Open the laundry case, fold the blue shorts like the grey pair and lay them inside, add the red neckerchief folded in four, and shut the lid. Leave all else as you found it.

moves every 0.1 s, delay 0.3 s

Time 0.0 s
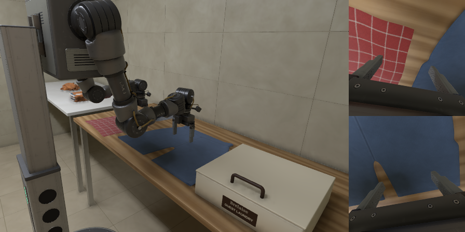C519 R512620509500600500565500424110e459581456 L445628609500600500565500424110e388577557

hold
R503496495502503497500 L501496505501500499500
R508491488504508492500 L502490512503499496500
R511487482506511489500 L502484518505498494500
R512486480507512488500 L502482519506498494500
R512486480507512488500 L503482519506498494500
R512486480507513488500 L503483520506498494500
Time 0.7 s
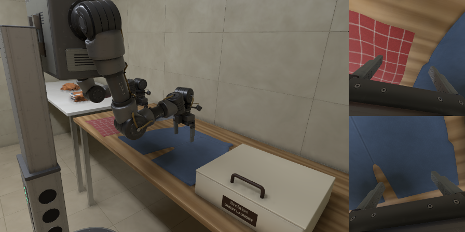C519 R516617504511599505556498417110e457583450 L446624614505600504566500425110e388577557

R512485481507513488500 L503484519505498494500
R512485481507512488500 L503484520505498494500
R513485474505512490500 L502482519505498494500
R514485465503512493500 L498480518505498495500
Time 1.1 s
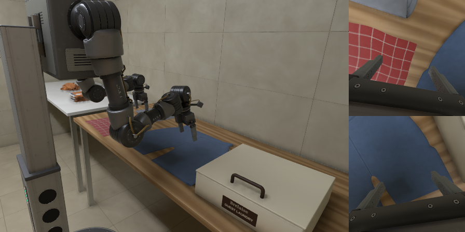C519 R520612497526596511542499409110e457585437 L447618621512599512568500426110e387577559

R515485458501513495500 L495479518504498496500
R515485455500513495500 L494478519504497496500
R515485455500513495500 L495478519504497496500
R515485456500512496500 L495478518504497496500
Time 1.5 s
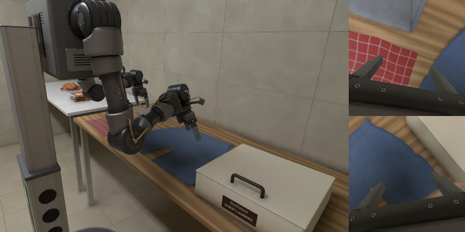C519 R525605485539592511527500404110e459585424 L446611628519597518570500428110e387576561

R515485456500512496500 L495478518504498496500
R514485456500513496500 L494478519504498496500
R514485456500513496500 L494479519504498496500
R514485456500513496500e499496483 L494478519504497496500
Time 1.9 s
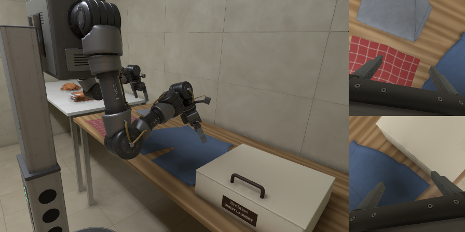C519 R532599467545589504510499400110e459584414 L444602636523594524572500431110e388575563

R515485456499512496500e499496484 L496484514503498497500
R515485456499512496500e500496483 L498491507502499499500
R511489466500509496500
R505494482500505498500
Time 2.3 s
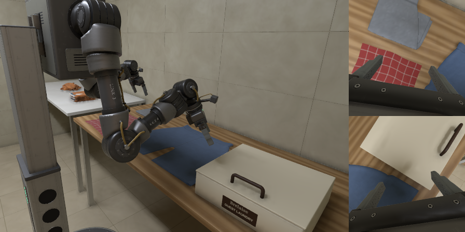C519 R539593447551586495490500401110e458582407 L442593643527591530575500433110e389573566

hold
hold
hold
hold
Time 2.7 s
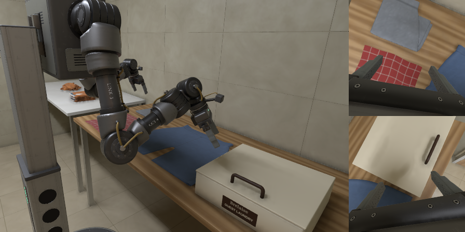C519 R541590441552585492483500401110e458581404 L442593643527591531575500433110e389573566

R500501501501501500460
R501503508504506499460
R501505516508512497460
R501506521510516496460
R501506521510516496460
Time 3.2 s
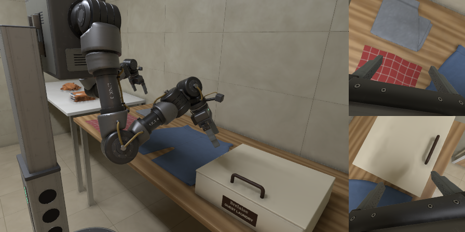C519 R541591441552585491482501402110e459581404 L442593643527591530575500433110e389573566

R502506521511516497461
R502506521511516497500 L500500500
R501506522511516497500
R501506521511516496500
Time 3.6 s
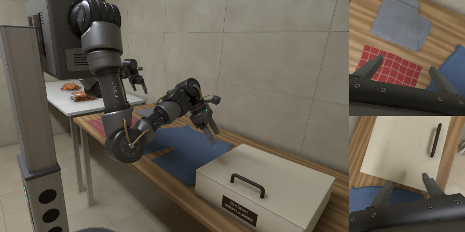C519 R541593450555583491460516410049e466578400 L442593643527591530575500433110e389573566

R501506521511516497500
R501506521511516497500
R501506521511516497500
R501506521511516496500
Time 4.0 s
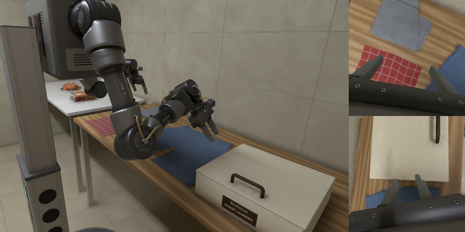C519 R542595457557582491445530422039e475575399 L442593643527591530575500433110e389573566

R501506521511516496500
R501506521511516497500
R502505521511516497500
R501505520510515497500
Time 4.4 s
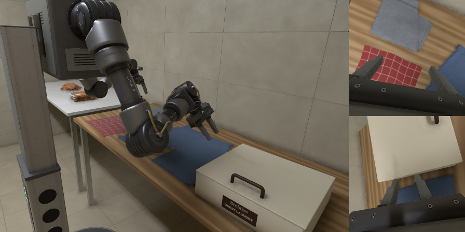C519 R542598466558581490431542441039e483572402 L442593643527591530575500433110e389573566

R501503513507510498500
hold
hold
R499500499
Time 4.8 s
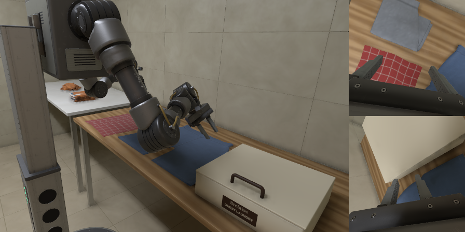C519 R543600474559580489423552463039e490570407 L442593643527591530575500433110e389573566

hold
hold
R481500512500493500500
R462499524500485501500
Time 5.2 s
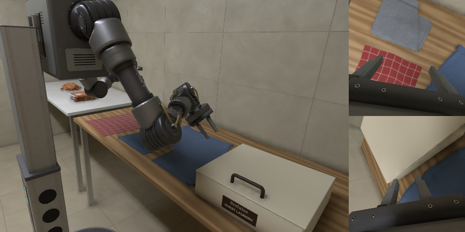C519 R542600474559580489422553465039e489570407 L442593643527591530575500433110e389573566

R449499531500481502500e488508504
R449498531501481502500e487509507
R450499530501481502500e489509508
R451499530501481502500e491508510
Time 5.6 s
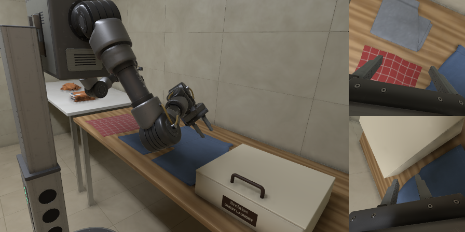C519 R531600481559581499428552453039e487572407 L442593643527591530575500433110e389573566

R451500531500480502500e490508513
R451499530500481502500e490508515
R449499530501481502500e489509517
R449499530501481502500e488509518
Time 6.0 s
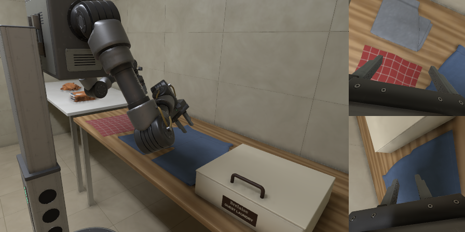C519 R511599493556582515442551437039e484575411 L442593643527591530575500433110e389573566

R449499531501481502500
R449499531500481502500
R450499529500481502500
R453499527501482502500
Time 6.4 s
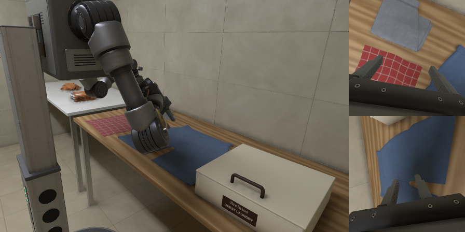C519 R493599503549583527457550425039e479578418 L442593643527591530575500433110e389573566

R469500518501488501500
R487500507
hold
R501500499500500501500
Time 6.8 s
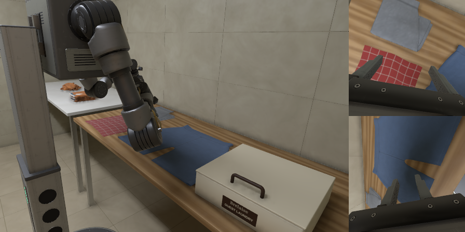C519 R473599514539583539476550417039e474581427 L442593643527591530575500433110e389573566

hold
hold
hold
B500500498
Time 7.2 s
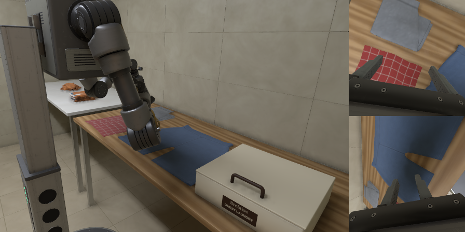C519 R472599515538584540477550417039e474581427 L442593643527591530575500433110e389573566

B500500494
B501500486
B501500478
L501500499 B502500470
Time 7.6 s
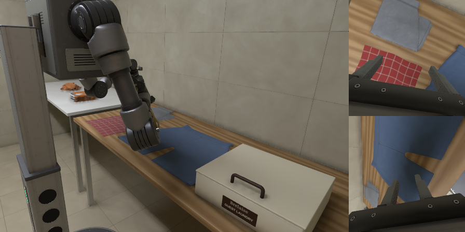C519 R472599515538584540477550417039e474581426 L442593643527591530574500433110e389573566

L502500499 B502500464
R500500499 B503500457
B503500450
R500500499 B503500443
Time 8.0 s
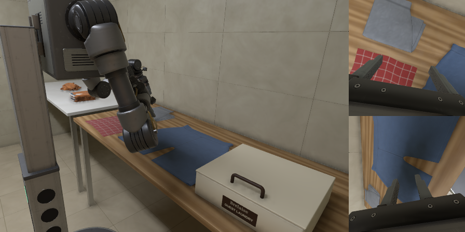C519 R476599508541584536470550419039e471581420 L457593638529591528569500427110e397573566

B504500438
L501499499 B504500433
B504500428
L501500499 B504500423
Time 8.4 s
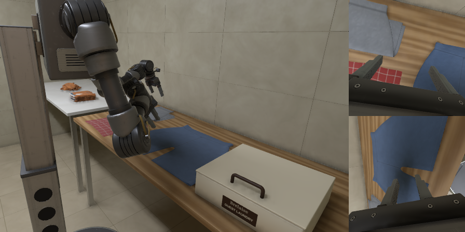C519 R481599497546584531460550423039e463581408 L480594628533591524559500419110e413573564

B505500419
R500500499 B505500418
B505500413
B505500412
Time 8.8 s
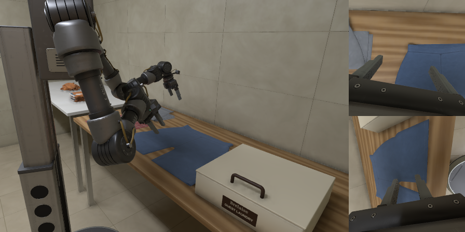C519 R487599477551584521445550433039e450581394 L513593606537591517541500409110e435573557

B506500410
B506500410
B505500410
B505500411
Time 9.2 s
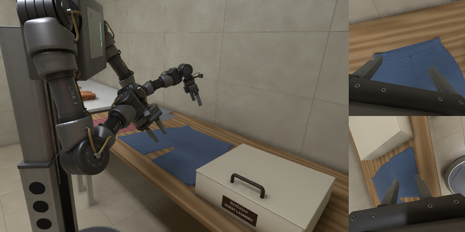C519 R487599451555584506429550451039e432581382 L548593568540591506514500401110e457573543

B505500412
B506500413
B505500415
B505500420
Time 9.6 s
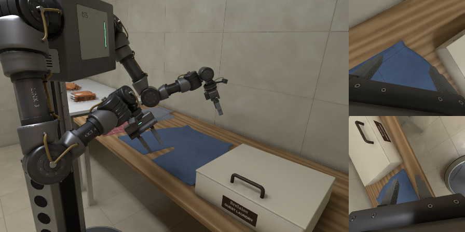C519 R482599427554584492419550470039e411581374 L569593525540591496489500401110e475573525

B505500423
B505500427
B504500433
B503500439
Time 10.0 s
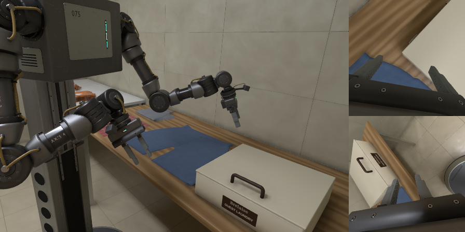C519 R473599409552584481414550488039e390581372 L579594488539591488469500405110e488573504

B503500445
L500500502 B503500450
B503500457
L500500501 B503500464
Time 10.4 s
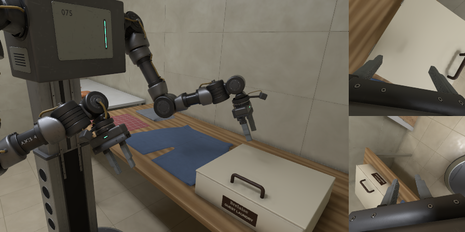C519 R462599395547584472414550504039e374581374 L580593453536591481452500412110e494573486

R501500501 B502500471
L500500501 B502500478
B501500487
L500500502
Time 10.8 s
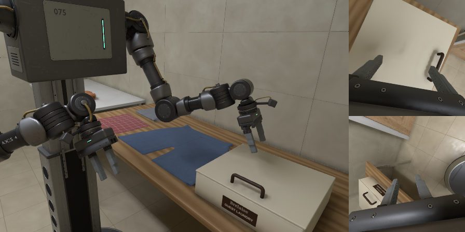C519 R453599387543584466415550515039e365581377 L578593429533591476441500419110e496573475

B505500499
B515500500
B528500500
L503502497 B539500499
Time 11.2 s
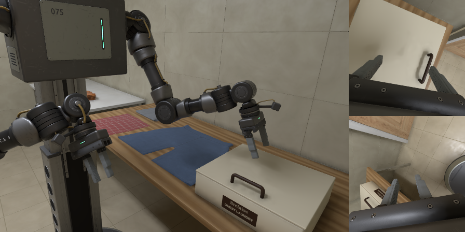C519 R451599386542583465415550517039e363581377 L577593425532591475439500421110e496573472

L504503496 B549500498
B558500497
B564500498
B567500498
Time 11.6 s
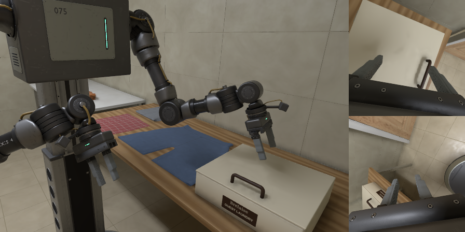C519 R460599378543583465415550516039e374581366 L585593417533591475439500421110e506573462

B569500499
B569500499
B566500499
B562500499
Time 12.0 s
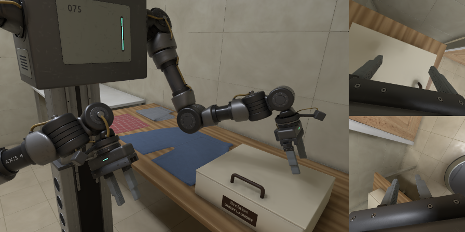C519 R478599358542583465415550517039e392581347 L604593397532591475439500421110e526573442

B554500499
B545500500
B534500500
B522500500
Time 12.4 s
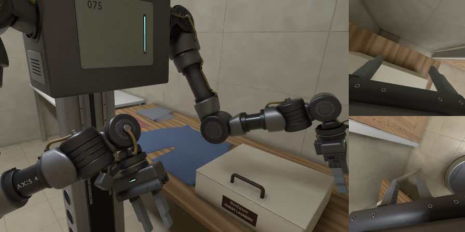C519 R499599337542584465415550517039e410581329 L625594376532592475439500421110e543573424

B510500500
B502500505
B500500514
B502500526
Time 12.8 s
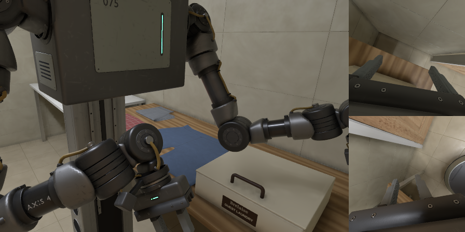C519 R506599329542584465415550517039e417581322 L632594368532592475438500421110e551573416

R502500500 L501501501 B503500536
L503502500 B504500545
L502501501 B505500553
R500499502 B506500561
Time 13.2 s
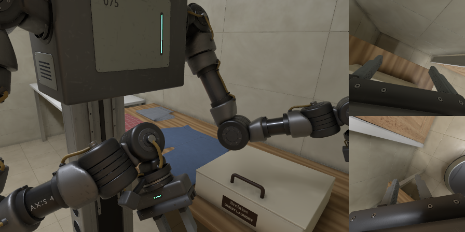C519 R508599332544583467415550513039e423581320 L633593376534591477442500418110e550573422

L499499502 B505500567
B506500574
B507500579
L500501501 B507500582
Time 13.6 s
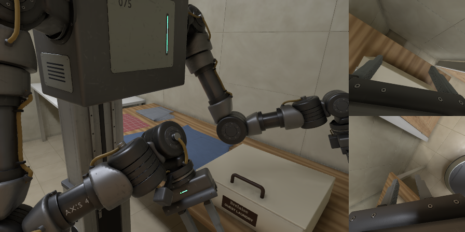C519 R523599341548584474413550500039e441581315 L638593403536591482455500411110e549573436

L500501501500499500500 B507500585
B507500587
B508500587
B507500584
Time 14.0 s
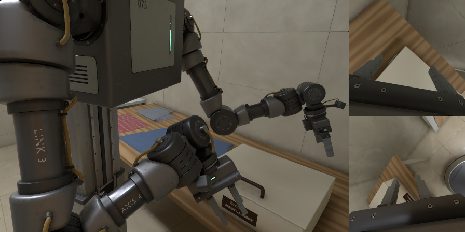C519 R539599356553584485416550481039e465581313 L637594444539591491477500403110e543573456

B507500581
B507500578
L500499499 B507500573
B506500566
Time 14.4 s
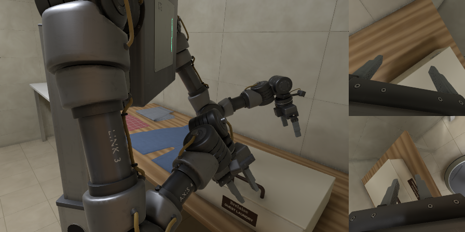C519 R552599377555584498423550461039e491581317 L626594486541591501502500400110e532574475

B505500558
B504500549
L500499498 B504500540
B503500530
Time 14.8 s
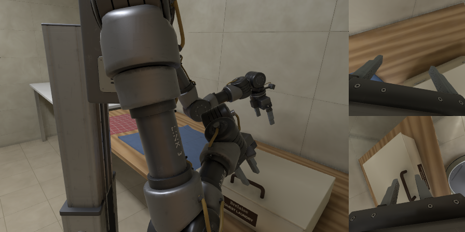C519 R559599396554584509432550446039e510581324 L610594517540591509522500402110e520573487

R500500498 L501500498500501500500 B502500520
L501500499
hold
L500499499
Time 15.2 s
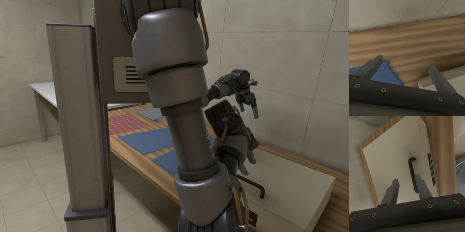C519 R561599407553584515438550439039e519581329 L599593533539591513532500405110e514573492

hold
hold
hold
hold
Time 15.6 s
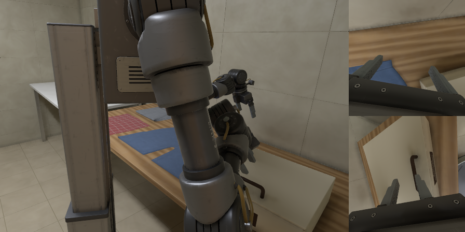C519 R561599407553584516439550439039e519581329 L598593533539591513532500405110e514573492

hold
hold
hold
hold
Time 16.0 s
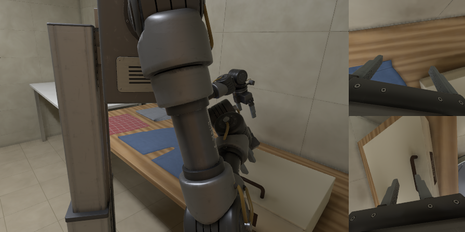C519 R561599407553584516439550439039e519581329 L598593533539591513532500405110e514573492

Le504498497
hold
Le506497497
hold
Le508496499
R500500500500500500492 L500500499500500500460
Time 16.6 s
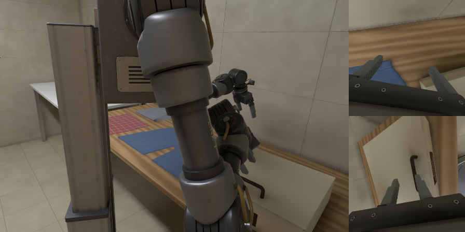C519 R561599407553584516439550439039e519581329 L598594533538591513532500405110e515573491

R500502500 L494500494503504497460e498503492
R500505500499500501500 L486501486507510494460e484512482
R499507500 L480501481509513491460
R498508500499500502500 L479501479510514490460
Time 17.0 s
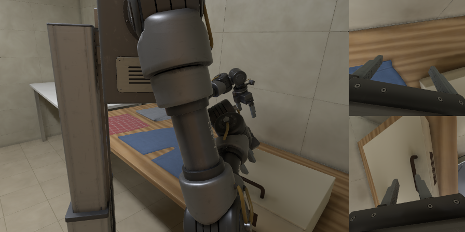C519 R561599407553584516439550439032e519581329 L598593533539591513532500405110e517572491

R499508500 L479501480510514490472
R500508500499500501500 L480502480510514491500
R501507500498500501500 L480501481510514491500
R500507500498500502500 L480502480510514491500e451514501
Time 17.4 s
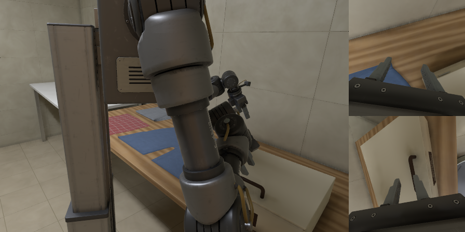C519 R561602407551585515438548438031e519581329 L591594526552584517516510402070e505579481

R499507501 L480501480510514490500e441513513
R499508500499500501500 L479502479510514490500e435510518
R499508501499500501500 L479501478510514490500e439507509
R500507500499500502500 L479501478510514491500e445503499
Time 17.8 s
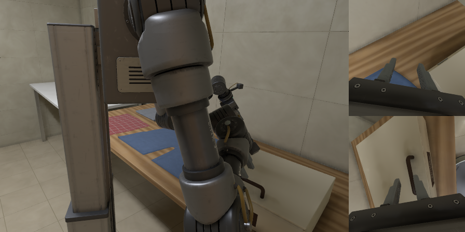C519 R561605407549586513437546437031e519581330 L583594518565574517499524403050e486585480

R500507500 L480501478510514490500e450500491
R500508499499500501500 L479501478510514490500
R501508500 L479501477510514490500
R502506501 L479500478510513490500
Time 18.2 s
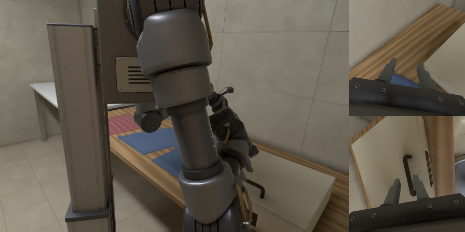C519 R561608408548587512436543437031e519581330 L574595508578561513483540410050e464586480

R503506501 L479500478510513490500
R504506501 L478501478510514491500
R504506500 L478501478510514491500
R503506501 L478501478510514490500
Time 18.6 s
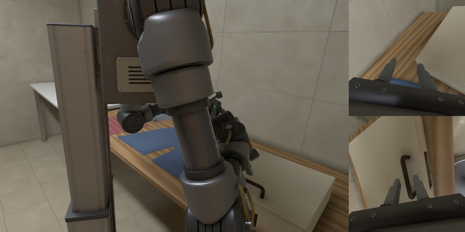C519 R561611408547587511436543436031e521581330 L567595500586551506474554420050e448584474

R503506501 L478501478509514490500
R503506501 L477501477509514491500
R503506500 L478501477510514491500
R503506500 L478501477510514490500
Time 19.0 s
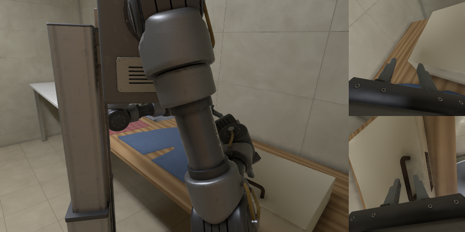C519 R563613408547587511436543436031e523580329 L558595491592539495468568434050e434580472

R503506500 L478501477510514490500e478489500
R504506501 L477501477510513491500
R504506501 L477501477510513491500
R503506501 L477502477509514491500
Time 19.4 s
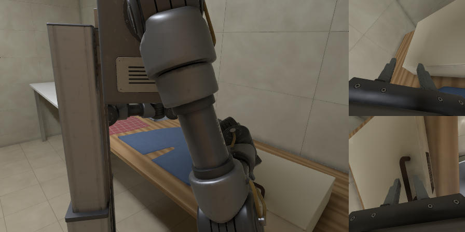C519 R564616408547587511436543436031e526579328 L549595482594529482466580451050e424575472

R502504501 L484501485506510493500
R501502500 L492501493
L499500498501501499500
hold
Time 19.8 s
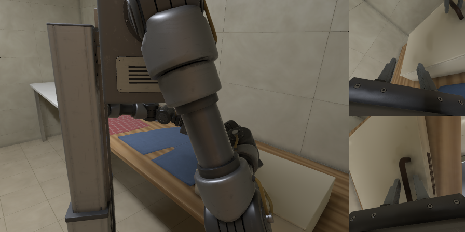C519 R565618408547587511436543436031e528578328 L540596473593521468469590468050e418571475

R500500500
hold
R500500500499500500492
hold
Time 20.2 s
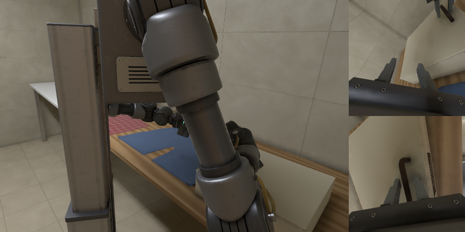C519 R566618409547587511436543436031e528577328 L539596472592520467470591470050e417571475

hold
R500500500500500500492
hold
R500500500500500500494
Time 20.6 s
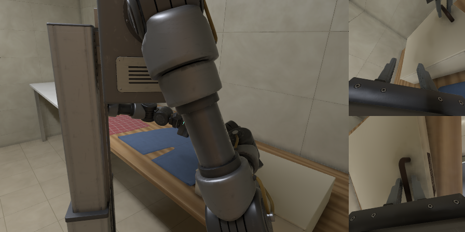C519 R565618409547587510436542436023e528578328 L539596472592520467470591470050e417571475

hold
R500500499500500500500
hold
R500500499500500500495
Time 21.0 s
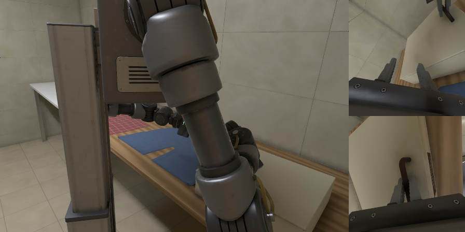C519 R566618409547587510436542436012e528578329 L539596472592520467470591470050e417571475

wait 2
R500499500
R500497500
R500495500500499499500
R501493500501499499500
R501492500501499498500
R501492500
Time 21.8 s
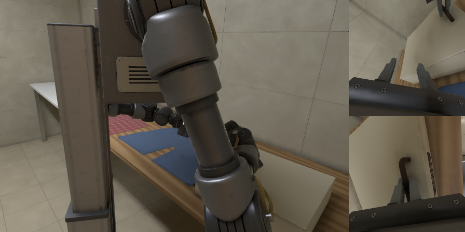C519 R566618409547588510435542437012e527578329 L540596472592520467470591470050e417571475

R501492500501499498500
R501493500
R501492500501499499500
R501492501501499499500
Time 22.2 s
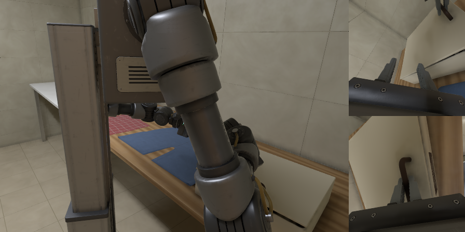C519 R566615409548587511436544437012e527578329 L539596472592520467470591470050e417571475

R501492501
R501494500501499498500
R501496500
hold
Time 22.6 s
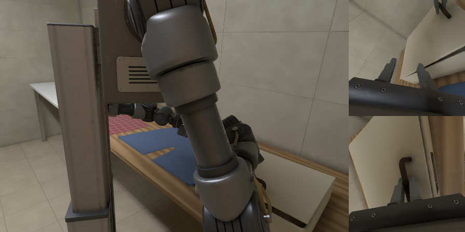C519 R566613409550586513436546438012e527578329 L539596472592520467470591470050e417571475

hold
R501491501501499499500
R503484502502498498500
R504480503503498497500
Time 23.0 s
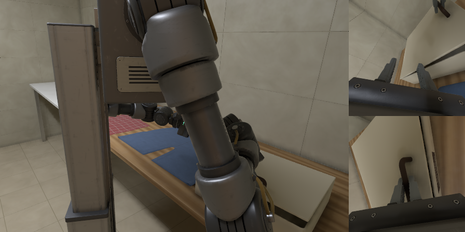C519 R567611410550585513437547438012e528578328 L539596472592520467470591470050e417571475

R504481503503499497500
R504481504502499496500
R505482504502499496500
R505482505503498496500e501500504
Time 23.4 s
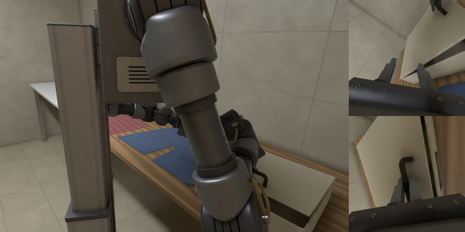C519 R567606410552584516438550439012e527578329 L539596472592520467470591470050e417571475

R505482505503498497500e499501505
R505483505503499497500e502500504
R506483506502499497500
R506483506502498497500
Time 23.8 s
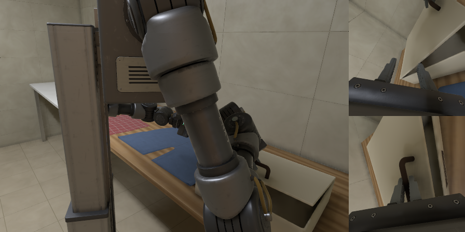C519 R569599412556581519440555441012e527579331 L539596472592520467470591470050e417571475

R507482507503498496500
R507483507503498496500
R507483507503499496500
R507484508503499497500
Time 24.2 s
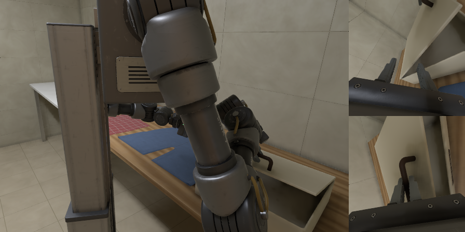C519 R571592414558579521442558443012e528579334 L539596472592520467470591470050e417571475

R507485508502499497500
R505490506501498498500
hold
hold
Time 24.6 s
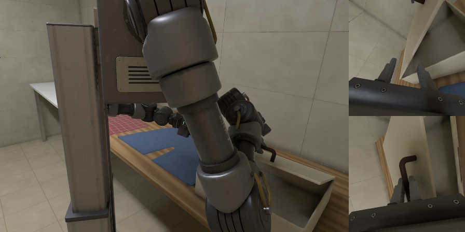C519 R573586416561575524444563446012e530578336 L539596472592520467470591470050e417571475

hold
L509502492500500500490
L518504484
L524505478
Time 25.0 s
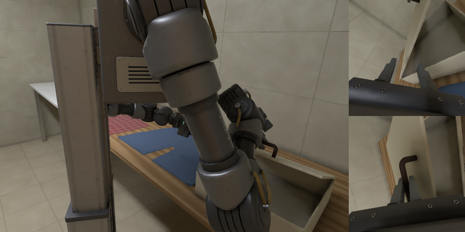C519 R574584417562574525445564446012e530578337 L539596472592520467470591470050e417571475

L522505478500500501468
L518503482
L514501486
L512500488
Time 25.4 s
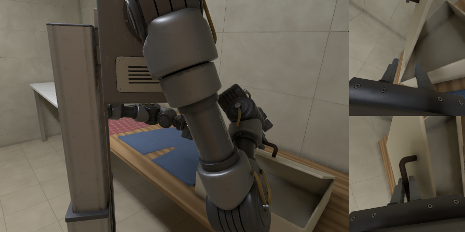C519 R574584417562574525445564446012e530578337 L546597465592519467470591470033e424575469

L511500488
L511500489
L511500490
L507500493
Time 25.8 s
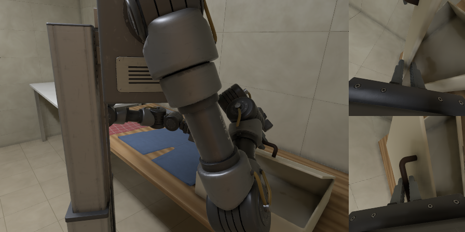C519 R574584417562574525445564446012e530578337 L552598459592520467470591470016e429577465

hold
hold
L500500501
hold
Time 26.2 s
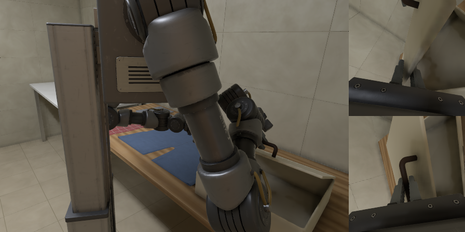C519 R574584417562574525445564446012e530578337 L556598456592520467470591470016e432578463

hold
hold
R501500501500499499514
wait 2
R500501501500499500500
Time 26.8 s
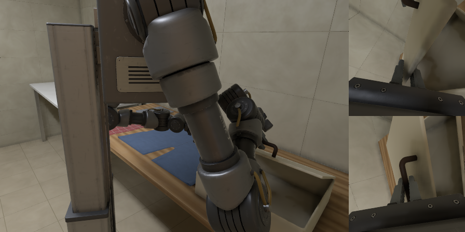C519 R574584417562574525445564446020e530578337 L556598456592520467470591470016e432578463

hold
hold
R499499499
R493492497
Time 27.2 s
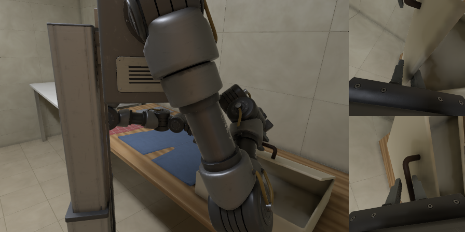C519 R575584418562574526446564446026e531578337 L556598456592520467470591470016e431578463

R486484495
R482480494
R483480491499499499500
R492487480495497496500
R501495468490494493500
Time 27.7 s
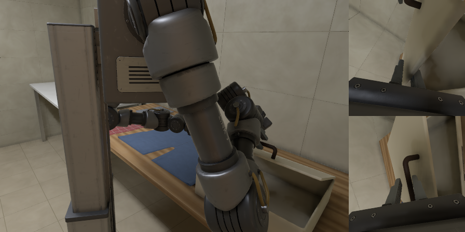C519 R570579416562574526446564445026e527580338 L556598456592520467470591470016e431578463

R507500460488493491500
R508501460487492492500
R507505467487491495500
R506509476487489499500
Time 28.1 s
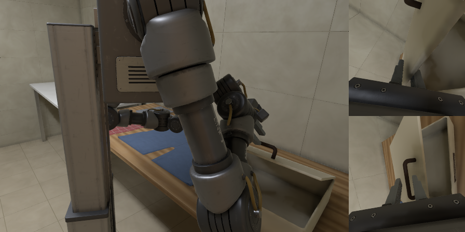C519 R569576407565572523453562437026e526579329 L556598456592520467470591470016e431578463

R505512481487489501500
R505513481486489501500
R505513481486489501500
R505512481487489501500e496493479
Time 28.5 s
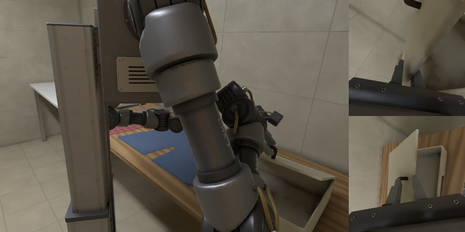C519 R572578395567572520467553422026e525576317 L556598456592520467470591470016e431578463

R505512481487488501500
R506512481487488501500
R506512482487488501500
R505512481487489501500
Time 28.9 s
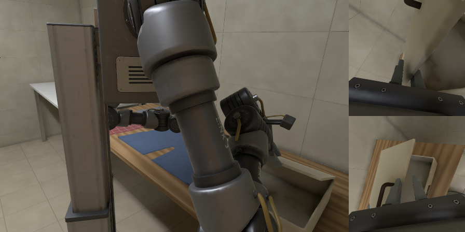C519 R574583387563576516479537409026e523573309 L556598456592520467470591470016e431578463

R505512481487489501500
R505512481486489501500
R505512481486488501500
R505511482487489501500
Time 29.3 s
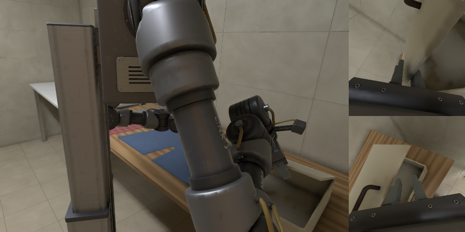C519 R576588380560579512494519402026e520571303 L556598456592520467470591470016e431578463

R504507488492493500500
hold
hold
R500499500
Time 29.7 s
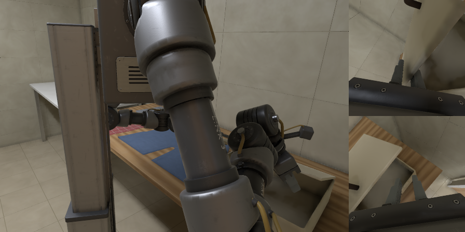C519 R578593372557582506509501400026e518570300 L556598456592520467470591470016e431578463

hold
hold
L503492503496501503500
L506483506493501507500
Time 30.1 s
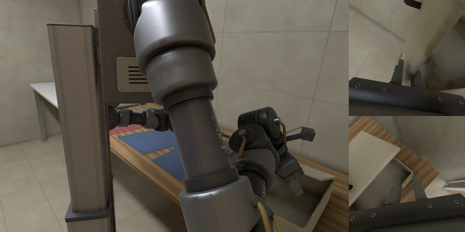C519 R579593372558581506510500401026e518570300 L556598456592520467470591470016e431578463

L509478509491501509500e514507519
L510478510491501509500e517508524
L511478511491502509500e520509530
L511478511490502509500e523509537
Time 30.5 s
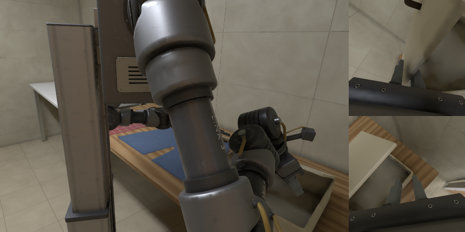C519 R579593372558581506510500401026e518570300 L557594457591523465465587465016e434579467

L512479512490501509500e526507541
L513480513490501509500e528505544
L514481514491501508500
L514482514491502508500
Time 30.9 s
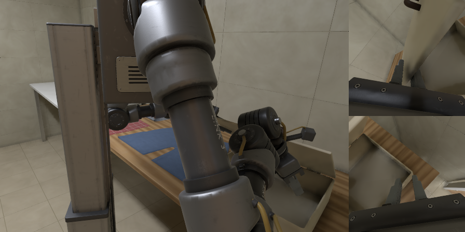C519 R579593372558581506510500401026e518570300 L561585461587528460454577455016e442583480

L515483514490502509500
L515483515490501509500
L516484516490501509500
L516485516490501508500
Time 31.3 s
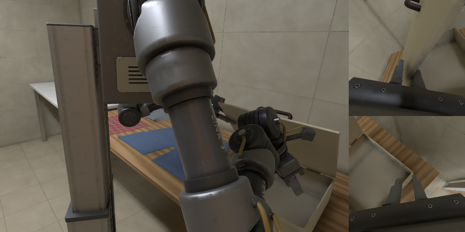C519 R579593372558581506510500401026e518570300 L566578466583532455446565447016e454583498

L517486517490501508500
L517488516490501509500
L518489517490501509500
L518490518490501508500
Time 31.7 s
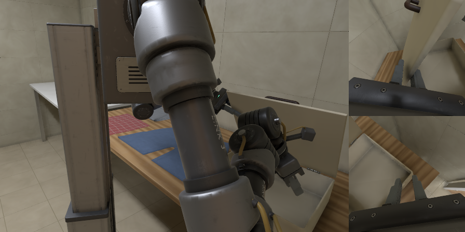C519 R579593372558581506510500401026e518570300 L572572472579534449439550439016e466579513

L518491518491501508500
L519491518491501508500
L519492518490500508500
L519494518490500508500
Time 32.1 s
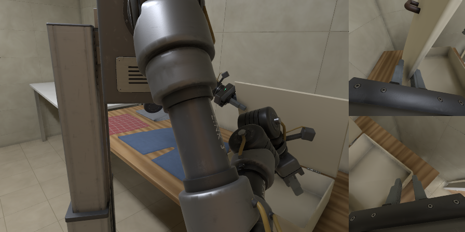C519 R579593372558581506510500401026e518570300 L579567479575535443433535434016e476573523

L518495518490500509500
L518496518490501508500
L519497518490500508500
L519498518490500508500e518482515
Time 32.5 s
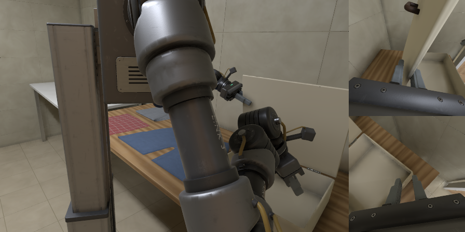C519 R579593372558581506510500401026e518570300 L587564486570535437430515430016e485568529

L519499518491500508500e517481516
L518500518491500507500e516482515
L511501511494500505500e511489508
R500500500
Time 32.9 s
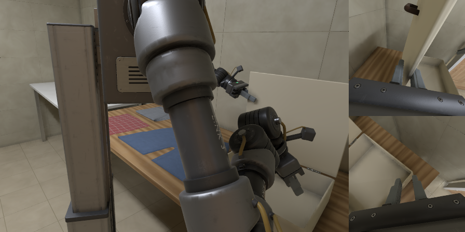C519 R579593372558581506510500401026e518569300 L595563494566533432429498430016e493561535

L500500500
hold
hold
L501500501
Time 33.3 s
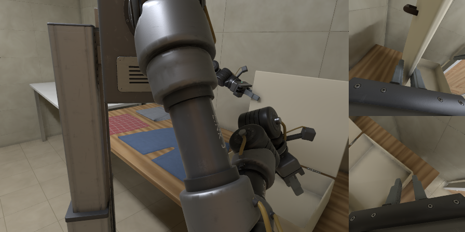C519 R579593372558581506510500401026e518569300 L598564497564532430429491430016e495559537

L503500502499500501500
L505500503498500502500
L505500504497500502500
L504501504497500502500
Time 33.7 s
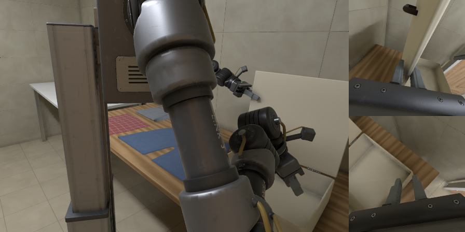C519 R579593372558581506510500401026e518569300 L598563497564532431429491430016e496558537

L504501504498500502500
L504501504498500502500
L504500504498499502500
L504500504498499501500
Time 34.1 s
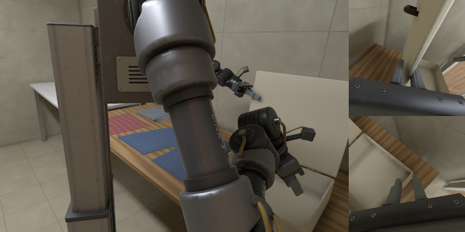C519 R579593372558581506510500401026e518569300 L600564499563531429429486431016e498557537

L505500504498500501500e503495504
L505501504497500502500e503493506
L504501505497500502500e503493506
L504501505498500502500e503495504
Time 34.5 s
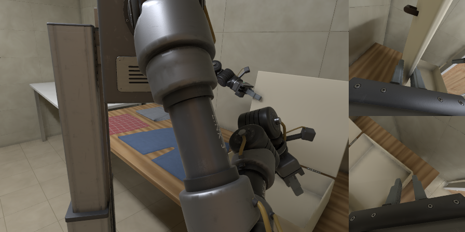C519 R579593372558581506510500401026e518569300 L601564500563531429430483431016e500556538

L504501504498500502500e504495503
L504501504498500502500
L504501503497500502500
L504501504
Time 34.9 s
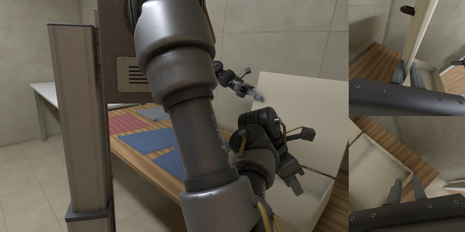C519 R579593372558581506510500401026e518570300 L603564502562530428430479431016e501553540

L504501504498499501500
L504501504498499502500
L504501504497500502500
L504501504497500502500
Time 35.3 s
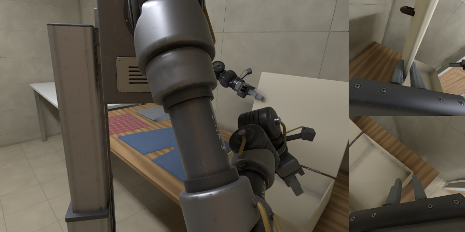C519 R579593372558581506510500401026e518570300 L605565504562528427431475432016e503552540

L504502504
L504502503498500502500
L504502504498500502500
L500500500500500500500
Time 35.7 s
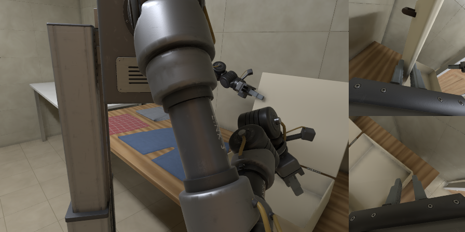C519 R579593372558581506510500401026e518570300 L606565505561527426432471433016e505551540

hold
L500500500
hold
hold
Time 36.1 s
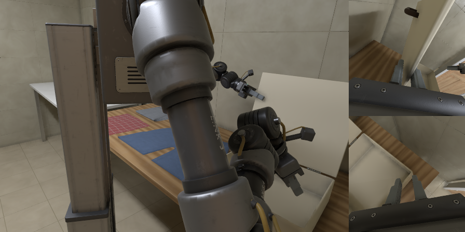C519 R578593372558581506510501401026e518570300 L606566505561527426432470433016e506551540

hold
L490500511499500501529
L480500521
L473500528e473492520
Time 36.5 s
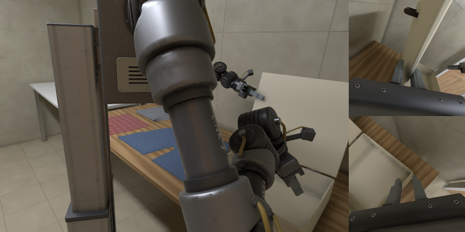C519 R579593372558581506510500401026e518570300 L607566505561527426432470433016e506550540

L473500526e473490520
L478503518507501498500
L484507507513503496500
L488510502518504496500
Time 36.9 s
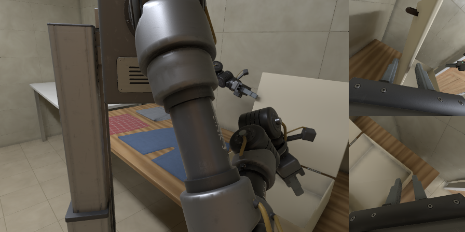C519 R579593372558581506510500401026e518570300 L599566513561527426433469433045e497548547

L488510502518504496500
L488509502518504496500
L487509503518504495500
L487509503518504495500
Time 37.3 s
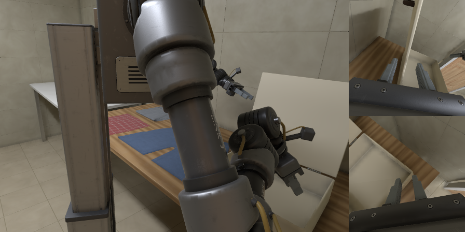C519 R579593372558581506510500401026e518570300 L593568517560538429429484431045e491545550

L487510503518504496500
L488509503518504496500
L488509503518504496500
L488509503518504496500
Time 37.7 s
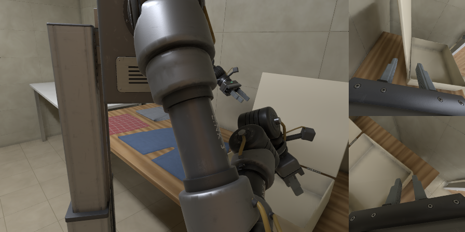C519 R579593372558581506510500401026e518570300 L587572518559551437425505434045e486543553

L488508504518504496500
L488508504518504495500
L488508504517504495500
L488509503517503496500
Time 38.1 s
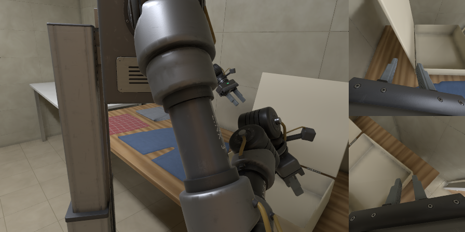C519 R579593372558581506510500401026e518570300 L583576519559562448422525442045e481541556

L488508504518503496500
L488507504518504495500
L488507504518504495500
L489508504518504496500
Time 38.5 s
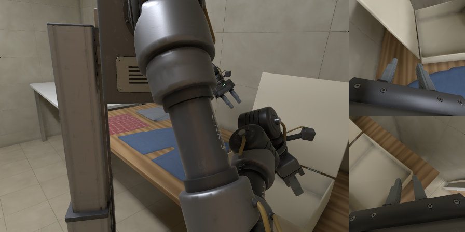C519 R579593372558581506510500401026e518570300 L578579520560570462422542454045e476539557

L489508504518504496500
L489507503517504496500
L489506503516503496500
L492504503511502497500
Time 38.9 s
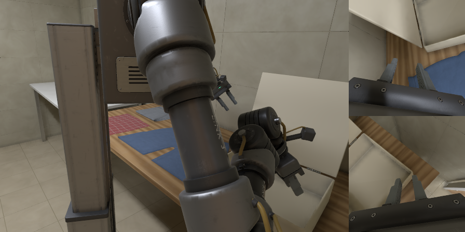C519 R579593372558581506510500401026e518570300 L573582522563574477423556471045e471538558

hold
hold
L501500500
hold
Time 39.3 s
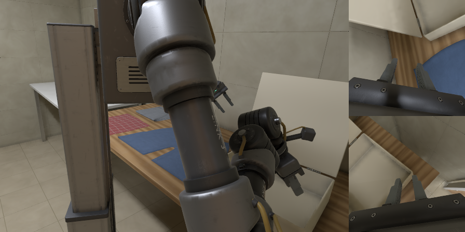C519 R579593372558581506510500401026e518570300 L569584523565575488424564486045e468538558

hold
hold
B500500504
B500500511
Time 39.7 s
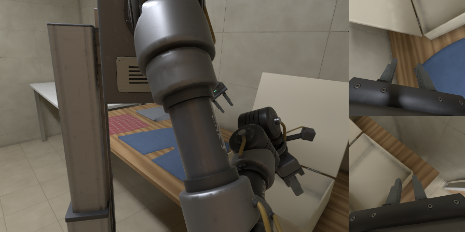C519 R579593372558581506510500401026e518570300 L570584523565575488424564486045e468538558

B500500519
B500500527
R500500501 L499500501 B500500535
B500500543
B500500550
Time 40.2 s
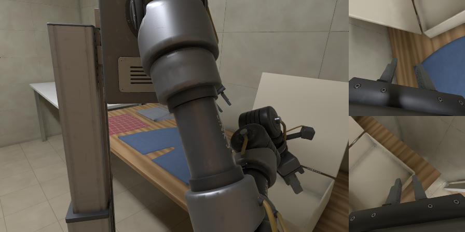C519 R580593376558581508514500401026e523570302 L566584527566575490425564483045e461538558

L499500500 B500500556
R500499501 B500500562
B500500568
L499500501 B500500574
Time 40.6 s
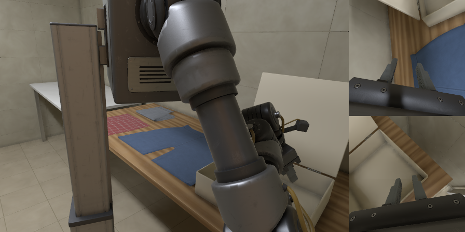C519 R583593391556581515526500403026e537570311 L550584539566575499428564474045e440538556

B500500578
R499500500 L499500500500499500500 B500500581
B500500585
B500500587
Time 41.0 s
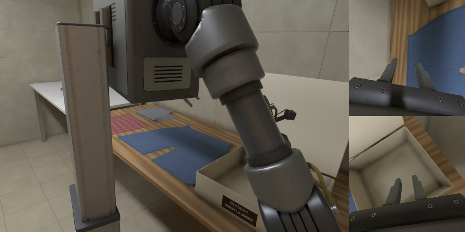C519 R584593415552581526545500410026e555570329 L522584553565575512434564460045e410537549

B500500587
R500500500 B500500588
B500500589
L499499500 B500500588
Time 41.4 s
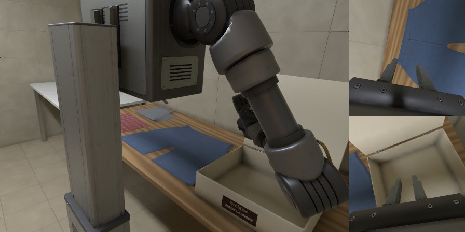C519 R578593447543581539567500426026e572570353 L481584564560575529448564443045e378538531

B500500588
B500500585
B500500582
B500500578
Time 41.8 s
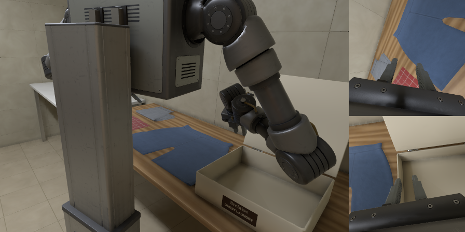C519 R566593471533581548582500442026e582570382 L446584564552575542462564433045e350537506

L501500500 B500500574
B500500569
L501500500 B500500563
B500500558
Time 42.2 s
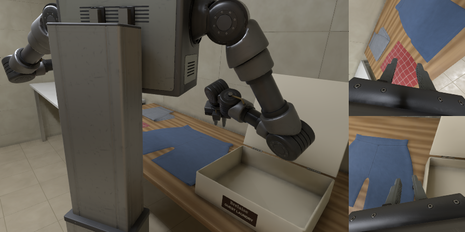C519 R549593493521581554593500463026e585570409 L410584555541575553478564426045e331537478

L501500500 B500500550
B500500544
R501500499 B500500536
B500500529
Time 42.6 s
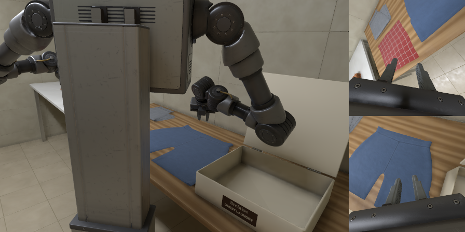C519 R532593507512581557598500480026e583570430 L385584544531575559492564423045e321538455

L501500500 B500500521
R501500500 B500500513
L502500501500501500500 B502500506
B511500509
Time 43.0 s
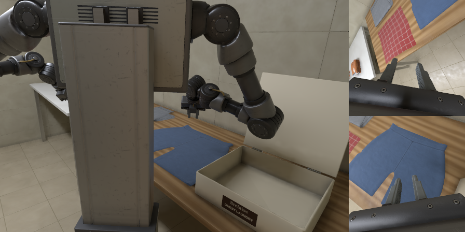C519 R523593513506581558599500489026e581570440 L373584535525575562499564423045e317538442

R501500500 B524500519
R500501503 L499501503 B532501527
B528500524
L498502503 B515500513
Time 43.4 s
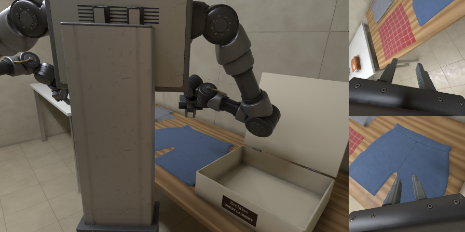C519 R520592516504581558600501492026e580570448 L370584534524574563501564423045e317538442

hold
hold
L503495492
hold
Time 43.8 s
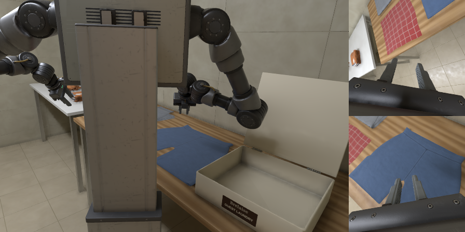C519 R513594532501582557600500498026e578570461 L362586542520575563505563423045e315538443

hold
hold
hold
hold
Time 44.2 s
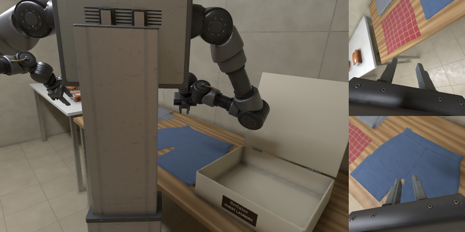C519 R514593529501581558600501498026e578570460 L363584538520575564505564423045e315538442

hold
hold
R500503502 L500503502
R500508502e500508500 L499509502e500508500
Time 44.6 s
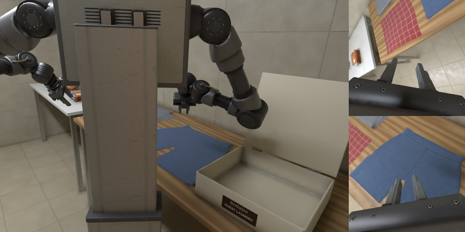C519 R514593529501581558600500498026e578570460 L363584539520575563505564423045e315538443

R500515500e500517500 L500516500e500516500
R500523498e500523500 L500523498e500523500
R500528499e502523500 L501527499e501526498
R500528500e501523500 L500528500e501526499
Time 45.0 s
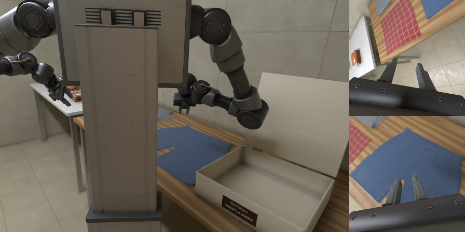C519 R514596530501581558600500498026e578572460 L363588539520575563505564423045e315541442

R500526501e500523500 L500526501e501525500
R500523501e500523500 L500523501e500523500
R500522500e500523500 L500521500e500523500
R500522499e500523500 L500522499e500523500
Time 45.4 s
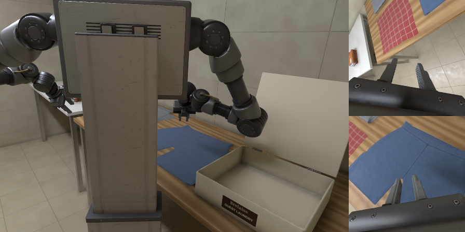C519 R514606529501581558600500498026e578582460 L363597539520575563505564423045e316551442

R500520499e499523500 L500521499e499522500
R500516500e498524501 L500516500e498518502
Re498515501 L500508500
R500502500
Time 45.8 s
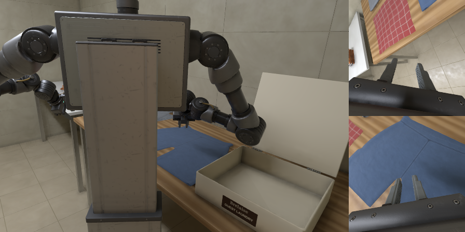C519 R514615529501581558600500498026e578591460 L363606539520575563505564423045e316560442

L500499500
hold
hold
hold
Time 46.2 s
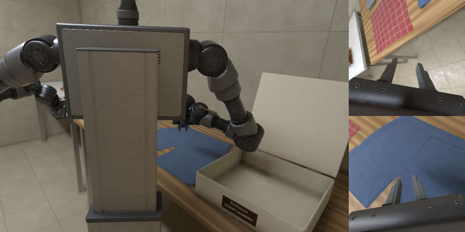C519 R513618529501581558600500498026e578595460 L363609539520575563505564423045e315563442

R503503519500500500520 L515507507497505504500
R506506538499499500500 L530512513494510509500
R508508549 L541515518492514512500
R508509550 L540515519491514513500e529510564
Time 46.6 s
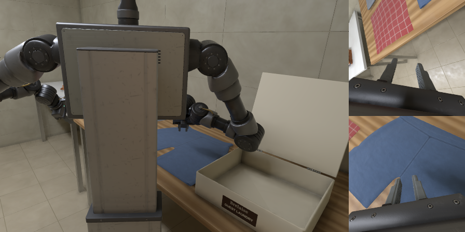C519 R514618530501581558600500498026e577595460 L363610539520575563505564423045e316564445

R509508550499500499500 L539515518492514512500e528500563
R509507549 L538513516492514512500e528491562
R509507548 L538514515492514512500e531487560
R509507548500500500500 L539513517492514512500e535484559
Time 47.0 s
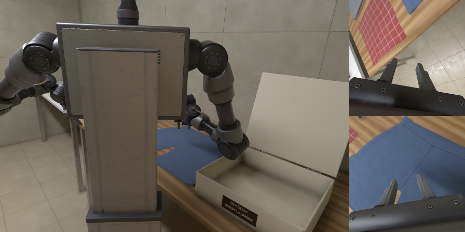C519 R516621548500582557600501499046e552607459 L378615546518584551480554418045e327569469

R509508549499499500500 L538514517492514512500e539482556
R508507549 L538513517492514513500e543479554
R508507549 L538513516492514513500e548477551
R508507549500500499500 L537514516492513512500e551477546
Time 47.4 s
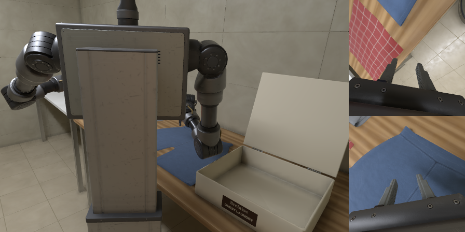C519 R519624567500583556600500499046e530607469 L393621553512592538457540419045e339563492

R508511547 L534516515491511509500e550477539
R507515545500500500500 L531518515491509507500e548479532
R506518544 L528518514491508505500e549481527
R505517544 L527519513491508505500e554483524
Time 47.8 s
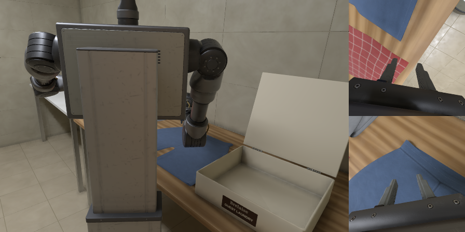C519 R522627586500584555600500500046e521601484 L408627560503597526437522425045e359554511

R506517544 L527518514491508505500e561485520
R506516541 L527517513491507505500
R504510526 L517510509495504503500
R501504511 L507504502498502501500
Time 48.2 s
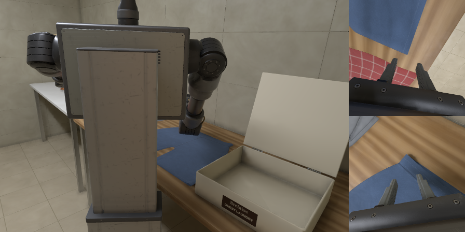C519 R524634604500584554600500500046e519592499 L419634566497599513428507431045e380547522

R499499501 L498500499
L498500498500500500500
hold
hold
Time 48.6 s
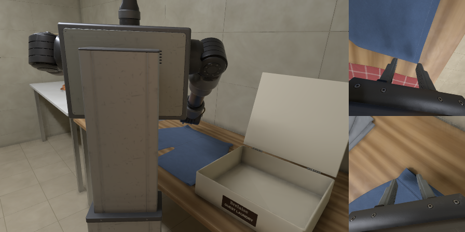C519 R525639613500584554600500500046e520586506 L425638569494600506424500436045e391546523

hold
hold
L498499500
L498499499
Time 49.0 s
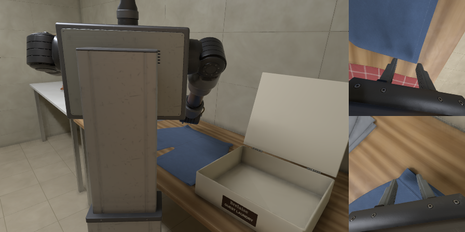C519 R525638613500584555600500500046e520586506 L425638569494600506424500435045e392546523

hold
L500500500
hold
R500499500
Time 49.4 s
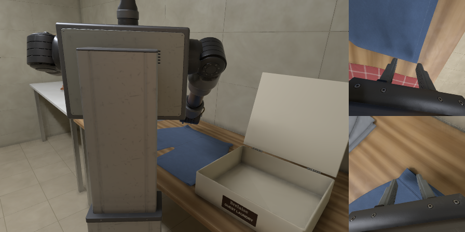C519 R525638613500584555600500500046e520586506 L424638569494600506424500435045e391546523

hold
L500502500
L501507500
L501512499
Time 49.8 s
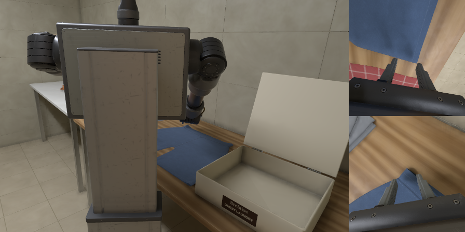C519 R525638613500584555600500500046e520586506 L424638569494600506424500435045e391546523

L501514499
L501513500
L501513500
L501510500
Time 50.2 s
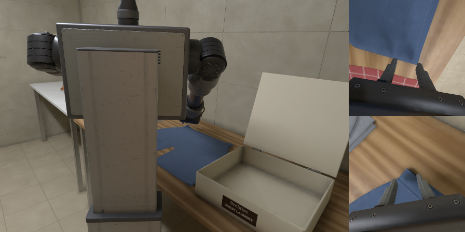C519 R525638613500584555600500500046e520586506 L425641569494600506424500435045e393549522

hold
L500501500
hold
hold
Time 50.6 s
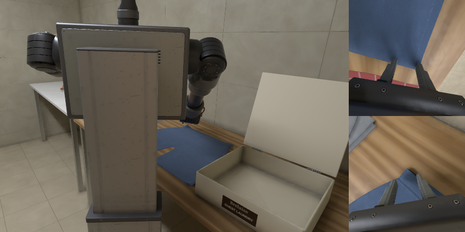C519 R525638613500584555600500500046e520586506 L425646569494600506424500435045e395551522

hold
hold
L501500500
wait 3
L500500500
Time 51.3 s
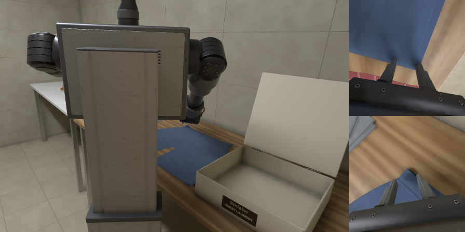C519 R525638613500584555600500500046e520586506 L425646569494600506424500435045e395551522

L500502500
L500503500
L500503500
L500503501
L500503500
L500503500
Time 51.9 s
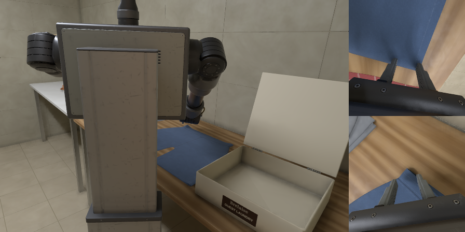C519 R525638613500584555600500500046e520586506 L425647569494600506424500435045e396551522

L500503500
L500503500
L500503500
hold
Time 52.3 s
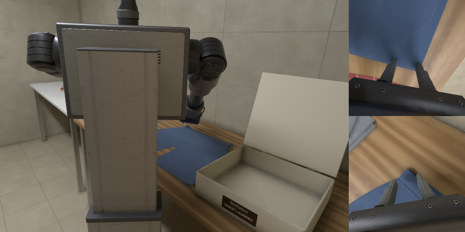C519 R525638613500584555600500500046e520586506 L425648569494600506424500435045e397552521

L500503500
hold
hold
L500503500500500500495
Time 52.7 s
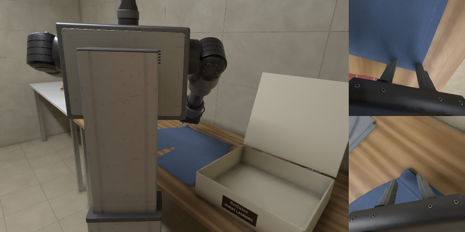C519 R525638613500584555600500500046e520586506 L425648569494600506424500435045e397552521

hold
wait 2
L499503499500500500495
hold
hold
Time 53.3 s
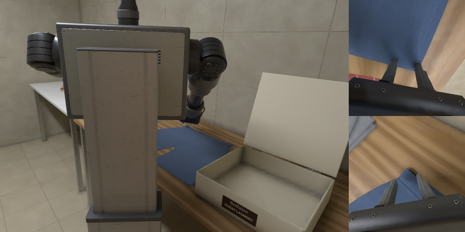C519 R525638613500584555600500500046e520586506 L425648569494600506424500435040e397552521

hold
L499503500500500500494
hold
hold
hold
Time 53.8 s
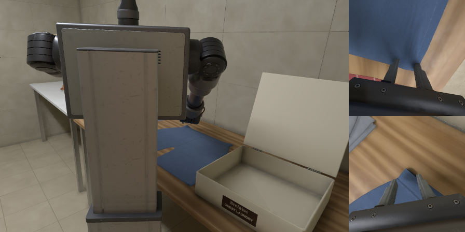C519 R525638613500584555600500500046e520586506 L425648569494600507424500435030e397552521

L499503499500500500495
hold
hold
hold
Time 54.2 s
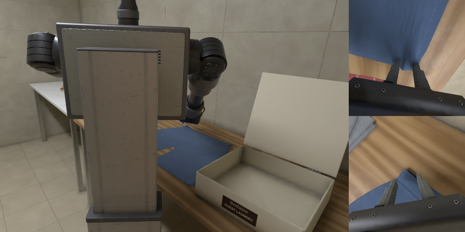C519 R525638613500584555600500500046e520586506 L425648569494600507424500436026e397552521

L499503500500500500494
hold
hold
hold
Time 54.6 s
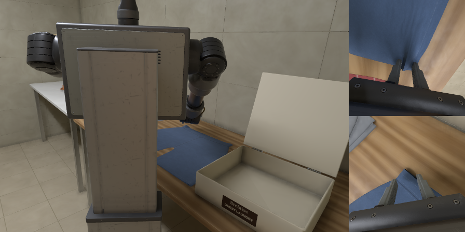C519 R525638613500584555600500500046e520586506 L425648569495600507423500436020e397552521

L499503500500499500495
hold
hold
hold
L499503499500500500495
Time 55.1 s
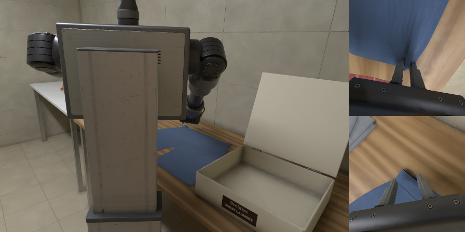C519 R525638613500584555600500500046e520586506 L425648569495600507424500435016e397552521

hold
hold
hold
L499503500500500500495
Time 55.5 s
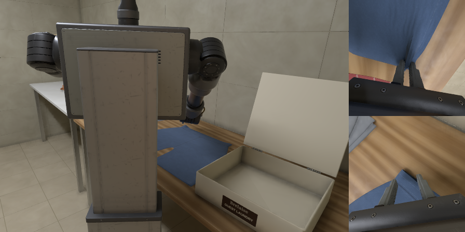C519 R525638613500584555600500500046e520586506 L425648569495600507424500435012e397552521

hold
hold
hold
L499503499500500500495
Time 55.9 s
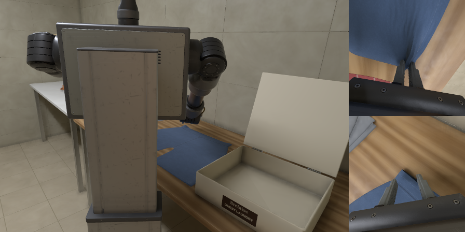C519 R525638613500584555600500500046e520586506 L425648569495600507424500435010e397552521

hold
hold
hold
hold
hold
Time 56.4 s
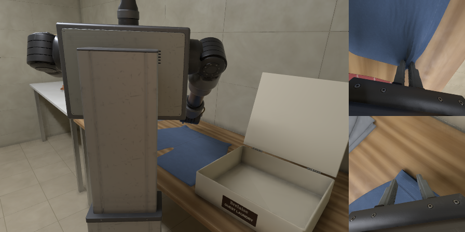C519 R525638613500584555600500500046e520586506 L425648569495600507424501435009e396552521

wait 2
R499501500
R498503500
R497505500
R496506500
R496506499
R496505499
R497505500500499500500
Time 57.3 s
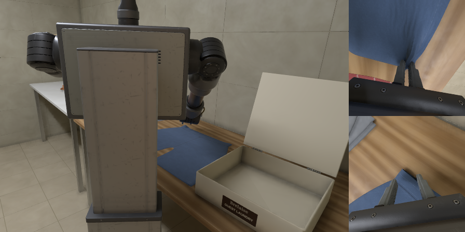C519 R524640613500584555600500500046e520586506 L425648569495600507424501435009e396552521

R497505500
R497506500
R497506499
R498505500
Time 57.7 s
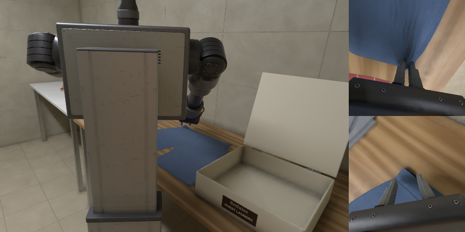C519 R523641613499584555600500501046e519586506 L425648569495600507424501435009e396552521

R499505500
R499505501
R500506500
R500505500
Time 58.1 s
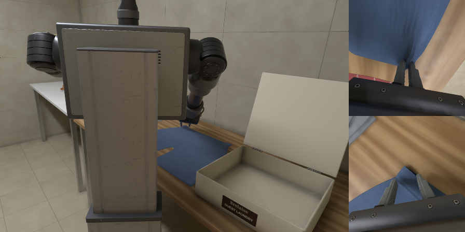C519 R522643612499584555600500501046e519586506 L425648569495600507424501435009e396552521

R500505500
R500505501
R500505501
R500505500
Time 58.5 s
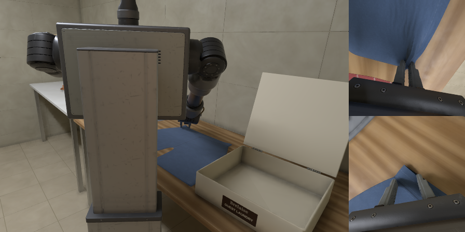C519 R522646612499584555600500501046e519586506 L425648569495600507424501435009e396552521

R500505500
R500506500
R500500500 L500500501
hold
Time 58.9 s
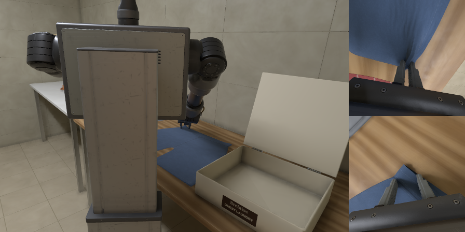C519 R522647612499584555600500501046e519585506 L425648569495600507424501435009e396552521

R500501501 L500501501
hold
hold
hold
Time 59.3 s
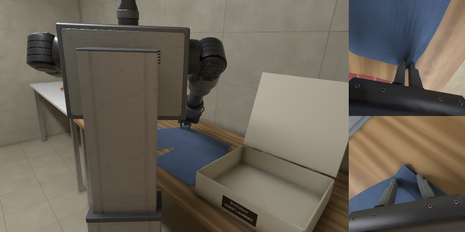C519 R522647612499584555600500501046e519585506 L426648569495600507424500435009e397552521

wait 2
R499502501
hold
R500502501
hold
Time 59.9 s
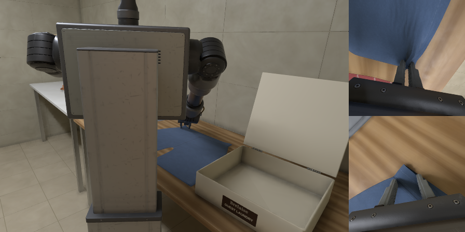C519 R522647612499584555600500501046e519585507 L426648569495600507424501435009e397552521

hold
hold
R500503501
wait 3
R500503500499500500495
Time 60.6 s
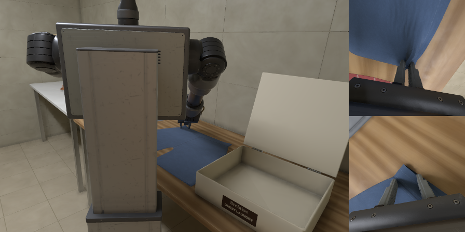C519 R522647613499584555600500501046e519585507 L425648569495600507424501435009e397552521

hold
hold
hold
R500504501500500500494
hold
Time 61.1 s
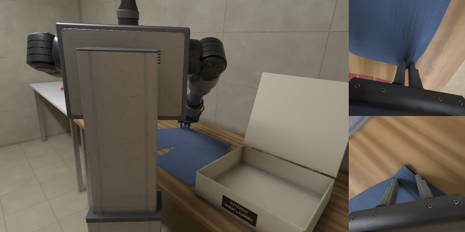C519 R522647613500584554600500501041e519584507 L425648569495600507424501435009e397552521

R500503500
hold
R500504500499500500495
hold
hold
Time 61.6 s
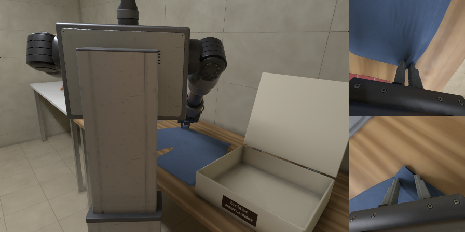C519 R522647613500584555600500501036e519584507 L425648569495600507424501435009e397552521

hold
R500504500500500500494
hold
hold
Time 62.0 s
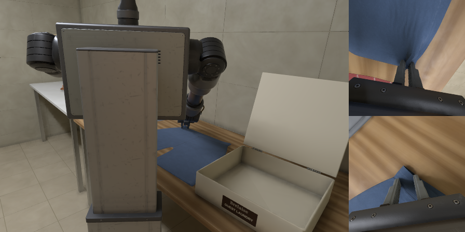C519 R522647613500584554600500501031e520584508 L425648569495600507424501435009e397552521

hold
R500504500499500500495
hold
hold
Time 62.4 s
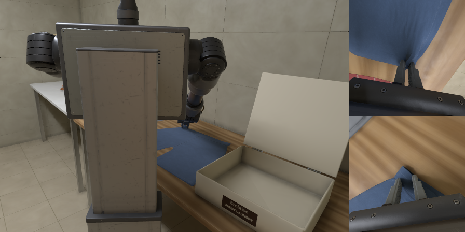C519 R522647613500584555600500501026e519584507 L425648569495600507424501435009e397552521

hold
R500504499500500500494
hold
R501504500
hold
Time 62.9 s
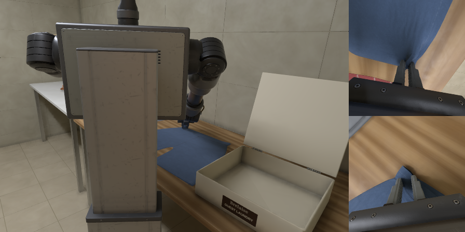C519 R522647613500584555600500501017e519584507 L425648569495600507424501435009e397552521

R501504500499500500494
hold
hold
hold
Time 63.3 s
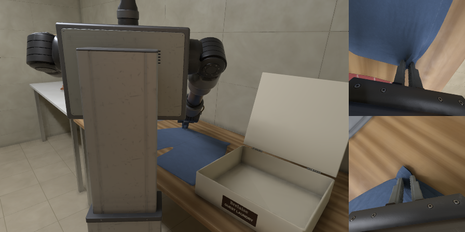C519 R522647613500584555600500501012e520584507 L425648569495600507424501435009e397552521

R500504499499500500496
hold
hold
R501504500
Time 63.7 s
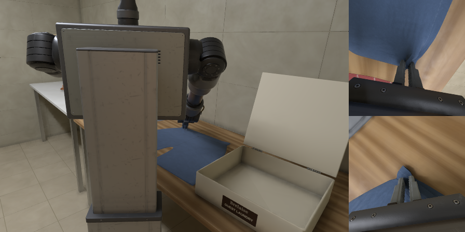C519 R522647613500584555600500501006e520584508 L425648569495600507424501435009e397552521

R501504500500500500500
hold
hold
hold
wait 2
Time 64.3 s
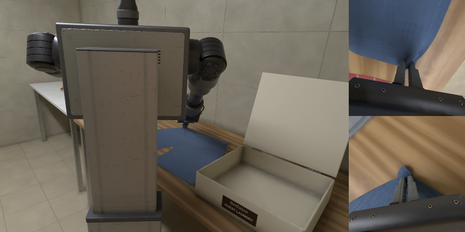C519 R522647613499584555600500501006e520584507 L425648569495600507424501435009e397552521

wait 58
R500501501500500500500
hold
R500501501500500500495
hold
hold
R500500500
hold
hold
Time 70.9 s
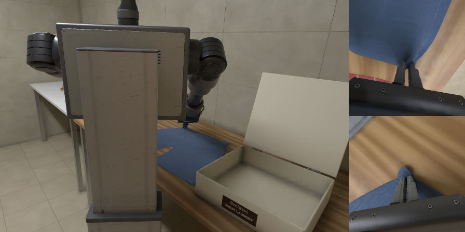C519 R522647613499584555600500501003e519584507 L425648569495600507424501435009e397552521

hold
R500501501500500500510
R500501501500500500504
hold
hold
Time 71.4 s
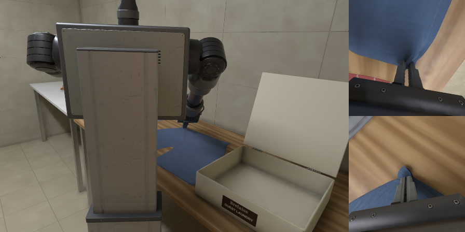C519 R522647613499584555600500501009e519584507 L425648569495600507424500435009e397552521

hold
hold
hold
R500500500500500500495
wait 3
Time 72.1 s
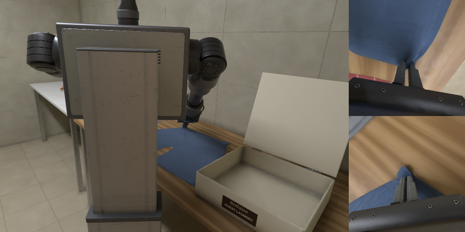C519 R522647613499584555600500501004e519584507 L425648569495600507424500435009e397552521

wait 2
R501498499 L500494500501500499500
R501494498500501500500 L500487500
R501488498500502500500 L501481499501500499500
R501484498500502499500 L503478497501500499500
R503482497501502499500 L505476495502500498500
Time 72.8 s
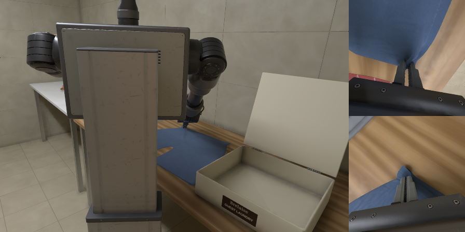C519 R522646613499584555600500501002e519585506 L426647569496600508424502435009e394551522

R503482495501503500500 L506476493
R504482493 L508477490501500498500
R504482493501502500500 L510478489501501498500e489487503
R507484491501502499500 L512479487502500498500e490484504
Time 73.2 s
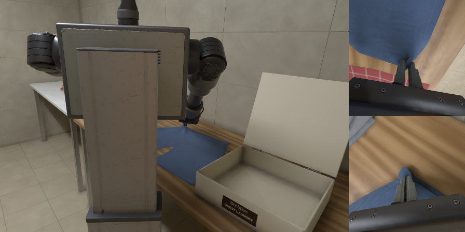C519 R523640612501583555600500498002e519587504 L427638568498599510424505435009e387547523

R507484490501503500500 L514479485502500498500e494481505
R508484489500503500500 L515480482501500498500e496479505
R508486489500502500500 L515482483501501498500e499478505
R506491493 L510489488e502485504
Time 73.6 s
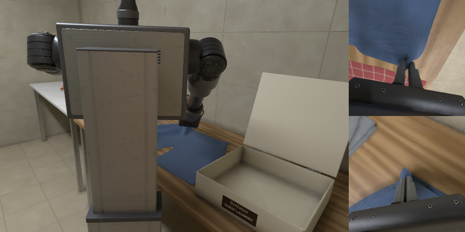C519 R525633609503583556600500495002e519591500 L431629564500599513424508436009e383541524

hold
L500500499
hold
hold
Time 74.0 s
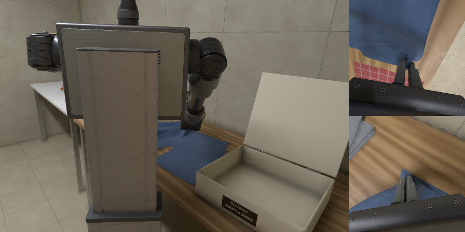C519 R527628605504583556600500493002e520592498 L436623558502599514424510436009e383535525

hold
hold
R501500499
R501500499500501500500
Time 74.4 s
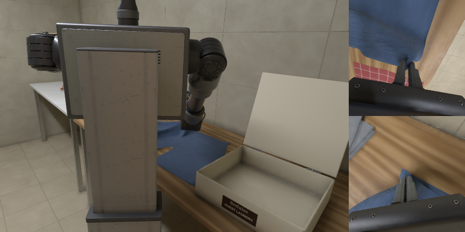C519 R527629605504583556600500493002e520592498 L436623558502599514424511436009e383535525

hold
R500500500
hold
hold
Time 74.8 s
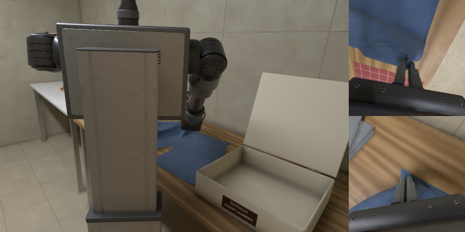C519 R527629605505583556600500492002e520593498 L436624558502599514424511436009e383535525

R504491497502500500500 L505488491500499499500e501486503
R509483494503501500500 L511477481e499472504
R512480490 L515469475501500498500e502466505
R512482487502502499500 L516470474501500498500e505467504
R511485486502502499500 L517470475501500498500e506468503
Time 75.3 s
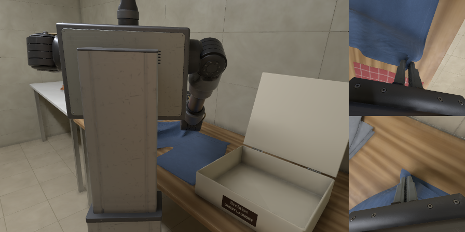C519 R529626604505582558600500492002e521594496 L438619555503599514424512436009e382530526

R511485486502503499500 L518470475501500498500e508471503
R512486486e507505495 L519471475e511474501
R513486485501502500500e510508491 L519471474501500498500e514470501
R513486485502502500500 L520470473501500498500e515470500
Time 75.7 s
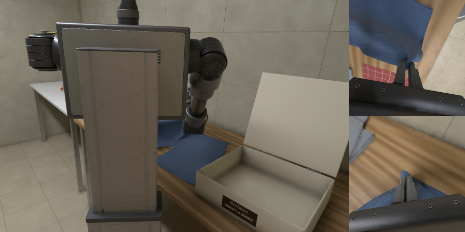C519 R533620600507580560599500489002e525596492 L444609546506599516425515436005e385518527

R514487483502503500500 L521472472501501498500e520466498
R514489483502503500500 L523478471501501498500e525469497
R514493483 L523486471501500498500e527478497
R515495484502502499500 L523491471500500498500
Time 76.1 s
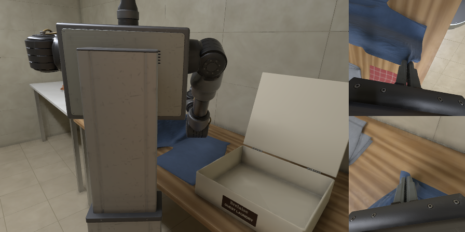C519 R538614594509579561599500487002e529599488 L452597536508598518425518436004e391506527

R514496483 L524493471500500498500
R515496483502501499500 L523495470
R515496483502501500500 L524495469500500498500
R515498482502501500500 L525497470
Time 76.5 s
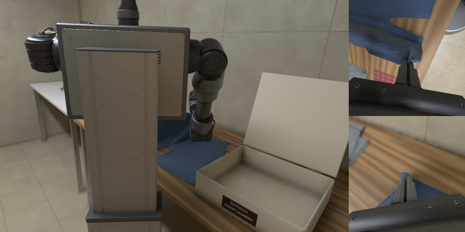C519 R544611587511577563599500484002e532602483 L461592525511597519425521437004e402500527

R515500482502501500500 L524498470500501498500
R515500482502501499500 L524500470
R515501482 L524501470501500498500
R514501482501501499500 L525502470501500498500
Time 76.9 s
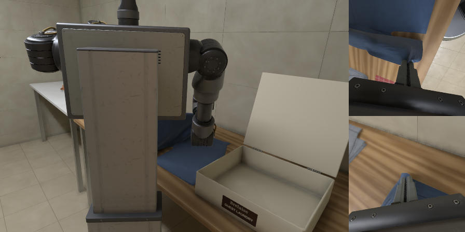C519 R550610580511576564598500483002e531604477 L471590513513597520426523437004e415499525

R514502483502501500500 L525503470
R514503484502502500500 L523505472500500499500
R513504485 L521506474500500498500e528530492
R510503489501501499500 L515504482e516541498
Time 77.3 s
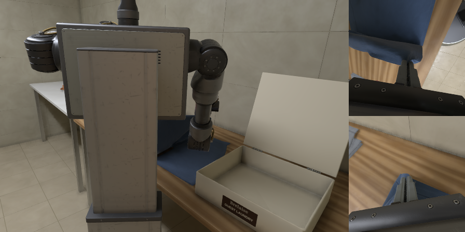C519 R556611573512574566598500482002e526606472 L481591501516597521426526438004e430500521

Re493500498 Le505530501
L500500499
hold
L500499499
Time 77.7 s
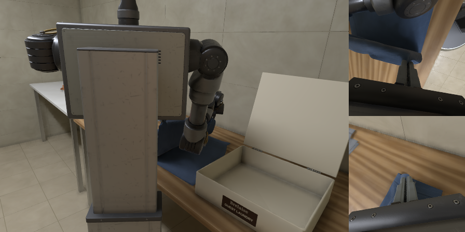C519 R560612568513573567598500481002e519606471 L489593493517596521427527438004e437511519

hold
hold
R499500501
hold
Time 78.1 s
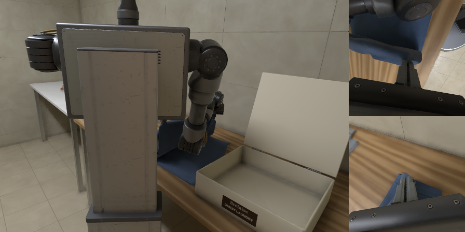C519 R560612568513573567598500480002e520607470 L489593493518596521427527438004e437511519

hold
hold
hold
hold
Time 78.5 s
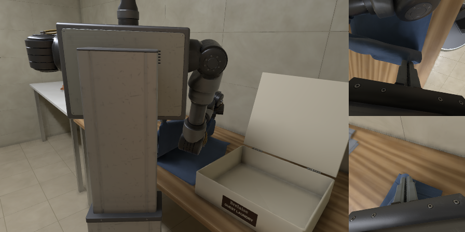C519 R560612568513573567598500480002e520607470 L489593493518596521427527438004e437511519

hold
hold
hold
hold
hold
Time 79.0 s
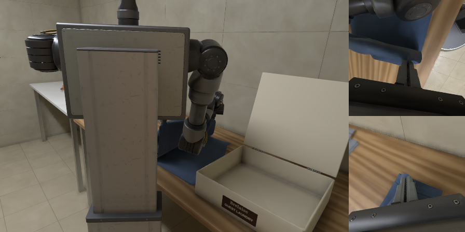C519 R560612568513573567598500480002e520607470 L489593493518596521427527438004e437511519

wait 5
R499499501 L499500500 B500500499
R498499502 L499500501 B499500498
R497500503 L498500501 B499500495
R497500504500499500500 L498499502 B498500492
R496500505 L498499502500499500500 B498500490
R494499507500499500500 L497499504 B497500488
R492500509500499500500 L495500505500498500500 B497500486
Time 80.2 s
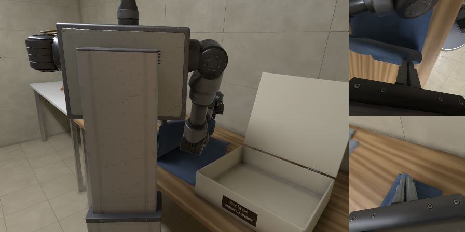C519 R561612568514573567598500480002e522607470 L489593493518596521426527439004e437511520

R489500511500498500500 L494500506500498500500 B496500484
R486500513500497500500 L493500506500497500500 B496500483
R484499515500497499500 L492499507500497500500 B495500481
R483499517501496500500 L491499507500497500500 B495500479
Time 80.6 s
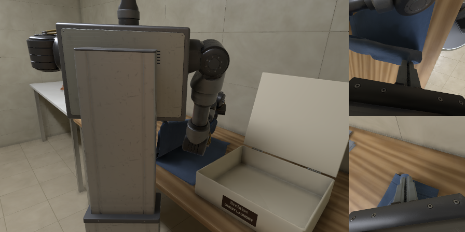C519 R563612566515573567598500478002e525606468 L490593492518596520425527439004e439511520

R482499518501496500500 L490500508500496500500 B495500478
R480499519501496500500 L490500509500496500500 B495500478
R477500521500496500500 L489500510500496500500 B494500477
R477500523500496500500 L488500510500496500500e489495505 B494500475
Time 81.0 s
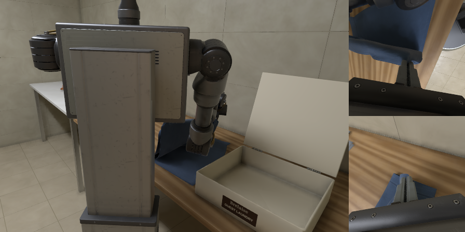C519 R565612565515573567597500477002e527605465 L491593492518596520424527440004e441511521

R477499522500496500500 L488499510500495500500 B494500474
R476500522500495500500 L488499511500495500500 B493500474
R474500524500495500500 L488499511500495500500 B493500475
R473499525500495500500 L486500511500495500500 B494500475
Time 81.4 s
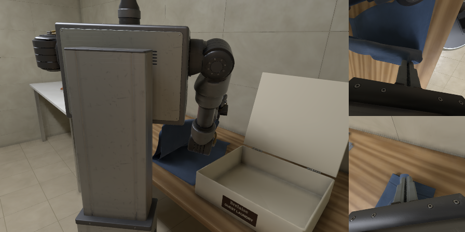C519 R566612564517573566597500476002e530603463 L492593492519596520424527441004e444510523

R474498525500495500500 L486500511500495500500 B494500475
R474500524500495500500 L487500511500495501500 B494500475
R474500524501495500500 L487499511500495501500 B494500475
R475500522501495500500 L487499510500495500500 B494500476
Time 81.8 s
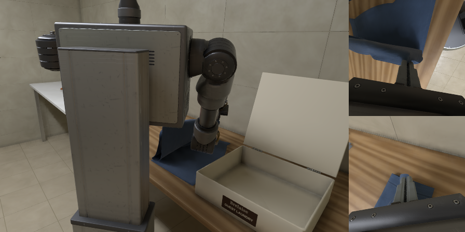C519 R567612564517573566597500476002e532600461 L492593492519596520424527441004e446509524

R475499523500495500500 L487500510500495500500 B494500478
R475499523500495500500 L487500509500495500500 B495500480
R476499522500495500500 L487500509500495500500 B495500481
R477500520500495500500 L488500509500496500500e489495506 B495500482
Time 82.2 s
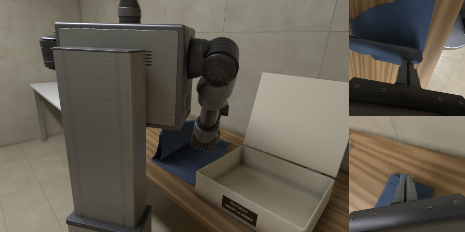C519 R566612564517573566597500476002e532597459 L492593492518596520424527441004e449509525

R479499518500496500500 L489500508500496500500 B496500483
R481499515501497500500 L491499506500497500500 B497500485
R483500515501497500500e491494510 L491499506500497500500 B497500488
R484500515500497500500e491494510 L491499506500497500500 B497500490
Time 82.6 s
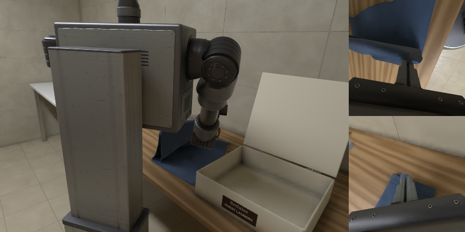C519 R565612565516573566597500477002e531594459 L491593492518596521425527440004e451508526

R485499512500497500500 L491500505500497500500 B498500492
R487500509500498500500 L493500503 B498500493
R490499507500498500500 L495500502500498501500
R493500506 L496499501
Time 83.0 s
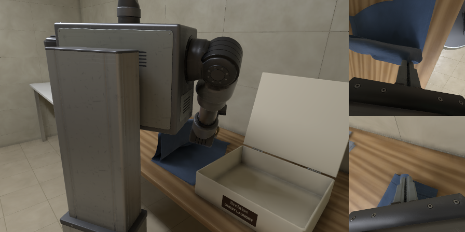C519 R563612566515573567598500478002e529591460 L490593492518596521425527439004e451507527

R494500504500499500500 L497499501500498500500
R495500503 L497500501
R496500502500499500500 L497500501
R498500501
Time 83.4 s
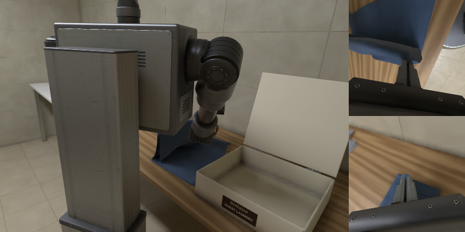C519 R561612568514573567598500480002e529590460 L489593492517596521426527438004e451507527

hold
hold
hold
hold
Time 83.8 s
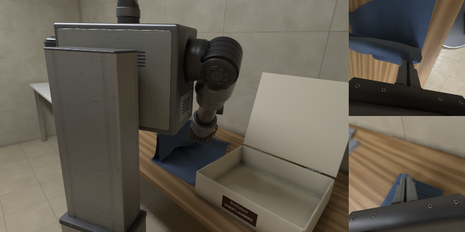C519 R559612569513573567598500481002e528590461 L488593493518596521427527438004e450507528

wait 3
Re511503496
R500499500e523505492
Re531505491
Re532502492
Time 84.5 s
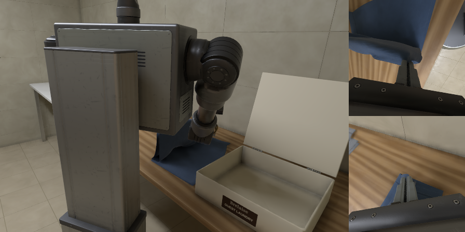C519 R559612569513573567598500481002e529590460 L488593493517596521427527438004e450507528

Re532500493
Re532497495
Re532494497 L499500500
Re533491499
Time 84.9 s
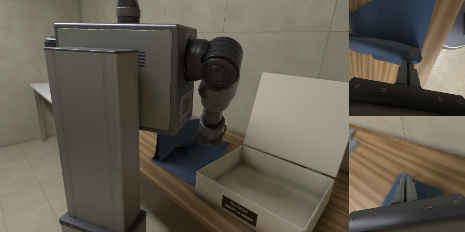C519 R559612569514573567598500480002e542591457 L489593493517596521427527438004e450507528

Re534488500
R500500500e533486502
Re533482504
Re533479505
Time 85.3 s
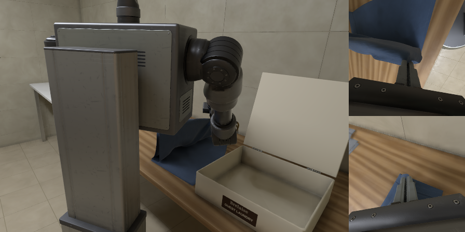C519 R559612569514573567598500480002e555588457 L488593493518596521427527438004e450507528

Re532476506
Re531473507
Re529470509
Re524472509
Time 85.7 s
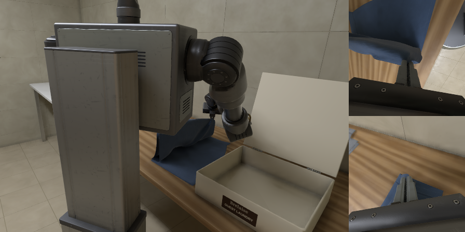C519 R559612569514573567598500480002e568581458 L488593493518596521427527438003e450507528

hold
hold
hold
hold
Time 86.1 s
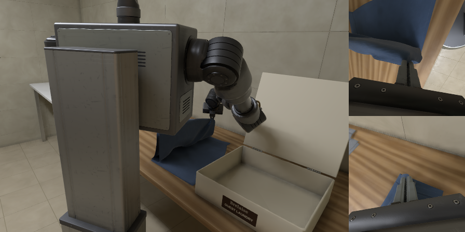C519 R559612569513573567598500480002e577571461 L488593493517596521427527438004e450507528

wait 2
R501500499 L501500499
R504502497500501500500 L508503495498500501500e506496496
R507504494500502501500 L515507491496500503500e511493493
R509506492500503501500 L518509487495500504500e516491489
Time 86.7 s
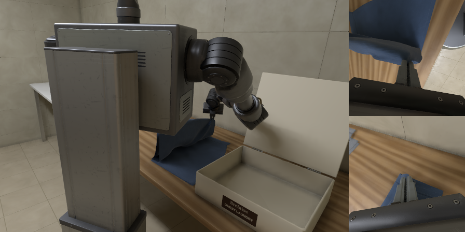C519 R559612568513573567598500481002e577571461 L489593493517596521427527438003e450507528

R509506491500503502500 L518510486494501504500e515492489
R508506492500503502500 L517510486494501503500e515491488
R507507492500503502500 L516511487495500503500e516495488
R506508493500503501500 L515512486495500503500e515502490
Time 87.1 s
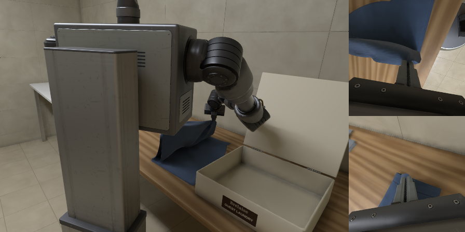C519 R563614565514573566597502477002e578572459 L496597488513598514425519436003e456504524

R506507493500503501500 L514511487495500503500
R504505495 L509507491496501502500
R502502498
hold
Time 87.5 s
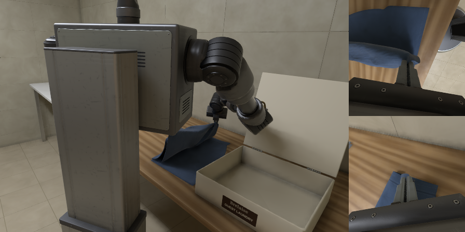C519 R565617563515574566596504474002e580574456 L501601484509599508425512436003e462504520

L499500500
hold
hold
hold
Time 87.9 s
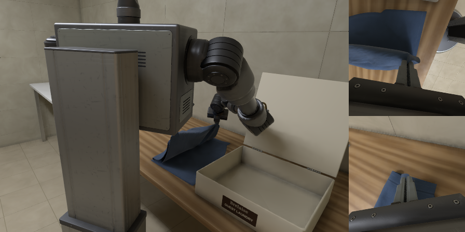C519 R566617562515574566596504473002e580575455 L502602483508599507424511436003e462505520

hold
hold
R499499501 L499499500
R498499502 L499499501500499500500 B499500497
R497500504500499500500 L499500502 B499500494
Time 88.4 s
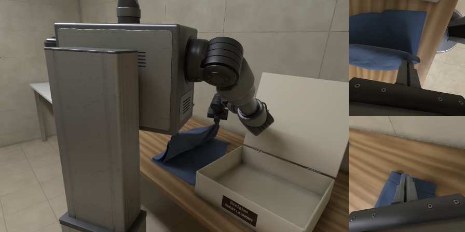C519 R566618562515574566596504473002e580574455 L502602483508599507424511436003e462506520

R496500505 L498500503500499500500 B498500490
R495499507501499500500 L498500505500499500500 B497500486
R493500510501499500500 L497499507500498500500 B495500483
R490499512500498500500 L496499507500498500500 B495500480
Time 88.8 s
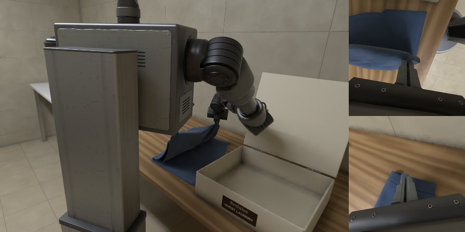C519 R567617562516574565596504473002e580574454 L503602483508599507424511436003e463506520

R486498515500497500500 L494499508500497500500 B495500479
R483499518500496500500e490491517 L493500510500497500500 B494500477
R482501520500496500500 L492500512500496500500 B494500477
R480499522500496500500 L491500512500496500500 B494500476
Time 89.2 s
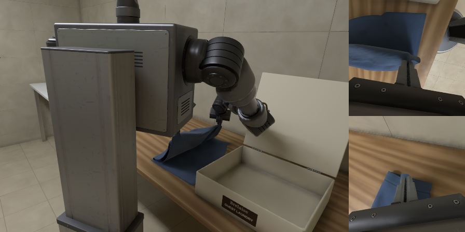C519 R570617560517574565595504470002e578573451 L505602481508599506422511438003e466505520

R479499521500496500500 L490500511500496500500 B494500477
R479499522500496500500 L490500511500496500500 B494500479
R479500520500496500500 L490500511500496500500 B495500481
R479499520500496500500 L490499511500496500500 B496500484
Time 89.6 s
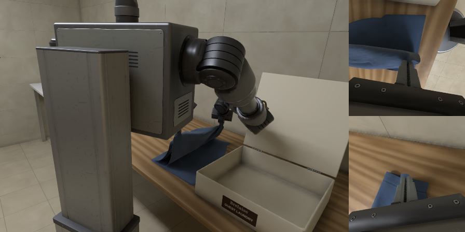C519 R572618558518574565595504469002e575569448 L506602481509599506422511439003e468505520

R481500518500496500500 L491500509500496500500 B497500487
R483500516500497500500 L492500507500496500500 B498500490
R486500511500498500500 L493500505 B498500494
R488499509501498500500 L494499504500498501500
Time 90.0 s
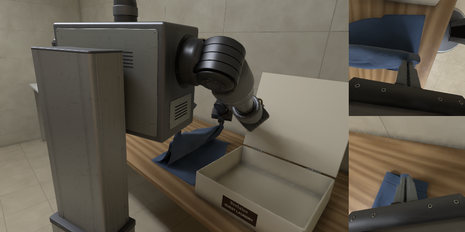C519 R571617559517574565595504470002e569566449 L505602481509599506422511438003e469505522

R490499507501498500500 L494499503500498500500
R492499505 L496499502500498500500
R494500504500499500500 L497500502
hold
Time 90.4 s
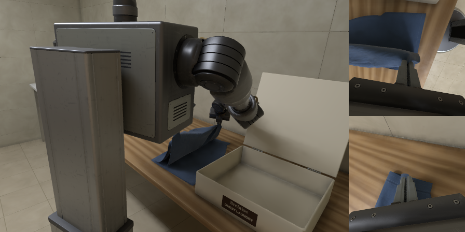C519 R568617561516574566596504472002e566565451 L503602482508599507423510437003e468505523

hold
hold
hold
hold
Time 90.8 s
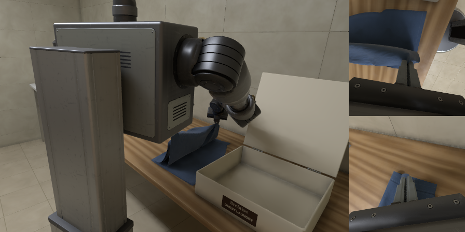C519 R566617563515574566596504473002e565565452 L502602483508599507424510436003e467505523

hold
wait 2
R503504496500502501500 L508507493
R507509492499503502500 L515515486
R510512490499503502500 L519520482500500501500
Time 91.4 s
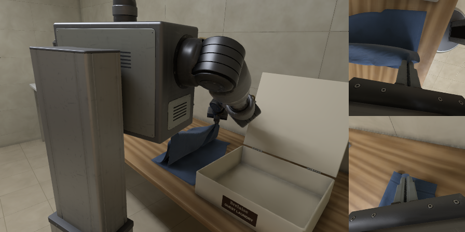C519 R566617562515574566596504473002e565565452 L502602483508599507424510436003e467505523

R511512490500503502500 L519520483
R509513491500503502500 L518520484
R508513491500503502500 L517521484
R507513492500503502500 L516521484499500500500
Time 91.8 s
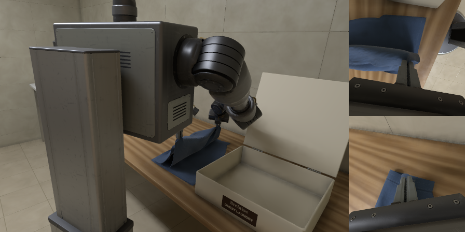C519 R569621559516575565595507470002e566567449 L509609477507600507424510436003e475512518

R508514492500502502500 L515522485
R508514492500502502500 L514523485
R508514492500502502500 L513524485
R507515493500503502500 L513523486500500500500
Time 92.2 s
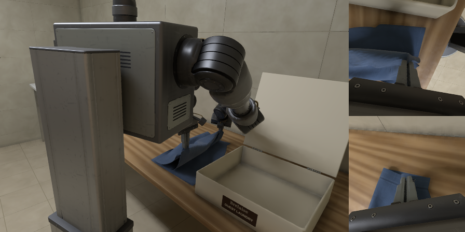C519 R573628556516575564594509466002e567570446 L516619470507600506424509436003e482520511

R506515493500503502500 L512524487
R505515494500502502500 L511524487499500500500e505527487
R505515494500502502500 L510525488e503528488
R506516495499502502500 L509525488e504528485
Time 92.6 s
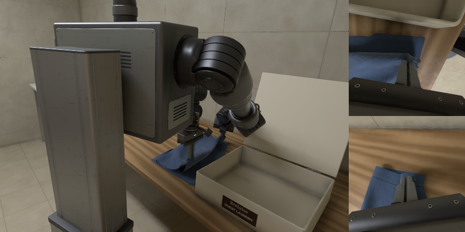C519 R575633553516576564592512463002e567572444 L521627465506600506424509435003e486528505

R504514495500502502500 L508523489500500501500e503524486
R503509496 L504515492e501517491
hold
L500500500
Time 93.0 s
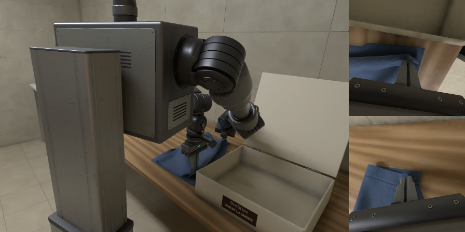C519 R577639551515576563591514461002e566573444 L525637461506600505424507435003e488539499

hold
hold
hold
hold
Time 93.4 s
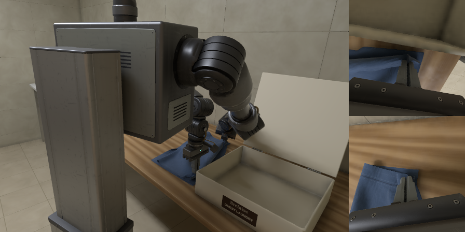C519 R578640551515576563591515461002e566574443 L525638460505600505424507435003e488541498

hold
hold
R497493504 L493488506
R494486507 L488475512
R491480510 L484467517
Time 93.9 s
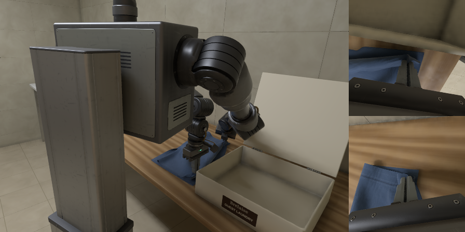C519 R578640551515576563591515461002e566574443 L525638460505600505424507435003e488541498

R491482509 L484468516
R491481510 L484468516
R492482509 L485468517e489467520
R491482510 L483469518499500501500e488459520
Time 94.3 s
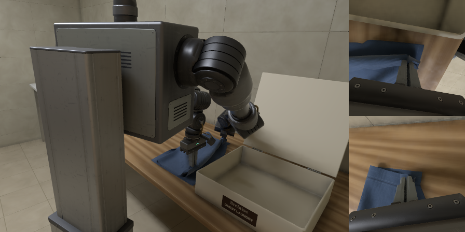C519 R575635553515576563591515461002e566572445 L521629465506600505424508435003e484533507

R490483511e496489512 L480469519498500502500
R488483513e494487513 L477471519
R489482514 L477470520498500502500
R488485512 L477472520498500502500
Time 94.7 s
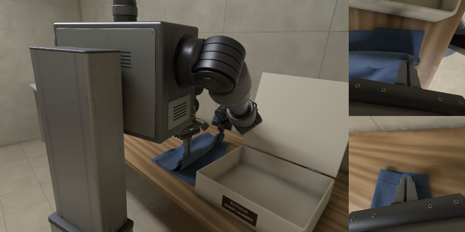C519 R572628557515576563591515461002e565570449 L514617472505600505424507435003e479519515

R489483512 L479471520498500502500e475468518
R489485511 L478475521e475465515
R490489511 L478479523e472470516
R491491511 L476481524
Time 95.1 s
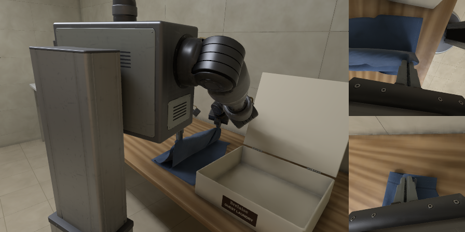C519 R567621562515576563591515461002e562565453 L505605480503600502424504435003e468509523

R489492511 L477481525
R490492511 L476481525500500500500
R491492510 L479483523
R494494506 L486489514
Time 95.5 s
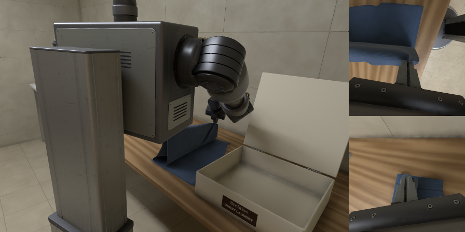C519 R563617566515576563591515461002e558561458 L496596489502600501424503435003e456499529

hold
hold
hold
hold
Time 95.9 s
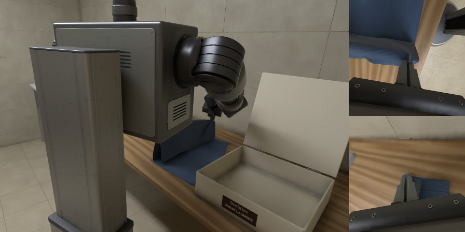C519 R559614570515576563591515461002e555558460 L488591496503600501424503435003e447495533

hold
hold
L498500500
hold
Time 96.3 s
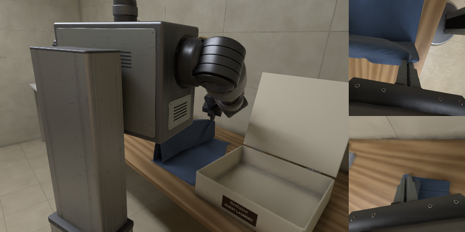C519 R560614570515576563591515461002e555558460 L489591496502600502424503435003e447495533

hold
hold
hold
hold
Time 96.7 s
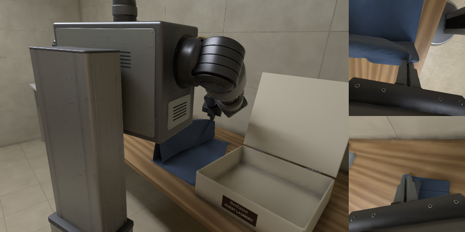C519 R560614570515576563591515461002e555558460 L488591496503600502424503435003e447495533

L500499499
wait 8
R496498504 L493497508
R491497509501500500500 L486495516
R487496512502500500500 L482493521501500499500
R485497512503499500500 L481493522
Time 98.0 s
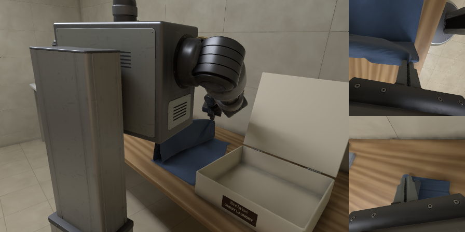C519 R560614570515576563591515461002e554558461 L488590497502600502424503435003e446495533

R487497512503499499500 L482492521e472493506
R488496511503500499500 L483493520e472492505
R489496511503500500500 L484493520
R489496510 L484493520
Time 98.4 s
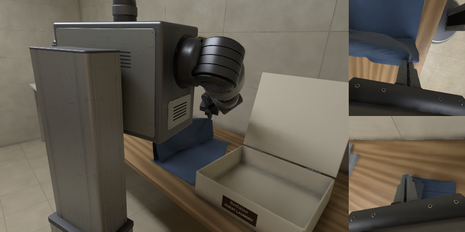C519 R554613575515574566591516462002e549555464 L480588506504600502424504435003e434493537

R492498507 L489495513
L495498505
hold
R502500499501500500500
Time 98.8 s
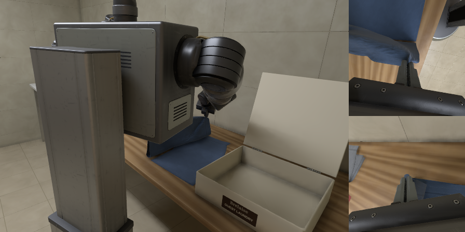C519 R550612579514572567591517463002e542551467 L474585513503600502424504435003e424491538

hold
hold
hold
R499499500
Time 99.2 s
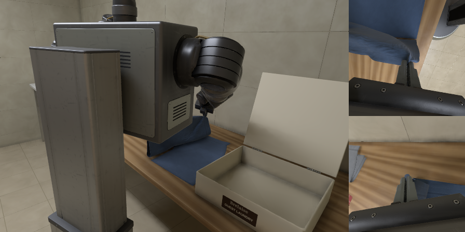C519 R550612579514572568591517463002e542552467 L475585513503600503424504435003e424491538

hold
hold
hold
hold
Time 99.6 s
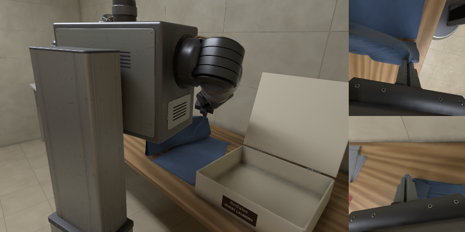C519 R550612579515572568591517463002e542552467 L474585513503600502424504435003e424491538

hold
hold
hold
hold
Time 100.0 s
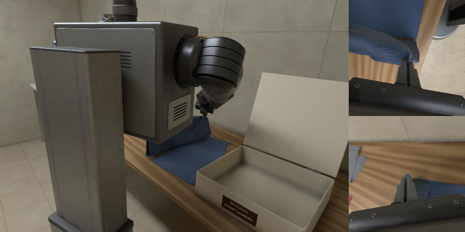C519 R550612579515572568591517463002e542552467 L475585513503600503424504435003e424491538

hold
hold
hold
hold
hold
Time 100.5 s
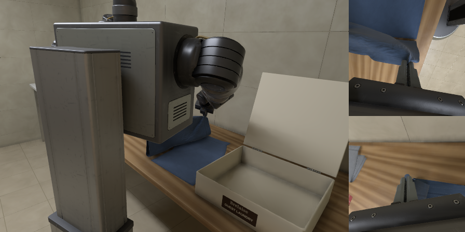C519 R550612579515572568591517463002e542552467 L475585513503600503424504435003e424491538

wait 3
R504501496499500500500 L507504491
R509503492498500500500 L515508482
R512505489498501501500 L520511475500501501500
R512505488498501501500 L521511475
R511505488498501500500 L520512475
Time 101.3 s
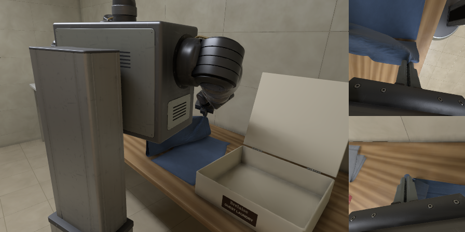C519 R551612578515573567591516463002e544553466 L477587510504600502424504435003e429492538

R511503488498500500500 L519512476
R510504489497500500500 L518511476e533507489
R511505489 L519511476e532507488
R509506491 L518514478e529512489
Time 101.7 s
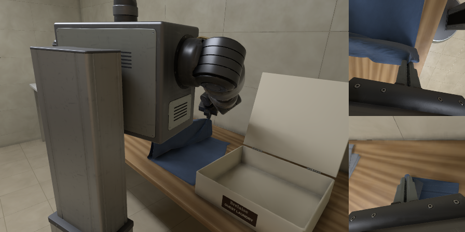C519 R556614572515575564591515461002e550557463 L486592499502600503423504436003e443496535

R509508491 L517517481e526515490
R507508493 L516519484
R507510493 L515519485
R507509493 L514518484
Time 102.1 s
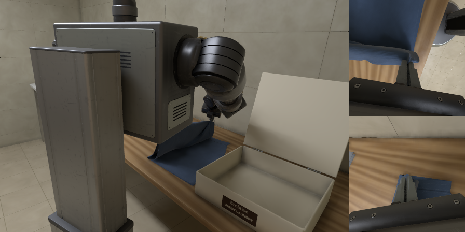C519 R560616569515576563591515461002e554560460 L493597492502600503423503436003e455500530

R507509493 L516518483
R508509492 L516518483
R508510492 L516519484
R508511493 L516521485
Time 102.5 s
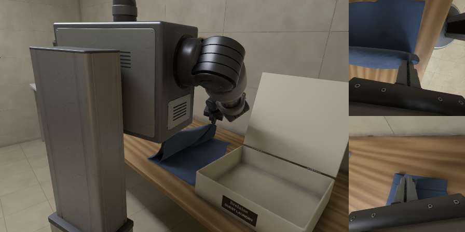C519 R563620567515576563591514461002e557563457 L499605486502600502423503436003e464507526

R507513493 L515524485501500499500
R508515492499501500500 L515526486501500498500
R508515492 L515525486501500498500
R508515492 L516525486501500498500e517520482
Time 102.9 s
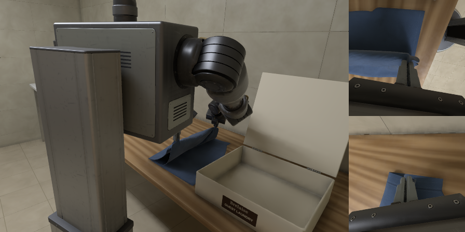C519 R566625564515576563591514461002e559565454 L505614480503600503423504436003e472515520

R507516492 L515525486502500499500
R507515493 L514526487
R507516494 L512527488
R506516495 L511527489e504531489
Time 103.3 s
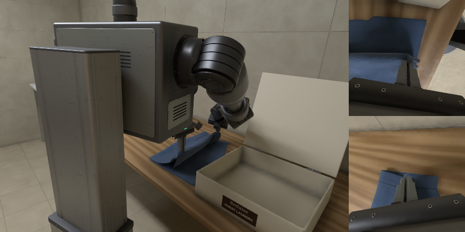C519 R569632560515577562591514460002e559568453 L512625474504600505424507436003e479524514

R505517495 L510528490e502534489
R505515495 L509528490e501531489
R505513496 L508526492500500499500e501528488
R503508497 L505516494
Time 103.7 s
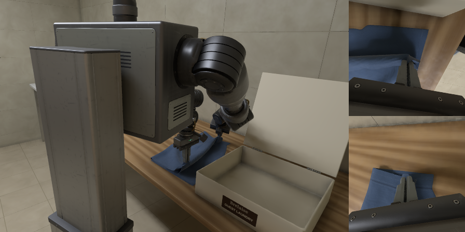C519 R572638558515577562591514460002e559569452 L517635470504600505424507436003e482535508

L501506498
hold
R500500500 L499500500
hold
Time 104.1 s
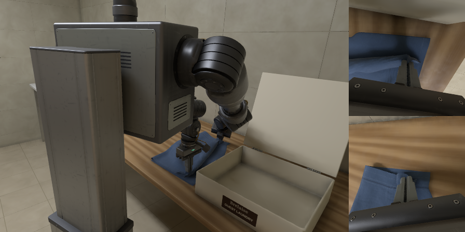C519 R573641557515576563591514460002e558569452 L519642468505600505424507436003e482543505

hold
hold
L501500499
hold
hold
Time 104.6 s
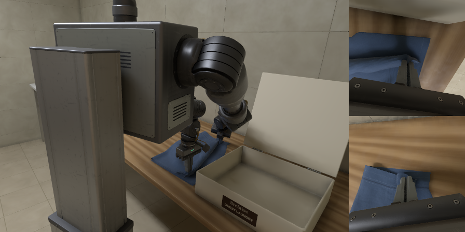C519 R573641557515577563591514460002e558569452 L519642468505600505424507436003e482543505

hold
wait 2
R500500500500500500533 L500500500500500500531
hold
hold
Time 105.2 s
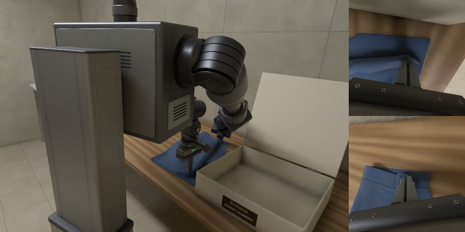C519 R573641557515577563591514460002e558569452 L519642467505600505424507436003e482543505

hold
hold
hold
hold
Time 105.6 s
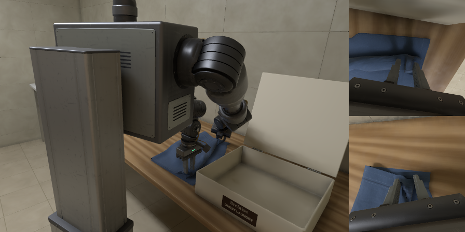C519 R573641557515577563591514460035e558569452 L519642467505600505424507436034e482543505

hold
R501499499 L501499499
R502497496 L502498497
R504495493 L505495493
R505492490e518506485 L508491490
R503485488e522506482 L508484490
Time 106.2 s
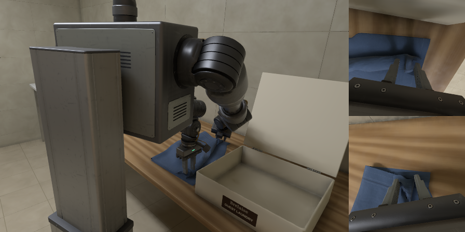C519 R573641557515577563591514460035e559570451 L519642467505600505424507436034e483543505

R498475487 L505475494
R489466486 L502465500
R480460486 L499456507
R479466488 L497462509
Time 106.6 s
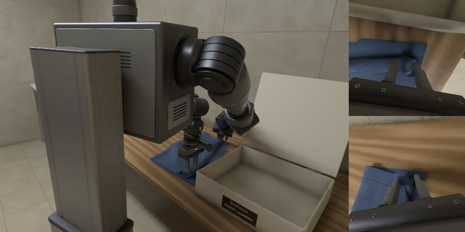C519 R574635552515577562591514460035e567573444 L522636464505600505424507436034e485539503

R488481494 L498479506
L499495502
R500500501
hold
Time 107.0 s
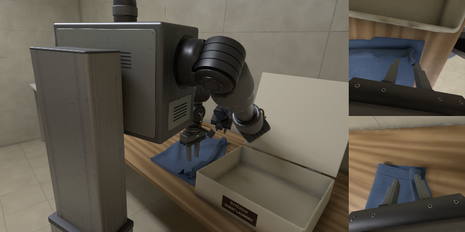C519 R568623548516576563591514460035e571575439 L522622466506600505424508436034e484530507

hold
hold
hold
hold
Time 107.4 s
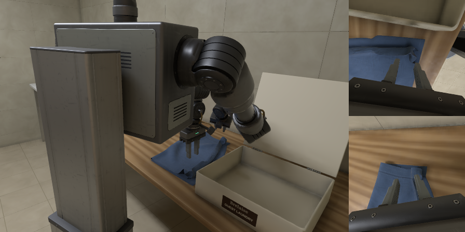C519 R568623548515577562591514460035e570575439 L522622466505600505424507436034e484530507

R499505505501501498477 L496506505499500501500
R498509510502502496500 L491511509499500502500
R497511514503503495500 L487515513498500502500
R497511514502504495500 L487515513498500502500
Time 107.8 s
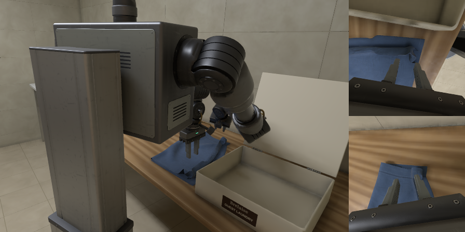C519 R568623548516576563591514460035e570575439 L522622466505600505424507436034e484530507

R496511513502504495500 L488515513498500502500
R497511513502503495500 L489515512498500502500
R498510513503503496500 L489514512
R498511512503503496500 L489515512498500502500e489506509
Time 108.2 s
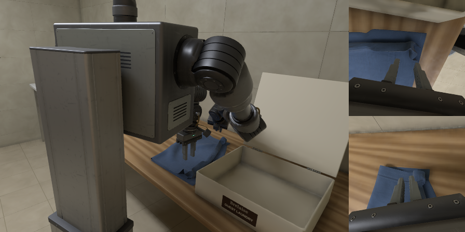C519 R567627553523573564590510456012e565575443 L517628471502600503424503436034e479534511

R498514511502502497500 L491517510499500501500
R498517509 L495518506
R500519508 L497519503
R500519508 L499519504
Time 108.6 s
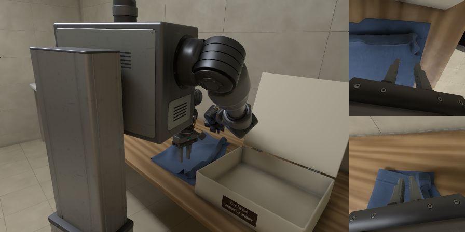C519 R566632558530569565588506453012e558573449 L512634476500600500424500436034e475537515

R500518508 L498519504
R500517507 L498517503
R502513501 L501512497
R506505495 L506505491
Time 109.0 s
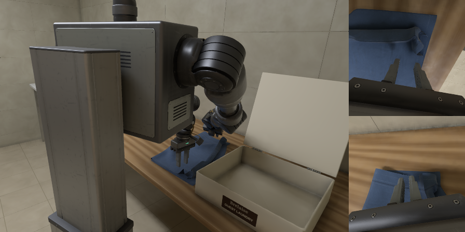C519 R566639562530569566588506453012e549570455 L511642478500600500424500436034e473543514

R511503490 L510501487
R512501490 L512500485
R510501491 L511501485
R509501491 L509501487
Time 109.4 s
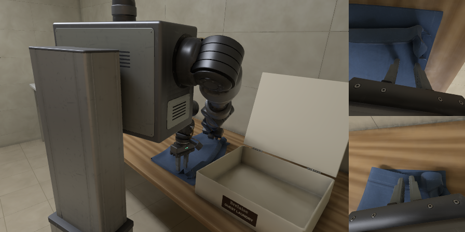C519 R567643561531569566588506453012e546570456 L513646476500600500424500435034e475546512

R508501490 L509500486
R511500489 L511500485
R513501487 L512500483
R513501487 L511500484e512499485
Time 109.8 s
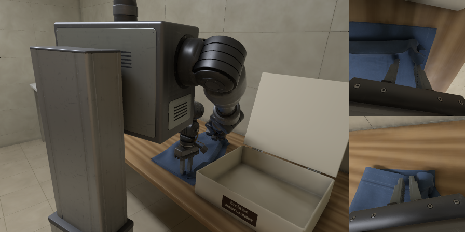C519 R571644558531569566588506453012e553573451 L517646471500600500424500435034e479547507

R512501488 L510500484
R511500489 L510500485
R510500489 L509500486
R509500489 L509499487e506505488
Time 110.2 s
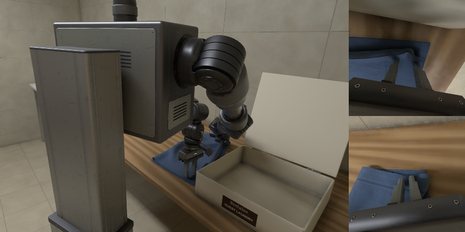C519 R576644553530569566588506453012e560576445 L521646465500600500424500435034e484547501

R508500490 L509499487e505506488
R508499491 L508499488
R502492493 L504493494
R498485495 L500484500
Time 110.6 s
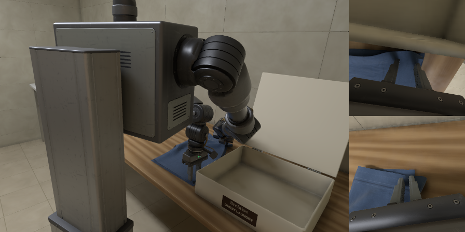C519 R580644549531569566588506453012e565578440 L526646458500600500424500435034e487549495

R495480496 L499477503
R495479497 L497477505
R494478497 L497478505
R494479498 L497479505
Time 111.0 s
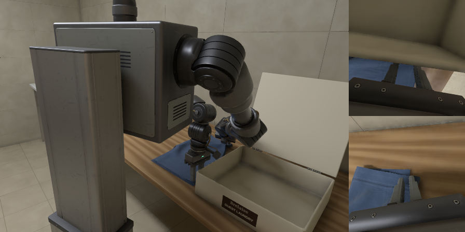C519 R580639546530569566588506453012e569579436 L526641458500600500424500435034e487546496

R497486498 L498485503
R498494500
hold
hold
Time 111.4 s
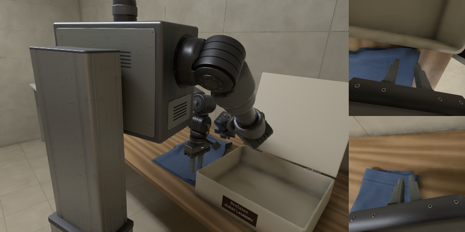C519 R578632545530569566588506453012e572579434 L525634459500600500424500435034e487541500

R494498493495496499540 L496498512500500500540
R489496486490491497540 L493496524500499500540
R486495481488488496540 L491495532500499500540
R486496481488488496540 L490496531499499500539
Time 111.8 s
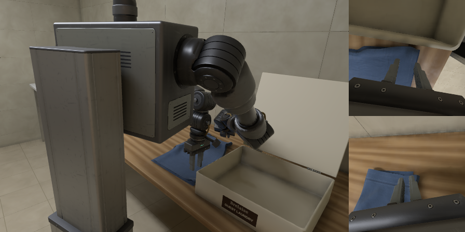C519 R578632545530569565588506453012e572579434 L525633459500600500424500436034e486541500

R486496480488488497540 L490496531
R487495480487488497529 L491496531500499500500e485489521
R487495480487488497500 L491496531e486488519
R486494481487488497500 L491495531e484491519
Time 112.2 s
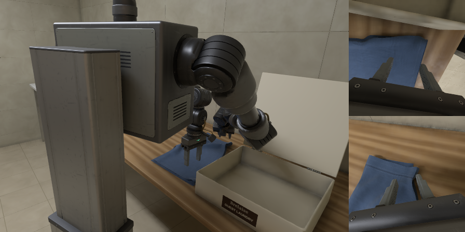C519 R572629537524578557595493469065e574578432 L521631473500600500425500434080e479538510

R486495480487488497500 L490495531500499501500
R486495480487488496500 L490495531
R487495480487488496500 L491495531500499500500
R487494482488488497500e493489517 L491495530
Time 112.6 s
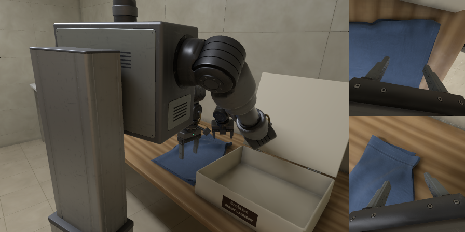C519 R568627530520585548598486485079e572578434 L518629484500600500425500434080e473535518

R486493486490489497500e511469521 L492496526500499500500
R488495486491491497500e526452522 L493497523
R493498483490492498500e528449519 L495498521
R494505481489489500500e518463513 L499502525
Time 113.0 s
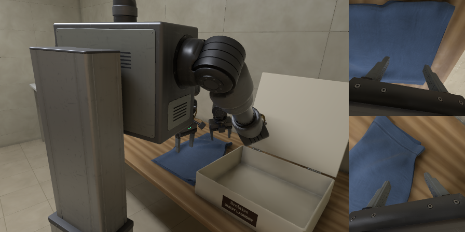C519 R562625522517591537598479506079e571574440 L513627497500600500426499433080e466532524

R491510481489486502500e509478507 L503507528500499500500
R488513481489484503500e505486505 L506510531
R488512482489484503500e503488505 L507510530500499500500
R489513482489483503500e501489506 L507510531
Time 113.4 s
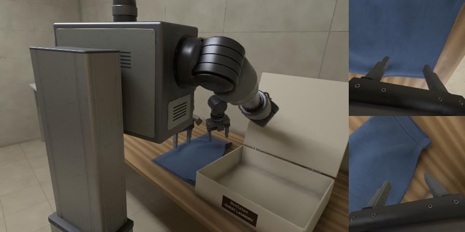C519 R559625516515595528596478520079e579559445 L512628505499600500426499433080e462531526

R488513482489483503500e500490506 L507509530
R488512483490483503500e498491507 L507509530501499499500
R488512483490483503500e497490508 L506510531
R489511483490484503500e495490509 L506510531500499500500
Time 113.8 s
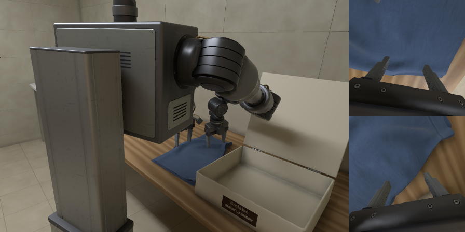C519 R555631509507598516589486544079e580555447 L515632518499600499427499432080e463533526

R489511484491485502500e494491510 L506510529
R493507489494490501500 L505506519
R497502495
hold
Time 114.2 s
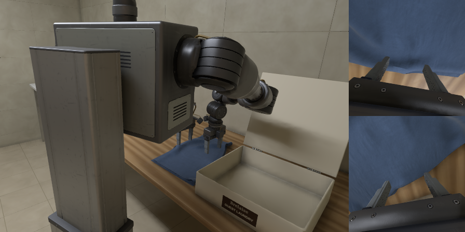C519 R550635502501600503577497564079e578551450 L517636530499600499428499431080e466536523

hold
R500500500
R500505500 L500504500
R501512500e498499502 L500512500501499499500
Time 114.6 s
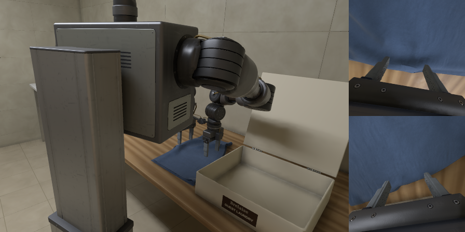C519 R549636500501600500572499569079e578551451 L518637533499600499428499431080e467536522

R501519499499499501500e497498503 L500518499
R501520499e496498504 L500520499
R500516500e496500503 L500515499
R500508500 L499508500
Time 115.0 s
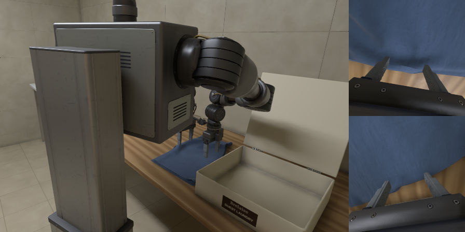C519 R549640500500600500573500569079e577550452 L518640533500600500428500430080e467539521

L500502500
hold
hold
hold
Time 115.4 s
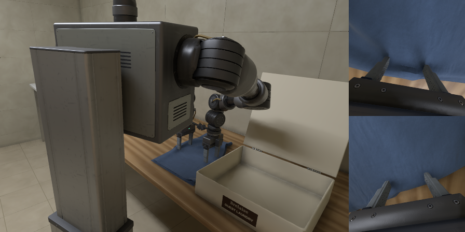C519 R549645500500600499572501569079e576551453 L518645533500600500428500430080e468542520

hold
L500500500
R500502500 L500501500
R500503500 L500503500
R500504500 L500504500
R500503500 L500504500
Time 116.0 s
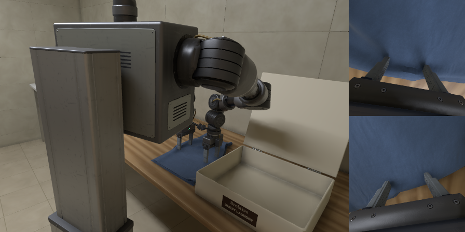C519 R549645500500600499572501569079e576551452 L518645533500600500428500430080e468542520

R500503500 L500503500
R500503500 L500503499
R500504500 L500503499
R500504500 L500504500
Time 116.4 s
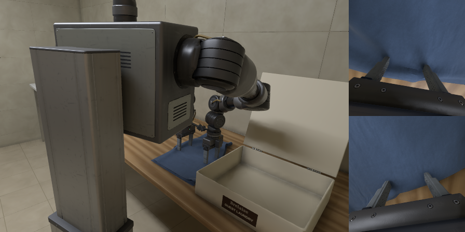C519 R549647500500600499572501569079e575552452 L518646533500600500428500430080e468543519

R500503500 L500504500
R500503500 L499504500
R500503500
R500503500 L500503500
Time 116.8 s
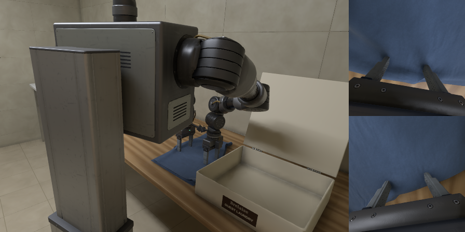C519 R550648500500600499572501569079e575552452 L518648533500600500428500430080e469544518

hold
hold
R500503500
hold
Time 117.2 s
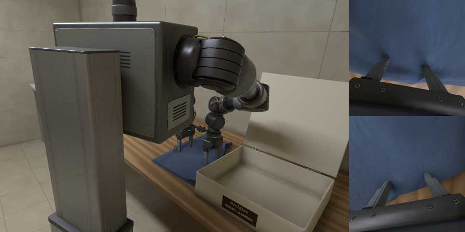C519 R550648500500600500572500569079e575552452 L518648533500600501428500430080e469544518

hold
R500503500500500500495 L500503500500500500494
hold
R500504500500500500495
R500503500500500500497
R500503500500500500493 L499504500500500500493
R500504500
hold
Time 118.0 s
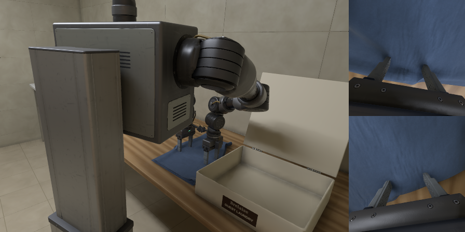C519 R549648500500600500572500569075e575552452 L518648533500600501428500430074e469545518

L500503501
R500503500500500501493 L500503501500500500494
hold
hold
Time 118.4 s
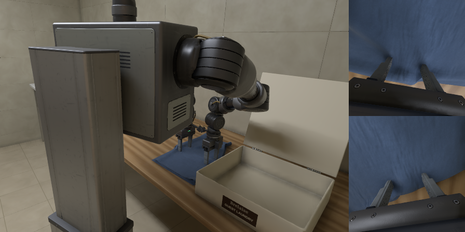C519 R549648500500600500572500569069e575552452 L518648533500600501428501431068e469545518

R500504499 L499504501
R500504499499500500494 L499504501500500500493
hold
R501504500 L500503501
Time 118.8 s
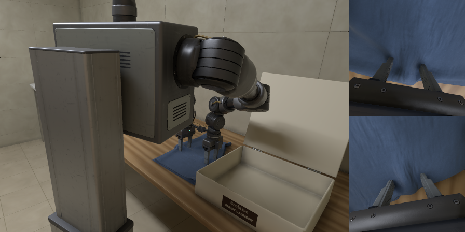C519 R549648500499600500572500569062e575553452 L518648533500600501428501431062e469545518

hold
R501504500500500500493 L500504501500500500494
hold
hold
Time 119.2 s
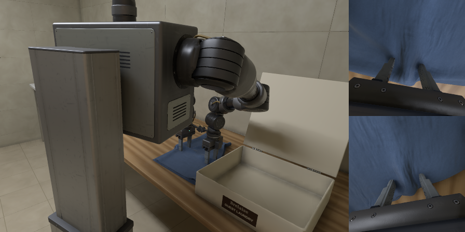C519 R549648500499600500572501570057e575553452 L518648533500600501428500431056e469545518

hold
R500503499499500500493 L500503500500500500493
hold
R501504500
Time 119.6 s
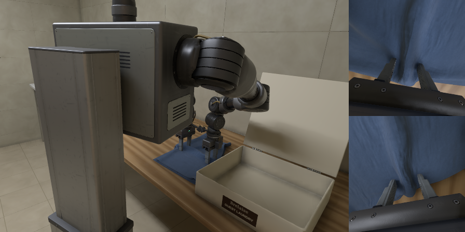C519 R549648500500600500572500570050e575553452 L518648533500600501428501431051e469545518

L499504501
R501504500500500500494 L500504501500499500494
L500503501
hold
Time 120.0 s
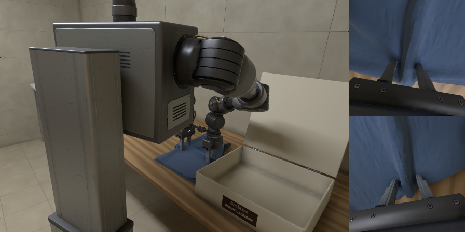C519 R549648500500600500572501570044e575552452 L518648533500600501428501431044e469545518

L500504501
R500504499500501500493 L500504501500500500493
hold
R501504499
hold
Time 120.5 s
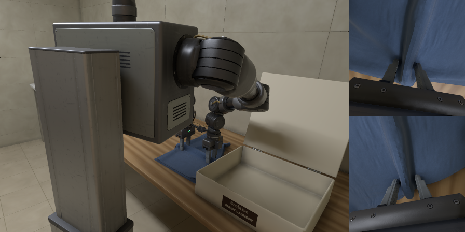C519 R549648500500600500572500569032e575553452 L518648533500600501428501430033e469545518

R501504500499500500493 L499503500500500500493
hold
hold
L500504501
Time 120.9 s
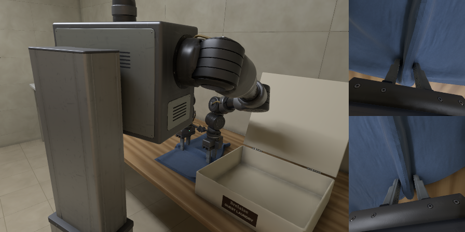C519 R549648500500600500572500569027e575553452 L518648533500600501428501430027e469545518

R501503499500500500494 L500504501500500500493
hold
R501504500
hold
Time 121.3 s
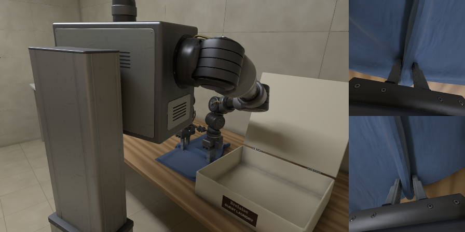C519 R549648500500600500572500569022e575552452 L518648533500600501428501430021e469545518

R501504500499500500493 L500503501500500500493
hold
hold
L500504501
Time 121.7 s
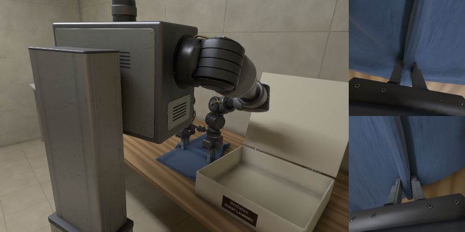C519 R549648500499600500572500569017e575552452 L518648533501600501428501430016e468545518

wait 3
L500503501
hold
hold
R501504499500500500492 L500503501500500500492
R501504499500500500492 L500503501500500500492
R501504499500500500492 L500503501500500500492
R500504499499500500494
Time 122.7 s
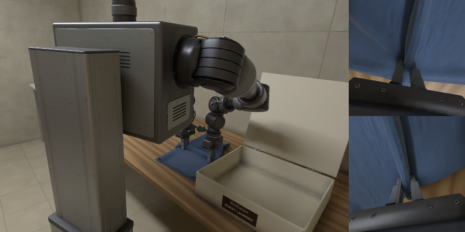C519 R549648500499600500572501569016e575552452 L518648533501600501428501431016e468544518

R500504499499500500494 L500503501500500500493
R500504499499500500494 L500503501500500500493
L500504501500500500494
L500504501500500500495
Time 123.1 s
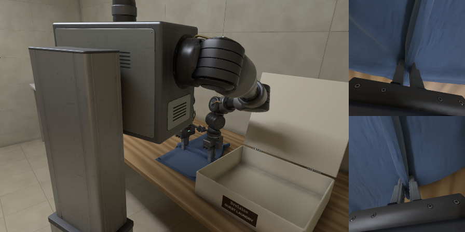C519 R549648500499600500572501569011e575552452 L518648533501600501428501431012e468544518

L500503501500500500495
L500503502500500500495
hold
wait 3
R501497499500500499500 L500496502
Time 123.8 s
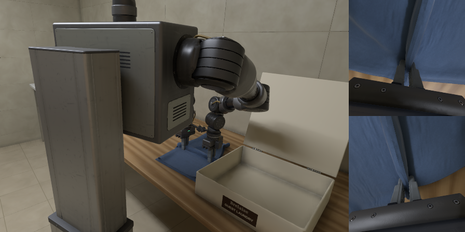C519 R549648500499600500572500569011e575552452 L518648533501600500428501431011e468544518

R501489500 L501488502500500501500
R501479500 L501479502
R500473500e508480503 L500473500
R500470499e509474504 L499470500
R499470499e507470506 L499470500
R499470500e507471504 L499470500
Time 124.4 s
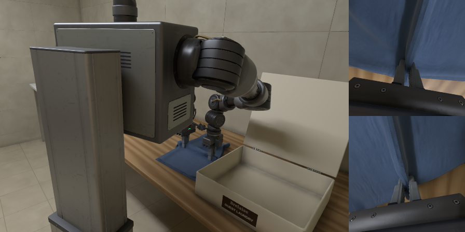C519 R550642500500600500572500569011e577548452 L518642533500600500428500431010e467539521

R500470500e505469506 L500470500
R501471500e505469504 L500471500
R501470499e504468504 L500471500
R500470499e504469502 L500470500
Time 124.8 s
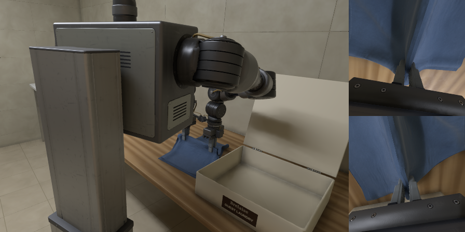C519 R549630500500600500572500569011e580536454 L518630533500600501428500431010e465531525

R499470500e503470501 L499471499
R500471500e502471501 L500470500
R500470500e501469501 L500470500
R500470500e499467501 L500470500e498476502
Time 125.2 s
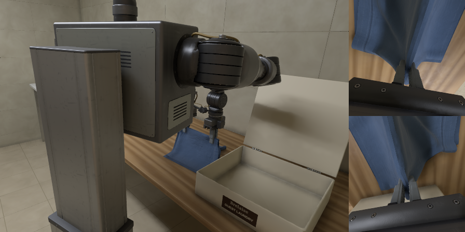C519 R549619500500600500572500569011e582524455 L518619533500600501428500431010e463523527

R499470500e498467500 L500470500e500471500
R499471499e499472499 L499470500e499473499
R500470499e500476497 L499471499e496477501
R500470500e499474497 L500470500e497476499
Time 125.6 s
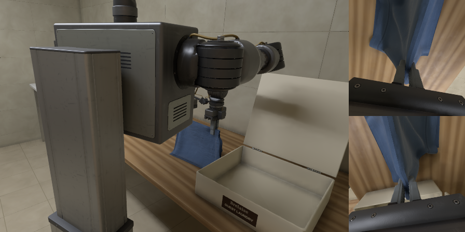C519 R550607500500600500572500569011e582511456 L518607533500600500428500431010e462513528

R500470500e497470497 L500470500e498473497
R500470500e496472497 L500470500e499473496
R500472499e498478496 L499473499e498478497
R499481499 L500481499
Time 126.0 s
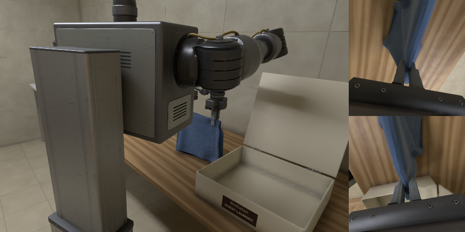C519 R549595500500600500572500569011e581501454 L518595533500600500428500431010e461503527

hold
hold
hold
hold
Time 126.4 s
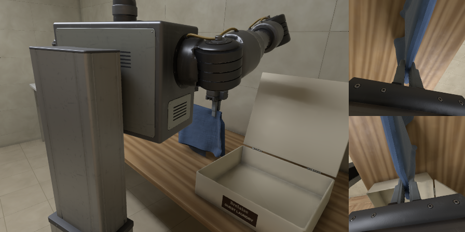C519 R549586500500600500572500569011e581495453 L518586533500600500428500431010e460497526

hold
hold
R500499499 L499499500
L499499500
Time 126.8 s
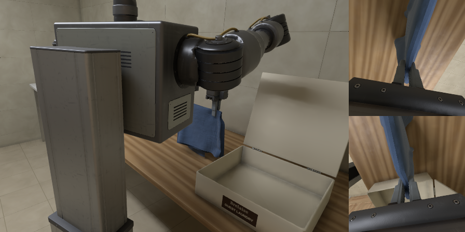C519 R549586500500600500572500569011e581495453 L518586533500600500428500431010e460497527

hold
hold
hold
hold
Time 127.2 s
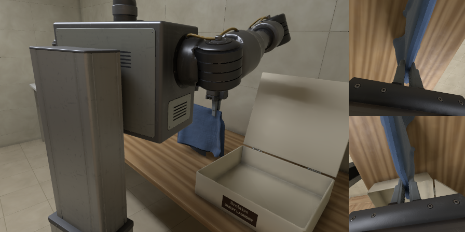C519 R549586500500600500572500569011e581495453 L518586533500600500428500431010e460497527

hold
hold
hold
hold
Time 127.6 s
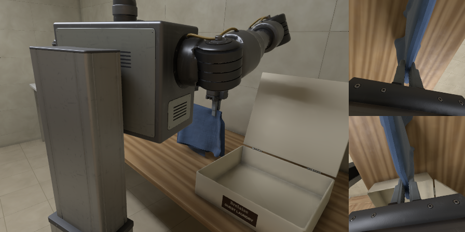C519 R549586500500600500572500569011e581495453 L518586533500600500428500431010e460497527

hold
hold
hold
hold
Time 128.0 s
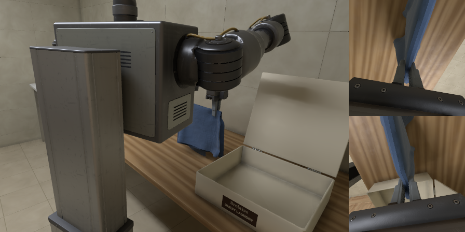C519 R549586500500600500572500569011e581495453 L518586533500600500428500431010e460497527

hold
hold
hold
hold
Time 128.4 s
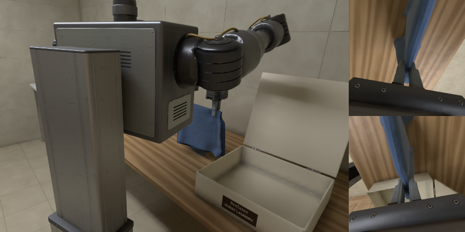C519 R549586500500600500572500569011e581495453 L518586533500600500428500431010e460497527

hold
hold
hold
R500494500e499495500 L500495500e500495500
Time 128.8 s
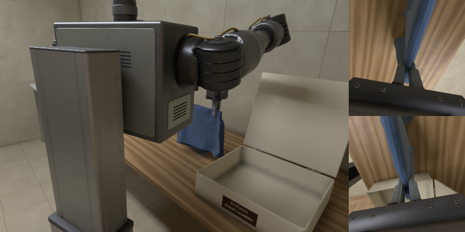C519 R549586500500600500572500569011e581495453 L518586533500600500428500431010e460497527

R500487500e499487500 L500487500e500488500
R499478499e500479500 L500478500e500479500
R499472499e500474499 L499472499e499474500
R499471499e500473499 L499471499e499473500
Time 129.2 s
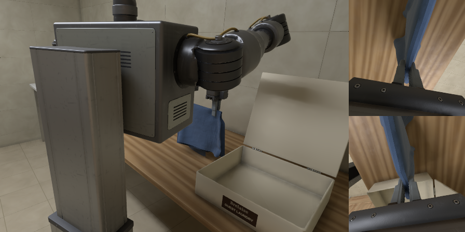C519 R549584500500600500572500569011e581492453 L518584533500600500428500431010e460495527

R500473499e500475500 L499473499e499475500
R500476499e500476500 L500475500e500476500
R500476500e500476500 L500476500e500476500
R500477500e500476500 L500476500e500476500
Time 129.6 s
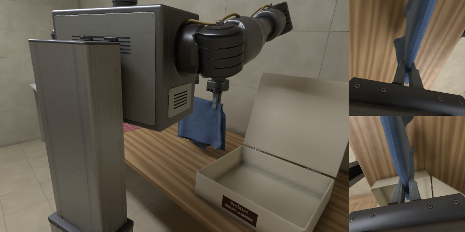C519 R549574500500600500572500569011e581482453 L518574533500600500428500431010e460485527

R500477500e500477500 L500477500e500476500
R500481499e500480501 L500481500e501479500
R500488499e500487501 L500489499e501487500
hold
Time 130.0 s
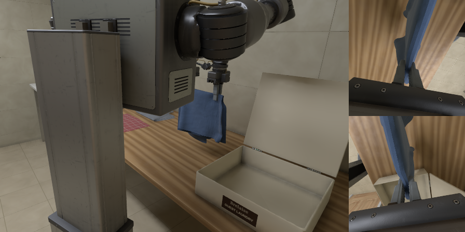C519 R549565500500600500572500569011e581473453 L518565533500600500428500431010e460476527

R500500500 L499500500
hold
hold
hold
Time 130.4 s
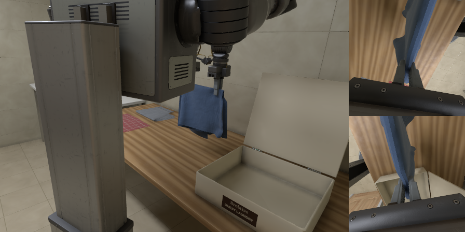C519 R549561500500600500572500569011e581470453 L518561533500600500428500431010e460473527

hold
hold
hold
hold
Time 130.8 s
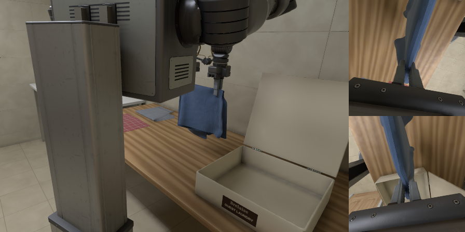C519 R549561500500600500572500569011e581470453 L518561533500600500428500431010e460472527

L500499500
B500500495
B500500483
B500500467
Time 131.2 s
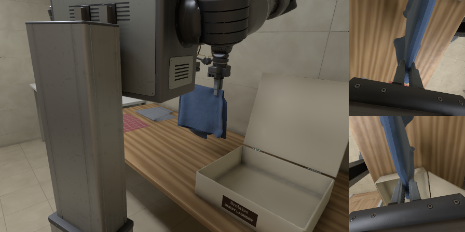C519 R549561500500600500572500569011e581470453 L518561533500600500428500431010e460472527

R502499498 L502499498 B500500451
B500500438
R503499497 L504499497 B500500429
R502499497500501500500 B500500425
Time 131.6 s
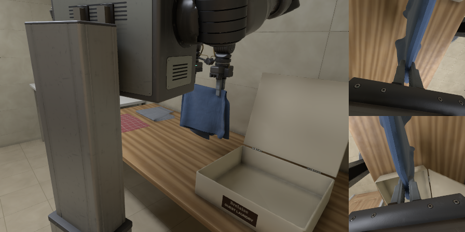C519 R554561495501600500576500565011e585470443 L525561530500600500424500435010e470472526

R500499498 B500500426
B500500431
B500500440
R498499501 B500500452
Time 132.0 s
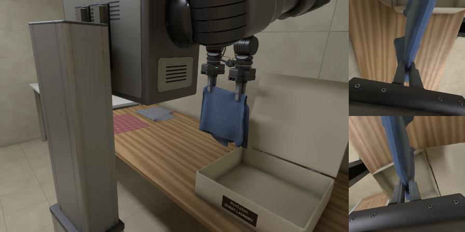C519 R573561473500600500588500548011e592470416 L552561513500600500412500452010e497472520

L498499502 B500500467
R499499502 B500500484
R498499503500499500500 L497499503
hold
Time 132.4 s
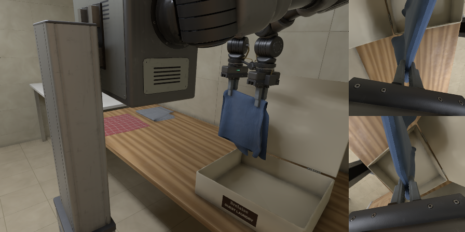C519 R583561453500600500594500533011e592470396 L568561496500600501406500467010e514472514

hold
hold
hold
hold
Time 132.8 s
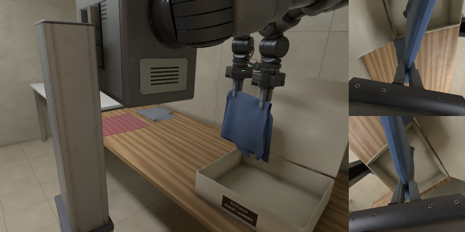C519 R583561452500600500595500532011e592470396 L569561495500600500405500468010e514472514

hold
hold
hold
hold
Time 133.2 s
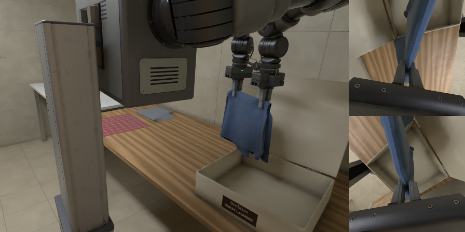C519 R584561452500600500595500532011e592470396 L569561495500600500405500468010e514472514

hold
hold
hold
hold
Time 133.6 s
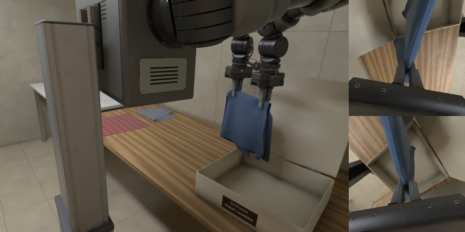C519 R583561452500600500595500532011e592470396 L569561495500600500405500468010e514472514

hold
hold
hold
hold
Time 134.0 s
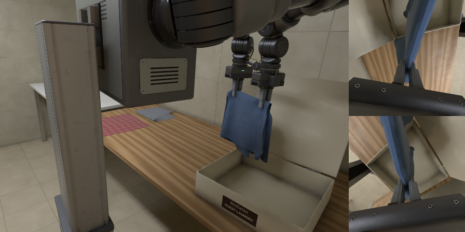C519 R584561452500600500595500532011e592470396 L569561495500600500405500468010e514472514

hold
hold
hold
hold
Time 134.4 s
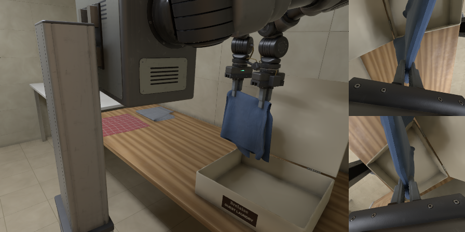C519 R584561452500600500595500532011e592470396 L569561495500600500405500468010e514472514

hold
hold
hold
hold
R510500496501496499500 L505500493501496499500
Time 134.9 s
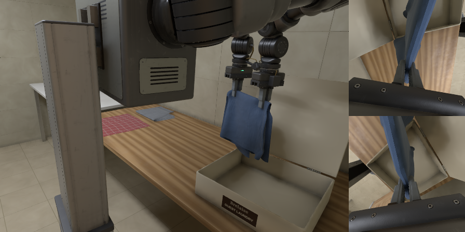C519 R584561452500600500595500532011e592470396 L569561495500600500405500468010e514472514

R520500492501493498500 L510500486501493498500
R526499489502491497500 L513500481502491497500
R526499488502491496500 L514499480502491496500e508498485
R526499489502491496500 L513500481502491496500e508495483
R525499490502491497500 L512499482502491497500e508495481
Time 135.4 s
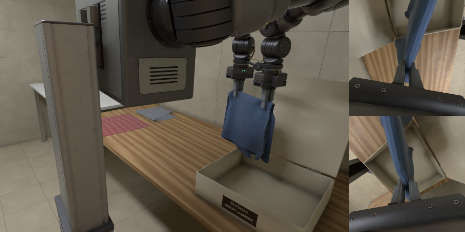C519 R588561450502600501593498538011e594469392 L572561492501600501407502462010e517473510

R524499491502491497500 L512499484502491497500
R525500490502491496500 L513499483502490496500
R525500491502491496500 L513500483501491496500
R526500490502491497500 L513500482502491497500
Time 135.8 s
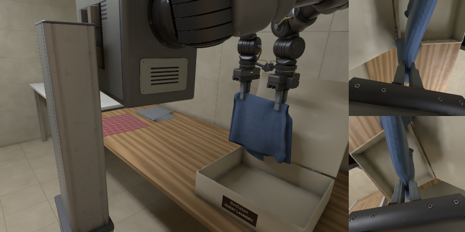C519 R599561446506600504587493549011e596469386 L577561485506600505413507451010e520472503

R526499490502490497500 L512500483502491497500
R525499490502490496500 L512500482502491497500
R525499490502491496500 L512500483502491496500
R523499491502492497500e502497488 L511499484502491497500
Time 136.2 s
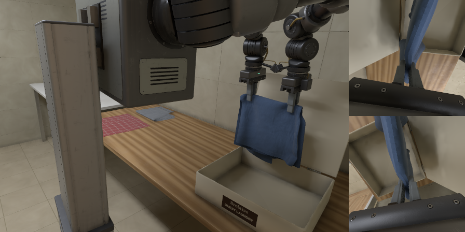C519 R609562443509599508579488560011e598469380 L583561478509599508421512440010e524474496

R515499494501495498500 L507499489501494498500
hold
hold
R499499501500500500500 L499499502
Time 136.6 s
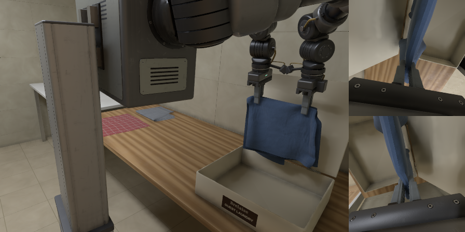C519 R619562439512599512571483568011e599468376 L588562471512599512429517431010e527476488

R499499501
hold
hold
hold
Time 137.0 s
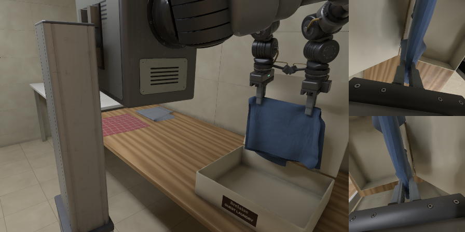C519 R620561439513598512570483569011e599468375 L588562471512598512430517431010e527476488

hold
R500500500
hold
hold
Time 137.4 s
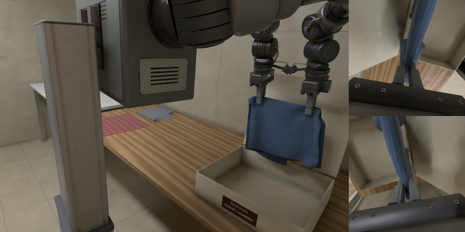C519 R620562439513598512570483569011e599468375 L588562471512598512430517431010e527476488

hold
hold
hold
R499499500
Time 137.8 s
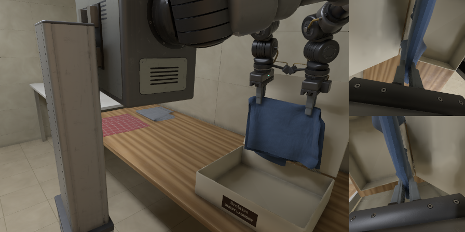C519 R620562439513598512570483569011e599468375 L588562471512598512430517431010e527476488

hold
hold
hold
hold
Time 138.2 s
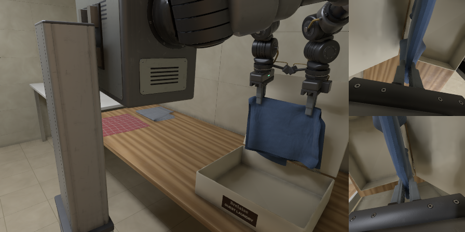C519 R620562439513598512570483569011e599468375 L588562471512598512430517431010e527476488

hold
hold
hold
hold
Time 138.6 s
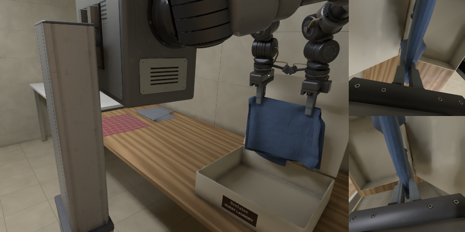C519 R620562439513598512570483569011e599468375 L588562471512598512430517431010e527476488

hold
hold
hold
hold
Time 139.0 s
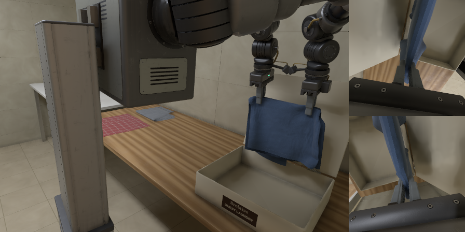C519 R620562439513598512570483569011e599468375 L588562471512598512430517431010e527476488

hold
hold
hold
hold
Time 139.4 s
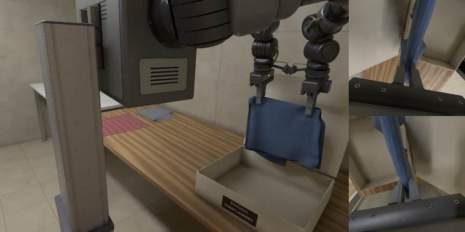C519 R620562439513598512570483569011e599468375 L588562471512598512430517431010e527476488

hold
hold
hold
hold
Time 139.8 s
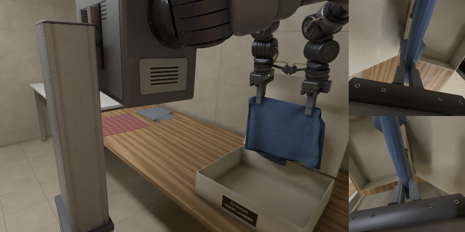C519 R620562439513598512570483569011e599468375 L588562471512598512430517431010e527476488

hold
hold
R496502497502499499500 L496503497501500498500
R492506494503499497500 L493507494503500497500
R490508492504500496500 L490509492503500497500
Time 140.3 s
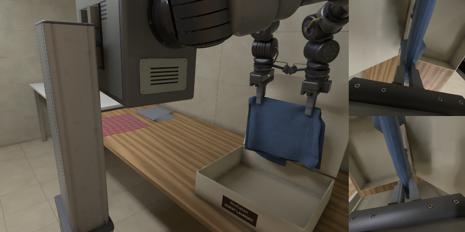C519 R620562439513598512570483569011e599468375 L588562471512598512430517431010e527476488

R491509492504500497500 L491509492503500497500
R494512495503500497500 L494513495503500497500
R497517498502500497500 L497518498503500497500
R499520500502500497500 L499521500502500498500
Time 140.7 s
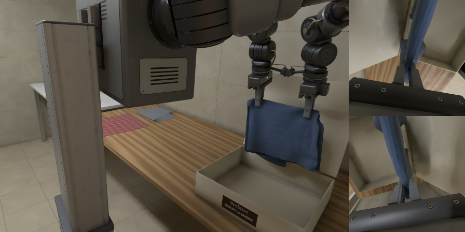C519 R617565436517597517569477568011e601470370 L585565468516597516431523432010e526477489

R500521501503500498500 L500521501502500498500
R500521500503500498500 L500520501502500497500
R500520500502500498500 L500520500503500497500e502511496
R503519502502500498500 L503519503502500498500
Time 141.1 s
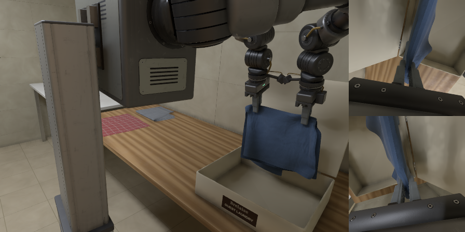C519 R616571436520596519568472568011e602476368 L585572468519596519431527432010e527482489

R507518507502500498500 L507518506502500498500
R509519509501500498500 L509518510
R510518511501500498500 L509519511501500499500
R510517510e499509505 L510518511501500499500e500521500
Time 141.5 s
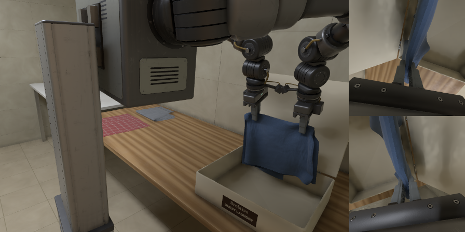C519 R617579436522595522568469567011e603482369 L586579469522595522432531433010e528487487

R509518509501500499500e499513511 L509518509502500498500
R505519505501500499500e499513507 L504519505
R500520501 L500520500e500520497
R498520498 L498520498e498523500
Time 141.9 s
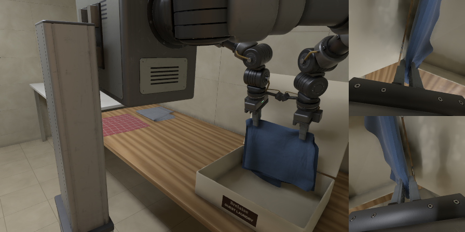C519 R621587440523594523567467566011e602487373 L590587473523594523433533434010e528495487

R497521498 L497521497
R495519496e500518497 L495519496
R491516492e501519489 L491517492
R488510488 L488510489
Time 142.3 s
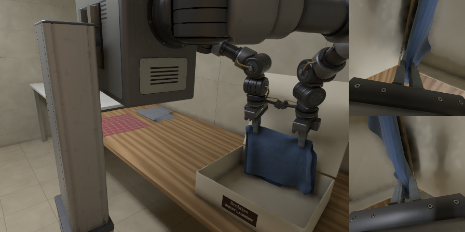C519 R622595441524594524567466566011e602494375 L590595473524594524433534434010e528503486

R486505487 L486505486
R486502486 L486502486
R486502487 L486503487
R486502487 L486503488
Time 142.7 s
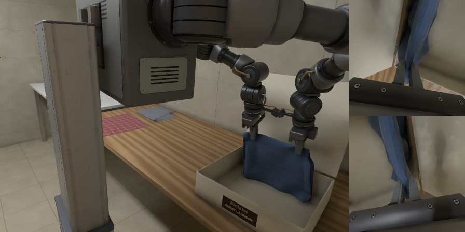C519 R618601438524594524567466566011e603499370 L587601470525594524433535434010e527507486

R486503487 L486502487
R486503487 L486502487
R487502487 L486502488
R491501492 L491502492
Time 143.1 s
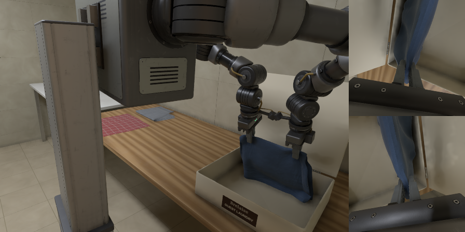C519 R612602432524594524567466566011e603499366 L581603464525594524433535434010e527508486

hold
R500500500 L499500500
hold
hold
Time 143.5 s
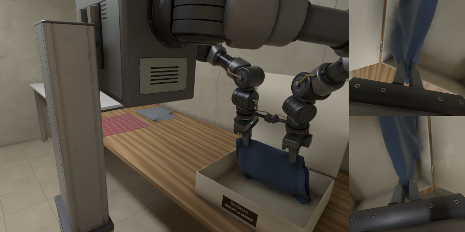C519 R609603428524594524567466566011e604500363 L577603460525594524433535434010e527509485

hold
hold
hold
hold
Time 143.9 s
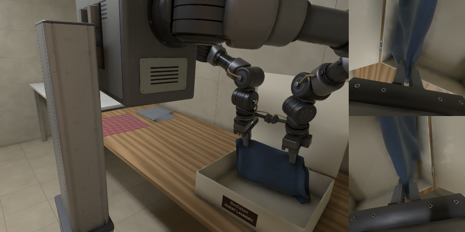C519 R609603428524594524567466566011e604500363 L577603461524594524433534434010e527509485

hold
R495504495 L495504496
R490508491 L490508491
R487511487e500505494 L487510487
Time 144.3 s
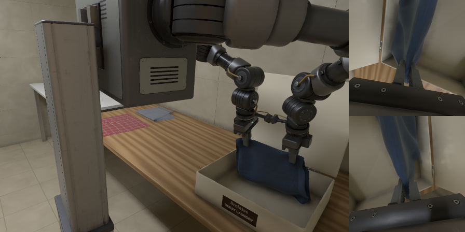C519 R609603428524594524567466566011e604500363 L577603461525594524433534434010e527509485

R487510488 L488509488
R488510489 L487510488e500506494
R487511489 L487511489499500501500e500506494
R488512489e498515488 L488512489
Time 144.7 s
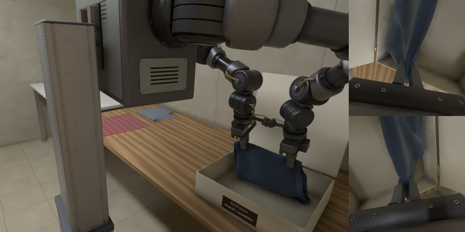C519 R605607424524594524567466566011e604502361 L573607456525594524433535434010e527512483

R487514488499500501500e497520486 L488513489499500501500
R488514488 L487514488499500501500
R488514488499500501500 L487514488499500501500
R488514488499500501500 L487514488499500502500
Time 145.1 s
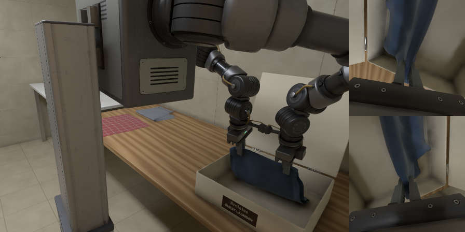C519 R600612420524594524567467566011e603508357 L568612452524594523433533434010e527515481

R487514489499500501500 L487514489498500502500
R488515489498500502500 L488515490498500502500
R487517489497500503500 L488517490497500503500
R488517489496500504500 L489517489497500503500
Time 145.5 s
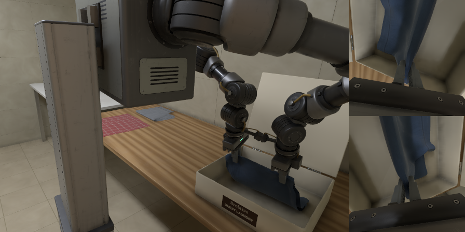C519 R595618415522595522567468567011e602513354 L564617447522595522432531433010e526520478

R488517489496500504500 L488517489496500504500e493520499
R489517489496500504500 L488517489496500504500e492520500
R489517489497500503500 L488517490496500503500
R489516490497500503500 L490516490497500503500
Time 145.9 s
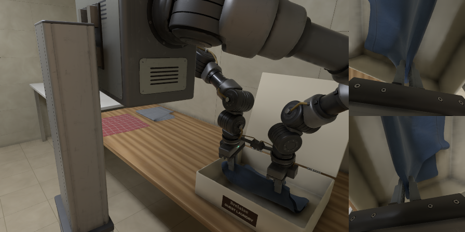C519 R591625410518597518569475568011e601517354 L559624442518597518431525432010e524526477

R491515491497500504500 L490516491497500504500
R492515492496500504500e498507507 L492515492496500504500e494514498
R492515492496500504500e498507508 L491515492496500503500e491518501
R491515493496500504500 L491514493496500503500e492516500
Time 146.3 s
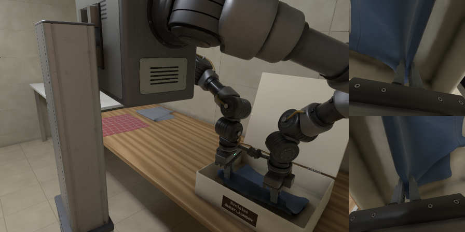C519 R587631406513598513570481569011e600521355 L555631439513598513430518431010e521532476

R491513493497500503500e496511500 L491514493497500503500
R494508495498500502500e497508498 L495509495498500502500
R498503497e498505498 L498503497499500501500
hold
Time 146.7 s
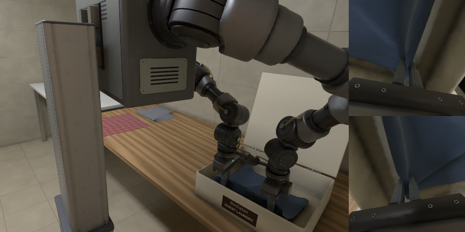C519 R583637404508599508571488570011e598524357 L552637436508599508429512430010e519538475

hold
hold
hold
hold
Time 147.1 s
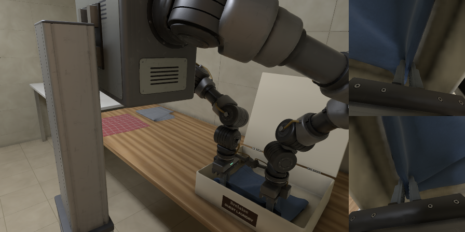C519 R583638403507599508571489570011e598526356 L551638435507599507429510430010e518538475

hold
hold
R499503500499500501529 L499503500499500501530
R499505500498500501500 L499506500
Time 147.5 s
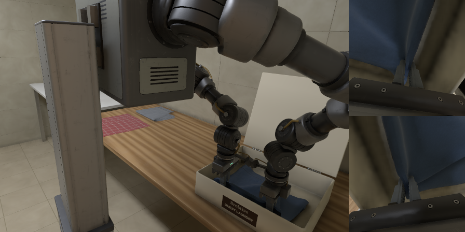C519 R583638403507599508571489570011e598526357 L551638435507599507429510430010e518538475

R498505500498500502500 L498506499499500502500
R499503500498500502500 L498504499499500502500
R499501499 L499501499
R499499499 L499499500
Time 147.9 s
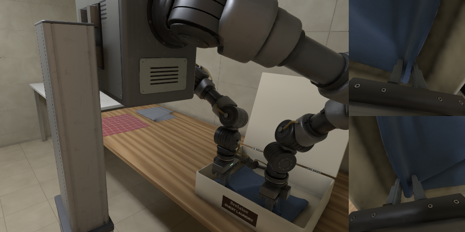C519 R583640403506600506571492570040e598527358 L551640435505600506429508430040e518539474

R498493499 L499493499
R498486499 L498486499
R499477499 L499477499
R499472499 L499472499499500500500
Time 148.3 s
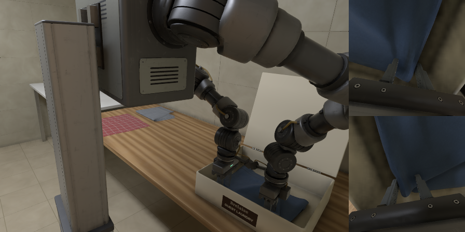C519 R582639402505600505571493570040e598526358 L550639435505600506429507430040e518539474

R500469500 L500469500
R501468502e507477498 L501468501
R507465508e508472503 L508465507
R514462513 L514463513e512468511
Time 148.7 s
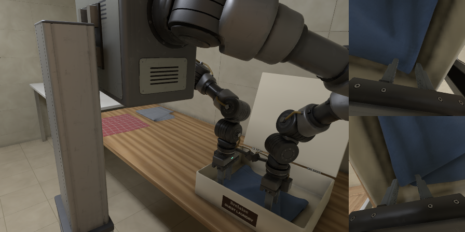C519 R582629402505600505571493570040e600520356 L550629434505600505429507430040e520534479

R517460517 L518460517e514459511
R518459518 L518459518e513454511
R518459518 L518459518e510457510
R518459518 L518459517e507461510
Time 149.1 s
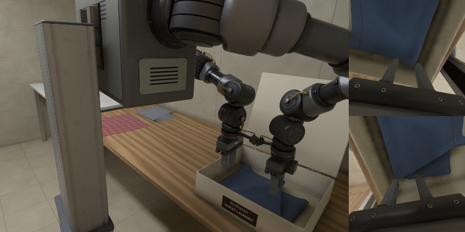C519 R586614406505600505571493570040e603509357 L555614438505600505429507430040e524522483

R517460517 L518460516e506459507
R517462516 L517462516e504462507
R511475511 L511475511
R504490504 L504490504
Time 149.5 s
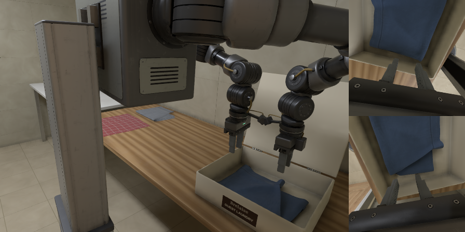C519 R594596414505600505571493570040e604497360 L563596446505600505429507430040e527506488

hold
hold
hold
L499500500
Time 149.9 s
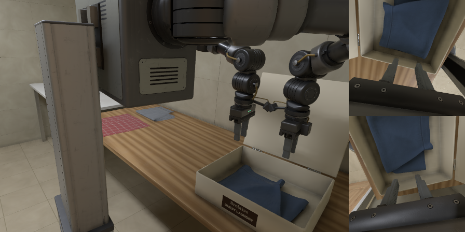C519 R596591416505600505571493570040e604492362 L565592448505600505429507430040e527499489

hold
B500500503
B500500509
B501500517
B501500524
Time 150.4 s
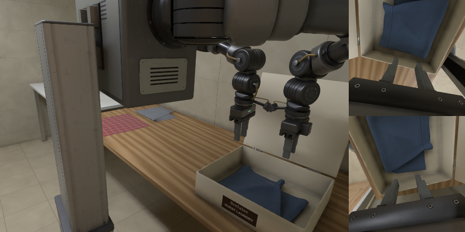C519 R596592416505600505571493570040e604492362 L565592448505600505429507430040e527499489

R500500502 L499500502 B501500531
B501500537
B501500543
R499500501 B501500549
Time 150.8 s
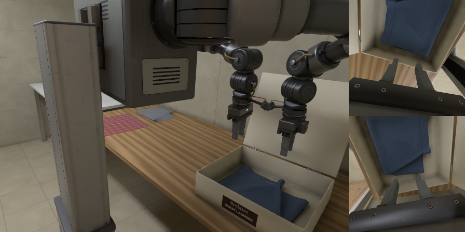C519 R596592423505600505567493574040e606492371 L562592453505600505433507426040e522499493

B502500555
L499500501 B502500560
R499499501500499500500 B502500565
B502500570
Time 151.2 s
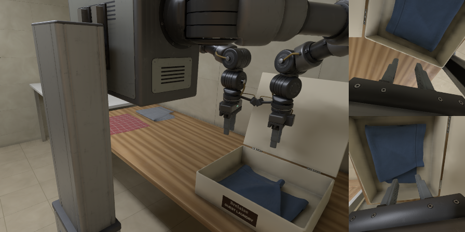C519 R592592441504600505558493582040e609492392 L555592467504600506443507418040e509499501

R499499501 B503500574
B503500579
B502500582
B502500584
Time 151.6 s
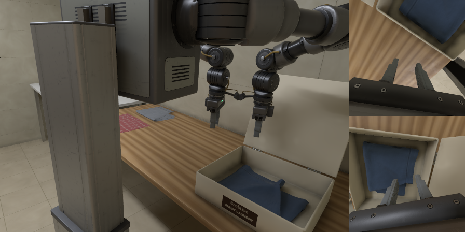C519 R582592466503600506540493591040e609492422 L541592484503600506459507409040e489499510

B503500587
B503500588
R499500500 L499500500 B503500590
B503500591
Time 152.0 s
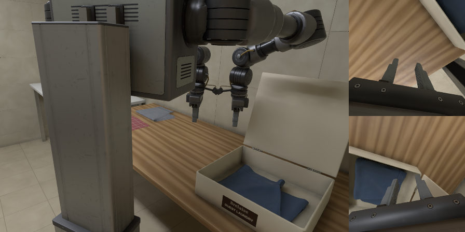C519 R564592494501600507518493598040e600492457 L520592502501600507481507402040e462499515

B503500590
B503500591
B503500589
B503500589
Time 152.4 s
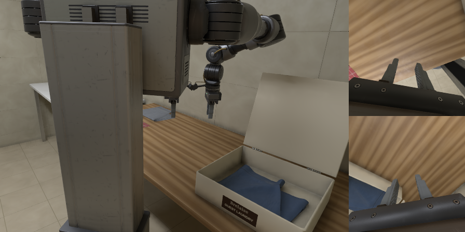C519 R534592521499600507489493599040e581492492 L489592516499600507510507401040e434499513

B502500586
B502500582
B503500580
B503500577
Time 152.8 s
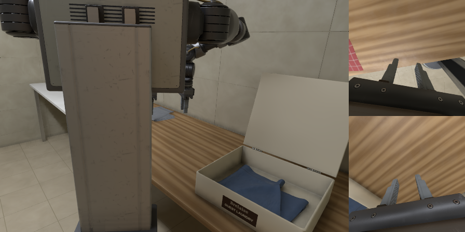C519 R506592535498600506468493594040e555492521 L463592521498600506531507405040e407499504

B503500573
B502500568
R501499499 B502500563
L501499499 B502500557
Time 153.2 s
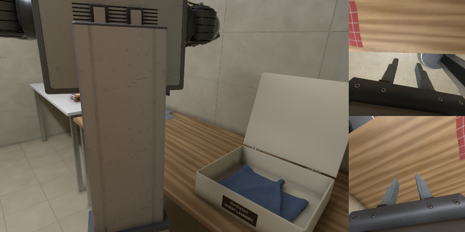C519 R475592543497600506448493585040e527492539 L437592519497600506552507415040e386499491

B502500552
B501500546
L501500501 B501500540
R501500500 B501500534
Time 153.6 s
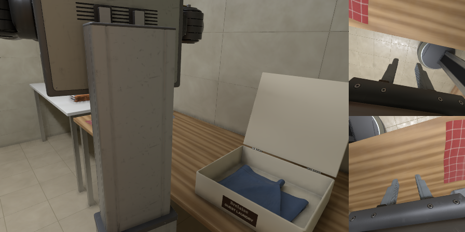C519 R450592544496600505433493574040e503492549 L416592514496600505566507425040e372499478

B501500527
B501500520
B501500513
R502500500500501500500 L501500500
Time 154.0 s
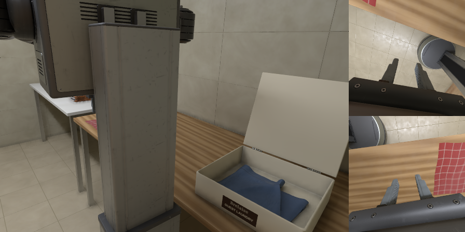C519 R435592542495600505426493567040e488492553 L405592509495600505574507433040e366499469

B503500501
B509500500
B517500500
B525500500
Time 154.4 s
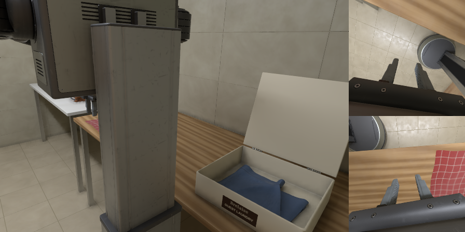C519 R430592542495600505424493565040e484492554 L401592507495600505576507435040e364499467

B533500500
B541500501
B547500501
B552500501
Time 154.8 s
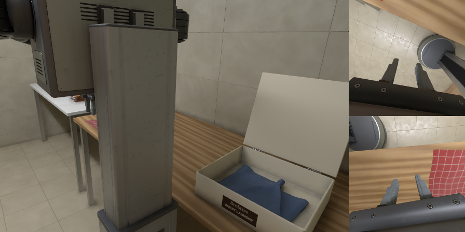C519 R427591547495600505424493565040e479492562 L397591513495600505576507435040e358499475

B558500501
B562500501
B567500500
B569500500
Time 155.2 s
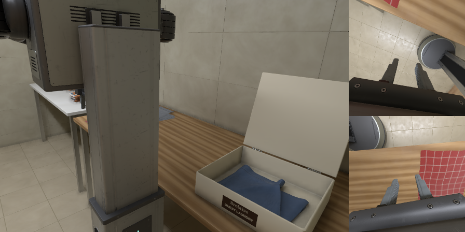C519 R414592563495600505424493565040e466492578 L385592529495600505576507435040e345499490

B571500500
B572500500
B572500500
B571500500
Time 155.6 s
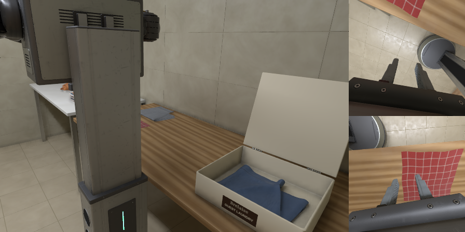C519 R396592584495600504424493565040e448492600 L367592550495600504576507435040e327499512

B570500500
B567500500
B564500500
B559500500
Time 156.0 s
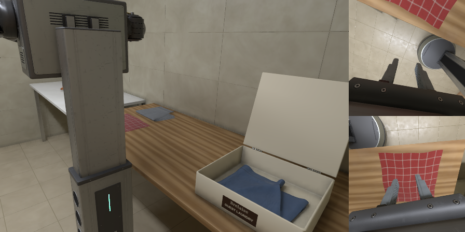C519 R378592607495600504424493565040e429492622 L348592573495600504576507435040e309499535

B554500500
B548500500
B542500500
B534500500
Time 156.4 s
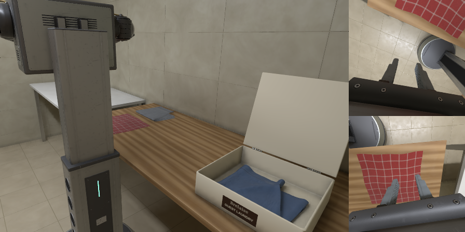C519 R361592627495600504424494565040e414492641 L332592593495600504576507435040e293499554

B527500500
B519500500
B512500500
B505500498
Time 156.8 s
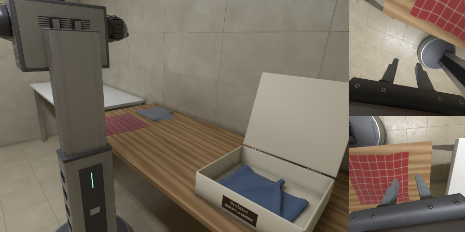C519 R351592640495600504424494565040e404492653 L322592606495600504576507435040e284499566

B501500491
B501500480
L502499500 B503500466
B505500455
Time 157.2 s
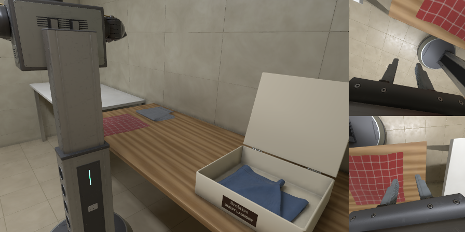C519 R348592643495600504424494565040e403492655 L319592609495600504576507435040e282499569

R502501502 B506500445
B507500437
L501500500 B508500428
R501499499 L502499499500501500500 B509500423
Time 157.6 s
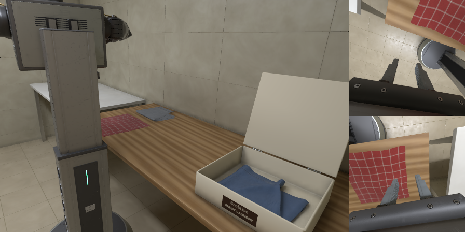C519 R362592646496600505431493572040e419492653 L329592615495600505569507428040e289499581

B509500419
R501500500 B509500416
B509499415
B509499417
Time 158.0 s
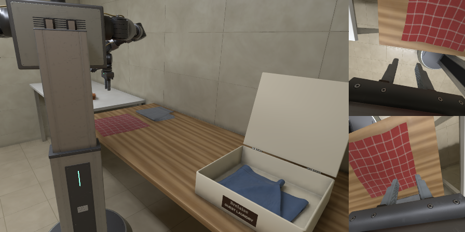C519 R389592649497600506447493585040e448492643 L351592625497600506552507415040e305499600

L500500499 B509500422
B508500428
B507500434
B506500443
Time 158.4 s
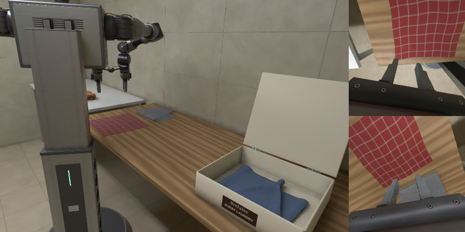C519 R420592646498600506469493595040e476492626 L378592632498600506531507405040e327499618

B505500452
R499500500 B504500463
L498500500 B503500475
R498499501 B502500488
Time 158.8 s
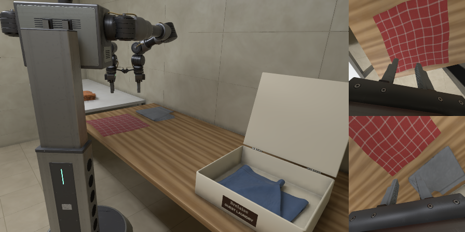C519 R443592638499600507486493599040e493492610 L398592632499600507513507401040e345499627

R497499501 L497500501500499500500
hold
hold
L500499499
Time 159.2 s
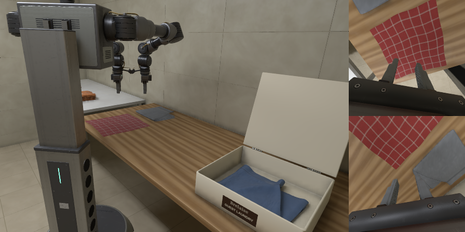C519 R451592635499600507492493599040e497492605 L406592631499600507507507400040e350500629

hold
hold
hold
hold
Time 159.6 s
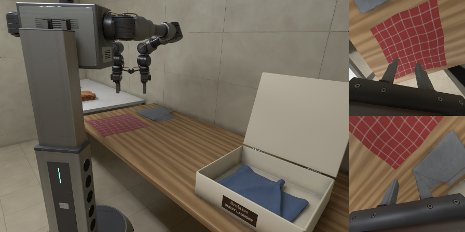C519 R450592635500600507492493599040e497492606 L405592631499600507508507401040e350499629

R494515505499495500510 L489515492499495500510
R489530510499490500500 L479530484499490499500
R485540513498486499500 L472541479498486499500
R485539514499486499500 L472539480499486499500
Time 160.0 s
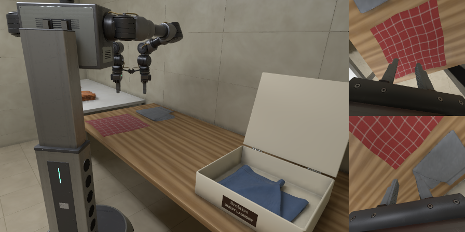C519 R450592635500600507492493599040e496493606 L405592631499600507508507401040e349501629

R485539513499486499500 L473539479498486500500
R486539512499487500500 L474539478498487500500
R486538512499486500500e470524512 L475539478498487499500e479531497
R486539512499486499500e468524510 L474539479499487499500
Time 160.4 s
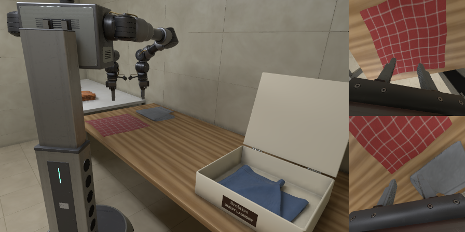C519 R444607640499600504474496596050e486504611 L394607623499600505526505404050e340514630

R485539513499486499500e467525508 L472539479499486499500
R485539513499487499500 L472539479498486499500
R486538514499487500500e466532502 L473539479498486499500
R487536512499488500500e466532499 L475536481499488500500
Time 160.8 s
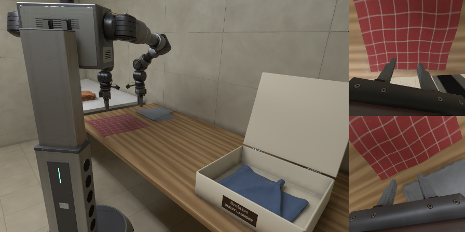C519 R438623645500600502456498590050e473515615 L385623614499600502544502410050e332527628

R491523507500492500500e477522499 L484524487499492500500
R496509503
L500501499
R501500500500500500500
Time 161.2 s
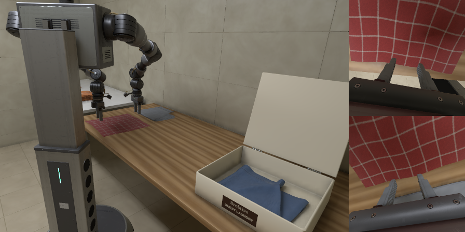C519 R433638650500600499441500581050e460526615 L374638607500600500559500419050e324538624

hold
hold
hold
hold
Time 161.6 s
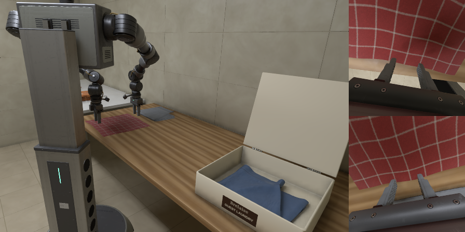C519 R432639650500600500440500580050e460526615 L374639606500600500560500420050e323539624

L500500501
hold
hold
hold
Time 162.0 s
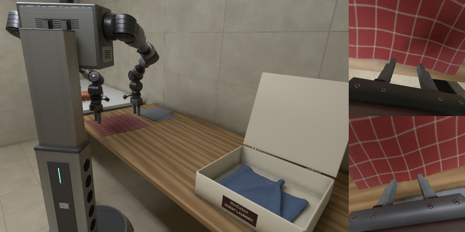C519 R432639650500600500440500580050e460526615 L374639606500600500560500420050e323539624

R499507501 L499507500501499500500
R499515502500499500500 L499515501
R498521502 L499520501
R498519502 L499518501
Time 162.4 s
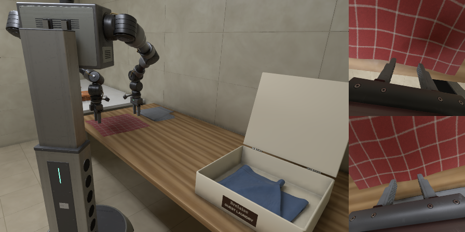C519 R432639651500600500440500580050e460527615 L374639606500600500560500420050e323539624

R498512501 L499512500
R499504501501499500500 L500505500500499500500
L500500500
hold
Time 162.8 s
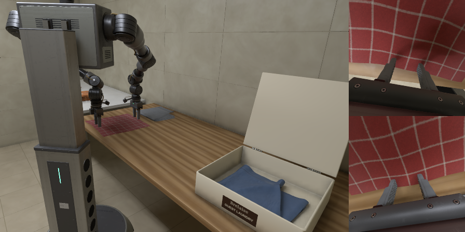C519 R432646651500600499439500579050e454533614 L373646607500600500561500421050e324543621

hold
R500501500 L500500500
L500501500
R500503499 L500502500
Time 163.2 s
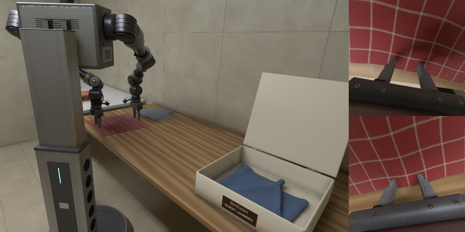C519 R432646651500600500438500579050e454533614 L373647606500600500561500421050e324543621

R500503499 L500503500
R500503499 L500503500
R500502500 L500503500
R500503500 L500502500
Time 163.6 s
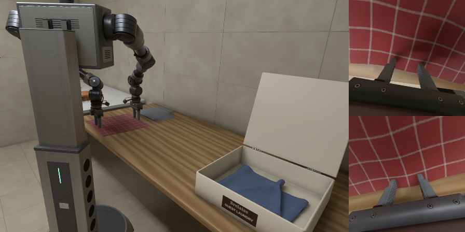C519 R432647651500600500438500579050e454534613 L373647607500600500561500421050e324544621

R500503500 L500502500
R500503500 L500503500
R500503500 L500503499
R500503500 L500503499
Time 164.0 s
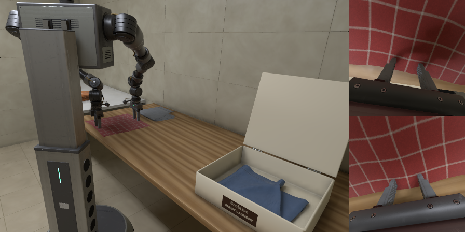C519 R432649651500600500439500579050e453535613 L373648607500600500561500421050e324544621

hold
hold
hold
R500503500500500500495 L500503500500500500495
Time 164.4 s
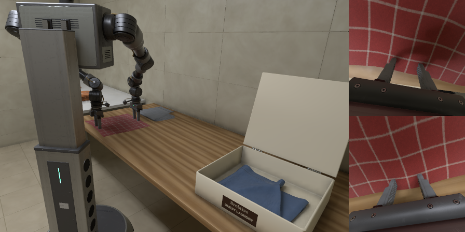C519 R432649651500600500439500579050e452535613 L373649606500600500561500421050e324545620

hold
L499502500
L499502500500500500497
L499502501500500500490
hold
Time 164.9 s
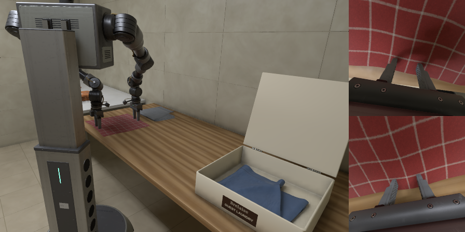C519 R432649651500600500439500579045e452535613 L373649606500600500561500421045e324545620

R500502500500500500495 L499503500500500501504
hold
R500503500
L500502500
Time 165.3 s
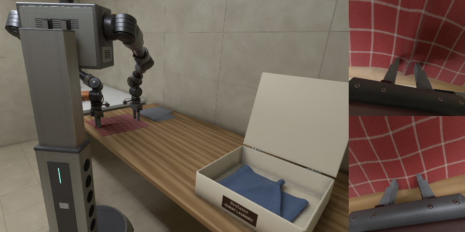C519 R432649651500600500439500579040e452535613 L373649606500600500561500421036e324545620

R500503500500500500495 L500502500500500500496
hold
R500503500500500501497 L500503500500500500496
L499503500500500500497
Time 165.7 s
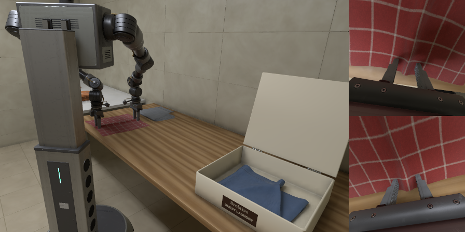C519 R431649651501600500439500579036e452535613 L373649606500600500561500421039e324545620

L499502500
hold
R500503500500500500497 L499503501500500500497
hold
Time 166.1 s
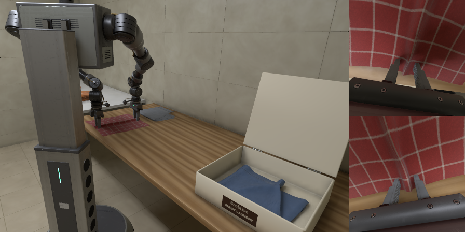C519 R432649651500600500439500579033e452535613 L373649606500600500561500421033e324545620

hold
hold
R500503500500500500495 L500502500500500500495
hold
hold
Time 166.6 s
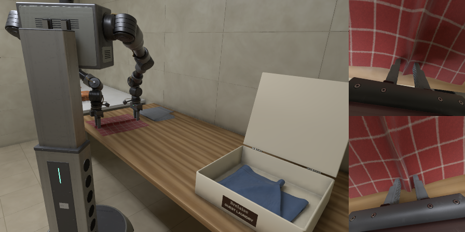C519 R432649651500600500439500579030e452535613 L373649606500600500561500421030e324545620

L499503500
R500503500500500500495 L499503500500500500495
hold
R500503500500500500497 L500502500500500501497
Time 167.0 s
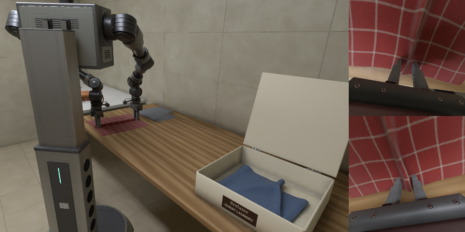C519 R432649651500600500439500579025e452535613 L373649606500600500561500421025e324545620

hold
R500503500500500500497 L500503500500500500497
hold
hold
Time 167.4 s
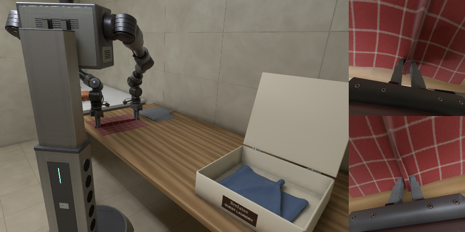C519 R432649651500600500439500579018e452535613 L373649606500600500561500421018e324545620

L499502501
R500503500500500501495 L499502500500500500495
hold
L499503500
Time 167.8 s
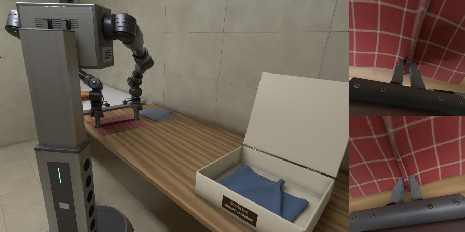C519 R432649651501600500439500579015e452535613 L373649606500600500561500421015e324545620

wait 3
R500502500500500500494 L499502500500500501495
R500503500500500500494 L499503500500500501495
R500503500500500500494 L500503500500500500495
R500503500500499500495 L500503500500500500495
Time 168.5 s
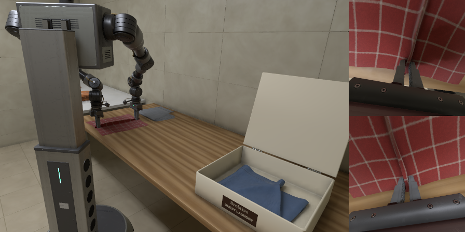C519 R432649651500600501439500579011e452535613 L373649606500600500561500421010e324545620

R500503500500499500495
hold
hold
hold
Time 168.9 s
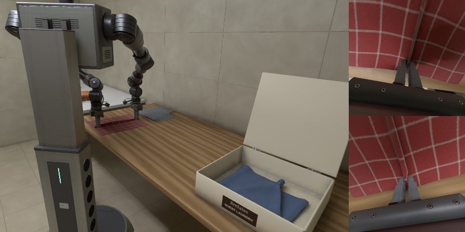C519 R432649651500600501439500579009e452535613 L373649606500600501561501421008e324545620

hold
R501494499499501500500 L500494500
R503484498 L501484499499500499500
R505474497 L504475496
R507470493 L507471493
R508468492 L509468490
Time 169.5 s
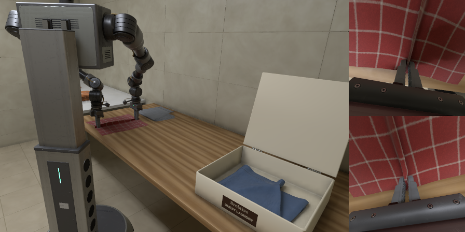C519 R432647651500600500439500579009e455533614 L373647606500600500561501421006e323544621

R508468491 L509468490e510484508
R508469492499499500500 L508469490500499500500e511483508
R507469492 L508470491e513482507
R507469492 L508469491e517475508
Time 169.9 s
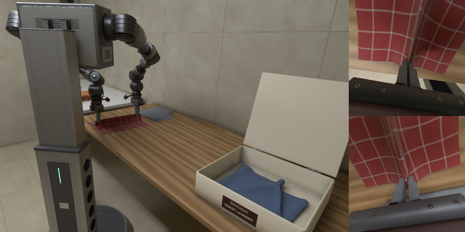C519 R434636649500600500439500579009e466523615 L376635604501600500561499421002e325538624

R508469491 L509469490e520472508
R513473486 L512473485e525475504
R518478480 L518477480e532477500
R521481476 L521480477e535480496
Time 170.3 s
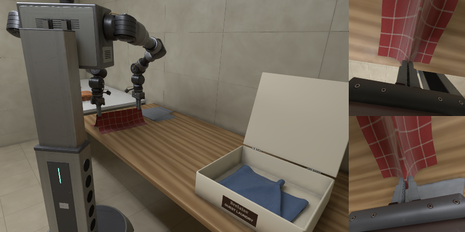C519 R437623646500600500439501579009e475513615 L379623600501600500562499422002e331529628

R522480476 L522480477
R522480477 L521480476
R519481479 L519481479e530486491
R512488486500500500500 L512488485e522487494
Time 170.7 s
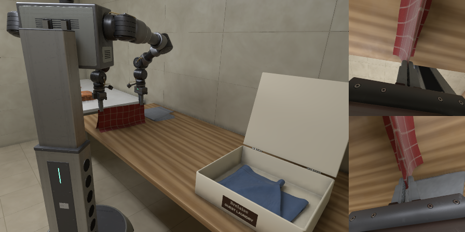C519 R446613637500600500439501579009e487507611 L388613591501600500562499421002e344521627

R505495494 L505495494
hold
hold
hold
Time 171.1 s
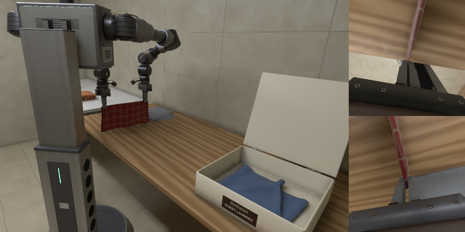C519 R451608631500600500439500579009e494503607 L393608585500600500562500421002e352517625

hold
hold
L501500499
hold
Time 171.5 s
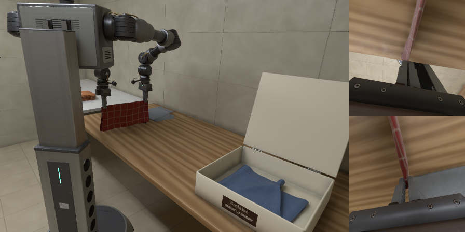C519 R451608631500600499438501579009e494503607 L393608586501600500562499421002e352517625

hold
hold
L500500499
hold
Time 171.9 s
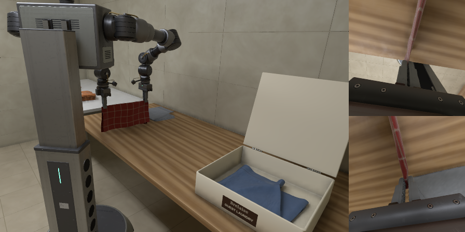C519 R451608631500600500438500579009e494503607 L393608585501600500562499421002e352517625

hold
hold
hold
hold
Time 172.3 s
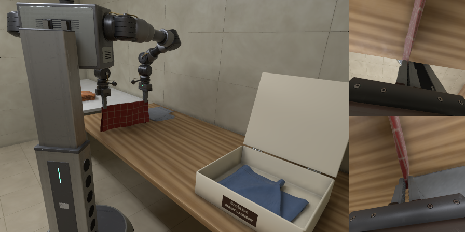C519 R451608631500600500439500579009e494503607 L393608585501600500562499421002e352517624

hold
hold
hold
hold
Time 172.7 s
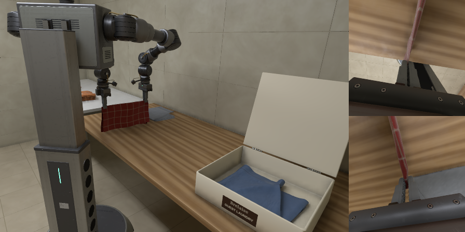C519 R451608631500600499438500579009e494503607 L393608585501600500562499421002e352517624

hold
hold
hold
hold
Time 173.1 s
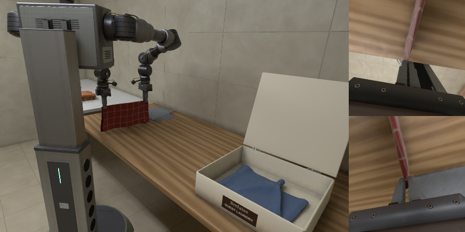C519 R451608631500600500438500579009e494503607 L393608585501600500562499421002e352517624

hold
hold
hold
hold
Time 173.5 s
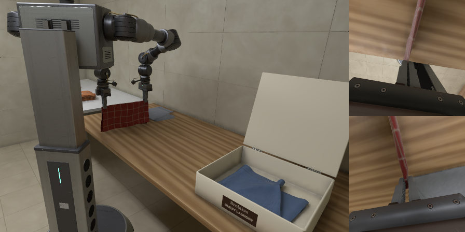C519 R451608631500600500438500579009e494503607 L393608585501600500562499421002e352517624

R495504504501499500500e494500504 L496505505
R491508509502499499500 L491509509
R488510512503499499500 L488511512500499501500
R487510513503500499500 L487511513
R487509514503500499500 L487510514
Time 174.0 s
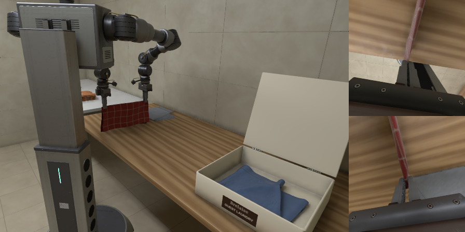C519 R450609633500600501438500578009e492503608 L392609587501600500562500421002e350518625

R487509514 L487509514
R486508514502500499500 L487508514
R486508514503500498500 L486508514
R486508515503500498500 L485508515
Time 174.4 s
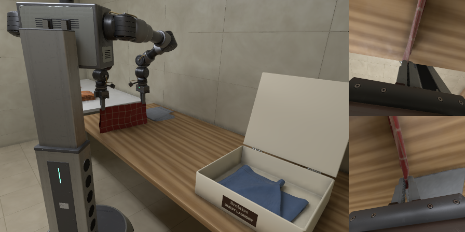C519 R445613637502600504438498578009e486507611 L387613592500600500562500422002e344520627

R486508514503500499500 L486509514
R487510513502500499500 L487511513
R489512512502500499500 L489512512
R490514512502500498500 L490513512
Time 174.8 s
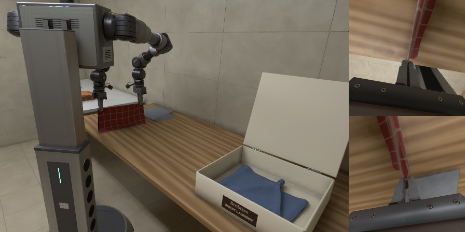C519 R439616643504600507438497578009e478510614 L382616597500600500562500422002e336521629

R490514511503500498500 L489514512
R489514511503500499500 L489514511
R489513511503500499500 L489514511
R489514511502500499500 L489513511
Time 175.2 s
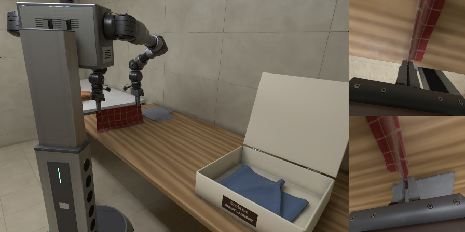C519 R434622648506599510438496578009e471514616 L377622603500600500562500422002e330524630

R489513511502500499500 L489513511e489503501
R489514511502500499500 L490514510
R491514509503500498500 L491514510
R492514509 L491514509
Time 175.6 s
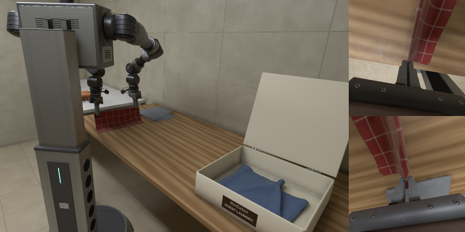C519 R431627652507599513438494578009e464519617 L373627607500600500563500422002e325526630

R491513509503500499500 L491513509
R491513509503500499500 L491514508
R491514508503500498500 L491514509
R492514509 L491514509
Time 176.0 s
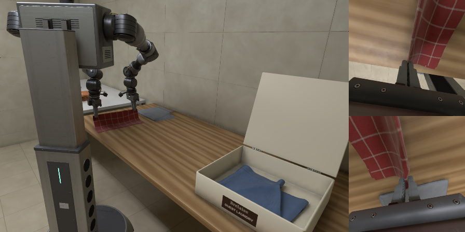C519 R427632656509598515438493578009e457524617 L369633610500600500562500422002e322529629

R491514510502500499500 L491513509
R491514510502500499500 L491514510
R490514510503500499500 L490514510
R491514510503500499500 L490515510
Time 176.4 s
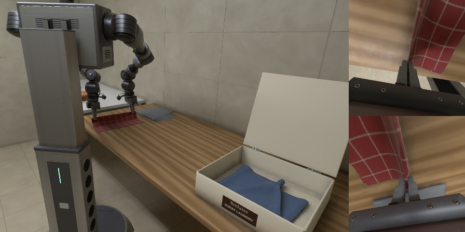C519 R423638660510598519437492578009e449529616 L366638614500600500562500422002e318531629

R491513510503500499500 L491514509
R494509506 L495509506
R497503503501500499500
L500500501
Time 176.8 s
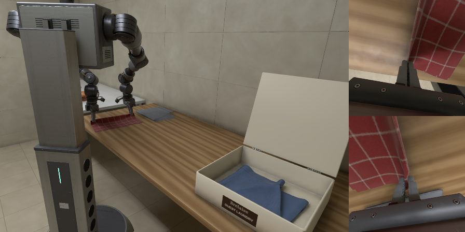C519 R419644664512597522437490577009e440535614 L362644618500600500562500422002e316534627

hold
hold
hold
hold
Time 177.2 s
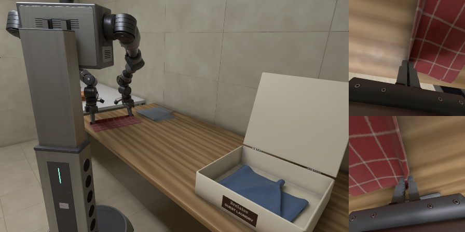C519 R418645665513597523437490577009e437536613 L361646619500600500562500422002e315535627

hold
hold
hold
R501501500499500500516 L500499501500501500523
R501502500
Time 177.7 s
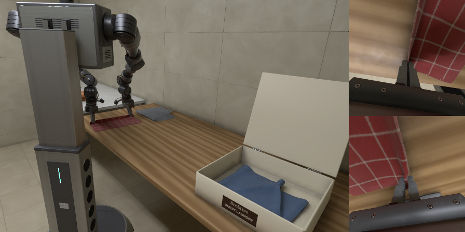C519 R418645665513597523437490577009e437536613 L361646619500600500562500422002e315535627

hold
R499500502 L499500501
R496501505501500500500 L497501504
R493501509502500499500e485509495 L493502509
R490501512503500498500e478511492 L490502512
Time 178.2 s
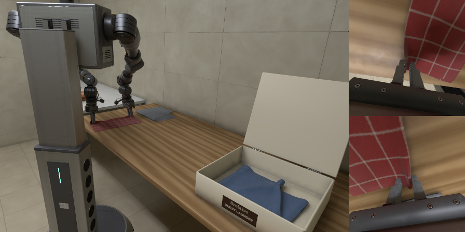C519 R419646665513597522437491577025e436537613 L361645620500600500562500421025e315534627

R488499513504500498500 L488499514
R491489510 L491488510
R496478504 L496477505
R503468499499500501500 L503468498
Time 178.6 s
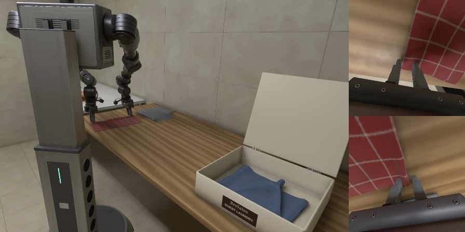C519 R415646669514596525437489577025e428540610 L357646624500600500562500421025e312534628

R506466493497501502525 L506467495500501500525
R508474485496507504500 L508475499501506499500
R507486476495512506500 L508486505501512499500
R506494472495516506500 L508493509500516499500
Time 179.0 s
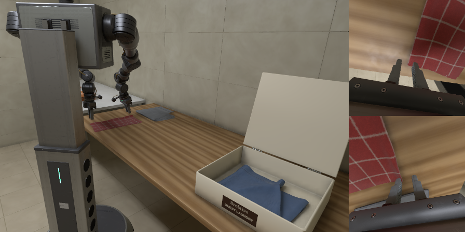C519 R414637670514596526437489577025e438531616 L357637625500600500562500421025e309527631

R507494472495517506500 L509494510500517498500e508488504
R506494472496516507500 L510494510500517498500
R507494471496516507500 L509493510501516498500
R507494471495516507500 L509493509500516498500
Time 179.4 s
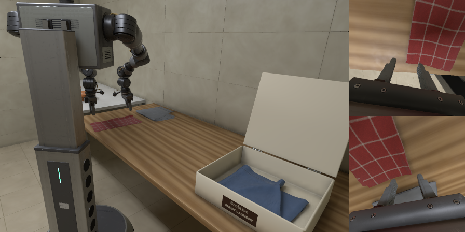C519 R417631661511598518452489587050e450529616 L360631627502600501548500412050e311522633

R506494472495516506500 L509493510500516498500
R506494473496516506500 L509494510500517498500
R506494472496516506500 L509494510501517498500
R506494472495516507500 L509494510501516498500e500499500
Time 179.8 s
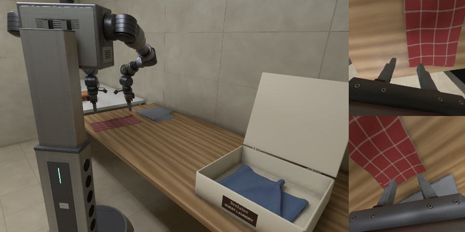C519 R420629650505599510473491596050e463530613 L363628631505600500527499404050e314518634

R506494472495516507500 L509494509501516499500
R506494473496516507500 L508494509500516499500
R505494474496515506500e525502487 L508493510501516498500
R503495483497510504500 L505496506500510499500
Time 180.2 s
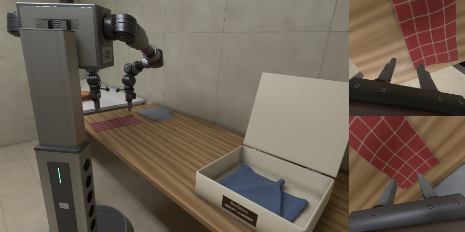C519 R422626639498600504496496600050e474532609 L367626635507600500504499400050e315517634

hold
R500500499 L500500500
hold
hold
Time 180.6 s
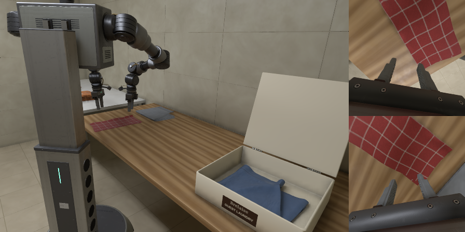C519 R424624630491600501513500599050e481532605 L370624638508600499486500401050e317515635

hold
hold
hold
R500501500
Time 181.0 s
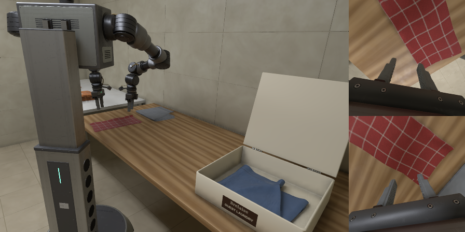C519 R424624630491600501513500599050e481532605 L369624638508600499486500401050e317515635

hold
hold
hold
R495504496501508501500 L507504501500508499500
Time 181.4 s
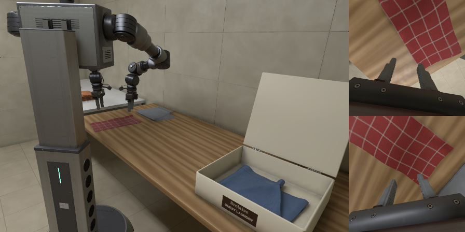C519 R424624630491600501513500599050e481532605 L369624638508600499487500401050e317515635

R489508492501516501500 L514509503500515498500e513508497
R486512488501520501500 L519512503499520498500e515514494
R485511489501520501500 L519512502499520499500e517514493
R486512489501519502500 L518511502499520499500e519513493
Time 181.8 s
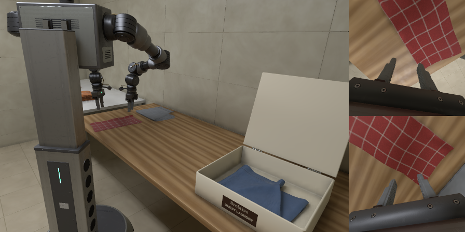C519 R423625630491600502520500598050e481535604 L371625638509600498480500402050e319516634

R485512489501519502500 L518512503500519498500e520513493
R486512489501520501500 L518511503500519498500e522511493
R486511489501520501500 L518512503499520499500
R486511489501520502500 L517512503499520499500
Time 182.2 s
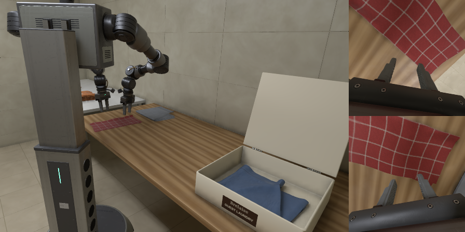C519 R418630625490599506545499589050e478541601 L378630639510599494454499411050e326521632

R486511489501520502500 L517512503499519498500
R486512489501520501500 L517512503500519498500e525514486
R487513490501518501500 L517513502500519499500e527519481
R492522494501511501500 L511521501500512499500e524527477
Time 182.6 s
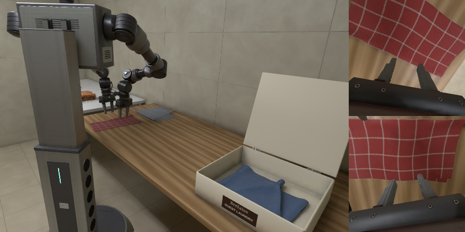C519 R412635621490599510568500573050e475548598 L385635641510599490432499427050e337525628

R497529497 L504529501e523532472
R500523499500501500500 L500523500e515524479
R500509500 L500510500e507510491
hold
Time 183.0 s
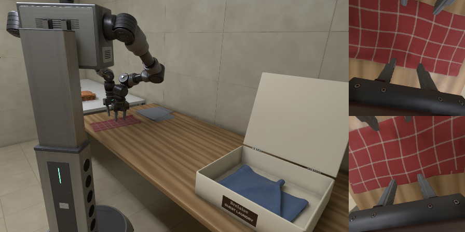C519 R408644617491599512582500558050e472554594 L391643642509599487418500442050e348535619

hold
hold
hold
hold
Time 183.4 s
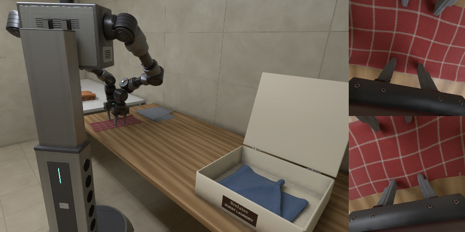C519 R408646617491599513582500557050e471555593 L391646642510599487418501442050e349538617

R500501500 L500501500
R500502500 L500502500
R499503500 L500503499
L500503499
R499502501 L500503499
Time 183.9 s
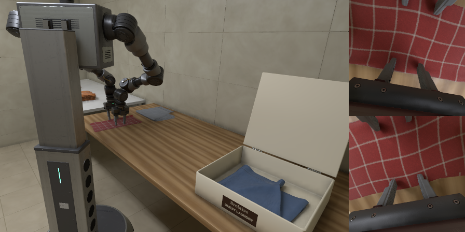C519 R408646617491599513582500557050e471555593 L391646642510599488419501442050e350538616

R500502501 L500503499
R500503500 L500503499
R500503500 L501503500
R500503500 L501502500
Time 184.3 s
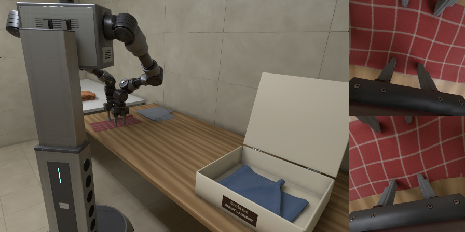C519 R408647618491599513582500557050e471556593 L391648642509599488419501442050e350539615

R500502500 L501502499
R500502500 L500503500
R500503501
hold
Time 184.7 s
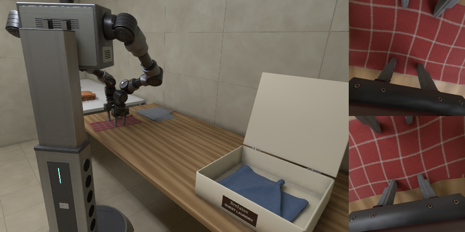C519 R408648617491599513582500557050e470556592 L391648641509599488419501442050e352540614

hold
R500503500500500500495 L500503500500500500495
hold
R500502500
L500502500
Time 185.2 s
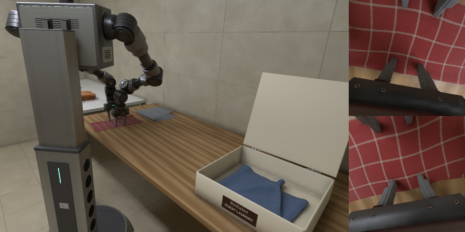C519 R408648618491599513582500557050e470556592 L391648641509599488418500442050e353540613

R500503501500500500495 L500502500500500499494
hold
hold
R501502500 L500503500
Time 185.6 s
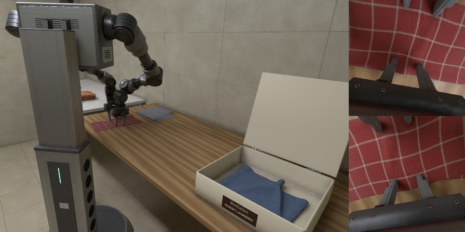C519 R408648618491599513582500557040e470556592 L391648641509599488418500442040e352540613

R501502500500500500495 L500503500499500500495
hold
R500503501500500500497 L500502500500500500500
hold
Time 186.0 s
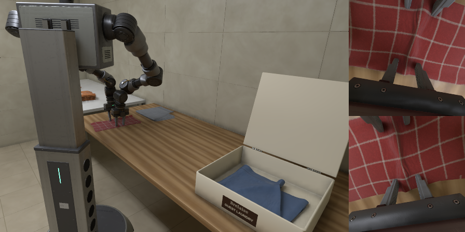C519 R408648617491599513582500557036e470556592 L391648641509599487418500442035e352540613

R500502501500500500497 L500503500500500500495
hold
R501503500500500500495 L500503500500500500495
hold
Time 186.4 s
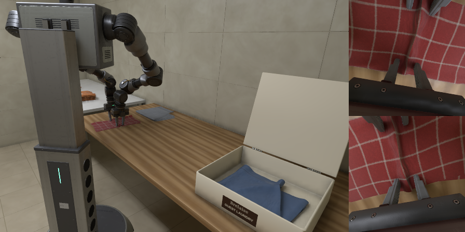C519 R408648618491599513582500558030e470556592 L391648641509599488418500442030e353540613

R501502500500500500494 L500502499500500500494
hold
R500503500500500500495 L499503500500500499495
hold
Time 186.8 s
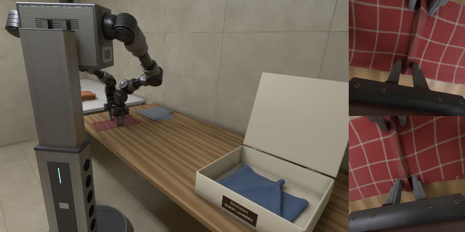C519 R408648618491599513582500558020e470556592 L391648641509599488418500442020e353540613

R500503500500500500495 L499502499500500500494
hold
R501503500500500500497 L500503500
hold
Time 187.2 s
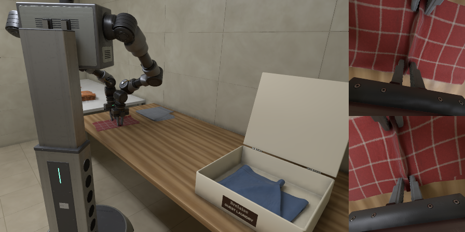C519 R408648618491599513582500558011e470556592 L391648641509599488418501442010e352540614

R501502500500500500495 L500502500499500500495
L500502500499500500495
R501503500
L499503500
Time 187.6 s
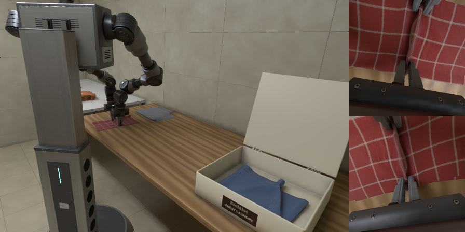C519 R408648618491599513582500558003e470556592 L391648641509599488418500442003e353540613

hold
hold
hold
hold
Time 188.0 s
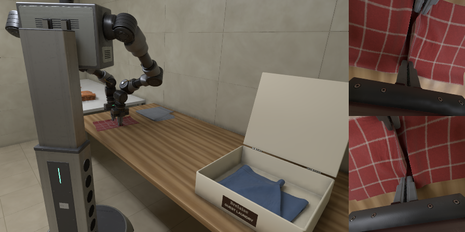C519 R408648618491599514582500558003e471556592 L391648641509599487418500443003e353540613

hold
hold
L499502500
hold
hold
L499503500
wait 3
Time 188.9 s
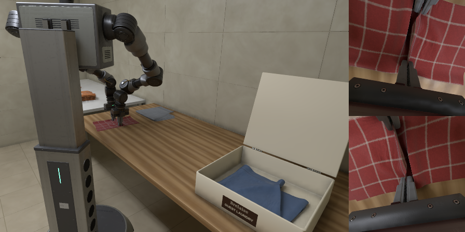C519 R408648618491599513582500558003e471556592 L391648641509599487418500443003e353540613

hold
hold
L499502500
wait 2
L499503500
hold
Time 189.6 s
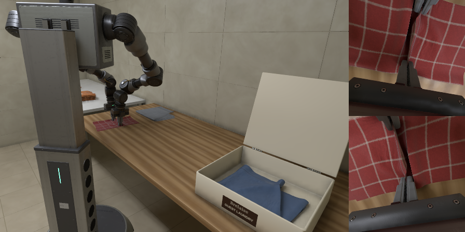C519 R408648618491599513582500558003e471556592 L391648641509599487418500443003e353540613

hold
hold
hold
hold
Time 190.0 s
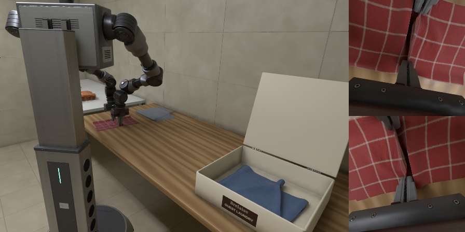C519 R408648618491599513582500558003e471556592 L391648641509599487418500443003e353540613

L499502500
hold
hold
L499503500
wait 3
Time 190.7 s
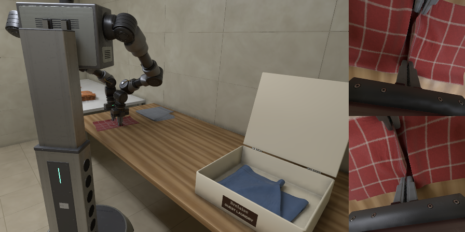C519 R408648618491599513582500558003e471556592 L391648641509599487418500443003e353540613

hold
hold
L499502500
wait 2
L499503500
hold
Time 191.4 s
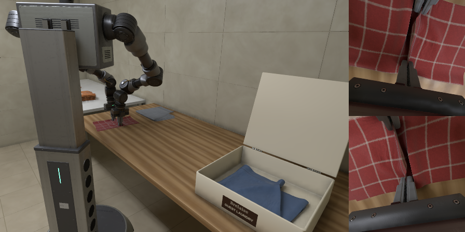C519 R408648618491599513582500558003e471556592 L391648641509599487418500443003e353540613

hold
hold
hold
hold
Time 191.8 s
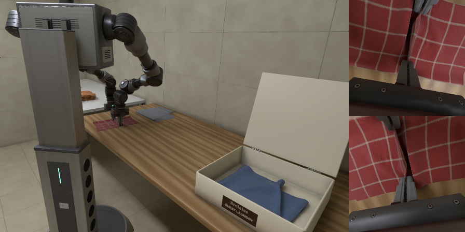C519 R408648618491599513582500558003e471556592 L391648641509599487418500443003e353540613

L499502500
hold
hold
L499503500
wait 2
R501496500499500500500 L498496500
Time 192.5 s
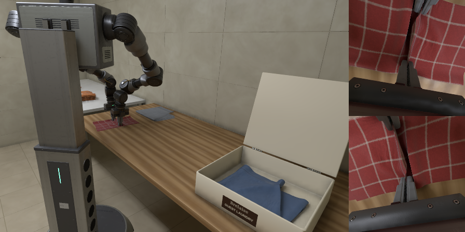C519 R408648618491599513582500558003e471556592 L391648641509599487418500443003e353540613

R501489500 L498488500500499500500
R500481501499500500500 L498480502
R500476501 L499476501
R500473500 L500473500
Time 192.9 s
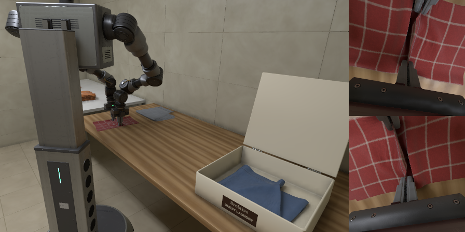C519 R408646618491599513582500558003e471555593 L391646641509599487418500442003e350538616

R501474500 L501473500
R501475501 L500474500
R501475501e501486512 L500474500
R500475501e500481516 L500474501
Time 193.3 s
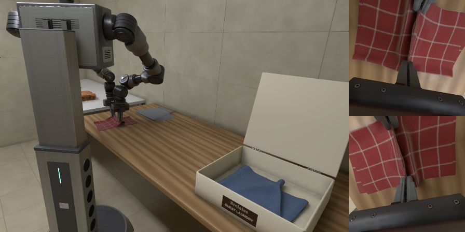C519 R408636618491599513582500558003e473552595 L391636641509599488419500442003e343531623

R500474501e500476519 L501474501
R500474500e499474519 L500475500
R500474500e499472519 L501474499
R500475500e499471518 L500474500
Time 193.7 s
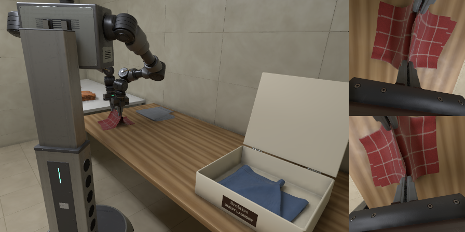C519 R408628618491599513582500558003e474545601 L391627642509599488419500442003e338524628

R500475501e498470517 L501474500
R500474501e498469517 L501474500
R500474501e498468516 L500475499
R500474500e497467515 L500475500
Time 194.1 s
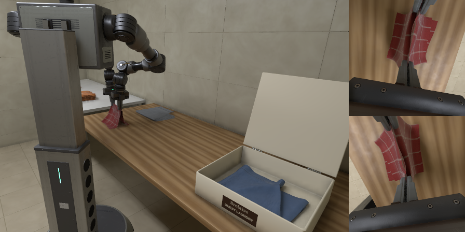C519 R408617619491599513582500558003e474534608 L391617642509599488419500442003e335517631

R500476500e497468513 L501476500
R501485500e498479508 L501484500
R501494500
hold
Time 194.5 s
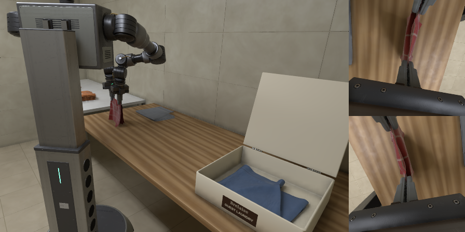C519 R408607619491599513582500557003e473521614 L392607642509599488419500442003e333510633

hold
hold
hold
hold
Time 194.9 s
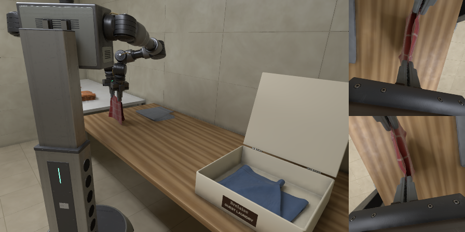C519 R409604619491599512582500558003e473518615 L392604642509599487419500442003e333509633

R499500500
hold
R499500500
hold
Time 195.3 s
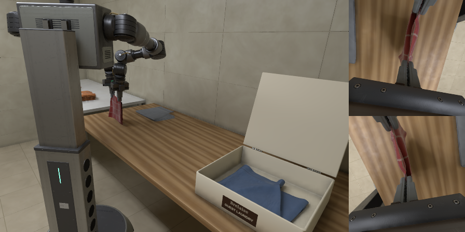C519 R409604619491599512582500558003e473518615 L392604642509599487419500442003e333509633

hold
hold
hold
hold
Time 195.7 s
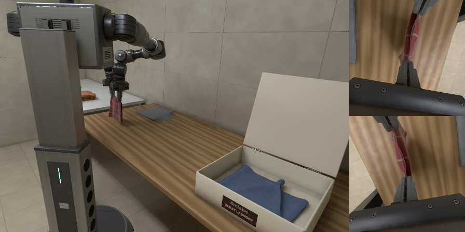C519 R408604619491599512582500558003e472519615 L392604642509599487419500442003e333509633

hold
R500494503500494499500e499488504 L496494501500495500500
R500488507500488499500e499477507 L491489501500489500500
R499485511500485500500e500475506 L488487502500486500500
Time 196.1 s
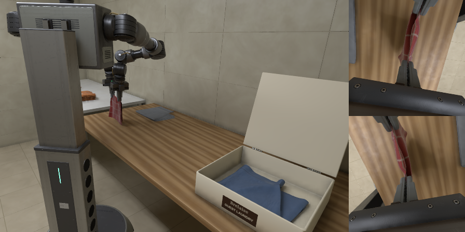C519 R408604619491599512582500558003e472519615 L392604642509599487419500442003e333509633

R498488511500485500500e503484503 L487489502500485500500
R498489512500485500500 L488489502500485500500
R499490513500485500500 L489489502500485500500
R499490514500485500500 L490489501500486500500
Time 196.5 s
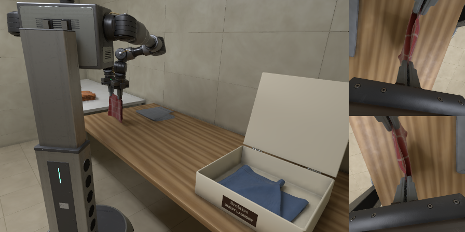C519 R408600622490599511572500569003e472511617 L388600642511599489428500431003e326508635

R498490513500485500500 L490490501500486500500
R497490512500486500500 L490490501500485500500
R497489513500486500500 L490490501500485500500
R497489514500485500500 L490490501500485500500e486493502
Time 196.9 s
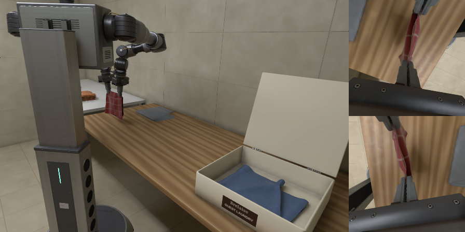C519 R408596627488599508556500583003e473507617 L384596643513599492443500418003e319507636

R497490514500485500500 L491490500499486500500e485494501
R496490514500485500500 L491489500500486500500e486495501
R496490513500486500500 L491490499500486500500
R495489513500486500500 L492490500500485500500
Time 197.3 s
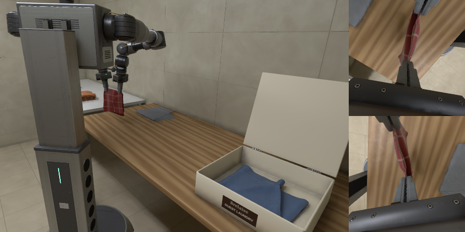C519 R406592632486599505538500593003e472503618 L380592643515599495462501408003e313505637

R495489514500486500500 L492490500499485500500e491492501
R495490514500485500500 L492489500500485500500e493485502
R495490514500485500500 L493489500500486500500e491486501
R494489514500486500500 L494490499500486500500e491493500
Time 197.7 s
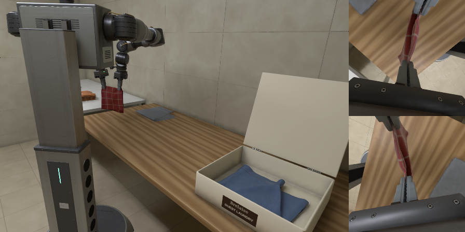C519 R404588638485599503519500598003e469499620 L377588643516599497481500402003e308503637

R494489514500486500500 L494490500500486500500e493495500
R493490514500485500500 L493490500500485500500e494489500
R493490515500485500500 L494489500500485500500e496484501
R492490514500486501500 L495489499500485500500e497485501
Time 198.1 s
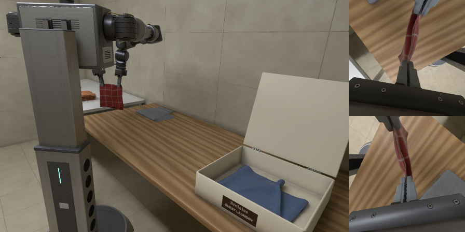C519 R402583644485599499496501600003e464494621 L374583643516599501503500400003e305499637

R493490514500486500500 L495490499500486500500
R492488514501485500500 L496488500500486500500
R491490514501485500500 L496490500499486500500e498488500
R491490514500485500500 L495490500499485500500e500483500
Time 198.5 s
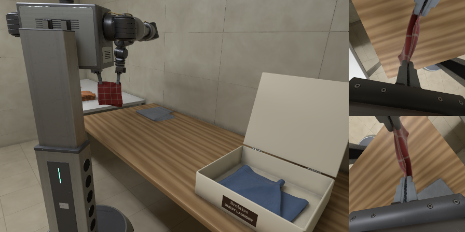C519 R399580649485599496478501598003e458490623 L372580643515599504522500402003e303494637

R491490513500487500500 L496490500500486500500e500484500
R495494508500491500500 L498494500500491500500
hold
hold
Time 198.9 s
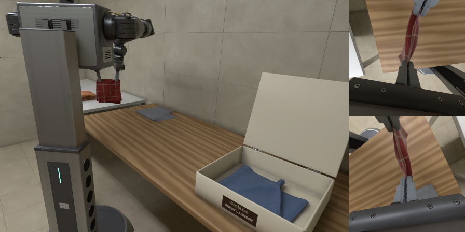C519 R396576655486599493459501591003e449486624 L370575643514599506541500409003e302489637

hold
hold
hold
hold
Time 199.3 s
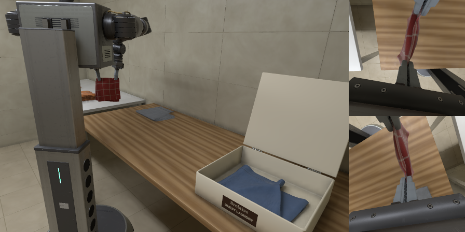C519 R395575656487599493454500589003e448485624 L370574643514599507546500411003e302488637

hold
hold
hold
hold
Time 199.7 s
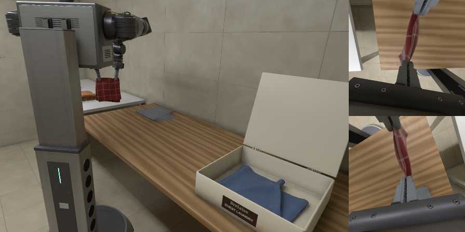C519 R395575656487599493454500589003e448485624 L370574643514599507546500411003e302488637

hold
hold
hold
hold
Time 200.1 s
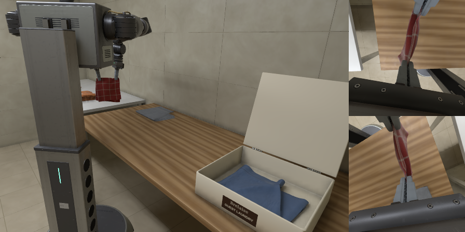C519 R395575656487599493454500589003e448485624 L370574643514599507545500411003e302488637

hold
hold
B500500502
B499500508
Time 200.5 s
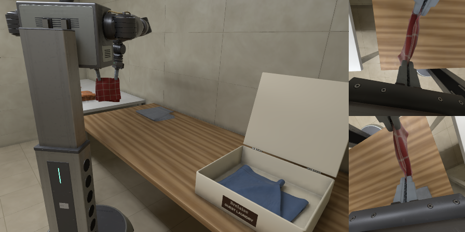C519 R395575656487599493454500589003e448485624 L370574643514599507545500411003e302488637

B498500519
R498500499 B497500532
R497499499 B497500544
R496499499 L497500499 B496500554
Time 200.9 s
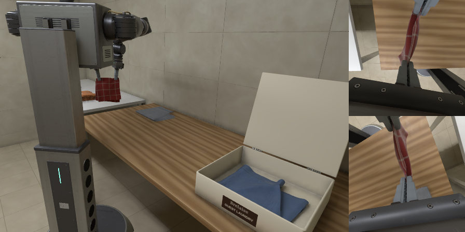C519 R393575657487599492453500588003e446485625 L368574643514599507547500412003e300488635

R497499500 L497500499 B495500563
L498500499501499500500 B494500570
B493500577
B493500581
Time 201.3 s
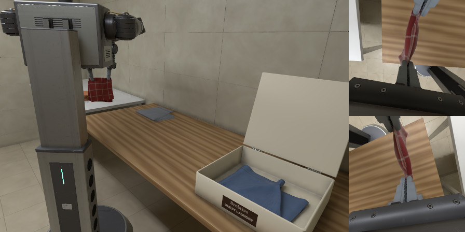C519 R375575656488599491442500581003e429485632 L352575640513599509558500418003e283488622

B492500583
R499500499 B493500584
B493500584
B493500580
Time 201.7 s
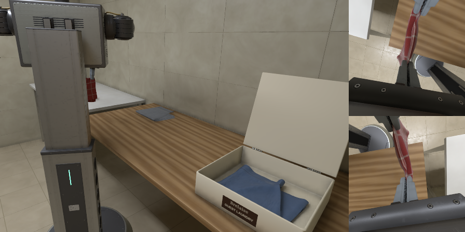C519 R345575650490599488425500567003e402485639 L326575629510599512575501433003e263488596

B493500576
B494500570
B495500562
R501499501 B495500552
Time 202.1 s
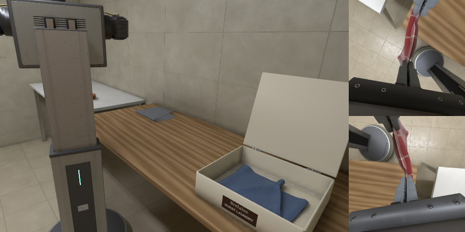C519 R312575635494599486411501545003e374485639 L299575610507599514589500455003e248488566

B496500542
R502500502 B497500530
B498500518
R502500501 L502500502
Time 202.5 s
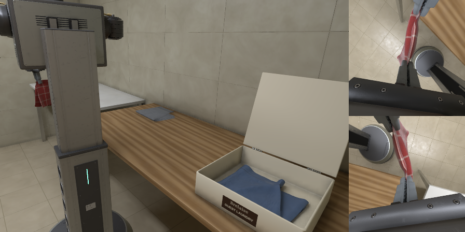C519 R294574622496599486405500531003e355485636 L286575595505599516595500469003e242488544

R502500501 B495500500
B487500499
L501499500 B477500500
L502497497500501500500 B469500501
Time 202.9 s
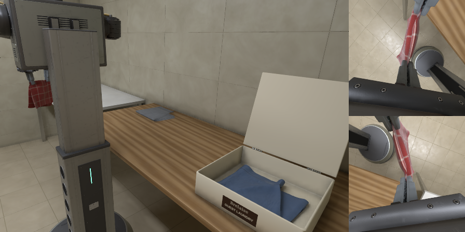C519 R291575619496599485404500528003e352485635 L283575592504599516596500472003e242488539

L503497495 B461500502
L502498496 B454500502
B448500502
B442500502
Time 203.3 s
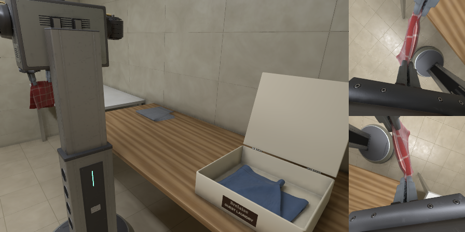C519 R298575613496599485404501528003e360485626 L290575586505599515596500471003e250488531

B437500502
B431500501
B429500501
B426500501
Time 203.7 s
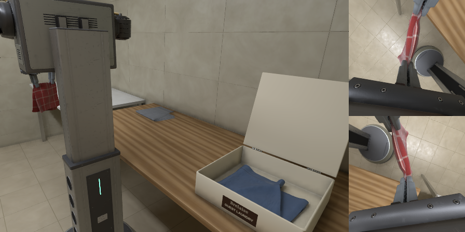C519 R312575595496599485404501528003e375485608 L304575568505599515596500471003e264488512

B425500501
B424500500
B425500500
B427500500
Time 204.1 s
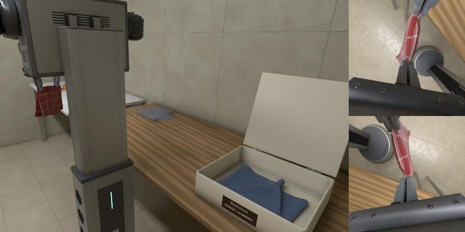C519 R331575572496599485404500528003e394485585 L323574545504599515596500471003e284488489

B430500500
B434500501
B438500501
B444500501
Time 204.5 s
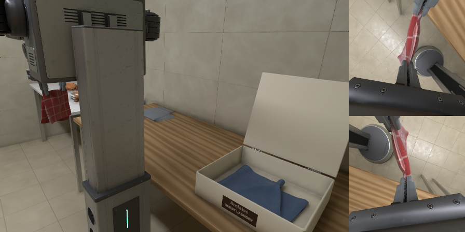C519 R351575549496599485404500528003e414485563 L343574522504599515596500471003e303488466

B451500500
B458500500
B465500500
B474500500
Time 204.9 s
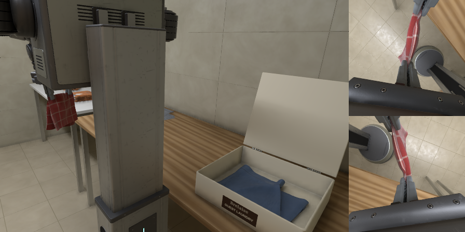C519 R368574528496599485404500527003e429485545 L361574501504599515596500472003e319488448

B482500500
B491500500
B497500498
B500500493
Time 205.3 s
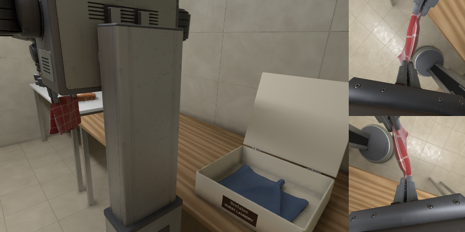C519 R376574519496599485404500527003e436485536 L368574492504599515596500472003e326488439

B500500487
B500500481
B500500476
R503499500 B500500471
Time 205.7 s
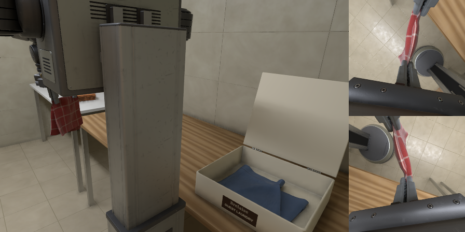C519 R377575519496599485404500528003e438485535 L369575492505599515596500471003e327488440

B500500466
L501500501 B500500461
B500500455
B500500451
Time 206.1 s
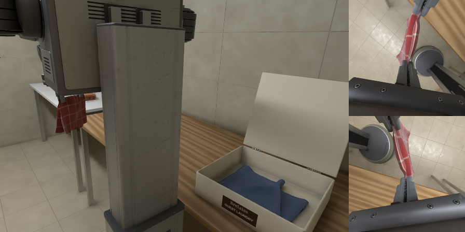C519 R387575526495599486407500536003e448485537 L376574500506599515593500463003e330488451

B500500447
B500500442
R501499500 L501500500 B500500437
B500500433
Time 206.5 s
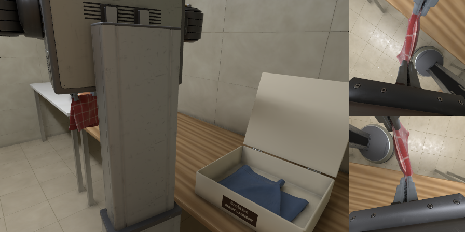C519 R401575534493599486412500547003e466485538 L388574509507599514588500452003e337488469

B500500429
R501500500 B501500425
B501500422
L501499500 B500500419
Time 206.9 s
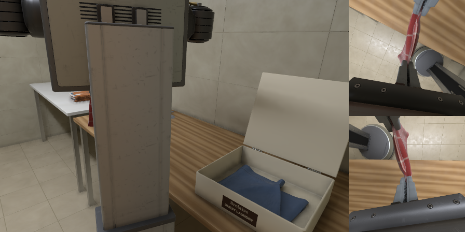C519 R425575543491599488421500562003e490485535 L407575521510599512578500437003e350488491

R501500499500501500500 B500500417
B500500415
B500500412
B500500410
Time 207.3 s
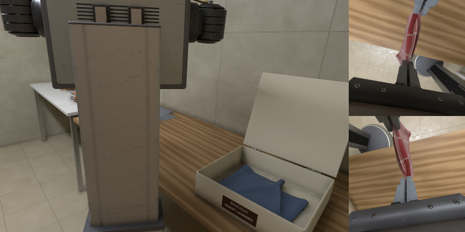C519 R456575549488599490437500578003e518485525 L434575531512599510562500422003e372488514

B500500409
B500500407
B500500408
R500499499 B500500407
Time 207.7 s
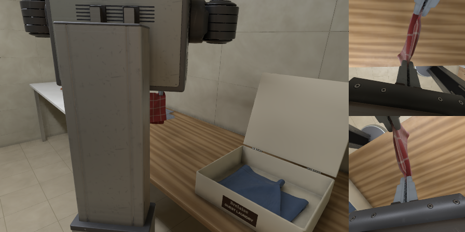C519 R490575546486599493459500591003e546485507 L465574534514599506541500409003e401488533

B500500408
B500500409
B501500411
B500500410
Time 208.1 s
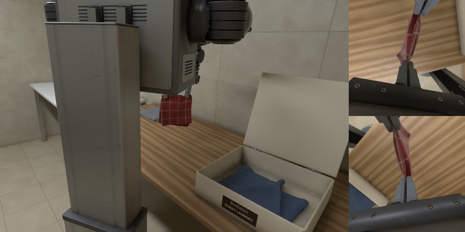C519 R525575533485599497484500599003e568485482 L497574529516599502515500401003e436488545

B500500412
B500500415
B500500418
B500500419
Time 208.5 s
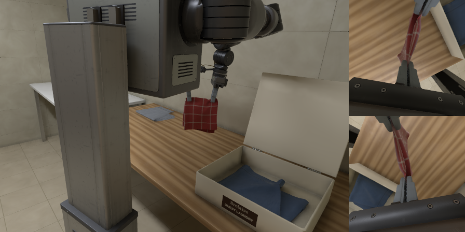C519 R555575513485599501510500599003e583485453 L527575516516599498490500401003e471488547

B500500423
B501500426
L499500500 B500500429
B500500434
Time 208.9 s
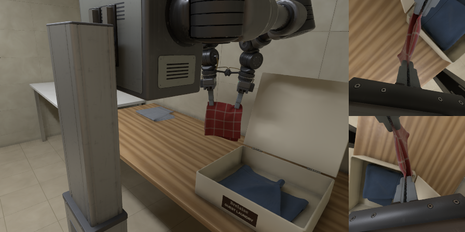C519 R576575489485599505533500594003e590485424 L550574498515599495467500406003e502488542

R499500501 B500500438
B500500443
B500500448
B500500452
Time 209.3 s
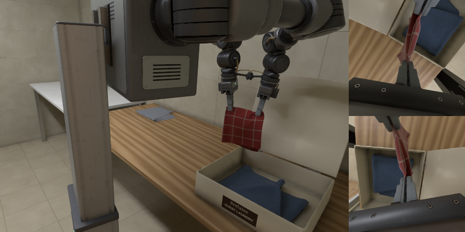C519 R590575465487599508551500586003e591485399 L566575479514599492449500414003e527488531

B500500457
L500500501 B500500462
B500500468
R499499501 B500500473
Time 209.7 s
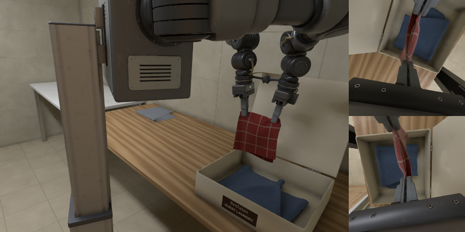C519 R597575446488599509563500578003e588485382 L575574463512599490437500422003e543488521

L499500501 B500500479
R499499502500499500500 B500500485
L499500502 B500500490
R500500501
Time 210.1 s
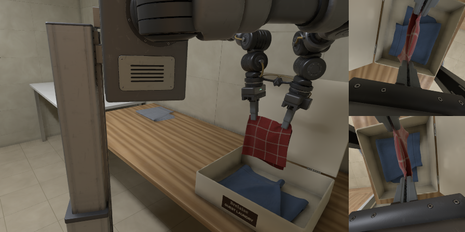C519 R599575434489599511570500572003e585485372 L579574453511599489430500428003e552488514

hold
hold
hold
hold
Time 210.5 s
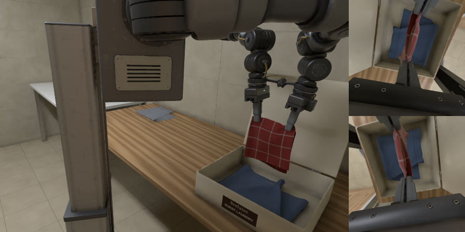C519 R600575431489599511571500571003e585485370 L580575451511599489429500430003e554488513

hold
hold
hold
R504505507501500499500 L504505507501500499500
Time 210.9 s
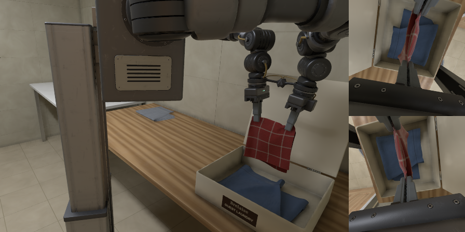C519 R600575431489599511571500571003e585485370 L580575451511599489429500430003e554488513

R508512514502501498500 L508512514502500498500
R510518519502501498500 L510518519502499498500
R511520519502501498500 L510520520502499498500
R511517518502501498500 L511518519502499498500
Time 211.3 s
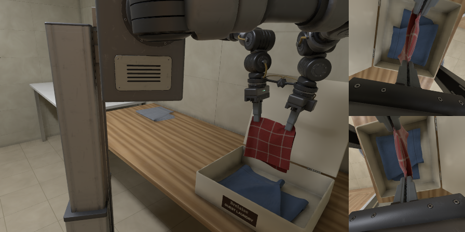C519 R601576432490599512571499571003e584487372 L581576452512599490429501430003e553490514

R511517517502501497500 L511517518502500498500
R510517517502500497500 L510517517502500498500
R510519517503500497500 L509519518502500497500
R510519518503501497500 L510519518502499497500
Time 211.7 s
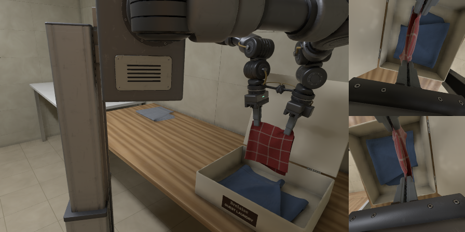C519 R605583440492599514572496570003e582493380 L585583460514599492430505429003e552494517

R510520517 L510520518502499498500
R508521513502501498500 L508521512502499498500
R506523507502501498500 L505523507502500498500
R504523503502501497500 L503523503502500498500e501512495
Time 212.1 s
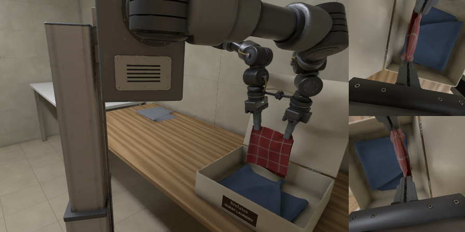C519 R609591447496598518572491569003e578500388 L589591467518598495430509429003e550499520

R502523501502500498500 L502522501502500498500
R499519498 L499519498
R494515494 L493515494
R488511489 L487510488
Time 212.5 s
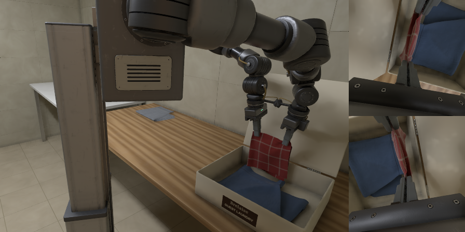C519 R611600450498598520572487568003e575507392 L591600470520598498431513429003e550504518

R483507484 L483506484
R481507481 L481507481
R480503480 L480504480
R480503481 L480503481
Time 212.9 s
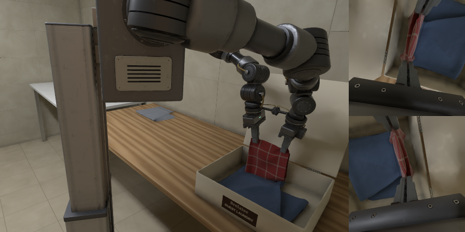C519 R608606447499598521572487568003e578510385 L588606467521598499431514429003e551508516

R482501483e507496475 L482502483
R488503489500500500500 L487504489
R495501496 L495501496
R499503500 L499503501
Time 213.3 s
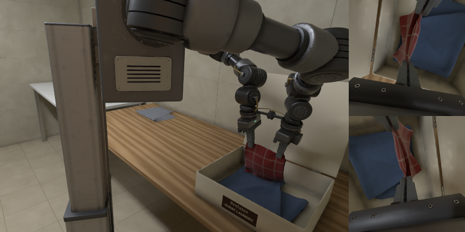C519 R600607439499598521572486568003e582510373 L580607459521598499431514429003e552511512

R500500501 L501500501
hold
hold
L499499499
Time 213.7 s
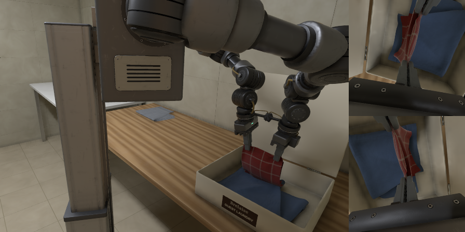C519 R598608437499598521572486568003e582510372 L578608458521598499431514429003e552512512

hold
hold
hold
hold
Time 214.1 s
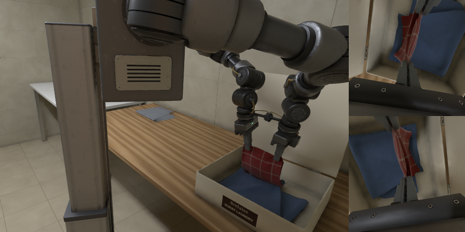C519 R598608437499598521572486568003e583509372 L578608458521598499431514429003e552512512

hold
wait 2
R495505495 L496505496
R491511491 L491511491
R488515488 L488515488
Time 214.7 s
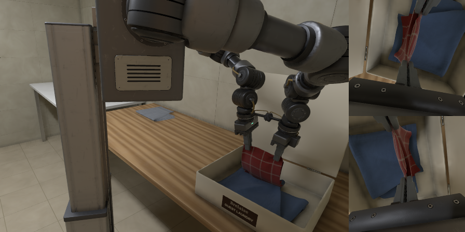C519 R598608437499598521572486568003e582509372 L578608458521598499431514429003e552512512

R488514487 L488514487e501510489
R487514487 L488513489e501509489
R488514489 L488514489
R488515489499500501500 L487515489499500501500
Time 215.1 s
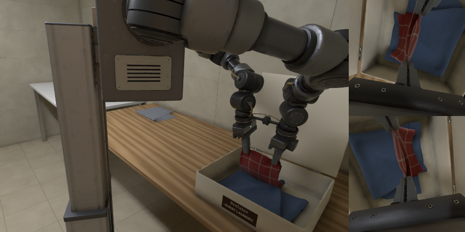C519 R595612434499598521572486568003e583513367 L575612454521598499431514429003e552516508

R487516489 L488516489
R488516488498500501500 L488516488499500501500
R488516488 L487516488499500501500
R488516488499500501500 L487516488499500501500
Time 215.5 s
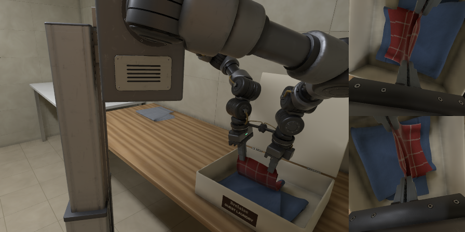C519 R590618429498598520572487568003e582517364 L570618450520598498431513429003e552521505

R488516488499500502500 L488516489499500501500
R489515490 L489516489498501501500
R490515491499500501500 L490515491
R491514492499499501500 L491514492499500501500
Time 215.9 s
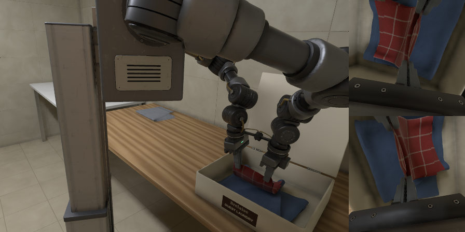C519 R586624424497598519572489568003e581521361 L566624445519598497431511429003e550527501

R490514491498499501500 L491513492499500501500e498509492
R491514491 L490514491499500502500
R491514491499500501500e497507499 L491514491
R491513491499500502500 L492513492499500501500
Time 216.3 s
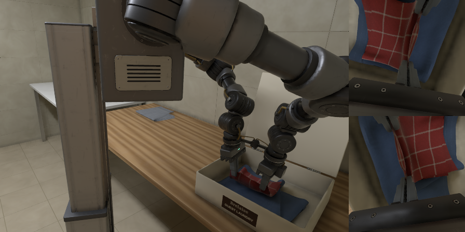C519 R582630421495598517572491569003e580525360 L562630441517598495430509429003e549532499

R491512492 L491512493499501501500
R492511493499500501500 L492511493
R493510494 L492510493499500501500
R495507496 L495507495
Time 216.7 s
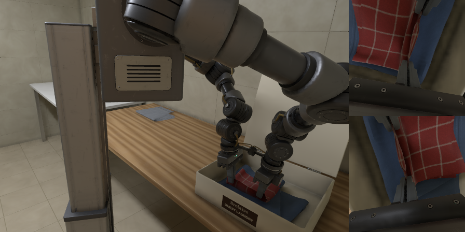C519 R578636417493599515572494569003e579528359 L558636438516599494430507429003e547536496

L498502498499500500500
hold
hold
hold
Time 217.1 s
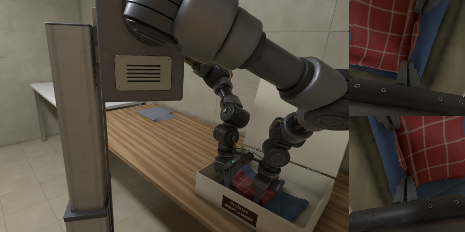C519 R576639415493599515572495569003e578530358 L556639435515599493430505429003e546538494

hold
L500501500
R500501499 L500502500
R501503499 L500504500
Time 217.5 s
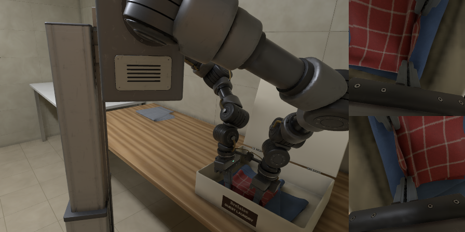C519 R576639415493599515572495569003e578530358 L556639435515599492430505429003e546538495

R500504499 L499504500
hold
R500501500
L500500500
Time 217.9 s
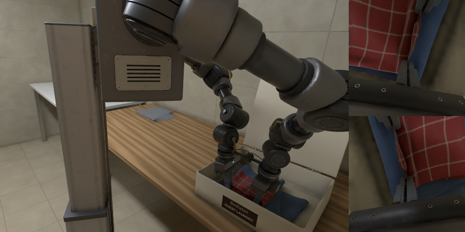C519 R576640415493599515572495569003e578531358 L556640435515599492430505429003e546539495

hold
R500500500500500500522 L500500500500500500522
R499498500 L500499500
R499497500 L499497500
L499497500501500500500
R499499499 L499499499
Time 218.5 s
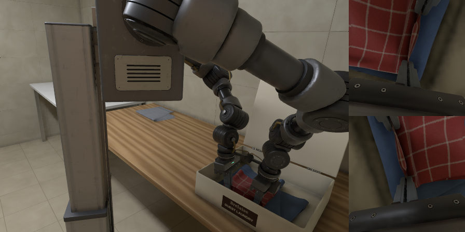C519 R576640415493599515572495569012e578531358 L556640435515599492430505429010e546539495

R496500497499500501500 L497500496500500501500
R493500494498499502500 L493501494498500502500
R490500491498499502500 L490501491498501502500
R489498490498500502500 L489499490498501502500
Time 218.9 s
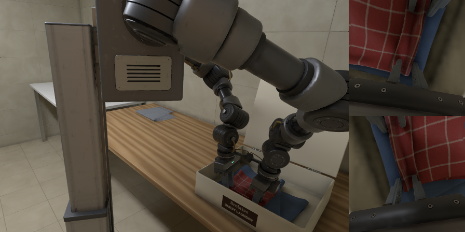C519 R575640414492599514572496569025e578531357 L555640434514599493429505429025e546539494

R491489491499500501500 L492488491e504494496
R496477495 L496476495e508486499
R499463499499500501500 L499463498e512478503
R501456501 L500457501499500501500e512474507
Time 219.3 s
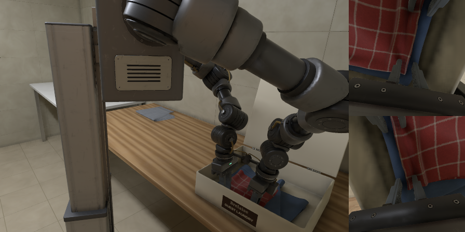C519 R571638411490599512571499570025e579530355 L552639431512599490429501430025e546540493

R508457506 L505457509e512470514
R516462510 L511462516
R520465513 L513465520500500501500
R522466514e506472512 L514466521
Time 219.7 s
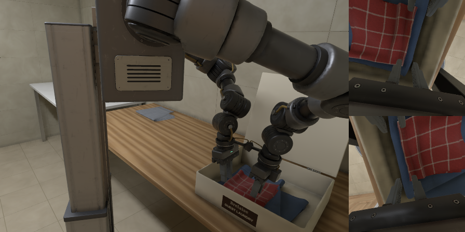C519 R572623411490599511572500570025e583519353 L552623432511599489429501430025e551530496

R522466514 L514466521
R522466513 L514466520
R521465513 L514466521
R520467512 L513467519
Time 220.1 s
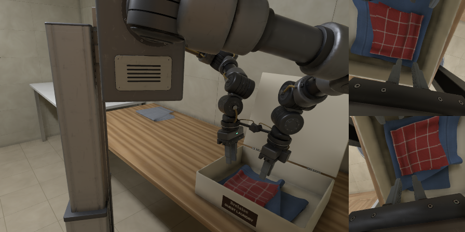C519 R582607417489599511572500570025e585508357 L558607441511599489429500430025e553518505

R513479507 L508479512
R505492503
L500500501
hold
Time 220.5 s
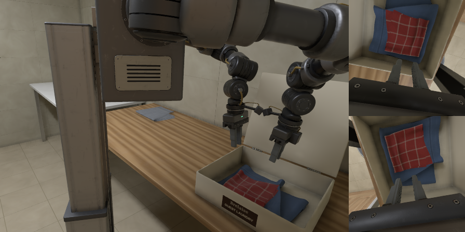C519 R588597421489599511572500570025e586500360 L562597447511599489429500430025e552508512

L500500500
hold
R499499500500499500503 L500499503499500499525e499497503
R495496497500500499500 L499494516497500497500e491493523
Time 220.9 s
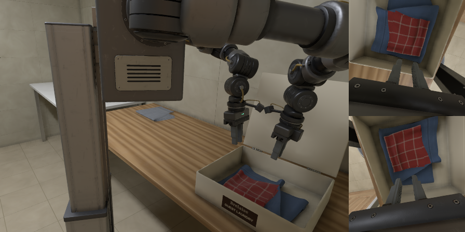C519 R588597421489599511572500570025e586500360 L562597447511599489429500430025e552508512

R490493494501500497500 L499488531495500495500
R487491492502500496500 L497484540493500494500
R485491492502500495500 L497483542492500493500
R486490492501500495500 L497483542492500493500
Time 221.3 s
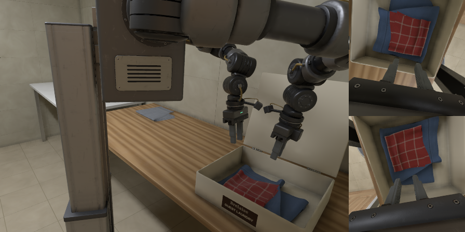C519 R586595419491599512571498570028e586499358 L562594455515598485429500430050e549506520

R486491492501500496500 L498483541492500493500
R488491491502501496500 L498484540493500493500
R487491491502501496500 L499484540492500492500
R487490491502500496500 L507484541490501491500e435496545
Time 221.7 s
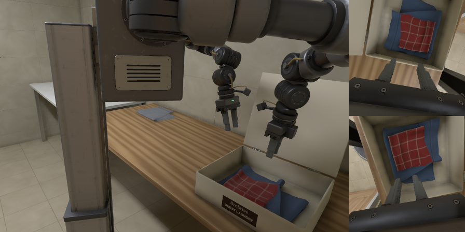C519 R581592417497599514571492570028e587497352 L561588470524594476429500430050e531504544

R486491492501500496500 L514484543487501489500e432497539
R486491492501500496500e500491494 L520483544486501487500
R487494492501500496500 L520486545486501487500
R488493491501500496500 L521485545486501487500
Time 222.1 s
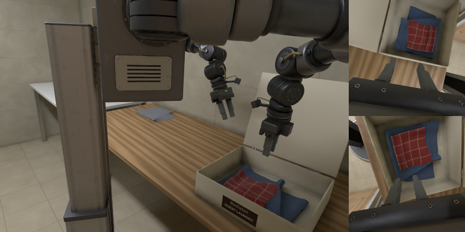C519 R576588413503599516571486569028e587495347 L563581486534587464428499431050e507503561

R487493491501500496500 L521484545486501487500
R487491491502500496500 L521482544486501486500
R487489491502501496500 L520481541486501488500
R487488491502501496500 L520485529485499492500
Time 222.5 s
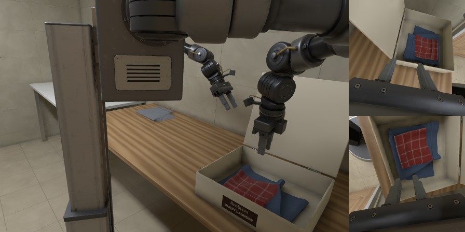C519 R571585410509598518570481569028e587492346 L571575505548570448427499432050e486503568

R487489491501500496500 L520490514485498497500
R487492491501500496500 L520496505484497500500
R488492491501500496500 L522495504484497500500
R487491491502500496500 L521496505484496500500
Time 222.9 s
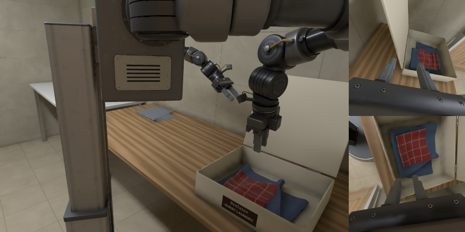C519 R565580406515597521569474568028e587490345 L579569517556551435427493432050e481504569

R487490492501500496500 L520495505484496500500
R486490492501500496500e499482521 L520495506484496500500
R487491493501500496500e497467531 L519495506485497500500
R492495495501500497500e493457532 L512497505490498500500
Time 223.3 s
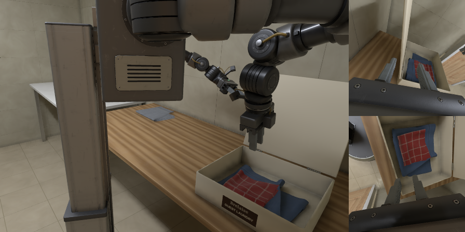C519 R561577402520595523568470567028e587486348 L587567519559538429430479431050e486510567

R497498498e494468522
hold
L500499498
hold
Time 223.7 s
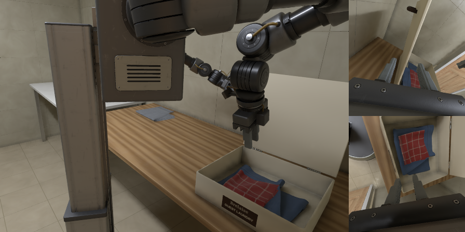C519 R557575401525594524566466566028e585473359 L592566521561527425432469433050e490515565

hold
R500500500 L507500491501500500490
L513500483501500499500e514500496
L518499476501500499500
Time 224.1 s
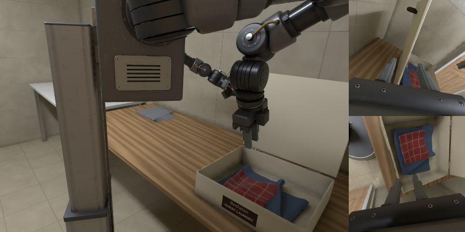C519 R557575400524594524566466566028e585473359 L592566521561527426432470433050e490514565

L518499477502500499473
R500502499e504519492 L515501481
R500500499e500500500 L513499485
Re498492504 L511499488
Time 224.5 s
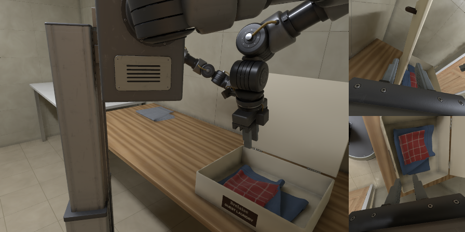C519 R557575401524594524566466567028e585473359 L598566513561528426432471433026e496515563

L511498488
L510501490
R500502501e504520492 L511502489
R501500499e500500500 L508500491
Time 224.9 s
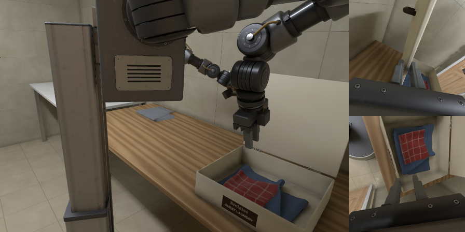C519 R557575400524594524566466567028e585473359 L603566508561528426432472433016e500516561

hold
hold
hold
hold
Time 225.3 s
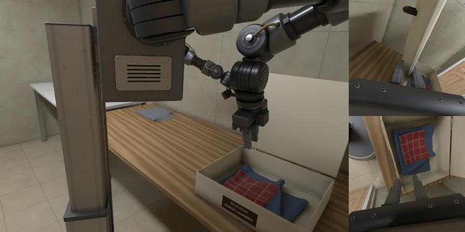C519 R558575400524594524566466566028e585472359 L607566504561528426432472433016e503517560

R500502500e504520491 L500502500
R501500499e500500501 L501500499
Re498492504
hold
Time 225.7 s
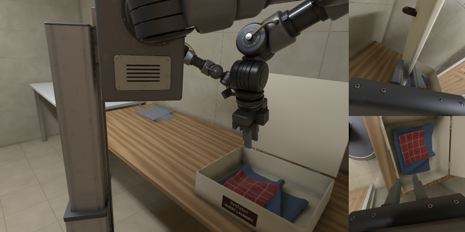C519 R557575401524594524566466567028e585475358 L606566505562528426432472433016e503517560

L498500501
L498499500
R500503500e504520492 L495500498501500499500
L491499494503500497500
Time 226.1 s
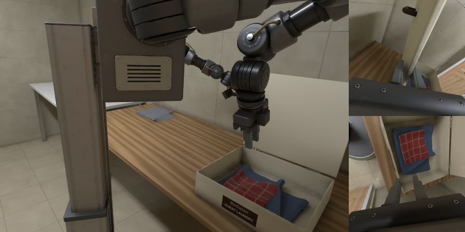C519 R557575400524594524566466567028e585473359 L606566505561528426432472433016e503517560

R500499499e498492505 L486495488507500495500
Re495478511 L483493483509500494500
R498497500 L480493482510501493500
L480496483510501492500
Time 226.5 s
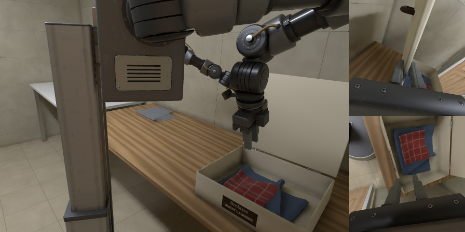C519 R558575400524594524566466567028e585476358 L603565502563530428431479431016e500516561

L481497482510501492500
R501503499e505521490 L481502481510500492500
R501501499e501502499 L481500481510500492500
Re498493504 L481501481510500492500
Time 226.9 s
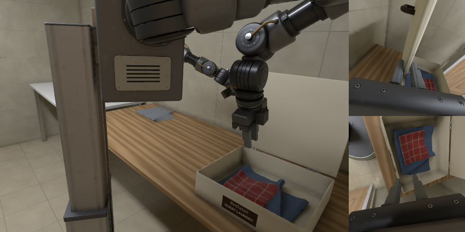C519 R557574401524594524566466567028e585472360 L596563496565532431429494430016e496514564

L481501482509500492500
R498499501 L479505483509500493500
L482504484509500493500
R500503500e505520491 L482508483510500492500
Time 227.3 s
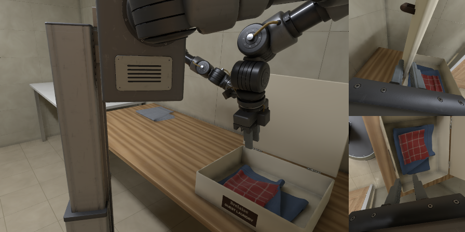C519 R557575400524594524566466566028e585473359 L587564487570534437430514430016e492514565

R501501499e501502500 L483506482510500492500
Re498491505 L483507482510499492500
R501497500 L483507483509499492500
L481511484509499492500
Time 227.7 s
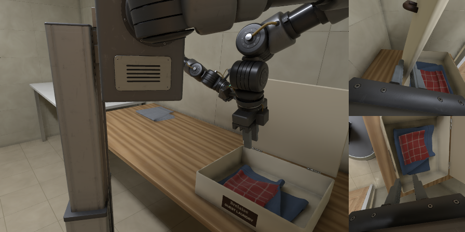C519 R557575400524594524567466567028e585476358 L581567481573536441432529433016e490517564

L483511485509500492500
R500503500e505522490 L484514485510499492500
L484515484510499492500
R500500499e498493505 L485513483509499492500
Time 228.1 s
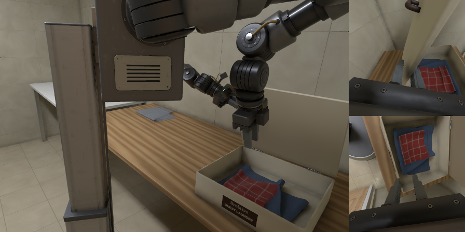C519 R557575401524594524566466567028e585472360 L574570475577535447436544437016e489524562

R501497499e496479510 L486512485509500492500
Re497488506 L485514486509500492500
L485516488510499492500e496530483
L486517487510498492500e494531482
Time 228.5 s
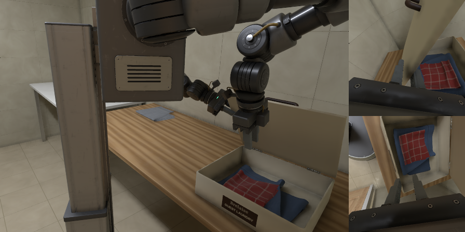C519 R558575400524594524566466567028e585472360 L569575468581533452443559443016e488534558

R501502499e504520491 L487521487510498492500
R500500499e500500500 L488518487509499491500
L488518488509499491500
L489517490509499491500
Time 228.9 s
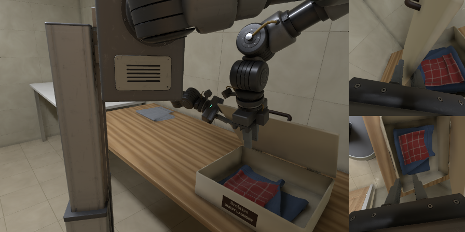C519 R557575401524594524566466567028e585474358 L563583463586530458451572451017e485546551

L489521491509499492500
L490520491509498492500
L492518492508498493500
L494515493507499494500
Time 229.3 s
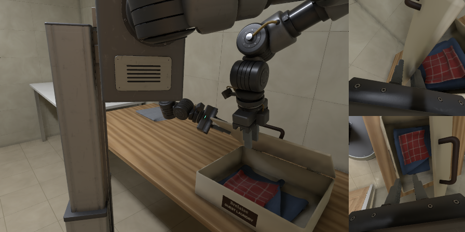C519 R557575401524594524566466567028e585472360 L558590459589525463460583460017e481557543

L496510496505500496500
L497508497503500497500
hold
hold
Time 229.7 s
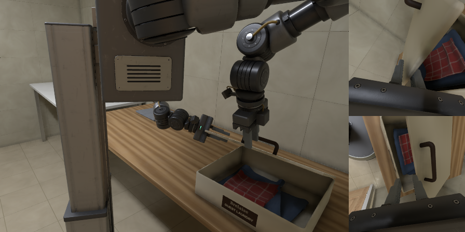C519 R557575400524594524566466567028e585472360 L556597456592521466468589469017e478564536

hold
R506501506
R512503513e503510492
R517504517500501500500e503514492
R517504517e503513493
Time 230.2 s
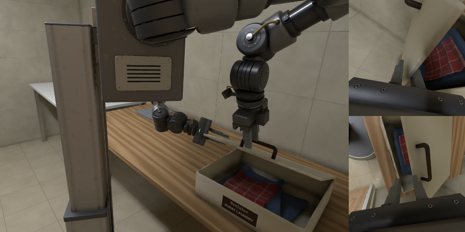C519 R557575400524594524566466567028e585473359 L555598456592520467470590469017e477565535

R516503517e502510496
R516503517e501508499
R516503517e501508500
R515504516
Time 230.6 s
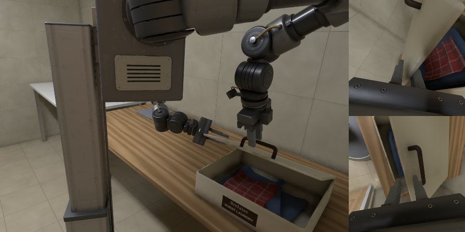C519 R564576407524594524567466566028e586477357 L555598456592520467470590469017e477564535

R512511513
R508519509 L500500500
R506523506
R505522505
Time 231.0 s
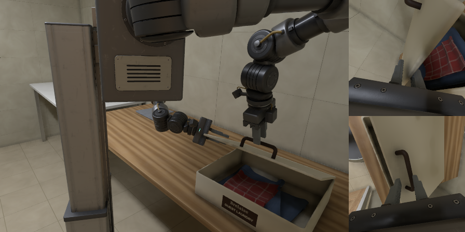C519 R570578414524594524567466566028e586481357 L555598456592520467470590469017e477564535

R504514503
hold
hold
hold
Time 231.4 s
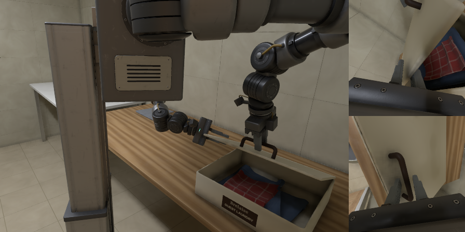C519 R572586416524594524567466566028e587489357 L555598456592520467469590469017e477564535

R499500500500500500492
hold
hold
R500500500500500500492
hold
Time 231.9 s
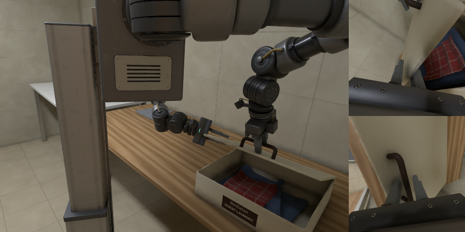C519 R572587417524594524567466566021e587489357 L555598456592520467470590469017e477565535

R500500500500500500495
hold
hold
hold
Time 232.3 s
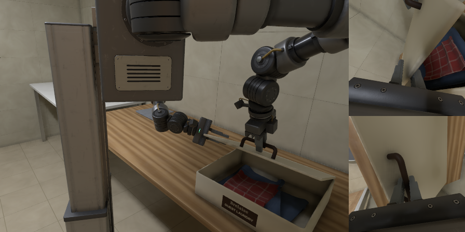C519 R572587417524594524567466566012e587489357 L555598456592520467470590469017e477565535

R500500500500500500495
hold
hold
L500500500
hold
hold
hold
R500498500
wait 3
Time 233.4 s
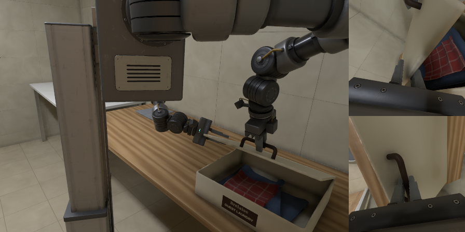C519 R572587417524594524568466565012e587489357 L555598456592520467470590469016e477565535

hold
L499500500500500500519
hold
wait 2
L500500499
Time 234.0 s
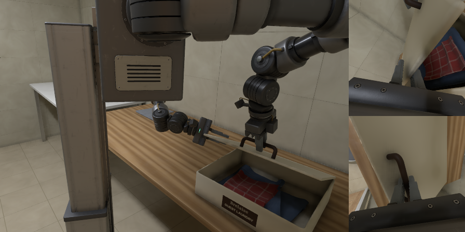C519 R572587417524594524568466565012e587489357 L555598456592520467469590469035e477564535

hold
L495499505
L485499516
L477499524
L473498527
L473497527
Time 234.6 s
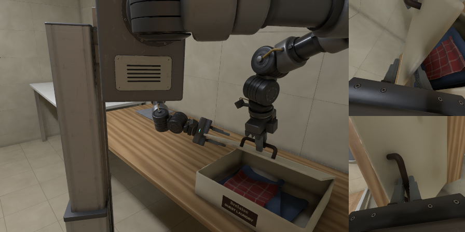C519 R572587417524594524568466565012e587489357 L554598457592520467469590469035e475563537

L474497527
L475497527
L474497527e484479518
L480497521
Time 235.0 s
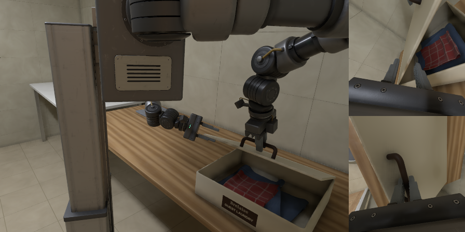C519 R572587417524594524568466565012e587489357 L543597468592520467469590469035e466556546

L489498511
hold
hold
hold
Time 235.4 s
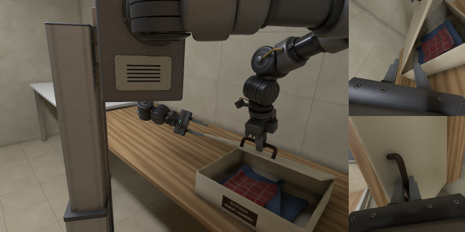C519 R572587417524594524568466565012e587489357 L534596477592520467469590469035e461549551

hold
hold
L500499500
L500498500
L499498500
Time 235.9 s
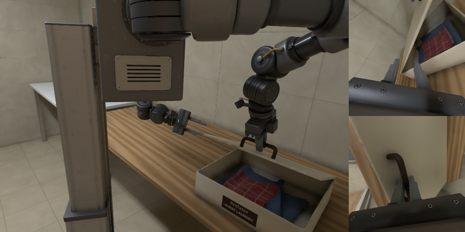C519 R572587417524594524568466565012e587489357 L534596477592520467469590469035e461549551

hold
hold
L500499500
hold
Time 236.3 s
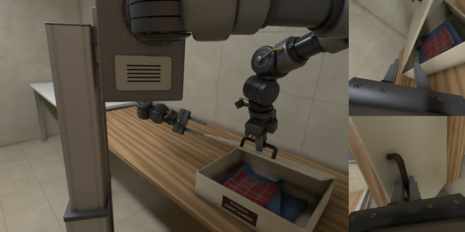C519 R572587417524594524568466565012e587489357 L534595477592520467469590469035e461549551

R498504498500499499500
R495513496501498498500
R493519494502498498500
R494519494502499498500
R495516495501499498500
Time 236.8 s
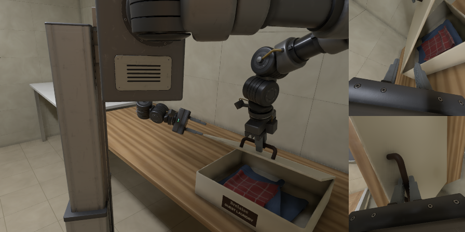C519 R572589416525594525567465565012e587492356 L534595477592520467469590469035e461549551

R495516495501499497500
R496516496
R496517496501499498500
R496516496501499498500
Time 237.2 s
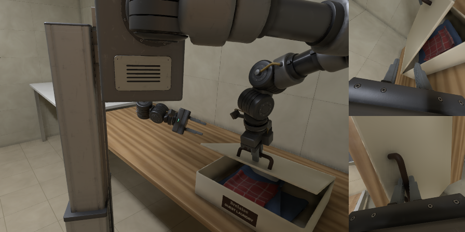C519 R569596414527592528566461564012e587500353 L534595477592520467469590469035e461549551

R496517496501499497500e497518494
R497517496501499497500e497516494
R497517497501499498500e496518491
R497517497501500498500e495519490
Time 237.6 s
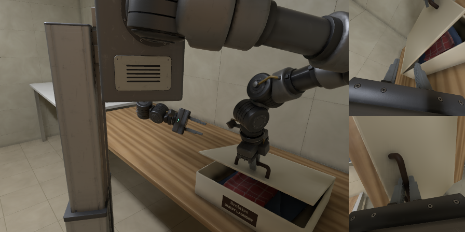C519 R567603412530591530564457564012e586508350 L534595477592520467469590469035e461549551

R498517497501500498500
R498517497501499498500e493522484
R498517497501499498500e489527479
R499512498e491522483
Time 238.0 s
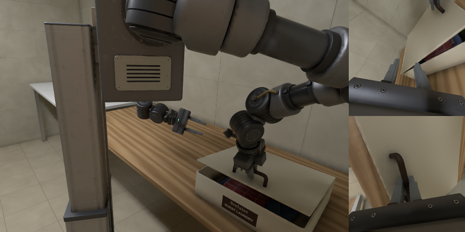C519 R566611410533589533563454562012e584516346 L534595477592520467469590469035e461549551

R500505499500500499500e495511492
R500500499e499501499
hold
hold
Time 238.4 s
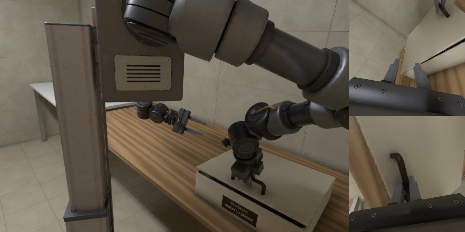C519 R565615410534588534563452562012e580525339 L534595477592520467469590469035e461549551

hold
hold
R500499499500499499500
hold
R500501499
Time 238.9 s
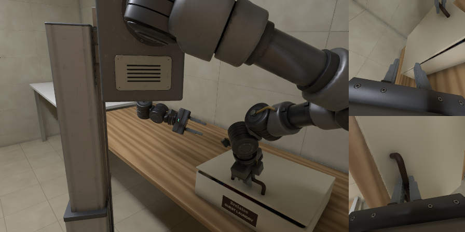C519 R565615410534588534563452561012e580525339 L534595477592520467469590469035e461549551

R500503499500499499500
R499504499
R499504499500499499500
R499504499
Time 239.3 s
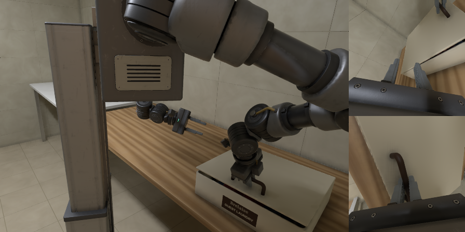C519 R565616410535587534562451561012e580525338 L534595477592520467469590469035e461549551

R499504499500499499500
R500503499
R500503499
R500503499
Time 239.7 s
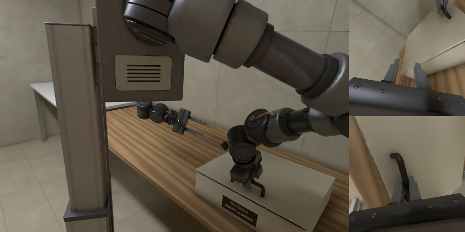C519 R565618410535587535562450561012e579527337 L534595477592520467469590469035e461549551

R500503499499499499500e497506496
R500505499e495510493
R499506499500499499500e494511492
R500499500500500500500e503496504
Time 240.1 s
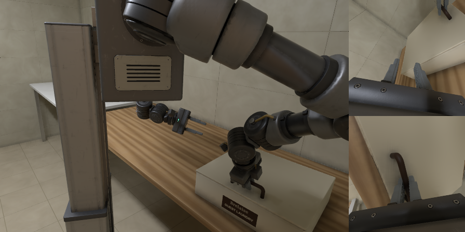C519 R565618410536586536561450561012e578528336 L534595477592520467470590469035e461549551

Re504493507
hold
hold
hold
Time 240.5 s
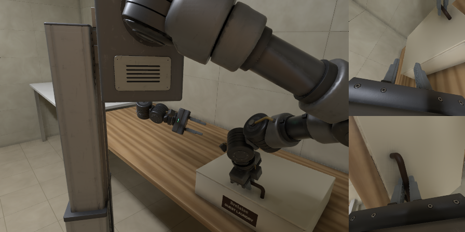C519 R565618410536586536562449560012e578529336 L534595477592520467469590469035e461549551

hold
R500497499499499499514 L497497503500500500540
L495493505500500500540
L492492507500500500540
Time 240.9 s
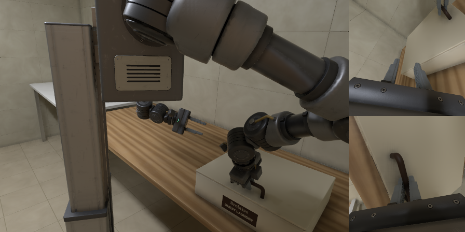C519 R565618410536586536562449560012e578529336 L534595477592520467469590469035e461549551

R498499499 L492493506500500500540
R495490496 L492494506500500500540
R491480492 L493494507500500500531
R489474490 L493494507
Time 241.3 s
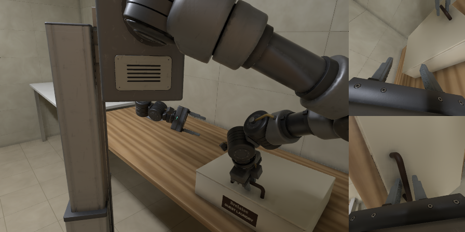C519 R565617410536586535561449561026e579528336 L531592479592520467469590469079e459546553

R489473490500500501540e509479508 L493495506
R492473494498500503540 L493495506
R497474498495500505540 L493494507
R500475500493500506540 L493494508
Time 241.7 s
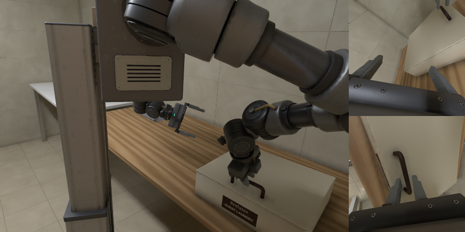C519 R561608406536586536561449561029e581523336 L529590482592520467469590469110e457543555

R501475499492500507540 L493495508
R500474498492500507538 L493495506
R500475498493500507500 L493494505
R499474498493500506500 L492494505
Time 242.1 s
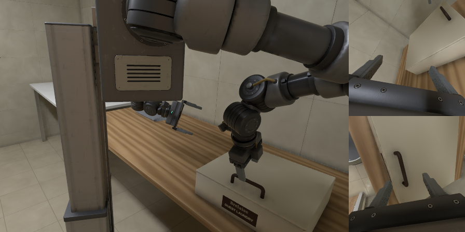C519 R561598405529591529564459565087e586507349 L526588485592520467469590469110e455539557

R499474499493501507500 L492494506
R499473500493500507500 L493494507
R500475500494500506500 L494495507
R500484499496500504500 L496497504
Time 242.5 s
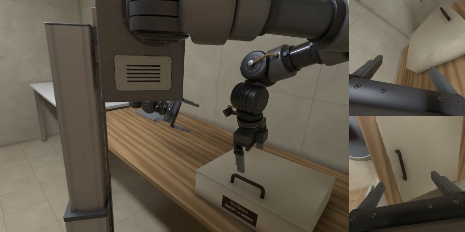C519 R560587404521596520567471568110e587493355 L523586487592520467469590469110e453535559

L498498501
hold
hold
hold
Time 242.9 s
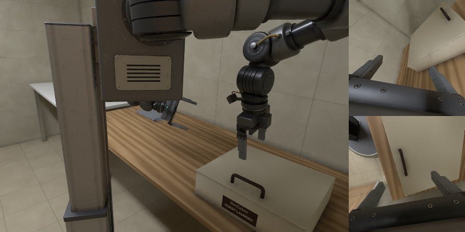C519 R560581404515598514569479569110e587484356 L521584489592520467469590469110e452533560

hold
hold
R500498501
hold
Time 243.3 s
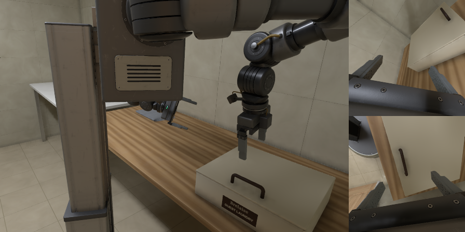C519 R560581404515598514569479569110e587484356 L521584489592520467469590469110e452533560

hold
hold
hold
hold
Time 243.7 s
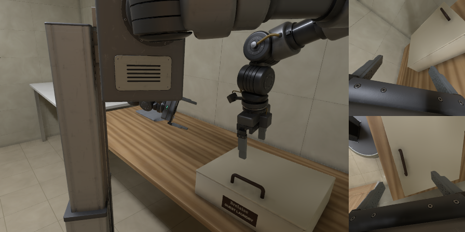C519 R560580405515598514569479569110e587484356 L521584489592520467469590469110e452533560

hold
hold
hold
hold
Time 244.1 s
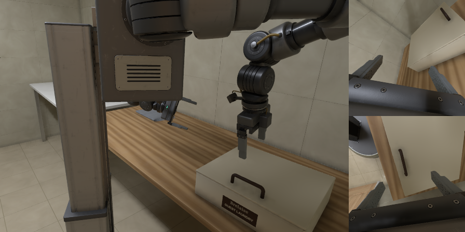C519 R560580405515598514569479569110e587484356 L521584489592520467469590469110e452533560

hold
hold
hold
hold
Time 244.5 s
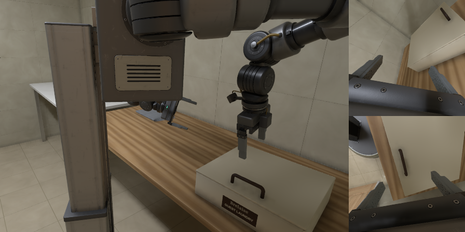C519 R560580405515598514569479569110e587484356 L521584489592520467469590469110e452533560

done
